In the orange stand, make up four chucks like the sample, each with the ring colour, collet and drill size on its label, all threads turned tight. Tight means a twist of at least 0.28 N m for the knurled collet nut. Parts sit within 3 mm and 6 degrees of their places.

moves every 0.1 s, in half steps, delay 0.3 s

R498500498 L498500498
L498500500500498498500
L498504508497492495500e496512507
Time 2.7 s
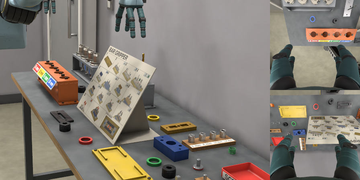C517 R500556599500600500457500591112t519434631i519566631m481566631r481434631e450499541 L397559762500600500543500410112t519566631i519434631m481434631r481566631e326499732

L499512522490478488500e490534518
L502524537482462482500e484560533
L507544553473446475500e483588548
L517566561463434473500e491614559
L538592562454426477500e511634570
L564616553448424486500e540642577
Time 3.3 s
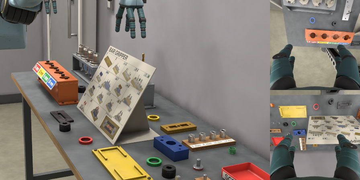C517 R500556599500600500457500590112t519434631i519566631m481566631r481434631e450499541 L397560764505600496550494414112t519566631i519434631m481434631r481566631e325503734

L597632536445426498500e576642580
L628636516448434511500e614630577
Re502500500 L652626499457440525500e647606567
L667604486471448537500e670572554
L671570485492452543500e686528537
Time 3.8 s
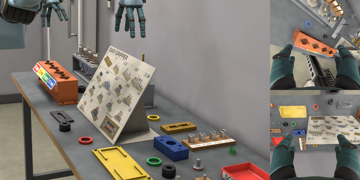C517 R500556599500600500457500590112t519434631i519566631m481566631r481434631e450499541 L406577775525593473581464453112t519566631i519434631m481434631r481566631e328528747

Re502496502 L661532493512456548500e689486517
Re501496504 L643496509530454548500e676456500
L619466526542454542500e655436483
R497498497 L596442540550454534500e631426474
L572428547550460523500e601428469
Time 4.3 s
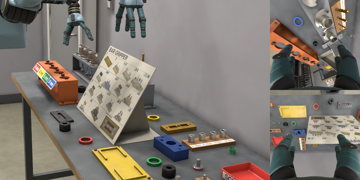C517 R500556599500600500457500590112t519434631i519566631m481566631r481434631e450499540 L436597774517591462597479491112t519566631i519434631m481434631r481566631e360542758

L552428542544466514500e574438471
L532444532533476507500
L516464518
hold
hold
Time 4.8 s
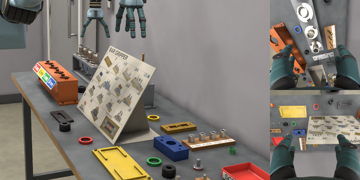C517 R500556599500600500457500590112t519434631i519566631m481566631r481434631e450499540 L455589781501600491599500517112t519566631i519434631m481434631r481566631e384529754

L498498500502500500500
hold
hold
hold
hold
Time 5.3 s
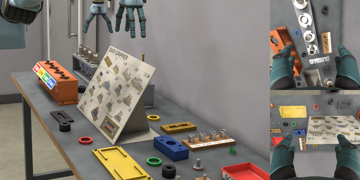C517 R500556599500600500457500590112t519434631i519566631m481566631r481434631e450499540 L457585784500600500597500523112t519566631i519434631m481434631r481566631e387526752

L497498497
L495498497
hold
hold
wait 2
B500503500
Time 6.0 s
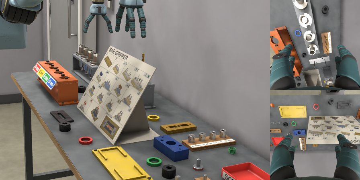C517 R500556599500600500457500590112t519434631i519566631m481566631r481434631e450499540 L457585784500600500597500523112t519566631i519434631m481434631r481566631e386526752

B498511500
B496525500
B494538500
B493549500
B492556500
L497500503 B492559500
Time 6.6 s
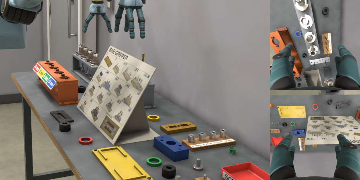C517 R499557601499600501457499590112t519434631i519566631m481566631r481434631e448499544 L455584786500600501597500523112t519566631i519434631m481434631r481566631e384526756

B492557500
B493551500
B494541500
B496529500
B498515500
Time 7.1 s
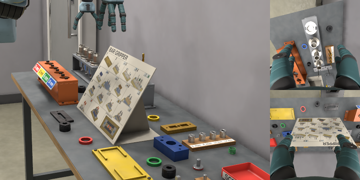C517 R482556627500600500457500590112t519434631i519566631m481566631r481434631e432499567 L439585811500600500597500523112t519566631i519434631m481434631r481566631e369526779

hold
hold
hold
hold
hold
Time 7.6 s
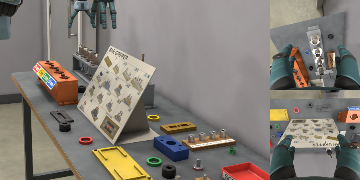C517 R475556638500600500457500590112t519434631i519566631m481566631r481434631e425499578 L432585822500600500597500523112t519566631i519434631m481434631r481566631e362526790

hold
hold
hold
hold
hold
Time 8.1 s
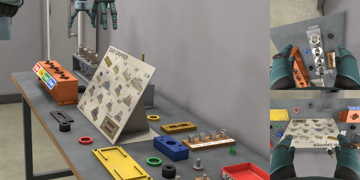C517 R475556637500600500457500590112t519434631i519566631m481566631r481434631e425499578 L432585822500600500597500523112t519566631i519434631m481434631r481566631e362526790

hold
hold
L496520499t500492500i500508500m500508500r500492500
L496542499t500488500i500512500m500512500r500488500
L496576499t500489500i500512500m500512500r500488500
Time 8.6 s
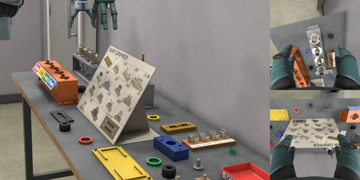C517 R475556637500600500457500590112t519434631i519566631m481566631r481434631e425499578 L432585821500600500597500523112t519566631i519434631m481434631r481566631e362526790

L498598500t500489500i500511500m500511500r500489500
L496598499t500489500i500511500m500511500r500489500
L496582499t500489500i500511500m500511500r500489500
L496552499t500500499i500501500m500501500r500499500
Lt500491500i500515500m500515500r500485500
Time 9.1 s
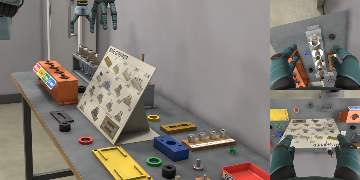C517 R475556637500600500457500590112t519434631i519566631m481566631r481434631e425499578 L432594822500600500597500523090t519553631i519447631m481447631r481553631e362530791

Lt500496500i500504500m500504500r500496500
hold
Li500499499m500499499r500501499
hold
L498502500
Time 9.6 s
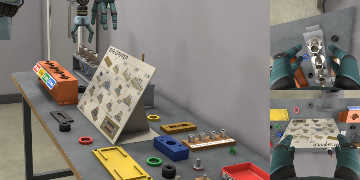C517 R475556637500600500457500590112t519434631i519566631m481566631r481434631e425499578 L432605822500600500597500523063t519540631i519461632m481461632r481539632e363534791

L498516500
L496534499
L496552499
L496564501
L496568501
L498568500t500495500i500505500m500505500r500495500
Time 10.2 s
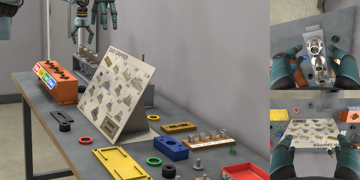C517 R475556637500600500457500590112t519434631i519566631m481566631r481434631e425499578 L432608822500600500597500523064t519540631i519460631m481460631r481540631e363535791

L498556498
L498542498t500495500i500505500m500505500r500495500
L497524497t500495500i500505500m500505500r500495500
Lt500495500i500505500m500505500r500495500
Lt500495500i500505500m500505500r500495500
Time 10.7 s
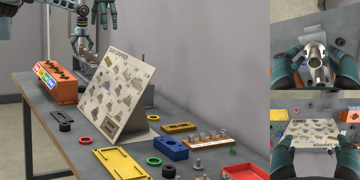C517 R475556637500600500457500590112t519434631i519566631m481566631r481434631e425499578 L432620822500600500597500523056t519536631i519463631m481463631r481537631e366541790

L498500500t500499500i500501500m500501500r500499500
Lt500486497i500520496m500520496r500480496
Lt500474491i500538486m500538486r500462486
Lt500465486i500549475m500549475r500451475
Lt500467486
L496496499t499468487
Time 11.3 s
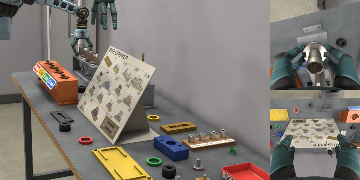C517 R475556637500600500457500590112t519434631i519566631m481566631r481434631e425499578 L432623822500600500597500523048t519532631i519467631m481467631r481532631e366542789

L496476499i500548475m500548475
L497450497
L498420498
L499396496
L497378495
L495376493500504500500e489446502
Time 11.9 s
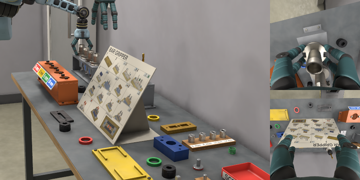C517 R475556637500600500457500590112t519434631i519566631m481566631r481434631e425499578 L431622822500600500597500523044t520529630i519469631m481468631r481530631e366542790

L487380477500520500500
L475394457500542500500
L457424427500560500500
L442452403500572500500
L431474384500578500500
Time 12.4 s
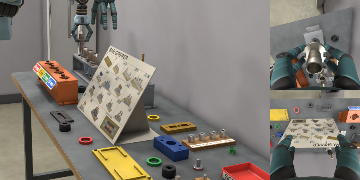C517 R475556637500600500457500590112t519434631i519566631m481566631r481434631e425499578 L431601822500600500598500520044t520529630i519469631m481468631r481530631e361532791

L427486377500582500500
L426490373498582502500
L426492373498582502500
L426492373498582502500
L425492375498582502500
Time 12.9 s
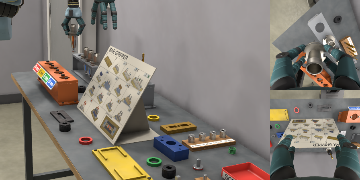C517 R475556637500600500457500590112t519434631i519566631m481566631r481434631e425499578 L421593805501600501597500476044t520529630i519469631m481468631r481530631e345528795

L425490375498582502500
L427490377500580502500
L436492392500570502500
L446492412500558502500e478498497
L464494443498538502500
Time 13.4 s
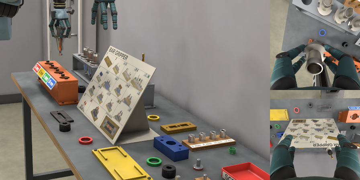C517 R475556637500600500457500590112t519434631i519566631m481566631r481434631e425499578 L407592782500600501570500429044t520529630i519469631m481468631r481530631e331532795

hold
L491494486
Lt499469488i501548474m501549474r501453475
hold
hold
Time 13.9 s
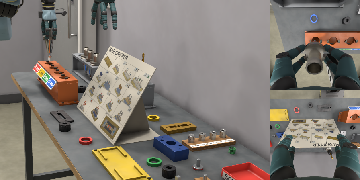C517 R475556637500600500457500590112t519434631i519566631m481566631r481434631e425499578 L398592766500600500541500409044t520529630i519469631m481468631r481530631e326533795

L497512495500502500500
L499534494
L499558494i501548474m501548474r501453475
L499572496500502500500i501548474m501548474r501453475
L497580497i501548474m501548474r501453475
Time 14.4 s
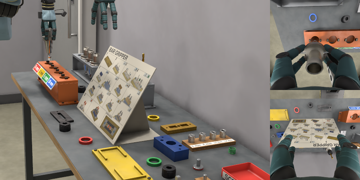C517 R475556637500600500457500590112t519434631i519566631m481566631r481434631e425499578 L397593766500600500539500408044t520529630i519469631m481468631r481530631e326533795

L497584497i501548474m501548474r501453475
L497582497i501548474m501548474r501453475
L497576497i501548474m501548474r501453475
L497562497i501548474m501548474r501453475
L498546498i501548474m501548474r502453475
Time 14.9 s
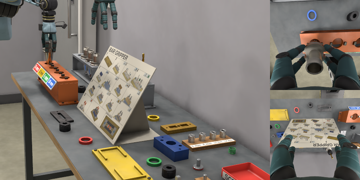C517 R475556637500600500457500590112t519434631i519566631m481566631r481434631e425499578 L398609765499600500538500408044t520529630i519469631m481468631r481530631e329535795

L498532498i502548474m502548474r502453475
L498528498t499476493i501539484m501539484r501463484
L497516497502500498500t499492498i501514497m501514497r501486497
Lt500501500i500499500m500499500r500501500
Lt500503500i500497500m500497500r500503500
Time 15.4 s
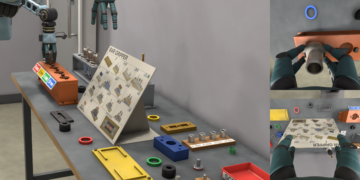C517 R475556637500600500457500590112t519434631i519566631m481566631r481434631e425499578 L398621765499600500538500408044t520529630i519469631m481468631r481530631e333538796

Lt500504500i500496500m500495500r500505500
L498500500t499507500i500495500m500494500r500507500
Lt499506501i500495500
Li500497500m500499500r500503500
Li500499500
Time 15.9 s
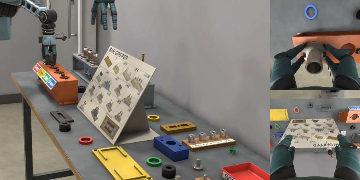C517 R475556637500600500457500590112t519434631i519566631m481566631r481434631e425499578 L397623765500600501538501408053t520533630i519464631m481464631r481534631e334538796

Li500501500
Lt500499500
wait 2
L498474500t500502500i500498500m500498500r500502500
L504450499500502500500
L529422500500508500500
L559412503500518500500
L598424503500538500500
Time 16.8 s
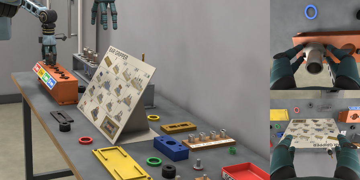C517 R475556637500600500457500590112t519434631i519566631m481566631r481434631e425499579 L397622765500600501538501408060t519538631i519462631m481462631r481538631e334538796

L626446505500556500500
L642466505500570500500
L649476504500578500500
L651478505500580500500
L651480505498580498500
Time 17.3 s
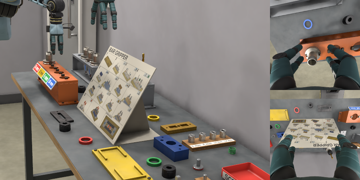C517 R475556637500600500457500590112t519434631i519566631m481566631r481434631e425499579 L410608766500600500523501403064t519540631i519460631m481460631r481540631e342533795

L651482505498580498500
L645484503499578496500
L622496505501568496500
L591506504501554496500
L553512502503534497500
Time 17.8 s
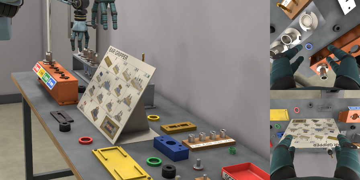C517 R475556637500600500457500590112t519434631i519566631m481566631r481434631e425499578 L439604767498600500471499404064t519540631i519460631m481460631r481540631e368532788

hold
hold
L499502504500502498500
hold
L498500502
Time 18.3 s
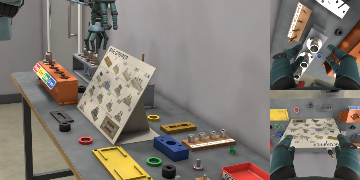C517 R475556637500600500457500590112t519434631i519566631m481566631r481434631e425499578 L457605767499600500441499419064t519540631i519460631m481460631r481540631e382535779

L498502500
L498516500
L498534502
L496554501
L496566501e512524490
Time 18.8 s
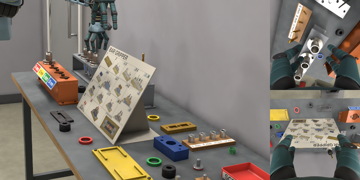C517 R475556637500600500457500590112t519434631i519566631m481566631r481434631e425499578 L457605767500600500440500420064t519540631i519460631m481460631r481540631e382535779

L498570502e513528489
L498566502t500495500i500505500m500505500r500495500
L496556499
L496540499t500495500i500505500m500505500r500495500
L496526499t500495500i500505500m500505500r500495500
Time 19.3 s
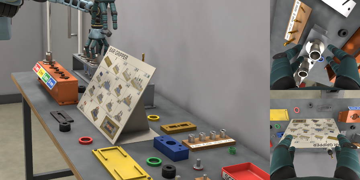C517 R475556637500600500457500590112t519434631i519566631m481566631r481434631e425499578 L457615768500600500440500420064t519540631i519460631m481460631r481540631e384539778

Lt500495500i500505500m500505500r500495500
Lt500495500i500505500m500505500r500495500
Lt499500500i500505500m500500501r500501500
Lt500493499i500510499m500511499r500490499
Lt500480494i500530491m500531491r500470491
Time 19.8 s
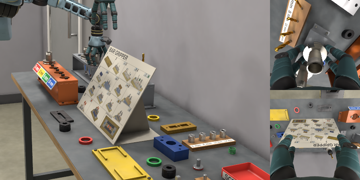C517 R475556637500600500457500590112t519434631i519566631m481566631r481434631e425499578 L457623768500600500440500420050t519533631i519466631m481466631r481534631e385543777

Lt500468488i500545479m500546478r500453479
Lt500466486i500548475m500549474r500451475
L498494502
L498474502t499468487
L498450502
L498420500
L497396497
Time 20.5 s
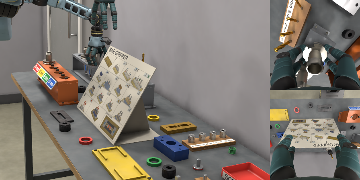C517 R475556637500600500457500590112t519434631i519566631m481566631r481434631e425499578 L457623768500600500440500420043t520529630i519470631m481469631r481531631e385543777

L495380497
L495378493500502500500
L489382475500512500500
L478396452500526500500
L461424416500538500500
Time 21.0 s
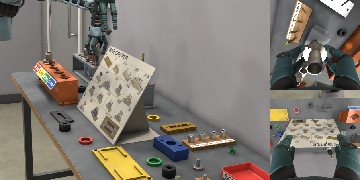C517 R475556637500600500457500590112t519434631i519566631m481566631r481434631e425499578 L457608768500600500440500420043t519530630i519470631m481469631r481531631e383537779

L448452386500546500500e491470502
L438476365500550500500e498478498
L436486357500552500500e508480490
L434492354500552502500e516486485
L434492354500552502500e526490477
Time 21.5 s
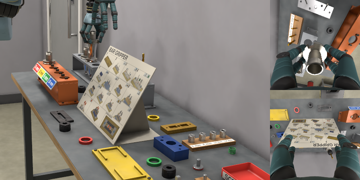C517 R475556637500600500457500590112t519434631i519566631m481566631r481434631e425499578 L452593755500600500426501433043t519529630i519470631m481469631r481531631e379529781

L434494354498552502500e531488470
L432492354498552502500
L432492356498550502500
L435492359498550502500
L443492379500542500500
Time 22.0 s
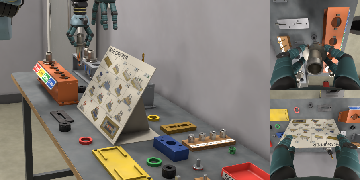C517 R475556637500600500457500590112t519434631i519566631m481566631r481434631e425499578 L440593728500600501407501462043t519529630i519470631m481469631r481531631e382525778

L454494404500534500500
L469494438498522500500
hold
hold
hold
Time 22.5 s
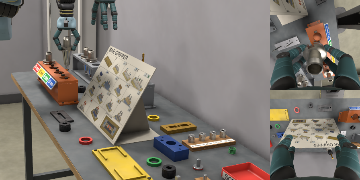C517 R475556637500600500457500590112t519434631i519566631m481566631r481434631e425499578 L429592704500600501400500490043t519529630i519470631m481469631r481531631e390524769

hold
hold
L496512499
L495532497
L494558499
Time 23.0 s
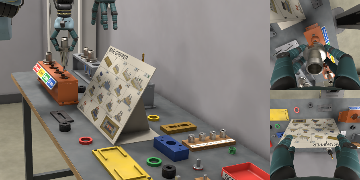C517 R475556637500600500457500590112t519434631i519566631m481566631r481434631e425499578 L428592701500600500400500494043t519529630i519470631m481469631r481531631e391524767

L494572499
L494580499
L494582499
L496582499
L496576501e511536488
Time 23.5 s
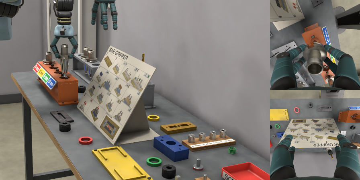C517 R475556637500600500457500590112t519434631i519566631m481566631r481434631e425499578 L428602701500600500400500494043t519529630i519470631m481469631r481531631e393528767

L496562501500502500500e508526490
L496546501
L496532501
L496528501t499476492i501538483m501539483r501462484
Lt500492498i500514497m500514497r500486497
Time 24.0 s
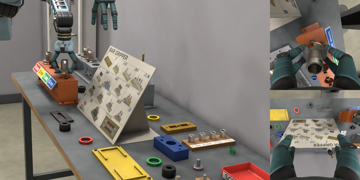C517 R475556637500600500457500590112t519434631i519566631m481566631r481434631e425499578 L428618700500600500400500494043t519529630i519470631m481469631r481531631e395536765

L496514501t500501500i500499500m500499500r500501500
Lt500503500i500497500m500497500r500503500
Lt500505500i500496500m500496500r500505500
Lt499506501i500494500m500494500r500505500
Lt499506501r500505500
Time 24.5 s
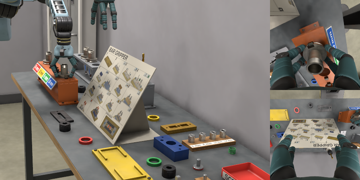C517 R475556637500600500457500590112t519434631i519566631m481566631r481434631e425499578 L427623700500600499400500494047t520531630i519468631m481467631r481533631e395538764

Lt499503501m500498500r500503500
Li500499500r500501500
Lr500499500
hold
hold
hold
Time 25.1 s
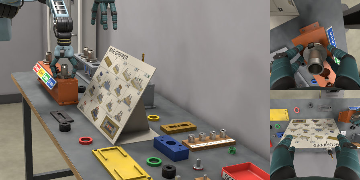C517 R475556637500600500457500590112t519434631i519566631m481566631r481434631e425499579 L427623700500600500400500494060t519538631i519462631m481462631r481539631e396538764

hold
L497500503
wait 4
L498474502t500502500i500497500m500498500r500502500
L498452508
L500428535500498498500
L503422568500494500500
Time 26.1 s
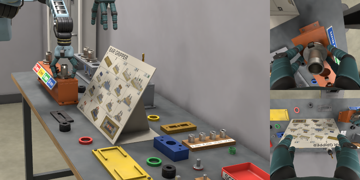C517 R475556637500600500457500590112t519434631i519566631m481566631r481434631e425499579 L427623701500600500400500494060t519538631i519462631m481462631r481538631e396538764

L508434602500490500500r500501500
L513454628500484500500
L513472642500480500500
L514480649502478500500
L514482651502478500500e426490557
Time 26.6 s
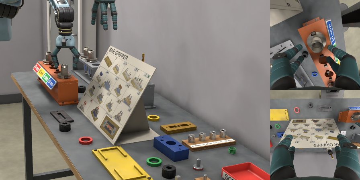C517 R475556637500600500457500590112t519434631i519566631m481566631r481434631e425499579 L428611708500600500400500492064t519540631i519460631m481460631r481540631e390532771

L514482651502478500500
L514482651502478500500
L514482651502478500500
L514484651502478500500
L514484651500478500500
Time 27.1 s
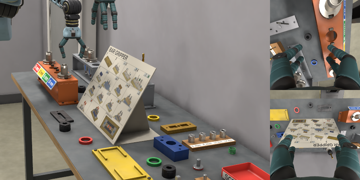C517 R475556637500600500457500590112t519434631i519566631m481566631r481434631e425499578 L432607736500600500402500479064t519540631i519460631m481460631r481540631e375530784

L514484649500478500500
L514482649502478500500
L514482649502478500500e487500505
L514482649502478500500e496500501
L515486647502478500500e509502496
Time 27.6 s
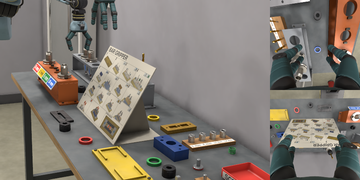C517 R475556637500600500457500590112t519434631i519566631m481566631r481434631e425499578 L435604765500600499407500465064t519540631i519460631m481460631r481540631e364531790

L514492640502478498500
L512512613502482498500
L507526579502484498500
L503528544
hold
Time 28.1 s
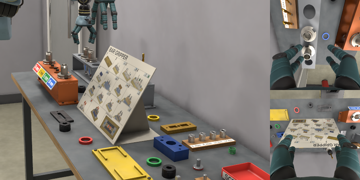C517 R475556637500600500457500590112t519434631i519566631m481566631r481434631e425499578 L439601794499600499413499451064t519540631i519460631m481460631r481540631e363532790

hold
hold
L498500498
hold
hold
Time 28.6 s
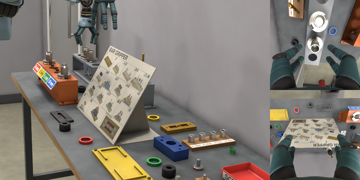C517 R475556637500600500457500590112t519434631i519566631m481566631r481434631e425499578 L440605804500600499416500445064t519540631i519459631m481460631r481540631e366534790

hold
L498498498
L499498496
hold
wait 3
L498516500
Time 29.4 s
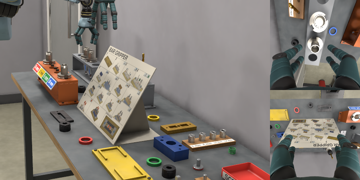C517 R475556637500600500457500590112t519434631i519566631m481566631r481434631e425499578 L440605804500600500416500445064t519540631i519459631m481460631r481540631e366534790

L498536500
L498556500
L498566498
L497570497
L498566498t500495500i500505500m500505500r500495500
L496556499
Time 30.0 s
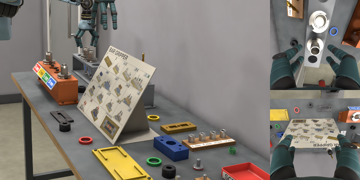C517 R475556637500600500457500590112t519434631i519566631m481566631r481434631e425499578 L440609804500600500416500445064t519540631i519459631m481460631r481540631e367536789

L496542499t500495500i500505500m500505500r500495500
L496524499t500495500i500505500m500505500r500495500
L498510500t500495500i500505500m500505500r500495500
Lt500495500i500505500m500505500r500495500
Lt500501500i500505500m500501500r500499500
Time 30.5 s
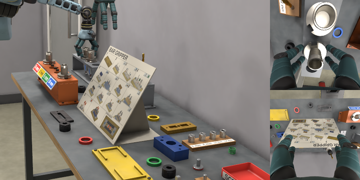C517 R475556637500600500457500590112t519434631i519566631m481566631r481434631e425499578 L440621804500600499416499445056t519535631i519464631m481464631r481536631e369542788

Lt500488497i500518496m500519496r500481496
Lt500474492i500537487m500538486r500463486
L498500500t500465485i500548475m500549474r500450474
Lt500466487
L498496500r500452475
L498476500r500453475
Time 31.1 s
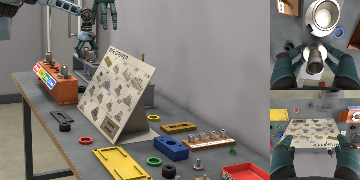C517 R475556637500600500457500590112t519434631i519566631m481566631r481434631e425499578 L440623804500600500416500445045t519531630i519469631m481469631r481531631e369542788

L498452500
L498422500
L497400495
L495384495e493450505
L496380491
L490382481500504500500
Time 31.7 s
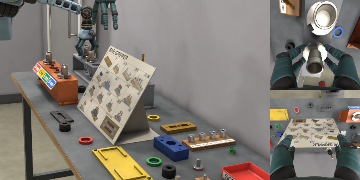C517 R476556638500600500457500590112t519434631i519566631m481566631r481434631e425499578 L440619804500600500416500445044t520530630i519469631m481470631r481531631e368540789

L482392463500506500500
L462420430500510500500
L446448400500514500500
L433472377500516500500
L427484367500516500500
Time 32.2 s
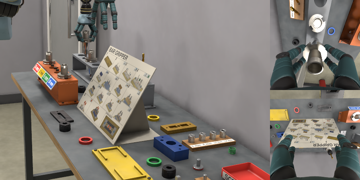C517 R475556637500600500457500590112t519434631i519566631m481566631r481434631e425499578 L439598802500600500416500446044t520530630i519469631m481470631r481530631e363531790

L426490363500516502500
L426492363498514502500e464492506
L426494363498516502500e472492504
L424492364498516502500e481492502
L424492364498516502500e494490499
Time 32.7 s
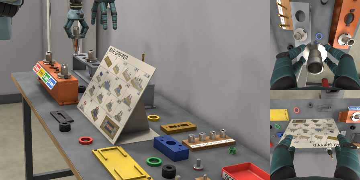C517 R475556637500600500457500590112t519434631i519566631m481566631r481434631e425499578 L428592781501600501411501455044t520530630i519469631m481470631r481530631e352528794

L427492369498514502500
L437494386498512502500
L451494409498510502500
L468494442
hold
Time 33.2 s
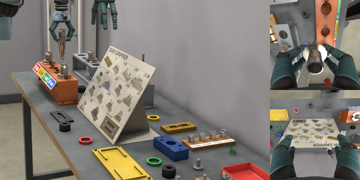C517 R475556637500600500457500590112t519434631i519566631m481566631r481434631e425499578 L414592756501600501407501464044t520530630i519469631m481470631r481530631e348527794

L490494488
hold
hold
hold
L497514497t499468488i501547475m501547474r501453475
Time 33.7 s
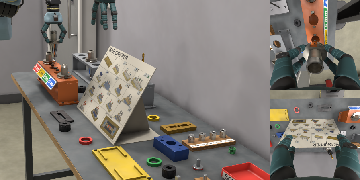C517 R475556637500600500457500590112t519434631i519566631m481566631r481434631e425499578 L408592744500600500405500468044t520530630i519469631m481470631r481530631e350526794

L497534497i501547475m501547474r501453475
L497558497i501547475m501547474r501453475
L497570497i501547475m501547474r501453475
L496580499i501547475m501547474r501453475
L496582499i501547475m501547474r501453475e521526497
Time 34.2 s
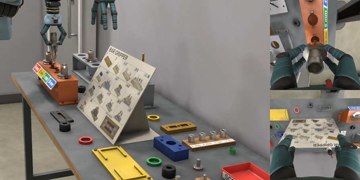C517 R475556637500600500457500590112t519434631i519566631m481566631r481434631e425499578 L407596744500600500405500468044t520530630i519469631m481470631r481531631e350527794

L496582499i501547475m501547474r501453475e521526497
L497576497i501547475m501547474r501453475e524524495
L497562497i502547475m502547474r502453475
L497546497i502547475m502547474r502453475
L496532499i502547475m502547474r502453475
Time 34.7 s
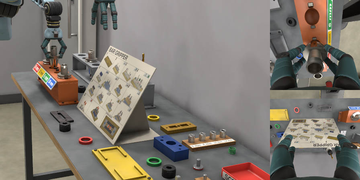C517 R475556637500600500457500590112t519434631i519566631m481566631r481434631e425499578 L407613744500600500405500468044t520530630i519469631m481470631r481531631e354533794

L497528497t499475492i501538484m501538484r501462484
Lt499491498i501514497m501514497r501486497
Lt500501500i500499500m500499500r500501500
Lt500503500i500497500m500497500r500503500
L498500500t500504500i500496500m500496500r500505500
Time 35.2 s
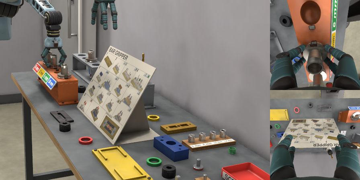C517 R475556637500600500457500590112t519434631i519566631m481566631r481434631e425499578 L407622744500600500405500468045t520530630i519469631m481469631r481531631e357536793

Lt500506500i500495500m500494500r500506500
Lt499505501i500495500m500494500r500505500
Li500497500m500497500r500503500
Lr500501500
hold
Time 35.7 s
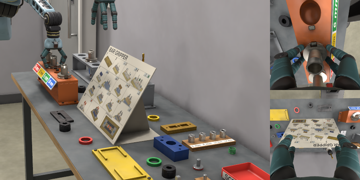C517 R475556637500600500457500590112t519434631i519566631m481566631r481434631e425499578 L407623744500600500405500468056t520536630i519464631m481463631r481537631e357537793

hold
L498476500t500502500i500497500m500498500r500502500
L500450502
L506416510500494500500
L516398518500482500500
L531400534502454500500
L546412549502428500500e497468497
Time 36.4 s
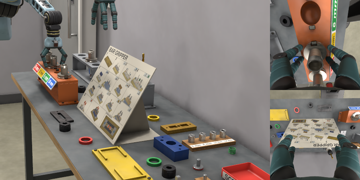C517 R475556637500600500457500590112t519434631i519566631m481566631r481434631e425499578 L407620744500600500405500468063t519540631i519460631m481460631r481539631e356536793

L561436565500408502500e507476495
L571458575500398500500e516480493
L575478578500394500500
L576490580500394500500
L578498583500392498500
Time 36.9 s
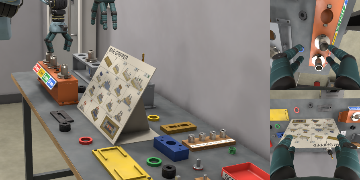C517 R475556637500600500457500590112t519434631i519566631m481566631r481434631e425499578 L414603751500600500419500441065t519540631i519459631m481460631r481540631e353530794

L578500583502394498500
L578502583502392498500
L578502583502394498500e556504480
L580504583502394498500e561504475
L576506580502396498500e564506471
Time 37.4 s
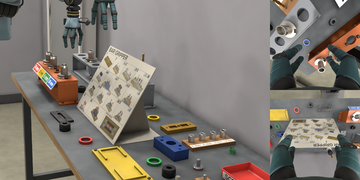C517 R475556637500600500457500590112t519434631i519566631m481566631r481434631e425499578 L429600766499600499478499402065t519540631i519459631m481460631r481540631e359529792

L563516567502406498500
L548526552502420498500
L528524533502446498500
L513516517
hold
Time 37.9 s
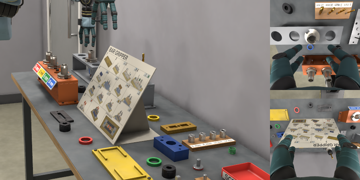C517 R475556637500600500457500590112t519434631i519566631m481566631r481434631e425499578 L445601782499600499546499411065t519540631i519459631m481460631r481540631e370530787

hold
hold
hold
L498516500
L498536500
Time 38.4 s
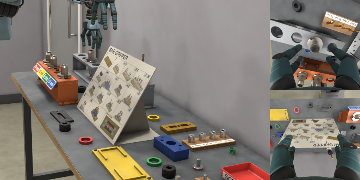C517 R475556637500600500457500590112t519434631i519566631m481566631r481434631e425499578 L448605786499600499566500425065t519540631i519459631m481460631r481540631e374532785

L496556499
L496566499
L496570499
L496568499t500495500i500506500m500505500r500495500
L498556500
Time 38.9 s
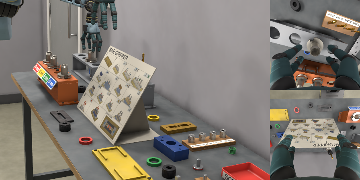C517 R475556637500600500457500590112t519434631i519566631m481566631r481434631e425499578 L448610786500600500566500425065t519540631i519459631m481460631r481540631e374534785

L498542500t500495500m500505500r500495500
Lt500495500i500505500m500505500r500495500
Lt500495500i500505500m500505500r500495500
Lt500495500i500505500m500505500r500495500
Lt499500500i500501500m500500499r500500501
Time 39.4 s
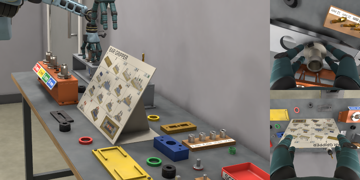C517 R475556637500600500457500590112t519434631i519566631m481566631r481434631e425499578 L448622786499600500566500425054t519535631i519465631m481464631r481536631e376540784

Lt500488497i500519496m500520496r500481496
Lt500475492i500537486m500538486r500462486
Lt500465486i500549475m500549475r500451474
Lm500548475
Lt500468487
Lr500453475
hold
L496498501500500498500
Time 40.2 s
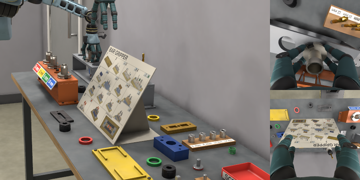C517 R475556637500600500457500590112t519434631i519566631m481566631r481434631e425499578 L449623786499600500566500425044t519530630i519469631m481469631r481531631e376541784

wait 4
L496476501
L496450501
L498420500
L498398498
L497382495
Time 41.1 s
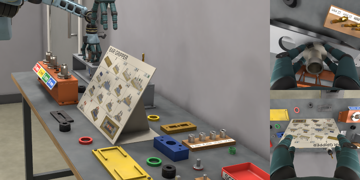C517 R475556637500600500457500590112t519434631i519566631m481566631r481434631e425499578 L448623786500600500566500425044t520529630i519469631m481469631r481531631e376541784

L495378493500498500500e491450502
L490380479500488500500e485448503
L479392458500476500500e481446504
L462420424500462500500e474458508
L446450394500454500500e474466508
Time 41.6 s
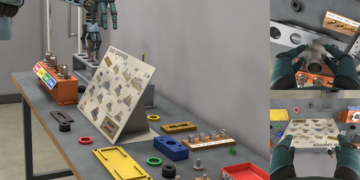C517 R475556637500600500457500590112t519434631i519566631m481566631r481434631e425499578 L448606786500600500566500425044t520529630i519469631m481469631r481531631e373533786

L436474371500450500500e476474507
L432486362500448500500e481478504
L431490358498448502500e492478498
L429492357498448502500e501480494
L429492357498448502500e510480490
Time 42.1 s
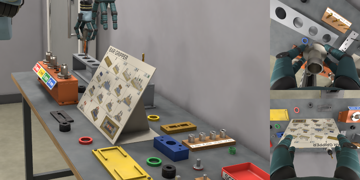C517 R475556637500600500457500590112t519434631i519566631m481566631r481434631e425499578 L442593772501600501581500442044t520529630i519469631m481469631r481531631e367525788

L429492359498448502500e520478484
L429492359498448500500e530474476
L432492364498450500500e537474471
L440494382498456500500e540478468
L451492407498464502500t498469488i501547474m501548475r501453474e535482471
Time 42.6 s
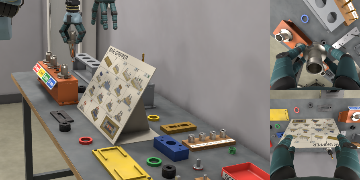C517 R475556637500600500457500590112t519434631i519566631m481566631r481434631e425499578 L429592745500600501596500473044t520529630i519469631m481469631r481531631e366521787

L466494439i501547474m501548475r501453474e523486480
L480494469498488502500i501547474m501548475r501453474
L490494488i501547475m501548476r501453475
Li501547475m501548476r501453475
Li501547475m501548475r501453475
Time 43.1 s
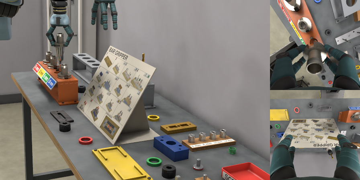C517 R475556637500600500457500590112t519434631i519566631m481566631r481434631e425499578 L418592724500600501600500500044t519529630i519469630m481469631r481531631e372517782

Li501547475m501548475r501453475
Li501547475m501548475r501453475
Li501547475m501548475r501453475
L496504499i501547475m501548475r501453475
L496522499500498500500i501547475m501548475r501453475
L496546499t499469489i501547475m501548475r501453475
L496564499i501547475m501548475r501453475
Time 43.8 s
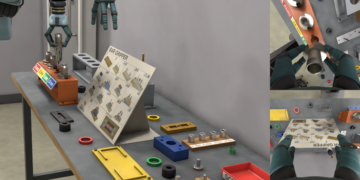C517 R475556637500600500457500590112t519434631i519566631m481566631r481434631e425499578 L418592723500600500600500502044t519529630i519469631m481469631r481531631e373516782

L496576499i501547475m501548475r501453475
L496582499i501547475m501548475r501453475
L496582499i501547475m501548475r501453475
L496580501i501547475m501548475r501453475
L496570499i501547475m501548475r501453475
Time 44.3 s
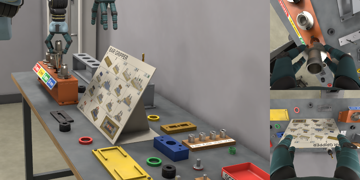C517 R475556637500600500457500590112t519434631i519566631m481566631r481434631e425499578 L418602723500600500600500503044t519530630i519469631m481469631r481531631e376520781

L494554501i501547475m501548475r501453475
L496538499i501547475m501548475r501453475e511518494
L496528499i501547475m501548475r501453475e510512494
L496522499t500484496i501527492m501527492r501473492e510506492
Lt500501500i500501500m500501500r500501500e505504497
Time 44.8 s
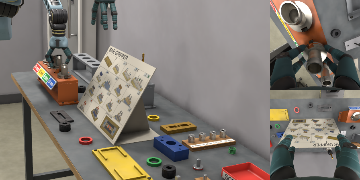C517 R475556637500600500457500590112t519434631i519566631m481566631r481434631e425499578 L418618723499600500600501503044t519530630i519469631m481469631r481531631e380528780

Lt500502500i500498500m500498500r500502500
Lt500504500i500496500m500496500r500504500
Lt499505500i500494500m500494500r500505500
Lt499506501i500494500m500494500r500505500
Li500496500m500497500
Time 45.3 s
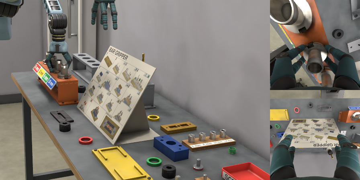C517 R475556637500600500457500590112t519434631i519566631m481566631r481434631e425499578 L417623722500600500600500503048t519532630i519468631m481467631r481533631e382530779

Lt500502500i500499500r500501500
hold
Lt500499500
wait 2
L498478502
L497454503500498498500
L499420514500494498500
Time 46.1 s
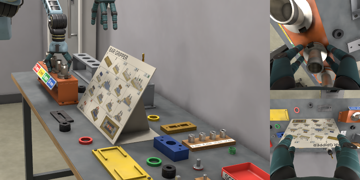C517 R475556637500600500457500590112t519434631i519566631m481566631r481434631e425499578 L417623722500600500600500503060t519538631i519462631m481462631r481538631e382530779

L500398529500488500500t500495500i500505500m500505500r500495500
L503398558500470500500
L505412587500450502500t500495500i500505500m500505500r500495500
L507444614500434502500t500495500i500505500m500505500r500495500
L510474631500428502500t500496500i500505500m500505500r500495500e420498538
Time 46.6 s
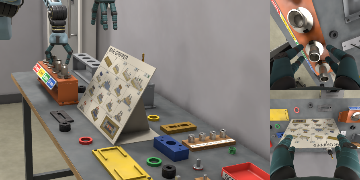C517 R475556637500600500457500590112t519434631i519566631m481566631r481434631e425499578 L418611725501600500600499507055t519535631i519464631m481463631r481536631e378525781

L510500638500424500500t500499500i500501500m500501500r500499500e427508533
L510516639502424500500t500493498i500510498m500510498r500490498
L510528639502424500500t500499500i500501500m500501500r500499500
L510542638502424500500t500494499i500510498m500510498r500490498
L508558631502424500500t500502501i500498501m500498501r500502501
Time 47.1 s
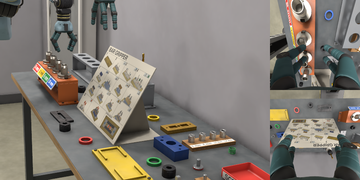C517 R475556637500600500457500590112t519434631i519566631m481566631r481434631e425499578 L420602747500600499588500548044t519530631i519469631m481469631r481531631e362522789

L508574621502424500500e485550511
L507594600502424500500m500496501e501552506
L503606579502426500500e516554502
L501602551502436498500e519540498
L499586531502450498500
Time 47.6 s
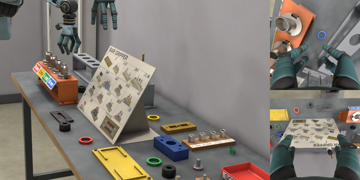C517 R475556637500600500457500590112t519434631i519566631m481566631r481434631e425499578 L423612772500600499554501584038t519528631i519473631m481473631r481527631e354528793

L497556514502468498500
L497530505
hold
hold
hold
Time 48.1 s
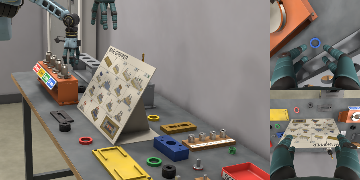C517 R475556637500600500457500590112t519434631i519566631m481566631r481434631e425499578 L423629780500600500520500598040t519528631i519472631m481472631r481528631e357536793

hold
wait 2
L498518500
L498536500
L498558500
L498568500
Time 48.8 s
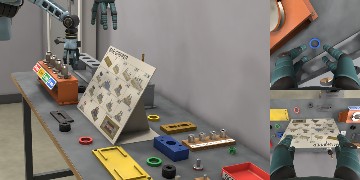C517 R475556637500600500457500590112t519434631i519566631m481566631r481434631e425499578 L423630781500600500519500598040t519528631i519472631m481472631r481528631e357537793

L498574500e516548491
L497572497t500495500i500505500m500505500r500495500
L497560497
L496544499t500495500i500505500r500495500
L498526500t500495500i500505500m500505500r500495500
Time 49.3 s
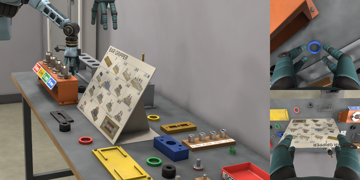C517 R475556637500600500457500590112t519434631i519566631m481566631r481434631e425499578 L423641781500600500519500598040t519528631i519472631m481472631r481528631e361542792

Lt500495500i500505500m500505500r500495500
Lt500499500i500502500m500501500r500498500
Lt500495498i500509497m500509497r500490497
Lt500490497i500516495m500516495r500483494
Lt500487496i500520493m500520493r500479492
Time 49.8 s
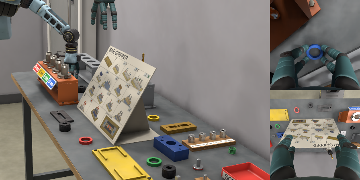C517 R475556637500600500457500590112t519434631i519566631m481566631r481434631e425498578 L423648781500600500519500598029t519522631i519477631m481477631r481523632e362547790

Lt500488496
hold
L498502500t500491497i500517494m500515495r500484495
L498484500t499496499i500510497m500509498r500492498
L496458499t499498499i500508498m500506498r500495499
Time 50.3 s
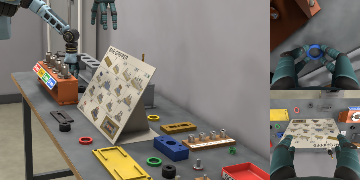C517 R475556637500600500457500590112t519434631i519566631m481566631r481434631e425498578 L423648781500600500519500598025t519520630i519478631m481479630r481521630e363547790

L497422493t499497500i500507499m500506499r500494499
L499390485t500497499i500507498m500505498r500493498
L500370473t500495499i500508498m500506499r500491498
L499364459i500509497m500507498r500490497
L501368441t500494498i500511496m500509497r500489496e483446504
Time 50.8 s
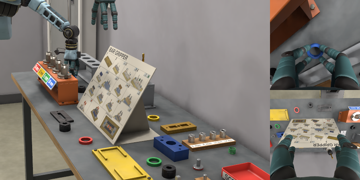C517 R475556637500600500457500590112t519434631i519566631m481566631r481434631e425499578 L423641780500600500519500598020t519518630i519482630m481483630r481519630e361545791

L502376425t500493498i500512496m500510497r500488496e500452498
L503392404i500513495m500511496r500487495e514452493
L502408388t500492497i500515494m500513495r500485494
L503428374t499491497i500516494m500514495r500484494
L503444366i500517493m500515494r500483493
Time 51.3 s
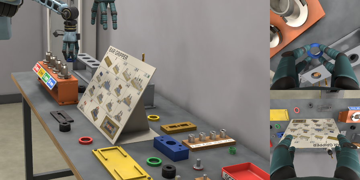C517 R475556637500600500457500591112t519434631i519566631m481566631r481434631e425499578 L424617771501600500518499598019t519517630i519482630m481483630r481518630e355535793

L505460360
L505470358
L505476356
L504478353e591480442
L504480353e590480434
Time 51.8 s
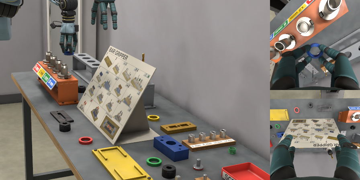C517 R475556637500600500457500590112t519434631i519566631m481566631r481434631e425499579 L425604746500600501518499598019t519517630i519482630m481483630r481518630e363528790

L504480353
L503486355
L504496364
L502514392
L500530426
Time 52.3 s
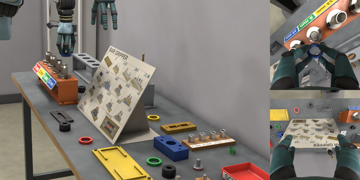C517 R475556637500600500457500590112t519434631i519566631m481566631r481434631e425499578 L426600718500600501518499598019t519517630i519482630m481483630r481518630e381525779

L498530461
hold
Lt499493497i500514495m500512495r500486495
Lt499495498i500511496m500509497r500489496
hold
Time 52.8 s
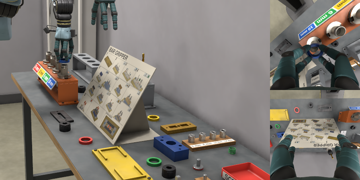C517 R475556637500600500457500590112t519434631i519566631m481566631r481434631e425499578 L427604701499600501519499598019t519517630i519482630m481483630r481518630e393526766

hold
L498502500
L500506500
L500510500
L500514500
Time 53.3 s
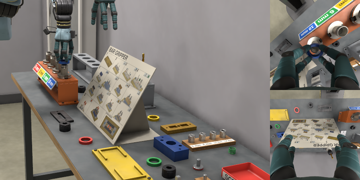C517 R475556637500600500457500590112t519434631i519566631m481566631r481434631e425499578 L427604701500600500519500598019t519517630i519482630m481483630r481518630e393527766

L498514502
L498516502
L496514501
L498500502t499493498i500512496m500511496r500488496
L496498501t499492498i500515495m500513495r500485495
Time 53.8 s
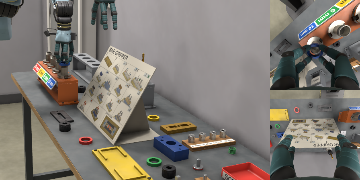C517 R475556637500600500457500590112t519434631i519566631m481566631r481434631e425499578 L428606700500600500519500598019t519517630i519482630m481483630r481518630e394528765

hold
hold
hold
hold
Li500514495m500512496r500486495
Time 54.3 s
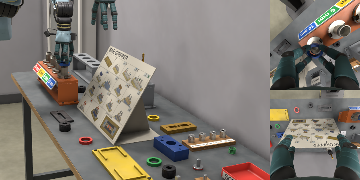C517 R475556637500600500457500590112t519434631i519566631m481566631r481434631e425499578 L428607701500600500519500598019t519517630i519482630m481483630r481518630e394528765

Lt499494498i500511496m500509497r500489496
L500500500
L500502500
hold
L498500502i500512496m500510496r500488496
L497500503t499493498i500513495m500511496r500487495
Lt499492497i500515494m500513495r500485494
L495500503t499494498i500511496m500509497r500489496
hold
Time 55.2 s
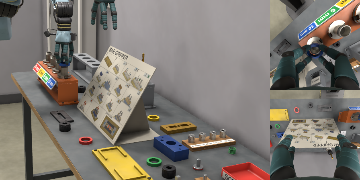C517 R475556637500600500457500590112t519434631i519566631m481566631r481434631e425499578 L428607701500600500519500598019t519517630i519482630m481483630r481518630e394528765

L494498499
hold
L497498497
L498500498
L500500500
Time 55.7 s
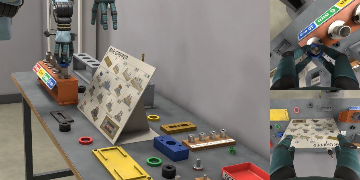C517 R475556637500600500457500590112t519434631i519566631m481566631r481434631e425499578 L427607701500600500519500598019t519517630i519482630m481483630r481518630e394528765

L500502500
L498504502
L498508502
L498512502
L498514502
L498514502
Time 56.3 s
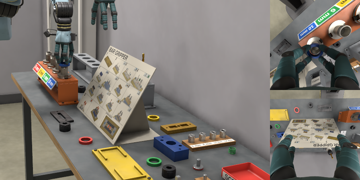C517 R475556637500600500457500590112t519434631i519566631m481566631r481434631e425499578 L428607700500600500519500598019t519517630i519482630m481483630r481518630e394528765

L496514501
L496514501
L498516502
L498516502
L498516502
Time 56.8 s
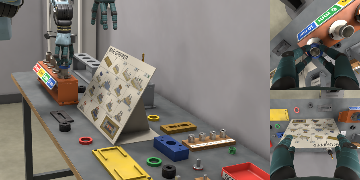C517 R475556637500600500457500590112t519434631i519566631m481566631r481434631e425499578 L428610701500600500519500598019t519517630i519482630m481483630r481518630e394529765

L498514502
L498514500
L498514500
L498516500
L498516502
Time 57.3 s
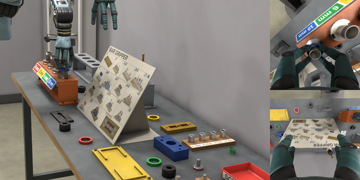C517 R475556637500600500457500590112t519434631i519566631m481566631r481434631e425499578 L428613701500600500519500598019t519517630i519482630m481483630r481518630e395531764

L498514502t499495498i500510496m500508497r500490496
L498510502t499501500i500503499m500501499r500497499
Lt499509501i500493500m500492501r500507500
Lt500512501i500489501m500487501r500512501
Lt500511501i500488501r500513501
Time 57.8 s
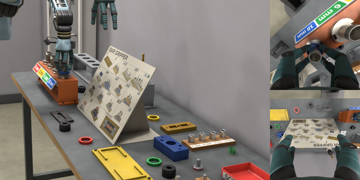C517 R475556637500600500457500590112t519434631i519566631m481566631r481434631e425499578 L428616701500600500519500598019t519517630i519482630m481483630r481518630e395533764

Lr500508500
Lt500502500i500497500r500503500
Li500499500
hold
hold
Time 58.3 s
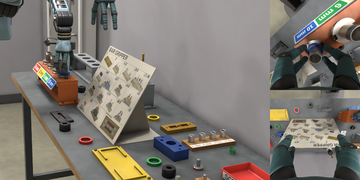C517 R475556637500600500457500590112t519434631i519566631m481566631r481434631e425499578 L428617701500600500519500598042t519530631i519471631m481471631r481529631e395533764

L496474499t500502500i500498500m500498500r500502500
L495448495
L489418475500504500500i500498500m500498500
L483408449500508500500
L472432414500512500500
L467474392500514500500
L469516401500512500500
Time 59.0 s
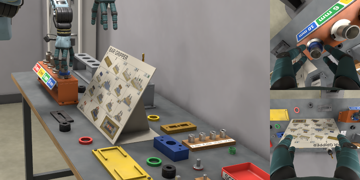C517 R475556637500600500457500590112t519434631i519566631m481566631r481434631e425499578 L427611700500600500519500598046t519532631i519469631m481469631r481531631e395530764

L477540427500510500500
L484538462
L491524484498504500500
hold
hold
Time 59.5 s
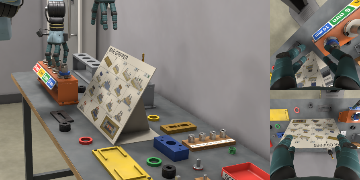C517 R475556636500600500457500590112t519434631i519566631m481566631r481434631e425499579 L423605683500600501526499596047t519532631i519468631m481468631r481532631e401528752

hold
hold
hold
hold
L497500503
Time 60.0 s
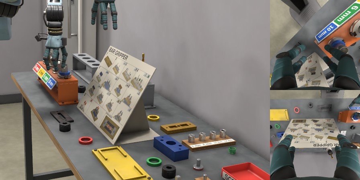C517 R475556637500600500457500590112t519434631i519566631m481566631r481434631e425499579 L422609681500600500528500596047t519532631i519468631m481468631r481532631e402530750

hold
hold
hold
hold
B500496500
B500490500
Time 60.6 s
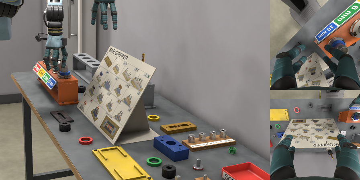C517 R475556637500600500457500590112t519434631i519566631m481566631r481434631e425499579 L422609681500600500528500596047t519532631i519468631m481468631r481532631e402530751

B500481500
B500474500
B500466500
B500460500
B500453500
B500448500
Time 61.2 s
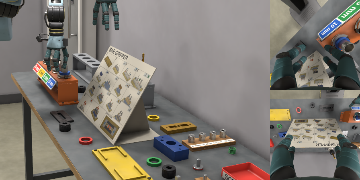C517 R478556632500600500457500590112t519434631i519566631m481566631r481434631e428499572 L424609675500600500528500596047t519532631i519468631m481468631r481532631e404530745

B500444500
B500441500
B500438500
B500436500
B500436500
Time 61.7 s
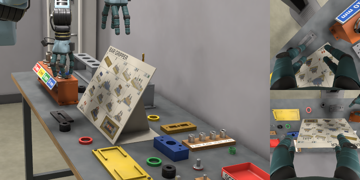C517 R488556609500600500457500590112t519434631i519566631m481566631r481434631e438499550 L435609653500600500528500596047t519532631i519468631m481468631r481532631e415530723

B500437500
B500438500
B500441500
B500444500
B500449500
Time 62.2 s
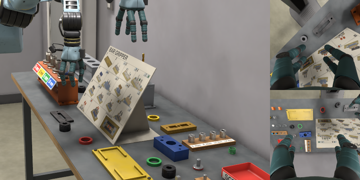C517 R502556579500600500457500590112t519434631i519566631m481566631r481434631e452499521 L449609623500600500528500596047t519532631i519468631m481468631r481532631e428530693

B500454500
B500460500
B500467500
B500474500
B500482500
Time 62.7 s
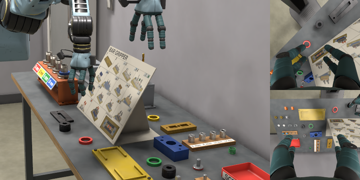C517 R514556554500600500457500590112t519434631i519566631m481566631r481434631e464499496 L461609598500600500528500596047t519532631i519468631m481468631r481532631e440530669

B500489500
hold
hold
hold
hold
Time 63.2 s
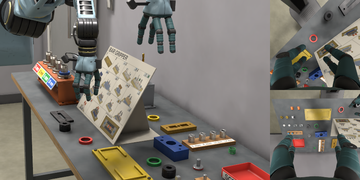C517 R519556543500600500457500590112t519434631i519566631m481566631r481434631e469499485 L466609587500600500528500596047t519532631i519468631m481468631r481532631e445530658

hold
L498516498
L497536497
L495566497
L493588494
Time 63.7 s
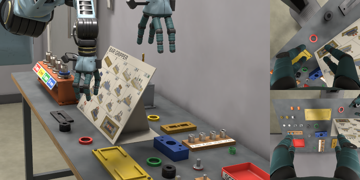C517 R519556543500600500457500590112t519434631i519566631m481566631r481434631e469499485 L466609587500600500528500596047t519532631i519468631m481468631r481532631e445530657

L493604492500502500500
L493606492
L493592492
L493572494
L495544497
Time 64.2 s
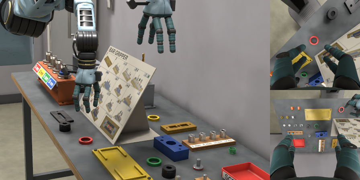C517 R519556543500600500457500590112t519434631i519566631m481566631r481434631e469499485 L466621586500600500528500596047t519532631i519468631m481468631r481532631e447536654

hold
hold
hold
L498500502
hold
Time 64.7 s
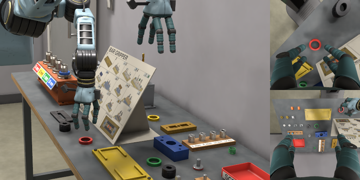C517 R519556543500600500457500590112t519434631i519566631m481566631r481434631e469499485 L465634585500600500529500596047t519532631i519468631m481468631r481532631e448544651

L498502502
L498520502
L498540502
L496560501
L495570503t500495500i500505500m500505500r500495500
L496562501
L497548503t500495500i500505500r500495500
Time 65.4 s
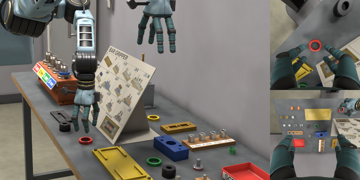C517 R519556543500600500457500590112t519434631i519566631m481566631r481434631e469499485 L465637585500600500529500596047t519532631i519468631m481468631r481532631e448546650

L498528502t500495500i500505500m500505500r500495500e494528499
L498514502t500495500i500505500m500505500r500495500e496516501
Lt500495500i500505500m500505500r500495500
Lt500498500i500505500m500501500r500495500
Lt500497499i500504499m500504499r500496499
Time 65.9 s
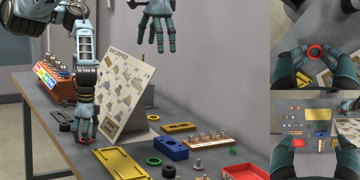C517 R519556543500600500457500590112t519434631i519566631m481566631r481434631e469499485 L465648585500600500529500596036t519526631i519473631m481473631r481526631e447553648

Lt500493498i500512497m500512497r500489497
Lt500488496i500519494m500519494r500482494
L498500502t500487496i500520493m500520493r500481493
L498496502
L497476503
L497450505
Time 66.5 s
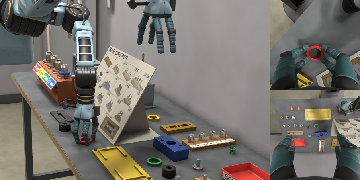C517 R519556543500600500457500590112t519434631i519566631m481566631r481434631e469499485 L465649585500600500529500596029t519522631i519477631m481477631r481522631e447554648

L493414515
L487390530
L477382556
L468388581
L459410603
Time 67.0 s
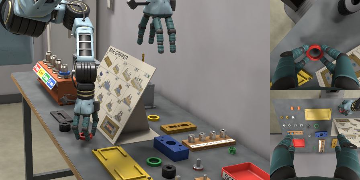C517 R519556543500600500457500590112t519434631i519566631m481566631r481434631e469499485 L465643586500600500529500596028t519522630i519478631m481477631r481522631e447550650

L451430620e436436613
L446448631e419446617
L445458637e405450612
L444464639
L444466639
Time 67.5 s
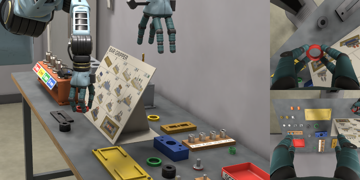C517 R519556543500600500457500590112t519434631i519566631m481566631r481434631e469499485 L459623601501600500529500596028t519522630i519478631m481477631r481522631e441536668

L444466639
L444466639
L444468639
L445468637e314532561
L444468639e308546541
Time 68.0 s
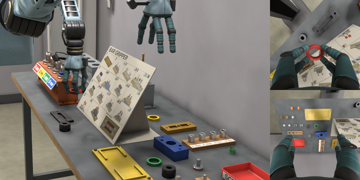C517 R519556543500600500457500590112t519434631i519566631m481566631r481434631e469499485 L449616627501600500529500596028t519522630i519478631m481477631r481522631e419528690

L444468641
L442470643
L440468640
L439468638
L441468636
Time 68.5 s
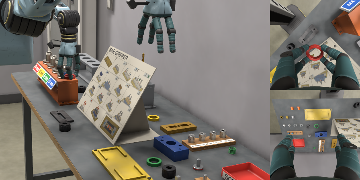C517 R519556543500600500457500590112t519434631i519566631m481566631r481434631e469499485 L440609654501600499529501596028t519522630i519478631m481477631r481522631e383533702

L441468638
L443468639e421542460
L442468641
L444468639
L444468639
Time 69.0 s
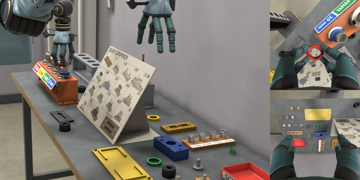C517 R519556543500600500457500590112t519434631i519566631m481566631r481434631e469499485 L429603681501600499529500596028t519522630i519478631m481477631r481522631e354541696

L444468639
L443468639
L443466639e500500500
L443466639e509498506
L443466639
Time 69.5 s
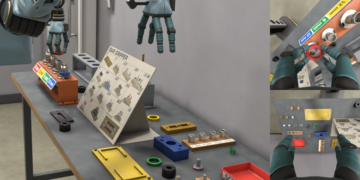C517 R519556543500600500457500590112t519434631i519566631m481566631r481434631e469499485 L419597708501600499529501596028t519522630i519478631m481477631r481522631e344546691

L443472639
L444478639
L444492639502500500500
L445510635
L450544622
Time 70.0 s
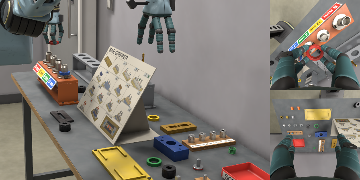C517 R519556543500600500457500590112t519434631i519566631m481566631r481434631e469499485 L409591735500600499529501596028t519522630i519478631m481477631r481522631e346545692

L459572602
L470584569
L479578540506500501500
L488552518
L492528507
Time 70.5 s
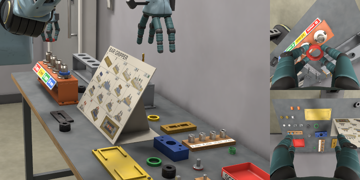C517 R519556544500600500457500590112t519434631i519566631m481566631r481434631e469499485 L400595760501600498529502596028t519522630i519478631m481477631r481522631e357539698

hold
hold
hold
hold
hold
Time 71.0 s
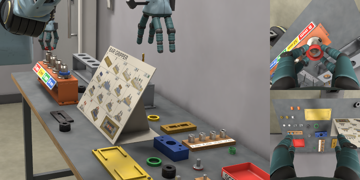C517 R519556544500600500457500590112t519434631i519566631m481566631r481434631e469499485 L397605766500600499529501596028t519522630i519478631m481477631r481522631e361539699

hold
L499496494
hold
hold
Lt499489496i501520492m501519493r501482493
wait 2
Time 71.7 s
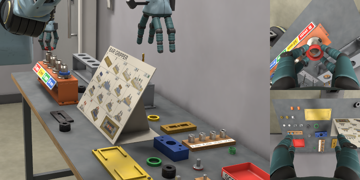C517 R519556544500600500457500590112t519434631i519566631m481566631r481434631e469499485 L397605766500600500529500596028t519522630i519478631m481477631r481522631e361539699

L501502496t500489497i501519493m501519494r501482494
L501506496
L501510496
L498512498
L498514498
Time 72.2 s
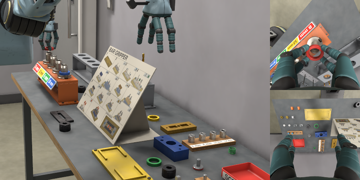C517 R519556544500600500457500590112t519434631i519566631m481566631r481434631e469499485 L398605765500600500529500596028t519522630i519478631m481478631r481522631e361539699

L498514498
L498514498
L498514498
L497514497i501518493m501518493r501481493
L498498498
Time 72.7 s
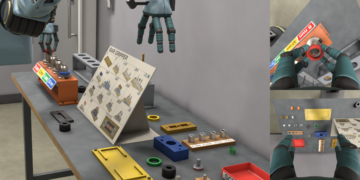C517 R519556544500600500457500590112t519434631i519566631m481566631r481434631e469499485 L398608765500600500529500596028t519522630i519478631m481478631r481522631e361539699

hold
L498496500
hold
hold
hold
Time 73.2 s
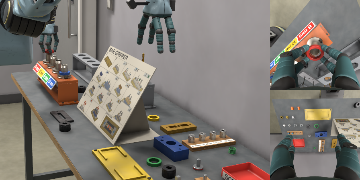C517 R519556543500600500457500590112t519434631i519566631m481566631r481434631e469499485 L398609765500600500529500596027t519522630i519479630m481478630r481523631e362540699

hold
L496500499
hold
L494500499
L495500497
L497500495
hold
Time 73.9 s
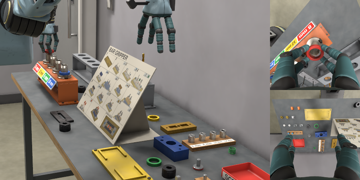C517 R519556543500600500457500590112t519434631i519566631m481566631r481434631e469499485 L398609766500600500529500596027t519522630i519478630m481478630r481523631e361540699

L501498494
L503498497
Li501518494m501517494r501480493
L502498498
L500498500
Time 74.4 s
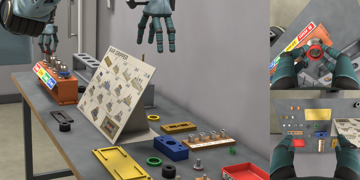C517 R519556544500600500457500590112t519434631i519566631m481566631r481434631e469499485 L397609765500600500529500596028t519522630i519478630m481478630r481523631e361540699

Li501518494m501518494r501480493
L496498499i501518494m501518494r501480493
Li501518494m501518494r501480493
L497502497i501518494m501518494r501481493
L499506496i501518494m501518494r501480493
L499510496i501518494m501518494r501480493
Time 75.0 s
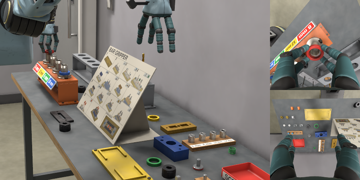C517 R519556544500600500457500590112t519434631i519566631m481566631r481434631e469499485 L398609766500600500529500596028t519522630i519478630m481478630r481522631e362540699

L499512496i501518494m501518494r501480493
L498512498i501518494m501518494r501480493
L498512498i501518494m501518494r501480493
L498514498i501518494m501518494r501480493
L498514498i501518494m501518494r501480493
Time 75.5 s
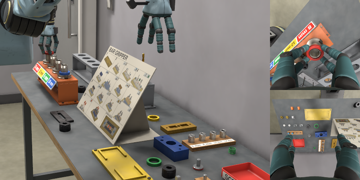C517 R519556544500600500457500590112t519434631i519566631m481566631r481434631e469499485 L397611765500600500529500596028t519522630i519478630m481478630r481522631e362540699

L500514498i501518494m501518494r501480493
L500512498i501518494m501518494r501480493
L500514498i501518494m501518494r501480493
L498514498i501518494m501518494r501480493
L498514498i501518494m501518494r501480493
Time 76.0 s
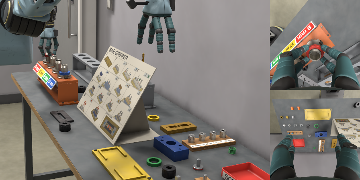C517 R519556544500600500457500590112t519434631i519566631m481566631r481434631e469499485 L397614766500600500529500596028t519522630i519478630m481478631r481522631e363540699

L499514496i501518494m501518494r501480493
L499514496t499489497i501518494m501518494r501480493
L498512498t499492498i501514496m501514496r501485495
L498508498t500497500i500505499m500505499r500495499
Lt500501500i500499500m500499500r500501500
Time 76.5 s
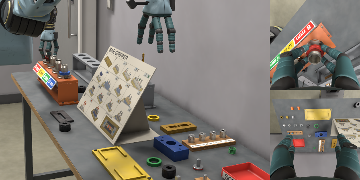C517 R519556544500600500457500590112t519434631i519566631m481566631r481434631e469499485 L398617765500600500529500596028t519522630i519478630m481478631r481522631e364540700

L501502496t500503500i500497500m500497500r500503500
Lt500505500i500495500m500495500r500505500
Lt500506500i500494500m500494500r500506500
L498498498r500507500
Lr500504500
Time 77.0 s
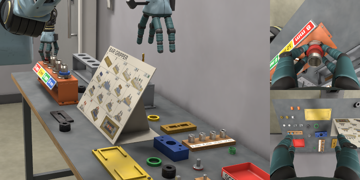C517 R519556544500600500457500590112t519434631i519566631m481566631r481434631e469499485 L397619765500600500529500596033t519525631i519475631m481475631r481525631e364541700

Lm500499500r500501500
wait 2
L498476498t500502500i500498500m500498500r500502500
L503454495
L522428484
L544414469
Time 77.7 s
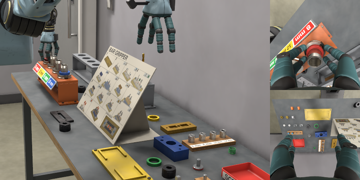C517 R519556544500600500457500590112t519434631i519566631m481566631r481434631e469499485 L397619765500600500529500596043t519530631i519470631m481470631r481530631e364541700

L572416452
L593428441
L605442433
L607450432
L593462441
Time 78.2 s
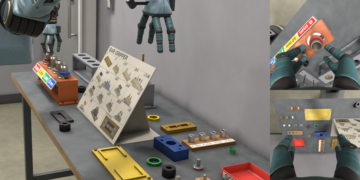C517 R519556544500600500457500590112t519434631i519566631m481566631r481434631e469499485 L403607762500600500529500596047t519532631i519469631m481469631r481532631e361539699

L572472452
L544484469
hold
hold
hold
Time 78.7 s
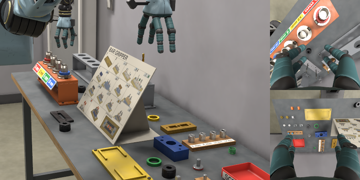C517 R519556543500600500457500590112t519434631i519566631m481566631r481434631e469499485 L422598751500600501529499596047t519532631i519469631m481469631r481532631e364538700

hold
hold
R499500494
R503498484502504498500
R507496471503508497500e489506485
R510494455505514495500e479508475
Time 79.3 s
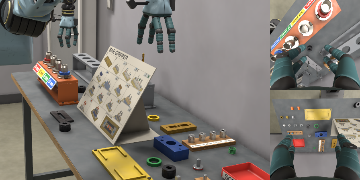C517 R519556544500600500457500590112t519434631i519566631m481566631r481434631e469499485 L424597749500600500529500596047t519532631i519469631m481469631r481532631e365537700

R513494441507518495500e472514467 L499498496
R516496430510524494500e466522458
R516502420511526494500e464534451
R514510417515528495500e461544446
R510520418519528496500e463556445
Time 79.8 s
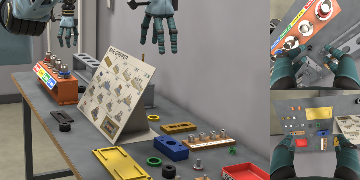C517 R521555537502600503464498593112t519434631i519566631m481566631r481434631e467501481 L424597749500600500529500596047t519532631i519469631m481469631r481532631e365537700

R508532428521526498500e467568446
R506544444522522501500e474580449
R505554466524516503500e490586461
R504560493524510503500e501594469
R504562519524502503500e516600481
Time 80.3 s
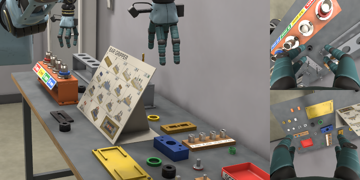C517 R524558522506599515481487597112t519434631i519566631m481566631r481434631e459510470 L425597749500600500529500596047t519532631i519469631m481469631r481532631e365537700

R506560548520494502500e534594495
R506554573516486502500e550586507
R504548591512480501500e560572524
R498544600506476501500e566560533
R490544598497474503500
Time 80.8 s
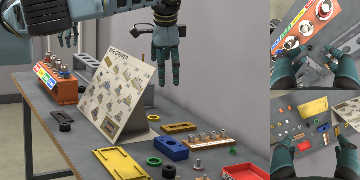C517 R525570524505595530486471595112t519434631i519566631m481566631r481434631e459528464 L425597749500600500529500596047t519532631i519469631m481469631r481532631e365537700

R484544591489472504500
R481542578481474502500e568540552
R482536562475474501500e562510551
R486530546472478498500
R489522530470480495500
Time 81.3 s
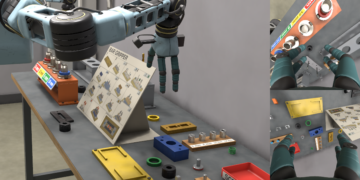C517 R524579542498595530471470591112t519434631i519566631m481566631r481434631e471540471 L425597749500600500529500596047t519532631i519469631m481469631r481532631e365537700

R494516517471484493500
R498510508473488492500e530478529
R502506500475492492500e516402522 Le504500501
R503502495481494494500
R502500490485496495500
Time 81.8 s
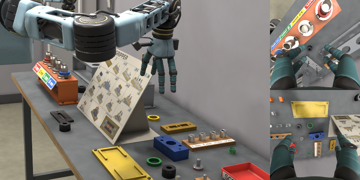C517 R522584550496599512458488590112t519434631i519566631m481566631r481434631e482543480 L425597749500600500529500596047t519532631i519469631m481469631r481532631e365537700

hold
L498498498
hold
hold
hold
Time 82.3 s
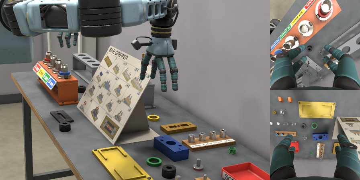C517 R523585550500600500454499589112t519434631i519566631m481566631r481434631e484531483 L424597749500600500529500596047t519532631i519469631m481469631r481532631e365537700

hold
hold
hold
R499498496
R497498495
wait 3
R498500498
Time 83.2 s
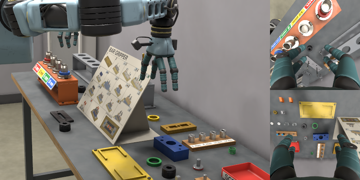C517 R523585549500600500454500589112t519434631i519566631m481566631r481434631e484530483 L425597749500600500529500596047t519532631i519469631m481469631r481532631e365537700

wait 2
R498518498t500512500i500488500m500488500r500512500
R498540498
R499574496t500511500i500489500m500489500r500511500
R501600496t500510499i500490499m500490499r500510499
R501618496500500498500t500511500i500489500m500489500r500510500
R498628498t500511500i500489500m500489500r500511500
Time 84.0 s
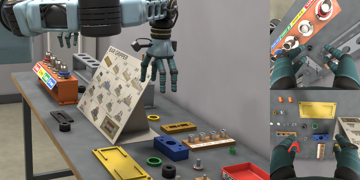C517 R523587549500600500454500589098t519443632i519558632m481558632r481442632e484531483 L425597749500600500529500596047t519532631i519469631m481469631r481532631e365537700

R498630498t500512500i500489500m500489500r500511500e513530517
R497632497t500511500i500489500m500489500r500511500e518528522
R498630498t500505500i500489500m500489500r500511500
R499626496t500505500i500496500m500496500r500504500
R499606496500502498500i500496500m500496500r500505500
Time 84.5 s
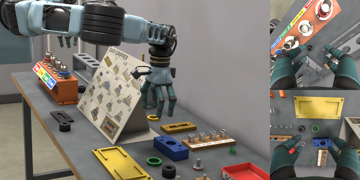C517 R523609549500600500454500589067t519459631i519543631m481543631r481457631e486536484 L425597749500600500529500596047t519532631i519469631m481469631r481532631e365537700

R497584495t500507499i500492499m500492499r500508499
R498550498t500501500i500497500m500497500r500503500
R497526497
Ri500502500m500502500r500498500
hold
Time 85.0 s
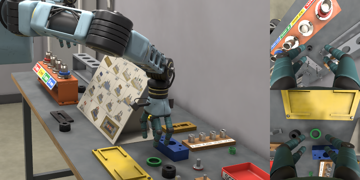C517 R523632549500600499455500589048t519468631i519533631m481533631r481467631e489542489 L425597749500600500529500596047t519532631i519469631m481469631r481532631e365537700

hold
hold
R500520500
R500540502
R500562502
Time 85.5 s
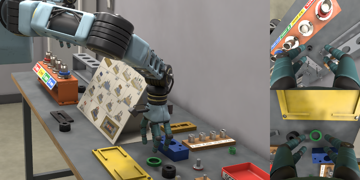C517 R523635549500600500455500589048t519468631i519532631m481532631r481468631e489543490 L425597749500600500529500596047t519532631i519469631m481469631r481532631e365537700

R500568502t500505500i500495500m500495500r500505500
R498562500502498500500e512520527
R498548500t500505500i500495500m500495500r500505500e509516523
R498528498t500505500i500495500m500495500r500505500
R498514498t500505500i500495500m500495500r500505500
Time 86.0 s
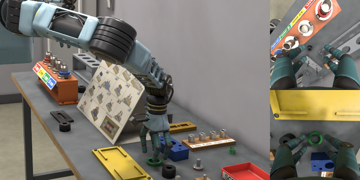C517 R523644549500600499455500589044t519470631i519530631m481530631r481470631e491546493 L425597749500600500529500596047t519532631i519469631m481469631r481532631e365537700

R498504498t500506500i500495500m500495500r500505500
Rt500506500i500495500m500495500r500505500
Rt500503499i500496499m500496499r500504499
Rt500507497i500488496m500488496r500511496
Rt500511495i500481493m500481493r500519493
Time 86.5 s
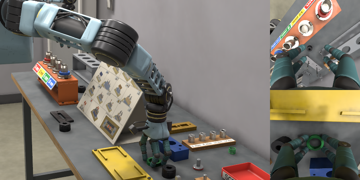C517 R523649549500600500454500589031t519477632i519525631m481524631r481475631e492548496 L424597749500600500529500596047t519532631i519469631m481469631r481532631e365537700

Rt500513496i500479493m500480493r500520493
R498496498i500481493
R498476498
R498450500i500482494
R492414507t499511496
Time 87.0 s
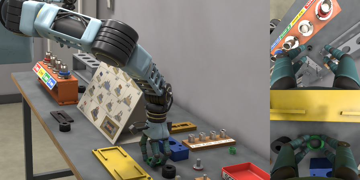C517 R523649549500600500454500589026t519480630i519522631m481522630r481479630e492548495 L425597749500600500529500596047t519532631i519469631m481469631r481532631e365537700

R482386515
R467372530
R451374544e495456485
R431388561
R418406574
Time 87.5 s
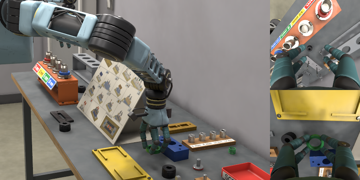C517 R522636551500600501454500589026t520480630i519522631m481522630r481479630e490545492 L425597749500600500529500596047t519532631i519469631m481469631r481532631e365537700

R405428585
R398446592
R392460597
R392466601e539484593
R390470600
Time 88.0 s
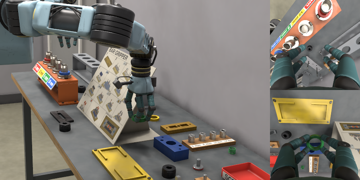C517 R508616564501600500454500589026t520480630i519522631m481522630r481479630e491538491 L425597749500600500529500596047t519532631i519469631m481469631r481532631e365537700

R390472600
R390472600
R390472600
R390472600
R390472600e501492635
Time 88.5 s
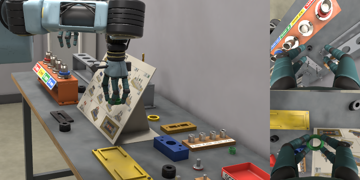C517 R488610583501600500454501589026t520480630i519522631m481522630r481479630e498535508 L425597749500600500529500596047t519532631i519469631m481469631r481532631e365537700

R390472600e490490637
R388472600
R388472598
R393474595
R408476582
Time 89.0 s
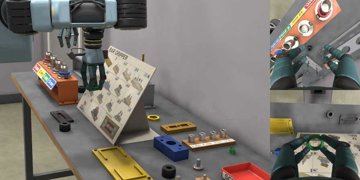C517 R467605604500600499454501589026t520480630i519522631m481522630r481479630e500534534 L425597749500600500529500596047t519532631i519469631m481469631r481532631e365536700

R426482566i501481494m501482494r501517494
R452488539i501481494m501482494r501517494
Ri501481493m501482493r501517494
R491496504i501481493m501482493r501517494
Ri501481493m501482494r501517494
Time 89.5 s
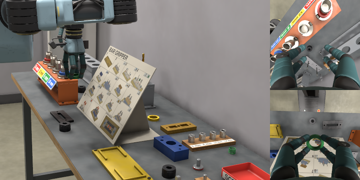C517 R449600620500600499454501589026t520480630i519522631m481522630r481479630e493534557 L424597749500600500529500596047t519532631i519469631m481469631r481532631e365536700

Ri501482493m501482494r501517494
Ri501482493m501482494r501517494
Ri501482493m501482493r501517494
R498500498i501482494m501482494r501517494 B501504500
Ri502482494m502482494r502517494 B502510500
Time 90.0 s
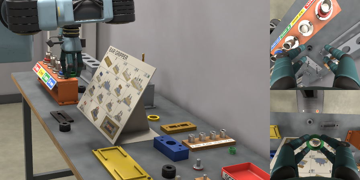C517 R447600622500600500454500589026t520480630i519522631m481521630r481479630e491534560 L425597749500600500529500596047t519532631i519469631m481469631r481532631e365536700

Ri502482494m502482494r502517494 B504519500
R497500503i502481494m502482494r502517494 B506526500
Ri502481493m502482493r502517494 B508534500
Ri502481493m502482493r502517494 B509540500
Ri502481493m502482494r502517494 B510546500
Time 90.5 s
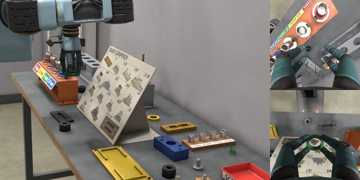C517 R446600626500600501454499589026t520480630i519522631m481521630r481479630e490534564 L424597753500600500529500596047t519532631i519469631m481469631r481532631e364536704

Ri502481493m502482494r502517494 B511551500
Ri502482493m502482494r502517494 B511555500
Ri502481493m502482494r502517494 B512558500
Ri502482493m502482494r502517494 B513560501
Ri502482494m502482494r502517494 B513561501
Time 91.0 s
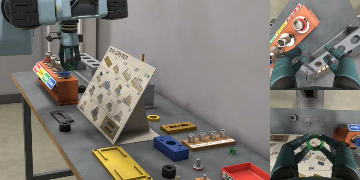C517 R441600650500600500454500589026t520480630i519522631m481521630r481479630e486534585 L418597776500600500529500596047t519532631i519469631m481469631r481532631e360536725

Ri502482494m502482494r502517494 B513560500
Ri502482493m502482493r502517494 B513559500
Ri502481493m502482493r502517494 B513557500
Ri502481493m502482493r502517494 B511554500
Ri502482493m502482494r502517494 B510549500
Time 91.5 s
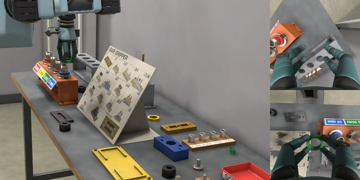C517 R434600681500600500454500589026t520480630i519522631m481521630r481479630e479534616 L411598807500600500529500596047t519532631i519469631m481469631r481532631e352536755

Rt498511497i502482493m502482494r502517494 B509544500
Ri502482493m502482494r502517494 B509538500
Ri502482494m502482494r502517494 B507531500
Ri502482494m502482494r502517494 B505523500
Ri502482493m502482493r502517494 B503516500
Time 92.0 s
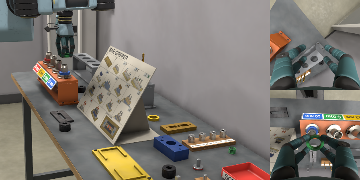C517 R427600706500600500454500589026t519479630i519522630m481521630r481479630e473534642 L405598833500600500529500596047t519532631i519469631m481469631r481532631e346536782

Ri502482493m502482493r502517494 B502508500
Ri502482493m502482493r503517494
Ri503482493m503482493r503517494
Ri503484494m503482493r503517494
Ri503486495m503482493r503514495
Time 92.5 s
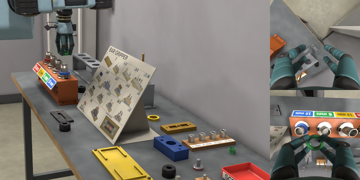C517 R425600715500600500454500589026t519479631i519522630m481521630r481479630e470534653 L403597842500600500529500596047t519532631i519469631m481469631r481532631e343536793

Ri503487496m503482493r503513495
Ri503487496m503482493r503513495
Ri503487496m503482494r503513496
Ri503487495m503482493r503513495
Ri503486495m503482493r503513495
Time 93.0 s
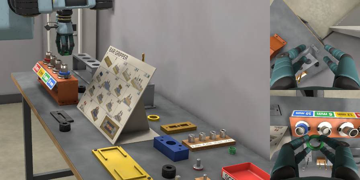C517 R426600715500600500454500589023t519479631i519519629m481521630r481481630e470534653 L403597842500600500529500596047t519532631i519469631m481469631r481532631e344536793

Ri503486495m503482493r503514495
Ri503485495m503482493r503514495
Ri503485495m503482494r503515495
Ri503484495m503482494r503515495
R494502501i503484494m503482493r503516494
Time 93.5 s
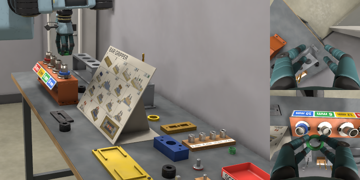C517 R426600715500600500454500589025t519479631i519520630m481521630r481480630e470534653 L403597842500600500529500596047t519532631i519469631m481469631r481532631e343536793

R479512514i503483494m503482493r503516494
R463522529i503483494m503482493r503517494
R452528539i503483494m503482493r503517494
R452528539i503483494m503482493r503517494
R465520527i503483494m503482493r503517494
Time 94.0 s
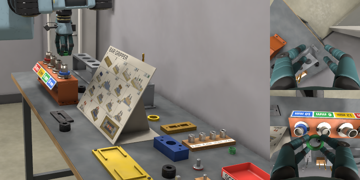C517 R424601716500600500454500589026t519479631i519521630m481521630r481479630e470534654 L403597842500600500529500596047t519532631i519469631m481469631r481532631e343536793

R481510512i503483494m503482493r503517494
Ri503483494m503482493r503517494
Ri503483494m503482493r503517494
Ri503483494m503482493r503517494
Ri503483494m503482493r503517494
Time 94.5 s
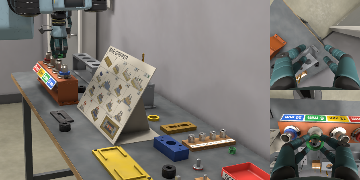C517 R417605722500600500454500589026t519479631i519521630m481521630r481479630e464537662 L403597842500600500529500596047t519532631i519469631m481469631r481532631e343536793

R498500498i503483494m503482493r503517494
R498504500i503483494m503482493r503517494
R498510500i503483494m503482493r503517494
R498514498i503483494m503482493r503517494
R498514498i503483494m503482493r503517494
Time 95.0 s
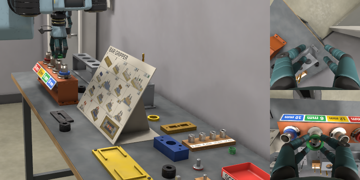C517 R417605722500600500454500589026t519479631i519521630m481521630r481479630e464537662 L403597842500600500529500596047t519532631i519469631m481469631r481532631e343536793

R498514498i503483494m503482493r503517494
R500514498i503483494m503482493r503517494
R500514498i503483494m503482493r503517494
R500514498i503483494m503482493r503517494
R499516496i503483494m503482493r503517494
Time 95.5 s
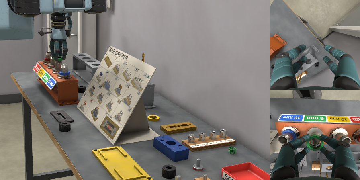C517 R417608723500600500454500589026t519479631i519521630m481521630r481479630e463539663 L403597842500600500529500596047t519532631i519469631m481469631r481532631e343536793

R499516496i503483494m503482493r503517494
R499516496i503483494m503482493r503517494
R498514498i503483494m503482493r503517494
R498514498i503483494m503482494r503517495
R498514498i503483494m503482494r503517495
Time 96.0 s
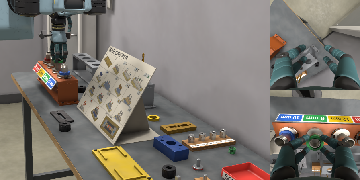C517 R417611723500600500454500589026t519479631i519521630m481521630r481479630e463540663 L403597842500600500529500596047t519532631i519469631m481469631r481532631e343536793

R498514498i503483494m503482493r503517494
R498516498i503483494m503482493r503517494
R499516496i503483494m503482493r503517494
R499516496i503483494m503482493r503517494
R499514496i503483494m503482493r503517494
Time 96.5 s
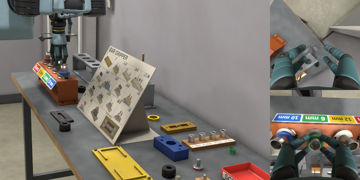C517 R417614723500600500454500589026t519479631i519521630m481521630r481479630e463542663 L403597842500600500529500596047t519532631i519469631m481469631r481532631e343536793

R498514498i503483494m503482493r503517494
R498514498t499512496i503483494m503482493r503517494
R500514498t499507498i502490497m502489497r502510497
Rt500501500i500498500m500498500r500502500
Rt500498500i500502500m500502500r500498500
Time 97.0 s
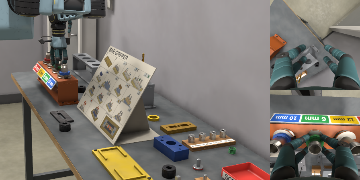C517 R417617723500600500454500589026t519479631i519521630m481521630r481479630e463543663 L403597842500600500529500596047t519532631i519469631m481469631r481532631e343536793

R498502498t500496500i500504500m500504500r500496500
Rt499492500i500507500m500507500r500493500
Rt499492500i500507500m500507500r500493500
Rt499493500i500505500
Rt500497500i500502500m500502500r500498500
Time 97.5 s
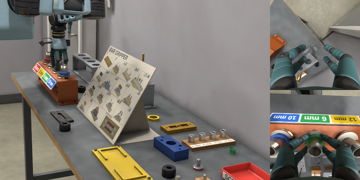C517 R417619723500600500454500589033t519476631i519525631m481525631r481475631e462544663 L403597842500600500529500596047t519532631i519469631m481469631r481532631e343536793

Rt500500501
Rt500501500
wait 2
R499474496e502480500 L505502479500512500500
R502446492 L511508457500526500500
R513412478 L521516425500546500500
R530394459t500505500i500495500m500495500r500505500 L528522400500562500500
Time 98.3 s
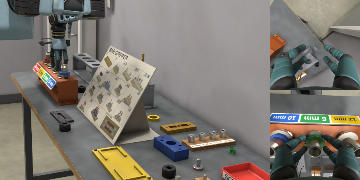C517 R417619723500600500454500589044t519470631i519530631m481530631r481470631e462544664 L403597842500600500529500596047t519532631i519469631m481469631r481532631e343536793

R552396432 L532526382500574500500
R569410409t500505500 L537528371500580500500
R582428391i500496500m500496500r500504500 L537530369500582500500
R587438384t500507499i500490498m500489498r500510498e552464368 L538532367498582500500
R590444381t500502499i500497499m500496499r500504499e542466358 L537530371498582500500
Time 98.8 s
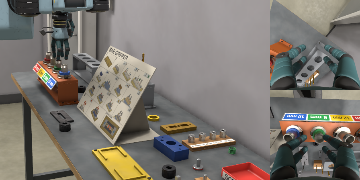C517 R421604718500600501454499589038t519473631i519527631m481527631r481473631e467536658 L407601829500600500555500583047t519532631i519469631m481469631r481532631e340537792

R590446381t500499500i500502500m500502500r500499500 L536530375498580500500
R590448379i500504501m500505501 L530524394498568500500
R590448379t500498501i500503501r500496501 L523520415498552500500
R593448377 L512512445498532500500
R590448379
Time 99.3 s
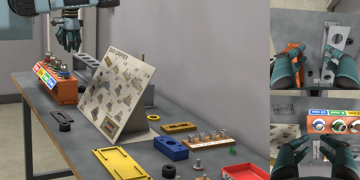C517 R437592697500600502454499589027t519478630i519521630m481521630r481479630e478529631 L414607804500600501591500542047t519532631i519469631m481469631r481532631e340538792

R590448379e462496350
R590450379e450496358
R590448379
R590450379 L500498498
R590448379
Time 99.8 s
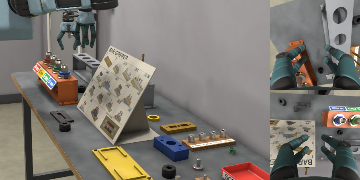C517 R455581674500600502454498589032t519476631i519524631m481524631r481476631e476528600 L417610793500600500598500520047t519532631i519469631m481469631r481532631e342538792

R588450382
R576456396
R559466417
R537478445
hold
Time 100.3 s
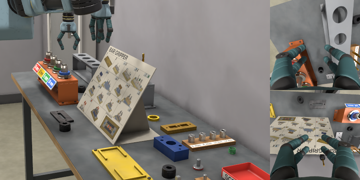C517 R473571652500600502454499589032t519476631i519524631m481524631r481475631e463529576 L418610793500600500598500520047t519532631i519469631m481469631r481532631e343538793

hold
hold
hold
hold
B501498500
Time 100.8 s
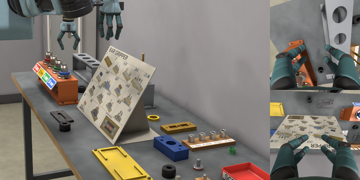C517 R481567641500600501454499589032t519476631i519524631m481524631r481475631e458530570 L418610793500600500598500520047t519532631i519469631m481469631r481532631e343538793

B503491500
B507480500
B511469500
B515460500
B518452500
B521445500
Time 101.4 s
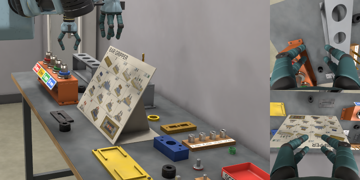C517 R482566639500600500454500589032t519476631i519524631m481524631r481475631e460530567 L419610792500600499598500520047t519532631i519469631m481469631r481532631e345538790

B522439500
B523435500
B524433500
B525433500
B524435500
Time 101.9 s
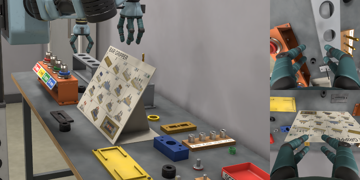C517 R503567620500600500454500589032t519476631i519524631m481524631r481475631e480530548 L440610772500600500598500520047t519532631i519469631m481469631r481532631e365538771

B523438500
L496500501 B521444500
B518451500
B515459500
B511468500
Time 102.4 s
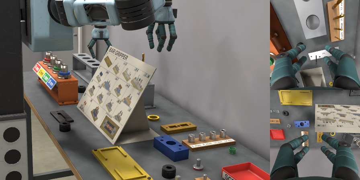C517 R528567594500600500454500589032t519476631i519524631m481524631r481475631e505530523 L465610746500600500598500520047t519532631i519469631m481469631r481532631e390538746

B508478500
B504489499
hold
hold
hold
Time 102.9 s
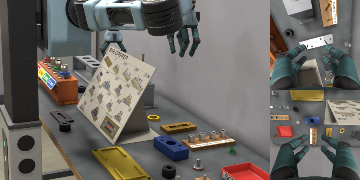C517 R543567579500600501454499589032t519476631i519524631m481524631r481475631e520530509 L480609731500600500598500520047t519532631i519469631m481469631r481532631e404538731

hold
hold
hold
hold
hold
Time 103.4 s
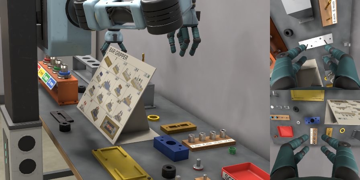C517 R543567579500600500454500589032t519476631i519524631m481524631r481475631e520530508 L480610732500600500598500520047t519532631i519469631m481469631r481532631e405538731

hold
hold
hold
Re500500500 Le506490501
hold
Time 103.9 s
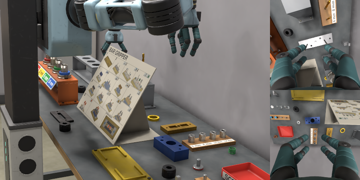C517 R543567579500600500454500589032t519476631i519524631m481524631r481475631e520530508 L480610731500600500598500520047t519532631i519469631m481469631r481532631e405538731

hold
hold
hold
hold
hold
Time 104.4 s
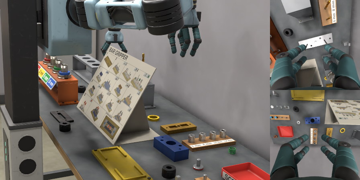C517 R543567579500600500454500589032t519476631i519524631m481524631r481475631e520530508 L480610731500600500598500520047t519532631i519469631m481469631r481532631e406537731

hold
L499476496500504500500
L501448494500510500500
L508412481500518500500
L516388467500524500500
L527380444500528500500
L540386423500530500500
L550404403500532500500
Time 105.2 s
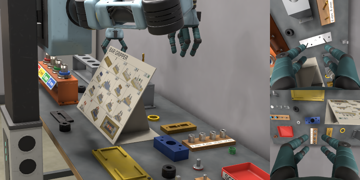C517 R543567579500600500454500589032t519476631i519524631m481524631r481475631e520530508 L481604730500600500599500516047t519532631i519469631m481469631r481532631e405536731

L560422388500532500500
L566442377500532500500e603460507
L568460370498532502500
L569476366498532502500
L569486364498532500500
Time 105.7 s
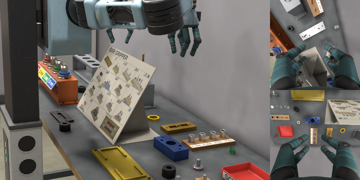C517 R543567579500600500454500589032t519476631i519524631m481524631r481475631e520530508 L489583716500600501600500496047t519532631i519469631m481469631r481532631e413532732

L572498362498530500500
L572506362498530500500
L572516362498530500500e634486452
L571526364498532498500e630490441
L568540368498532498500
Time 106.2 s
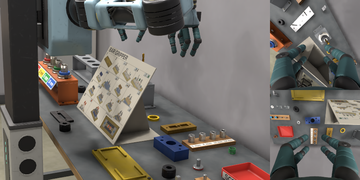C517 R543567579500600500454500589032t519476631i519524631m481524631r481475631e520530508 L502578691500600501597501475047t519532631i519469631m481469631r481532631e437525731

L565554373498532498500
L559572382498532498500
L554590393498532498500
L544610411498532498500
L534626430498530498500
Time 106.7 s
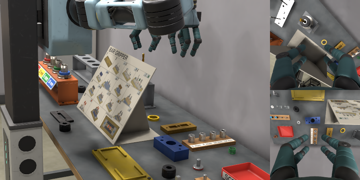C517 R543567579500600500454500589032t519476631i519524631m481524631r481475631e520530508 L516583666499600501590501456047t519532631i519469631m481469631r481532631e462524719

L521640451497530497500
L512646472497530495500
L505650487499532496500
L499648496499530496500
L496630499498526498500
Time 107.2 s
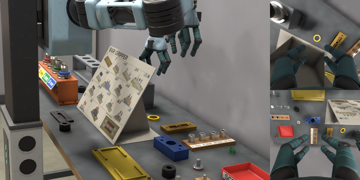C517 R544567578500600500454500589032t519476631i519524631m481524631r481475631e520530508 L525604649498600501579502438047t519532631i519469631m481468631r481532631e477534706

L496604501498520498500
L496566501500514498500
hold
hold
hold
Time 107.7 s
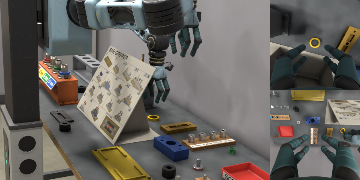C517 R543567579500600500454500589032t519476631i519524631m481524631r481475631e520530508 L526630647499600500566501425047t519532631i519469631m481468631r481532631e480547701

hold
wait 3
L497500503
hold
hold
L498500502
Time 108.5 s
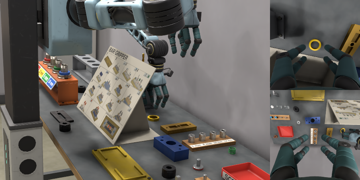C517 R543567579500600500454500589032t519476631i519524631m481524631r481475631e520530508 L526635647500600500563500422047t519532631i519469631m481468631r481532631e480549700

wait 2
L498520500e504504493
L500540500
L500560500
L500568502t500495500i500504500m500505500r500495500
L498562500
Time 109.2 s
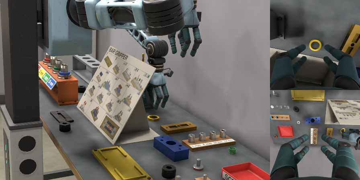C517 R543567579500600500454500589032t519476631i519524631m481524631r481475631e520530508 L526635647500600500563500422047t519532631i519469631m481468631r481532631e480549700

L496548501i500505500r500495500
L496530501t500495500i500504500m500505500r500495500
Li500504500m500505500r500495500
Lt500496500i500504500m500505500r500495500
Lt500496500i500504500m500505500r500495500
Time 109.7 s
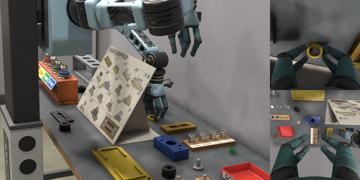C517 R544567579500600500454500589032t519476631i519524631m481524631r481475631e520530508 L526647647499600500563501422039t519527631i519472631m481472631r481528631e480555696

Lt500501500i500504500m500499500r500501500
Lt500498499i500504499m500505499r500495499
Lt500493498i500511497m500513496r500488496
Lt500487496i500517494m500520493r500480493
L498494500t500487496i500518494m500519493r500480493
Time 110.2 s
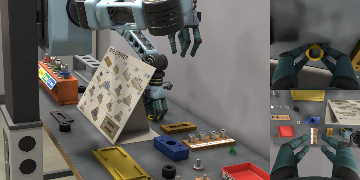C517 R543567578500600500454500589032t519476631i519524631m481524631r481475631e520530508 L526649647500600500563500422031t519524631i519476631m481476631r481524631e480556696

L498474500498502500500i500518494m500517494r500483494
L498446500498504500500
L498408502500508500500
L497376503500510500500
L495356503500512500500
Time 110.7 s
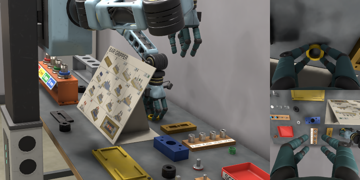C517 R544567579500600500454500589032t519476631i519524631m481524631r481475631e520530508 L526647647500600500563500422027t519522630i519478630m481479630r481521630e480556696

L494346507500514500500
L493344513500514502500
L489344520500514502500
L485346531502514502500
L482350545502514502500
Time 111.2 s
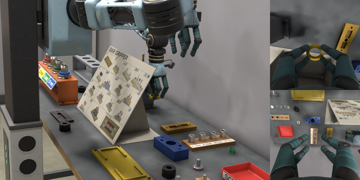C517 R543567579500600500454500589032t519476631i519524631m481524631r481475631e520530508 L526623648501600500557499418027t519522630i519478630m481479630r481521630e479544703

L476358562502514502500
L470368579500514502500e439440552
L463386600500514502500e423452561
L456408617500514502500e412464562
L452434631500514502500e402482564
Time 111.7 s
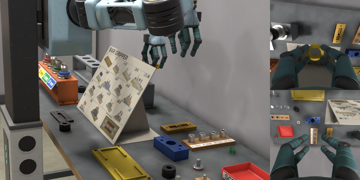C517 R544567578500600500454499589032t519476631i519524631m481524631r481475631e520530508 L524594655501600500549499413027t519522630i519478630m481479630r481521630e473530711

L448458640502514502500e396496561
L447476648502514502500e394506554
L446490650502514502500
L446500652502514502500
L444510649502514502500
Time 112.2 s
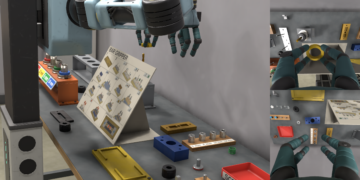C517 R543567579500600500454499589032t519476631i519524631m481524631r481475631e520530508 L516579678501600499541499409027t519522630i519478630m481479630r481521630e456523723

L445526646502514502500
L448546640502514500500
L454574623502514500500
L461596602502514500500i501518493m501517494r501484494
L472600570502512500500
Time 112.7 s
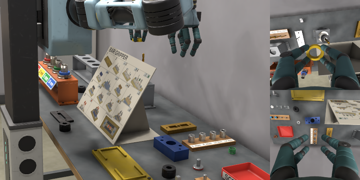C517 R543567579500600500454500589032t519476631i519524631m481524631r481475631e520530508 L506580707500600499532499405027t519522630i519478630m481479630r481521630e435527731

L483590541502510500500e485518501
L490562518
hold
Li501518493m501517494r501483494
Li501518493m501517494r501483494
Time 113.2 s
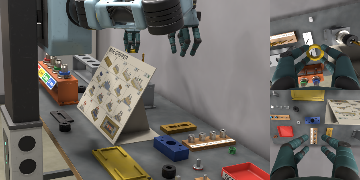C517 R543567579500600500454500589032t519476631i519524631m481524631r481475631e520530508 L501597723500600499524499403027t519522630i519478630m481479630r481521630e425534733

L498500500i501518493m501517494r501483494
Li501518493m501517494r501483494
Li501518493m501517494r501483494 B500500501
Li501518493m501517494r501483494 B498501508
Li501518493m501517494r501483494 B494503521
Li501518493m501517494r501483494 B490505536
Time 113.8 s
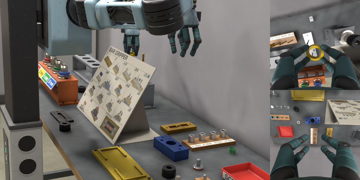C517 R543567579500600500454500589032t519476631i519524631m481524631r481475631e520530508 L501600724500600500523500403027t519522630i519478630m481479630r481521630e425534733

Lt499489497i501518494m501517495r501483495 B486507551
Li501518494m501517495r501483495 B483508562
Li501518493m501517494r501483494 B481509570
Li501518494m501517494r501483495 B480510575
Li502518493m502517493r502483494 B479510577
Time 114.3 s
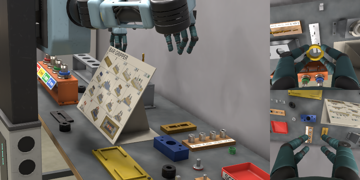C517 R541567592500600500444499583032t519476631i519524631m481524631r481475631e525530516 L481600731500600500534500406027t519522630i519478630m481479630r481521630e409534732

Li502518494m502517494r502483494 B480509574
Li502518494m502517494r502483494 B482508567
Li502518494m502517494r502483494 B485508557
Li502518494m502517494r502483494 B488506545
Li502518494m502517494r502483494 B492504531
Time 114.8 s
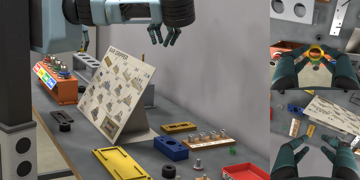C517 R528567620500600500425500566032t519476631i519524631m481524631r481475631e533530543 L435600739500600500558500418027t519522630i519478630m481479631r481521631e365534721

Li502518494m502517494r502483494 B496502516
Li502518494m502517494r502483494
Li502518494m502517494r502483494
Li502518494m502517494r502483494
Li502518494m502517494r502483494
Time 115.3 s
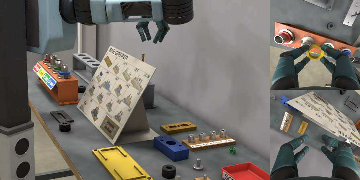C517 R520567631500600500417500556032t519476631i519524631m481524631r481475631e535530558 L413600738500600500567500426027t519522630i519478630m481479631r481521631e343534710

Li502518494m502517494r502483494
Li502518494m502517494r502483494
Li502518494m502517494r502483494
Li502518494m502517494r502483494
Li502518494m502517494r502483494
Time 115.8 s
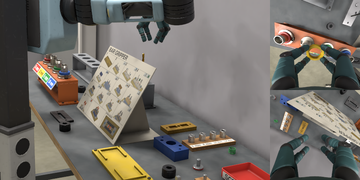C517 R521567631500600500417500556032t519476631i519524631m481524631r481475631e534530558 L414600738500600500567500426027t519522630i519478630m481479631r481521631e343534710

Li502518494m502517494r502483494
Li502518494m502517494r502483494
Li502518494m502517494r502483494
Li502518494m502517494r502483494
L493502503i502518494m502517494r502483494
L481512512500504500500i502518494m502517494r502483494
L468522524500506500500i502518494m502517494r502483494
L461528530500508500500i502518494m502517494r502483494
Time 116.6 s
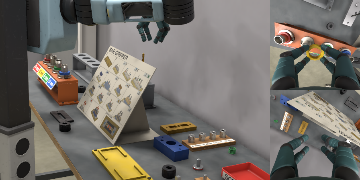C517 R521567631500600500417500556032t519476631i519524631m481524631r481475631e534530558 L414600738500600500567500426027t519522630i519478630m481479631r481521631e343534710

L461528528500508500500i502518494m502517494r502483494
L473520519i502518494m502517494r502483494
Li502518494m502517494r502483494
Lt498489497i502518494m502517494r502483494
Li502518494m502517494r502483494
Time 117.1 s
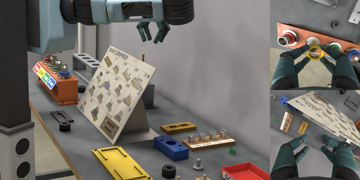C517 R521567631500600500417500556032t519476631i519524631m481524631r481475631e534530558 L408604743500600499564499423027t519522630i519478630m481479631r481521631e341535709

Li502518494m503517494r503483494
Li502518494m503517494r503483494
Li502518494m503517494r503483494
Li502518494m503517494r503483494
Li502518494m503517494r503483494
Li502518494m503517494r503483494
Li502518494m503517494r503483494
Li502518494m502517494r503483494
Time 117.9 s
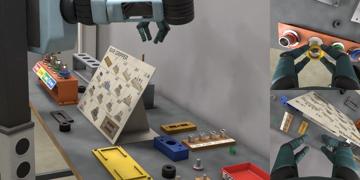C517 R521567631500600500417500556032t519476631i519524631m481524631r481475631e534530558 L407605744500600500563500422027t519522630i519478630m481479631r481521631e340535709

Li502518494m502517494r502483494
Li502518494m502517494r502483494
Li502518494m502517494r502483494
Li502518494m502517494r502483494
L498502498i502518494m502517494r502483494
L498506498i502518494m502517494r502483494
L498512498i502518494m502517494r502483494
L498514498i502518494m502517494r502483494
L500514498i502518494m502517494r502483494
L500514498502500500500i502518494m502517494r502483494
L500514498i502518494m502517494r502483494
L498514498i502518494m502517494r502483494
L498514498i502517494m502517494r502483494
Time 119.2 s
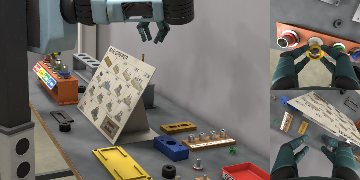C517 R521567631500600500417500556032t519476631i519524631m481524631r481475631e534530558 L407607744500600500563500422027t519522630i519478630m481479631r481521631e341536709

L498514498i502518494m502517494r502483494
L498516498i502518494m502517494r502483494
L498516498i502518494m502517494r502483494
L498516498i502518494m502517494r502483494
L498514498i502518494m502517494r502483494
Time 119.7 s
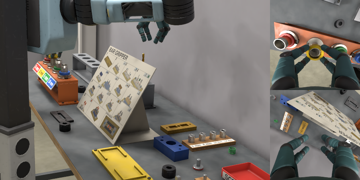C517 R521567631500600500417500556032t519476631i519524631m481524631r481475631e534530558 L407610744500600500563500422028t519522630i519478630m481479631r481521631e341537709

L498514498i502518494m502517494r502483494
L498514498i502518494m502517494r502483494
L498516498i502518494m502517494r502483494
L498516498i502518494m502517494r502483494
L498514498i502518494m502517494r502483494
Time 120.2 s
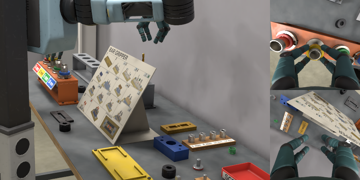C517 R521567631500600500417500556032t519476631i519524631m481524631r481475631e534530558 L407613744500600500563500422027t519522630i519478630m481479631r481521631e342538709

L498514498i502518494m502517494r502483494
L498514498i502518494m502517494r502483494
L498514498t500492498i502513496m502512496r502488496
L498510498t500498499i500504499m501503499r501496499
Lt500501500i500499500m500499500r500501500
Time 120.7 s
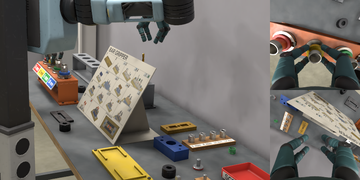C517 R521567631500600500417500556032t519476631i519524631m481524631r481475631e534530558 L407617744500600500563500422028t519522630i519478630m481479631r481521631e342538709

L500502498t500503500i500497500m500497500r500503500
Lt500505500i500495500m500494500r500506500
Lt499507500i500493500m500492500r500508500
Li500494500m500493500
Lt500502500i500497500m500497500r500503500
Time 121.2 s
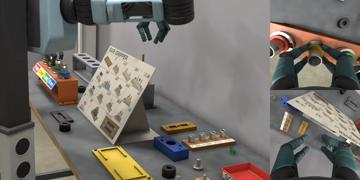C517 R521567631500600500417500556032t519476631i519524631m481524631r481475631e534530558 L407619744500600500563500422032t519524631i519476631m481477631r481523631e343539710

hold
hold
R498502498500532500500 L498480500
R498506498500564500500 L500460502
R498510498500592500500 L503430513
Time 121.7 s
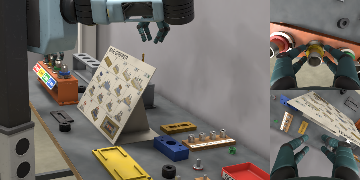C517 R521567631500600500417500556032t519476631i519524631m481524631r481475631e534530558 L407619744500600500563500422044t519530631i519470631m481470631r481530631e343539710

R498510498500604500500 L510412527t500495500i500505500m500506500r500494500
R498512498500608500500 L520408549t500489500i500511500m500512500r500488500
R498510498500602500500 L526416565t500489500i500511500e547474521
R500508498500576500500 L526432565t500499500i500503500m500503500r500497500
L522450556t500495499i500509498m500509498r500491498
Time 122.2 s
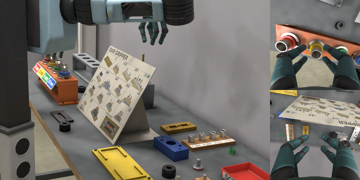C517 R521568631500600500451500587032t519476631i519524631m481524631r481475631e534531558 L408609746500600501563500422039t519527631i519472631m481472631r481528631e342537709

L513468536500500500500t500499500i500501500m500502500r500498500
Lt500494499i500508498m500509498r500491498
Lt500499501i500500501m500499501r500501501
Lt500497500i500505499m500505499r500495499
Lt500502501i500497501m500498501r500502501
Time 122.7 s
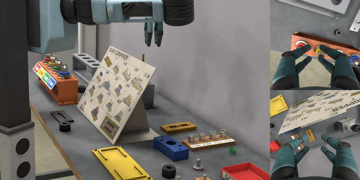C517 R521570631500600500490500599032t519476631i519524631m481524631r481475631e534531558 L413598757500600500563500422020t519518630i519482630m481483630r481517630e350533713

Lt500501500i500498501m500497501r500503501
B499500500
Li500499501 B490500500
Lm500499500r500501500 B475500500
B460500500
B452501500
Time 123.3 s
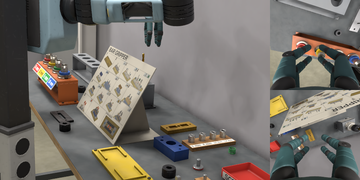C517 R521570631500600500490500599032t519476631i519524631m481524631r481475631e534531557 L413597758500600500563500422019t519518631i519483631m481483631r481517631e350533713

R490494488 B454501500
B465500500
B483500500
hold
hold
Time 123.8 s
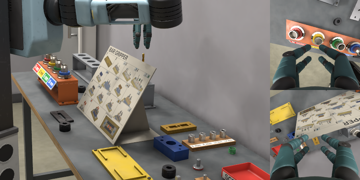C517 R508569615500600501490499599032t519476631i519524631m481524631r481475631e523531542 L400596741500600501563500422019t519518631i519482631m481482631r481518631e338533698

hold
hold
hold
hold
hold
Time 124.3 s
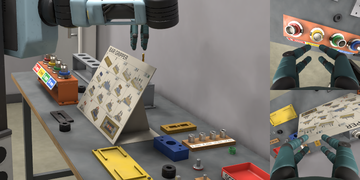C517 R508570615500600499490500599032t519476631i519524631m481524631r481475631e521531540 L400598741500600499563500422019t519518631i519482631m481482631r481518631e337533695

hold
hold
hold
hold
hold
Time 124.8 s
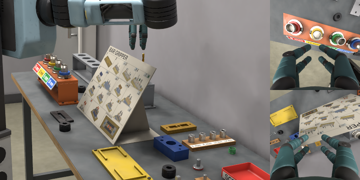C517 R507570613500600500490500599032t519476631i519524631m481524631r481475631e521531539 L399597739500600500563500422019t519518631i519482631m481482631r481518631e337533695

hold
R514490491500512500500
R531482478500528500500
R563484457500550500500
R590498438500566500500
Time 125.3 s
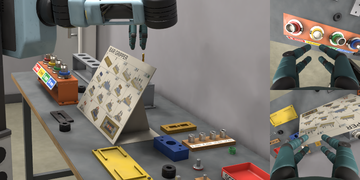C517 R507570613500600500490500599032t519476631i519524631m481524631r481475631e521531539 L399597739500600500563500422019t519518631i519482631m481482631r481518631e337533695

R609516426500576500500
R618528420500582500500
R620540420498584500500
R620550422498584498500
R613564425498584498500
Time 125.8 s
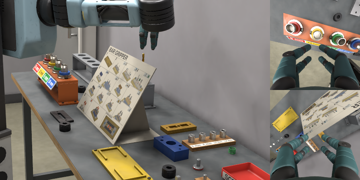C517 R519568605499600500521500598032t519476631i519524631m481524631r481475631e517533531 L399597739500600500563500422019t519518631i519482631m481482631r481518631e337533695

R606576429498586498500
R594592435498586498500
R582608443498586498500
R566624453498584498500
R549634466499584496500
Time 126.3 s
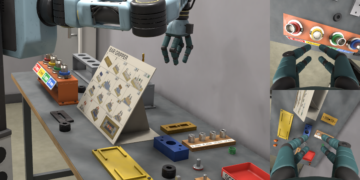C517 R541579591499600500570501572032t519476631i519524631m481524631r481475631e512535521 L399597739500600500563500422019t519518631i519482631m481482631r481518631e337533695

R530642478499584496500
R515646489501584496500
R503648495501584496500
R499644496500582498500
R497626497500570498500
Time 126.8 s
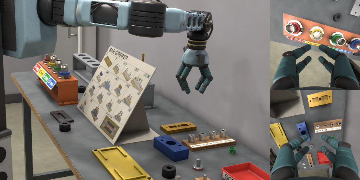C517 R554602583499600500597501523032t519476631i519524631m481524631r481475631e511536521 L399597739500600500563500422019t519518631i519482631m481482631r481518631e337533695

R497600497500556498500
R496562499500536498500
R496532499
hold
hold
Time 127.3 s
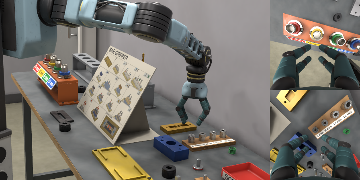C517 R555628582499600499596501472032t519476631i519524631m481524631r481475631e515539526 L399597739500600500563500422019t519518631i519482631m481482631r481518631e337533695

hold
hold
hold
hold
R498498502
hold
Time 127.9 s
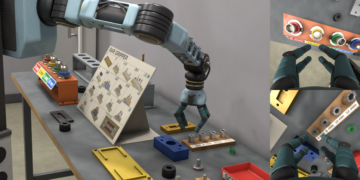C517 R555632582500600500593500464032t519476631i519524631m481524631r481475631e516540528 L399597739500600500563500422019t519518631i519482631m481482631r481518631e337533695

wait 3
R498514500
R498530500
R498546500
R498552500
R500546500502500498500
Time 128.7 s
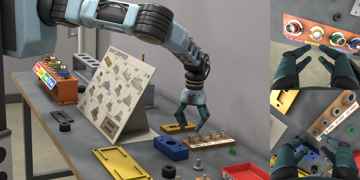C517 R555632582500600500593500464032t519476631i519524631m481524631r481475631e516540528 L399597739500600500563500422019t519518631i519482631m481482631r481518631e337533695

R498536500
R498520498
hold
hold
R498500500t500505500i500496500m500495500r500504500
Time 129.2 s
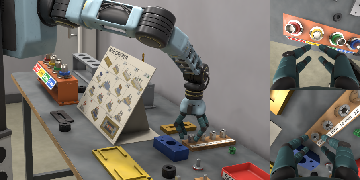C517 R555641583500600500593500464032t519476631i519524631m481524631r481475631e517543532 L399597739500600500563500422019t519518631i519482631m481482631r481518631e337533695

hold
Rt500505500i500496500r500504500
Rt500505500i500496500m500495500r500504500
Rt500505500i500496500m500495500r500504500
Rt500501500i500496500r500504500
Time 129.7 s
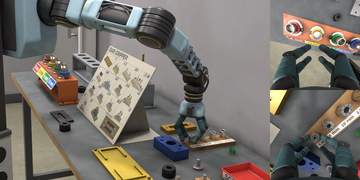C517 R555643583500600500593500464025t519480631i519521631m481521631r481478631e517543532 L399597739500600500563500422019t519518631i519482631m481482631r481518631e337533695

Ri500501500m500495500r500504500
Rm500495500r500504500
Rr500504500
Rm500495500r500504500
Rm500495500r500504500
Rr500504500
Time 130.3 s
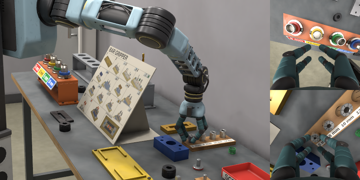C517 R555643583500600501593500464022t519482632i519520631m481513631r481484631e517543532 L399597739500600500563500422019t519518631i519482631m481482631r481518631e337533695

Rm500495500r500504500
Rm500496500r500504500
Rr500504500
Rt500502500i500499500m500499500r500501500
Rt500505498i500494498m500495497r500505497
Rt500508497i500489496m500490494r500509495
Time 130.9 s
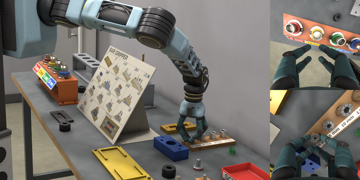C517 R555643583500600501593500464023t519482631i519521631m481506631r481491631e517543532 L399597739500600500563500422019t519518631i519482631m481482631r481518631e337533695

Rt500509496i500486495m500487493r500512494
Rt500508497
Rm500489495
hold
hold
R498484500
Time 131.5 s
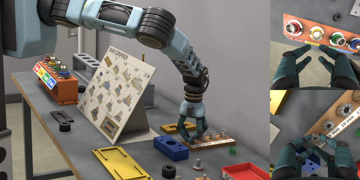C517 R555643583500600500593500464019t519484630i519520631m481504630r481493630e517543532 L399597739500600500563500422019t519518631i519482631m481482631r481518631e337533695

R498468500
R498444500
R497424497
R498394498
R498370500
R496352501
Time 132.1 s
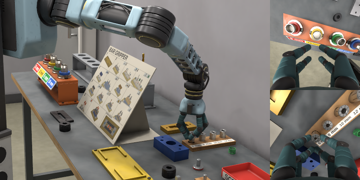C517 R555639583500600501593500464019t519484630i519520631m481504630r481493630e517542530 L399597739500600500563500422019t519518631i519482631m481482631r481518631e337533695

R491344504
R486342507
R479344514498500502500
R469348522
R459352530
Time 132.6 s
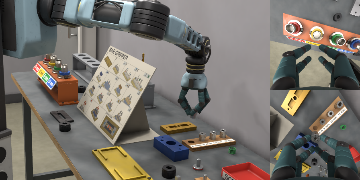C517 R555615583501600501593500464019t519484630i519520631m481504630r481493630e513537522 L399597739500600500563500422019t519518631i519482631m481482631r481518631e337533695

R443360543
R429372554
R411392566
R399416578
R386442587
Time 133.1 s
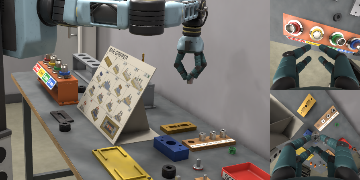C517 R549586587501600500593500464019t519484630i519520631m481504630r481493630e511534520 L399597739500600500563500422019t519518631i519482631m481482631r481518631e337533695

R381464592e537496572 Le502500498
R376480595e537494584
R374490597e535492590
R372496597
R372496597
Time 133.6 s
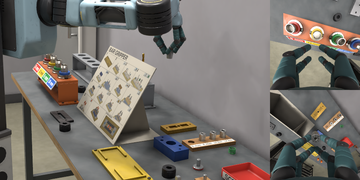C517 R531571602501600500593499464019t519484630i519520631m481504630r481493630e517534529 L399597739500600500563500422019t519518631i519482631m481482631r481518631e337533695

R372496597
R372496597
R372498597e503488642
R372498597e493486644
R372498597e480484645
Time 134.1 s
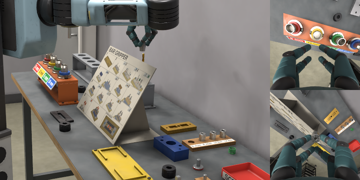C517 R507569621501600499593499464019t519484630i519520631m481504630r481493630e523533549 L399597739500600500563500422019t519518631i519482631m481482631r481518631e337533695

R372498598e465484650
R372500598
R372504597
R372512595
R375524593
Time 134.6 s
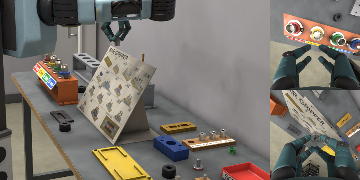C517 R483569641501600499593499464019t519484630i519520631m481504630r481493630e522530577 L399597739500600500563500422019t519518631i519482631m481482631r481518631e337533695

R380542590
R387562584
R405590569e425532580
R424610555t500506498i500486495e438540560
R449610534
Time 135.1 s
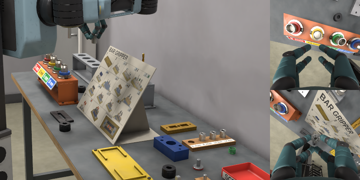C517 R460572660501600499593499464019t519484630i519520631m481504630r481493630e509529603 L399597740500600500563500422019t519518631i519482631m481482631r481518631e336534695

R471594518
R487562505
hold
hold
hold
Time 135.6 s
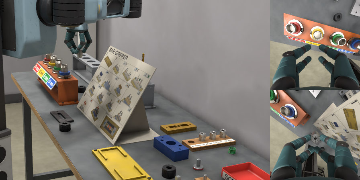C517 R446590671501600499593499464019t519484630i519519630m481504630r481493630e498536615 L399597740500600500563500422019t519518631i519482631m481482631r481518631e336534695

hold
hold
hold
hold
hold
R501500494
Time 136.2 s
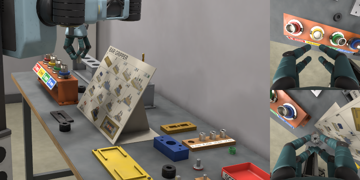C517 R445595671500600500593500464019t519484630i519519630m481504630r481493630e497538615 L399597740500600500563500422019t519518631i519482631m481482631r481518631e336534695

hold
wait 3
B502503500
B507512500
R500498500 B514526500
B520538500
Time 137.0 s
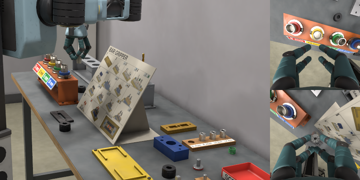C517 R445595671500600500593500464019t519484630i519519630m481504630r481493630e498538615 L399597739500600500563500422019t519518631i519482631m481482631r481518631e336534695

B525547500
B528551500
B528551500
B525546500
B520537500
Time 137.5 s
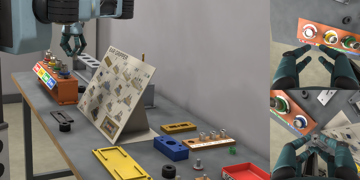C517 R437595688500600500593500464019t519484630i519519630m481504630r481493630e490538629 L391597757500600500563500422019t519518631i519482631m481482631r481518631e330534709

B513525500
B506511500
hold
hold
hold
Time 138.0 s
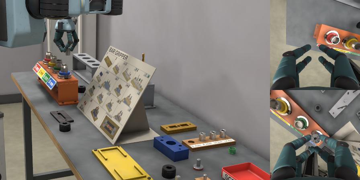C517 R428595709500600499593500464019t519484630i519519630m481504630r481493630e481538650 L381598777500600500563500422019t519518631i519482631m481482631r481518631e319534731

hold
hold
hold
hold
hold
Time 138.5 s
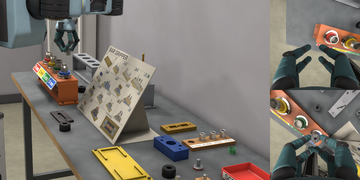C517 R428595708500600500593500464019t519484630i519519630m481504630r481493630e480538651 L382597776500600500563500422019t519518631i519482631m481482631r481518631e319534732

hold
hold
hold
R486504507
R473510519
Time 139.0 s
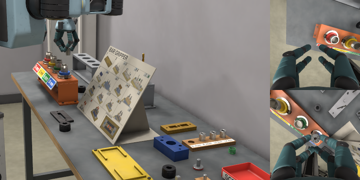C517 R428595707500600500593500464019t519484630i519519630m481504630r481493630e480538651 L382597776500600500563500422019t519518631i519482631m481482631r481518631e319534732

R451518536
R438524548
R438524550
R446520539
R466512525
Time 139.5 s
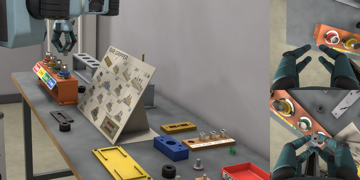C517 R424597711500600499593500464019t519484630i519519630m481504630r481493630e477539654 L382597776500600500563500422019t519518631i519482631m481482631r481518631e319534732

hold
hold
hold
hold
hold
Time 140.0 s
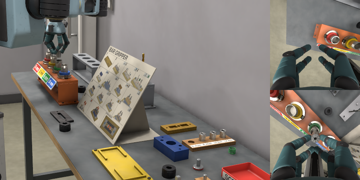C517 R415600718500600499593500464019t519484630i519519630m481504630r481493630e466541660 L381597776500600500563500422019t519518631i519482631m481482631r481518631e319534732

R498500498
R498504498502500500500
R500510498
R500512498
R500514498
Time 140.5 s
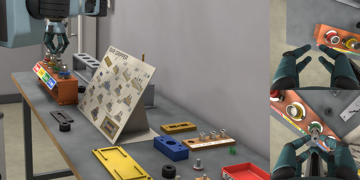C517 R415600718500600500593500464019t519484630i519519630m481504630r481493630e465541660 L381597776500600500563500422019t519518631i519482631m481482631r481518631e319534732

R501514496
R501514496
R501514496
R501514496
R501514496
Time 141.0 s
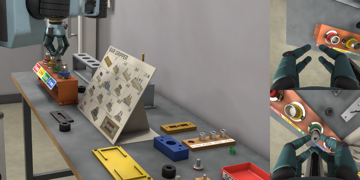C517 R415603719500600500593500464019t519484630i519519630m481504630r481493630e465543660 L382597776500600500563500422019t519518631i519482631m481482631r481518631e319534732

R500514498
R500514498
R500514498
R499514496
R499514496t500505499i500490497m500492496r500508497
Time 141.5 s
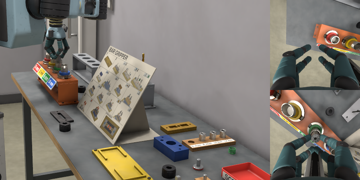C517 R415606719500600500593500464019t519484630i519519630m481504630r481493630e465544660 L382597776500600500563500422019t519518631i519482631m481482631r481518631e319534732

R501510496t500502500i500497499m500497499r500503499
R501506496t500499500i500501500m500501500r500499500
Rt500497500i500503500m500503500r500497500
Rt500495500i500505500m500505500r500495500
Rt500489500i500511500m500518500r500485500
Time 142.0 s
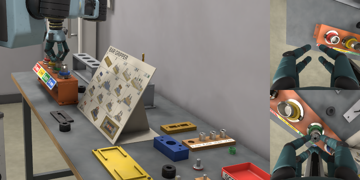C517 R415609719500600500593500464020t519483631i519519631m481505631r481492630e465546660 L382597776500600500563500422019t519518631i519482631m481482631r481518631e319534732

Rt500493500
Rt500498500i500504500m500514500
Ri500497500m500507500r500495500
hold
hold
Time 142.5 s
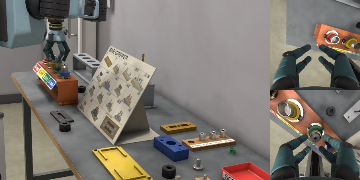C517 R415609718500600500593500464040t519473631i519530631m481520631r481479631e465546660 L381597776500600500563500422019t519518631i519482631m481482631r481518631e319534732

Rr500499500
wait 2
R501476496e499482504
R506456491t500501500m500499500
R529444470t500501500i500499500m500500501
R556448443t501500500m500500501
R584464418498502500500t500499500m500501500
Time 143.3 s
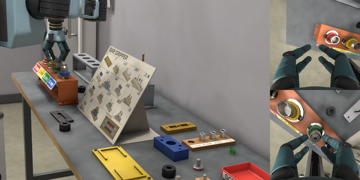C517 R415609718500600500593500464034t519475631i519526631m481525631r481475631e465546660 L382597776500600500563500422019t519518631i519482631m481482631r481518631e319534732

R597480403498502500500m500500499
R605494396e607492415
R603500398498502500500
R588500409
R569500427
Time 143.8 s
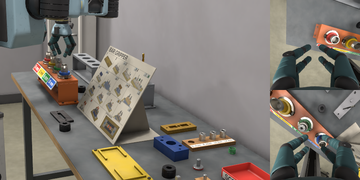C517 R425600709500600501593500464033t519475631i519525631m481525631r481475631e479541652 L382597776500600500563500422019t519518631i519482631m481482631r481518631e319534732

R543500452
hold
hold
hold
hold
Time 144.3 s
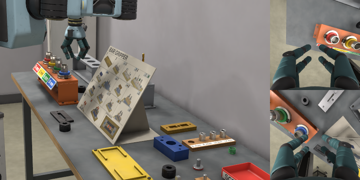C517 R441600693500600501593501463034t519475631i519525631m481524631r481475631e494540637 L382597776500600500563500422019t519518631i519482631m481482631r481518631e319534732

hold
B499499500
B495491500
B488478500
B481466500
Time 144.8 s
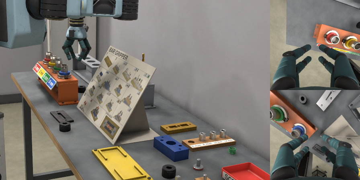C517 R442600692500600500593500463034t519475631i519525631m481524631r481475631e495540636 L381597776500600500563500422019t519518631i519482631m481482631r481518631e319534732

B478461500
B480464500
B487475500
hold
hold
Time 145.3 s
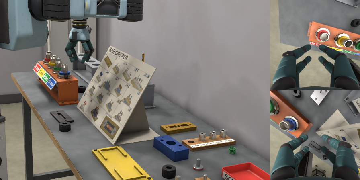C517 R448600679500600500593500463034t519475631i519525631m481524631r481475631e501540623 L387597764500600500563500422019t519518631i519482631m481482631r481518631e325534719

hold
hold
hold
hold
hold
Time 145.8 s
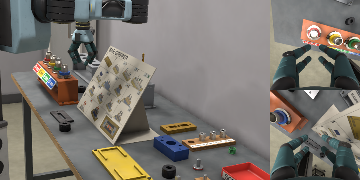C517 R451601674500600499593500463034t519475631i519525631m481524631r481475631e503541618 L390598759500600499563500422019t519518631i519482631m481482631r481518631e328534713

hold
hold
hold
hold
hold
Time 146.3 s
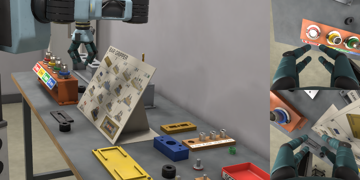C517 R451600673500600500593500463034t519475631i519525631m481524631r481475631e503540617 L390597757500600500563500422019t519518631i519482631m481482631r481518631e328534713

hold
R503476497
R505450495
R518416484
R534394469
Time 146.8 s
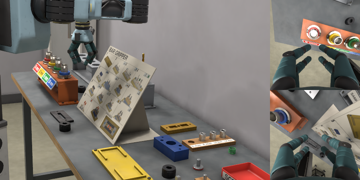C517 R451600673500600500593500463034t519475631i519525631m481524631r481475631e503540617 L390597758500600500563500422019t519518631i519482631m481482631r481518631e328534713

R558390451
R579398438
R597420425
R609440416e543480379
R614460411e538488367
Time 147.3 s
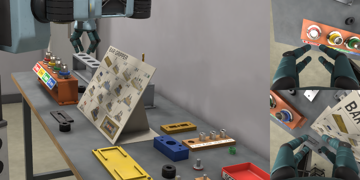C517 R455586670500600501593500463034t519475631i519525631m481524631r481475631e506535612 L390597758500600500563500422019t519518631i519482631m481482631r481518631e328534713

R619474406
R619486406498502500500
R622494404
R622500404
R622502404
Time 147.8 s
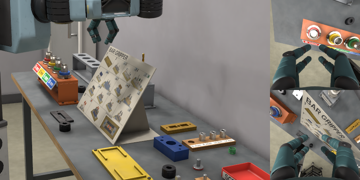C517 R475574655500600501593501463034t519475631i519525631m481524631r481475631e514531589 L390597758500600500563500422019t519518631i519482631m481482631r481518631e328534713

R622504404
R622504404
R622502404
R622502404
R622502404
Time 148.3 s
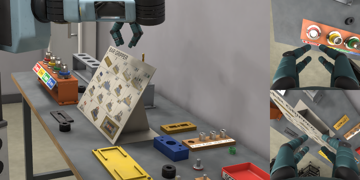C517 R499574637499600501593501462034t519475631i519525631m481524631r481475631e514533563 L390597758500600500563500422019t519518631i519482631m481482631r481518631e328534713

R622504404
R620508404
R620514404
R619522406
R617530405498502498500
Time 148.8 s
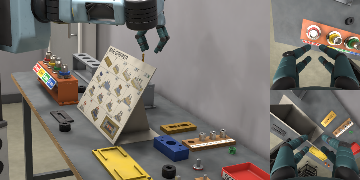C517 R522574620499600501593501462034t519475631i519525631m481524631r481475631e507534545 L390597757500600500563500422019t519518631i519482631m481482631r481518631e328534713

R615542409
R610556412
R602574418
R592592426
R575612439
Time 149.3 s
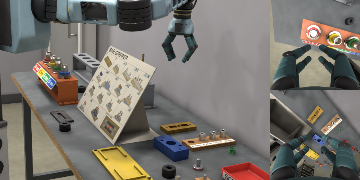C517 R545579602499600501592501462034t519475631i519525631m481524631r481475631e503534539 L390597757500600500563500422019t519518631i519482631m481482631r481518631e328534713

R558626451
R538638466
R521644478
R509648488
R502646492
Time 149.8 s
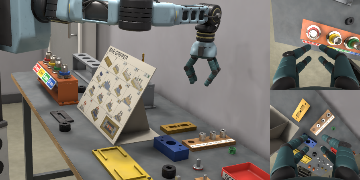C517 R562596589498600501592502462034t519475631i519525631m481524631r481475631e504535540 L390597757500600500563500422019t519518631i519482631m481482631r481518631e328534713

R499626496
R497600495
R497562495
hold
R497512497
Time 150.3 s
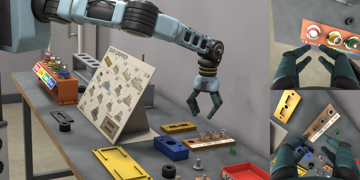C517 R565624587499600500592501462034t519475631i519525631m481524631r481475631e507540546 L390597757500600500563500422019t519518631i519482631m481482631r481518631e328534713

hold
hold
hold
hold
R498498500
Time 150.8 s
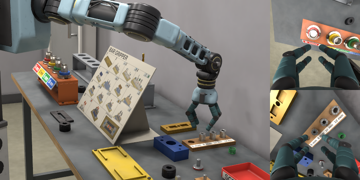C517 R565632586500600500592500461034t519475631i519525631m481524631r481475631e508542548 L390597757500600500563500422019t519518631i519482631m481482631r481518631e328534713

R498498502
R495498503
hold
hold
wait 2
R498514498
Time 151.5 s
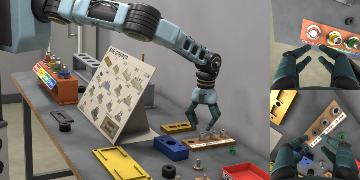C517 R565632587500600500592500462034t519475631i519525631m481524631r481475631e508542549 L390597757500600500563500422019t519518631i519482631m481482631r481518631e328534713

R497530497
R497544497
R498550498
R498544498
R498534498
R498520500
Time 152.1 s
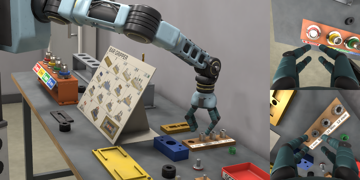C517 R565637587500600500592500461034t519475631i519525631m481524631r481475631e509543550 L390597757500600500563500422019t519518631i519482631m481482631r481518631e328534713

hold
hold
Rt500505500i500496500m500496500r500504500
hold
Rt500505500i500496500r500504500
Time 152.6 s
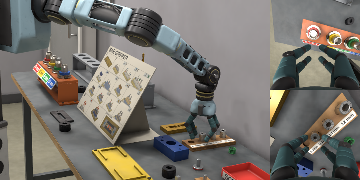C517 R565642587500600500592500461034t519475631i519525631m481524631r481475631e510546553 L390597757500600500563500422019t519518631i519482631m481482631r481518631e328534713

Rt500505500i500496501m500496501r500504501
Rt500505500i500496501m500496501r500504501
Rt500505500i500496500m500496500r500504500
Rt500499500i500500499m500495500r500506500
Rm500495500r500506500
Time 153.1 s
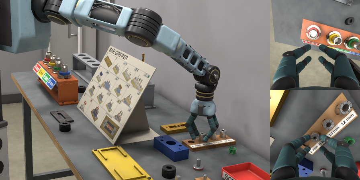C517 R565643587500600500592500462022t519482631i519520631m481520631r481480631e510546553 L390597757500600500563500422019t519518631i519482631m481482631r481518631e328534713

Rm500495500r500505500
Rm500495500r500506500
Rt500501500m500495500r500506500
Ri500501501m500495500r500506500
Rm500495500r500506500
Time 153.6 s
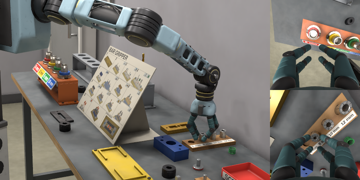C517 R565643587500600500592500462023t519481631i519520631m481513631r481487631e510546553 L390597757500600500563500422019t519518631i519482631m481482631r481518631e328534713

Rm500495500
Rt500503499i500496499m500497498r500503498
Rt500507498i500491497m500493496r500508496
Rt500509496i500486495m500488493r500512493
Rt500509497
Ri500487496r500512494
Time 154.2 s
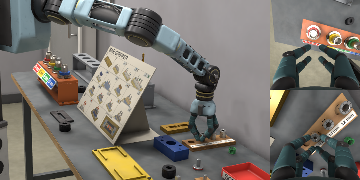C517 R565642587500600500592500462023t519482631i519521631m481507632r481494632e510546553 L390597757500600500563500422019t519518631i519482631m481482631r481518631e328534713

hold
hold
hold
R498484500
R498468500
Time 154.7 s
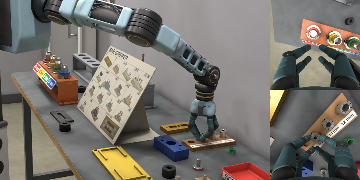C517 R565643587500600500592500462018t519484630i519519631m481506630r481495630e510546553 L390597757500600500563500422019t519518631i519482631m481482631r481518631e328534713

R498448500
R497430497
R496402499
R496378499
R496360501
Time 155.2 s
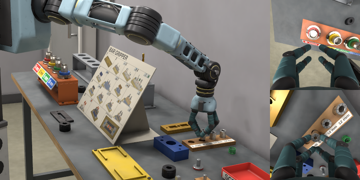C517 R565638587500600500592500461018t519484630i519519631m481506630r481495630e509545551 L391597757500600500563500422019t519518631i519482631m481482631r481518631e328534713

R491352504
R486348507
R480348514
R471352520
R461356526
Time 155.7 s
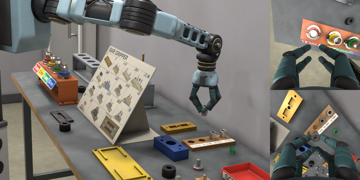C517 R564614587501600501592500462018t519484630i519519631m481506630r481495630e506538543 L390597757500600500563500422019t519518631i519482631m481482631r481518631e328534713

R447364537
R434374547
R419390560
R406408571
R394432581500498502500
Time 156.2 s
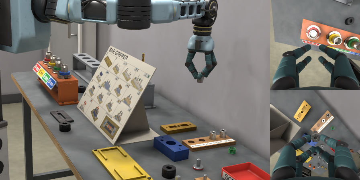C517 R558586592501600501592499462018t519484630i519519631m481506630r481495630e503534538 L390597757500600500563500422019t519518631i519482631m481482631r481518631e328534713

R386454587
R382472590
R377484592
R377490592
R375494591e533506563
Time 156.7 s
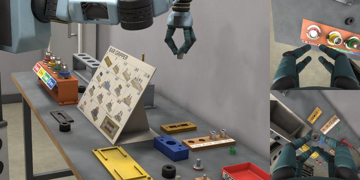C517 R540571607501600500593499462018t519484630i519519631m481506630r481495630e504533540 L390597757500600500563500422019t519518631i519482631m481482631r481518631e328534713

R377494593
R375494593
R377494593
R377494592
R377492592
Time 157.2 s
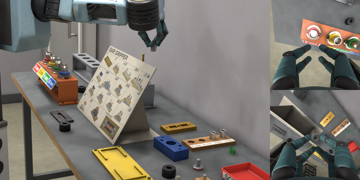C517 R517569625501600500593499462018t519484630i519519631m481506630r481495630e509534549 L390597757500600500563500422019t519518631i519482631m481482631r481518631e328533713

R377492592500498502500
R375492591
R375494591
R377494592
R377492592e477426620 Le504500501
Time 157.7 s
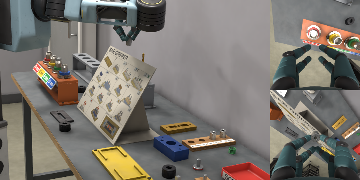C517 R494568643501600499593499462018t519484630i519519631m481506630r481495630e515538571 L390597758500600500563500422019t519518631i519482631m481482631r481518631e328533713

R378494590e466410617
R380496590e456416613
R382504589504500501500e445458617
R382514589e435480619
R387532585
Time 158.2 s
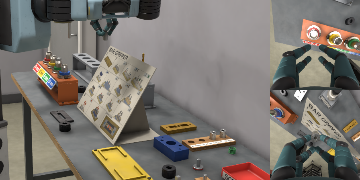C517 R471567661501600498593499463018t519484630i519519631m481506630r481495630e513532598 L390597758500600500563500422019t519518631i519482631m481482631r481518631e328533713

R392550580
R407578569
R425598553
R451600534
R474588517
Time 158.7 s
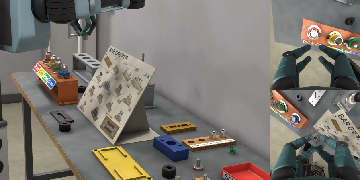C517 R449572679501600499593499463018t519484630i519519631m481506630r481495630e500527621 L390597758500600500563500422019t519518631i519482631m481482631r481518631e328533713

R489558506
R496532499
hold
hold
hold
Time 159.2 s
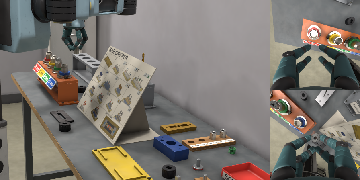C517 R441589685500600499593500463018t519484630i519519631m481506630r481495630e493535629 L390597758500600500563500422019t519518631i519482631m481482631r481518631e328533713

hold
hold
hold
hold
R503500495
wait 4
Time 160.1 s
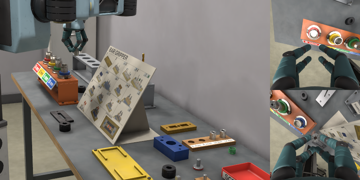C517 R440590685500600500593500464018t519484630i519519631m481506630r481495630e493536629 L390597758500600500563500422019t519518631i519482631m481482631r481518631e328533713

B501502500
B505509500
B511519500
B517530500
B522539500
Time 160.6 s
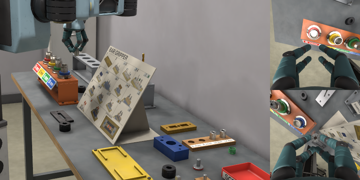C517 R441590685500600500593500464018t519484630i519519631m481506630r481495630e494536629 L390597758500600500563500422019t519518631i519482631m481482631r481518631e328533713

Rt500507498i500487495 B526548500
B529554500
B532558500
B533559500
B533559500
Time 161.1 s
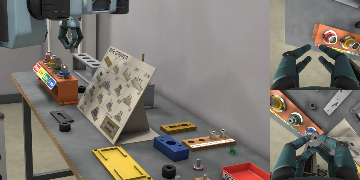C517 R432590704500600500593500463018t519484631i519519631m481506630r481495630e486536646 L381597777500600500563500422019t519518631i519482631m481482631r481518631e321533730

B531556500
B529551500
B525545500
B520537500
B514527500
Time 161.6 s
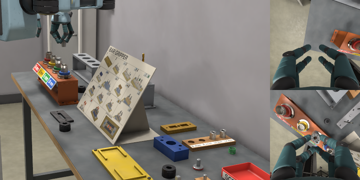C517 R417590736500600500593500464018t518484631i519518630m481506630r481495630e472536677 L367598809500600500563500422019t519518631i519482631m481482631r481518631e306533761

B509516500
hold
hold
hold
hold
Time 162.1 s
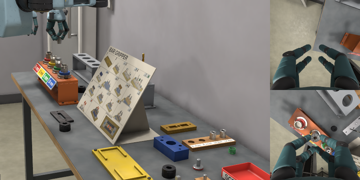C517 R410590751500600500593500464018t518484631i519518630m481506630r481495630e464536694 L360597824500600500563500422019t519518631i519482631m481482631r481518631e298533778

hold
R481510512
R466520523
R442536538
R425546551500498500500
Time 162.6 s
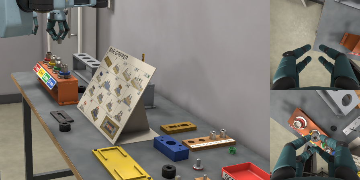C517 R411590750500600500593500463018t518484631i519518630m481506630r481495630e463536694 L360597823500600500563500422019t519518631i519482631m481482631r481518631e298533779

R423548552
R435540543
R457524527
R479512512
hold
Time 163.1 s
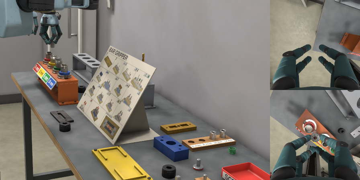C517 R399598759500600499593499464018t518484631i519518630m481506630r481495630e453539702 L360597823500600500563500422019t519518631i519482631m481482631r481518631e298533779

hold
hold
R498498498502500500500
hold
hold
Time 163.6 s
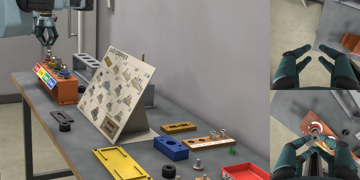C517 R395600762500600499593500464018t518484631i519518630m481506630r481495630e447541705 L360597823500600500563500422019t519518631i519482631m481482631r481518631e298533779

hold
R501502494
R502508492
R502512492
R501514494
R501514494
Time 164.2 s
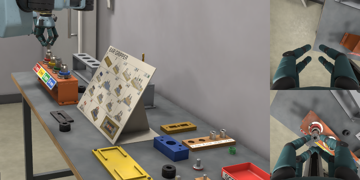C517 R395600762500600500593500464018t518484631i519518630m481506630r481495630e448541705 L360597823500600500563500422019t519518631i519482631m481482631r481518631e298533779

R501514496
R501514496
R501514496
R501514496
R501514496
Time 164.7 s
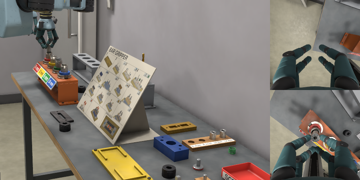C517 R395603761500600500593500464018t518484631i519518630m481506630r481495630e448543705 L360597823500600500563500422019t519518631i519482631m481482631r481518631e298533779

R500514498
R500514498e493500505
R501514496
R501514496
R499512496t500504498i500494498m500494497r500506497
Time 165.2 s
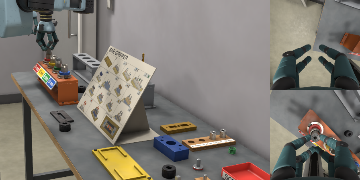C517 R395606761500600500593500464018t518484631i519518630m481506630r481495630e448544705 L360597823500600500563500422019t519518631i519482631m481482631r481518631e298533779

Rt500499500i500500501m500500501r500499500
Rt500498500i500502500m500502500r500498500
Rt500496500i500504500m500504500r500496500
R501500496t500490500i500511500m500516500r500485500
Rr500483500
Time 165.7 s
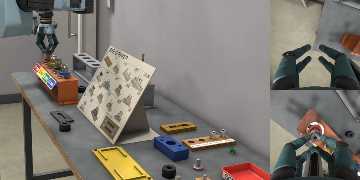C517 R395609761500600500593500464020t518483631i519519631m481507630r481494631e447544705 L360597823500600500563500422019t519518631i519482631m481482631r481518631e298533779

Rt500496500i500504500m500513500
Ri500498500r500492500
Rm500503500
hold
hold
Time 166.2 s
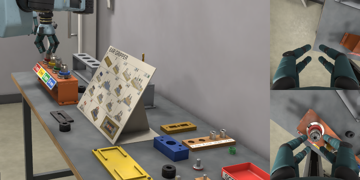C517 R395609761500600500593500464039t518474631i519529631m481522631r481479631e447545705 L360597823500600500563500422019t519518631i519482631m481482631r481518631e298533779

R500484498
R500468498
R500446498
R501432496i500498500m500499500r500501500
R501432496t500501500i500499500m500500501r500500501
R501442496r500500501
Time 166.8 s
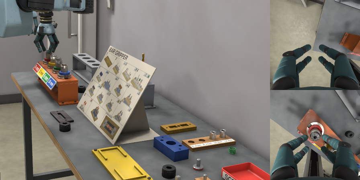C517 R395607761500600500593500464035t518475631i519526631m481524631r481475631e448544705 L360597823500600500563500422019t519518631i519482631m481482631r481518631e298533779

R501462496r500499500
Rr500500499
Rm500500499
hold
hold
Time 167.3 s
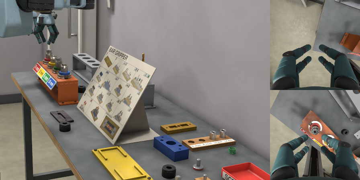C517 R395596761500600500593500464033t518475631i519525631m481525632r481475632e448539705 L360597823500600500563500422019t519518631i519482631m481482631r481518631e298533779

hold
B498494500
B495484500
B492471500
B488460500
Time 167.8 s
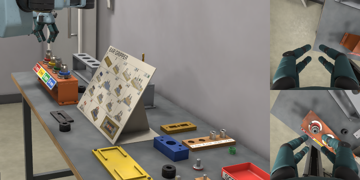C517 R395595761500600500593500464033t518475631i519525631m481524631r481475631e448539705 L360597823500600500563500422019t519518631i519482631m481482631r481518631e298533779

B485450500
R504498493 B483443499
B482437499
L498500500 B481434500
B480434500
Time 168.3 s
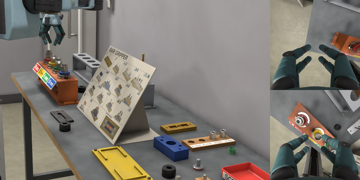C517 R407595745500600500593500464033t518475631i519525631m481524631r481475631e459539692 L372597808500600500563500422019t519518631i519482631m481482631r481518631e308533766

B481436500
B482440499
B484446500
B486454500
B490465500
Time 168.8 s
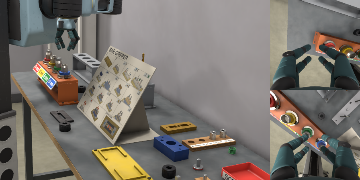C517 R428595718500600500593500464033t518475631i519525631m481524631r481475631e479539665 L393597780500600500563500422019t519518631i519482631m481482631r481518631e329533738

B493476500
B497489500
hold
hold
hold
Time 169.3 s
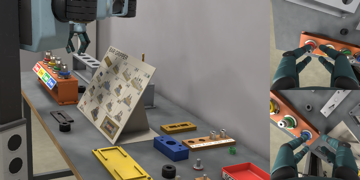C517 R441595701500600500593500464033t518475631i519525631m481524631r481475631e492539647 L406597764500600500563500422019t519518631i519482631m481482631r481518631e342533721

hold
hold
hold
hold
hold
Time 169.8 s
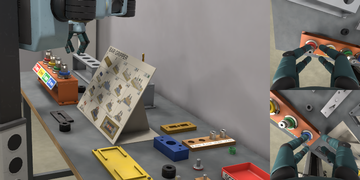C517 R440595702500600500593500464033t518475631i519525631m481524631r481475631e493539646 L405597765500600500563500422019t519518631i519482631m481482631r481518631e343533720

hold
hold
hold
R503474495
R506448491
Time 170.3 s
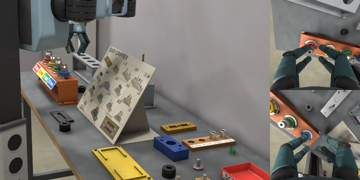C517 R440595702500600500593500464033t518475631i519525631m481524631r481475631e493539646 L405597765500600500563500422019t519518631i519482631m481482631r481518631e343533720

R521414480
R538394466
R564394444
R586408427e579458442
R601430414e593472422
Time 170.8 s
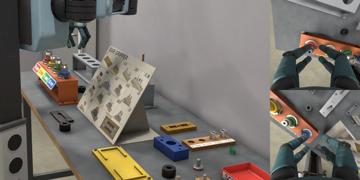C517 R441587701500600500593500464033t518475631i519525631m481524631r481475631e494536646 L405597765500600500563500422019t519518631i519482631m481482631r481518631e343533720

R611452406
R616472401
R619488399
R621498398
R621504398
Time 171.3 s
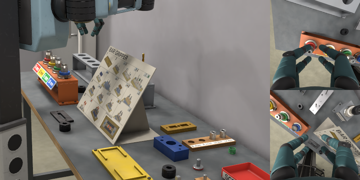C517 R458572687500600502593501464033t518475631i519525631m481524631r481475631e509530634 L405597765500600500563500422019t519518631i519482631m481482631r481518631e343533720

R621506398
R621508396
R621508396
R621508398e521504351
R619510397
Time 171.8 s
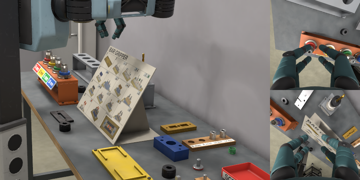C517 R482572668500600501593501464033t518475631i519525631m481524631r481475631e525532610 L405597765500600500563500422019t519518631i519482631m481482631r481518631e343533720

R619508397
R619508397
R619508397
R621508398
R621508398
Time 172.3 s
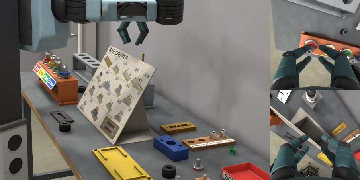C517 R505573649499600501593501464033t518475631i519525631m481524631r481475631e530534580 L405597764500600500563500422019t519518631i519482631m481482631r481518631e343533720

R621508398
R621508398
R619510397
R619514397
R619520399
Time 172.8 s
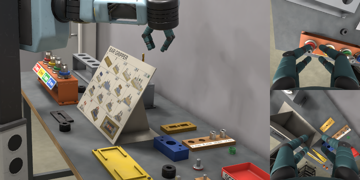C517 R528575630499600501593501464033t518475631i519525631m481524631r481475631e523535556 L405597764500600500563500422019t519518631i519482631m481482631r481518631e343533720

R619528399
R614540402
R612552404
R604570408
R597586415
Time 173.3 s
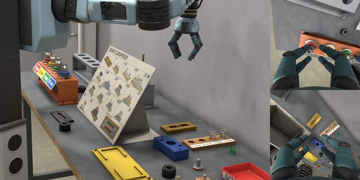C517 R551578611499600501593501464033t518475631i519525631m481524631r481475631e516534544 L405597764500600500563500422019t519518631i519482631m481482631r481518631e343533720

R584606426
R569620439
R548636457
R529644472
R514650483
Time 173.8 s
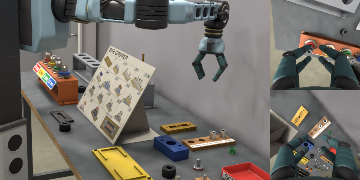C517 R570594596498600501593502464033t518475631i519525631m481524631r481475631e515534543 L405597764500600500563500422019t519518631i519482631m481482631r481518631e343533720

R504648491
R499630494
R499602496
R499566496
R497534497
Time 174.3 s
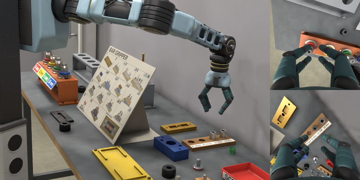C517 R576621591499600500593501464033t518475631i519525631m481524631r481475631e519537548 L405597764500600500563500422019t519518631i519482631m481482631r481518631e343533720

hold
hold
hold
hold
hold
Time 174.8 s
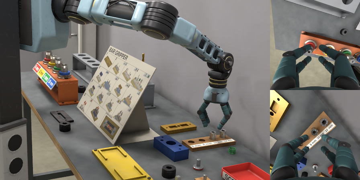C517 R576632591500600500593500464033t518475631i519525631m481524631r481475631e521541551 L405597764500600500563500422019t519518631i519482631m481482631r481518631e343533720

hold
R496498501
hold
hold
R498498502
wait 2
R498514500
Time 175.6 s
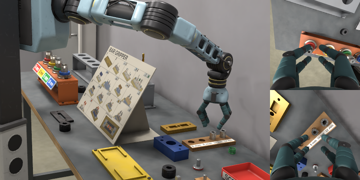C517 R575632591500600500593500464033t518475631i519525631m481524631r481475631e521540551 L405597764500600500563500422019t519518631i519482631m481482631r481518631e343533720

R496530499
R496546499
R498552500
R498546500
R498536498
R498520500500498498500
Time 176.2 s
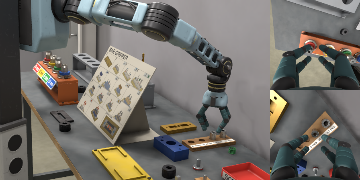C517 R575637591500600500593500464033t518475631i519525631m481524631r481475631e521542553 L405597764500600500563500422019t519518631i519482631m481482631r481518631e343533720

hold
hold
Rt500505500i500495500m500496500r500504500
hold
Ri500495500m500496500
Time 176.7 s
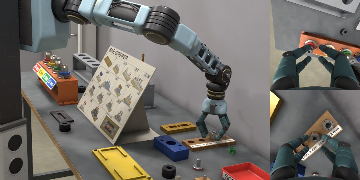C517 R575643591500600500594500465033t518475631i519525631m481524631r481475631e523544556 L405597764500600500563500422019t519518631i519482631m481482631r481518631e343533720

Rt500505500i500495500m500496500r500504500
Ri500495500m500496500
Rt500502500i500499500m500496500r500504500
Rt500499500m500496501r500504501
Rm500496501
Ri500500499m500496500r500504500
Rm500494500r500505500
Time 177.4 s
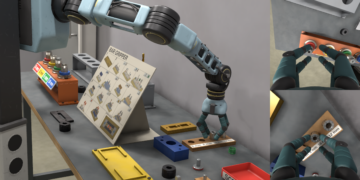C517 R575643591500600500594500465021t518482631i519519632m481517631r481482631e523544556 L405597764500600500563500422019t519518631i519482631m481482631r481518631e343533720

Rm500494500r500505500
Rm500495500r500505500
Rm500494500r500505500
Rm500494500r500505500
Rr500505500
Rt500503499i500497499m500497498r500503498
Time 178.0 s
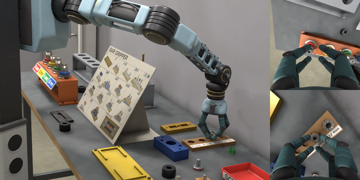C517 R575643591500600500594500465023t518481631i519520631m481509631r481490631e523544556 L405597764500600500563500422019t519518631i519482631m481482631r481518631e343533720

Rt500507498i500492498m500492496r500508496
Rt500510497i500487496m500488493r500512494
Ri500486496m500487494r500513494
Rm500488494
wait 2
R496484499t500504499i500493498m500494497r500506497
R498468500t500503499i500495498m500495498r500505498
R498446500
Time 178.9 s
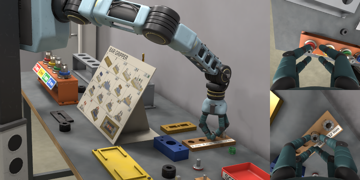C517 R575643591500600500594500465019t518483631i519518631m481505631r481493631e522545556 L405597764500600500563500422019t519518631i519482631m481482631r481518631e343533720

R498426498
R498398500i500493498m500494497
R496372499500498500500t500505499i500492498m500492497r500507497
R494354501t500506498i500490497m500491496r500509496
R491348502500496502500i500489497m500490495r500510496
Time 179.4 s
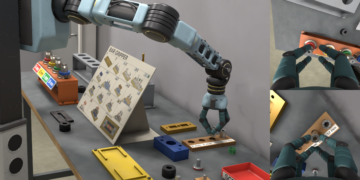C517 R575637591500600500594500465020t518483631i519519631m481505631r481493631e521542553 L405597764500600500563500422019t519518631i519482631m481482631r481518631e343533720

R484346507t500507498i500488496m500489495r500511495
R479346514500496502500t500508497i500487495m500488493r500512494
R467348521m500488494
R457354527
R441362536500498502500
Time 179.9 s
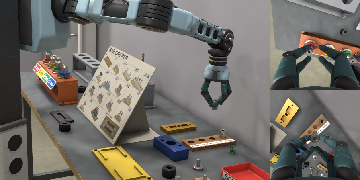C517 R575610592501600500594500466019t518483631i519518631m481505631r481493631e517535545 L405597764500600500563500422019t519518631i519482631m481482631r481518631e343533720

R428374548500496502500
R409392560e505504503
R397414569500496502500
R384438579
R377460583500496502500
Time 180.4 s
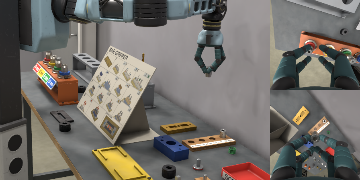C517 R566583598501600500595499468018t518483631i519518631m481505631r481493631e514532541 L405597764500600500563500422019t519518631i519482631m481482631r481518631e343533720

R372476586
R370488586
R370492588500498502500
R368494587502496502500
R368494587
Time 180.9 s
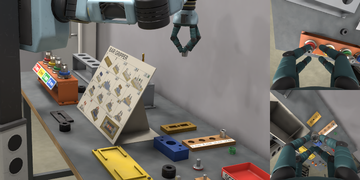C517 R545571613501600500596499470018t518483631i519518631m481505631r481493631e516533544 L405597764500600500563500422019t519518631i519482631m481482631r481518631e343533720

R368494587502496502500
R368494587e547512613
R368494587502496502500e543508628
R368494587e534504641
R368494587502496502500e524500651
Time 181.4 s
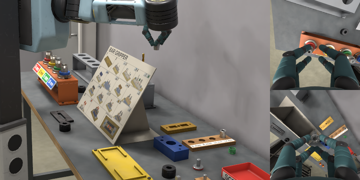C517 R521569630501600500596499472018t518483631i519518631m481505631r481493631e523535556 L405597764500600500563500422019t519518631i519482631m481482631r481518631e343533720

R368492587e511484654 Le504500501
R368492587502496502500e497464651
R368492587e483456652
R368494587502496502500e469458651
R368494587e453448645
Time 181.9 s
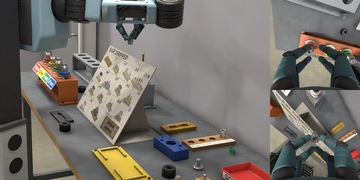C517 R496568647501600500597499474018t518483631i519518631m481505631r481493631e530536582 L405597764500600500563500422019t519518631i519482631m481482631r481518631e343533720

R368496585502496502500e440452640
R368498585e429458634
R368502585
R368512585502498500500
R371522584502496500500
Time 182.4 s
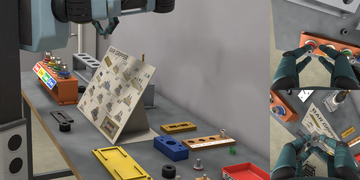C517 R472567665500600499597499476018t518483631i519518631m481505631r481493631e524526611 L405597765500600500563500422019t519518631i519482631m481482631r481518631e343533720

R373536582
R378550577
R388570571503498503500
R400590564503496503500
R419612552
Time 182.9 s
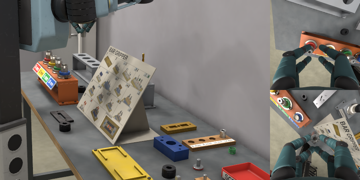C517 R447570682501600499598499478018t518483631i519518631m481505631r481493631e506523635 L405597765500600500563500422019t519518631i519482631m481482631r481518631e343533720

R438624538504496501500
R460616524
R477596511
R489562502
hold
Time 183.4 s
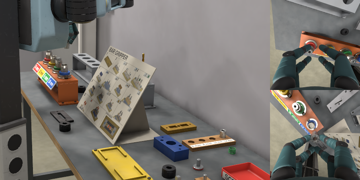C517 R429587694501600499598499480018t518483631i519518631m481505631r481493631e489531648 L405597765500600500563500422019t519518631i519482631m481482631r481518631e343533720

hold
R498504498
hold
hold
hold
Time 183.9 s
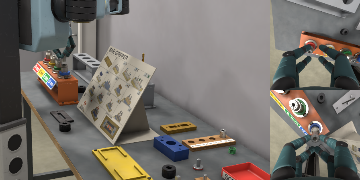C517 R426600696500600500598500481018t518483631i519518631m481505631r481493631e486537649 L405597765500600500563500422019t519518631i519482631m481482631r481518631e343533720

R502502498
R502506500
R502510500
R502512500
R500514498
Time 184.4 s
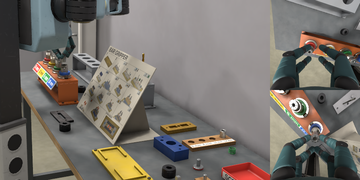C517 R426600696500600500598500481018t518483631i519518631m481505631r481493631e486538649 L405597765500600500563500422019t519518631i519482631m481482631r481518631e343533720

R501514496
R501514496
R501514496
R500514498
R500514498
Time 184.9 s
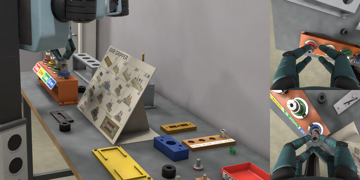C517 R426603697500600500598500481018t518483631i519518631m481505631r481493631e486539649 L405597765500600500563500422019t519518631i519482631m481482631r481518631e343533720

R500514498
R501514496
R501514496
R501514496
R501514496t500505499i500490497m500491496r500509496
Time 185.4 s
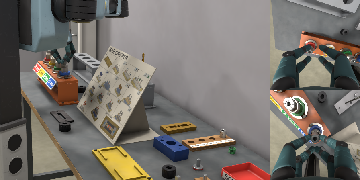C517 R426606697500600500598500481018t518483631i519518631m481505631r481493631e486541649 L405597765500600500563500422019t519518631i519482631m481482631r481518631e343533720

R501512496t500502500i500497499m500497499r500503499
Rt500499500i500501500m500501500r500499500
Rt500497500i500503500m500503500r500497500
R501498496t500495500i500505500m500505500r500495500
R500498498t500489500i500511500m500518500r500484500
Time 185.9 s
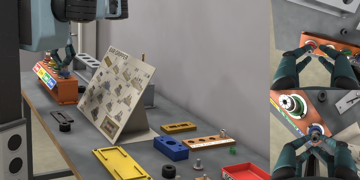C517 R426609697500600500598500481019t518483631i519518631m481505631r481493631e485542649 L405597765500600500563500422019t519518631i519482631m481482631r481518631e343533720

Rt500492500i500512500
Rt500498500i500506500r500488500
Ri500498500
Ri500495500
R501496496
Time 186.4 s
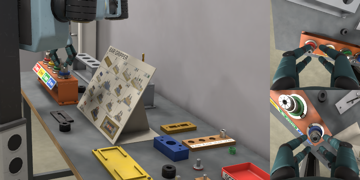C517 R426609697500600500598500481040t518473631i519529631m481521631r481479631e485542649 L405597765500600500563500422019t519518631i519482631m481482631r481518631e343533720

R501476496m500501500
R501450496i500500501m500499500r500501500
R508414493i500499500m500500499r500501500
R515384487m500500499
R532368476m500501500
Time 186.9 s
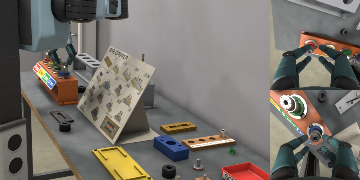C517 R426608697500600500598500481034t518475631i519525631m481525631r481475631e485542649 L405597765500600500563500422019t519518631i519482631m481482631r481518631e343533720

R551366464e551438474
R575380449m500500501e570446460
R596400437r500499500e586452443
R613426427
R622452421
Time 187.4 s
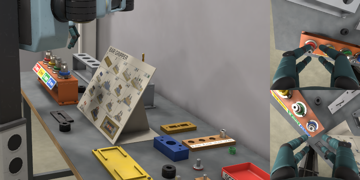C517 R431586694500600501598500481034t518475631i519525631m481525631r481476631e491533647 L405597765500600500563500422019t519518631i519482631m481482631r481518631e343533720

R627472416
R630488412
R632496413496500499500
R634500413
R634502411
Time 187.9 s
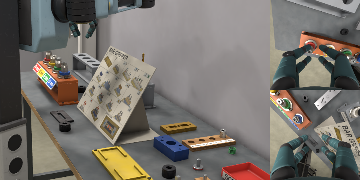C517 R453573680500600502598501481034t518475631i519525631m481525631r481475631e510527633 L405597765500600500563500422019t519518631i519482631m481482631r481518631e343533720

R634504411e559510355
R633504411
R632502413
R632502413
R632502413
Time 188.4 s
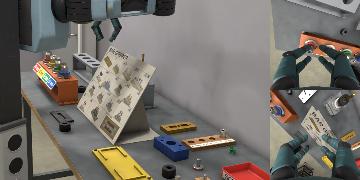C517 R479573664499600501598501481034t518475631i519525631m481525631r481475631e526530608 L405597765500600500563500422019t519518631i519482631m481482631r481518631e343533720

R633504411
R633504411
R633502411
R632502413
R632502413
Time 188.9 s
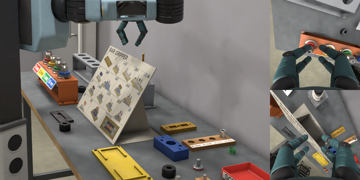C517 R504574648499600501598501481034t518475631i519525631m481524631r481475631e529533579 L405597764500600500563500422019t519518631i519482631m481482631r481518631e343533720

R632502413
R634502411
R633504411
R633506411
R632510413
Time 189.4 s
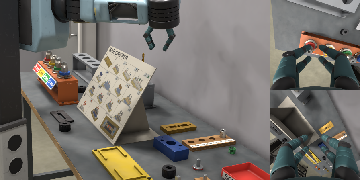C517 R529574632499600500598501481034t518475631i519525631m481524631r481475631e524534558 L405597764500600500563500422019t519518631i519482631m481482631r481518631e343533720

R632516413
R630524414
R627538416
R623550417
R615570423
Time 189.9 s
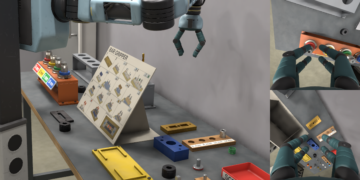C517 R555576615499600500598501481034t518475631i519525631m481524631r481475631e519534549 L405597764500600500563500422019t519518631i519482631m481482631r481518631e343533720

R606586429
R587608439
R571624450
R547640463
R528648475
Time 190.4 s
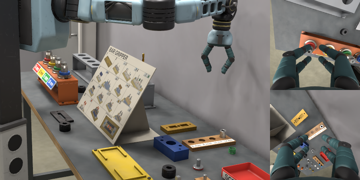C517 R578587601498600500598502481034t518475631i519525631m481524631r481475631e520535550 L405597764500600500563500422019t519518631i519482631m481482631r481518631e343533720

R514652485e517524533
R504652491
R501632494
R499606496
R497568495
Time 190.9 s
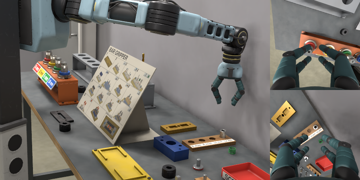C517 R586615596498600500598502481034t518475631i519525631m481524631r481475631e523539556 L405597764500600500563500422019t519518631i519482631m481482631r481518631e343533720

R497536497
hold
hold
hold
hold
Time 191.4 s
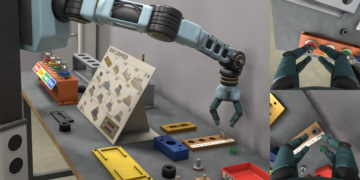C517 R586632595499600500598501481034t518475631i519525631m481524631r481475631e525544562 L405597764500600500563500422019t519518631i519482631m481482631r481518631e343533720

R498516500
R498532500
R498548500
R498552502
R498546500
R496536499
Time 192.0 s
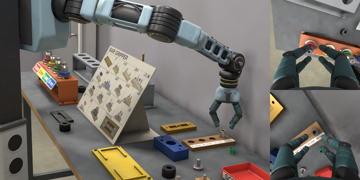C517 R586634595500600500598500481034t518475631i519525631m481524631r481475631e525545563 L405597764500600500563500422019t519518631i519482631m481482631r481518631e343533720

hold
R496510499
R498502500
Rt500505500i500495500m500494500r500505500
hold
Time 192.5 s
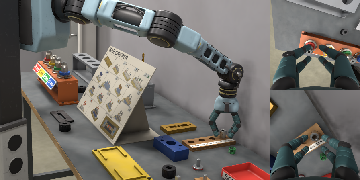C517 R586642595500600500598500481034t518475631i519525631m481524631r481475631e526549567 L405597764500600500563500422019t519518631i519482631m481482631r481518631e343533720

Rt500505500m500494500r500505500
Rt500505500i500495500m500494500r500505500
Rt500505500m500494500r500505500
Rt500505500i500496500m500494500r500505500
Rt500500499i500501500m500494500r500505500
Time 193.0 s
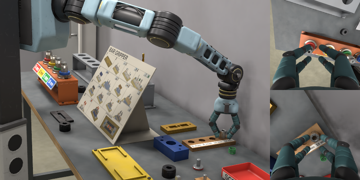C517 R586643595500600500598500481025t518480631i519521631m481519631r481479631e526549567 L405597764500600500563500422019t519518631i519482631m481482631r481518631e343533720

Rt500499500m500494500r500505500
Rm500494500r500505500
Rm500494500r500505500
Rm500495500r500505500
Rr500505500
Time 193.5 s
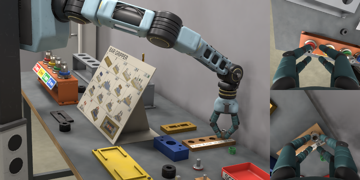C517 R586643595500600500598500481022t518482631i519520631m481511632r481486631e526549567 L405597764500600500563500422019t519518631i519482631m481482631r481518631e343533720

Rr500505500
Rt500504499i500496499m500495498r500503498
Rt500507498i500491497m500490495r500508496
Rt500501500i500495500m500498499r500504500
Rt500503499i500496499m500494498r500506498
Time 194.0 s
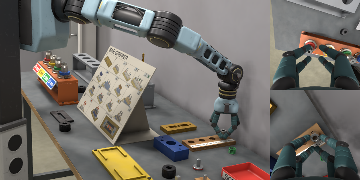C517 R586643595500600500598500481022t518482632i519520631m481506632r481492632e526549567 L405597764500600500563500422019t519518631i519482631m481482631r481518631e343533720

Rt500506498i500492498m500490496r500510496
Rt500509496i500487495m500485492r500514492
Rr500514493
Rt500508497i500487495m500485492
hold
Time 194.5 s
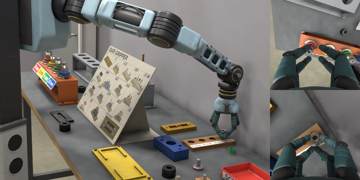C517 R586643595500600500598500481018t518484631i519518631m481505632r481493631e526549567 L405597764500600500563500422019t519518631i519482631m481482631r481518631e343533720

Ri500487495
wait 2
R498484500
R498468500
R498446500
R496428499500498500500
R496402499
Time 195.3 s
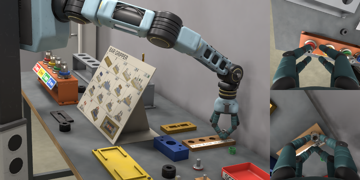C517 R586643595500600500598500481017t518484630i519518631m481504631r481493631e526549567 L405597764500600500563500422019t519518631i519482631m481482631r481518631e343533720

R496378499
R494358501500498500500
R489350504500498500500
R482348506500496500500
R475350511
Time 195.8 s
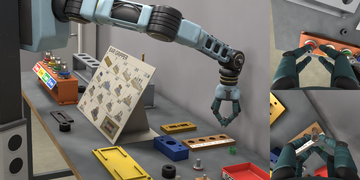C517 R586628596500600500598500482017t518484630i519518631m481504631r481493631e525543560 L405597764500600500563500422019t519518631i519482631m481482631r481518631e343533720

R464354516
R452358524500498502500
R435366533
R421376542500498502500
R405396551500498502500
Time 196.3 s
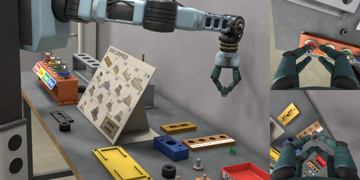C517 R583600597501600500599499484017t518484630i519518631m481504631r481493631e521537552 L405597764500600500563500422019t519518631i519482631m481482631r481518631e343533720

R391416558500496502500
R379440565
R372460570
R367476571
R365484572499498504500
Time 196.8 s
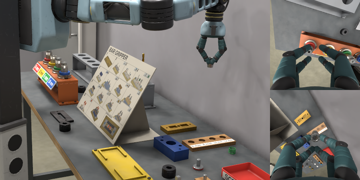C517 R568577606501600500599499485017t518484630i519518631m481504631r481493631e518534548 L405597764500600500563500422019t519518631i519482631m481482631r481518631e343533720

R363488572499496504500
R363490572
R363492574502496502500
R363492574
R363492574
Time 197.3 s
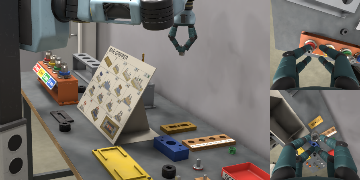C517 R544572619501600500599499487017t518484630i519518631m481504631r481493631e519534549 L405597764500600500563500422019t519518631i519482631m481482631r481518631e343533720

R363492572502498502500
R363490572
R363490572501496504500
R363490572
R363492572
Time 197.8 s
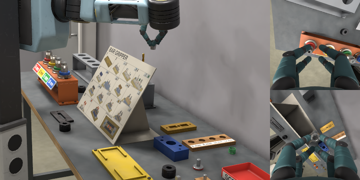C517 R518570634502600500599498488017t518484630i519518631m481504631r481493631e525535560 L405597764500600500563500422019t519518631i519482631m481482631r481518631e343533720

R361496572500496502500e503448636 Le502500500
R361502572e490438639
R364514570
R368526569502498502500
R375546566
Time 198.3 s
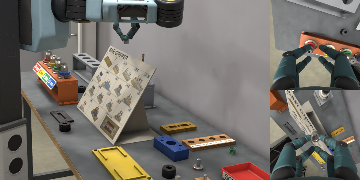C517 R493569648500600500600500490017t518484630i519518631m481504631r481493631e530535585 L405597764500600500563500422019t519518631i519482631m481482631r481518631e343533720

R384568562502498502500
R401592550502496502500
R422610538t500507498i500486494
R448606521
R469592510
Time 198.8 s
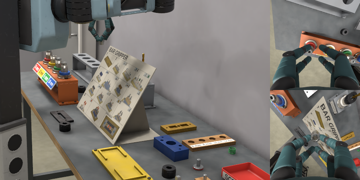C517 R468574662501600499600499492017t518484630i519518631m481504631r481493631e524529612 L405597765500600500563500422019t519518631i519482631m481482631r481518631e343533720

R485560501
hold
hold
hold
hold
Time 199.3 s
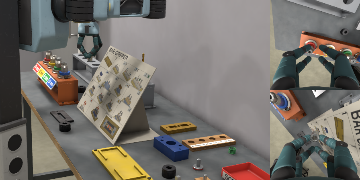C517 R458593668500600499600500493017t518483631i519517630m481504631r481493631e519537622 L405597765500600500563500422019t519518631i519482631m481482631r481518631e343533720

hold
Ri500488496
hold
R501500496
R503500495
hold
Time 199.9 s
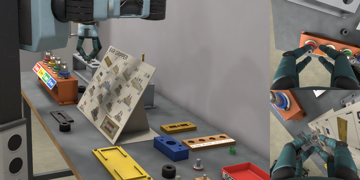C517 R458594668500600500600500493017t518483631i519517630m481504631r481493631e519538622 L405597765500600500563500422019t519518631i519482631m481482631r481518631e343533720

hold
hold
hold
B501502500
B504510500
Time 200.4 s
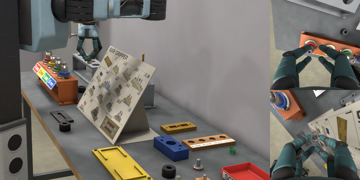C517 R458595667500600500600500493017t518484631i519517630m481504631r481493631e519538622 L405597765500600500563500422019t519518631i519482631m481482631r481518631e343533720

B509520500
B514531500
B518541500
B521549500
B524555500
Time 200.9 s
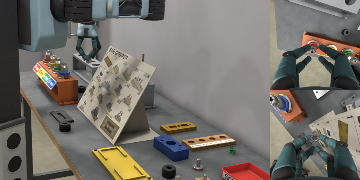C517 R456595671500600500600500493017t518484631i519517630m481504631r481493631e517538625 L403596768500600501563501422019t519518631i519482631m481482631r481518631e341533724

B526559500
B527561500
B526561500
B525559500
B524554500
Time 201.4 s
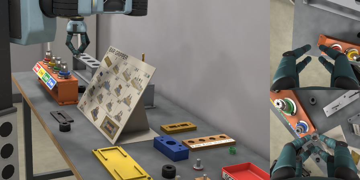C517 R441595698500600500600500493017t518484631i519517630m481504631r481493631e504538649 L388597795500600500563500422019t519518631i519482631m481482631r481518631e327533747

B521547501
B517539500
B513530500
R502498492 B509519500
B504509500
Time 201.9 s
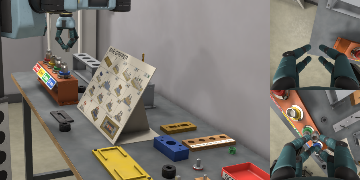C517 R425595725500600500600500493017t518484631i519517630m481504631r481493631e488538676 L372598822500600500563500422019t519518631i519482631m481482631r481518631e311533775

hold
hold
hold
hold
hold
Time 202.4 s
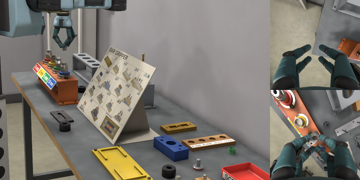C517 R422595730500600500600500493017t518484631i519517630m481504631r481493631e483538684 L369597827500600500563500422019t519518631i519482631m481482631r481518631e306532783

R484504509
R468510515
R444520529500498500500
R428528539
R425528541502496500500
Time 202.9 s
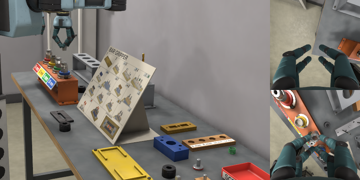C517 R421595731500600500600500493017t518484631i519517630m481504631r481493631e483538685 L369597828500600500563500422019t519518631i519482631m481482631r481518631e306533783

R437522535
R458514521502498500500
hold
hold
hold
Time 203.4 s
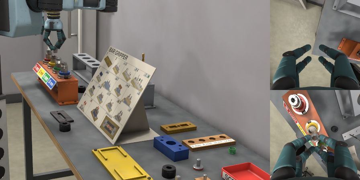C517 R408600739500600499600500495017t518484631i519517630m481504631r481493631e473541697 L368597828500600500563500422019t519518631i519482631m481482631r481518631e306533783

hold
hold
R499500496
R499504494
R502510492502500500500
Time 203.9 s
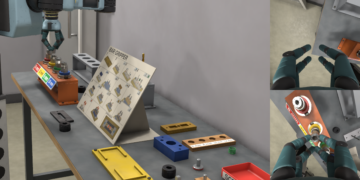C517 R407600740500600500600500495017t518484631i519517630m481504631r481493631e471541699 L369597828500600500563500422019t519518631i519482631m481482631r481518631e306533783

R501512494
R501514494
R501514496
R501516496
R500516498
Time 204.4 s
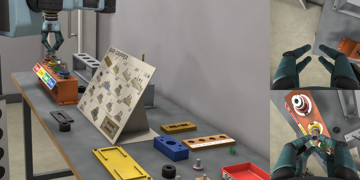C517 R407602739500600500600500495017t518484631i519517630m481504631r481493631e471542698 L369597828500600500563500422019t519518631i519482631m481482631r481518631e306533783

R500514498
R500514498
R501514496
R501514496
R499514496
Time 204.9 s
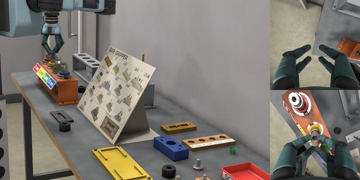C517 R407605739500600500600500495017t518484631i519517630m481504631r481493631e471544698 L369597828500600500563500422019t519518631i519482631m481482631r481518631e306533783

R499514496
R499514496t500506498i500492497m500490495r500509496
R500510498t500501499i500498499m500498499r500502499
R500506498t500498500i500502500m500502500r500498500
Rt500496500i500503500m500504500r500497500
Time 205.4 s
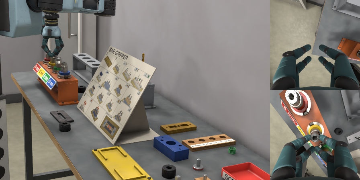C517 R407608739500600500600500495017t518484631i519517630m481504631r481493631e471545698 L369597828500600500563500422019t519518631i519482631m481482631r481518631e306533783

Rt500493500i500507500m500508499r500492499
Rt500488500i500513501m500519500r500484500
Rt500494500i500514501m500517500
Rt500499500i500507501m500512500
Ri500498500
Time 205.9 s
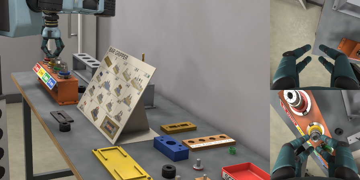C517 R407609739500600500600500495028t518478631i519522630m481510631r481488631e471546698 L369597828500600500563500422019t519518631i519482631m481482631r481518631e306533783

Ri500494500
hold
hold
R503476497e502484500
R509454498t500504500i500495500m500494500r500506500e507474497
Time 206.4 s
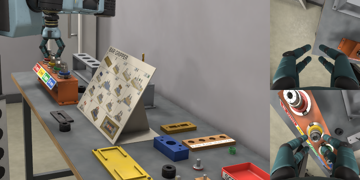C517 R407609739500600500600500495037t518474631i519527631m481525631r481476631e471546698 L369597828500600500563500422019t519518631i519482631m481482631r481518631e306533783

R540446505500498500500i500495500e525468481
R575454511t500504500i500495500m500494500r500506500e541472462
R613480517t500504500i500495500m500495500r500505500
R633504519498498500500t500504500i500495500m500496500
R643524521500496500500t500504500
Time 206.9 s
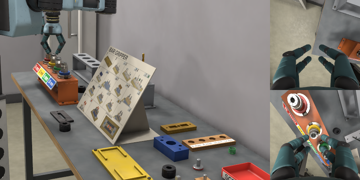C517 R409603740500600500600500496028t518478631i519522631m481521631r481480631e472543698 L369597828500600500563500422019t519518631i519482631m481482631r481518631e307532783

R645532522i500496499m500495499r500505499
R647536522500496498500t500505499i500491497m500490497r500510497
R647536522500496498500t500501500i500499500m500501500r500499500
R647536520m500503501e521506462
R647536522500496498500m500505501r500495501e515506470
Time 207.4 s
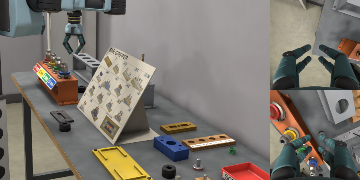C517 R435605744499600500600501498017t518483631i519516631m481515631r481485631e482542686 L369597828500600500563500422019t519518631i519482631m481482631r481518631e306533783

R647536522i500502501e511504476
R647536522
R645536522502498498500
R639534521502496498500
R619530516
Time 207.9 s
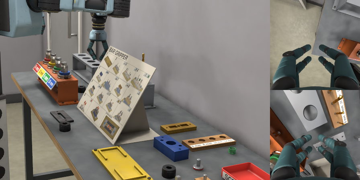C517 R463612749499600499600501500015t518484631i519515631m481516631r481484631e487543678 L369597828500600500563500422019t519518631i519482631m481482631r481518631e306533783

R593524513
R558516507
hold
hold
hold
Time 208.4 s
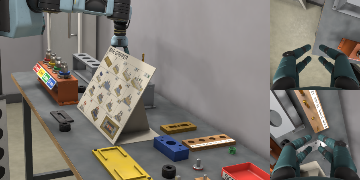C517 R487619753499600500600501502015t518484631i519516631m481516631r481484631e486546677 L369597828500600500563500422019t519518631i519482631m481482631r481518631e306533783

hold
hold
R498520500
R496542501
R494564501
R494576499
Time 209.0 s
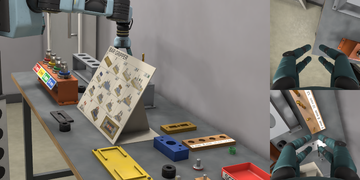C517 R489620753500600500600500502015t518484631i519516631m481516631r481484631e486547678 L369597828500600500563500422019t519518631i519482631m481482631r481518631e306533783

R497576497e481532522
R498570498
R498548498
hold
hold
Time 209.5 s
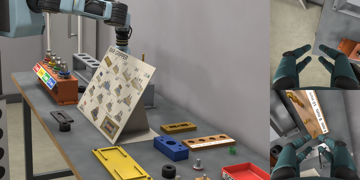C517 R489632754500600500600500502015t518484631i519516631m481516631r481484631e484552680 L369597828500600500563500422019t519518631i519482631m481482631r481518631e306533783

hold
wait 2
Rt500504500i500495500m500495500r500505500
hold
Rt500504500i500494500r500505500
Rt500504500i500494500m500495500r500505500
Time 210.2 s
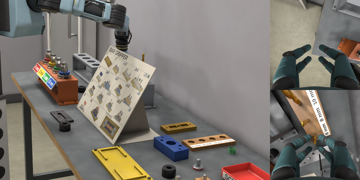C517 R489637754500600500600500502015t518484631i519516631m481516631r481484631e482554682 L369597828500600500563500422019t519518631i519482631m481482631r481518631e306533783

Rt500504500i500494500m500495500r500505500
Rt500504500i500494500m500495500r500505500
Rt500499500i500500499m500495500r500505500
R501500496t500502499i500495498m500498499r500503499
Rt500505498i500491496m500495497r500505497
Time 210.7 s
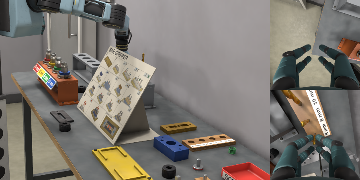C517 R489637754500600500600500502003t518489631i519509632m481509631r481491631e482554682 L369597828500600500563500422019t519518631i519482631m481482631r481518631e306533783

hold
Rt500506498m500494497r500505497
Rt500505498m500495498
hold
hold
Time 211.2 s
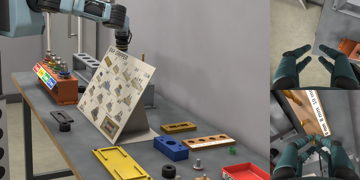C517 R489637754500600500600500502002t518490631i519508631m481507630r481494631e482554682 L369597828500600500563500422019t519518631i519482631m481482631r481518631e306533783

Rt500502499i500496498m500497499r500503499
Rt500500501i500499500m500499500r500499500
Rt500498500i500502500m500502500r500498500
Rt500496500i500504500m500504500r500496500
Rt500494499i500509499m500508500r500493500
Rr500493500
Rt500498500i500505500
Rm500503500r500497500
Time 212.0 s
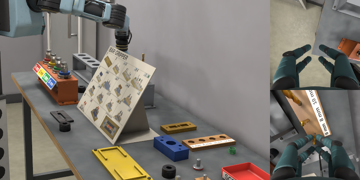C517 R489637754500600500600500502006t518488631i519510632m481508631r481492630e482554682 L369597828500600500563500422019t519518631i519482631m481482631r481518631e306533783

hold
Ri500499500
hold
hold
hold
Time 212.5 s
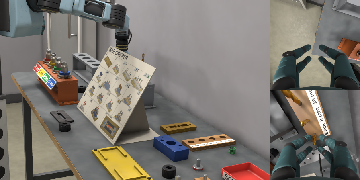C517 R489637754500600500600500502017t518484631i519517631m481515631r481485631e482554682 L369597828500600500563500422019t519518631i519482631m481482631r481518631e306533783

R499498496
Rt500505500i500494500m500496501r500504501
R499498494
Rt500505500i500494500m500495500r500504500
Rt500505500i500494500m500494500r500506500
Rt500505500i500494500m500494500r500506500
Rt500501500i500499500m500495500
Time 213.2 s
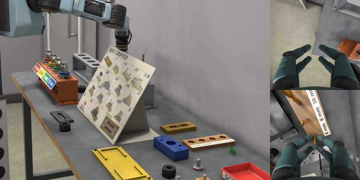C517 R489637753500600500600500502007t518488631i519512631m481513632r481487631e482554681 L369597828500600500563500422019t519518631i519482631m481482631r481518631e306533783

R498500498t500502499i500497498m500498499r500501499
Rt500505498i500492496m500495497r500505497
Rt500506498i500491496m500494497r500506497
hold
hold
hold
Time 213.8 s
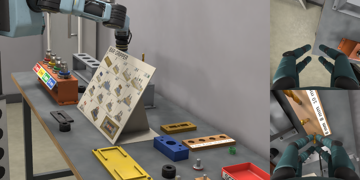C517 R489637753500600500600500502002t518490631i519509631m481507631r481493631e482554681 L369597828500600500563500422019t519518631i519482631m481482631r481518631e306533783

R500486498
R500472498
R500460498
R499456496
R499452496
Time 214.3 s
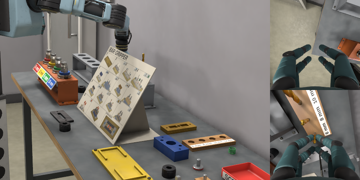C517 R489637753500600500600500502001t518491631i519509631m481506630r481494630e482554681 L369597828500600500563500422019t519518631i519482631m481482631r481518631e306533783

R495448495
R474436486498498500500
R451424473
R417422457e524458464
R396428444
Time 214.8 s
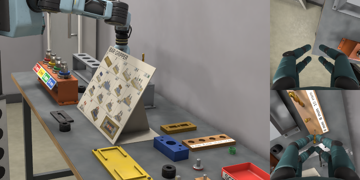C517 R488629753500600500600500502001t518491631i519509631m481506630r481494630e484551679 L369597827500600500563500422019t519518631i519482631m481482631r481518631e306533783

R379436434500498502500
R372438431
R370440428
R370440430498498502500
R370442430
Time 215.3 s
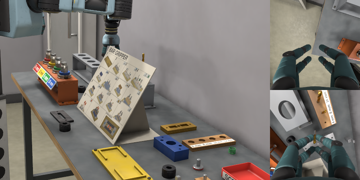C517 R474615746501600501600499503001t518491631i519509631m481506630r481494630e489544672 L369597827500600500563500422019t519518631i519482631m481482631r481518631e306533783

R370442430e497476514
R368442430498498502500
R368440430
R370440430
R374442433
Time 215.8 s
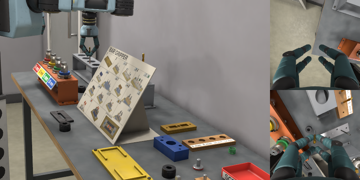C517 R449603733501600501600499504001t518491631i519509631m481506630r481494630e490540669 L369597827500600500563500422019t519518631i519482631m481482631r481518631e306533783

R392452441498498502500
R412462452
R444476467
hold
hold
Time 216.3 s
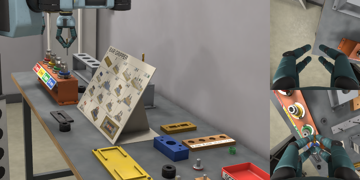C517 R425592721501600501600499505001t518491631i519509631m481506630r481494630e487536678 L369597828500600500563500422019t519518631i519482631m481482631r481518631e306533783

Rt500504498i500494498m500497499r500503499
R499498496500500502500
Ri500493498
R501500496
R501504496
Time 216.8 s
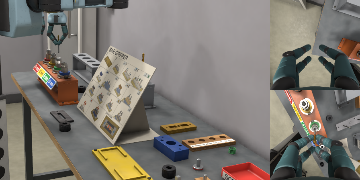C517 R418589717501600500600499506001t518491631i519509631m481506630r481494630e485535682 L369597828500600500563500422019t519518631i519482631m481482631r481518631e307533783

R500510498
R500512498
R500514498
R500514498
R501516496
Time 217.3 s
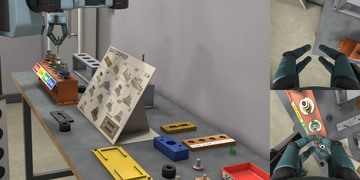C517 R417590717500600499600500506001t518491631i519509632m481507631r481493631e485535682 L369597828500600500563500422019t519518631i519482631m481482631r481518631e306533783

R501516496
R501516496e500498500
R500514498
R500510498
hold
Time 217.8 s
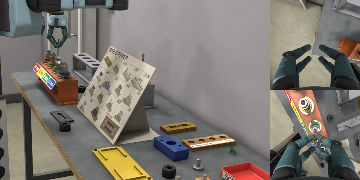C517 R417593717500600499600500506001t518491631i519509632m481507631r481493631e485537682 L369597828500600500563500422019t519518631i519482631m481482631r481518631e306533783

R501504496
R501504496
R501504496
R499504496
R500498498
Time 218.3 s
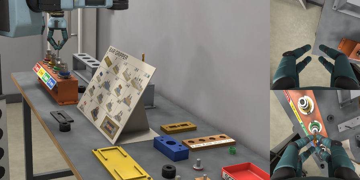C517 R418595717500600500600500506001t518491631i519509632m481507631r481493631e485536682 L369597828500600500563500422019t519518631i519482631m481482631r481518631e306533783

R500498498
hold
hold
hold
hold
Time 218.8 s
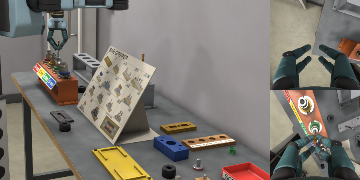C517 R418595717500600500600500506001t518492631i519509632m481507631r481493631e485536682 L369597828500600500563500422019t519518631i519482631m481482631r481518631e306533783

R499498496t500503499i500492496
R499496496
R501496496
R505496497
R507498497
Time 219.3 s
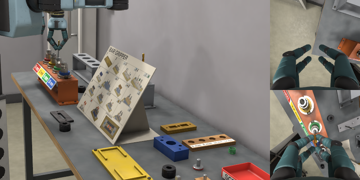C517 R418595717500600500600500506001t518491631i519509632m481507631r481493631e485536682 L369597828500600500563500422019t519518631i519482631m481482631r481518631e306533783

hold
R505500497
R503502497
R501504496
hold
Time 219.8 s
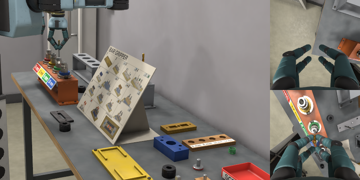C517 R418595717500600500600500506001t518491631i519508631m481507631r481493631e485536681 L369597828500600500563500422019t519518631i519482631m481482631r481518631e306533783

hold
R500504498
hold
R500506498
R501498496
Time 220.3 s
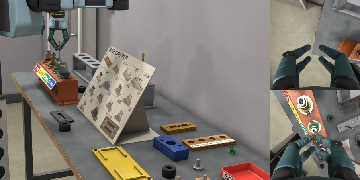C517 R418595717500600500600500506001t518491631i519508631m481507631r481493631e485537681 L369597828500600500563500422019t519518631i519482631m481482631r481518631e306533783

R501498496
Ri500496499
hold
hold
hold
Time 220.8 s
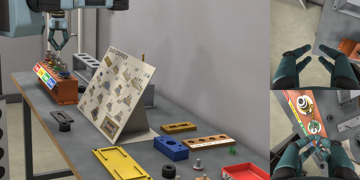C517 R418595717500600500600500506000t518492631i519505630m481507631r481493631e485537681 L369597828500600500563500422019t519518631i519482631m481482631r481518631e306533783

hold
hold
Rt500503499
hold
hold
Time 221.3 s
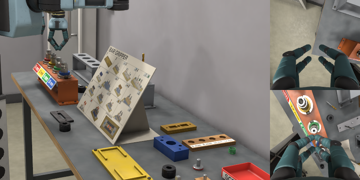C517 R418595717500600500600500506000t518492631i519505631m481507631r481493631e485537681 L369597828500600500563500422019t519518631i519482631m481482631r481518631e306533783

R523500497t500502499 L511506478500488500500i500502499m500501500r500499500
R548500496t500499499i500501499m500501499r500499499 L524516456500476500500t500496499i500507498m500507498r500493498
R585502494t500494500i500507500m500507500r500493500 L543532426500456500500t500498500i500502500m500502500r500498500
R612502492t500492501i500511501m500510501r500491501 L559542402500442500500t500497499i500506498m500506498r500494498
R633502491t500493501r500492501 L568548386500432500500t500502501i500499501m500498501r500502501
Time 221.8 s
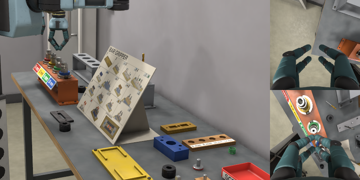C517 R420595717500600500600500506000t518492631i519506631m481507631r481493631e486537680 L369598827500600500565500424018t519518631i519483631m481483631r481517631e306533783

R641502490 L571550383500430500500t500497499i500506498m500505498r500494498
R645502491m500502500 L562544397500438500500t500493498i500510496m500511496r500489496
R645504493 L547536418498450500500t500500501i500497501m500498501r500502501
R645504493 L528522447498468498500
R645504493e502492425 Lr500508503
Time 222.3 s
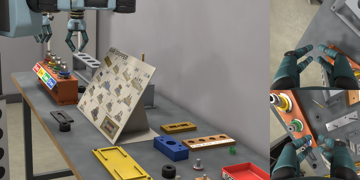C517 R442596716499600500600501506016t518484631i519516631m481516631r481484631e492537661 L381606808499600500589501454009t519514630i519489630m481488630r481512630e309535784

R645502493
R645502493 L501500496
R643502493
R639502494
R620502494
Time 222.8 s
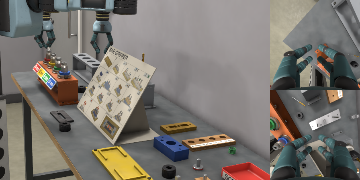C517 R470597716499600500600501506016t518484631i519517632m481516631r481484631e493536644 L386610800500600500596500471014t519515631i519485631m481485631r481515631e312536785

R593502494
R558500497
hold
R510498500
hold
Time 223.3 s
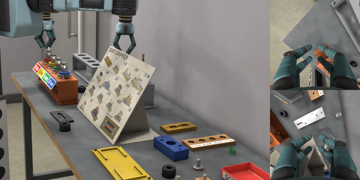C517 R494597714499600499600501506016t518484631i519517632m481516631r481484631e493537638 L386610800500600500596500471014t519515631i519485631m481485631r481515631e312537785

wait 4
R496498499
hold
R496498501
hold
hold
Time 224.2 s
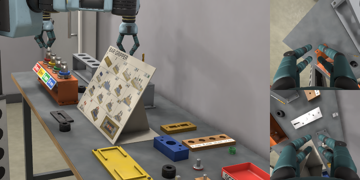C517 R497597715500600500600500506016t518484631i519517632m481516631r481484631e493537638 L386610800500600500596500471014t519515631i519485631m481485631r481515631e312537785

hold
hold
B503500500
B513502500
B526504500
B537505500
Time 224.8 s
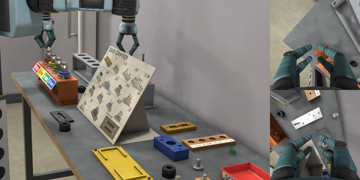C517 R496597715500600500600500506016t518484631i519517632m481516631r481484631e493537638 L386610800500600500596500471014t519515631i519485631m481485631r481515631e312537785

B540505500
B536505500
R497498495 B525504500
hold
hold
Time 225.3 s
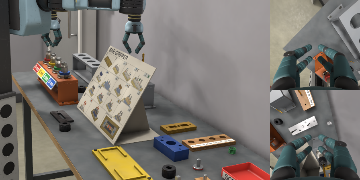C517 R504598729500600499600500506016t518484631i519517632m481516631r481484631e499537651 L394611814500600499596500471014t519515631i519485631m481485631r481515631e319537797

hold
hold
hold
hold
hold
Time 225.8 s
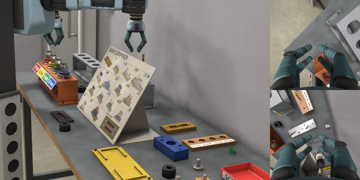C517 R505596731500600500600500506016t518484631i519517632m481516631r481484631e502537655 L394609816501600500596500471014t519515631i519485631m481485631r481515631e321536802

hold
hold
hold
hold
L502502498500498500500
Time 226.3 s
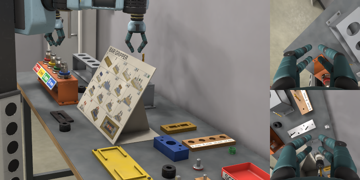C517 R506597732500600500600500506016t518484631i519517632m481516631r481484631e502537656 L395610817500600500596500471014t519515631i519485631m481485631r481515631e322537802

L511506480500488500500
L522510456500476500500
L541520425500458500500
L559526402500444500500
L571534385500434500500
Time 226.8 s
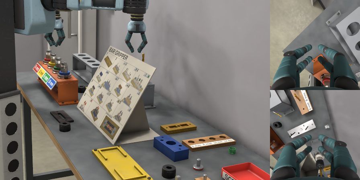C517 R506597732500600500600500506016t518484631i519517632m481516631r481484631e502537656 L396611816500600500597500474014t519515631i519485631m481485631r481515631e322537802

L574536377500428500500
L575536375500426500500e595522505
L573536373500426500500
L573536373500426498500
L575536373500426498500
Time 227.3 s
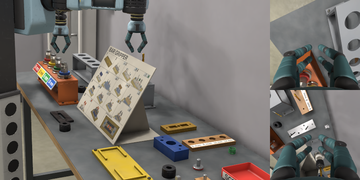C517 R506597732500600500600500506016t518484631i519517632m481516631r481484631e502537656 L408616797500600500599500513014t519515631i519485631m481485631r481515631e333540804

L575536373498424498500
L575536373498424498500
L573538375498426498500
L570538380500428498500
L556544404500438498500
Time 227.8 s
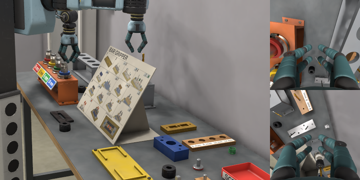C517 R506597732500600500600500506016t518484631i519517632m481516631r481484631e502537656 L423624772499600500581500558014t519515631i519485631m481485631r481515631e354546802

L538544431500450498500
L520536464498468498500
hold
hold
hold
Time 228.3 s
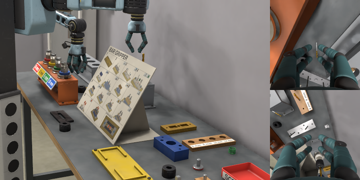C517 R506597732500600500600500506016t518484631i519517632m481516631r481484631e502537656 L435632753499600500550500587014t519515631i519485631m481485631r481515631e372555793

hold
hold
hold
hold
L496498501
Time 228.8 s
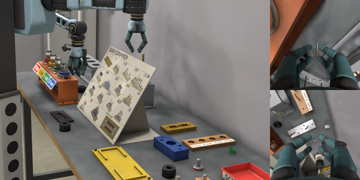C517 R506597732500600500600500506016t518484631i519517632m481516631r481484631e502537656 L435634752500600500545500589014t519515631i519485631m481485631r481515631e373557792

hold
L496500501
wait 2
L496516499
L496532499502502500500
L498546498e509516488
L500552498e511518486
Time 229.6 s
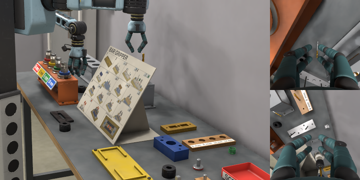C517 R506597732500600500600500506016t518484631i519517632m481516631r481484631e502537656 L435634752500600500546500589014t519515631i519485631m481485631r481515631e373557792

L506548501
L507542504500502498500
L513534505
L513528507
L511524507
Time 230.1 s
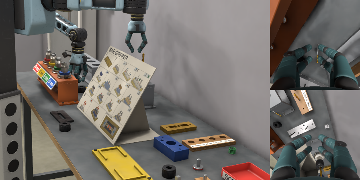C517 R506597732500600500600500506016t518484631i519517632m481516631r481484631e502537656 L436642752499600500546500589014t519515631i519485631m481485631r481515631e375560790

L505522503
hold
hold
L498502500
hold
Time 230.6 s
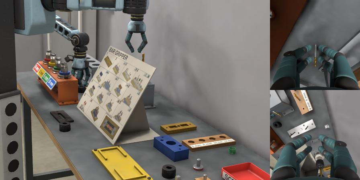C517 R506597732500600500600500506016t518484631i519517632m481516631r481484631e502537656 L438648753500600500547500588014t519515631i519485631m481485631r481515631e376563787

Lt500494500i500505500m500505500r500495500
hold
Lt500494500i500505500r500495500
Lt500494500i500505500m500505500r500495500
Lt500494500i500505500m500505500r500495500
Li500505500m500505500r500495500
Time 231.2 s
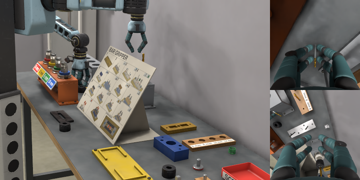C517 R506597732500600500600500506016t518484631i519517632m481516631r481484631e502537656 L438649753500600500547500588006t519511631i519488631m481489631r481512631e376564787

Lt500498499i500501499m500501499r500499499
Lt500497498i500504498m500503498r500497498
Lr500497498
hold
hold
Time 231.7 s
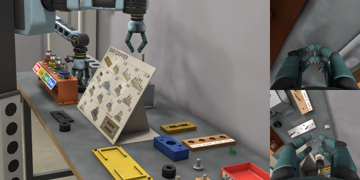C517 R506597732500600500600500506016t518484631i519517632m481516631r481484631e502537656 L438649753500600500547500588000t519506632i519492631m481492631r481507631e376564787

L486500509500510500500
L475500519500520500500
L467500528500530500500
L462502533500534500500
L461500536500536500500
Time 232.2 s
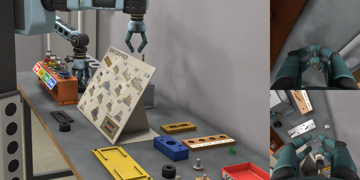C517 R506597732500600500600500506016t518484631i519517632m481516631r481484631e502537656 L438649753500600500549500587000t519504630i519493630m481494630r481505630e376564787

L463500539500536500500
L466500542500538500500
L470500544500538502500
L471500549500540502500
L473500549500540502500
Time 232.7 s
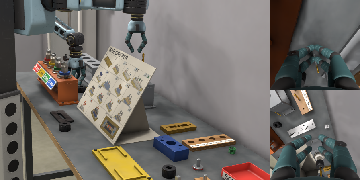C517 R506597732500600500600500506016t518484631i519517632m481516631r481484631e502537656 L431649760501600500567499574000t519505631i519492631m481493630r481506630e370561792

L473500549500540500500
L473500549502540500500
L473498547502538500500
L473498547500538500500
L473498549500538500500
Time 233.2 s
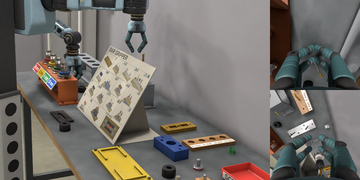C517 R506597732500600500600500506016t518484631i519517632m481516631r481484631e502537656 L426649769500600500585500553000t519505631i519492631m481494630r481506630e364558796

L473500549500540500500
L475500550500540500500
L475500550500540500500
L473498549500540500500
L473498549500540500500e477482509
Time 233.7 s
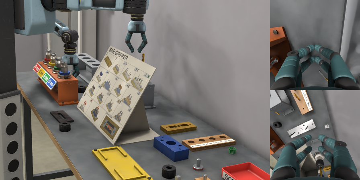C517 R506597732500600500600500506016t518484631i519517632m481516631r481484631e502537656 L421649779500600500596500529000t519505631i519492631m481493630r481507630e359556799

L471498547500538500500
L471498547500538500500
L471500547502538500500
L469500546500540500500
L467500546500540500500
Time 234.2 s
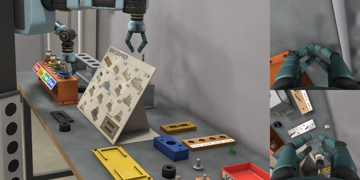C517 R506597732500600500600500506016t518484631i519517632m481516631r481484631e502537656 L417649788500600500600500503000t519505631i519492631m481493630r481507630e354553801

L465498546500540500500
L464498543500540498500
L462498541500538498500i500503499
L459500536500538500500
L455500535502538500500
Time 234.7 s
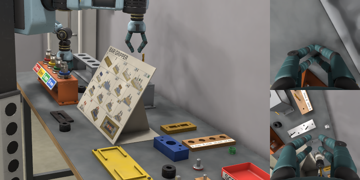C517 R506597732500600500600500506016t518484631i519517632m481516631r481484631e502537656 L411649798500600500597500476000t519505631i519492631m481493630r481507630e348551802

L456500533502540500500
L456498533500540500500
L456498531500538500500
L461498530500534500500t500499499i500502498
L471500520500524500500t500502500i500500499m500499500r500501500
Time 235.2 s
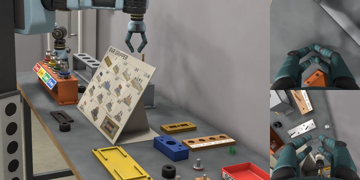C517 R506597732500600500600500506016t518484631i519517632m481516631r481484631e502537656 L403649805500600500588500452000t519505631i519492631m481493630r481507630e342549803

Lt500508500i500495500m500494500r500506500
L491500502t500511501i500491501m500491501r500509501
Li500492501m500492501r500509501
hold
Lt500502500r500503500
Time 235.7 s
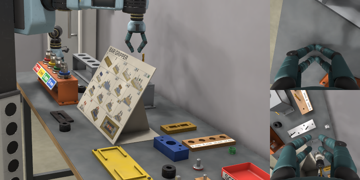C517 R506597732500600500600500506016t518484631i519517632m481516631r481484631e502537656 L398649810500600500577500437004t519510631i519490630m481490630r481509630e336548803

hold
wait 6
L509482496500488500500
L520466492500476500500
L536454485500462500500
L546456475500454500500e534482503
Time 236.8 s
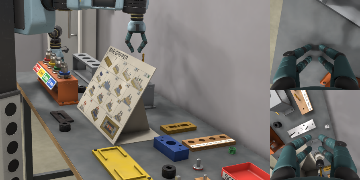C517 R506597732500600500600500506016t518484631i519517632m481516631r481484631e502537656 L397649810500600500577500437017t519517631i519483631m481484631r481517631e336548803

L555464465500450500500e545490502
L557474457500448500500
L557482447500448500500
L552488442500448500500
L545492434500448500500
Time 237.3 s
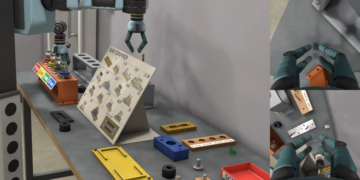C517 R506597732500600500600500506016t518484631i519517632m481516631r481484631e502537656 L405642806500600500591500459017t519517631i519483631m481484631r481517631e340545804

L538494431500448500500
L534496428500448498500
L533498425500448498500
L533498425500448498500
L533498425500448500500
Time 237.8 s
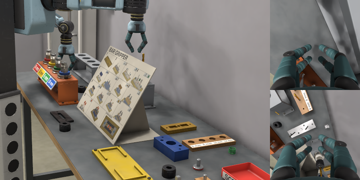C517 R506597732500600500600500506016t518484631i519517632m481516631r481484631e502537656 L415640794500600500600500493017t519517631i519483631m481484631r481517631e348546803

L531496425500448500500
L531498425500448500500e551510485
L531496425500448500500
L533498427500448500500
L533496427498448498500
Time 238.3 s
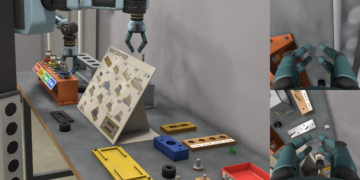C517 R506597732500600500600500506016t518484631i519517632m481516631r481484631e502537656 L421639780500600501596500528017t519517631i519483631m481484631r481517631e356549801

L533498427498448498500
L531498427498448498500
L531498427500450500500
L530496431500452500500
L526498438500458500500
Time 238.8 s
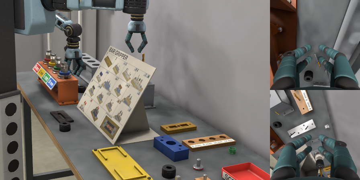C517 R506597732500600500600500506016t518484631i519517632m481516631r481484631e502537656 L428639766500600500581500559017t519517631i519483631m481484631r481517631e365551798

L518498457500470500500
hold
hold
hold
hold
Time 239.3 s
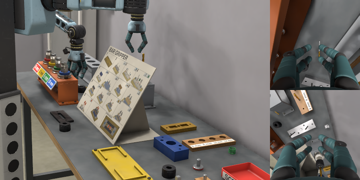C517 R506597732500600500600500506016t518484631i519517632m481516631r481484631e502537656 L434639754499600500561500579017t519517631i519483631m481484631r481517631e373555792

hold
L498516502500502498500
L499532504500504498500
L505542507
L510540508500506500500
L515532507
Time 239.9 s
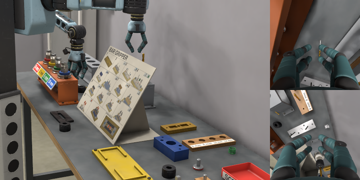C517 R506597732500600500600500506016t518484631i519517632m481516631r481484631e502537656 L434639753500600500560500580017t519517631i519483631m481484631r481517631e374555792

L515528507500506500500
L511524507
L505522503500504498500
L502516502
hold
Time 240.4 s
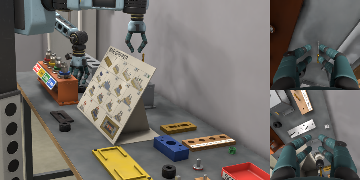C517 R506597732500600500600500506016t518484631i519517632m481516631r481484631e502537656 L436646755499600500562500578017t519517631i519483631m481484631r481517631e376559789

hold
hold
hold
Lt500495500i500505500m500505500r500495500
hold
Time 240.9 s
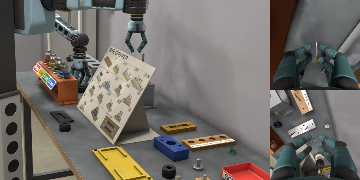C517 R506597732500600500600500506016t518484631i519517632m481516631r481484631e502537656 L437649755500600500564500577017t519517631i519483631m481484631r481517631e377561788

Lt500495500r500495500
Lt500495500i500505500m500505500r500495500
Lt500495500i500505500m500505500r500495500
Lt500495500i500505500m500505500r500495500
Lt500494500i500505500m500505500r500495500
Li500505500m500505500r500495500
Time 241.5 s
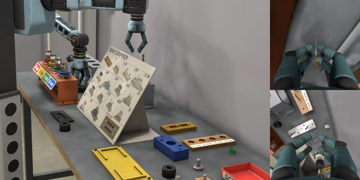C517 R506597732500600500600500506016t518484631i519517632m481516631r481484631e502537656 L437649755500600500564500577008t519511631i519487631m481488631r481512631e377561788

Lt500499499i500502499m500502499r500498499
Lt500497498i500505497m500505497r500495497
hold
hold
Li500504499m500504499r500497499
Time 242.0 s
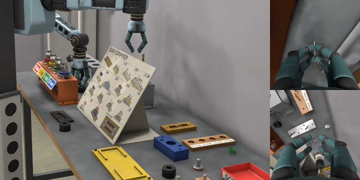C517 R506597732500600500600500506016t518484631i519517632m481516631r481484631e502537656 L437649755500600500564500577000t519506632i519491632m481492632r481507632e377560788

hold
hold
L489504506500504500500
L483504511500510500500
L478504518500514500500
L475504521500516500500
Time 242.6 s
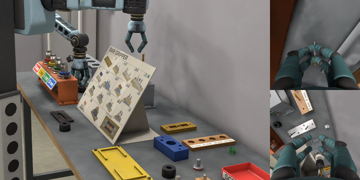C517 R506597732500600500600500506016t518484631i519517632m481516631r481484631e502537656 L437649755500600500564500577000t519506631i519493631m481493631r481506631e377561788

L472504523500516500500
L472504523500516500500
L474504523500516500500
L474504525500518502500
L476504525500518502500
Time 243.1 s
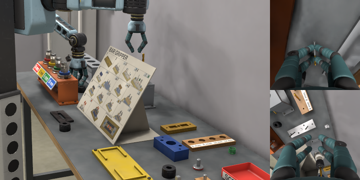C517 R506597732500600500600500506016t518484631i519517632m481516631r481484631e502537656 L435649758501600500570499572000t519506631i519493631m481493631r481506631e374560790

L475504529500520502500
L475504529500520500500
L475504531500520500500
L477504532500520500500
L478504534500520500500
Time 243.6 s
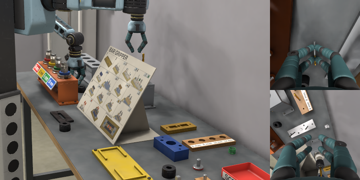C517 R506597732500600500600500506016t518484631i519517632m481516631r481484631e502537656 L431649762500600500577500563000t519506631i519492631m481493631r481506631e370558793

L480504534500520500500
L480504534500520500500
L480504534500520500500
L480504534500520500500
L480504534502520500500
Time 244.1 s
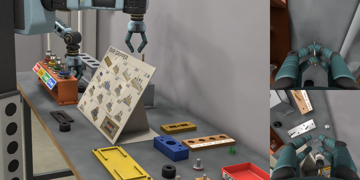C517 R506597732500600500600500506016t518484631i519517632m481516631r481484631e502537656 L427649768500600500585500552000t519506631i519492631m481493631r481506631e366556796

L481504531502518500500
L485504523500514500500
L489504514500508500500
hold
hold
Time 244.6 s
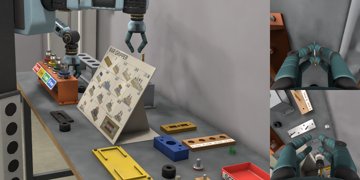C517 R506597732500600500600500506016t518484631i519517632m481516631r481484631e502537656 L424649775500600500591500541000t519506631i519492631m481493631r481507631e362555798

hold
hold
L491504514500510500500e500492502
L484504527500520500500
L477504540500530500500
L474504543500534500500
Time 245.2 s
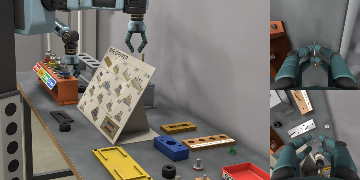C517 R506597732500600500600500506016t518484631i519517632m481516631r481484631e502537656 L423649776500600500593500537000t519505631i519493631m481494631r481506631e361554798

L474504545500536500500
L474504545500538500500
L473504547502538500500
L471504547500538500500
L469504546500536500500
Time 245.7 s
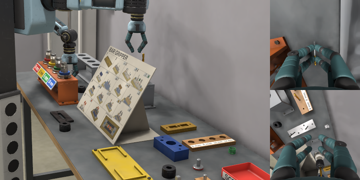C517 R506597732500600500600500506016t518484631i519517632m481516631r481484631e502537656 L420649782501600500598500521000t519505631i519493631m481494631r481507631e358552800

L469504546500536500500
L468504544500536500500
L466504544502538502500
L464504541500538502500
L462504541502538500500
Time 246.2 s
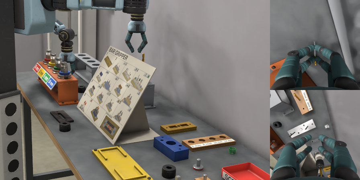C517 R506597732500600500600500506016t518484631i519517632m481516631r481484631e502537656 L416649791501600500600499496000t519505631i519493631m481494631r481507631e353550802

L459504538500538500500
L457504536500536500500
L454504533500536500500
L454504533500536500500t500499500i500502499r500495498
L452504530500538500500
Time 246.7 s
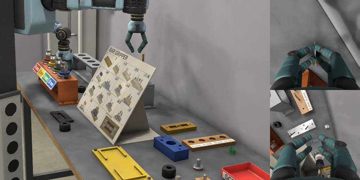C517 R506597732500600500600500506016t518484631i519517632m481516631r481484631e502537656 L410649799500600500596500471000t519505631i519493631m481494630r481507631e347549803

L452504530500538502500
L453504528500536502500
L457504525500534502500
L467504519500524500500t500497499i500503499
L479502510
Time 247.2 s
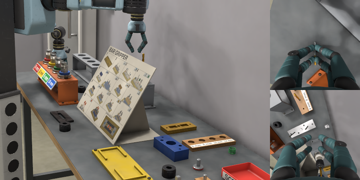C517 R506597732500600500600500506016t518484631i519517632m481516631r481484631e502537656 L402649805501600500586499449000t519506631i519494630m481495630r481505630e340547804

L487500503
L492498500t500497499
L494490499t500502499i500499499m500498499r500503500
L496482499t500511500i500490500m500490500r500512501
L497480497502492500500t500516500i500485500m500485500r500517501
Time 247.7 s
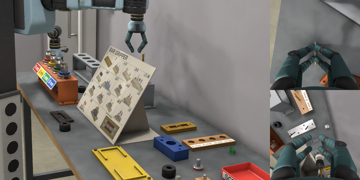C517 R506597732500600500600500506016t518484631i519517632m481516631r481484631e502537656 L397649808501600500577499436000t519506631i519493631m481494631r481505630e336546804

L497484497502486500500t500514501i500486501m500486501r500515501
L498490498500486500500
Le506494501
Lm500498500
hold
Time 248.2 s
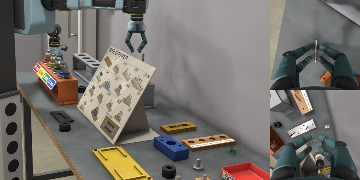C517 R506597732500600500600500506016t518484631i519517632m481516631r481484631e502537656 L396646808500600500579500438022t519520631i519481631m481481631r481519631e335545804

hold
hold
L497498497500468500500
L495496495500438500500
L495496495500412500500
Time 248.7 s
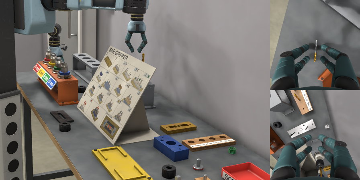C517 R506597732500600500600500506016t518484631i519517632m481516631r481484631e502537656 L396646808500600500581500441029t519523631i519477631m481477631r481523631e335544804

L493494494500402500500
L493494494500398500500
L493494492500396500500
L495496493500396500500e498504500
L495496493500396500500
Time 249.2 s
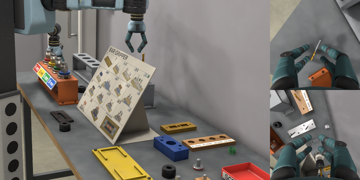C517 R506597732500600500600500506016t518484631i519517632m481516631r481484631e502537656 L396645808500600500597500475029t519523631i519477631m481477631r481523631e334544804

L495496495500396500500
L495496495500396500500
L493496494500396500500
L493496494500396500500e496502499
L493496494500396500500
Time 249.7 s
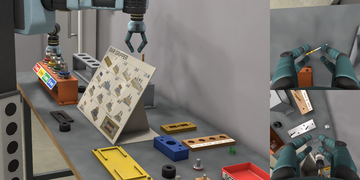C517 R506597732500600500600500506016t518484631i519517632m481516631r481484631e502537656 L395644807500600500590500543029t519523631i519477631m481477631r481523631e332545804

L495496493500396500500
L495496493500396500500
L495496493500396500500
L493494494500396500500
L493494494500396500500e494504499
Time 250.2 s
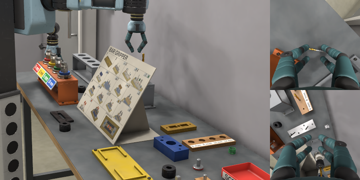C517 R506597732500600500600500506016t518484631i519517632m481516631r481484631e502537656 L394644806500600500541500591029t519523631i519477631m481477631r481523631e330546803

L493496494500396500500e494502499
L495496493500396500500e494502499
L495496493500398500500
L495496493500402498500
L495496495500428498500
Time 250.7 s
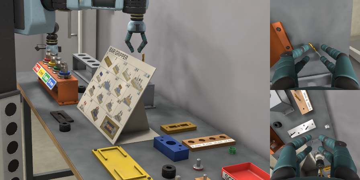C517 R506597732500600500600500506016t518484631i519517632m481516631r481484631e502537656 L393643805500600500472500596029t519523631i519477631m481477631r481523631e328547803

hold
L498498500500482500500
hold
hold
hold
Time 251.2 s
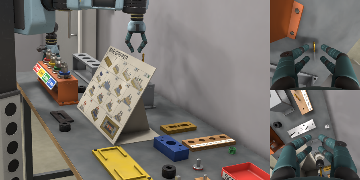C517 R506597732500600500600500506016t518484631i519517632m481516631r481484631e502537656 L393642804500600500425500566029t519523631i519477631m481477631r481523631e326548802

Lt500501500i500499500
Lt500507502i500493502m500494502r500506502
Lt500520503i500480503m500480503r500520503
Lt500533502i500466502m500466502r500534502
Lt500534498i500464498m500463498r500537498
Lt500524497i500473497
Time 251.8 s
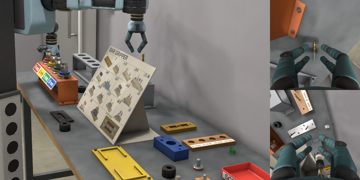C517 R506597732500600500600500506016t518484631i519517632m481516631r481484631e502537656 L393642804500600500423500564032t519525632i519476631m481476632r481524631e327548802

Lt500512497
hold
Li500498499
Lt500494500i500506500m500505500r500494500
Lt500488500i500512500m500512500r500488500
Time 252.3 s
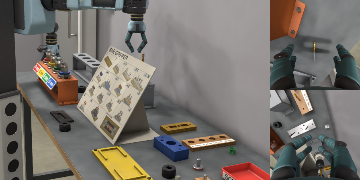C517 R506597732500600500600500506016t518484631i519517632m481516631r481484631e502537656 L393642804500600500423500564112t519565632i519436632m481436632r481564632e327548802

Lr500488500
Lt500490499i500510499m500510499r500489499
Lt500490499i500510499m500510499r500489499
Lt500489497i500511499m500511497r500489495
Lt500488488i500512491m500512490r500487488
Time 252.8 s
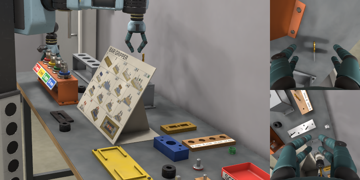C517 R506597732500600500600500506016t518484631i519517632m481516631r481484631e502537656 L393642804500600500423500564093t519554632i519445632m481445632r481554631e327548802

Lt500483482i500514486m500515484r500483482
Lt500486485i500516483m500515484r500485485
Lt500489489i500513486m500512487r500489488
Lt500491494i500510490m500509491r500491493
Lt500491497i500508494m500509495r500492496
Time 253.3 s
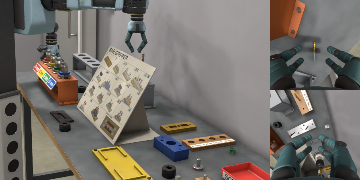C517 R506597732500600500600500506016t518484631i519517632m481516631r481484631e502537656 L393642804500600500423500564054t518533617i519463622m481464621r481534619e327548802

Lt500491498i500508496m500510497r500491498
Li500509498m500509499r500494499
Li500506500r500495500
Lt500499500i500501500m500501500r500499500
Lt500498500i500501499m500502499r500497499
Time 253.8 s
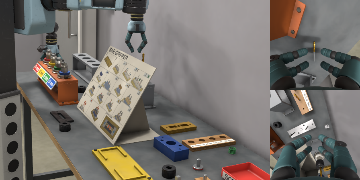C517 R506597732500600500600500506016t518484631i519517632m481516631r481484631e502537656 L393642804500600500423500564024t519518609i519478609m481479609r481520609e327548802

Lt500500501i500501500m500501500r500499500
L498502498t500499500i500503499m500503499r500497499
L502518498t500501500i500502500m500501500r500499500
L504536499r500500501
L504552499r500501500
L502558498
L500550498t500499500
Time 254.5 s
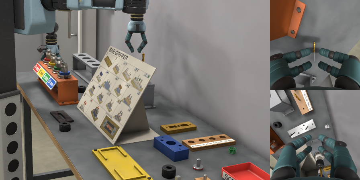C517 R506597732500600500600500506016t518484631i519517632m481516631r481484631e502537656 L393643804500600500423500564016t519516609i519484609m481485609r481515609e327548802

L500538498
L498522500
hold
hold
hold
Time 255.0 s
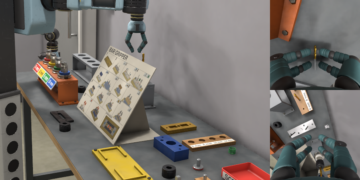C517 R506597732500600500600500506016t518484631i519517632m481516631r481484631e502537656 L394653804500600500423500564016t519516609i519484609m481485609r481516609e331553802

L498500498
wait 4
L498502500
hold
hold
L498502498
hold
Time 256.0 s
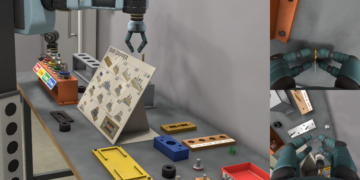C517 R506597732500600500600500506016t518484631i519517632m481516631r481484631e502537656 L394654804500600500423500564015t519516609i519484609m481485609r481516609e331554802

Lt500501500
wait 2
Lt500496501i500504501m500504501r500495501
hold
Lt500495500i500504500m500505500
Lt500495500i500505500m500505500r500495500
Lt500495500i500505500m500505500r500495500
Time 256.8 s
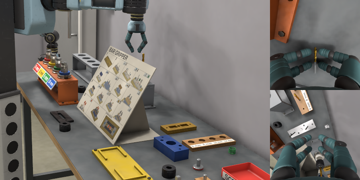C517 R506597732500600500600500506016t518484631i519517632m481516631r481484631e502537656 L394654804500600500423500564012t519514609i519486609m481486609r481514609e332554802

Lt500495500i500505500m500505500r500495500
Lt500495500i500505500m500505500r500495500
Lt500500499i500501499m500501499r500499499
Lt500499498i500503497m500503497r500497497
hold
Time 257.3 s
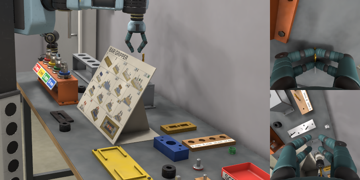C517 R506597732500600500600500506016t518484631i519517632m481516631r481484631e502537656 L394654804500600500423500564000t519507609i519492609m481493609r481508609e332554802

L498500500
Li500502499
Lt500499500m500502499
hold
hold
Lt500499499i500502499r500497498
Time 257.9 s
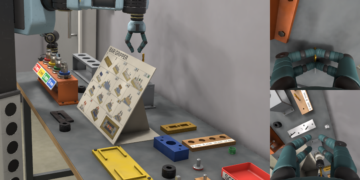C517 R506597732500600500600500506016t518484631i519517632m481516631r481484631e502537656 L394654804500600500423500564000t519507608i519493607m481494608r481507608e332554802

Lm500503498
L498498500
hold
hold
hold
L498496498
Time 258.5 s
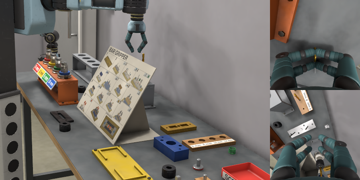C517 R506597732500600500600500506016t518484631i519517632m481516631r481484631e502537656 L394654804500600500423500564000t519507608i519493608m481494608r481507608e332554802

hold
hold
hold
L500498500
hold
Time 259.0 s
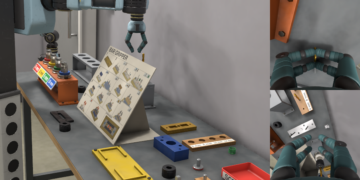C517 R506597732500600500600500506016t518484631i519517632m481516631r481484631e502537656 L394654804500600500423500564000t519507608i519493608m481494608r481507608e331554802

hold
L498498500
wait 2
L498498498
hold
L498496498
hold
L498494500
L498494500r500497499
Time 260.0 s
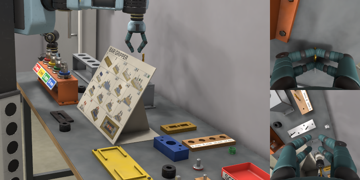C517 R506597732500600500600500506016t518484631i519517632m481516631r481484631e502537656 L394654804500600500423500564000t519507608i519493608m481494608r481507608e331554802

L498492500
L498492500
L498492498
Lr500497498
hold
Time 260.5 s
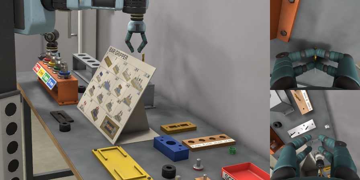C517 R506597732500600500600500506016t518484631i519517632m481516631r481484631e502537656 L394653804500600500423500564000t519507608i519493608m481494608r481506608e331554802

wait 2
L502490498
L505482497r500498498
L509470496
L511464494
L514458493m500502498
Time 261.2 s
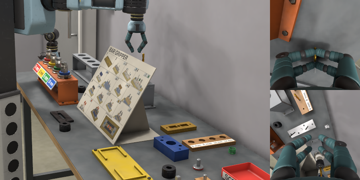C517 R506597732500600500600500506016t518484631i519517632m481516631r481484631e502537656 L394652804500600500423500564000t519507608i519493608m481493608r481506608e331553802

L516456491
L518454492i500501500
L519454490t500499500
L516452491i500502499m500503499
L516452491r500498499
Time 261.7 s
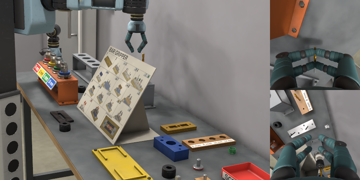C517 R506597732500600500600500506016t518484631i519517632m481516631r481484631e502537656 L396645803500600501423500564000t519507608i519493608m481493608r481507608e330551802

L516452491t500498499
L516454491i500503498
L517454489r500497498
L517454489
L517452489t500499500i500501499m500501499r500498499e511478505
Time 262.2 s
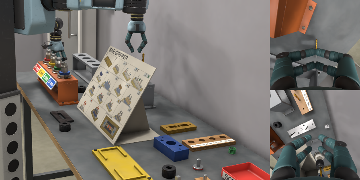C517 R506597732500600500600500506016t518484631i519517632m481516631r481484631e502537656 L400636802500600501423500564000t519506608i519493608m481494608r481507608e331548803

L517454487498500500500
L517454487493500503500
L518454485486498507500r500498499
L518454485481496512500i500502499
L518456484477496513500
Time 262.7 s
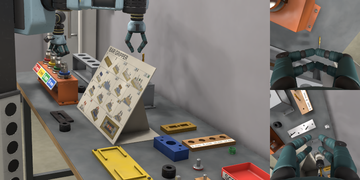C517 R506597732500600500600500506016t518484631i519517632m481516631r481484631e502537656 L403627800500600500423500564000t519506608i519493608m481494608r481507608e332544804

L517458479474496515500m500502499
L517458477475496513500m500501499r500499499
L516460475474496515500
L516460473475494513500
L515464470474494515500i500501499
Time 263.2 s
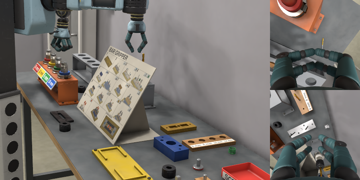C517 R506597732500600500600500506016t518484631i519517632m481516631r481484631e502537656 L407619797493599489422502562000t519506609i519493608m481494608r481507608e337542804

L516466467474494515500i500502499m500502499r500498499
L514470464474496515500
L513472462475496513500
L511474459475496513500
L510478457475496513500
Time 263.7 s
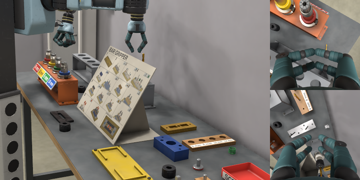C517 R506597732500600500600500506016t518484631i519517632m481516631r481484631e502537656 L410611791485595472419505559000t519506609i519493608m481493608r481507608e344541804

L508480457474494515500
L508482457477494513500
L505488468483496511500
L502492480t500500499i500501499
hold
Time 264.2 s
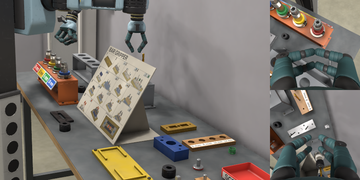C517 R506597732500600500600500506016t518484631i519517632m481516631r481484631e502537656 L413606783477587456417507555000t519506609i519493608m481494608r481507608e350543803

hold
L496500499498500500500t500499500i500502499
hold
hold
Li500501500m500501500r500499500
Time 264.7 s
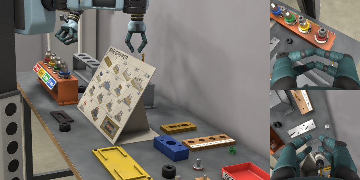C517 R506597732500600500600500506016t518484631i519517632m481516631r481484631e502537656 L413605779474582449416506554000t519507608i519493608m481494608r481507608e352544803

Lt500504507i500495508m500496507r500505508
Lt500522520i500477520m500477520r500523520
Lt500545523i500455523m500455523r500545523
Lt500552514i500451516m500450517r500549516
Li500464505m500463506r500536505
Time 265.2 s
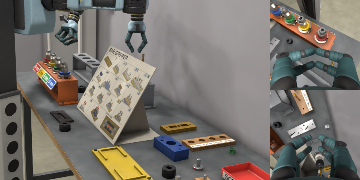C517 R506597732500600500600500506016t518484631i519517632m481516631r481484631e502537656 L413605779474582448416507554002t519509613i519491613m481492612r481509613e352544803

Lt500518498
Lt500506499i500488498m500488498r500512498
Lt500503499m500493498
L498500502502500498500t500495500i500504499m500503499r500496499
L492504519510502494500t500488499i500511499m500510499r500489499
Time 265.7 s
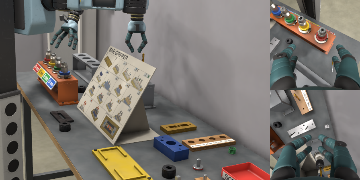C517 R506597732500600500600500506016t518484631i519517632m481516631r481484631e502537656 L413605779474582448416507554107t519564632i519440632m481440633r481560632e352544803

L485508542519504488500t500489500m500511500
L477516565531506482500t500489499i500510499m500510499r500490499
L472524578537508480500t500488500i500512500m500511500r500488500
L471536584542508477500t500488500i500512500m500511500r500487500
L471544584544508475500t500488500i500513500m500511500r500487500
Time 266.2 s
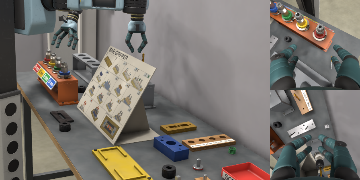C517 R506597732500600500600500506016t518484631i519517632m481516631r481484631e502537656 L412606783476585453417507555092t519554631i519446631m481445632r481554631e351543803

L473552574542508477500t500488500i500512500m500511500r500488500
L474556562540508478500t500488500i500512500m500511500r500488500
L475562548537508480500t500488500i500512500m500511500r500488500
L477568538535508479500t500488500i500512500m500512500r500488500
L480576526528506484500t500488500i500512500m500512500r500488500e476518497
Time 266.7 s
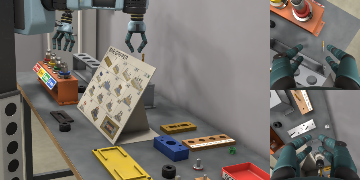C517 R506597732500600500600500506016t518484631i519517632m481516631r481484631e502537656 L408614799489597479420504560057t519536631i519463631m481461631r481537631e341541804

L484580517519504488500t500492500i500512500m500513500r500488500e486518497
L485584511t500495500i500505500m500511500r500495500
L486584507t500497500i500505500m500506500r500495500
L488578508t500498499i500503499m500503499r500497499
L489568506t500494498i500509497m500507497r500492497
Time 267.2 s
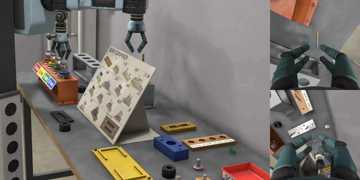C517 R506597732500600500600500506016t518484631i519517632m481516631r481484631e502537656 L405628806499600498423501564023t519519631i519480631m481478632r481520631e334544804

L491546504t500498499i500503499m500504498r500497499
Lt500496499i500506498m500508498r500494498
Lt500502501i500497501m500498501r500503501
Li500497502r500503502
hold
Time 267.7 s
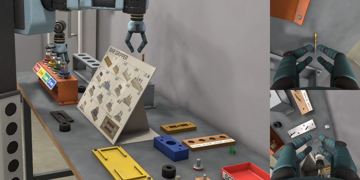C517 R506597732500600500600500506016t518484631i519517632m481516631r481484631e502537656 L403642808500600499424501564012t519514630i519486630m481486630r481514629e335550803

Li500498501m500498501
L498502498
L498512498
L497522495
L497530497
L497532497
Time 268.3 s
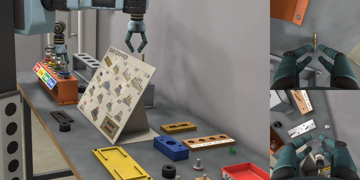C517 R506597732500600500600500506016t518484631i519517632m481516631r481484631e502537656 L403642808500600499423501564016t519516631i519483631m481484631r481517631e335550803

L498530498
L498524498
hold
hold
L498504500
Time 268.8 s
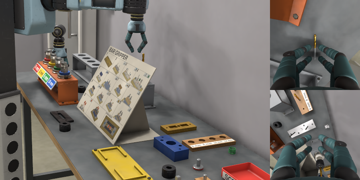C517 R506597732500600500600500506016t518484631i519517632m481516631r481484631e502537656 L402648808500600499423500564016t519516631i519483631m481484631r481517631e337553802

hold
L498504500500500500500t500496500i500505500m500505500r500495500
hold
Lt500496500i500505500m500505500r500495500
Lt500496500i500505500m500505500r500495500
Lt500496500i500505500m500505500r500495500
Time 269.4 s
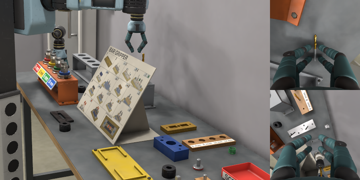C517 R506597732500600500600500506016t518484631i519517632m481516631r481484631e502537656 L403649808500600500423500564015t519515631i519484631m481484631r481516631e337554802

Lt500496500i500505500m500505500r500495500
Lt500496500i500505500m500505500r500494500
Lt500496500i500505500m500504500
Lt500500501i500505500r500494500
Lt500498499i500504498m500504498r500496498
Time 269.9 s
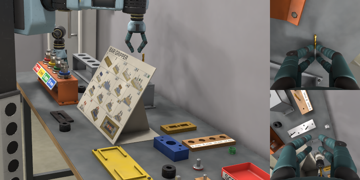C517 R506597732500600500600500506016t518484631i519517632m481516631r481484631e502537656 L403649808500600500423500564002t519509631i519490631m481492631r481511631e337554802

Lt500497498i500505497m500505497r500495497
hold
Lm500504498
hold
hold
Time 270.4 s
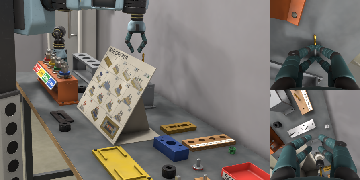C517 R506597732500600500600500506016t518484631i519517632m481516631r481484631e502537656 L403649808500600500423500564000t519507631i519493631m481495631r481508631e337554802

L486504499500520500500
L474504498500540500500
L463504500500556500500
L457504499500564500500
L455504500500566502500
L455504500500568502500
L455504500500566502500e475484501
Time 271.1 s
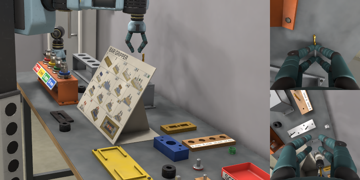C517 R506597732500600500600500506016t518484631i519517632m481516631r481484631e502537656 L401649808501600500434500575000t519506630i519493630m481495630r481508630e335553802

L457504501500568500500
L456504503500568500500
L456504503500568500500
L456504505500568502500
L456504505500566502500
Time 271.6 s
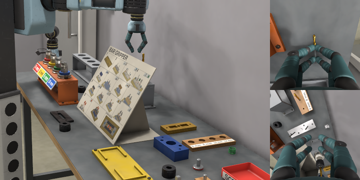C517 R506597732500600500600500506016t518484631i519517632m481516631r481484631e502537656 L393649808500600500472500596000t519506630i519493630m481495630r481508630e329551802

L456504507500566502500
L457502509500566500500
L459502511500568500500
L460502514500568500500
L462502514500568500500e482490496
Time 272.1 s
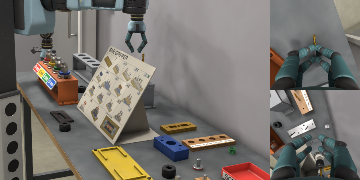C517 R506597732500600500600500506016t518484631i519517632m481516631r481484631e502537656 L385649809500600500517500599000t519506630i519494630m481496630r481507630e324549802

L462502516500566500500e484488497
L463504518500566500500i500502500
L465504521500564500500i500501500
L466504525500560500500
L465506527500552500500i500503499
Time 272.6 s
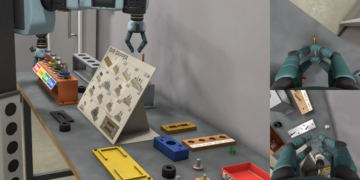C517 R506597732500600500600500506016t518484631i519517632m481516631r481484631e502537656 L378649811500600500558500582000t519505630i519495630m481496630r481507630e319547800

L467506528500536500500
L467506528
hold
hold
hold
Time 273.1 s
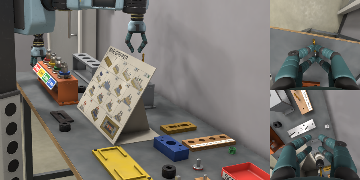C517 R506597732500600500600500506016t518484631i519517632m481516631r481484631e502537656 L373649816501600500583500555000t519506630i519494630m481496630r481507630e315545800

L493504503
Li500501500
hold
hold
L493506505
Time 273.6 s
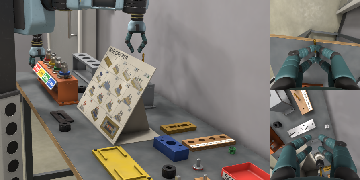C517 R506597732500600500600500506016t518484631i519517632m481516631r481484631e502537656 L370649818501600500585499552000t519506630i519495629m481497630r481506630e314545799

L490506508
L489506512
L487506513
L487506513
L487504513
hold
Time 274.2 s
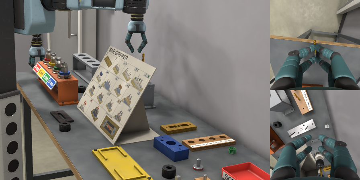C517 R506597732500600500600500506016t518484631i519517632m481516631r481484631e502537656 L370649819501600500585499552000t519505630i519495630m481496630r481507630e314545799

L492502507
L495500503
L496496501m500502499
L496490501t500499500i500501500m500501500r500499500
L496484499498502500500t500503500i500497500m500496500r500503500
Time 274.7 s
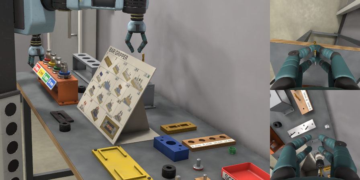C517 R506597732500600500600500506016t518484631i519517632m481516631r481484631e502537656 L368649821501600500585500552000t518506630i519495630m481496630r481507630e313545799

L498482500489502493500t500510501i500490501m500489501r500509501
L498484502478500487500t500510501m500489501
L495486505467500480500i500492501
L492490508462500477500i500496500r500503500
L492494510459500474500m500498500r500502500
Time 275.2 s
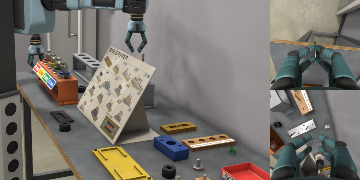C517 R506597732500600500600500506016t518484631i519517632m481516631r481484631e502537656 L368647822501600498586500551001t519509630i519491630m481492630r481510630e312544798

L493496513457500472500
L491498512457500472500
L493498513457500472500
L491498512457500472500
L493500511459500472500
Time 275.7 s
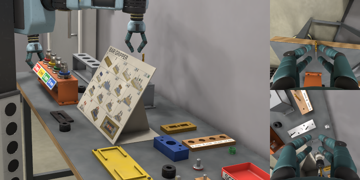C517 R506597732500600500600500506016t518484631i519517632m481516631r481484631e502537656 L367645823515596474586501552016t519516631i519484631m481484631r481516631e312547798

L496500507472500479500
L500500502484500488500
hold
L498498498
hold
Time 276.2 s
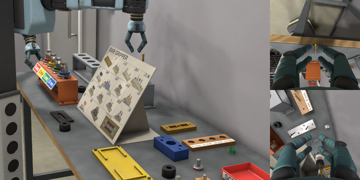C517 R506597732500600500600500506016t518484631i519517632m481516631r481484631e502537656 L366645825530581449586500551016t519516631i519484631m481484631r481517631e319555799

hold
L498504498
L501510496
L501514494
L503516495
hold
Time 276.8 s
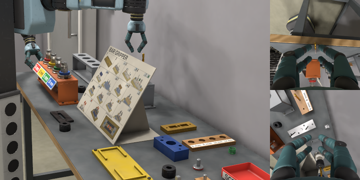C517 R506597732500600500600500506016t518484631i519517632m481516631r481484631e502537656 L366645825532579447586500551016t519516631i519484631m481484631r481517631e321556799

hold
L501502496
hold
hold
hold
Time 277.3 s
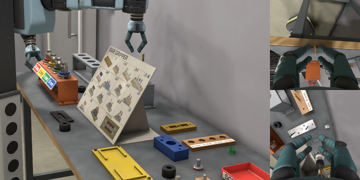C517 R506597732500600500600500506016t518484631i519517632m481516631r481484631e502537656 L366648825532579447586500551016t519516631i519484631m481484631r481517631e322558799

L498498498
Li500499500
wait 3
Lt500495500i500504500m500505500r500495500
hold
Lt500495500i500504500m500505500r500495500
Lt500495500i500504500m500505500r500495500
Lt500495500i500504500m500505500r500495500
Lt500495500i500504500m500505500r500495500
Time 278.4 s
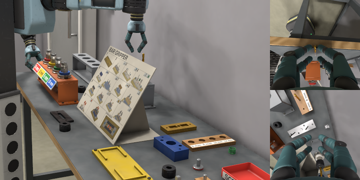C517 R506597732500600500600500506016t518484631i519517632m481516631r481484631e502537656 L366648825532579447586500551010t519513631i519486631m481487631r481514631e322558799

Lt500499500i500499500m500505500r500495500
Lt500497499i500503499m500502499r500498499
Lt500495497i500508497m500506497r500495497
hold
Lt500495498i500509497m500506497r500494497
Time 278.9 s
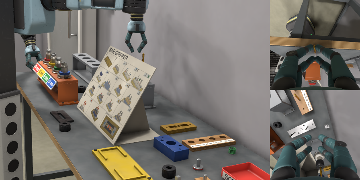C517 R506597732500600500600500506016t518484631i519517632m481516631r481484631e502537656 L366648825532579447586500551003t518508632i519488631m481493631r481507631e322558799

Li500508497
hold
hold
L501494496502500500500
L501492496505500503500
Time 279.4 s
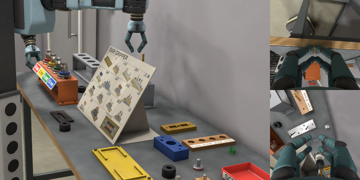C517 R506597732500600500600500506016t518484631i519517632m481516631r481484631e502537656 L366648825532579447586500551001t519507631i519489631m481494631r481507630e322558799

L501488494513500507500
L501486494518500510500
L502482490523500515500
L505478489529500517500e463450500
L505476487533500520500
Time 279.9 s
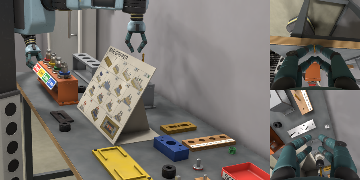C517 R506597732500600500600500506016t518484631i519517632m481516631r481484631e502537656 L367647824530581450586500551001t519507631i519489631m481494630r481507630e320556799

L507476485534500520500
L508476483534500520500
L510478484534500520500
L510478482533500520500
L510480482533500520500
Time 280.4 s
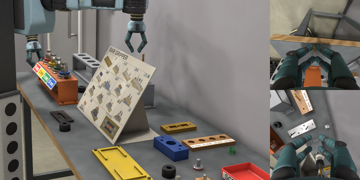C517 R506597732500600500600500506016t518484631i519517632m481516631r481484631e502537656 L367643823519593468586500551001t519507631i519489631m481494630r481507630e313547798

L510480482534500522500
L512482482534498522500
L513484480534496524500
L513486480531494527500
L515488481530492529500e539502517
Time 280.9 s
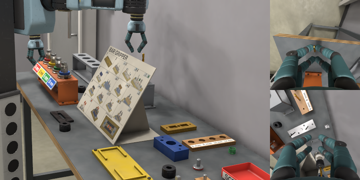C517 R506597732500600500600500506016t518484631i519517632m481516631r481484631e502537656 L369640820505599490586501551001t518507631i519489631m481494630r481507630e309542797

L515488481530490531500e549508519
L516490481530488531500e559508521
L516490481528486531500
L516492481528482531500
L517492479528480531500
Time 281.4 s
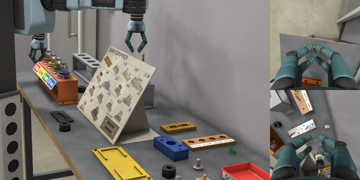C517 R506597732500600500600500506016t518484631i519517632m481516631r481484631e502537656 L371637817487599511583505556001t518507631i519489631m481494630r481507630e314541800

L517496479530478531500
L517498479530478531500
L516500481530476531500
L516500481530476529500
L516500481530474529500
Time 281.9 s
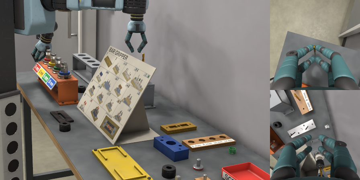C517 R506597732500600500600500506016t518484631i519517632m481516631r481484631e502537656 L374636814465590526574510567001t518507631i519489631m481494630r481507630e328543803

L516502481531472527500
L515504481531470525500e592532482
L514504483532470523500e591530477
L512504484528474521500
L508502490521480515500
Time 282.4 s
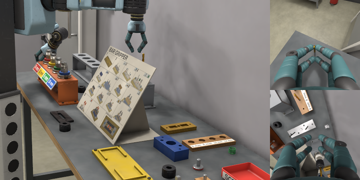C517 R506597732500600500600500506016t518484631i519517632m481516631r481484631e502537656 L377636811443575534559508581001t518507631i519489631m481494630r481507630e346548803

L505498495512480509500
L504494499505478503500
L508490502502474500500
L512490501502472498500
L518488502502472498500
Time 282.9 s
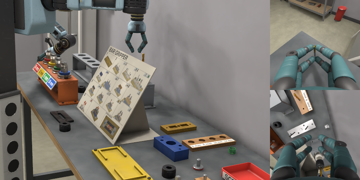C517 R506597732500600500600500506016t518484631i519517632m481516631r481484631e502537656 L379636809429562534544501590001t518507631i519489631m481494630r481507630e359553799

L520490500500474500500
L520490500500476500500
L516494500500482500500
L511496498500488500500
hold
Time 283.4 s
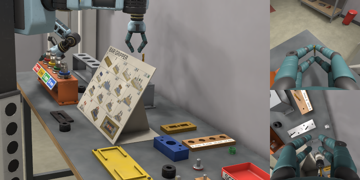C517 R506597732500600500600500506016t518484631i519517632m481516631r481484631e502537656 L382634809424562521527500596001t518507631i519489631m481494630r481507630e362554798

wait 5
L496500501
hold
hold
hold
hold
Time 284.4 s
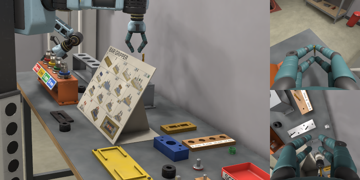C517 R506597732500600500600500506016t518484631i519517632m481516631r481484631e502537656 L384634809423561516520500598001t518507631i519489631m481494630r481507630e364555797

L498500500e504494499
Le517480498
Le530468496
Le536458494
hold
hold
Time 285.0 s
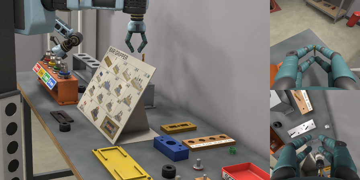C517 R506597732500600500600500506016t518484631i519517632m481516631r481484631e502537656 L384634809423561516520500598001t518507631i519489631m481494630r481507630e364555797

hold
hold
hold
L502494484500486500500
L507488467500472500500
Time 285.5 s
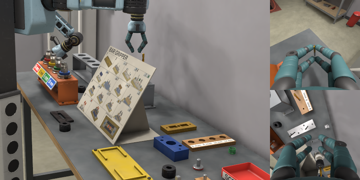C517 R506597732500600500600500506016t518484631i519517632m481516631r481484631e502537656 L384634809423561516520500598001t518507631i519489631m481494630r481507630e369549796

L513482452500460498500
L516476446500454498500
L516468446498452500500
L517460452498450500500
L516450463498450500500
L516442475498450500500
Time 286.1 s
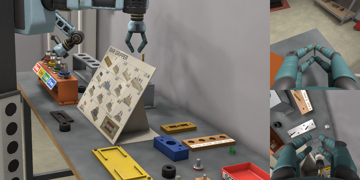C517 R506597732500600500600500506016t518484631i519517632m481516631r481484631e502537656 L386632803422562503504500600001t518507631i519489631m481494630r481507630e369550796

L516436485498450500500
L514434493498450500500
L513432495498450500500
L513432497498450500500
L513432497498450502500e477472511
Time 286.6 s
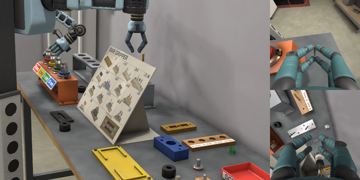C517 R506597732500600500600500506016t518484631i519517632m481516631r481484631e502537656 L389623795425562477471500596001t518507631i519489631m481494630r481507630e366547798

L513432497498450502500
L513432497498450502500
L513432495498450500500
L514434491500450500500
L518434485500452500500
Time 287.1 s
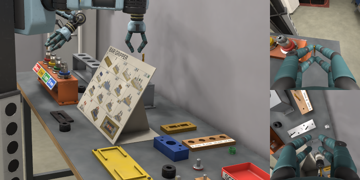C517 R506597732500600500600500506016t518484631i519517632m481516631r481484631e502537656 L393610794437562453441501581001t518507631i519489631m481494630r481507630e361542801

L522436476498460500500
L528436467498470500500
L535442452498482500500
L542450440t500496499i500509497
L545464426
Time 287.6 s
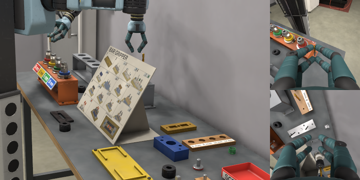C517 R506597732500600500600500506016t518484631i519517632m481516631r481484631e502537656 L397597792455562436419501558001t518507631i519489631m481494630r481507630e353536803

L547476418
L546484412
L547488410
L543492409
L541494409
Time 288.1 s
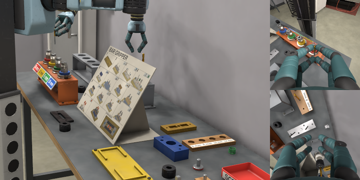C517 R506597732500600500600500506016t518484631i519517632m481516631r481484631e502537656 L405588780460562433414501552001t518508632i519490631m481494630r481507630e354533803

L534498411
L529498414
L522500419
L517502422
L511506425
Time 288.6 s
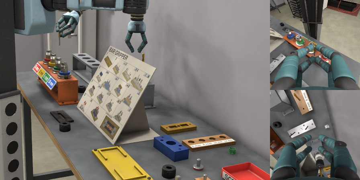C517 R506597732500600500600500506016t518484631i519517632m481516631r481484631e502537656 L414586763460562432414501552001t518508632i519490631m481494630r481507630e362532801

L507506424
L502508425
L502508425
L500508424
L500510426
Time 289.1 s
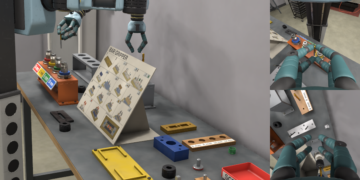C517 R506597732500600500600500506016t518484631i519517632m481516631r481484631e502537656 L418587748460562432414501552001t518508632i519490631m481494630r481507630e367533799

L500510428
L500514434
L499516449
L498516463
L497512479
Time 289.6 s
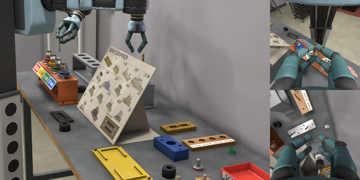C517 R506597732500600500600500506016t518484631i519517632m481516631r481484631e502537656 L419589733460562432414501552001t518508632i519490631m481494630r481507630e371534797

hold
hold
hold
hold
L498500500502500502500e510488494
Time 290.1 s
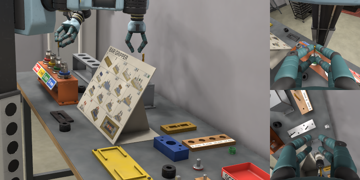C517 R506597732500600500600500506016t518484631i519517632m481516631r481484631e502537656 L419592726460562432414501552001t518508632i519490631m481494630r481507630e374535795

L498502500503500505500e514482491
L500504500e517482489
L498506500503500505500e514488491
Le510494494
hold
hold
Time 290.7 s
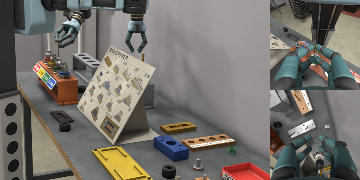C517 R506597732500600500600500506016t518484631i519517632m481516631r481484631e502537656 L419592726459562433414499552001t518508632i519490631m481494630r481507630e376533794

hold
L498500500
L498502500
hold
L496504499
L496504499
L496506499t500494497i500507497
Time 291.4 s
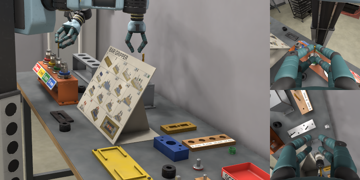C517 R506597732500600500600500506016t518484631i519517632m481516631r481484631e502536656 L419593726458562433414498552001t518508632i519490631m481494630r481507630e377532793

L498506500
L498508500
L498510500
L496514499
L496514499
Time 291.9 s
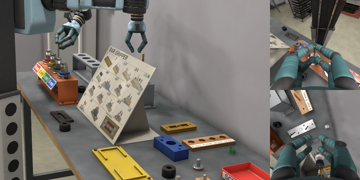C517 R506597732500600500600500506016t518484631i519517632m481516631r481484631e502536656 L419594726458562433414498552001t518507632i519490631m481494630r481507630e377533793

L496516499
L496514499
L496516499
L496514499
L496516499
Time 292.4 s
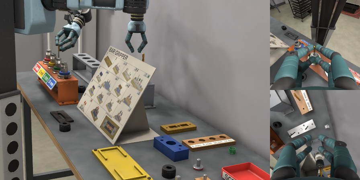C517 R506597732500600500600500506016t518484631i519517632m481516631r481484631e502536656 L419596726458562433414498552001t518507631i519490631m481494630r481507630e377534793

L498516502
L498516502
L498514500t500497499i500505498m500504499r500496499
Lt500499500i500501500m500501500r500499500
Lt500502500i500498500m500498500r500502500
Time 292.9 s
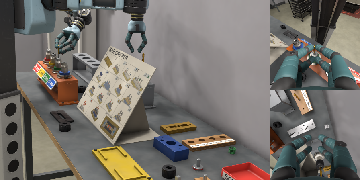C517 R506597732500600500600500506016t518484631i519517632m481516631r481484631e502536656 L419600726458562433414498552001t518507631i519490631m481494630r481507630e378536793

L496502499t500504500i500496500m500496500r500504500
Lt500507500i500494500m500493500r500507500
Lt500508499i500493499m500492500r500507500
Li500497499r500506500
Lt500502500m500496500
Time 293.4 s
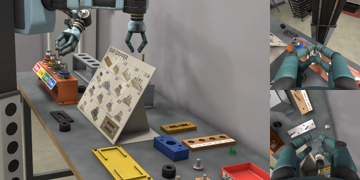C517 R506597732500600500600500506016t518484631i519517632m481516631r481484631e502536656 L419602726458562433414498552006t518509632i519488632m481492631r481508631e378537792

Li500501500
hold
hold
L504488511t500501499i500499500m500498500r500501500
L513476525
L520464537501502496500t500501500m500499500
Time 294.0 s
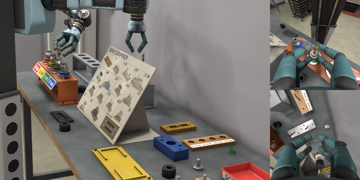C517 R506597732500600500600500506016t518484631i519517632m481516631r481484631e502536656 L419602726458562433414498552017t518516631i519483631m481484631r481516631e378537792

L523460546503506495500
L520458560505514489500r500501500
L514458575508520483500
L507460596511528478500
L502460613514532474500
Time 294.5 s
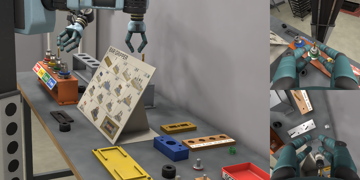C517 R506597732500600500600500506016t518484631i519517632m481516631r481484631e502536656 L423597732458563434415499553019t518518631i519482631m481482631r481517631e378535793

L495462624515536470500
L487464630515538470500
L477468632515538470500
L465474631517540471500
L449480626517540471500
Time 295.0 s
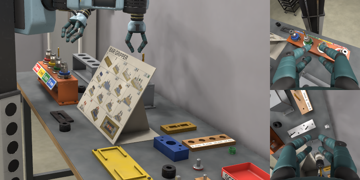C517 R506597732500600500600500506016t518484631i519517632m481516631r481484631e502536656 L424589752458574447427507568019t518518631i519482631m481482631r481518631e375528794

L436486621517540469500
L423492616517538469500
R496500501500498500500 L416498612517538469500
R488508516500488500500 L408502609517538471500
R478522534500474500500 L407502606517540471500
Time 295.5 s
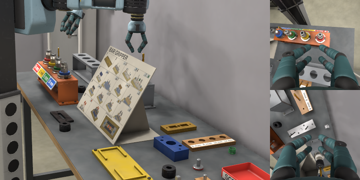C517 R506597732500600500600500506016t518484631i519517632m481516631r481484631e502536656 L417585777464586465449513585019t518518631i519482631m481482631r481518631e364522799

R464540562500456500500 L407504606517540471500
R451556583500440500500 L407504606517540471500
R443566598500430498500 L405504606517538471500
R438570605502424498500 L405504606515538470500
R437572607502422498500 L405504604515538470500e383520474
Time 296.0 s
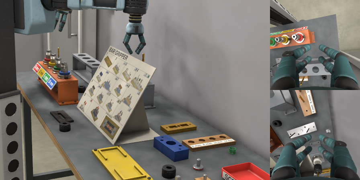C517 R503601738499600499598501520016t518484631i519517632m481516631r481484631e503537660 L401586799476596482474511596019t518518631i519482631m481482631r481518631e341520803

R438570603502424500500e472530617 L408504600516538473500
R448560589502434500500 L419504587515532477500
R458546569502448500500 L437502570513526480500
R474528541504466499500 L460502542
R487514520 L479500520
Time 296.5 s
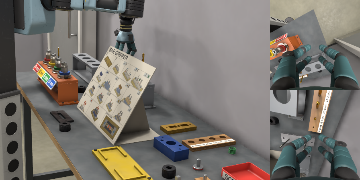C517 R492615758500600499577501564017t518484631i519517632m481516631r481484631e501543682 L384587820493600495501505600019t518518631i519482631m481482631r481518631e316524800

hold
hold
R500500498
R500500498500500500500
hold
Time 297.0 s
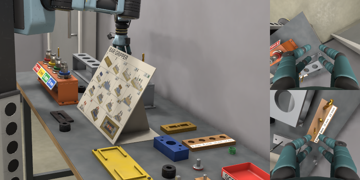C517 R488620765500600500563500578017t518484631i519517632m481516631r481484631e497546691 L377587827500600500510500600019t518518631i519482631m481482631r481518631e307527796

hold
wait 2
R501498496 L501498496
L503498497
R501498496
hold
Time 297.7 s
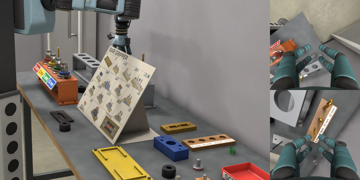C517 R488620765500600500563500578017t518484631i519517632m481516631r481484631e497546691 L377587827500600500510500600019t518518631i519482631m481482631r481518631e307527796

L501498496
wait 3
R499520496
R499540496
R499562496
R498570498
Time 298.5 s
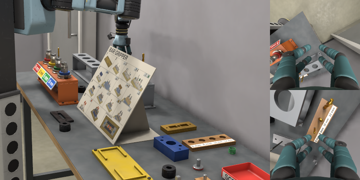C517 R488620765500600500563500578017t518484631i519517632m481516631r481484631e497546691 L378587827500600500510500600019t518518631i519482631m481482631r481518631e308527796

R499572496
R498564498
R499544496
R498526498
hold
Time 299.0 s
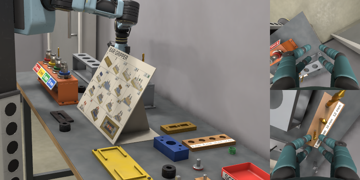C517 R488632765500600499563501578017t518484631i519517632m481516631r481484631e496551693 L378587827500600500510500600019t518518631i519482631m481482631r481518631e308527796

hold
hold
hold
Rt500505500i500494500m500495500r500506500
hold
Rt500505500i500494500m500495500
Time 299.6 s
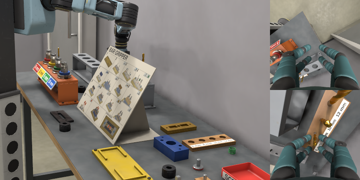C517 R488636765500600500563500578017t518484631i519517632m481516631r481484631e494554693 L378587827500600500510500600019t518518631i519482631m481482631r481518631e308527796

Rt500505500i500494500m500495500r500506500
Rt500505500i500494500m500495500r500506500
Rt500501500i500499499m500495500r500506500
Rt500500499m500495500
Rt500505498i500491497m500496498r500504498
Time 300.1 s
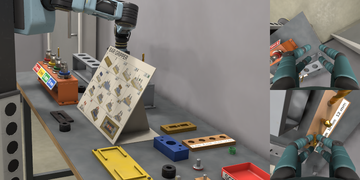C517 R488636765500600500563500578005t518489632i519511632m481510631r481491631e494554693 L378587827500600500510500600019t518518631i519482631m481482631r481518631e308527796

Rt500508497i500488496m500493496r500507496
hold
hold
hold
R501486496
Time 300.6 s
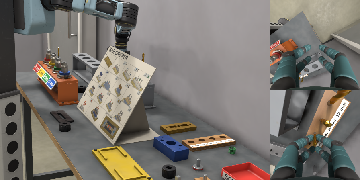C517 R488636765500600500563500578003t518490631i519510632m481507631r481495631e494554693 L378587827500600500510500600019t518518631i519482631m481482631r481518631e308527796

R500472498
R500462498
R498456498
R498454498e507476497
R497450497e507474495
R486432497e509464498
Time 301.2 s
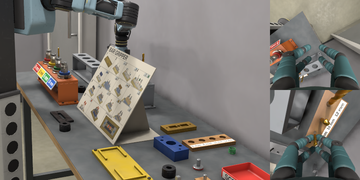C517 R488633765500600500563500578003t518491631i519510632m481507630r481495631e495553693 L378587827500600500510500600019t518518631i519482631m481482631r481518631e308527796

R468416497
R433412495
R401420492
R375432491
R362442492
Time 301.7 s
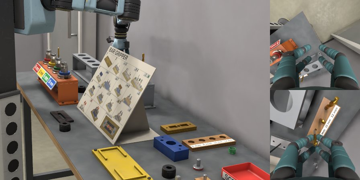C517 R486622765500600500563500578003t518491631i519510632m481507630r481495631e497547691 L378587827500600500510500600019t518518631i519482631m481482631r481518631e308527796

R356448493
R354450492e474486554
R354452492e468480561
R354452492
R355452490
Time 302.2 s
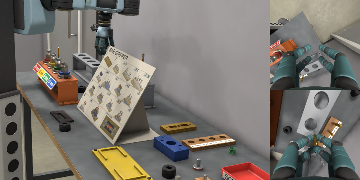C517 R464609764501600500563499578003t518491631i519510632m481507630r481495631e496543695 L378587827500600500510500600019t518518631i519482631m481482631r481518631e308527796

R355452490
R357452491
R357452491
R359452491
R361454490
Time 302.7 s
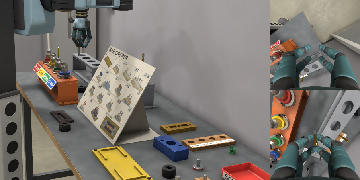C517 R436600763501600500563499578003t518491631i519510632m481507630r481495631e488539708 L378587827500600500510500600019t518518631i519482631m481482631r481518631e308527796

R379460490
R406468491
R440480493
hold
hold
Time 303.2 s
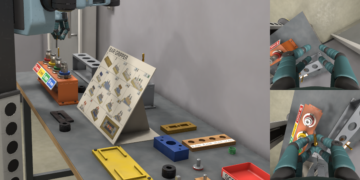C517 R409591763501600500563500578003t518491631i519510632m481507630r481495631e473536722 L378587827500600500510500600019t518518631i519482631m481482631r481518631e308527796

hold
hold
hold
R500504500
R502512500e498500502
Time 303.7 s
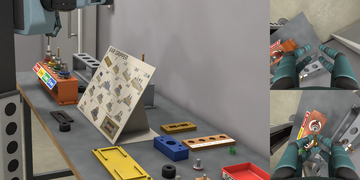C517 R401588762500600500563500578003t518491631i519510632m481507630r481495631e468535725 L378587827500600500510500600019t518518631i519482631m481482631r481518631e308527796

R504520501e500502500
R502524498
R502522498
R501518496
hold
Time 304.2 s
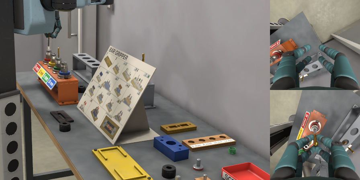C517 R401590763500600500563500578003t518491631i519510632m481507630r481495631e468536725 L378587827500600500510500600019t518518631i519482631m481482631r481518631e308527796

hold
hold
hold
hold
R500500498
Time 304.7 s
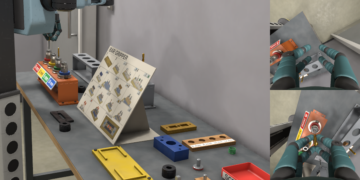C517 R401593762500600500563500578003t518491631i519510632m481507630r481495631e468537725 L378587827500600500510500600019t518518631i519482631m481482631r481518631e308527796

R500502498
R500504498
R500504498
R500504498
R500504498t500506498i500488495
R501506496
R501508496
R501510496
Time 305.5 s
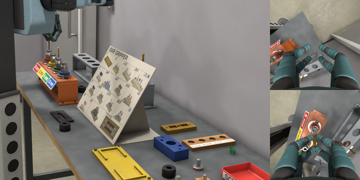C517 R401594763500600500563500578003t518491631i519510632m481507630r481495631e468537725 L378587827500600500510500600019t518518631i519482631m481482631r481518631e308527796

R499512496
R499514496
R499516496
R501516496
R501516496
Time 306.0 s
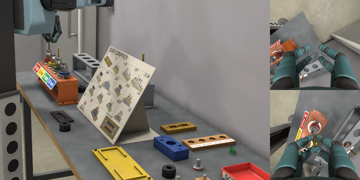C517 R401596763500600500563500578003t518490632i519510632m481507630r481495631e468538725 L378587827500600500510500600019t518518631i519482631m481482631r481518631e308527796

R501514496
R501514496
R499514496
R499516496
R499514496t500504498i500492497m500496498r500504498
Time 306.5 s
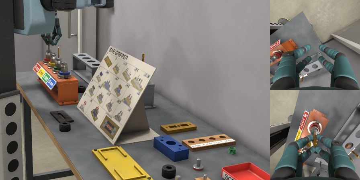C517 R401599762500600500563500578003t518490632i519510632m481507630r481495631e468540725 L378587827500600500510500600019t518518631i519482631m481482631r481518631e308527796

R500510498t500501499i500498499m500499499r500501499
R500506498t500499500i500501500m500501500r500499500
Rt500497500i500504500m500503500r500497500
Rt500495500i500506500m500505500r500494500
Rt500491499i500508499m500508500r500490500
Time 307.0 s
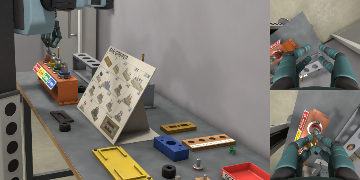C517 R401602762500600500563500578004t518490632i519510632m481507630r481494631e468541725 L378587827500600500510500600019t518518631i519482631m481482631r481518631e308527796

Rt500495499i500505499m500507500
Rt500498500
Rm500503500r500497500
hold
hold
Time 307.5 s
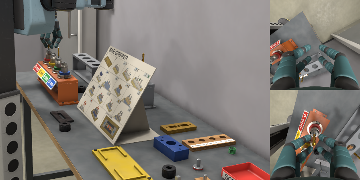C517 R401602762500600500563500578019t518482631i519517632m481515631r481486631e468541725 L378587827500600500510500600019t518518631i519482631m481482631r481518631e308527796

R501476496t500499500m500502501r500498501
R501448496500498500500
R506410499500486500500m500501500r500499500
R518392504500470500500
R549416517500448500500
R584460529500432500500e543482473
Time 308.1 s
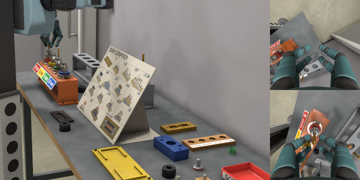C517 R401600762500600500563500578020t518482631i519518631m481518631r481482631e468540725 L378587827500600500510500600019t518518631i519482631m481482631r481518631e308527796

R612508541500422500500e553502465
R627538547500418500500
R631554548500416500500
R631560548500416498500
R629562547500416498500
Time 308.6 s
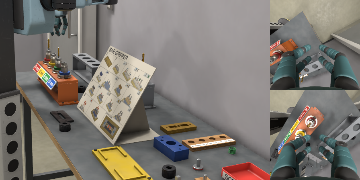C517 R411587766500600500535500594020t518481631i519518631m481518631r481482631e474535722 L378587827500600500510500600019t518518631i519482631m481482631r481518631e308527796

R629562547500416498500
R631562548500416498500
R633562548502416498500
R631562548502416498500e503522495
R631562548502416498500e496520501
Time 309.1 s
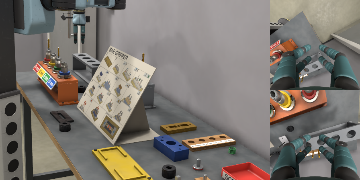C517 R436598776499600499479501598020t518481631i519518631m481518631r481482631e482540715 L378587827500600500510500600019t518518631i519482631m481482631r481518631e308527796

R631562548502416498500e485522513
R625560546502418498500e475526521
R604556538502430498500e470526522
R578548528502444498500
R546532514502464498500
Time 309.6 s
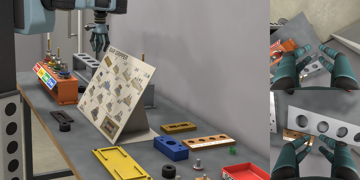C517 R461610786499600499430500572020t518481631i519518631m481518631r481482631e483544713 L378587827500600500510500600019t518518631i519482631m481482631r481518631e308526796

hold
hold
R502500498
hold
hold
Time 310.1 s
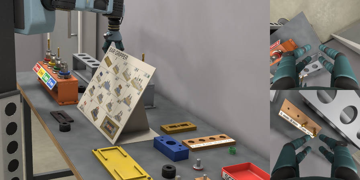C517 R476619792499600499410500543020t518481631i519518631m481518631r481482631e478548717 L378587827500600500510500600019t518518631i519482631m481482631r481518631e307527796

hold
R498518498
R498540498
R499562496
R499572496
R499572496
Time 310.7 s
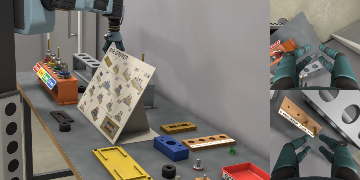C517 R477621792500600500409500542020t518481631i519518631m481518631r481482631e478549717 L378587827500600500510500600019t518518631i519482631m481482631r481518631e308527796

R501564496
R499546496
hold
hold
hold
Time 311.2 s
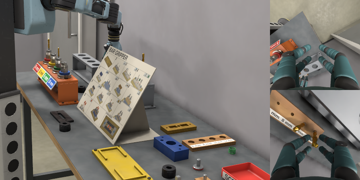C517 R477634792500600499409500542020t518481631i519518631m481518631r481482631e473555719 L378587827500600500510500600019t518518631i519482631m481482631r481518631e308527796

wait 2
Rt500506500i500494500m500496500r500505500
hold
Rt500506500i500494500m500496500r500505500
Rt500506500i500494500m500496500r500505500
Rt500502499i500499499m500496500r500505500
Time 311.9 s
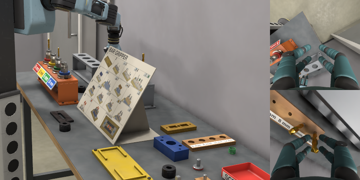C517 R476636792500600500409500542018t518482631i519517631m481518631r481482631e472557719 L378587827500600500510500600019t518518631i519482631m481482631r481518631e308527796

Rt500500499i500499499m500496500r500505500
Rm500496500r500505500
Rm500496500r500505500
Rm500496500r500505500
Ri500499500m500496500
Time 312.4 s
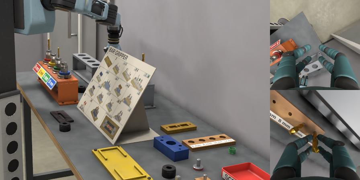C517 R477636792500600500409500542009t518488631i519513632m481512631r481490631e472557719 L378587827500600500510500600019t518518631i519482631m481482631r481518631e308527796

Rm500496500
Rt500503499i500495498m500496498r500504498
Rt500506498i500490496m500492496r500509495
Ri500489496m500491496r500510495
Rt500506498m500491496
hold
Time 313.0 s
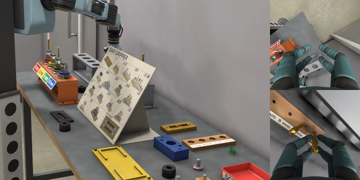C517 R476636792500600500409500542009t518487631i519513631m481508631r481494632e472557719 L378587827500600500510500600019t518518631i519482631m481482631r481518631e308527796

hold
hold
R501486496
R501474496
R501462496
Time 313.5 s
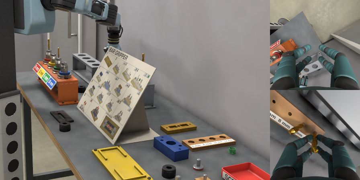C517 R476636792500600500409500542007t518488631i519511631m481507631r481495631e472557719 L378587827500600500510500600019t518518631i519482631m481482631r481518631e308527796

R499458496
R499456496
R499452496e515474497
R492436492e522466493
R481422484e532458485
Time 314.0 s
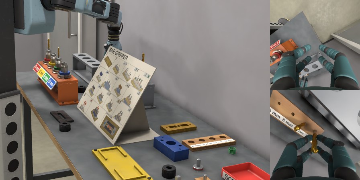C517 R477631792500600500409500542007t518488631i519511631m481507631r481495631e474555718 L378587827500600500510500600019t518518631i519482631m481482631r481518631e308527796

R456414466e545454471
R430416448
R407428432
R394438425
R388446422
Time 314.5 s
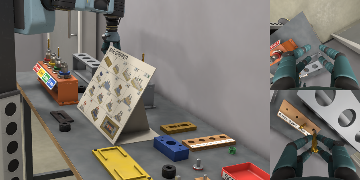C517 R473618790500600500409500542007t518488631i519511631m481507631r481495631e480548715 L378587827500600500510500600019t518518631i519482631m481482631r481518631e308527796

R387448420
R385450419e510476490
R385450419
R385450419
R385452419
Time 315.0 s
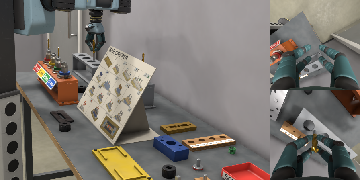C517 R452606777501600501409500542007t518488631i519511631m481507631r481495631e487543709 L378587827500600500510500600019t518518631i519482631m481482631r481518631e308527796

R385452419
R385452419
R384450421e470480534
R390452422e465476537 Le504496501
R404458434
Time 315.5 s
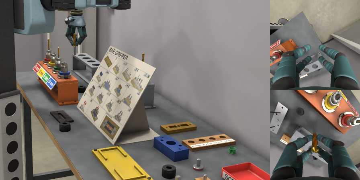C517 R430597762501600501409500542007t518488631i519511631m481507631r481495631e487539709 L378587827500600500510500600019t518518631i519482631m481482631r481518631e308527796

R426468445
R453480463
hold
hold
R497498495
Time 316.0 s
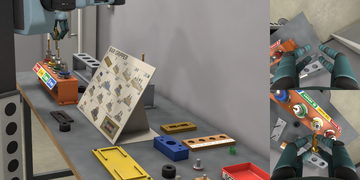C517 R411589749501600500409500542007t518488631i519511631m481507631r481495631e481534716 L378587827500600500510500600019t518518631i519482631m481482631r481518631e308526796

hold
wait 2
R498506498
R497512495
R497520495
R497524495
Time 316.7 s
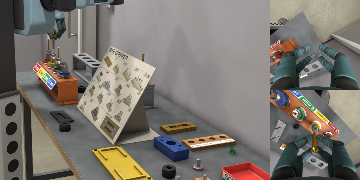C517 R409588748500600500409500542007t518488631i519511631m481507631r481495631e479534717 L378587827500600500510500600019t518518631i519482631m481482631r481518631e308526796

R498522498
R500518498
hold
R501504496
hold
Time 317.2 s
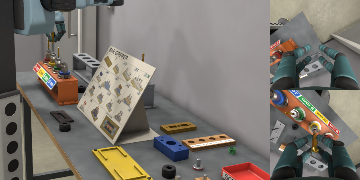C517 R409592748500600500409500542007t518488631i519511631m481507631r481495631e479536718 L378587827500600500510500600019t518518631i519482631m481482631r481518631e308526796

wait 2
R500500498
R500502498
hold
R499504496
R499504496
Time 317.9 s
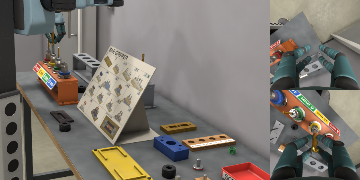C517 R409593748500600500409500542007t518488631i519511631m481507631r481495631e479536718 L378587827500600500510500600019t518518631i519482631m481482631r481518631e308526796

R501506496
R501506496
R501508496
R501510496
R500512498
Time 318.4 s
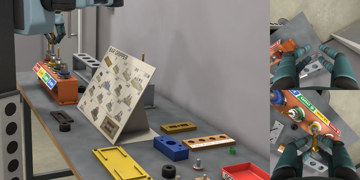C517 R409594748500600500409500542007t518488631i519511631m481507631r481495631e479537718 L378587827500600500510500600019t518518631i519482631m481482631r481518631e308526796

R500514498
R500514498
R501514496
R501514496
R501516496
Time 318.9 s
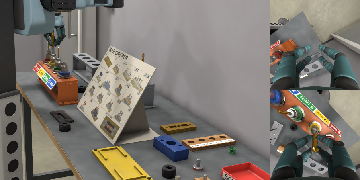C517 R409597748500600500409500542007t518488631i519511631m481507631r481495631e479538718 L378587827500600500510500600019t518518631i519482631m481482631r481518631e308526796

R501516496
R500516498
R500514498
R500514498t500504498i500493497m500494497r500507497
Rt500501499i500498499m500498499r500502499
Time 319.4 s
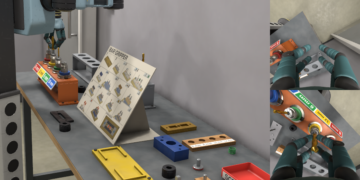C517 R409600748500600500409500542007t518488631i519511631m481507631r481495631e479540718 L378587827500600500510500600019t518518631i519482631m481482631r481518631e308526796

R501506496t500499500i500501500m500501500r500499500
Rt500497500i500503500m500503500r500496500
Rt500495500i500505500m500506500r500493500
Rt500491500i500508500m500510500r500487500
Rt500495500i500505500m500509500
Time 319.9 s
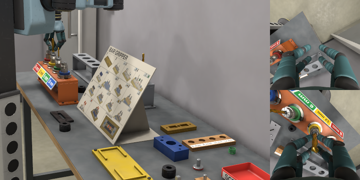C517 R409602748500600500409500542010t518487631i519513631m481508631r481494631e479541718 L378587827500600500510500600019t518518631i519482631m481482631r481518631e308526796

Rt500498500
hold
hold
R501476496t500493500i500508500m500508500r500492500 L518510502500496500500
R501450496t500492500i500509500m500509500r500491500 L541524509500492500500
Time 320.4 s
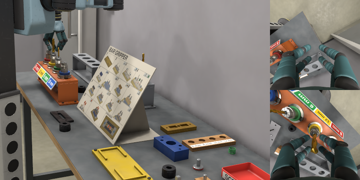C517 R409602748500600500409500542023t518480631i519519631m481519631r481481631e479541718 L378587827500600500510500600019t518518631i519482631m481482631r481518631e308526796

R503412497 L570542518500484500500
R509386496 L595558523502480500500
R535382489e524444477 L610568529502474498500
R566392482 L615570528502474498500
R600422473 L602560523502476498500
R624448468 L580548516502482498500
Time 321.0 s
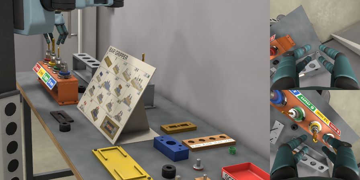C517 R409592748500600500409500542039t518472631i519528631m481527631r481473631e480536717 L386592830499600499503501600019t518518631i519482631m481482631r481518631e317526800

R637468463 L551530509
R644476462 L526514504503494497500
R644480462 L510504500
R644482462
R646482461
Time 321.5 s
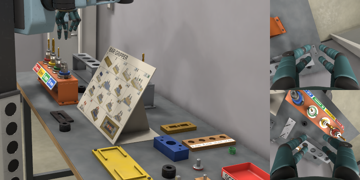C517 R427577744499600500409499542040t518472631i519528631m481528631r481472631e492531703 L404604834499600499489501599019t518518631i519482631m481482631r481518631e337529804

R648482461e529502371
R648482461e516496381
R646482461
R646480463
R646480463
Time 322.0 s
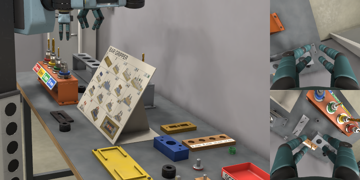C517 R455573737499600500409499542040t518472631i519528631m481528631r481472631e502532678 L405605835501600500488500599019t518518631i519482631m481482631r481518631e337529804

R646480463
R641482464
R622486468
R596488474
R559492482
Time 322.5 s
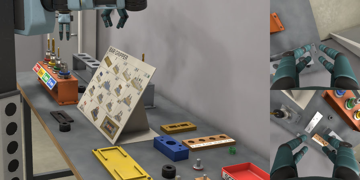C517 R483569730499600500409499542040t518472631i519528631m481528631r481472631e502533658 L406605835501600500488500599019t518518631i519482631m481482631r481518631e337530804

R531496490
R511498494
hold
hold
hold
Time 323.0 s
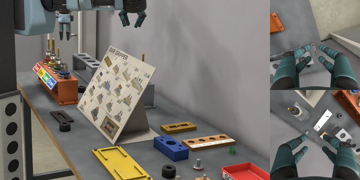C517 R501567726499600500409499542040t518472631i519528631m481528631r481472631e501533652 L406605835501600500488500599019t518518631i519482631m481482631r481518631e337530804

hold
hold
R496500499 L496500499
R496500501 L496500501
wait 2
R496498499 L496498499
hold
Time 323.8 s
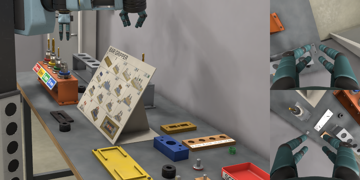C517 R501567726500600500409500542040t518472631i519528631m481528631r481472631e501533652 L405605835501600500488500599019t518518631i519482631m481482631r481518631e337530804

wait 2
B499499497
B496498486
B492495471
B488493456
B484491444
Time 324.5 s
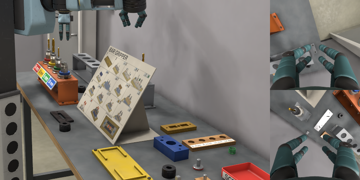C517 R501567725500600500410500543040t518472631i519528631m481528631r481472631e501533652 L406605835501600500489500599019t518518631i519482631m481482631r481518631e337530804

B481490433
B479488427
B478488424
B478488424
B479489428
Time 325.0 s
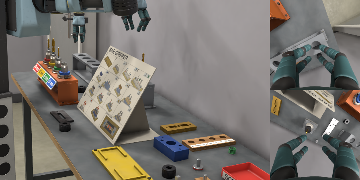C517 R505567693500600500419500559040t518472631i519528631m481528631r481472631e493533624 L431605818501600500507500600019t518518631i519482631m481482631r481518631e355530802

B482490436
B485492447
B489494460
B493496476
hold
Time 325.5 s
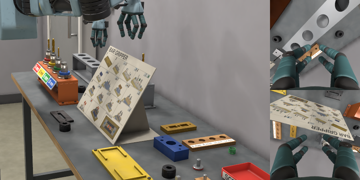C517 R500567648500600500436500577040t518472631i519528631m481528631r481472631e471533585 L460604788500600500532500595019t518518631i519482631m481482631r481518631e383530791

hold
hold
hold
hold
hold
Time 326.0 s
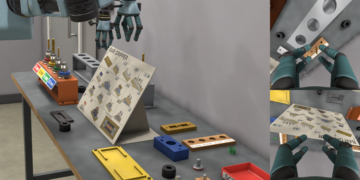C517 R497567639500600500441500581040t518472631i519528631m481528631r481472631e462533574 L466605781500600500537500593019t518518631i519482631m481482631r481518631e391530786

hold
hold
hold
L517514496500496500500
L537532492500490500500
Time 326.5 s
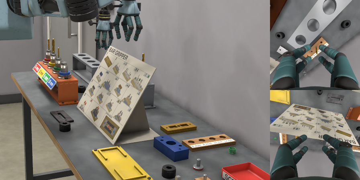C517 R497567639500600500441500581040t518472631i519528631m481528631r481472631e462533574 L466604781501600500537500593019t518518631i519482631m481482631r481518631e391530787

L567556484500482500500
L588572481500478500500
L588572481500478500500
L575562484500482498500
L546540488502488498500
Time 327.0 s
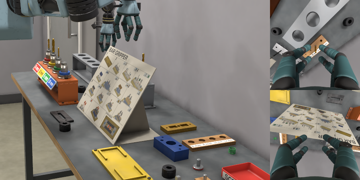C517 R497567639500600500441500581040t518472631i519528631m481528631r481472631e462533574 L472610780500600500532500595019t518518631i519482631m481482631r481518631e396532784

L522520493
hold
L500502500500498498500
L498500502
hold
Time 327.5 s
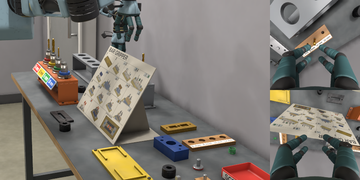C517 R497567639500600500441500580040t518472631i519528631m481528631r481472631e462533574 L484619777499600500523500597019t518518631i519482631m481482631r481518631e410541772

L498502500
L496518499
L497538497
L497560497
L498570500
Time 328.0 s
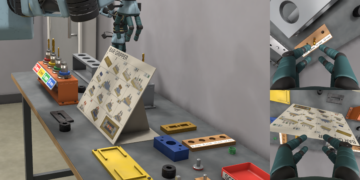C517 R497567639500600500441500581040t518472631i519528631m481528631r481472631e462533574 L484620777500600500522500598019t518518631i519482631m481482631r481518631e411541772

L498572500
L496566499
L496546499
hold
hold
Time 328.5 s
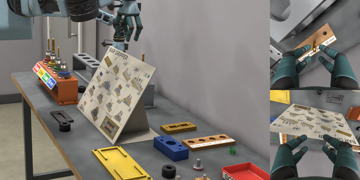C517 R497567639500600500441500581040t518472631i519528631m481528631r481472631e462533574 L484631777500600499522501598019t518518631i519482631m481482631r481518631e413548768

hold
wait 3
L494498499t500495500i500504500m500505500r500496500
hold
Lt500494500i500504500m500505500r500496500
Lt500494500i500504500m500505500r500496500
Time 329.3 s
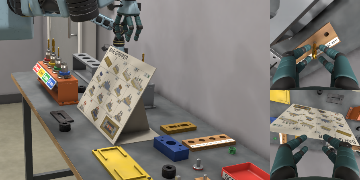C517 R497567639500600500441500581040t518472631i519528631m481528631r481472631e462533574 L484636777500600500522500598019t518518631i519482631m481482631r481518631e414552766

Lt500494500i500504500m500505500r500496500
Lt500496500i500505500m500505500r500496500
Lt500500499i500499500m500505500r500496500
Li500500499m500505500r500496500
Lr500496500
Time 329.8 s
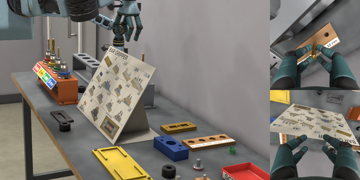C517 R497567639500600500441500581040t518472631i519528631m481528631r481472631e462533574 L484636777500600500522500598007t518510632i519486631m481489631r481512631e413551766

Lr500496501
Lt500498499i500503499m500503498r500498499
Lt500495498i500508497m500508496r500494496
Lt500494498i500509497m500509496r500492496
hold
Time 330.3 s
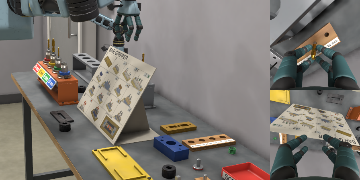C517 R497567639500600500441500581040t518472631i519528631m481528631r481472631e462533574 L484636777500600500522500598008t518510631i519486631m481494632r481508632e413551766

Lm500508496
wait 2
L496486499
L496474499
L496462501
L496458499
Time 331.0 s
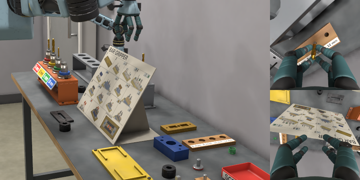C517 R497567639500600500441500581040t518472631i519528631m481528631r481472631e462533574 L484636777500600500522500598005t518509631i519487631m481496631r481507631e413551766

L496456501
L497452497
L492436492500502500500
L482420480
L465414453500504500500
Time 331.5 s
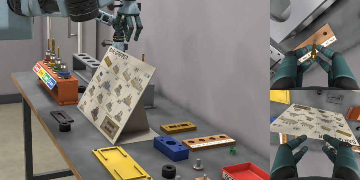C517 R497567639500600500441500581040t518472631i519528631m481528631r481472631e462533574 L484629777500600500522500598005t518509631i519487631m481496631r481507631e412547769

L448418429
L431430405500504500500e456438539
L424442391500504502500e461446530
L419452384498504502500e467448521
L418456381498504502500e474460515
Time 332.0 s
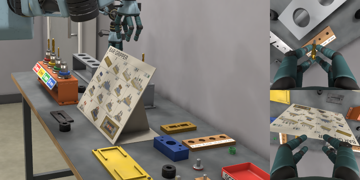C517 R497567639500600500441500580040t518472631i519528631m481528631r481472631e462533574 L479615770501600501524499597005t518509631i519487631m481496631r481507631e407537776

L418458381498504502500e479464510
L417458383e487468503
L417458383497504503500
L417458383497506503500
L418458381
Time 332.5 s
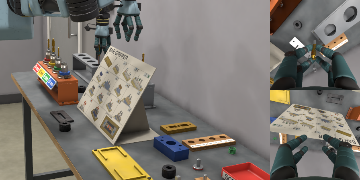C517 R497567639500600500441500581040t518472631i519528631m481528631r481472631e462533574 L464606748501600501526499596005t518509631i519487631m481496631r481507631e399527781

L418458381500506502500
L418458381
L418458381500504502500
L417458383498504502500e534464458
L421460386498504502500
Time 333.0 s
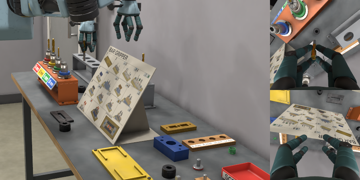C517 R497567639500600500441500581040t518472631i519528631m481528631r481472631e462533574 L449597725501600501529499596005t518509631i519487631m481496631r481507631e399521780

L431466403498504502500
L445474424
L464484451
hold
hold
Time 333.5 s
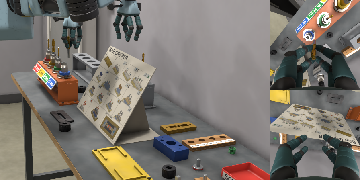C517 R497567639500600500441500581040t518472631i519528631m481528631r481472631e462533574 L435590704501600501532499595005t518509631i519487631m481496631r481507631e405514772

L494498499
hold
hold
L498506502
L498512502
L498520502
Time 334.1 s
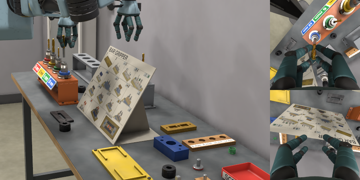C517 R497567639500600500441500581040t518472631i519528631m481528631r481472631e462533574 L432588699500600500532500595005t518509631i519487631m481496631r481507631e408513769

L498522502
L498520502
L498516502
L496510501
hold
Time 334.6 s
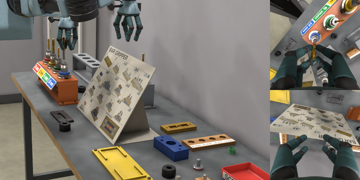C517 R497567639500600500441500581040t518472631i519528631m481528631r481472631e462533574 L432591699500600500532500595005t518509631i519487631m481496631r481507631e408514769

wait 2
L498500502
hold
L498502502
L498504502
L498504502
L498504502
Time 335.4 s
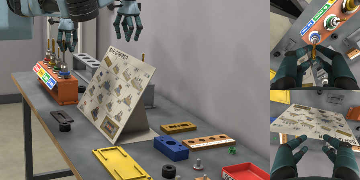C517 R497567639500600500441500581040t518472631i519528631m481528631r481472631e462533574 L432593699500600500532500595005t518509631i519487631m481496631r481507631e409515769

L498504502
L498506502
L496508501
L496512501
L496514501
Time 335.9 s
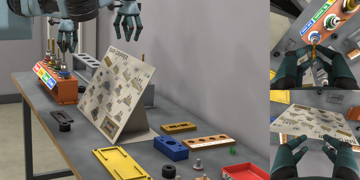C517 R497567639500600500441500581040t518472631i519528631m481528631r481472631e462533574 L432594700500600500532500595005t518509631i519487631m481496631r481507631e409515769

L496514501
L498514502
L498514502
L498516500
L498516500
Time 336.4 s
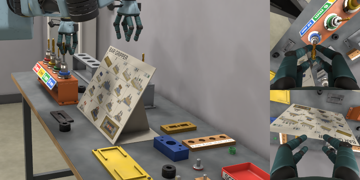C517 R497567639500600500441500581040t518472631i519528631m481528631r481472631e462533574 L432597699500600500532500595005t518509631i519487631m481496631r481507631e410516769

L496516499
L496514501
L496514501
L496514501t500497499i500505499m500505498r500495498
Lt500499499i500501499m500502499r500498499
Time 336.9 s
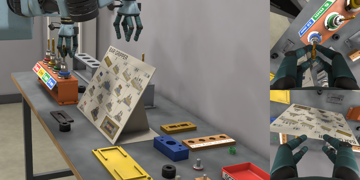C517 R497567639500600500441500581040t518472631i519528631m481528631r481472631e462533574 L432600699500600500532500595005t518509631i519487631m481496631r481507631e411518768

L498506500t500501500i500499500m500499500r500501500
Lt500503500i500497500m500497500r500504500
Lt500505500i500495500m500494500r500507500
Lt500509500i500491500m500488500r500509500
Lt500507500i500496500
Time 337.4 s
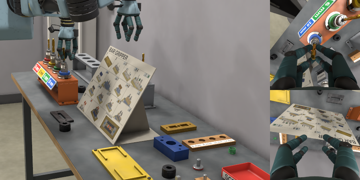C517 R497567639500600500441500580040t518472631i519528631m481528631r481472631e462533574 L432602699500600500532500595007t518510631i519486631m481495631r481508631e411519768

Lt500504500i500499500
Li500502500
Lr500501500
Lm500499500
L496500501
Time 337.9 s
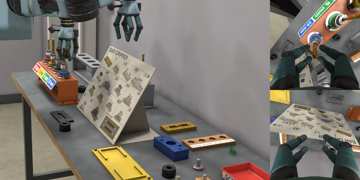C517 R497567639500600500441500581040t518472631i519528631m481528631r481472631e462533574 L432602699500600500532500595023t518519631i519480631m481483631r481517631e412519768

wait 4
L498478502t500507500i500492500m500492500r500508500
L498454502t500509500i500491500m500490500r500510500
L499418504i500492500
L500394510500498500500
L507390532500496500500i500498500
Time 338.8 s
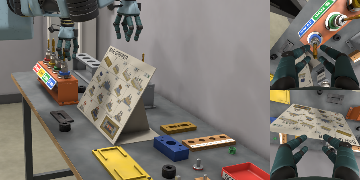C517 R497567639500600500441500581040t518472631i519528631m481528631r481472631e462533574 L432601699500600500532500595027t518522631i519478631m481478631r481522631e411519768

L514408556500492500500
L521466579500490502500
L525526590500488502500
L525576590502488502500
L524602585502488500500e478546534
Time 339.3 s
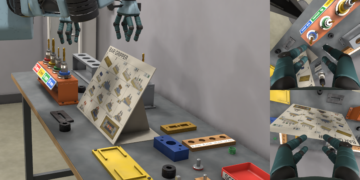C517 R497567639500600500441500581040t518472631i519528631m481528631r481472631e462533574 L433583704501600500530500595039t518528631i519472631m481472631r481528631e404512772

L521614579502490498500
L518620574502488498500
L516624567502488498500
L515628563502488498500
L513632554500488498500
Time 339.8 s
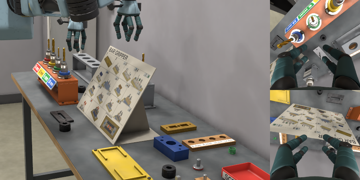C517 R497567639500600500441500581040t518472631i519528631m481528631r481472631e462533574 L439598721499600499522501597039t518528631i519472631m481472631r481528631e398519781

L509630543500490498500e513560499
L504614530500492498500
L500590516500494498500
L498558508
hold
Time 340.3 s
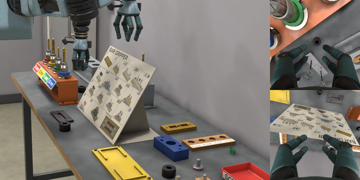C517 R497567639500600500441500581040t518472631i519528631m481528631r481472631e462533574 L442623731499600500514501599039t518528631i519472631m481472631r481528631e398531783

L498512502500498498500
hold
hold
hold
L498520500
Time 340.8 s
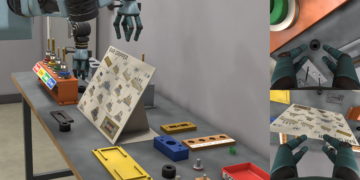C517 R497567639500600500441500581040t518472631i519528631m481528631r481472631e462533574 L442632733500600500512500599039t518528631i519472631m481472631r481528631e399537782

L498540500
L498560502
L498568502t500496500i500505500m500505500r500495500
L498562502
L496548499t500496500i500505500m500505500r500495500
L496530499t500496500i500505500m500505500r500495500
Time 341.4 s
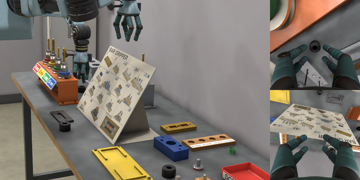C517 R497567639500600500441500581040t518472631i519528631m481528631r481472631e462533574 L442637733500600500512500599039t518528631i519472631m481472631r481528631e401539781

Lt500496500i500505500m500505500r500495500
Lt500496500i500505500m500505500r500495500
Lt500496500i500505500m500505500r500499500
Lt500497499i500505498m500505498r500494498
Lt500492497i500514495m500515495r500484495
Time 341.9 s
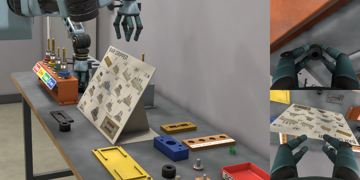C517 R497567639500600500441500580040t518472631i519528631m481528631r481472631e462533574 L442646733500600500512500599026t518522631i519479631m481478631r481521631e402545779

Lt500486494i500522490m500523490r500476490
Lt500486494i500523490m500524489r500475489
L498494502t500487495m500522490
L498474502500494500500
L497446503500486500500
L494410509500472500500
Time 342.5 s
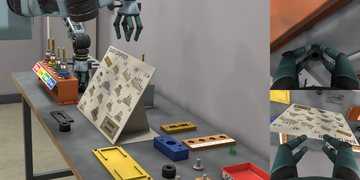C517 R497567639500600500441500581040t518472631i519528631m481528631r481472631e462533574 L442646733500600500512500599019t519518629i519483630m481482630r481519631e402545779

L489384520500460500500
L482368537500452500500
L471366555500446500500
L463376576500444500500
L457390593500444502500
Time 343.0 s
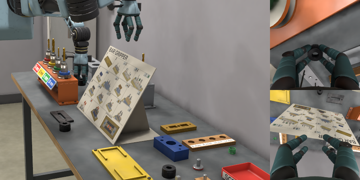C517 R497567639500600500441500580040t518472631i519528631m481528631r481472631e462533574 L442635734500600500500500600018t519517629i519483630m481482630r481519631e398540783

L449406608500444502500
L445418617500444502500e365484527
L442428622500444502500e369494516
L441434626502442502500
L441436626502442502500
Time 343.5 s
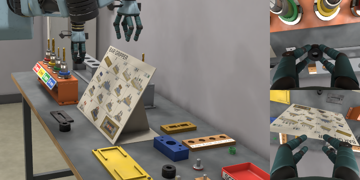C517 R497567639500600500441500581040t518472631i519528631m481528631r481472631e462533574 L436612748501600500465501594018t519517629i519483630m481482630r481519631e378530792

L441438628502442502500
L441438628502444502500
L439438628500444500500t499489496i501521490m501522490r501477489
L439438628502444502500
L438438630502442500500
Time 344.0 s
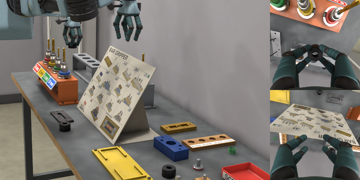C517 R497567639500600500441500581040t518472631i519528631m481528631r481472631e462533574 L425599773501600500433501574018t519517629i519483630m481482630r481519631e352531794

L438438630502442502500
L440438630502442502500
L441436628502444502500
L442438622502446502500
L448446605502452500500
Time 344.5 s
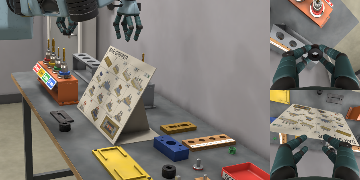C517 R497567639500600500441500581040t518472631i519528631m481528631r481472631e462533574 L414587798501600500410501544018t519517629i519483630m481482630r481518631e337536791

L459458583502462500500
L472472553502474500500
hold
hold
Li501521490m501522490r501477489
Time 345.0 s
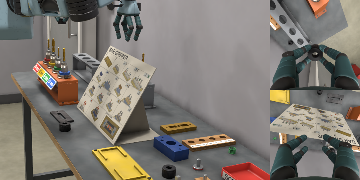C517 R497567639500600500441500581040t518472631i519528631m481528631r481472631e462533574 L404576820501600499401501512018t519517629i519483630m481482630r481518631e335537790

Li501521490m501522490r501477489
Li501521490m501522490r501477489
Li501521490m501522490r501477489
Li501521490m501522490r501477489
Li501521490m501522490r501477489
L501498496t499490497i501521490m501522490r501476489
Li501521490m501522490r501476489
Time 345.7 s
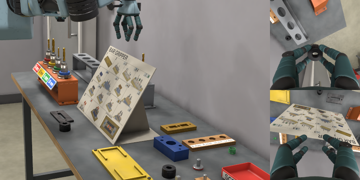C517 R497567639500600500441500581040t518472631i519528631m481528631r481472631e462533574 L403575824500600500400500505018t519517629i519483630m481482630r481518630e335536790

Li501521490m501522490r501476489
Li502521490m502522490r502476489
Li502521490m502522490r502476489
Lt499489496i502521490m502522490r502476489
Li502521490m502522490r502476489
Li502521490m502522490r502476489 B499497500
Li502521490m502522490r502476489 B495490500
Li502521490m502522490r502476489 B489478500
L498492489i502521490m502522490r502476489 B484466500
Li502521490m502522490r502476489 B479456500
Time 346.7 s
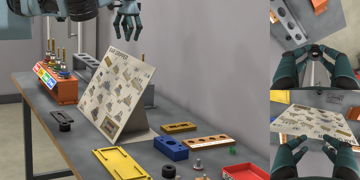C517 R497567639500600500441500581040t518472631i519528631m481528631r481472631e462533574 L403575824500600500400500505018t519517630i519483630m481483630r481518631e336536790

Li502521490m502522490r502476489 B475448500
Li502521490m502522490r502476489 B472443500
Li502521490m502522490r502476489 B471439500
Li502521490m502522490r502476489 B471439500
Li502521490m502522490r502476489 B472441501
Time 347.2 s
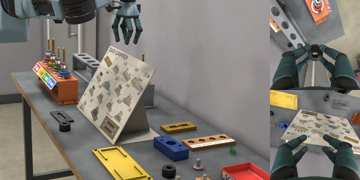C517 R497567619500600500441500581040t518472631i519528631m481528631r481472631e461533554 L403575803500600500400500506018t519517630i519483630m481483630r481518631e335536770

Li502521490m502522490r502476489 B474445500
Li502521490m502522490r502476489 B477451500
Li502521490m502522490r502476489 B481460500
Li502521490m502522490r502476489 B486471500
Li502521490m502522490r502476489 B492483500
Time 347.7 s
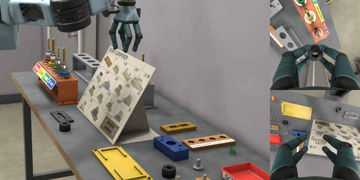C517 R496567585500600500441500580040t518472631i519528631m481528631r481472631e462533521 L402574770500600500400500505018t519517630i519483630m481483630r481518631e335536736

Li502521490m502522490r502476489
Li502521490m502522490r502476489
Li502521490m502522490r502476489
Li502521490m502522490r502476489
Li502521490m502522490r502476489
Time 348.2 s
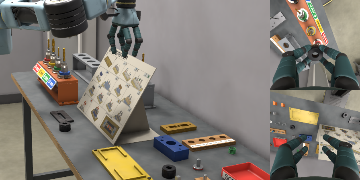C517 R496567570500600500441500580040t518472631i519528631m481528631r481472631e462533506 L402574754500600501400500505018t519517630i519483630m481483630r481518631e335536721

Li502521490m502522490r502476489
Li502521490m502522490r502476489
Li502521490m502522490r502476489
Li502521490m502522490r502476489
Li502521490m502522490r502476489
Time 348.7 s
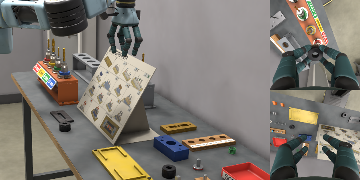C517 R496567571500600500441500580040t518472631i519528631m481528631r481472631e461533506 L402575755500600500400500505018t519517630i519483630m481483630r481518631e335536722

Li502521490m502522490r502476489
Li502521491m502522490r502476489
Li502521491m502522490r502476489
Li502521491m502522490r502476489
L493506511500496500500i502521491m502522490r502476489
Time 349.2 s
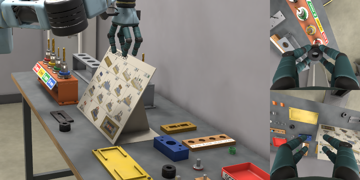C517 R496567572500600500441500580040t518472631i519528631m481528631r481472631e462533506 L402575756500600500400500505018t519517630i519483630m481483630r481518631e335536722

L486516526500488500500i502521491m502522490r502476489
L476536544500480500500i502521491m502522490r502476489
L471554555500472500500i503521491m503522490r502476489
L475562548502474500500i503521491m503522490r503476489
L483560531502480500500i503521491m503522490r503476489
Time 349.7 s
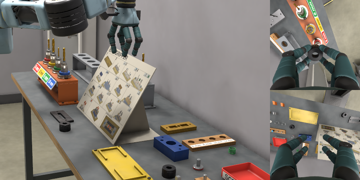C517 R496567571500600500441500580040t518472631i519528631m481528631r481472631e462533506 L401576758500600500400500502018t519517630i519483630m481483630r481518631e335536722

L491552514502488500500i503521491m503522490r503476489
L495544503i503521491m503522490r503476489
L496530499i503521491m503522490r503476489
Li503521491m503522490r503476489
Li503521491m503522490r503476489
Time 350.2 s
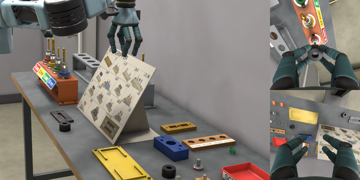C517 R496567572500600500441500580040t518472631i519528631m481528631r481472631e461533506 L398588765500600500401500488018t519517630i519483630m481483630r481518631e335537722

Li503521491m503522490r503476489
Li503521491m503522490r503476489
Li503521491m503522490r503476489
L499498496500498500500t498488496i503523489m503524489r503473487
L501504496500486498500t499481492i502533481m502533481r502464479
L501512496500472498500t499480491i502534480m502535479r502463477
L500522498500464498500i502534480m502535479r502463477
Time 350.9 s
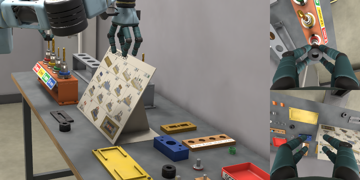C517 R496567571500600500441500580040t518472631i519528631m481528631r481472631e462533506 L397591765500600500401500488018t519517630i519483630m481483630r481518631e334537722

L500530498500466500500i502534479m502534479r502463477
L498540498500476500500i502534479m502534479r502464477
L498552498i502534479m502534479r502464477
L498556498i503534480m503534480r502464478
L498554498i503534480m503534480r502464478
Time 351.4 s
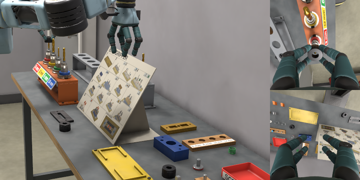C517 R496567571500600500441500580040t518472631i519528631m481528631r481472631e462533506 L398594765500600500404500472017t519517629i519484630m481483630r481518630e334538722

L498542498i503534480m503534480r502464478
L498532498i503534479m503534479r503464477
Li503534479m503534479r503464477
Li503534480m503534480r503464478
Li503534480m503534480r503464478
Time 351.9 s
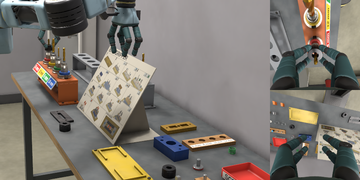C517 R496567571500600500441500580040t518472631i519528631m481528631r481472631e462533506 L398604765500600500406500467017t519517629i519484630m481483630r481518630e335538722

Li503534480m503534480r503464478
Li503534479m503534479r503464477
L498498498i503534479m503534479r503464477
Li503534480m503534480r503464478
L498500498i503534480m503534480r503464478
L498502498500502500500i503534480m503534480r503464478
L498502498500538500500i503534479m503534479r503464477
L498500498500582500500i503534479m503534479r503464477
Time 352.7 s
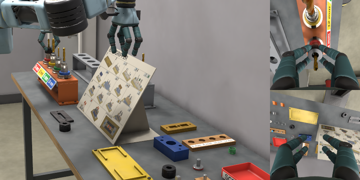C517 R496567571500600500441500580040t518472631i519528631m481528631r481472631e462533506 L398607765500600500406500467017t519517629i519484630m481483630r481518630e335538722

L498498498502624500500i503534480m503534480r503464478
L498498498502644500500i503534480m503534480r503464478
L498498498500652500500i503534480m503534480r503464478
L498498498500656500500i503534479m503534479r503464477
L498498498500656500500i503534479m503534479r503464477
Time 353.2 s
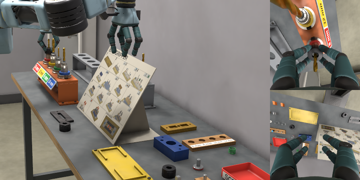C517 R496567571500600500441500580040t518472631i519528631m481528631r481472631e462533506 L398607765500600500400500499017t519517629i519484630m481484630r481518630e336538722

L498498498500656500500i503534480m503534480r503464478
L498498498502656500500i503534480m503534480r503464478
L498498498502656500500i503534479m503534479r503464477
L500498498502656500500i503534479m503534479r503464477
L500498498500656500500i503534479m503534479r503464477
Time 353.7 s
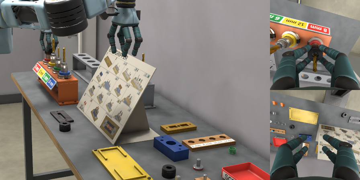C517 R496567571500600500441500580040t518472631i519528631m481528631r481472631e462533506 L398607765500600500448500585017t519517629i519484630m481483630r481518630e335538722

L500498498500656500500i503534480m503534480r503464478
L500498498500658500500i503534480m503534480r503464478
L500498498500658500500i503534479m503534479r503464477
L500498498500656500500i503534479m503534479r503464477
L500498498500656500500i503534479m503534479r503464477
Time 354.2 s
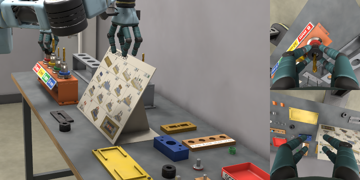C517 R496567571500600500441500580040t518472631i519528631m481528631r481472631e462533506 L397607765500600500547500588017t519517629i519484630m481483630r481518630e335538722

L500498498500656500500t498481492i503534480m503534480r503464478
L500498498500656500500i503534480m503534480r503464478
L501498496500656498500i503534479m503534479r503464477
L501498496500656498500i503534479m503534479r503464477
L499498496500656498500i503534479m503534479r503464477
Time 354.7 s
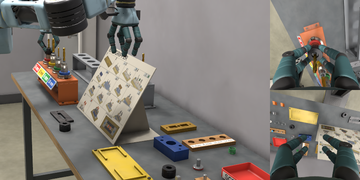C517 R496567572500600500441500580040t518472631i519528631m481528631r481472631e462533506 L397607765500600500600500503017t519517629i519484630m481483630r481518630e336538722

L499498496500658500500i503534479m503534479r503464477
L499498496502658500500i503534479m503534479r503464477
L499498496502656500500i503534479m503534479r503464477
L499498496500656500500i503534479m503534479r503464477
L499498496500656500500i503534479m503534479r503464477
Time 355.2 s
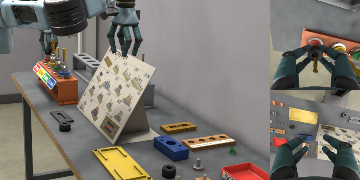C517 R496567572500600500441500580040t518472631i519528631m481528631r481472631e462533506 L397608765500600500553500415017t519517629i519484630m481483630r481518630e335538722

L499500496500654500500t499484493i502530483m502530483r502468482
L499500496500624500500t499493498i501513495m501513495r501485495
L498500498500586500500t500501500i500499500m500499500r500501500
L498500498500546500500t500503500i500497500m500498500r500503500
Lt500505500i500496500m500496500r500505500
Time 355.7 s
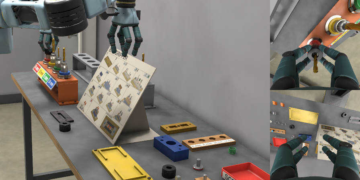C517 R496567572500600500441500580040t518472631i519528631m481528631r481472631e461533506 L398608765500600500453500412017t519517629i519484630m481483630r481518630e335538722

Lt500507501i500494500m500494500r500506500
Lt500507501i500493500m500493500r500506500
Lt500504501i500495500r500503500
Li500498501m500498501
L498498498500496500500
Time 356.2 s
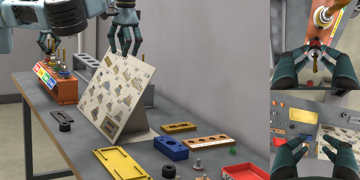C517 R496567571500600500441500580040t518472631i519528631m481528631r481472631e462533506 L398608765501600500423500436027t519522630i519478630m481478630r481523631e335538722

L498498498500462500500
L498498498500418500500
L498498498500378500500
L498498498500356500500
L498498498500348500500
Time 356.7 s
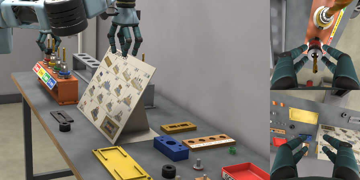C517 R496567571500600500441500580040t518472631i519528631m481528631r481472631e462533506 L398608765500600500426500433036t519526631i519474631m481473631r481526631e335538722

L500498498500344500500
L498498498500344500500
L498498498500344500500
L498498498500344500500
L498498498500344500500
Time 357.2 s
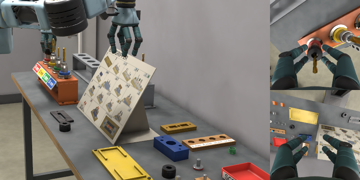C517 R496567571500600500441500580040t518472631i519528631m481528631r481472631e462533506 L398608765500600500506500400036t519526631i519474631m481474631r481526631e336538722

L498498498500344500500
L498498498500344500500
L498498500500344500500
L498498500500344500500
L498498498500344500500
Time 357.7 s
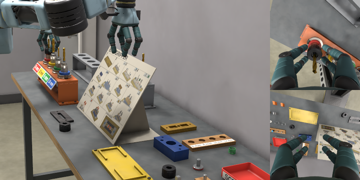C517 R496567571500600500441500580040t518472631i519528631m481528631r481472631e462533506 L398608765500600500589500455036t519526631i519474631m481474631r481526631e336538722

L498500498500344500500
L498498498500344500500
L500498498500344500500
L500498498500344500500
L498498498500344500500
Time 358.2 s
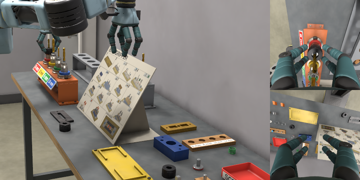C517 R496567571500600500441500580040t518472631i519528631m481528631r481472631e462533506 L398608765500600500583500555036t519526631i519474631m481474631r481526631e335538722

L498498498500344500500
L498498498500344500500
L498500498500344500500
L498500498500344500500
L498500498500344500500
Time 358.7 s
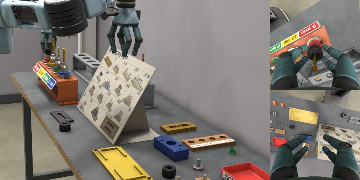C517 R496567571500600500441500580040t518472631i519528631m481528631r481472631e462533506 L398608765500600500494500600036t519526631i519474631m481474631r481526631e335537722

L498498498500342500500
L498498498500342498500
L498498498500346498500t500497501i500504500m500504500r500497501
L498498498500376498500t500496501i500506500m500506500r500496501
L498498498498416500500t500495500r500496500
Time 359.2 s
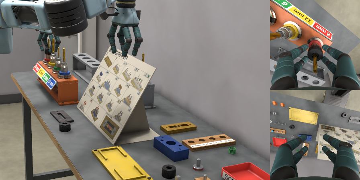C517 R496567571500600500441500580040t518472631i519528631m481528631r481472631e462533506 L398608765500600500411500545036t519526631i519474631m481474631r481526631e336537722

L498498500498456500500t500494500i500506500m500506500r500495500
Lt500494500i500506500m500506500r500494500
Lt500494500i500506500m500501500
L498498498t500496498i500505498m500506498r500495498
Lt500487494i500520491m500521491r500480492
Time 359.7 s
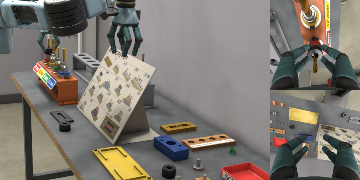C517 R496567571500600500441500580040t518472631i519528631m481528631r481472631e462533506 L398608765500600500405500470025t519521631i519480631m481479632r481522631e336537722

Lt500481491i500529485m500531485r500472486
L498498498502502500500i500529485r500472486
L498496498502536500500t499482491i500529484m500530484r500471485
L498496498502582500500t499479490i500532481m500533481r500468482
L498496498500624500500i500533481r500467482
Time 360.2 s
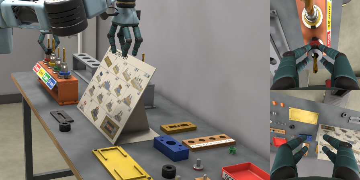C517 R496567571500600500441500580040t518472631i519528631m481528631r481472631e462533506 L398608765500600500405500467017t519516630i519483631m481482631r481518631e336538722

L498496498500646500500t499478489i500534479m500535479r500466480
L498496498500652500500i500536478m500536478r500464479
L498496498500656500500
L498496498500656500500
L498496498500656500500
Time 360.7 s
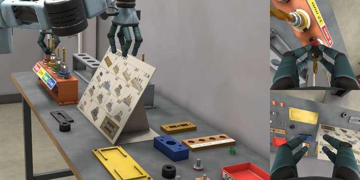C517 R496567571500600500441500580040t518472631i519528631m481528631r481472631e461533506 L398608765500600500402500519015t520516630i519484630m481483631r481518630e336537722

L498496498500656500500
L500496498502656500500
L500496498502656500500
L500496498502656500500
L500496498500656500500
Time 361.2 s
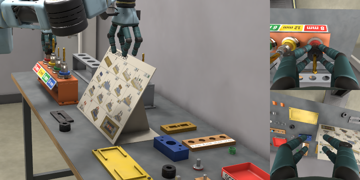C517 R496567571500600500441500580040t518472631i519528631m481528631r481472631e462533506 L397608765500600500467500594015t520516630i519484630m481484631r481518630e336537722

L500496498500658500500
L500496498500658500500
L500496498502656500500
L500496498502656498500
L500496498502656498500
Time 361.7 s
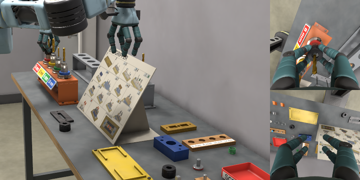C517 R496567572500600500441500580040t518472631i519528631m481528631r481472631e462533506 L397608765500600500565500576015t520515630i519484630m481483631r481517630e336537722

L501496496500656500500
L501496496500656500500
L501496496500656500500
L501496496500656500500
L499496496500658498500
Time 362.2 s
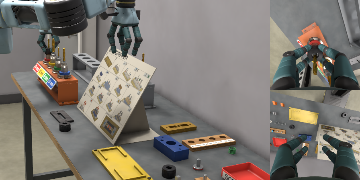C517 R496567572500600500441500580040t518472631i519528631m481528631r481472631e462533506 L397608765500600500598500482015t520515630i519484630m481483631r481517630e336537722

L499496496500658500500
L499496496500656500500
L499496496500656500500
L499496496500656500500
L499496496500654500500t499481492i501531482m501531483r501469483
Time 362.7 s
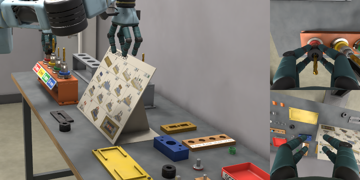C517 R496567572500600500441500580040t518472631i519528631m481528631r481472631e462533506 L398608765500600500533500406015t520515630i519484630m481483631r481517630e336537722

L499496496500624500500t499492497i500514494m500514494r500486494
L498496498500584500500t500501500i500499500m500499500r500501500
L498496498500544500500t500503500i500497500m500497500r500503500
Lt500504500i500496500m500496500r500504500
Lt499508500i500493500m500493500r500506500
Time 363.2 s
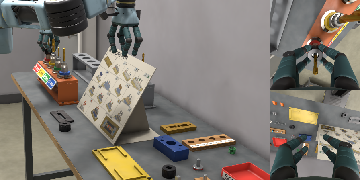C517 R496567572500600500441500580040t518472631i519528631m481528631r481472631e461533506 L398608765500600500437500422016t520516630i519484630m481483631r481518630e336537722

Lt499509501i500492500m500492500r500507500
Lt499505501i500495500m500495500r500504500
Lm500498500r500501500
L498500498500496500500
L498498498500462500500
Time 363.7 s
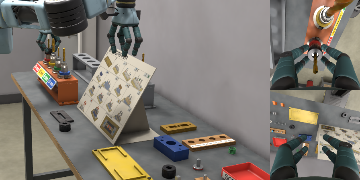C517 R496567571500600500441500580040t518472631i519528631m481528631r481472631e461533506 L398608765500600500424500436032t520524630i519476631m481476631r481525631e336537722

L498498498500418500500
L498498498500378500500
L498498498500356498500
L498498498500348498500
L498498498500344498500
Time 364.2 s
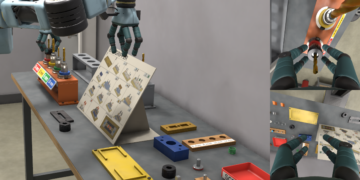C517 R496567571500600500441500580040t518472631i519528631m481528631r481472631e462533506 L398608765500600500434500425036t519526631i519474631m481473631r481526631e336537722

L498498498500344500500
L498498498500344500500
L498500498500344500500
L498500498500344500500
L498498498500344500500
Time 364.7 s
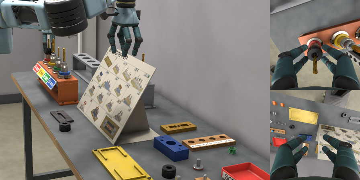C517 R496567571500600500441500580040t518472631i519528631m481528631r481472631e462533506 L398608765500600500527500404036t519526631i519474631m481473631r481526631e336537722

L498498498500344500500
L498498498500344500500
L498498498500344500500
L498498498500344500500
L498498498500344500500
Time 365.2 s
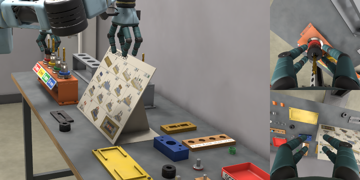C517 R496567571500600500441500580040t518472631i519528631m481528631r481472631e462533506 L398608765500600500597500475036t519526631i519474631m481473631r481526631e336537722

L498498498500344500500
L498498498500344500500
L498498498500344500500
L498498498500344500500
L498498498500344500500
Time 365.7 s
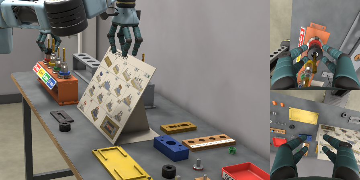C517 R496567571500600500441500580040t518472631i519528631m481528631r481472631e462533506 L398608765500600500570500572036t519526631i519474631m481473631r481526631e336537722

L500498498500344500500
L500498498500344500500
L498500498500344500500
L498500498500344500500
L498500498500344500500
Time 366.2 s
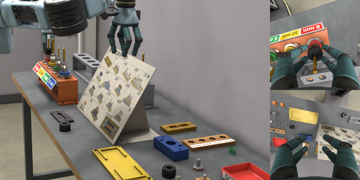C517 R496567571500600500441500580040t518472631i519528631m481528631r481472631e462533506 L398608765500600500473500596036t519526631i519474631m481473631r481526631e336537722

L498498500500342498500
L498498500500346498500t500497500i500503500m500503500r500497500
L498498500500376498500t500495500i500505500m500505500r500496500
L498498498500418500500r500496500
L498498498500458500500t500495500i500504500m500505500r500496500
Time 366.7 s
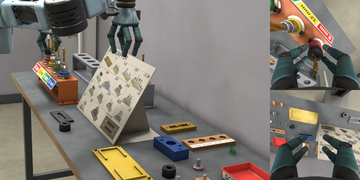C517 R496567571500600500441500580040t518472631i519528631m481528631r481472631e462533506 L398608765500600500403500525036t519526631i519474631m481473631r481526631e336537722

L498498498500482500500t500495500i500504500m500505500r500496500
Lt500495500i500504500m500505500r500496500
Lt499500500i500504500m500505500r500501500
Lt500492497i500511496m500511496r500489496
Lt500482492i500525489m500525488r500475489
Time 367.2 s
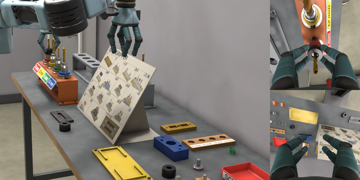C517 R496567571500600500441500580040t518472631i519528631m481528631r481472631e462533506 L398608765500600500405500468024t519520631i519479631m481479631r481521631e336537722

L498500498500504500500t500474486i500535479m500536478r500463479
L498498498500538500500t499475487i500534480m500535479
L498496498500582500500t499476488
L498496498500622500500t499477489r500466481
L498496498500644500500
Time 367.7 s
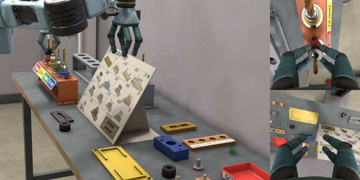C517 R496567572500600500441500580040t518472631i519528631m481528631r481472631e462533506 L398608765500600500405500468017t520517630i519483630m481483630r481518630e336537722

L498496498500654500500
L498496498500656500500
L498496498500656500500
L498496498502656500500
L498496498502656500500
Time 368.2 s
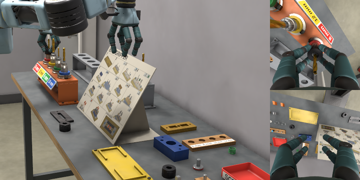C517 R496567571500600500441500580040t518472631i519528631m481528631r481472631e462533506 L398608765500600500408500539016t520516629i519483630m481484630r481517630e336537722

L498496498502656500500
L498496498502656500500
L498496498502656500500
L498496498502656500500
L500496498502656500500
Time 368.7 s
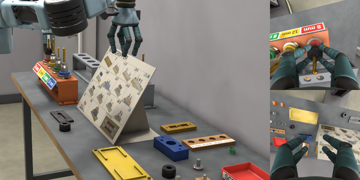C517 R496567571500600500441500580040t518472631i519528631m481528631r481472631e462533506 L398608765501600500487500599016t520516629i519483630m481484630r481517630e336537722

L500496498502658500500
L500496498500658500500
L498496498500658500500
L498496498500656500500
L500496498502656498500
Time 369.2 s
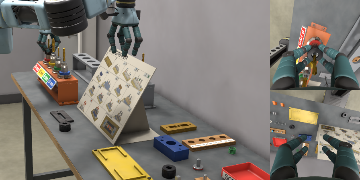C517 R496567571500600500441500580040t518472631i519528631m481528631r481472631e462533506 L397609765500600500579500561016t520516629i519483630m481484630r481517630e336537722

L500496498502656498500
L500496498502656498500
L500496498500656500500
L500496498500656500500
L500496498500656500500
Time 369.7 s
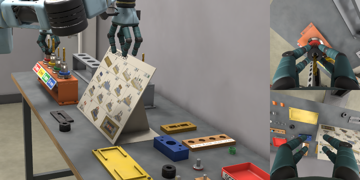C517 R496567572500600500441500580040t518472631i519528631m481528631r481472631e462533506 L397609765500600500592500461016t520516629i519483630m481484630r481517630e336537722

L500496498500656500500
L498496498500656500500
L499496496500658500500t498478490i501534480m501534480r501467481
L499496496500654500500t499481492i501530484m501530484r501471485
L499496496500624500500t499492497i500513495m500514495r500487495
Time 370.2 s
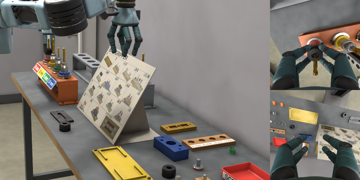C517 R496567572500600500441500580040t518472631i519528631m481528631r481472631e462533506 L397609765500600500513500401016t520516629i519483630m481484630r481517630e336537722

L499496496500584500500t500501500i500499500m500499500r500501500
L499498496500546500500t500502500i500497500m500497500r500503500
Lt500504500i500496500m500496500r500504500
Lt499506500i500494500m500493500r500506500
L498498498t499508500i500493500m500493500r500507500
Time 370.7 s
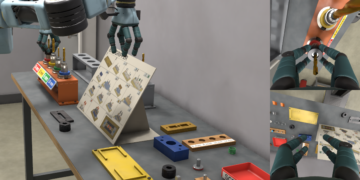C517 R496567572500600500441500580040t518472631i519528631m481528631r481472631e462533506 L398609765500600500429500430019t520517630i519482630m481483630r481518630e336537722

Lt499505501i500496501r500504501
hold
L498498498500496500500m500500501
L498498498500462500500
L498498498500416500500m500501500
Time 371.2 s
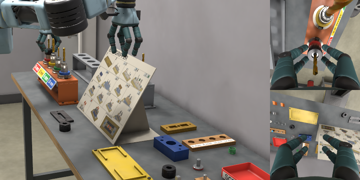C517 R496567571500600500441500580040t518472631i519528631m481528631r481472631e462533506 L398608765500600500423500437035t519526630i519475631m481474631r481526630e336537722

L498498498500376500500
L498498498500356498500
L498498498500348498500
L498498498500346498500
L498498498500344500500
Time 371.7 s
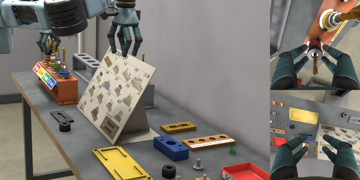C517 R496567571500600500441500580040t518472631i519528631m481528631r481472631e462533506 L398608765500600500448500415035t519526631i519474631m481474631r481526631e336537722

L498498498500344500500
L498498498500344500500
L498498498500344500500
L498500498500344500500
L498500498500344500500
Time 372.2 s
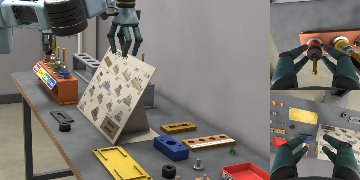C517 R496567571500600500441500580040t518472631i519528631m481528631r481472631e462533506 L398608765500600500546500411035t519526631i519474631m481474631r481526631e336537722

L498500498500344500500
L498498500500344500500
L498498498500344500500
L498498498500344500500
L498498498500344500500
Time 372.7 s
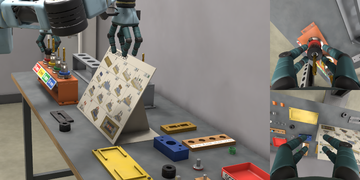C517 R496567571500600500441500580040t518472631i519528631m481528631r481472631e462533506 L398609765500600500600500495035t519526631i519474631m481474631r481526631e336537722

L498498498500344500500
L498498498500344500500
L498498498500342500500
L498498498500344500500
L498498498500344500500
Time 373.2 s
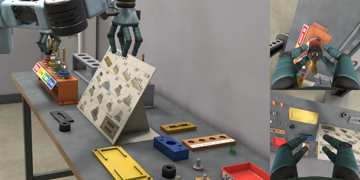C517 R496567571500600500441500580040t518472631i519528631m481528631r481472631e462533506 L398608765500600500554500584035t519526631i519474631m481474631r481526631e336537722

L498498498500344500500
L498498498500344500500
L498498498500344500500
L498498498500344500500
L498498498500344500500
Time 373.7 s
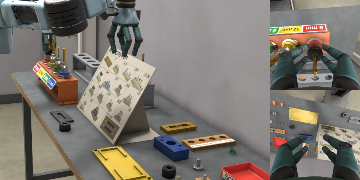C517 R496567571500600500441500580040t518472631i519528631m481528631r481472631e462533506 L398608765500600500454500589035t519526631i519474631m481474631r481526631e336537722

L498500498500346498500t500497500i500504500m500503500r500496500
L498500498500376498500t500495500i500505500m500504500r500495500
L498500500500416498500i500505500m500504500r500495500
L498498498500454500500t500495500i500505500m500504500r500495500
Lt500495500i500505500m500504500r500495500
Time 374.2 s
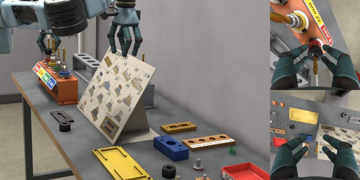C517 R496567571500600500441500580040t518472631i519528631m481528631r481472631e462533506 L398608765500600500400500505034t519525631i519475631m481475631r481526631e336537722

Lt500495500i500501500m500504500r500499500
Lt500498500i500504499r500496499
Lt500488495i500520492m500518493r500480492
Lt500479490i500533483m500531484r500467483
L498498498500504500500t499475487i500537477m500537478r500462477
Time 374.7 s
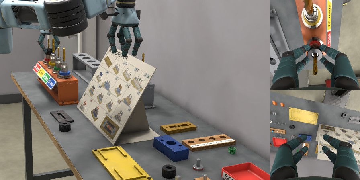C517 R496567571500600500441500580040t518472631i519528631m481528631r481472631e462533506 L397608765500600500406500467023t519519631i519480632m481480631r481520632e336537722

L498496498500538500500t499477488i500536478m500535479
L498496498500584500500r500464479
L498496498500622500500m500534480
L498496498500644500500
L498496498500652500500
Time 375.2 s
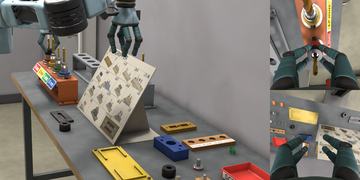C517 R496567572500600500441500580040t518472631i519528631m481528631r481472631e462533506 L398609765500600500404500471016t520516630i519484630m481483630r481517630e336537722

L498496498500656500500
L500496498500656500500
L500496498500656500500
L500496498500656500500
L498496498502656500500
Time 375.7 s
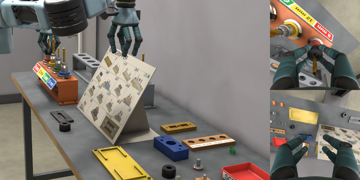C517 R496567571500600500441500580040t518472631i519528631m481528631r481472631e462533506 L397609765500600500418500557016t520516630i519484630m481483630r481517630e336537722

L498496498502656500500
L498496498502658500500
L500496498502658500500
L500496498500656500500
L500496498500656500500
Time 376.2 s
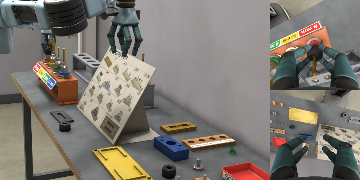C517 R496567572500600500441500580040t518472631i519528631m481528631r481472631e462533506 L397609765500600500508500600016t520516630i519483630m481483630r481517630e336537722

L498496498500656500500
L498496498502656500500
L498496498502656498500
L498496498502656498500
L498496498500656500500
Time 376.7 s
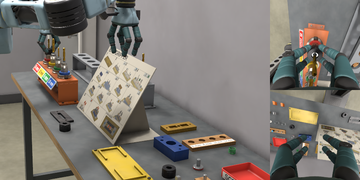C517 R496567572500600500441500580040t518472631i519528631m481528631r481472631e462533506 L397609765500600499590500543016t520516629i519483630m481483630r481517630e336537722

L498496498500658500500
L500496498500656500500
L498496498500656498500
L498496498500656498500
L498496498500656500500
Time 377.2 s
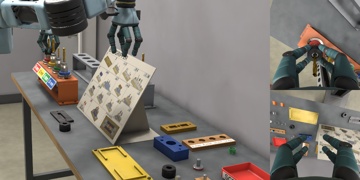C517 R496567571500600500441500580040t518472631i519528631m481528631r481472631e462533506 L397609765500600500582500443016t520516629i519484630m481483630r481517630e336537722

L498496498500658500500
L498496498500658500500
L500496498500654500500
L501496496500624500500
L501494496500586500500t497479490i501536478m501532480r501464478
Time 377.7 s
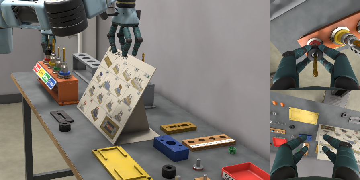C517 R496567571500600500441500580040t518472631i519528631m481528631r481472631e462533506 L397609765500600500492500400016t520516629i519484630m481483630r481517630e336537722

L501494496500550500500i501536478m501531481r501464478
L499498496500480500500i501536478m501530481r501464478
Li501536478m501530481r501464478
Li501535478m501530481r501464478
Li501535479m502531481r501465479
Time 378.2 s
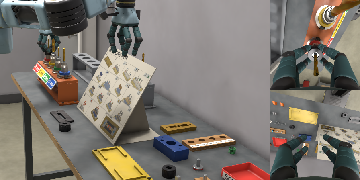C517 R496567572500600500441500580040t518472631i519528631m481528631r481472631e462533506 L397609766500600500427500432015t522514629i519483630m481486629r481517630e336537722

Li502535479m502531481r502465479
Lt499489496i501519492m501517493r501481492
L498496498t501500500i500500499m500500499r500499500
Lt500502500i500498500m500498500r500502500
Lt499504500i500496500m500496500r500504500
Lt499508500i500494500m500493500r500507500
Lt498509501i500493500m500492501r500507500
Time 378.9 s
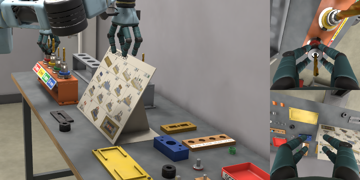C517 R496567571500600500441500580040t518472631i519528631m481528631r481472631e462533506 L397609765500600500437500423017t522516630i519483631m481484630r481518631e336537722

Lt498507501m500492501r500506500
Lt498503501m500496501r500502500
Li500499500
L498486498
L498466498
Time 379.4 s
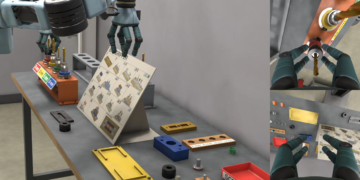C517 R496567571500600500441500580040t518472631i519528631m481528631r481472631e462533506 L398609765500600500437500423035t520526631i519475631m481475631r481526631e336537722

L498434498
L498400498
L498376498
L498362498
L497358495
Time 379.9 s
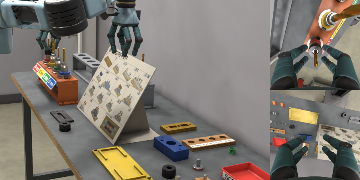C517 R496567571500600500441500580040t518472631i519528631m481528631r481472631e462533506 L398603765500600500437500422036t519526631i519474631m481473631r481526631e336535722

L497356497
L497368497
L497392497
L497424497
L497456497
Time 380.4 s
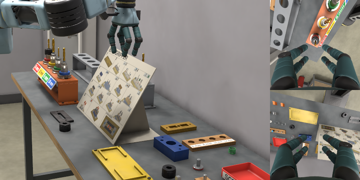C517 R496567571500600500441500580040t518472631i519528631m481528631r481472631e462533506 L398577765500600501437501423036t519526631i519474631m481473631r481526631e335532722

hold
L499494496500498500500
hold
hold
L497498497
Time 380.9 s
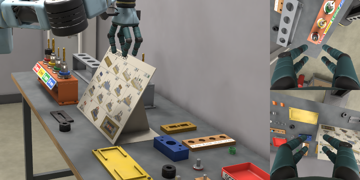C517 R496567571500600500441500580040t518472631i519528631m481528631r481472631e462533506 L397565765500600500437500422036t519526631i519474631m481473631r481526631e339537723

hold
L498498498
L506502493498498498500
L519506488497492495500
L536510477493486492500
L556514467490478490500e525518508
L576516453487470485500
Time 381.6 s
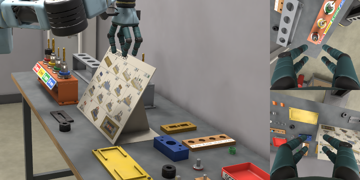C517 R496567571500600500441500580040t518472631i519528631m481528631r481472631e462533506 L398565765500600500438500422036t519526631i519474631m481473631r481526631e339537723

L595516439483464484500
L616514421478458481500e553526510
L632506402473452482500e566528508
L647496383469446483500e574526506
L656484361462444485500e587518505
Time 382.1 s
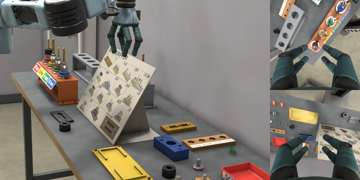C517 R496567571500600500441500580040t518472631i519528631m481528631r481472631e462533506 L409567759507600494450499413036t519526631i519474631m481473631r481526631e344541724

L659470339459442491500e596512501
L658454316456440496500e605500497
L648440293454440504500e615488491
L635428272454440512500e618474483
L612422254454440521500e620460475
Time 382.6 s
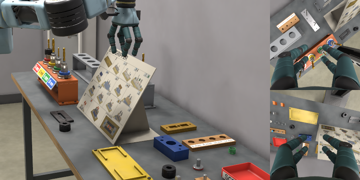C517 R496567571500600500441500580040t518472631i519528631m481528631r481472631e462533506 L437567736522595479482483403036t519526631i519474631m481473631r481526631e359545726

L588418243459438528500e620444467
L558422238464438535500e614434456
L529432240472436543500e608422448
L501446246479434547500e600410438
L478462259489432551500e589404430
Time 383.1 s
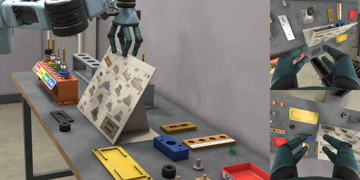C517 R496567571500600500441500580040t518472631i519528631m481528631r481472631e461533506 L463554693525589462523457413036t519526631i519474631m481473631r481526631e382540722

L459480280497428552500e577400423
L443500303505424550500e563400418
L433518329512422548500e550402413
L429532357519420543500e538406412
L431544386522420538500e528412412
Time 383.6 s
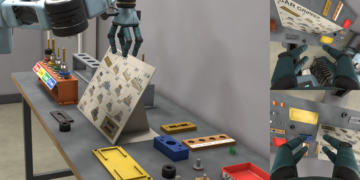C517 R497567571500600500441500580040t518472631i519528631m481528631r481472631e461533506 L465544645515591461570462439036t519526631i519474631m481473631r481526631e401523711

L436550412526420532500e519420414
L441554434527422525500e510430418
L447554453527428518500e504440425
L456550470526434514500e501450433
L463544482523442509500e498458442
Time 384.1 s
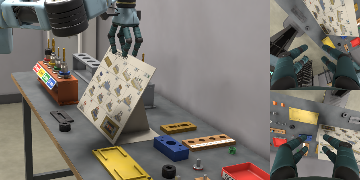C517 R497567571500600500441500580040t518472631i519528631m481528631r481472631e461533506 L452550617504597477598492482036t519526631i519474631m481473631r481526631e408505694

L472536490519452506500e498468452
L479526495516462503500
L486518499510476502500
L490510500506486499500
hold
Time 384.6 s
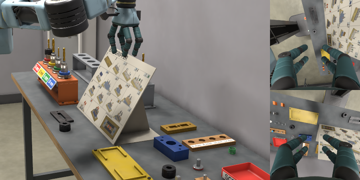C517 R497567571500600500441500580040t518472631i519528631m481528631r481472631e462533506 L444560611500600495597501525036t519526631i519474631m481473631r481526631e408495681

hold
L496500501500500500500
hold
L498498502
L498500502t500502500i500498500m500498500r500502500
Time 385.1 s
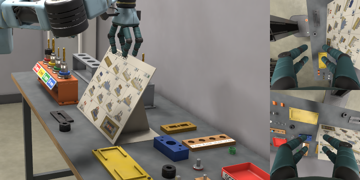C517 R497567571500600500441500580040t518472631i519528631m481528631r481472631e462533506 L443562611500600500593500536036t519526631i519474631m481473631r481526631e408493678

L498518502500492500500
L496542501500484500500
L496578501500470500500
L496610501498458500500
L498634502498448500500
L496644501498444500500
L496648501500442500500
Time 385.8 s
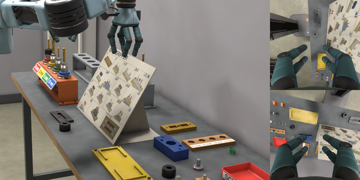C517 R496567571500600500441500580040t518472631i519528631m481528631r481472631e462533506 L443567611500600500591500542040t519528631i519472631m481472631r481528631e409494677

L496648501500442498500
L495650503500440498500
L495648503500440498500e541562452
L495648503498442498500e546588469
L496646501498442498500e547614490
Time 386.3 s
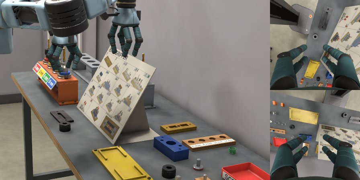C517 R497567571500600500441500580040t518472631i519528631m481528631r481472631e462533506 L443595611499600500570501572040t519528631i519472631m481472631r481528631e416500670

L496628501498450498500e539614500
L496606501500458498500e528600504
L496570501500472498500e516570503
hold
hold
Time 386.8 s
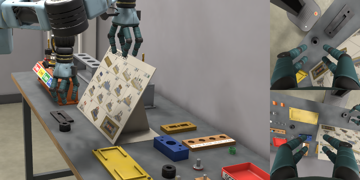C517 R497567571500600500441500580040t518472631i519528631m481528631r481472631e462533506 L443623611499600500537500593040t519528631i519472631m481472631r481528631e425517665

hold
hold
hold
hold
L498500502
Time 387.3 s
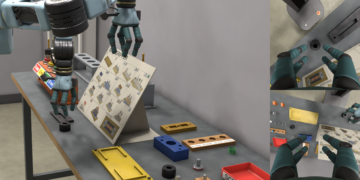C517 R496567571500600500441500580040t518472631i519528631m481528631r481472631e462533506 L442632611500600500526500597040t519528631i519472631m481472631r481528631e427525665

L497500503
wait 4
L498520502e503524505
L498540500e505548507
L498562500e505578513
Re502502500 L498570500t500495500i500504500m500505500r500495500e502592519
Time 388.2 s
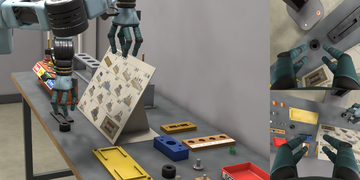C517 R497567571500600500441500580040t518472631i519528631m481528631r481472631e462533506 L442632611500600500526500597040t519528631i519472631m481472631r481528631e426525665

L498562502e498584518
L496548501t500495500i500504500m500505500e495566515
L496530501t500495500i500504500m500505500r500495500e496538507
Lt500495500i500504500m500505500r500495500
Lt500495500i500504500m500505500
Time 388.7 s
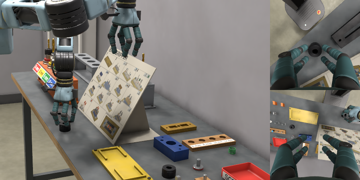C517 R497567571500600500441500580040t518472631i519528631m481528631r481472631e462533506 L443643611499600500526500597033t519524631i519475631m481475631r481524631e427538668

Lt500495500i500504500m500505500r500496500
Lt499500500i500504500m500499500r500501500
Lt500498499i500501500m500502499r500498499
Lt500493497i500509497m500512496r500489496
Lt500487495i500517493m500520492r500481493
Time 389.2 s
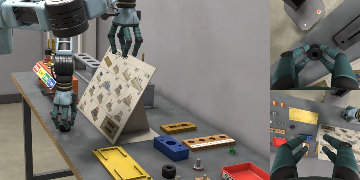C517 R497567571500600500441500580040t518472631i519528631m481528631r481472631e462534506 L442646611500600500526500597023t519519631i519479631m481480631r481520631e427543668

L498494502i500516494m500519493r500483494
L498474502500496500500i500516494e495502521
L497446505498490500500m500518493r500484494e495486532
L492412517498480500500i500516494m500519493e490462553
L491384533500470500500t500489496i500517494r500483494
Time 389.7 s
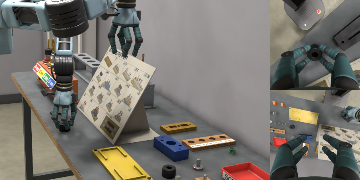C517 R497567571500600500441500580040t518472631i519528631m481528631r481472631e462534506 L442646611500600500526500597019t519517630i519482630m481482631r481517630e427543668

L484372554500464500500t500487495i500519492m500521491r500481492
L477374575500460500500t499485494i500521491m500523489r500478490
L473392594500460500500e447418599
L468410606502462502500e443374565
L466424615502462502500i500521491m500523490r500479491e430342538
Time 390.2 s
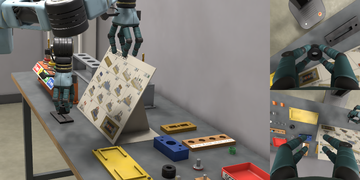C517 R497567571500600500441500580040t518472631i519528631m481528631r481472631e462533506 L441628616500600499510501599018t519516630i519482630m481482631r481517630e425535678

L464426625502460502500e416350539
L463426631502458500500e396386563
L462426635500458500500e379426586
L459428636500458502500
L459428636500458502500
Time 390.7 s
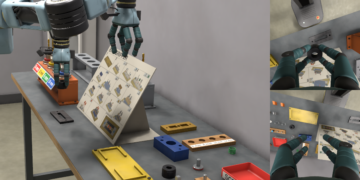C517 R497567571500600500441500580040t518472631i519528631m481528631r481472631e462533506 L436611637500600499484501599018t519516630i519482630m481482630r481517630e413511691

L460428634502458502500
L461428631502458502500e341528588
L461428631502458502500e337566587
L460428633502458502500e341600577
L460430634502458502500e354612558
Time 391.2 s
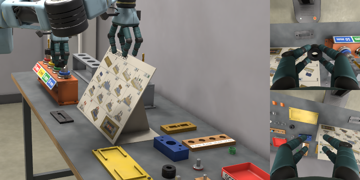C517 R496567571500600500441500580040t518472631i519528631m481528631r481472631e461533506 L429597664501600499458501591018t519516630i519482630m481482630r481517630e387500709

L459430636502458502500e371614537
L459432636502458502500e389600518
L457430636503456503500
L457432636503456503500
L457430636503456503500
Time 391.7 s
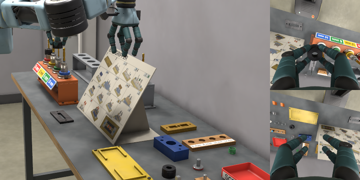C517 R496567571500600500441500580040t518472631i519528631m481528631r481472631e462533506 L422583689501600498435502576018t519516630i519482630m481482630r481517630e356517723

L459436638502458502500
L459442640502458502500
L458462642502458502500
L458482644502458502500
L461524629502458502500
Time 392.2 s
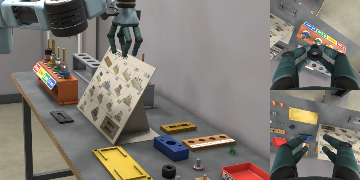C517 R496567571500600500441500580040t518472631i519528631m481528631r481472631e462533506 L415570715501600499416502554018t519516630i519482630m481482630r481517630e340531723

L468566608502458502500
L476592572502464502500
L485594542504472501500
L490580518504482501500
L495564505
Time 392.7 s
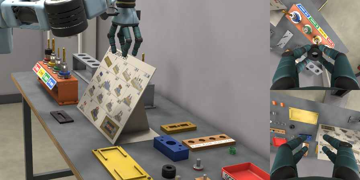C517 R496567571500600500441500580040t518472631i519528631m481528631r481472631e462533506 L409572740500600498404501529018t519516630i519482630m481482630r481517630e336535722

L496542499502494500500
L498524500
hold
hold
hold
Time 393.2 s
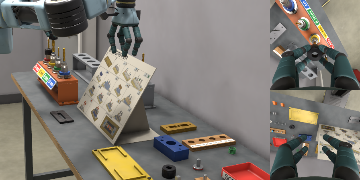C517 R496567571500600500441500580040t518472631i519528631m481528631r481472631e462533506 L407586744500600500402500519018t519516630i519482630m481482630r481517630e334538722

hold
hold
Lt499486495i501522490m501523489r501479491
L499496496
L499496494
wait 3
L497508497500486500500
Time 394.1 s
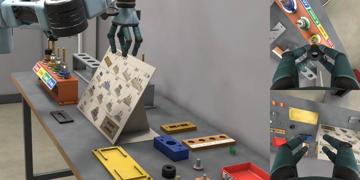C517 R496567571500600500441500580040t518472631i519528631m481528631r481472631e462533506 L407587744500600500402500519018t519516630i519482630m481482630r481517630e334538722

L497518497500472500500t499480491i501531483m501532482r501469484
L497528497500466500500t499477489i501534480m501536479r501466480
L497534497500468500500i501534480r501466480
L498542498500478500500i501534480r501466480
L498550498i501534480r501466480
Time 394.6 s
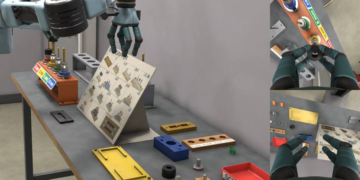C517 R496567571500600500441500580040t518472631i519528631m481528631r481472631e462533506 L407588744500600500401500511017t519516630i519483630m481483630r481517630e334538721

L498556498i501534480r501466480
L498558498
L498554498
L498546500
L498536500502500498500
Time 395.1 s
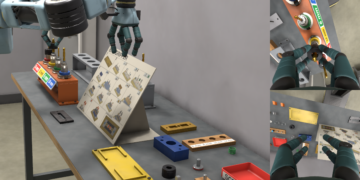C517 R496567571500600500441500580040t518472631i519528631m481528631r481472631e462533506 L407598744499600499400499499017t519516630i519483630m481483630r481517630e334539721

L497526497
hold
hold
L498500498
hold
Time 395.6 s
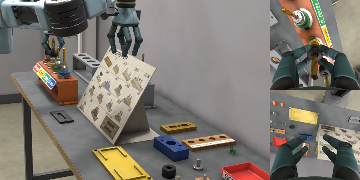C517 R496567571500600500441500580040t518472631i519528631m481528631r481472631e462533506 L407606744500600500400500499017t519516630i519483630m481483630r481517630e335539722

hold
L498500498
L498502498500508500500
L498502498500546500500
L498500498500592500500
L498500500500628500500i501534479m501535478r501466480
L498500500500646500500
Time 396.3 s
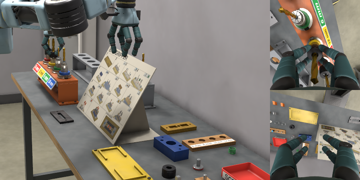C517 R496567571500600500441500580040t518472631i519528631m481528631r481472631e462533506 L407607744500600500400500499017t519516630i519483630m481483630r481516630e335539722

L498500498500654500500
L498498498500656500500
L498498498500656500500i501534479m501535478r501466479
L498498498500656500500i501534479m501535478r501466479
L498500498500656500500i501534479m501535478r501466479
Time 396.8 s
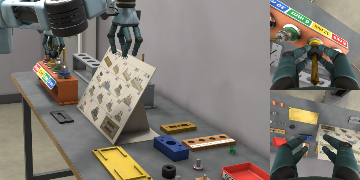C517 R496567571500600500441500580040t518472631i519528631m481528631r481472631e462533506 L407607744500600500427500568017t519516630i519483630m481483630r481516630e335539722

L498500500500656500500i501534479m501535478r501466479
L498498500500656500500i501534479m501535478r501466479
L496498499500656500500i501534480m501535479r501466480
L496498499500656500500i501534480m501535479r501466480
L496500499500656500500i501534479m501535478r501466479
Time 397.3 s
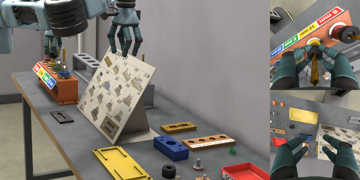C517 R496567571500600500441500580040t518472631i519528631m481528631r481472631e462533506 L407607744500600500523500597016t519516630i519483630m481483630r481516630e335539722

L496500499500656500500i501534479m501535478r501466479
L498500500500658500500i501534479m501535478r501466479
L498498500500658500500i501534479m501535478r501466479
L498498500500656498500i501534480m501535479r501466480
L498498500500656498500i501534480m501535479r501466480
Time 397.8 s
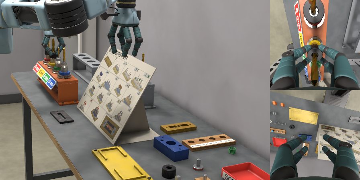C517 R496567571500600500441500580040t518472631i519528631m481528631r481472631e462533506 L407607744500600500596500529016t519516630i519483630m481483630r481516630e335538722

L498500500500656498500i501534479m501535478r502466479
L498500500500656500500i502534479m502535478r502466479
L498498500500656500500i502534479m502535478r502466479
L498498500500656500500i502534479m502535478r502466479
L498498500500656498500i502534480m502535479r502466480
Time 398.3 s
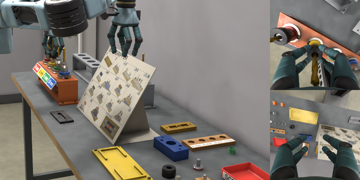C517 R496567571500600500441500580040t518472631i519528631m481528631r481472631e462533506 L407607744500600500573500432016t519516630i519483630m481483630r481517630e335538722

L498500500500658498500i502534479m502535478r502466479
L498500500500658498500i502534479m502535478r502466479
L498500500500656500500i502534479m502535478r502466479
L498500500500650500500t499483493i501527486m501528486r501473486
L498500500500616500500t500494498i501510497m501510497r501490497
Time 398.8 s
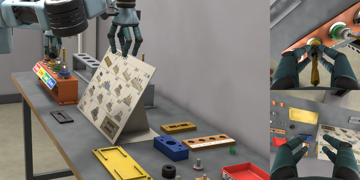C517 R496567571500600500441500580040t518472631i519528631m481528631r481472631e462533506 L407607744500600500477500403017t519516630i519483630m481483630r481517630e335538722

L498500500500576500500t500501500i500499500m500499500r500501500
Lt500503500i500497500m500497500r500503500
L498500498500516500500t500505500i500496500m500495500r500504500
Lt499508500i500493500m500493500r500507500
Lt499508500i500492500m500493500r500508500
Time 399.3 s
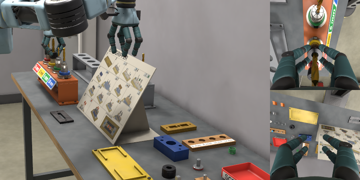C517 R496567571500600500441500580040t518472631i519528631m481528631r481472631e462533506 L407607744500600500410500457019t520517630i519481630m481482631r481518630e335538722

Lt499505500i500496500m500496500r500505500
Lt499501501i500499501r500502501
L498498500500492500500
L498498500500454500500
L498498500500408500500r500499500
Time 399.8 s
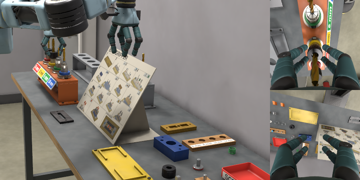C517 R496567571500600500441500580040t518472631i519528631m481528631r481472631e462533506 L407608744500600500407500463037t519526630i519473630m481474631r481526631e335538722

L498500498500370500500
L498500498500352500500
L498498498500346500500
L498498498502346500500
L498498500502344500500
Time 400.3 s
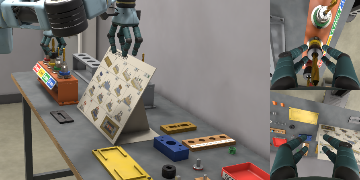C517 R496567571500600500441500580040t518472631i519528631m481528631r481472631e462533506 L407608744500600499426499432036t518526631i519474631m481474631r481526631e335538722

L498498500502344500500
L498500498500344500500
L498498498500344500500
L498500498500344500500
L498498498500344500500
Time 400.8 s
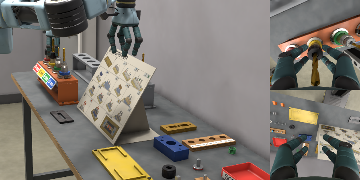C517 R496567571500600500441500580040t518472631i519528631m481528631r481472631e462533506 L407608744500600500521500402036t518526631i519474631m481474631r481526631e335538722

L498498498502344500500
L498498498502344500500
L498498500500344500500
L498500500500344500500
L498500500500344500500
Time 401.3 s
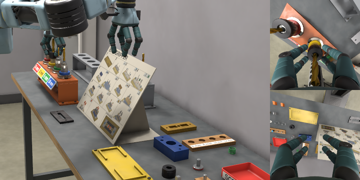C517 R496567571500600500441500580040t518472631i519528631m481528631r481472631e462533506 L407608744500600499595500469036t518526631i519474631m481474631r481526631e335538722

L498500498500344500500
L498498498500344500500
L498498498500344500500
L498498498500344500500
L498498498500344500500
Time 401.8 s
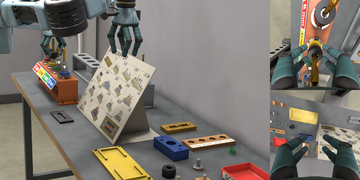C517 R496567571500600500441500580040t518472631i519528631m481528631r481472631e462533506 L407608744500600500574500567036t518526631i519474631m481474631r481526631e335538722

L498500498500344500500
L498498498500344500500
L498500498500344500500
L498498498500344500500
L498498500500344500500
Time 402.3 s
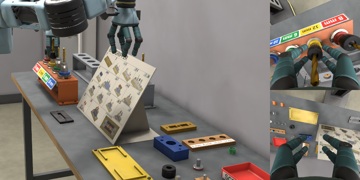C517 R496567571500600500441500580040t518472631i519528631m481528631r481472631e462533506 L407608744500600500479500598036t518526631i519474631m481474631r481526631e335537722

L498498500500350500500t500494500i500506500m500504501r500495500
L498498500500384500500
L498500498500424500500t500494500m500505500r500495500
L498500498500462500500t500494500i500506500m500506500r500495500
Lt500494500i500501500m500506500r500495500
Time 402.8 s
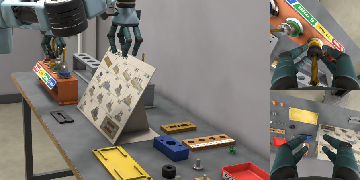C517 R496567571500600500441500580040t518472631i519528631m481528631r481472631e462533506 L407608744500600500405500532034t518525631i519475631m481474631r481525631e335537722

L498498500500494498500t500499500i500501500m500501500r500499500
Lt500490495i500516494m500515494r500485494
Lt500481490i500531485m500530485r500471486
L500500500500500500500t500477489i500534482m500534482r500468483
Lt500477488i500536479m500535480r500467481
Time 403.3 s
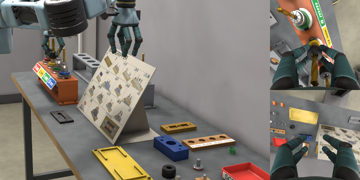C517 R496567571500600500441500580040t518472631i519528631m481528631r481472631e462533506 L407608744500600500400500498023t518518632i519479632m481479632r481520632e335537722

Lt499476488i500536478m500536479r500466480
L498496500500508500500m500535479
L498496500500546500500
L498496500500592500500t499479490i500533481m500532482r500469482
L498496498500628500500t499481491i500530484m500528485r500472485
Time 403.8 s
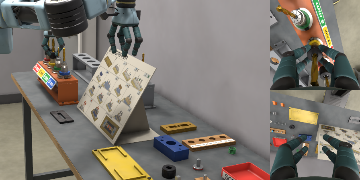C517 R496567571500600500441500580040t518472631i519528631m481528631r481472631e462533506 L407608744500600500400500498017t519516630i519483631m481483630r481516630e335537722

L498498498500646500500t499480491i500531483m500530484r500471484
L498498498500654500500t499478489i500535480m500533481r500468481
L498498498500656500500t499477488i500536478m500535479r500466479
L498496498500656500500r500466480
L498496498500656500500
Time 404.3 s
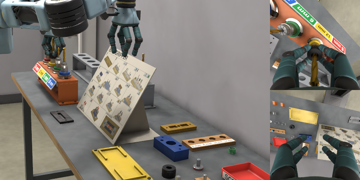C517 R496567571500600500441500580040t518472631i519528631m481528631r481472631e462533506 L407608744500600500414500552017t520516630i519483631m481483630r481517630e335537722

L498496498500656500500
L498496498502656500500
L498496498502656500500
L497496497502656500500
L497496497500658500500
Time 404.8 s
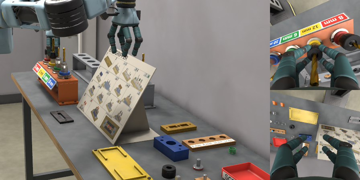C517 R496567571500600500441500580040t518472631i519528631m481528631r481472631e462533506 L407608744500600499502501600016t520515630i519483631m481483630r481516630e335537722

L497496497500658500500
L497496497500656500500
L497496497500656498500
L496496499500656498500
L498496500500656498500
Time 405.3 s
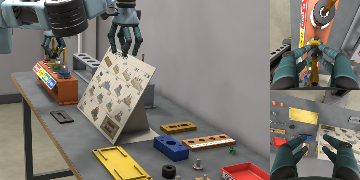C517 R496567571500600500441500580040t518472631i519528631m481528631r481472631e462533506 L407608744500600500587501548016t520516630i519483631m481483630r481516630e335537722

L498496500500656500500t498477489i501536478m501534480r501466480
L498496500500656500500
L498496500500656500500i501536478m501534480r501466480
L498498500500656498500i501536478m501534480r501466480
L498498500500656498500i501536478m501534480r501466480
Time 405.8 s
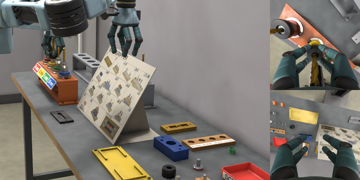C517 R496567571500600500441500580040t518472631i519528631m481528631r481472631e462533506 L407608744500600500586500449016t520516630i519483630m481483630r481516630e335537722

L498496500500658498500i501536478m501534480r501466480
L498496500500658500500i501536478m502534480r501466480
L498496500500656500500i502536478m502534480r502466480
L498496500500656500500i502536478m502534480r502466480
L498496500500650500500t499483492i501529485m501527486r501473486
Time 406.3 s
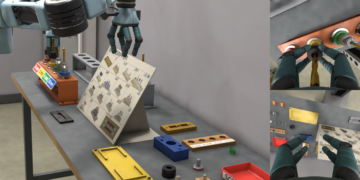C517 R496567571500600500441500580040t518472631i519528631m481528631r481472631e462533506 L407608744500600500499500400016t520516630i519483630m481483630r481516630e335537722

L498496498500616500500t499494498i501510496m501510496r501490496
L498496498500578500500t500501500i500499500m500499500r500501500
Lt500503500i500497500m500497500r500503500
Lt500505500i500496500m500495500r500504500
L498498498t499508500i500494500m500493500r500507500
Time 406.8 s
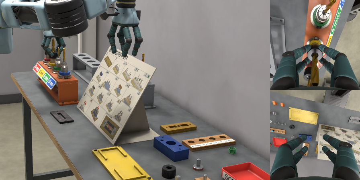C517 R496567571500600500441500580040t518472631i519528631m481528631r481472631e462533506 L407608744500600500415500448018t520516630i519482631m481483630r481517630e335537722

Lt499508501i500493500m500493500r500507500
Lt499504500i500496500m500496500r500505500
Lt499501500r500502500
L498500500500492500500
L498498500500454500500
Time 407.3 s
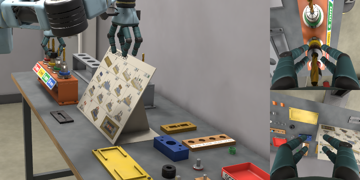C517 R496567571500600500441500580040t518472631i519528631m481528631r481472631e462533506 L407608744500600500407500463033t519525630i519475631m481475631r481524631e335537722

L498498498500408500500
L498498498500372500500
L498500498500354500500
L498500498500348500500
L498498498500344500500
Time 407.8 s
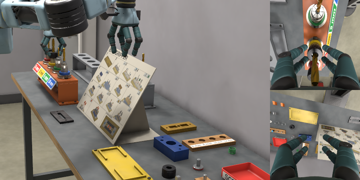C517 R496567571500600500441500580040t518472631i519528631m481528631r481472631e462533506 L407608744500600500415500447036t518526630i519474631m481474631r481526631e335537722

L498498500500344500500
L498498500500344500500
L498498500500344500500
L498498498500344500500
L498498498502344500500
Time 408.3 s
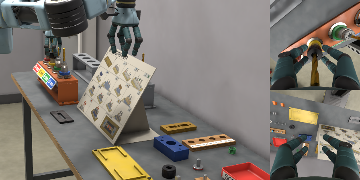C517 R496567571500600500441500580040t518472631i519528631m481528631r481472631e462533506 L407608744500600500500500400036t518526630i519474631m481474631r481526631e335537722

L498498498502344500500
L498500498500344500500
L498500498500344500500
L498500498500344500500
L498498498500344500500
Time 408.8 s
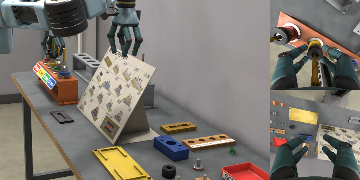C517 R496567571500600500441500580040t518472631i519528631m481528631r481472631e462533506 L407608744500600500586500450036t518526630i519474631m481474631r481526631e335537722

L498498498500344500500
L498498500500344500500
L498498498500344500500
L498498500500344500500
L498498498500344500500
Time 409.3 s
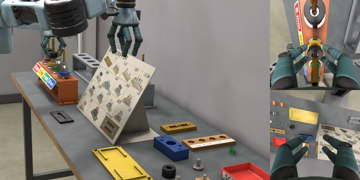C517 R496567571500600500441500580040t518472631i519528631m481528631r481472631e462533506 L407608744500600500587500550036t518526630i519474631m481474631r481526631e335537722

L498500498500344500500
L498500498500344500500
L498500498500344500500
L498498500500344500500
L498498500498344500500
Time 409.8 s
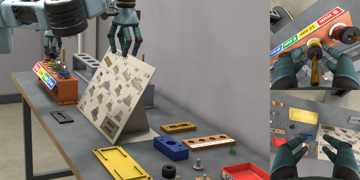C517 R496567571500600500441500580040t518472631i519528631m481528631r481472631e462533506 L407608744500600500500500600036t518526630i519474631m481474631r481526631e335537722

L498498500498344500500
L498498498500350500500t500496500i500505500m500504500r500496500
L498500498500384500500
L498500498500424500500m500504500
Lt500496500i500505500m500504500r500496500
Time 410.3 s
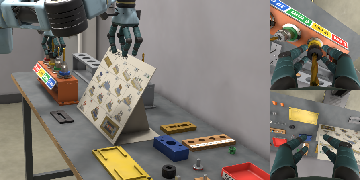C517 R496567571500600500441500580040t518472631i519528631m481528631r481472631e462533506 L407608744500600500414500550036t518526630i519474631m481474631r481526631e335537722

L498498498500484500500i500505500m500504500
Lt500497500i500501500m500504500r500496500
Lt500501501m500500501r500501501
L498498500t500492497i500515494m500514495r500486495
Lt500484494i500527488m500526489r500475489
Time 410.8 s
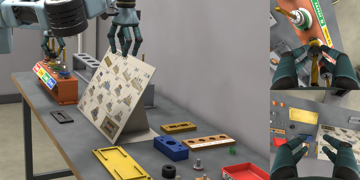C517 R496567571500600500441500580040t518472631i519528631m481528631r481472631e462533506 L407608744500600500400500499024t518520630i519480631m481479631r481521631e335537722

L498498500500508500500t500483493i500528487m500527487r500473488
L498498500500546500500i500525488m500525488
L498498500500592500500t500483492i500528486m500528486r500472486
L498498498500628498500t500485494i500525488m500524489r500476489
L498498498500648498500t499484494i500527487m500525488r500475488
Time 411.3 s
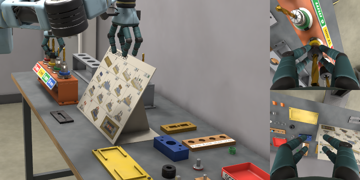C517 R496567571500600500441500580040t518472631i519528631m481528631r481472631e462533506 L407608744500600500400500499018t519518630i519483630m481482630r481518630e335537722

L497498497500654500500t499482492i500530484m500528485r500471485
L497498497500656500500t499480491i500533481m500532482r500468482
L498498498500656500500t499479490i500535480m500533481r500467481
L498496498500656500500
L498496500500656500500
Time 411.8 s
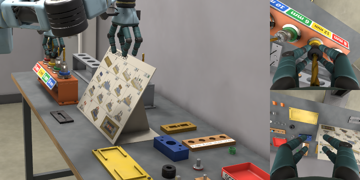C517 R496567571500600500441500580040t518472631i519528631m481528631r481472631e462533506 L407608744500600500427501569018t519517629i519483630m481483630r481517630e335537722

L498496500502656500500
L498498500500656498500
L498498498500656498500
L498496498500656498500
L498496498500656500500
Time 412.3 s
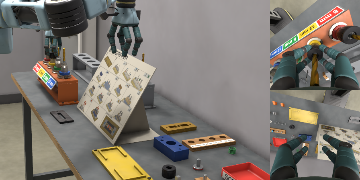C517 R496567571500600500441500580040t518472631i519528631m481528631r481472631e462533506 L407608744500600499523501597017t519517629i519484630m481483630r481517630e336537722

L498496498500656500500
L498498498500658500500
L498498498500658498500
L498496498500656498500
L498496498500656498500
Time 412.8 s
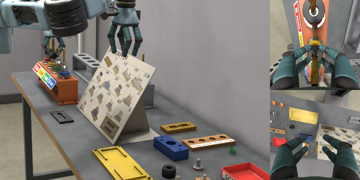C517 R496567572500600500441500580040t518472631i519528631m481528631r481472631e462533506 L407608744500600499596500529017t519517629i519484630m481483630r481517630e336537722

L498496498500656500500
L498496498500656500500
L498498498500656500500
L498498498500656500500
L498496498500656500500
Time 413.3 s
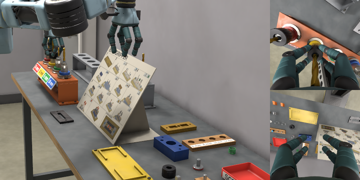C517 R496567572500600500441500580040t518472631i519528631m481528631r481472631e462533506 L407609744500600500573500431017t519517629i519484630m481483630r481517630e335537722

L498496498500658500500i501534480m501532481r501467481
L498496498500658500500i501534480m501532481r501467481
L497496497500656500500i501534480m501532481r501467481
L497496497500650500500t499484493i501527486m501526487r501474487
L497496497500616500500t500494499i500510497m500509497r500491497
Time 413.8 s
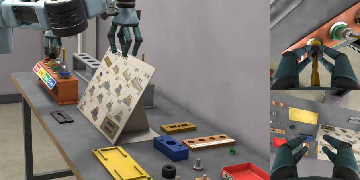C517 R496567571500600500441500580040t518472631i519528631m481528631r481472631e462533506 L407609744500600500477500403017t519517629i519484630m481483630r481517630e336537722

L497496497500576500500t500501500i500499500m500499500r500501500
L497498497500538500500t500503500i500497500m500497500r500503500
L498498498t500505500i500496500m500496500r500504500
hold
Lt500502500m500498500
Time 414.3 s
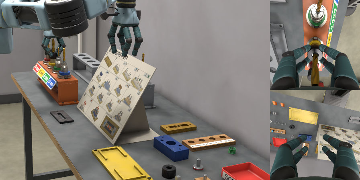C517 R496567571500600500441500580040t518472631i519528631m481528631r481472631e462533506 L407608744500600500410500457020t520518630i519482631m481482630r481519630e335536722

hold
Lt500501500i500498500m500498500r500502500
L498498498500492500500t499502501i500497500m500497500r500502500
L498498498500454500500t499503501r500503500
L498498498500408500500i500498500
L498500500500372500500m500499500
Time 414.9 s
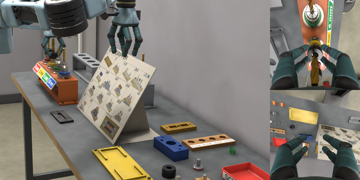C517 R496567571500600500441500580040t518472631i519528631m481528631r481472631e462533506 L407608744500600500407500463028t520522630i519478631m481477631r481523630e335536722

L498500500500354500500t500501500i500499500
L498500500500346500500m500499500
L498498498500344500500
L498498498500344500500r500500501
L498498498500344500500
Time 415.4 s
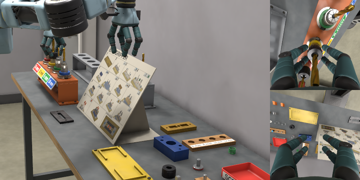C517 R496567571500600500441500580040t518472631i519528631m481528631r481472631e462533506 L407608744500600500441500419034t519525631i519475631m481475631r481525630e336537722

L498498498500344500500
L498498500502344500500
L498498500502344500500
L498498500502344500500
L498498498500344500500
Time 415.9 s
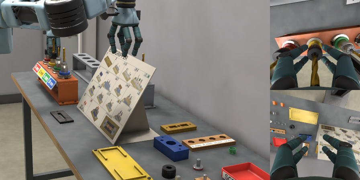C517 R496567571500600500441500580040t518472631i519528631m481528631r481472631e462533506 L407608744500600499540499408035t519526631i519474631m481474631r481526631e336537722

L498498498500344500500
L498500498500344500500
L498500498500344500500
L498500498500344500500
L498498498500344500500
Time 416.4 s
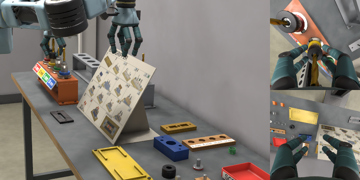C517 R496567571500600500441500580040t518472631i519528631m481528631r481472631e462533506 L407608744500600499599500489035t519526631i519474631m481474631r481526631e336536722

L498498498500344500500
L498498498500344500500
L498498498500344500500
L498498498500344500500
L498498500500344500500
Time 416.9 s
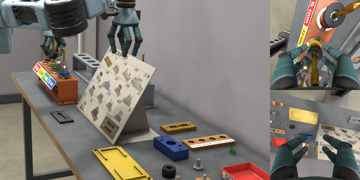C517 R496567571500600500441500580040t518472631i519528631m481528631r481472631e462533506 L407608744500600500559500581035t519526631i519474631m481474631r481526631e335536722

L498500500500344500500
L498500500500344500500
L498500498500344500500
L498498498498344500500
L498498498498350500500t500496500i500504500m500504500r500494499
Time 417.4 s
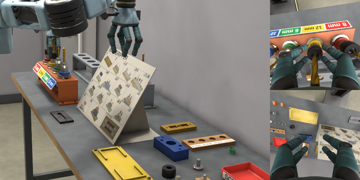C517 R496567571500600500441500580040t518472631i519528631m481528631r481472631e462533506 L407608744500600500460500592035t519526631i519474631m481474631r481526631e335536722

L498498498498384500500r500494499
L498498498500424500500t500496500i500504500m500504500r500495500
L498498498500462500500t500496500i500504500m500504500r500496500
Lt500496500i500504500m500504500r500501500
Lt500496500i500499500m500504500
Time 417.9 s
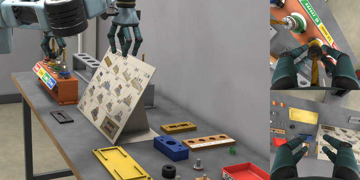C517 R496567571500600500441500580040t518472631i519528631m481528631r481472631e462533506 L407608744500600500401500515030t519523631i519477631m481477631r481522631e336536722

Lt499500500i500501500m500501500r500498500
Lt500491497i500516495m500514495r500482494
L498500500t500481492i500530487m500528487r500468486
L498500500500508500500t500480491i500529485m500530485r500468484
L498498498500546500500t500484493i500525488m500526488r500474487
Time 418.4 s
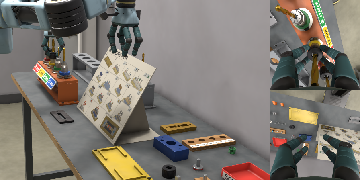C517 R496567571500600500441500580040t518472631i519528631m481528631r481472631e462533506 L407608744500600500400500499025t519520631i519479631m481480631r481521631e336536722

L498498498500590500500t499484493i500527487m500527487r500472486
L498498498500628500500t499483493i500527486m500527486r500472485
L498498498500646500500t499482492i500529485m500529485r500470484
L498498498500654500500t499480490i500532482m500532482r500467481
L498498498500656500500t499478489i500534480m500534480r500465479
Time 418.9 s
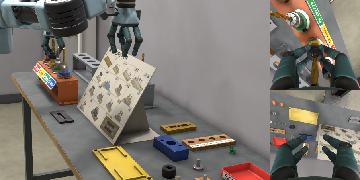C517 R496567571500600500441500580040t518472631i519528631m481528631r481472631e462533506 L407609744500600500401500517018t520517630i519483630m481482630r481517630e336536722

L498498498500656500500
L497498497500656500500
L497498497500656500500
L497498497500656498500
L497498497500658498500
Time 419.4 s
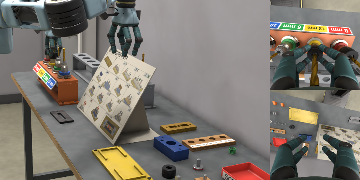C517 R496567571500600500441500580040t518472631i519528631m481528631r481472631e462533506 L407609744500600499461501592017t520516629i519483630m481483630r481516630e336536722

L497498497502658498500
L498498498502658500500
L498496498502656500500
L498496498500656500500
L498498498500656500500
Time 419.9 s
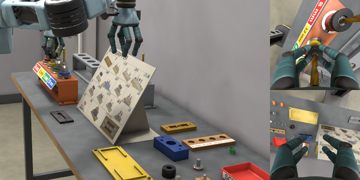C517 R496567571500600500441500580040t518472631i519528631m481528631r481472631e462533506 L407609744500600499561500579017t520516629i519483630m481483630r481517630e335536722

L498498500500656498500
L498498498500656498500
L498496500500656498500
L498496498500656500500
L498496498500656500500
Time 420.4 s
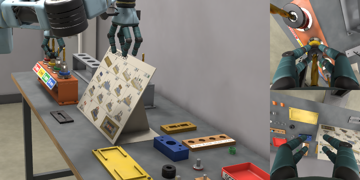C517 R496567571500600500441500580040t518472631i519528631m481528631r481472631e462533506 L407609744500600500599500487017t520516629i519483630m481483630r481516630e336536722

L498496498500656500500
L498496498500656498500
L498496498500656498500
L498496498500658500500
L498496498500658500500t498479490i501534480m501533480r501465479
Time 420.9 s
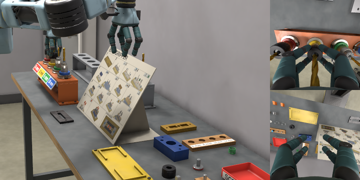C517 R496567571500600500441500580040t518472631i519528631m481528631r481472631e462533506 L407609744500600500539500408017t520516629i519483630m481483630r481517630e336536722

L498496498500658500500
L498496498500650500500
L497496497500616500500
L497496497500576500500
Lt497481491i501534480m501532481r501465479
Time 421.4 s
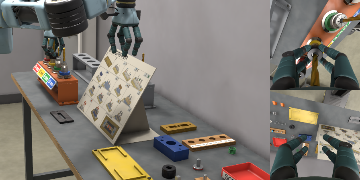C517 R496567572500600500441500580040t518472631i519528631m481528631r481472631e462533506 L407609744500600500439500421017t520516629i519483630m481484630r481516630e336536722

L498498498500486500500i501535479m501531481r501465478
Li501535479m501531481r501465478
Li501534479m501531481r501465478
Li502534480m502531481r502466479
Li502534480m502532481r502466479
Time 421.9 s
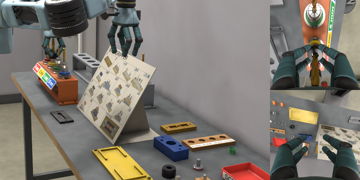C517 R496567572500600500441500580040t518472631i519528631m481528631r481472631e462533506 L407609744500600500409500458016t521515629i519483630m481485629r481516630e336536722

Lt499488495i501522490m501520490r501478490
Lt500498499i500504499m500504499r500496499
L498496498t500502500i500498500m500498500r500502500
Lt499504500i500496500m500496500r500504500
Lt499506500i500494500m500494500r500507500
Lt499507501i500493500m500493500r500507500
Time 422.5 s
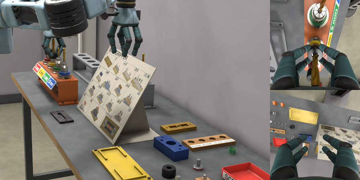C517 R496567571500600500441500580040t518472631i519528631m481528631r481472631e462533506 L407609744500600500413500450018t521517629i519482630m481483630r481517630e336536722

Lt498507501m500493500r500506500
Lt499504501i500497500m500496501
Lt499501501r500501501
R501506494500498500500 L497490497t500502501i500498501m500498501r500502501
R512524482500494500500 L498466498
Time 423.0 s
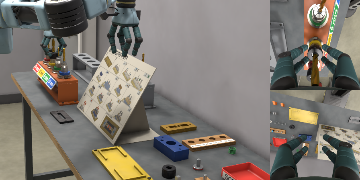C517 R496567571500600500441500580040t518472631i519528631m481528631r481472631e462533506 L407609744500600500413500450035t519526630i519474631m481475630r481526631e336536722

R526548467500486500500 L500434498
R542576448500480500500 L504400499m500499500r500501500
R556598434500474498500 L510382502502494500500
R564612426500470498500 L516386503500478500500
R566618423500468498500 L523404507500456500500
R567618421500468498500 L530426511500430500500
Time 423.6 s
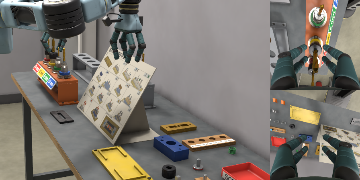C517 R500573568499600500436500577040t518472631i519528631m481528631r481472631e460535505 L408601744500600500413500450040t519528631i519472631m481473631r481528631e335534722

R567620421500468498500 L540444515500410500500
R567620421498468498500 L549464519500396500500
R567620421498468498500 L557482521500390500500
R567620421499468496500 L561500522500388500500
R567620421501468496500 L561514520500388500500e581536506
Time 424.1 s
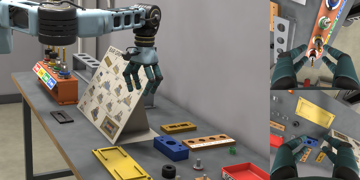C517 R512595554499600500422499562040t518472631i519528631m481528631r481472631e457540501 L412583746500600500432501427040t519528631i519472631m481472631r481528631e340539723

R566618423501468496500e527530537 L561524520502388500500e573526502
R562610426498470498500 L557530521502388500500
R551592438499474496500 L555536520502386500500
R537570453499480496500 L551542520502386498500
R523542470 L544550516502388498500
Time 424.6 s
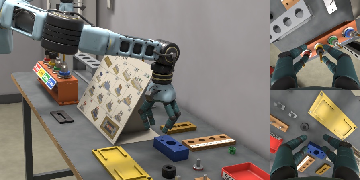C517 R526619539498600501410498544040t518472631i519528631m481528631r481472631e460545505 L424582750500600499499499400040t519528631i519472631m481472631r481528631e355549725

L534554514502390498500
L523558509502396500500
L515554505502410500500
L508538502502440500500
hold
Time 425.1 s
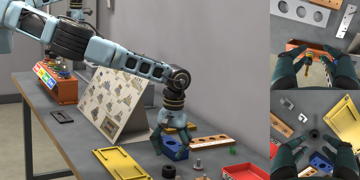C517 R533632530499600501405499532040t518472631i519528631m481528631r481472631e464550511 L434590754500600500567500426040t519528631i519472631m481472631r481528631e365554724

hold
L498502500500496498500
hold
hold
hold
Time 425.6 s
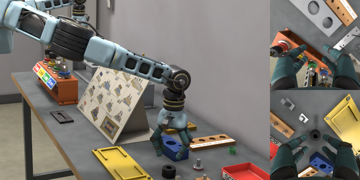C517 R534632530500600500405500532040t518472631i519528631m481528631r481472631e464550511 L436597755499600500591501458040t519528631i519472631m481472631r481528631e368556723

hold
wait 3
R496518501
R496538501
R495560503
R498568502t500504500i500495500m500495500r500505500
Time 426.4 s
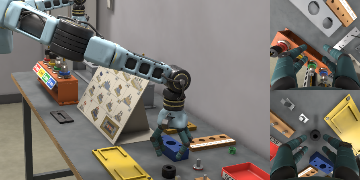C517 R534632530500600500405500532040t518472631i519528631m481528631r481472631e464550511 L436597755500600500591500459040t519528631i519472631m481472631r481528631e367556723

R498562502
R498548502t500504500i500495500m500495500r500505500
Rt500504500i500495500m500495500r500505500
R496514499t500504500i500495500m500495500r500505500
Rt500504500i500495500m500495500r500505500 L496498499
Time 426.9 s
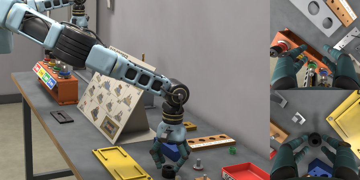C517 R533643530500600500405500532033t518475631i519524631m481524631r481476631e465555516 L436597755500600500591500459040t519528631i519472631m481472631r481528631e367556723

Rt500504500i500497500m500495500r500501500
Rt500502500i500495499m500496499r500505499
Rt500508497i500486495m500487495r500515495
Rt500514495i500477490m500479491r500524490
Rt500515494i500476489m500477490r500525489
R498494500 L497498497500496500500
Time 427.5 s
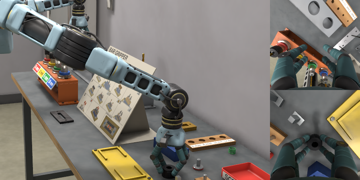C517 R533646531500600500405500532024t518479631i519520632m481519631r481479631e465557517 L436597755500600500591500459040t519528631i519472631m481472631r481528631e367556723

R496474501500496500500r500522490 L495494493500470500500
R492450507500488500500 L492490488500440500500
R474428523500474500500 L492486482500416500500
R451414544500462500500 L488484479500406500500
R428418568500454500500 L488484479500402500500
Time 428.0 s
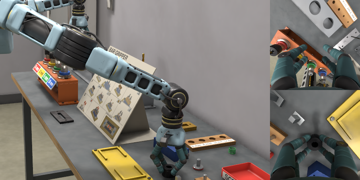C517 R533645531500600500405500531020t519481630i519518631m481517630r481483631e465557517 L436597754500600500594500465040t519528631i519472631m481472631r481528631e367556723

R410426582500450500500 L488482479500400500500e491496502
R402436593500448502500 L490484479500398500500
R399442596500448502500e481472473 L491484477500398500500e489490504
R398444598502448502500 L491484477500398500500e489490504
R396444598502446502500 L491484477500400500500e489490504
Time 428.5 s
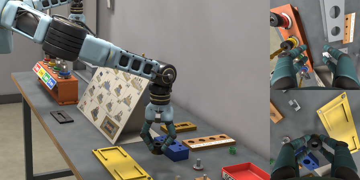C517 R523630541501600500400501506020t519482630i519518631m481517630r481483630e460549506 L434594751500600501596500528040t519528631i519472631m481472631r481528631e365557723

R397444596502446502500 L491482477498400500500e489488504
R397444596500446502500 L490484479498406500500e491486504
R397446596500448502500 L491488486498430500500e491486504
R398446598500448502500 Le498494502
R396446598502448502500 L497496495
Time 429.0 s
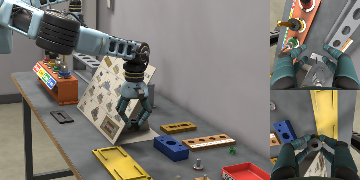C517 R504620560501600500404501471020t519482630i519518631m481517630r481483630e457544502 L433591746500600501558500582040t519528631i519472631m481472631r481528631e362555724

R398444598502446502500 L498498498500494500500
R399444596502446502500
R397444596500446502500
R399444596500448502500e551496573
R402448593500448502500
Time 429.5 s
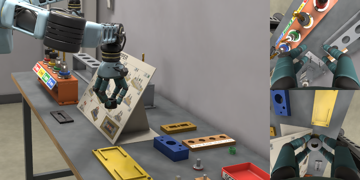C517 R484609579501600500420501440020t519482630i519518631m481517630r481483630e460544506 L432590745500600500536500593040t519528631i519472631m481472631r481528631e361553724

R417464578500456502500
R436480559500464502500
R459492536
R478498516502488500500
hold
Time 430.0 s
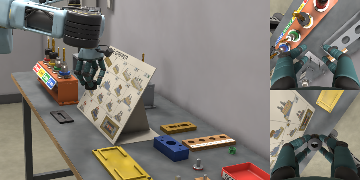C517 R466600597500600499444500417020t519482630i519518631m481517630r481483630e470544519 L432590745500600500536500593040t519528631i519472631m481472631r481528631e361553724

hold
R498498498
hold
hold
hold
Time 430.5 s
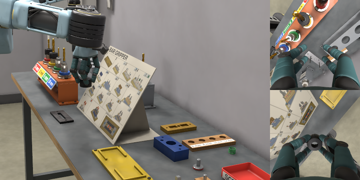C517 R463600600500600500451500413020t519482630i519518631m481517630r481483630e472544524 L432590745500600500536500593040t519528631i519472631m481472631r481528631e361553724

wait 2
Ri501477489m501479490r501522490
Ri501477489m501479490r501522490
Ri501477489m501479490r501522490
Ri501477490m501479490r501522490
Ri501477490m501479490r501522490
Ri501477490m501479490r501522490
Ri501477490m501479490r501522490 B500502499
Ri502477490m502479490r502522490 B502508497
Ri502477490m502479490r502522490 B504518493
Ri502477490m502479490r502522490 B506528489
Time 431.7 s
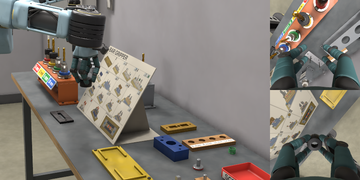C517 R463600600500600500451500413020t519481630i519518630m481516630r481483630e472544524 L432590745500600500536500593040t519528631i519472631m481472631r481528631e361553724

Ri502477490m502479490r502522490 B508536485
Ri502477490m502479490r502522490 B510544483
R498498502i502477490m502479490r502522490 B512551480
Ri502477490m502479490r502522490 B514557477
Ri502477490m502479490r502522490 B515561475
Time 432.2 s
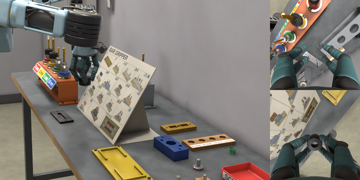C517 R461600607500600500448500415020t519481630i519518630m481516630r481483630e468544532 L435589753500600500539500592040t519528631i519472631m481472631r481528631e363554734

Ri502477490m502479490r502522490 B515564475
Ri502477490m502479490r502522490 B515565474
Ri502477490m502479490r502522490 B515565474
Ri502477490m502479490r502522490 B515564474
Ri502477490m502479490r502522490 B515561476
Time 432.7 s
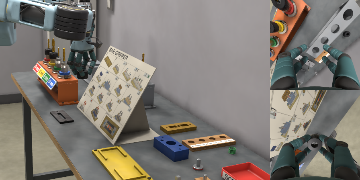C517 R456600629500600500441500419020t519481630i519518630m481516630r481483630e456544553 L442590777500600500546500589040t519528631i519472631m481472631r481528631e368554764

Ri502477490m502479490r502522490 B514556478
Ri502477490m502479490r502522490 B512550480
Ri502477490m502479490r502522490 B510543482
Rt498513495i502477490m502479490r502522490 B508535486
Ri502477490m502479490r502522490 B506526490
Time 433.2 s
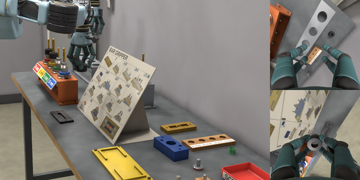C517 R453600654500600500434500424020t519481630i519518630m481516630r481483630e446544578 L451590803500600500554500584040t519528631i519472631m481472631r481528631e377553796

Ri502477490m502479490r502522490 B503517494
Ri502478490m502479490r502522490
Ri502478490m502479490r502522490
Ri502478490m502479490r502522490
Ri502478490m502479490r502522490
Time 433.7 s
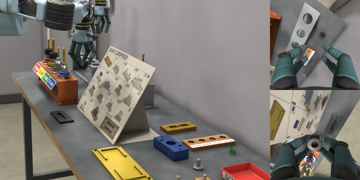C517 R452600667500600500431500428020t519481630i519518630m481517630r481483630e442544590 L457590815500600500558500582040t519528631i519472631m481472631r481528631e383553812

Ri502478490m502479490r502522490
Ri502478490m502479490r502522490
Ri502478490m502479490r502522490
Ri502478490m502479490r502522490
Ri502478490m502479490r502522490
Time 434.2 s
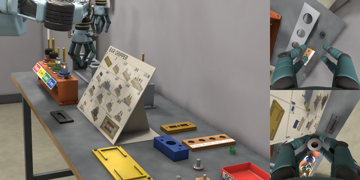C517 R452600667500600500431500428020t519481630i519518630m481517630r481483630e442544591 L457590815500600500558500582040t519528631i519472631m481472631r481528631e383553812

Ri502478490m502479490r502522490
Ri502478490m502479490r502522490
Ri502478490m502479490r502522490
Ri502478490m502479490r502522490
Ri502478490m502479490r502522490
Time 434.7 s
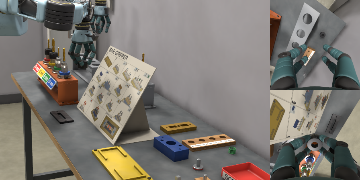C517 R452600667500600500431500428020t519481630i519518630m481517630r481483630e442544591 L457590815500600500558500582040t519528631i519472631m481472631r481528631e383553812

R496486499500496500500i502478490m502479490r502522490
R495464503500488500500i502478490m502479490r502522490
R485440519500478500500i502478490m502479490r502522490
R470420544500466500500i502478490m502479490r502522490
R451418573500458500500i502478490m502479490r502522490
R436430596500452500500i502478490m502479490r502522490
R428448613500450500500i502478490m502479490r502522490
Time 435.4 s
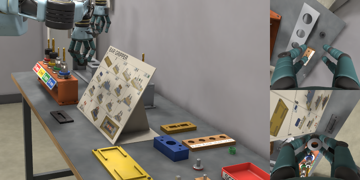C517 R451596668500600500434500424020t519481630i519518630m481517630r481483630e443543592 L457590815500600500558500582040t519528631i519472631m481472631r481528631e383553812

R422464620500450500500i502478490m502479490r502522490e550478642
R419474623502450500500i502478490m502479490r502522490
R417478623502450500500i502478490m502479490r502522490
R415480623502450502500i502478490m502479490r502522490
R417482623502450500500i502478490m502479490r502522490
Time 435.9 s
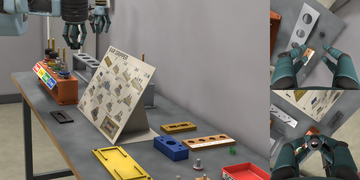C517 R440583686501600499460500408020t519481630i519518630m481517630r481483630e453538611 L457590815500600500558500582040t519528631i519472631m481472631r481528631e383554812

R420496621502450500500i502478490m502479490r502522490
R423520614502450500500i502478490m502479490r502522490
R436544592502456500500i502478490m502479490r502522490
R458560558502466500500i502478490m502479490r502522490
R477562530504478501500i502478490m502479490r502522490
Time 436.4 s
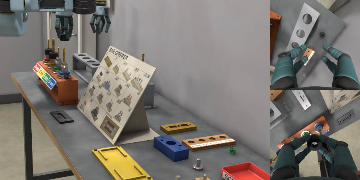C517 R425580710500600499493499400020t519481630i519518630m481517630r481483630e455535641 L457590815500600500558500582040t519528631i519472631m481472631r481528631e383554812

R492556508504488501500i502478490m502479490r502522490
R498544500i502478490m502479490r502522490
R498526498i502478490m502479490r502522490
Ri502478490m502479490r502522490
Ri502478490m502479490r502522490
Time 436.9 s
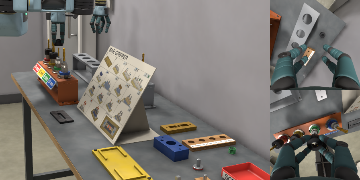C517 R417589722500600499515499401020t519481630i519518630m481517630r481483630e452539655 L457590815500600500558500582040t519528631i519472631m481472631r481528631e383554812

Ri502478490m502479490r502522490
Ri502478490m502479490r502522490
Ri502478490m502479490r502522490
Ri502478490m502479490r502522490
Ri502478490m502479490r502522490
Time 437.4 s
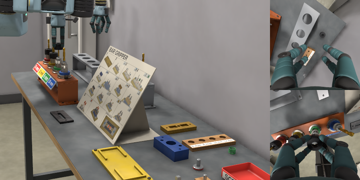C517 R417593723500600500516500401020t519481630i519518630m481517630r481483630e452541654 L457590815500600500558500582040t519528631i519472631m481472631r481528631e383554812

Ri502478490m502479490r502522490
R499498496i502478490m502479490r502522490
Ri502478490m502479490r502522490
Ri502478490m502479490r502522490
Ri503478490m502479490r502522490
Ri503478490m502479490r503522490
Ri503478490m503479490r503522490
R497500497500496500500t499516494i502474488m502475488r502526488
R497506497500484500500t499522490i502466481m502467481r502534480e500492502
R497512497500470498500i502465480m502466480r502535480
R498518498500462498500t499523489i502465479m502466479r502535479
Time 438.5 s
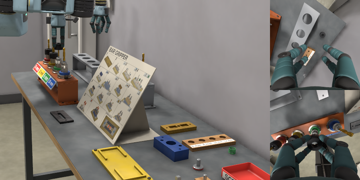C517 R417593722500600500516500401020t519481630i519518630m481517630r481483630e452541654 L457590815500600500558500582040t519528631i519472631m481472631r481528631e383554812

R498524498500464500500i502465479m502466479r502534479
R498536498500474500500t499522490i502465479m502466479r502534479
R498546498i502465479m502466479r502534479
R498550498i502465479m502466479r502534479
R498548498i502465479m502466479r502534479
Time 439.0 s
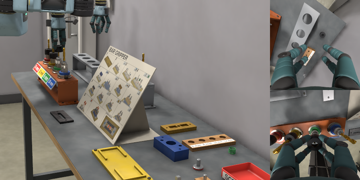C517 R417596722500600500534500406019t519482629i519517630m481516630r481483630e452541654 L457590815500600500558500582040t519528631i519472631m481472631r481528631e383554812

R498538498i502465479m502466479r502534479
R498526498i502465479m502466479r502534479
R498514498i502465479m502466479r502534479
Ri502465479m502466479r502534479
Ri502465479m502466479r502534479
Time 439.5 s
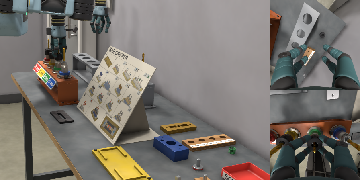C517 R417605722500600500538500408019t519482629i519517630m481516630r481483630e452545654 L457590815500600500558500582040t519528631i519472631m481472631r481528631e383554812

Ri502465479m502466479r502534479
Ri502465479m502466479r502534479
Ri502465479m502466479r502534479
Ri502465479m502466479r502534479
R498500498i502465479m502466479r502534479
R498502498500508500500i502465479m502466479r502534479
R498502498500546500500i502465479m502466479r502534479
R498502498500592500500i502465479m502466479r502534479
R498500498500628500500i502465479m502466479r502534479
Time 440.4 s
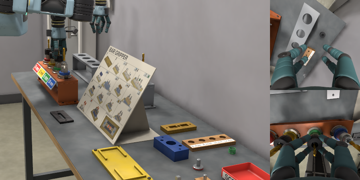C517 R417607722500600500538500407019t519482629i519517630m481516630r481483630e452546654 L457590815500600500558500582040t519528631i519472631m481472631r481528631e383554812

R498500498500646498500i502465479m502466479r502534479
R498500498500654498500i503465479m502466479r503534479
R498500498500656498500i503465479m502466479r503534479
R498500498502656500500i503465479m503466479r503534479
R498500498500656500500i503465479m503466479r503534479
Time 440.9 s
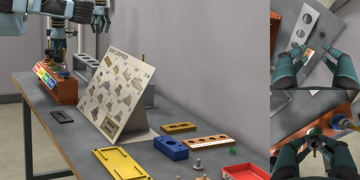C517 R417607722500600500483500402019t519482629i519517630m481516630r481483630e451548654 L457590815500600500558500582040t519528631i519472631m481472631r481528631e383554812

R499500496500656500500i503465479m503466479r503534479
R499500496500656500500i503465479m503466479r503534479
R499500496500656498500i503465479m503466479r503534479
R499500496500656500500i503465479m503466479r503534479
R499500496500656500500i503465479m503466479r503534479
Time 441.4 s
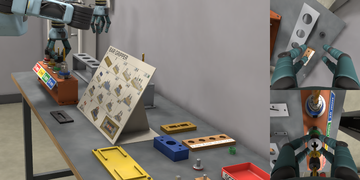C517 R417607723500600500406500465019t519482629i519517630m481516630r481483630e450553653 L457590815500600500558500582040t519528631i519472631m481472631r481528631e383554812

R497500495500656500500i503465479m503466479r503534479
R497500495500658500500i503465479m503466479r503534479
R497500495500658500500i503465479m503466479r503534479e487528501
R497500497500656500500i503465479m503466479r503534479e493514503
R497500497500656500500i503465479m503466479r503534479e497504503
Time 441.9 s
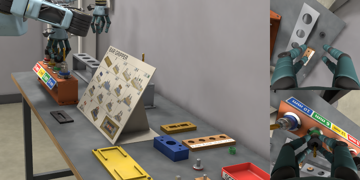C517 R417607723500600500423500564019t519482629i519517630m481516630r481483630e449559653 L457590815500600500558500582040t519528631i519472631m481472631r481528631e383554812

R497500497500656500500i503465479m503466479r503534479
R497500497500656500500i503465479m503466479r503534479e500498502
R497500497500656500500i503465479m503466479r503534479
R497500497500656500500i503465479m503466479r503534479e502494500
R497500497502656500500i503465479m503466479r503534479e502496500
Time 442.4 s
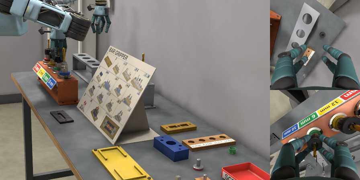C517 R418607722500600500517500599019t519482629i519517630m481516630r481483630e447562653 L457590815500600500558500582040t519528631i519472631m481472631r481528631e383554812

R496500499502656500500i503465479m503466479r503534479
R496500499502656500500i503465479m503466479r503534479e502496498
R496500499500656500500i503465479m503466479r503534479
R496500499500656500500i503465479m503466479r503534479e496508501
R496500499500650500500t499516493i502472486m502473486r502527486
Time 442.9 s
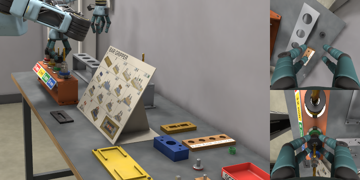C517 R418607722500600500594500535019t519482629i519517630m481516630r481483630e447562653 L457590815500600500558500582040t519528631i519472631m481472631r481528631e383554812

R496500499500616500500t500506498i501490496m501490496r501510496
R496500499500576500500t500499500i500501500m500501500r500499500
Rt500497500i500503500m500503500r500497500
Rt500495500i500504500m500504500r500496500
R498500498502506498500
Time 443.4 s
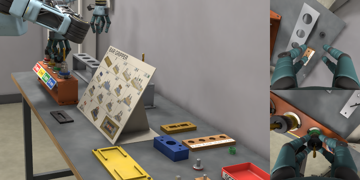C517 R417607722500600500580500440020t519482629i519518630m481517630r481483630e446565653 L457590815500600500558500582040t519528631i519472631m481472631r481528631e383554812

R498500498t500499500r500497500
Rm500501500
R498500498500500500500r500499500
hold
hold
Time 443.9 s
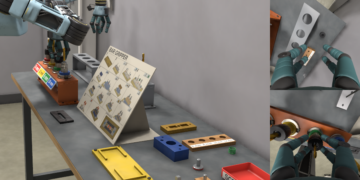C517 R417608722500600500569500427030t519477630i519523631m481522630r481479630e446566653 L457590815500600500558500582040t519528631i519472631m481472631r481528631e383554812

R498498498500454500500
R498498498500408500500
R498498498500368500500i500501500m500501500r500499500
R498498498500352500500t500499501i500502500m500502500r500498500
R498500498500348500500m500502500e516460502
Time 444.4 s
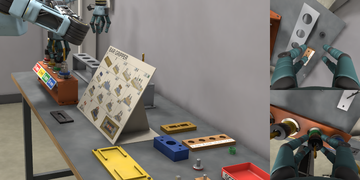C517 R417608722500600500575500434029t519478629i519523631m481522630r481478630e446566653 L457590815500600500558500582040t519528631i519472631m481472631r481528631e383554812

R498500498500346500500t499498501m500502500r500498500
R498500498500346500500i500501500
R498498498500346502500t500498500m500502500r500498500
R498498498500346502500t500498500i500501500
R498498498500346502500
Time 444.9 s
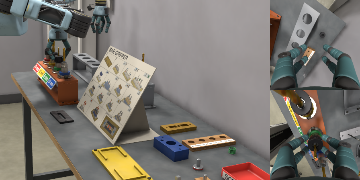C517 R417608723501600500597499526032t519476631i519525631m481524630r481476631e448560653 L457590815500600500558500582040t519528631i519472631m481472631r481528631e383554812

R498498498500346500500m500501501
R498500498500346500500
R498498498500346500500e505472505
R498498498500346500500
R498498498500344500500
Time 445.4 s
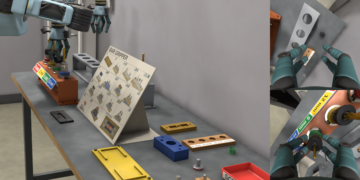C517 R417608722500600500527500596035t519474631i519526631m481526631r481474631e450554653 L457590815500600500558500582040t519528631i519472631m481472631r481528631e383554812

R498500498500344500500
R498500498500344500500
R498500498500346500500
R498498498500346500500e503474505
R498498498500346500500
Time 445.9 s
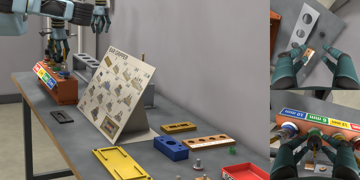C517 R417608722500600500431500572035t519474631i519526631m481526631r481474631e451549654 L457590815500600500558500582040t519528631i519472631m481472631r481528631e383553812

R498498498500346500500
R498498498500346500500
R499500496500346498500
R498500498500346498500
R498500498500346498500
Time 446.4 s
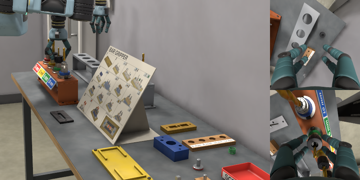C517 R417608723500600500403500477035t519474631i519526631m481526631r481474631e452545654 L457590815500600500558500582040t519528631i519472631m481472631r481528631e383554812

R498498498500346500500
R498498498500346500500e502482500
R498498498500352500500t500504501i500496501m500494500r500504501
R498500498500388500500
R498500498500430500500t500504500i500496500r500504500
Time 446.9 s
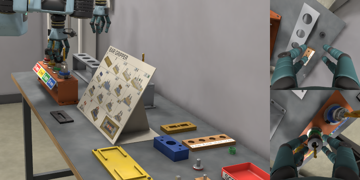C517 R417608723500600500469500405035t519474631i519526631m481526631r481474631e452543655 L457590815500600500558500582040t519528631i519472631m481472631r481528631e383554812

R499500496500466500500t500506500i500494500m500494500r500505500
Rt500506500i500494500m500494500r500505500
R498498498t500505500i500499500m500499500r500505500
Rt500500499r500502500
Rt500511496i500484494m500483494r500514495
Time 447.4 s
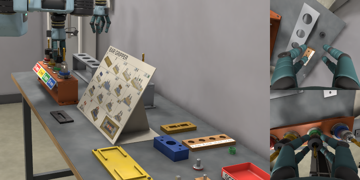C517 R417608722500600500530500404025t519480631i519521631m481520632r481479631e452541655 L457590815500600500558500582040t519528631i519472631m481472631r481528631e383554812

Rt500520491i500468485m500468484r500528486
R498498498500508500500i500469485m500468484
R498498498500546500500t500519491i500470485r500527486
R498498498500592500500t499518493i500473487m500472486r500525488
R498498498500628500500t499517493
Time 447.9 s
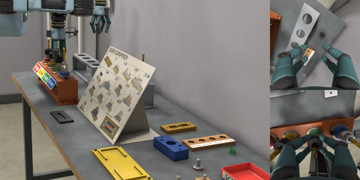C517 R417608722500600500531500405018t519483630i519518631m481517631r481483630e452541655 L457590815500600500558500582040t519528631i519472631m481472631r481528631e383554812

R498498498500646498500t499518492i500471485m500470484r500527486
R498498498500652498500t499521490i500468482m500467481r500530483e498510502
R498498498502654498500t499523488i500465479m500464478r500533480
R498498498502654500500t499524488i500463478m500463477r500534479
R498498498502656500500
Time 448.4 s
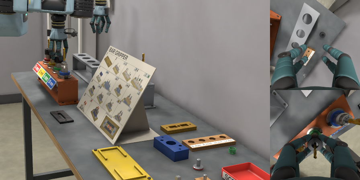C517 R417608722500600499466499406018t519483630i519518631m481517631r481483630e452543655 L457590815500600500558500582040t519528631i519472631m481472631r481528631e383554812

R498498498500656500500e498514502
R497498497500656500500
R497498497500654500500
R497498497500654500500
R497498497500654500500e498514500
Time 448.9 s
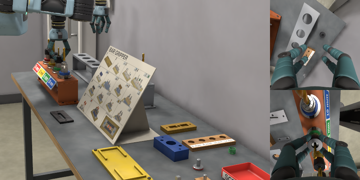C517 R417608722500600500402500482017t520484630i519517631m481516631r481484630e452545654 L457590815500600500558500582040t519528631i519472631m481472631r481528631e383553812

R497498497500654500500
R497498497500654500500
R497498497500654500500
R497498497500656500500
R497498497500656500500
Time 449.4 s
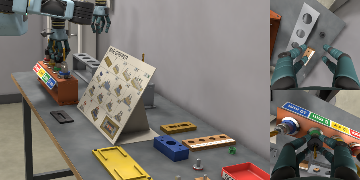C517 R417608722500600500434500575017t520484630i519517631m481516631r481484630e451548654 L458590815500600500558500582040t519528631i519472631m481472631r481528631e383553812

R497498497500656500500
R497498497500654500500e494522501
R496498499500654500500
R496498499500654500500
R496498499500654498500
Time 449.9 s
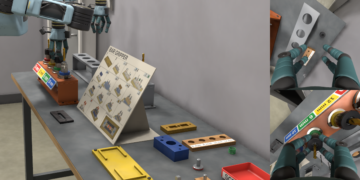C517 R417608722500600500532500595017t520484630i519517631m481516631r481484630e450553653 L457590815500600500558500582040t519528631i519472631m481472631r481528631e383553812

R496498499500654500500
R496498499500654500500
R496498499500656500500e488530499
R496498499500656498500
R496498499500648498500t499518492i501471485m501471484r501527486
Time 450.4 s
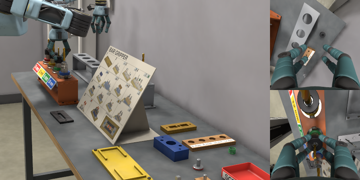C517 R417608722500600500598500522017t520484630i519517631m481516631r481484630e449559653 L457590815500600500558500582040t519528631i519472631m481472631r481528631e383554812

R498498500500612498500t500506498i500490496m500489496r500510496
R498498498502570500500t500499500i500501500m500501500r500499500
Rt500497500i500503500m500503500r500497500
R498498498t500495500i500504500m500504500r500495500
R498498498500504500500t499492500i500507500m500508500r500492500
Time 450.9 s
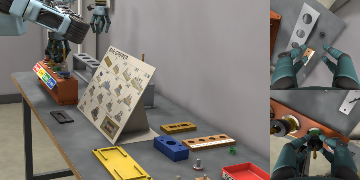C517 R417608722500600500575500434019t520483630i519518631m481518631r481483630e446565653 L457590815500600500558500582040t519528631i519472631m481472631r481528631e383553812

Ri500507500m500508500r500492501
Rt499496501i500504500m500505500r500495501
Ri500501500m500501500r500498501
R498500498500492500500
R498500498500454500500r500501500
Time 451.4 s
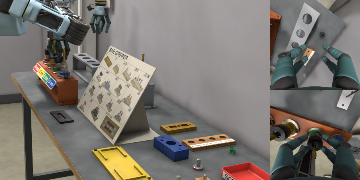C517 R417608722500600500569500427035t519474630i519526631m481526631r481474631e446566652 L457590815500600500558500582040t519528631i519472631m481472631r481528631e383553812

R498500498500408500500
R498498498500372500500
R498498498500354500500e516462503
R498498498500348500500
R498498498500346500500
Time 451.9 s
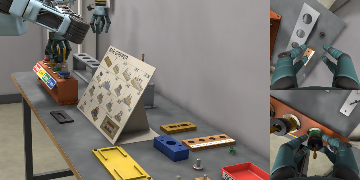C517 R417608722500600500585500448036t519474631i519526631m481526631r481474631e446565653 L457590815500600500558500582040t519528631i519472631m481472631r481528631e383553812

R498500498500346500500
R498498498500346500500
R498500498500346500500e510466502
R498498498500346502500
R498498498500346502500
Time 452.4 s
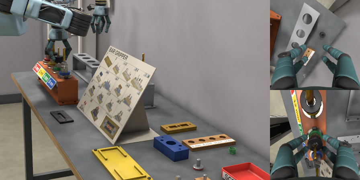C517 R417608722501600500589499545036t519474631i519526631m481526631r481474631e449558653 L457590815500600500558500582040t519528631i519472631m481472631r481528631e383553812

R498498498500346500500
R498500498500346500500
R498500498500346500500
R498500498500346500500
R498498498500346500500
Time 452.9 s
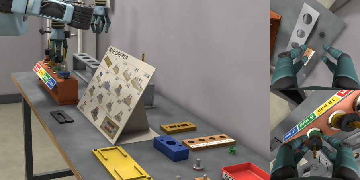C517 R417608722500600500507500600036t519474631i519526631m481526631r481474631e450552653 L457590815500600500558500582040t519528631i519472631m481472631r481528631e383553812

R498498498500346500500e503474507
R498498498500346500500
R498498498498346500500
R498498498500346500500
R498500498500346498500
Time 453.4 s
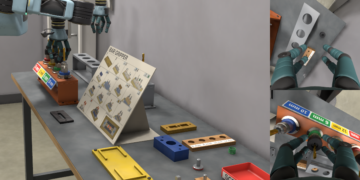C517 R417608722500600500418500557036t519474631i519526631m481526631r481474631e451549654 L457590815500600500558500582040t519528631i519472631m481472631r481528631e383553812

R498500498500346500500
R498500498500346500500
R498498498500344500500e502480502
R498498498500344500500
R498498498500344500500
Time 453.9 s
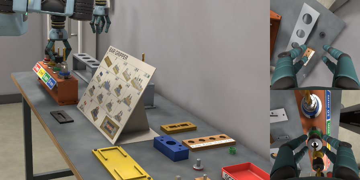C517 R417608722500600500409500458036t519474631i519526631m481526631r481474631e452545655 L457590815500600500558500582040t519528631i519472631m481472631r481528631e383553812

R498500498500346500500
R498500498500354500500t500505500i500495500m500494500r500506500
R499500496502388500500
R497498495502430500500t500505500i500495500r500506500
Rt500506500i500495500m500494500r500506500
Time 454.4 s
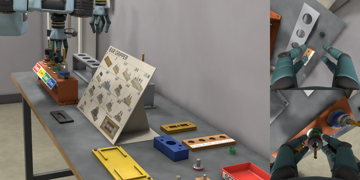C517 R417608723500600499490499401036t519474631i519526631m481526631r481474631e452542655 L457590815500600500558500582040t519528631i519472631m481472631r481528631e383553812

R498498498t500505500i500495500m500494500r500506500
Rt500501500i500499500m500494500r500501500
Rt500506498i500491497m500491497r500509497
R498500498t500515494i500477491m500478490r500523490
Rt500520491i500471486m500472485r500529485
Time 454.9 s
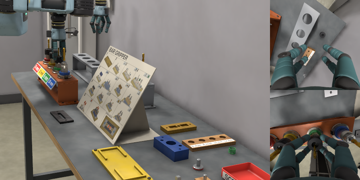C517 R417608722500600500530500405024t519481632i519521631m481519632r481481632e452541655 L457590815500600500558500582040t519528631i519472631m481472631r481528631e383553812

R498498498500508498500i500473487
R498498498500546498500r500527486
R498498498500590500500t499517493m500474487e500502500
R498498498500628500500
R498498498500646500500t499518492i500472486m500472485r500528485
R498498498500652500500t499520490i500469483m500469482r500531482
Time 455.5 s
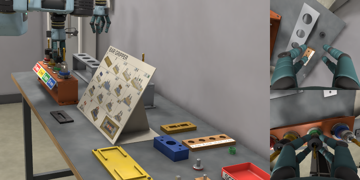C517 R417608722500600500525500403018t520483630i519518631m481517631r481484631e452541655 L457590815500600500558500582040t519528631i519472631m481472631r481528631e383553812

R498498498500654500500t499522489i500466480m500466479r500534479
R498498498500654500500t499523489i500465479m500464478r500536478e498512502
R498498498500654500500
R498498498500654498500m500465478
R497498497500654498500
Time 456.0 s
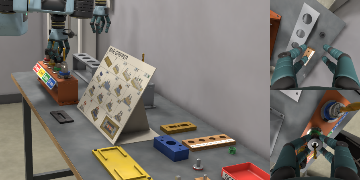C517 R417608723500600500438500421018t520484630i519518630m481516631r481484631e452543655 L457590815500600500558500582040t519528631i519472631m481472631r481528631e383554812

R497498497500654500500
R497498497500654500500e498516500
R497498497500656500500
R497498497500656500500
R497498497500656500500
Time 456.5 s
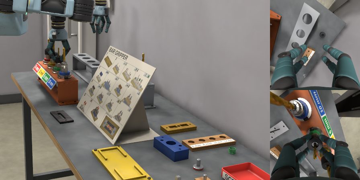C517 R417608723500600500401500513018t520484630i519517630m481516630r481484631e451546654 L457590815500600500558500582040t519528631i519472631m481472631r481528631e383553812

R497498497500654500500
R497498497500654500500e497518497
R497498497500654500500
R497498497502654500500
R497498497502654500500
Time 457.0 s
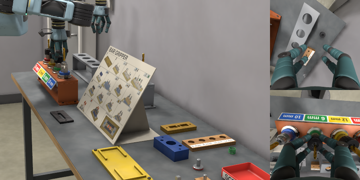C517 R417608722500600500461500592017t520484630i519517630m481516630r481484631e451550654 L458590815500600500558500582040t519528631i519472631m481472631r481528631e383553812

R496498499500654500500
R496498499500654500500
R496498499500656500500e492526500
R496498499500656498500
R496498499500656498500
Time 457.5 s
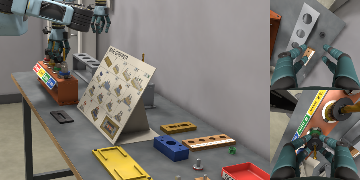C517 R417608722500600500559500581017t520484630i519517630m481516630r481484631e450555653 L457590815500600500558500582040t519528631i519472631m481472631r481528631e383553812

R496498499500654498500
R498498500502654500500
R498498500502646500500t499517492i501472486m501472485r501528485e486532499
R498498500502612500500t500506498i500490496m500490496r500510496
R498498500500570498500t500499500i500501500m500501500r500499500
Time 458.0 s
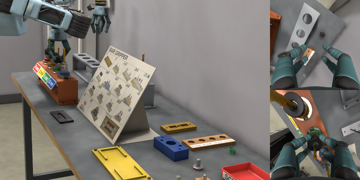C517 R417608722500600499600500490017t520484630i519518630m481516630r481484631e448561653 L457590815500600500558500582040t519528631i519472631m481472631r481528631e383553812

Rt500497500i500503500m500503500r500497500
R498498498t500495500i500504500m500504500r500495500
R498498498500504500500t499492500i500507500m500507500r500491500
Rt499494501i500507500m500508500r500491500
Ri500504500m500506500r500495500
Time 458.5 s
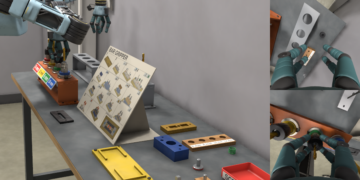C517 R417608722500600500570500429023t520481630i519520631m481519631r481482631e446565653 L457590815500600500558500582040t519528631i519472631m481472631r481528631e383553812

Ri500501500m500502500r500499500
R498500498500492500500
R498500498500454500500m500499500
R498500498500410500500
R498498498500372500500
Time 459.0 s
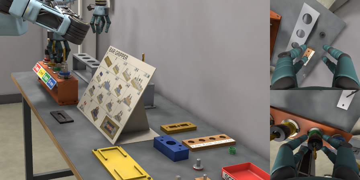C517 R417608722500600500569500427037t519474631i519527631m481527631r481473631e446566653 L457590815500600500558500582040t519528631i519472631m481472631r481528631e383553812

R498498498500354500500
R498498498500348500500e516460503
R498500498500346500500
R498498498500346500500
R498498498500346500500
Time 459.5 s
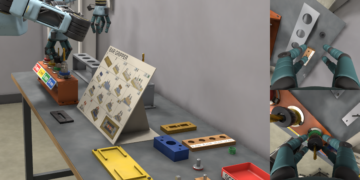C517 R417608722500600500597500475036t519474631i519527631m481526631r481474631e447562653 L457590815500600500558500582040t519528631i519472631m481472631r481528631e383553812

R498498498500346502500
R498500498500346502500
R499500496500346502500
R498498498500346500500e505472505
R498498498500346500500
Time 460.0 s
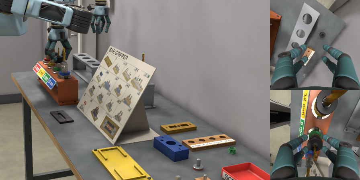C517 R417608723501600500571499570036t519474631i519527631m481526631r481474631e450555653 L457590815500600500558500582040t519528631i519472631m481472631r481528631e383554812

R498498498500346500500
R498500498500346500500
R498498498500346500500
R498500498500346500500
R498500498500346500500e503474505
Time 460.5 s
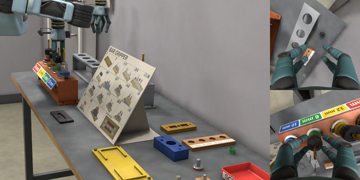C517 R417608722500600500476500597036t519474631i519527631m481526631r481474631e451551654 L457590815500600500558500582040t519528631i519472631m481472631r481528631e383553812

R498500498500346500500
R498498498500346500500
R498498498500346498500
R498498498500344500500
R498498498500344500500
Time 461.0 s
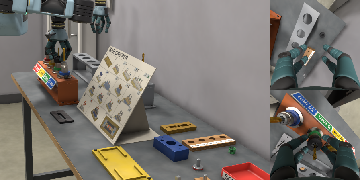C517 R417608722500600500404500529036t519474631i519527631m481526631r481474631e451546654 L457590815500600500558500582040t519528631i519472631m481472631r481528631e383554812

R498498498500346500500
R498500498500346500500
R498500498500346500500e499484506
R498500498500346500500
R498498498500352500500t500505500i500496500m500495500r500505500
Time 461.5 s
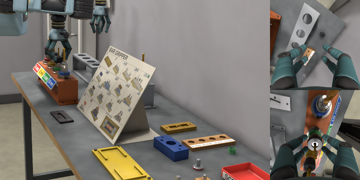C517 R417608723500600500427500432036t519474631i519527631m481526631r481474631e452544655 L457590815500600500558500582040t519528631i519472631m481472631r481528631e383554812

R499498496502388500500
R498498498502430500500t500505500i500496500m500495500
Rt500505500i500496500m500495500r500505500
Rt500505500i500496500m500495500r500505500
R498500498500496498500t499500500i500496500m500495500
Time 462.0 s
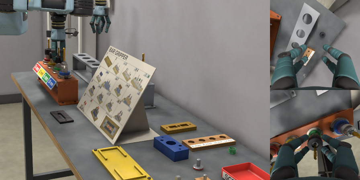C517 R417608723500600499516499401030t519478631i519524631m481523631r481477631e452541655 L457590815500600500558500582040t519528631i519472631m481472631r481528631e383553812

Rt500499500i500496501m500501500r500499500
Rt500510496i500487496m500485495r500514495
Rt500520491i500475488m500473487r500527487
R498500498500508500500t500525488i500468482m500466481r500534481
R498498498500546500500m500467481
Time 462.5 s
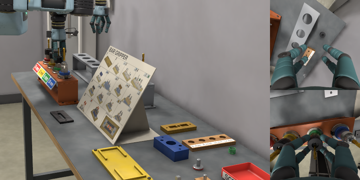C517 R417608722500600500530500405024t519480631i519520631m481520632r481480631e452541655 L457590815500600500558500582040t519528631i519472631m481472631r481528631e383553812

R498498498502590500500t499522490i500469483m500467481r500533482
R498498498502628500500i500468482m500467481r500533481e500506498
R498498498502646500500t499523489i500466480m500465479r500535479
R498498498500652500500
R497498497500654500500
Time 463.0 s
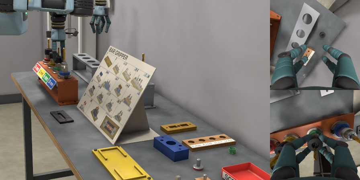C517 R417609722500600500513500401017t520485630i519517630m481517630r481484630e452541655 L457590815500600500558500582040t519528631i519472631m481472631r481528631e383553812

R497498497500654500500
R497498497500654500500e498512502
R497498497500654500500
R497498497500654500500
R497498497500656500500
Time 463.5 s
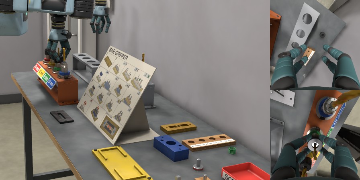C517 R417609723500600500424500435016t520485630i519517630m481517630r481484630e452544655 L457590815500600500558500582040t519528631i519472631m481472631r481528631e383553812

R497498497500656500500
R497498497500656500500e498516500
R497498497500654498500
R497498497500654500500
R497496497500654500500
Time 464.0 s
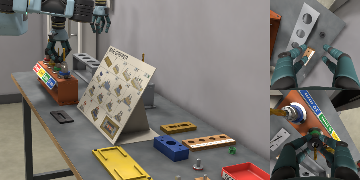C517 R417609722500600500406500533016t520485630i519517630m481517630r481484630e451547654 L458590815500600500558500582040t519528631i519472631m481472631r481528631e383553812

R497498497500654500500
R497498497500654500500
R497496497500654500500e497518497
R496496499500654500500
R496496499500654498500
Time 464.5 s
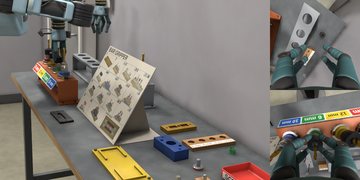C517 R417609722500600500480500598016t520485630i519517630m481517630r481484630e451551654 L457590815500600500558500582040t519528631i519472631m481472631r481528631e383553812

R496498499500656498500
R498498498500656500500t498522490i501466479m501465479r501535479
R498498498502656500500
R498496498500654500500
R498496498500654498500e490528500
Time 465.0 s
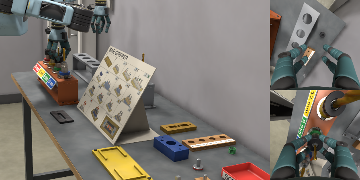C517 R417609722500600500574500567016t520485630i519517630m481517630r481484630e450555653 L457590815500600500558500582040t519528631i519472631m481472631r481528631e383553812

R498498498500654500500
R498498498500648498500
R498496498500614500500
R498496498500572500500
R498500498500498500500t499523489i501467480m501464478r501533480
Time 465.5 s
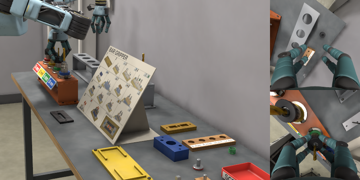C517 R417609722500600500596500471016t519484630i519517630m481517630r481484630e448562653 L457590815500600500558500582040t519528631i519472631m481472631r481528631e383554812

hold
hold
R498498498500492500500
Ri501466479m501465478r501534479
Rt499520491i501469482m501468482r501531482
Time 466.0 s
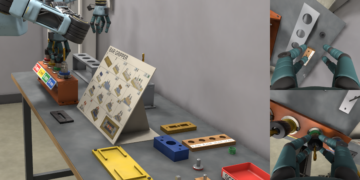C517 R417609722500600500578500438016t519484630i519517630m481517630r481484630e446565653 L457590815500600500558500582040t519528631i519472631m481472631r481528631e383554812

Rt499509497i500485494m500484494r500515494
Rt500499500i500501500m500501500r500499500
Rt500497500i500502500m500503500r500498500
R498498498t500496500i500504500m500504500r500496500
Rt499492500i500507500m500507500r500493500
Rt499491500i500508500m500507500r500492500
Rt499494500
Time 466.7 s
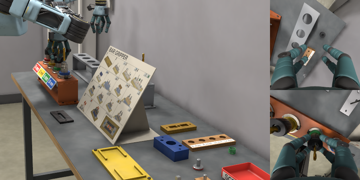C517 R417609722500600500580500440022t520482630i519520630m481520631r481481631e447564653 L457590815500600500558500582040t519528631i519472631m481472631r481528631e383554812

Rt499498501i500501501m500502501r500497501
hold
R498484498 L500512502500498500500
R499460496r500501500 L502534509500496500500
R502426490e513464505 L506568518500492500500
R506398481e527428500 L512598529500488500500
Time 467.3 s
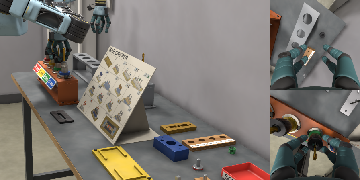C517 R417609722500600500580500440037t519474631i519527631m481526631r481473631e447564653 L457590815500600500558500582040t519528631i519472631m481472631r481528631e383554812

R519384461e540394478 L515620536500484498500
R530386439500500500500e547368445 L516630538500484498500
R544406411e543378409 L516634540502484498500
R555434391e530414384 L514634538502484498500
R560464376e516456362 L513620534502484498500
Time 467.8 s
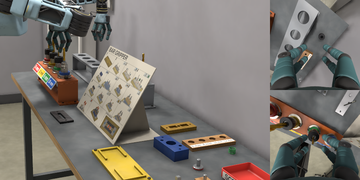C517 R418595720500600500580500440036t518474631i519526631m481526632r481474631e450556652 L459603819499600499553501585040t519528631i519472631m481472631r481528631e384557811

R566486369 L508598526502488498500
R566502367 L506566518502492498500
R568510368
R566514367
R569514366 L498502500502498498500
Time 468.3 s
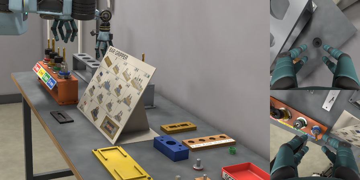C517 R429583701500600501580500441036t518474631i519526631m481526632r481474631e456540630 L462628827499600499544502590040t519528631i519472631m481472631r481528631e389564806

R569514366
R569514364
R569514366
R569516366
R566526369
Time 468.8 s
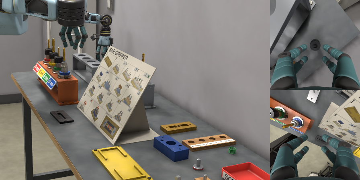C517 R442585676500600501580501440036t518474631i519526631m481526632r481474631e448542600 L463632828500600500542500591040t519528631i519472631m481472631r481528631e391565804

R563540375
R549552398
R532560429
R517550461 L498498500
hold
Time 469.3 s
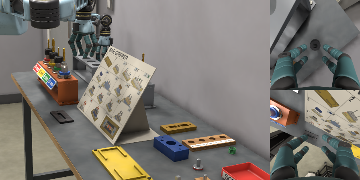C517 R455589651499600501580501440036t518474631i519526631m481526632r481474631e431541579 L463632828500600500542500591040t519528631i519472631m481472631r481528631e391565804

hold
hold
hold
hold
hold
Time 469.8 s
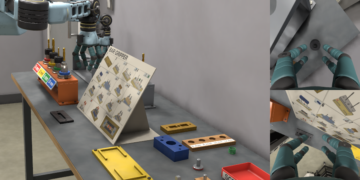C517 R460597643500600500580500440036t518474631i519526631m481526632r481474631e425542574 L463632828500600500542500591040t519528631i519472631m481472631r481528631e391565804

hold
R498500502
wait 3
L498518500
L498540500
L498562500
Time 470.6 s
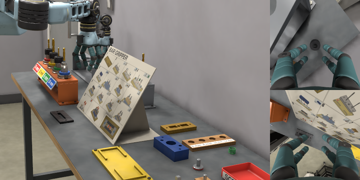C517 R460597643500600500580500440036t518474631i519526631m481526632r481474631e425542575 L463632828500600500542500591040t519528631i519472631m481472631r481528631e391565804

L498570500t500494500i500506500m500505500r500494500
L498562500
L496548499t500494500i500506500m500505500r500494500
L496528499t500494500i500506500m500505500r500494500
Lt500494500i500506500m500505500r500494500
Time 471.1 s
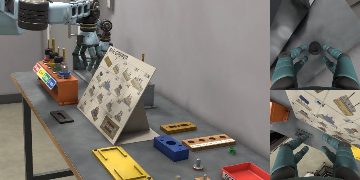C517 R460597643500600500580500440036t518474631i519526631m481526632r481474631e425542575 L463641828500600500542501591035t519525632i519474631m481474631r481526631e393567802

Lt500494500i500503500m500505500r500494500
Lt500498499i500503499m500502500r500497499
Lt500493497i500512496m500511497r500489496
Lt500487494i500521491m500520492r500480491
Lt500483493i500526488m500525489r500475488
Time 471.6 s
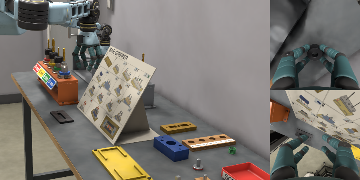C517 R460597643500600500580500440036t518474631i519526631m481526632r481474631e425542575 L463646828500600500542500591023t519518632i519479632m481479631r481520632e395569800

Lr500476489
L498494498t499485494r500477490
L498474498t499486494m500522490
L497448495r500478490
L495414487500498498500
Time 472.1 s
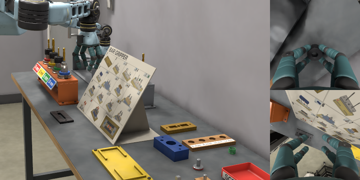C517 R460597643500600500580500440036t518474631i519526631m481526632r481474631e425542575 L463646828500600500542500591018t520516630i519482631m481482630r481517630e395569800

L490388473500496500500
L484374453500494500500
L478374432
L473390408500494500500e455478529
L467408388
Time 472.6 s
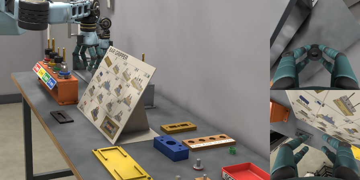C517 R460597643500600500580500440036t518474631i519526631m481526632r481474631e425542575 L462634826500600501541499591018t520516630i519482631m481482630r481517630e390566804

L462426375498494502500
L460438368
L459446364498494502500
L459452362498494502500
L459454360498494502500
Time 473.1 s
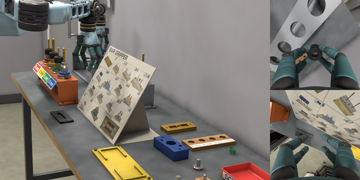C517 R460597643500600500580500440036t518474631i519526631m481526632r481474631e425543575 L457615808501600501537498593018t520516630i519482631m481482630r481517630e380561810

L459454360498494502500
L459454360498494502500
L459452360498494502500e540512484
L459452360498494502500e552494487
L459452360e564480488
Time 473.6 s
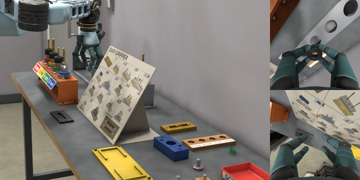C517 R460597643500600500580500440036t518474631i519526631m481526632r481474631e425543575 L450605781501600501534499594018t520516630i519482631m481482630r481517630e379561810

L459452360498496502500e575472484
L459454362498494502500e585466476
L459452362498494502500e596460466
L457452361498494502500e602450457
L457452361e609438444
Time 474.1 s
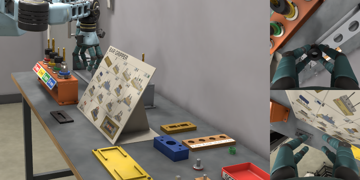C517 R460597643500600500580500440036t518474631i519526631m481526632r481474631e425543575 L442596754501600501530499595018t520516630i519482631m481482630r481517630e389561808

R498498500 L459452362498494500500i501524490m501523490r501478491e609426434
L459454362500494500500e607420423
L459454362500494500500e602414410
L459458362500494502500t498487495i501524490m501523490r501478491e594420398
L459466370i501524489m501523490r501478490e580436391
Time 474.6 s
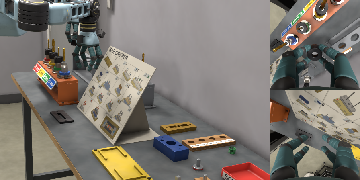C517 R460597643500600500580500440036t518474631i519526631m481526632r481474631e425543575 L435588728501600500527499596018t520516630i519482631m481482630r481517630e408551799

L467494398498496502500i501524489m501523490r501478490e552438411
Re500496500 L476520431i501524489m501523489r501478490e525412444
L487540466i501524489m501523489r501478490e506416473
L494540489498498500500i501524489m501523489r501478490e499434487
L498530500i501524489m501523489r501478490
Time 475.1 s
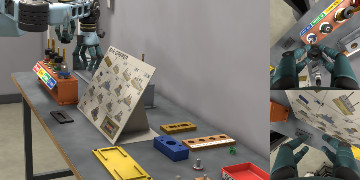C517 R460597642500600500580500440036t518474631i519526631m481526632r481474631e425543575 L428582703500600501523499597018t519516630i519482631m481482630r481517631e426537780

Li501523489m501523489r501478490
Li501523489m501523489r501478490
Li501523489m501523489r501478490
Li501523490m501523490r501478490
Li501523490m501523490r501478490
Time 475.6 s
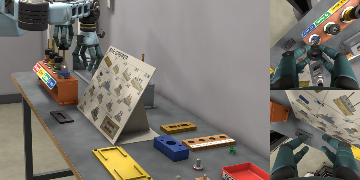C517 R460597643500600500580500440036t518474631i519526631m481526632r481474631e425543575 L427589701500600501522499597018t519516630i519482631m481482630r481517631e427526776

Li501523490m501523490r501478490
Li501523490m501523490r501478490
Li501523490m501523490r501478490
Li501523490m501523490r501478490
Li501523490m501523490r501478490
L495500503i501523490m501523490r501478490
Li501523490m501523490r501478490
Li501523489m501523489r501478490
L498498502i501523489m501523489r502478490
Li502523490m501523490r502478490
L500506502500504500500t499480491i501532482m501532482r501469483
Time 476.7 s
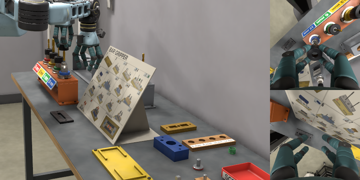C517 R460597642500600500580500440036t518474631i519526631m481526632r481474631e425543575 L427589701500600500522500597018t519516630i519482631m481482630r481517631e427526776

L499522504500512500500t499477489i501536479m501535479r501465480
L499538504498516500500i501536478m501536478r501465479
L499550504i501536479m501535479r501465479
L497556503i501535479m501535479r501465479
L498558502i501535479m501535479r501465479
L496556501i501535479m501535479r501465479
L498548502i501535479m501535479r501465479
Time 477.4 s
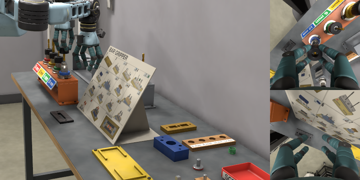C517 R460597642500600500580500440036t518474631i519526631m481526632r481474631e425543575 L427593701500600500529500596017t520516630i519483630m481483630r481517630e427528777

L498538502i501535479m501535479r501465479
L498528502i501535479m501535479r502465479
L498518502i502535479m502535479r502465479
Li502535479m502535479r502465479
Li502535479m502535479r502465479
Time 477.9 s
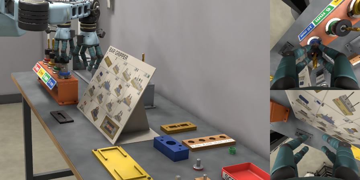C517 R460597642500600500580500440036t518474631i519526631m481526632r481474631e425543575 L427604701500600500529500596017t520516630i519483630m481483630r481517630e428534776

Li502535479m502535479r502465479
Li502535479m502535479r502465479
Li502535479m502535479r502465479
Li502535479m502535479r502465479
L495502503i502535479m502535479r502465479
L495502505i502535479m502535479r502465479
Li502535479m502535479r502465479
L496498501i502535479m502535479r502465479
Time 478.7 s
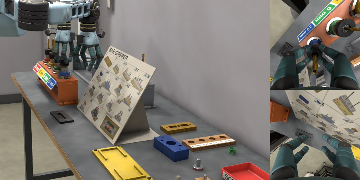C517 R460597642500600500580500440036t518474631i519526631m481526632r481474631e425543575 L427606701500600500530500596016t520516630i519483630m481483630r481517630e428535776

Li502535479m502535479r502465479
L496496499i502535479m502535479r502465479
L498498500i502535479m502535479r502465479
L500498500i502535479m502535479r502465479
Li502535479m502535479r502465479
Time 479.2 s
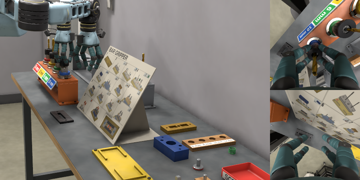C517 R460597642500600500580500440036t518474631i519526631m481526632r481474631e425543575 L427606701500600500529500596016t520516630i519483630m481483630r481517630e428535776

L499498504i502535479m502535479r502465479
Li502535479m502535479r502465479
Lt498478489i502535478m502535478r502465478
L497498503i502535478m502535478r502465478
L495498503i502535479m502535479r502465479
Li502535479m502535479r502465479
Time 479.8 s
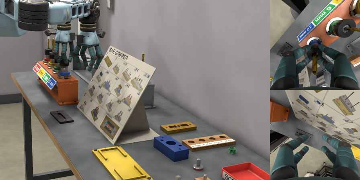C517 R460597642500600500580500440036t518474631i519526631m481526632r481474631e425543575 L427606701500600500529500596016t520516630i519483630m481483630r481517630e428535776

L496500501i502535479m502535479r502465479
Li502535479m502535479r502465479
Li502535479m502535479r502465479
L498500502i502535479m502535479r502465479
Li502535479m502535479r502465479
Li502535479m502535479r502465479
Li502535479m502535478r502465479
Li502535479m502535478r502465479
L498500502i502535479m502535478r502465479
L498502500i502535479m502535478r502465479
L498504500500526500500i502535479m502535478r502465479
L498502502500570500500i502535479m502535478r502465479
L498500502500612500500i502535479m502535478r502465479e501488496
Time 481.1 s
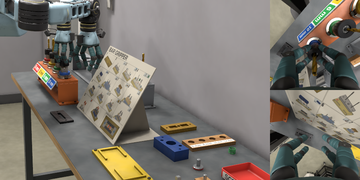C517 R460597642500600500580500440036t518474631i519526631m481526632r481474631e425543575 L427607701500600500529500596016t519516630i519483630m481483630r481517630e428535776

L498500502500640500500t498478490i503535479m502535478r502465479
L498500502500650500500i503535479m502535478r503465479
L498500502500654500500i503535479m502535478r503465479
L498498502500656500500i503535479m503535478r503465479
L498498502500656498500i503535479m503535478r503465479
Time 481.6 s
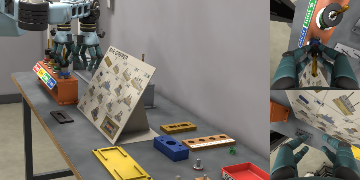C517 R460597642500600500580500440036t518474631i519526631m481526632r481474631e425542575 L427607701500600500576500565016t519516630i519483630m481483630r481517630e428534775

L498500502500656498500i503535479m503535478r503465479e501488496
L498500502500656498500i503535479m503535478r503465479
L498500502500656500500i503535479m503535478r503465479
L498500502500656500500i503535479m503535478r503465479
L497498503500656500500i503535479m503535478r503465478
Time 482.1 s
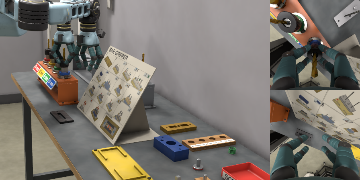C517 R460597642500600500580500440036t518474631i519526631m481526632r481474631e425542575 L427607701500600500595500467016t519516630i519483630m481483630r481517630e428533775

L497498503500656500500i503535479m503535478r503465478
L497500503500656500500i503535479m503535478r503465478e500488498
L497500503500656500500i503535479m503535478r503465478
L497500503500658500500i503535479m503535478r503465478
L497500503500658500500i503535479m503535478r503465478
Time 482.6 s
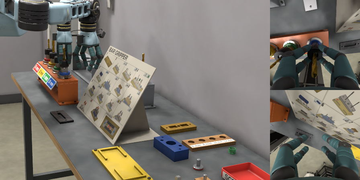C517 R460597642500600500580500440036t518474631i519526631m481526632r481474631e425542575 L427607701500600500519500402016t519516630i519483630m481483630r481517630e428531774

L498498502500656500500i503535479m503535478r503465478
L498498502500656500500i503535479m503535478r503465478
L498500502500656500500i503535479m503535478r503465478
L498500502500656500500i503535479m503535478r503465478
L498500502500656500500i503535479m503535478r503465478
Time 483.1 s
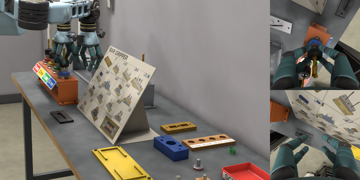C517 R460597642500600500580500440036t518474631i519526631m481526632r481474631e425542575 L427607701500600500424500435016t519516630i519483630m481483630r481517630e428529774

L498498502500656500500i503535479m503535478r503465478
L498498502500656500500i503535479m503535478r503465478
L498500502500656500500i503535479m503535478r503465478e499488496
L498500502500656500500i503535479m503535478r503465478
L498498502500656500500i503535479m503535478r503465478
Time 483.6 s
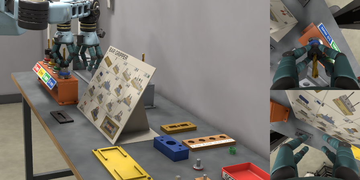C517 R460597642500600500580500440036t518474631i519526631m481526632r481474631e425542575 L427607701500600500405500533016t519516630i519483630m481483630r481517630e428529774

L498500502500636500500t499488496i502519492m502520492r502481492
L498500502500598500500t500500499i500499500m500501500r500500501
L498500502500556498500t500502500i500498500m500498500r500502500
L498500502500526498500t500504500i500496500m500496500r500504500
Lt499507500i500494500m500493500r500506499
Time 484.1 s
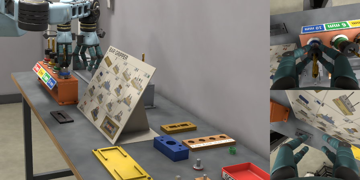C517 R460597642500600500580500440036t518474631i519526631m481526632r481474631e425543574 L427607701500600500476500597018t520516630i519483630m481482630r481517630e428527773

Lt499508501i500493500m500492500r500507500
Li500495500m500495500
Lt500502500i500498500m500498500r500503500
Lr500501500
L498500502500476500500
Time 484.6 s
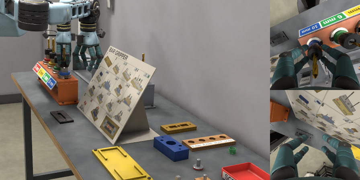C517 R460597642500600500580500440036t518474631i519526631m481526632r481474631e425543575 L427607701500600500494500600034t519525631i519475631m481474631r481525631e428527773

L498500502500430500500
L498500502498388500500
L498498502498360500500
L498498502498350500500e499502504
L498498502500346500500
L498500502500344500500
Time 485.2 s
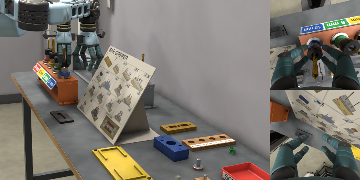C517 R460597642500600500580500440036t518474631i519526631m481526632r481474631e425543575 L427608701500600500467500594036t519526630i519474631m481473631r481526631e428528773

L498500502500344500500
L498500502498344500500
L497500503498344500500e499502506
L497500503498344500500
L497500503500344500500
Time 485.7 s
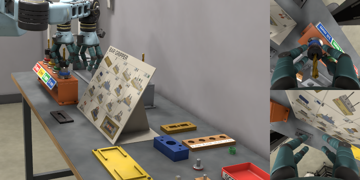C517 R460597642500600500580500440036t518474631i519526631m481526632r481474631e425542575 L427607701500600500402500521036t519526630i519474631m481473631r481526631e428529773

L498500502500344500500
L498498502500344500500
L498498502500342500500
L498498502500344498500e500502500
L498500502500344498500
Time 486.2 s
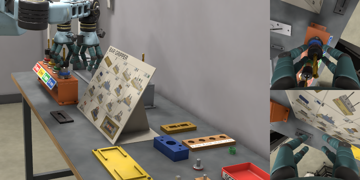C517 R460597642500600500580500440036t518474631i519526631m481526632r481474631e425542575 L427607701500600500433500426036t519526630i519474631m481473631r481526631e428530774

L498500502500344500500
L498500502500344500500
L498500502500344500500
L496500501500344500500e500508498
L496500501500344500500
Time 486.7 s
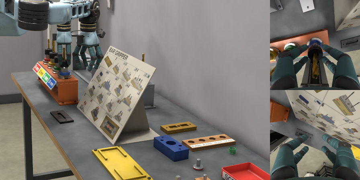C517 R460597642500600500580500440036t518474631i519526631m481526632r481474631e425542575 L427607701500600500530500405036t519526630i519474631m481473631r481526631e428531774

L496498501500344500500
L498498502500344500500
L498498502500344500500e500504500
L498500502500344500500
L498500502500344500500
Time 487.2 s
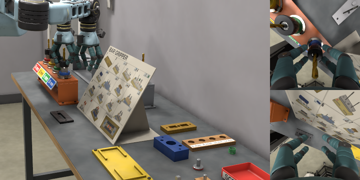C517 R460597642500600500580500440036t518474631i519526631m481526632r481474631e425542575 L427607701500600500598500479036t519526630i519474631m481473631r481526631e428533775

L498500502500344500500
L498500502498366500500t499496500i500504500m500504500r500496500
L498500502498406500500
L498500502500446500500i500504500r500496500
L498500502500476500500t500496500i500504500m500504500r500496500
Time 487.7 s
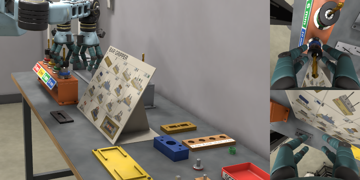C517 R460597642500600500580500440036t518474631i519526631m481526632r481474631e425542575 L427607701500600500567500574036t519526630i519474631m481473631r481526631e428534775

Li500504500m500504500r500496500
Lt500496500i500504500r500496500
Lt500501500i500500501m500499500r500500501
Lt500492497i500514495m500514495r500486495
Lt500482493i500528487m500528488r500472487
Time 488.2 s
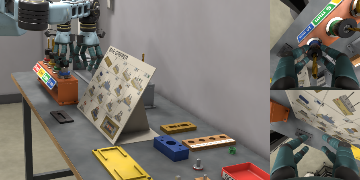C517 R460597642500600500580500440036t518474631i519526631m481526632r481474631e425542575 L427607701500600500531500595025t518520631i519479631m481478631r481521631e428535775

L498500502500526500500t500475488i500537478m500537479r500463478
L498498502500570500500t500477489i500534480m500535481
L498498502500612500500r500466480
L498498502500640500500t499479490m500533481e501486494
L498498502500650500500
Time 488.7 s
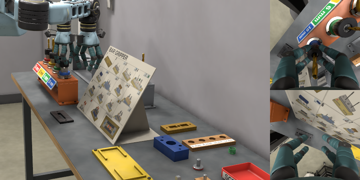C517 R460597642500600500580500440036t518474631i519526631m481526632r481474631e425542575 L427608701500600500536500593017t519516629i519483630m481483630r481517630e428536775

L498498502500654498500
L498498502500656498500
L497498503500658500500
L497498503500658500500
L498498502500656500500e500486498
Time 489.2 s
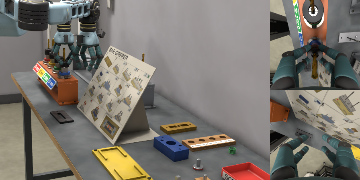C517 R460597642500600500580500440036t518474631i519526631m481526632r481474631e425542575 L427608701500600500596500528017t520516629i519483630m481483630r481517630e428534775

L498498502500656498500
L498498502500656498500
L498498502500656500500
L498498502500656500500
L498498502500656500500
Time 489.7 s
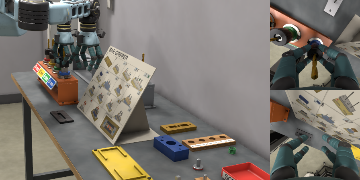C517 R460597642500600500580500440036t518474631i519526631m481526632r481474631e425542575 L427608701500600500572500431017t520516629i519483630m481483630r481517630e428532774

L498498502500656500500
L498498502500656500500e500488500
L498498502500656500500
L498498502500658500500
L498498502500658500500
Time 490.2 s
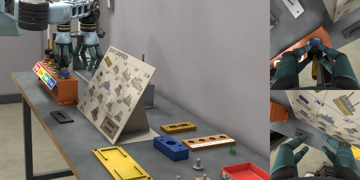C517 R460597643500600500580500440036t518474631i519526631m481526632r481474631e425542575 L427608701500600500476500403017t520516629i519483630m481483630r481517630e428531774

L498498502500656500500
L498498502500656500500i501534480m501532481r501467481
L498498502500656500500
L498498502500656500500i501534480m501532481r501467481
L498498502500656500500i501534480m501533481r501467481e498488498
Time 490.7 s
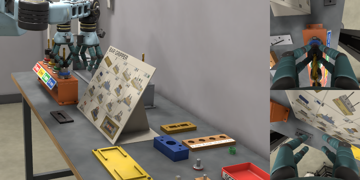C517 R460597642500600500580500440036t518474631i519526631m481526632r481474631e425542575 L427608701500600500404500472017t520516629i519483630m481483630r481517630e428529773

L498498502500656500500i501534480m501533481r501467481
L498498502500656500500i501534480m501532481r501467481
L498498502502656500500i501534480m501532481r501467481
L498498502502634500500t499489496i501518492m501518492r501482492
L498498502502596500500t501500500i500499500m500501500r500501500
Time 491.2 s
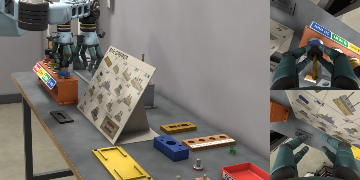C517 R460597642500600500580500440036t518474631i519526631m481526632r481474631e425542575 L427608701500600500428500569017t520516629i519483630m481483630r481517630e428528773

L498498502500554500500t500502500i500498500m500498500r500502500
Lt500504500i500496500m500496500r500504500
Lt499504500i500497500m500496500r500503500
hold
Lm500498500
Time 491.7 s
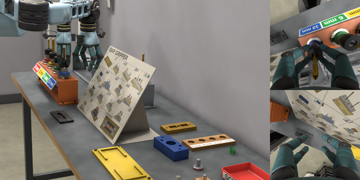C517 R460597642500600500580500440036t518474631i519526631m481526632r481474631e425543575 L427608701500600500492500600022t520518630i519480630m481481630r481520630e428527773

L498498502t500502500i500498500m500498500r500502500
Lt499503501i500497501m500497501r500503501
L498498502500476500500t499503501
L498500502500430500500m500498501r500503501
L498500502500388500500t500502501i500498500m500498500r500502500
L498500502500360500500
L498498502500350500500m500499500e500498500
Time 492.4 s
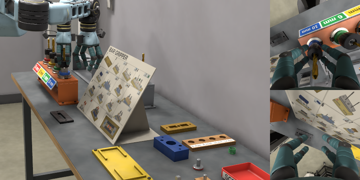C517 R460597642500600500580500440036t518474631i519526631m481526632r481474631e425543575 L427608701500600500492500600032t519524630i519476631m481476631r481524631e428527773

L498498502500346500500
L497500503498344500500
L498500502498344500500
L498500502498344498500
L498498502500344500500
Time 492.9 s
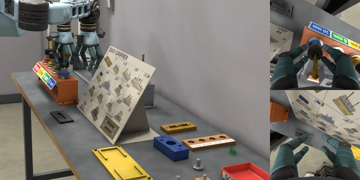C517 R460597642500600500580500440036t518474631i519526631m481526632r481474631e425543575 L427608701500600500419500559036t519526631i519474631m481474631r481526631e428528773

L498498502500344500500
L498500502500342500500
L498500502500344500500e500504500
L498500502500344500500
L495500503500344500500
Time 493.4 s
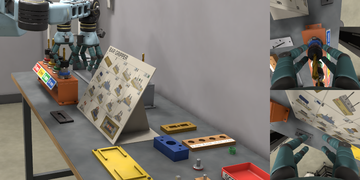C517 R460597642500600500580500440036t518474631i519526631m481526632r481474631e425542575 L427608701500600500408500460036t519526631i519474631m481474631r481526631e428529774

L496500501500344500500
L498500502500344498500
L498498502500344498500
L498498502500344500500e500504502
L498498502500344500500
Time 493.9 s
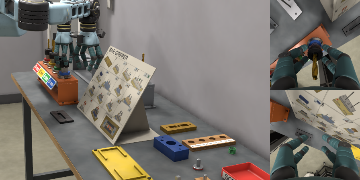C517 R460597642500600500580500440036t518474631i519526631m481526632r481474631e425542575 L427608701500600500489500401036t519526631i519474631m481474631r481526631e428530774

L498500502500344500500
L498500502500344500500
L498500502500344500500
L498500502500344500500
L498500502500344500500
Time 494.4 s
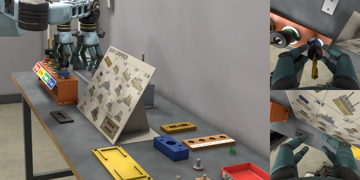C517 R460597642500600500580500440036t518474631i519526631m481526632r481474631e425542575 L427608701500600500581500441036t519526631i519474631m481474631r481526631e428532774

L498500502500344500500e500504500
L498500502500344500500
L498498502500344500500
L498498502500366500500t500494500i500505500m500505500r500495500
L498498502500404500500
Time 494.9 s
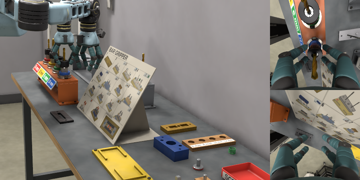C517 R460597642500600500580500440036t518474631i519526631m481526632r481474631e425542575 L427608701500600500592500540036t519526631i519474631m481474631r481526631e428534775

L498500502500446500500t500494500i500505500m500505500
Lt500494500i500505500m500505500r500495500
Lt500494500i500505500m500505500
Lt500499499i500501500m500501500r500499500
Lt500490496i500515495m500515495r500486495
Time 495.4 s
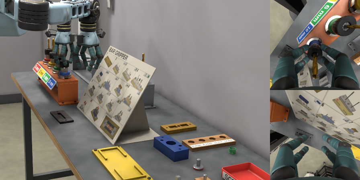C517 R460597642500600500580500440036t518474631i519526631m481526632r481474631e425542575 L427608701500600500534500594026t519521631i519478631m481478631r481522631e428535775

L498500502t500480491i500529486m500529486r500472487
Lt500474487i500538478m500538478r500463479
L498498502500524498500t499480491i500528485m500529485r500473486
L498498502500568500500t499483493i500525488m500525488r500477489
L498498502500612500500
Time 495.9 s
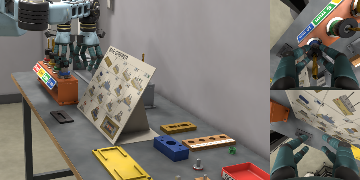C517 R460597642500600500580500440036t518474631i519526631m481526632r481474631e425542575 L427608701500600500531500595019t519517631i519482631m481482631r481518630e428535775

L498498502500640500500
L497498503500652500500t498481491i500529485m500528485r500473486
L497498503500656500500t498479489i500532482m500531482r500470483e500482498
L497498503500656500500t498477488i500535479m500535479r500467480
L498498502500656500500
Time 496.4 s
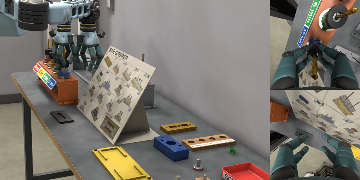C517 R460597642500600500580500440036t518474631i519526631m481526632r481474631e425542575 L427608701500600500570500572018t520516630i519482630m481483630r481517630e428535775

L497498503500656500500
L497498503500656498500
L497498503500656498500
L498498502500656498500
L497498503500656500500
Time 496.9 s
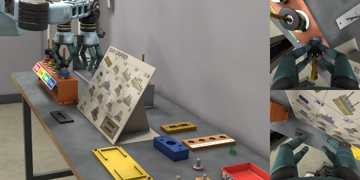C517 R460597642500600500580500440036t518474631i519526631m481526632r481474631e425542575 L427608701499600500597501476017t520516630i519483630m481483630r481516630e428533775

L497498503500656500500e500488500
L497498503500656500500
L498498502500658500500
L498498502500658500500
L498498502500656500500
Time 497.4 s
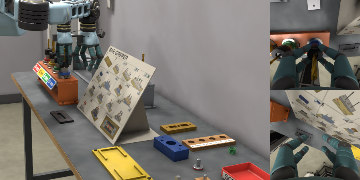C517 R460597642500600500580500440036t518474631i519526631m481526632r481474631e425542575 L427608701500600500528500404017t520516630i519483630m481483630r481516630e428531774

L498498502498656500500
L498498502498656500500
L498498502500656500500e500488502
L498498502500656500500
L498498502500656500500
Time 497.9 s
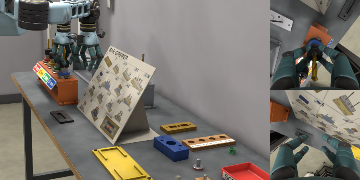C517 R460597643500600500580500440036t518474631i519526631m481526632r481474631e425542575 L427608701500600500431500428017t520516630i519483630m481483630r481516630e428530773

L498498502500656500500
L498498502500656500500
L498498502500656500500
L498498502500658500500
L498498502500658500500
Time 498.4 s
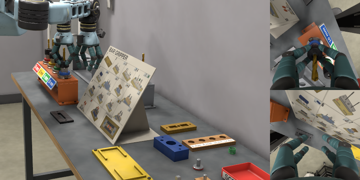C517 R460597643500600500580500440036t518474631i519526631m481526632r481474631e425542575 L427608701500600500403500524017t520516630i519483630m481483630r481516630e428529773

L498498502500634500500t499488496i501519492m501519492r501482493
L498498502502594500500t500499500i500501500m500499500r500501500
L498498502502552500500t500502500i500498500m500498500r500502500
Lt500504500i500496500m500496500r500504500
L498498502500508500500t499507500i500494500m500494500r500506500
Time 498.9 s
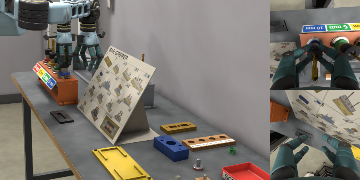C517 R460597642500600500580500440036t518474631i519526631m481526632r481474631e425542575 L427608701500600500471501596017t520516630i519483630m481483630r481517630e428528773

Lt499508500i500493500m500493500r500507500
Li500495500m500495500
Li500498500m500498500r500503500
hold
L498500502500476500500t499500500e500494500
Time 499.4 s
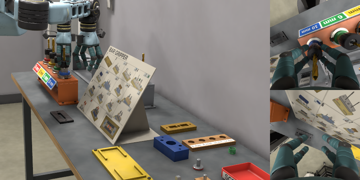C517 R460597642500600500580500440036t518474631i519526631m481526632r481474631e425542575 L427608701500600500493500600031t519523630i519476631m481476631r481524630e428528773

L498500502500430500500
L498500502500388500500
L498500502500360500500
L498500502500350500500
L498500502498346498500
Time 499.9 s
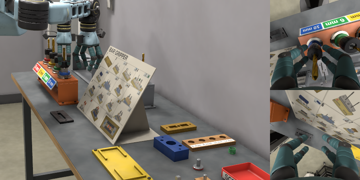C517 R460597642500600500580500440036t518474631i519526631m481526632r481474631e425542575 L427608701500600500475500597036t518526630i519473631m481474631r481526630e428527773

L498498502498344498500t500500501e499504504
L498498502500344498500
L498498502500344500500
L498500502500344500500e500502502
L498500502498344500500
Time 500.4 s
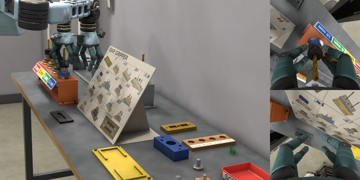C517 R460597642500600500580500440036t518474631i519526631m481526632r481474631e425542575 L427608701500600500405500531037t518526631i519474631m481474631r481526630e428529773

L498500502498344500500
L498498502498344500500
L498498502500344500500
L496500501500344500500
L496500501500344500500e500504498
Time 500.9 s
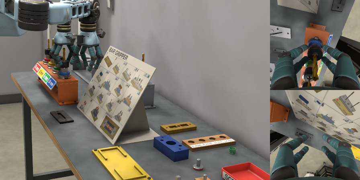C517 R460597642500600500580500440036t518474631i519526631m481526632r481474631e425542575 L427608701500600500426500433036t518526631i519474631m481474631r481526630e428529774

L498500502500344500500
L498500502500344500500
L498500502500342500500
L498500502500344500500
L498498502500344500500
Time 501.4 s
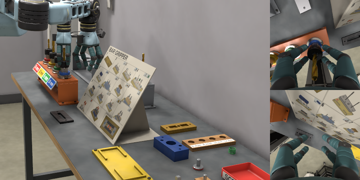C517 R460597642500600500580500440036t518474631i519526631m481526632r481474631e425542575 L427608701500600500521500402036t518526631i519474631m481474631r481526630e428531774

L498498502500344500500e500506500
L498498502500344500500
L498500502500344500500
L498500502500344500500
L498500502500344500500
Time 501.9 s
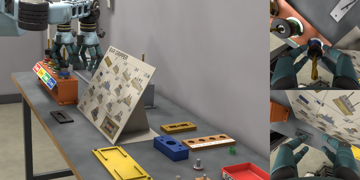C517 R460597642500600500580500440036t518474631i519526631m481526632r481474631e425542575 L427608701500600500595500469036t518526631i519474631m481474631r481526630e428533775

L498500502500344500500e500510502
L498500502500344500500
L498500502500366500500t500494499i500504500m500504500r500496500
L498500502500406500500t500494499
L498500502500448500500t500495500i500504500m500504500
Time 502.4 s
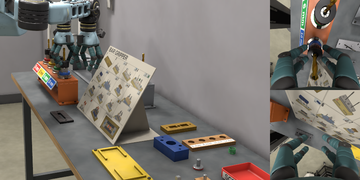C517 R460597642500600500580500440036t518474631i519526631m481526632r481474631e425542575 L427608701500600500574500567036t518526631i519474631m481474631r481526630e428535775

Lt500496500i500504500m500504500r500496500
Lt500496500i500504500m500504500
Lt500501500i500504500m500504500r500496500
L498498502i500499500m500499500
Lt500495499i500506498m500506498r500495499
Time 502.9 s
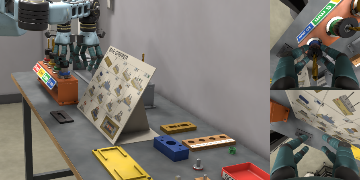C517 R460597643500600500580500440036t518474631i519526631m481526632r481474631e425542575 L427608701500600500531500595026t518520631i519478631m481479631r481522630e428536775

Lt500485495i500521492m500521492r500480493
L498500502500524500500t500480492i500529487m500528487r500473487
L498500502500568500500t500481492i500528487m500528487r500473487
L498498502500612500500
L498498502500640500500t499484493i500525488m500525488r500477489e501486496
L497498503500650500500t499481492i500528486m500528486r500474487
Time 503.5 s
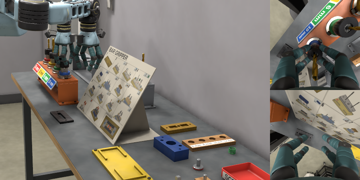C517 R460597642500600500580500440036t518474631i519526631m481526632r481474631e425542575 L427608701500600500536500593019t519517630i519482630m481483630r481517630e428536775

L497498503500654500500t499479490i500532483m500531483r500470484
L497498503500656500500t499477489i500535480m500534480r500467481
L497498503500656500500e501486496
L497498503500656500500
L497498503500656498500
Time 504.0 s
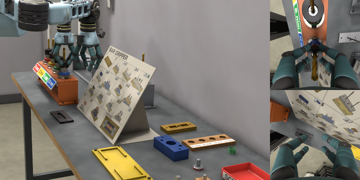C517 R460597642500600500580500440036t518474631i519526631m481526632r481474631e425543575 L427608701500600500596500528018t519517630i519482630m481483630r481516630e428534775

L497498503500656498500
L497498503500658500500
L498498502500658500500
L498498502500656500500e500488498
L498498502498656500500
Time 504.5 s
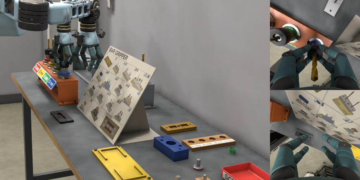C517 R460597642500600500580500440036t518474631i519526631m481526632r481474631e425542575 L427608701500600500572500431018t519517630i519483630m481483630r481516630e428532774

L498498502500656500500
L498498502500656500500
L498498502500656500500
L498498502500656500500e500490500
L498498502500656500500
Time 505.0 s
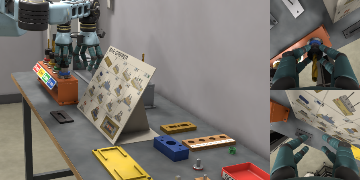C517 R460597643500600500580500440036t518474631i519526631m481526632r481474631e425542575 L427609701500600500476500403018t520517630i519483630m481484630r481516630e428531774

L498498502500656500500
L498498502500656500500
L498498502500658500500
L498496502500658500500
L498496502500658500500
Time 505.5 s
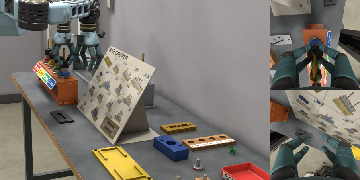C517 R460597642500600500580500440036t518474631i519526631m481526632r481474631e425542575 L427609701500600500404500472018t520517630i519483630m481484630r481516630e428529773

L498498502500656500500
L498498502500656500500e499490494
L498498502500656500500i501534480m501534480r501468481
L496496501502634500500i501534480m501533480r501468481
L496496501502594500500t498480491i501531483m501530483r501471484
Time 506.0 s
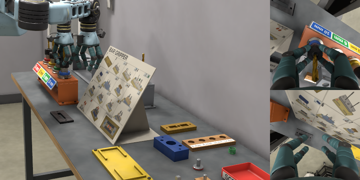C517 R460597642500600500580500440036t518474631i519526631m481526632r481474631e425542574 L427609701500600500428500569018t520517630i519483630m481484630r481516630e428529773

L496496501500554500500t498478489i501535479m501532480r501467480
L496496501500526500500i501535479m501532480r501467480
L496498501500494500500i502535479m502532481r502467480
Li502535479m502531481r502467480
Li502535479m502531481r502467480
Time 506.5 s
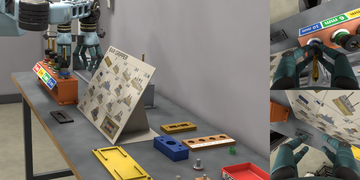C517 R460597642500600500580500440036t518474631i519526631m481526632r481474631e425542574 L428609701500600500490500599017t521515630i519483630m481485630r481516630e428527773

Li502534480m502531481r502467481
Li502534480m502531481r502468481
Lt498484493i502525487m502523488r502476488
Lt499495498i501508497m501507497r501493497
Lt500501500i500499500m500499500r500501500
Lt500503500i500497500m500497500r500503500
Lt500505500i500495500m500494500r500505500
Lt499508500i500493500m500492500r500507500
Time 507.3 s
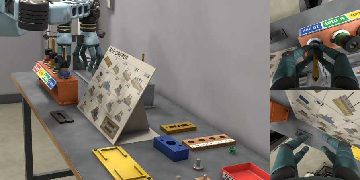C517 R460597643500600500580500440036t518474631i519526631m481526632r481474631e425542574 L428609701500600500486500599018t521516630i519482630m481484630r481517630e428527773

Lt498508501i500494501m500491501r500508501
Lt498505501i500497501m500494501r500505501
Lt499501501m500498501r500502501
L500494502
L497478503
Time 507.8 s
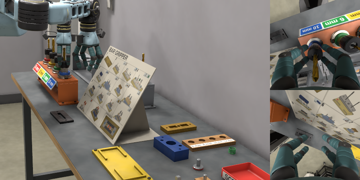C517 R460597642500600500580500440036t518474631i519526631m481526632r481474631e425542574 L427608701500600500486500599035t520526630i519474631m481475631r481526630e428527773

L499454504
L501422504
L509396506500498498500
L514378509500486498500
L520370513500472500500
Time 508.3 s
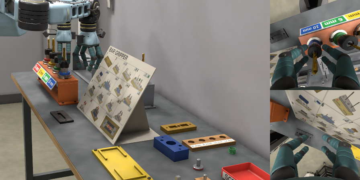C517 R460597642500600500580500440036t518474631i519526631m481526632r481474631e425542575 L427605701500600500485500599035t519526631i519474631m481474631r481527631e428526773

L523368515500458500500e469440522
L523374515500448502500e469442518
L520394513500452500500
L514418509500460500500
L507450506500474500500
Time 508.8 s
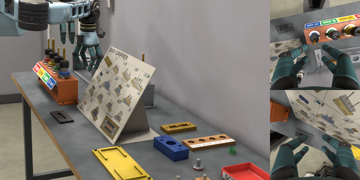C517 R460597642500600500580500440036t518474631i519526631m481526632r481474631e425542575 L431581703501600500471500596035t519526631i519474631m481474631r481526631e423516778

L503474505
hold
hold
L498498502
hold
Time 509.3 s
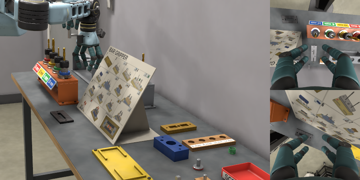C517 R460597642500600500580500440036t518474631i519526631m481526632r481474631e425542575 L434569704500600500451500587035t519526631i519474631m481474631r481526631e420509779

hold
hold
hold
hold
hold
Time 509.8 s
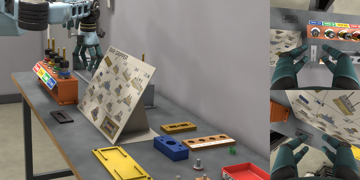C517 R460597642500600500580500440036t518474631i519526631m481526632r481474631e425542575 L434568704500600500451500587035t519526631i519474631m481474631r481526631e420509779

hold
hold
hold
hold
hold
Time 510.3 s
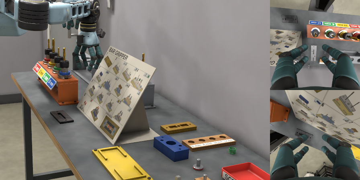C517 R460597642500600500580500440036t518474631i519526631m481526632r481474631e425542575 L434568704500600500451500587035t519526631i519474631m481474631r481526631e420509779

done
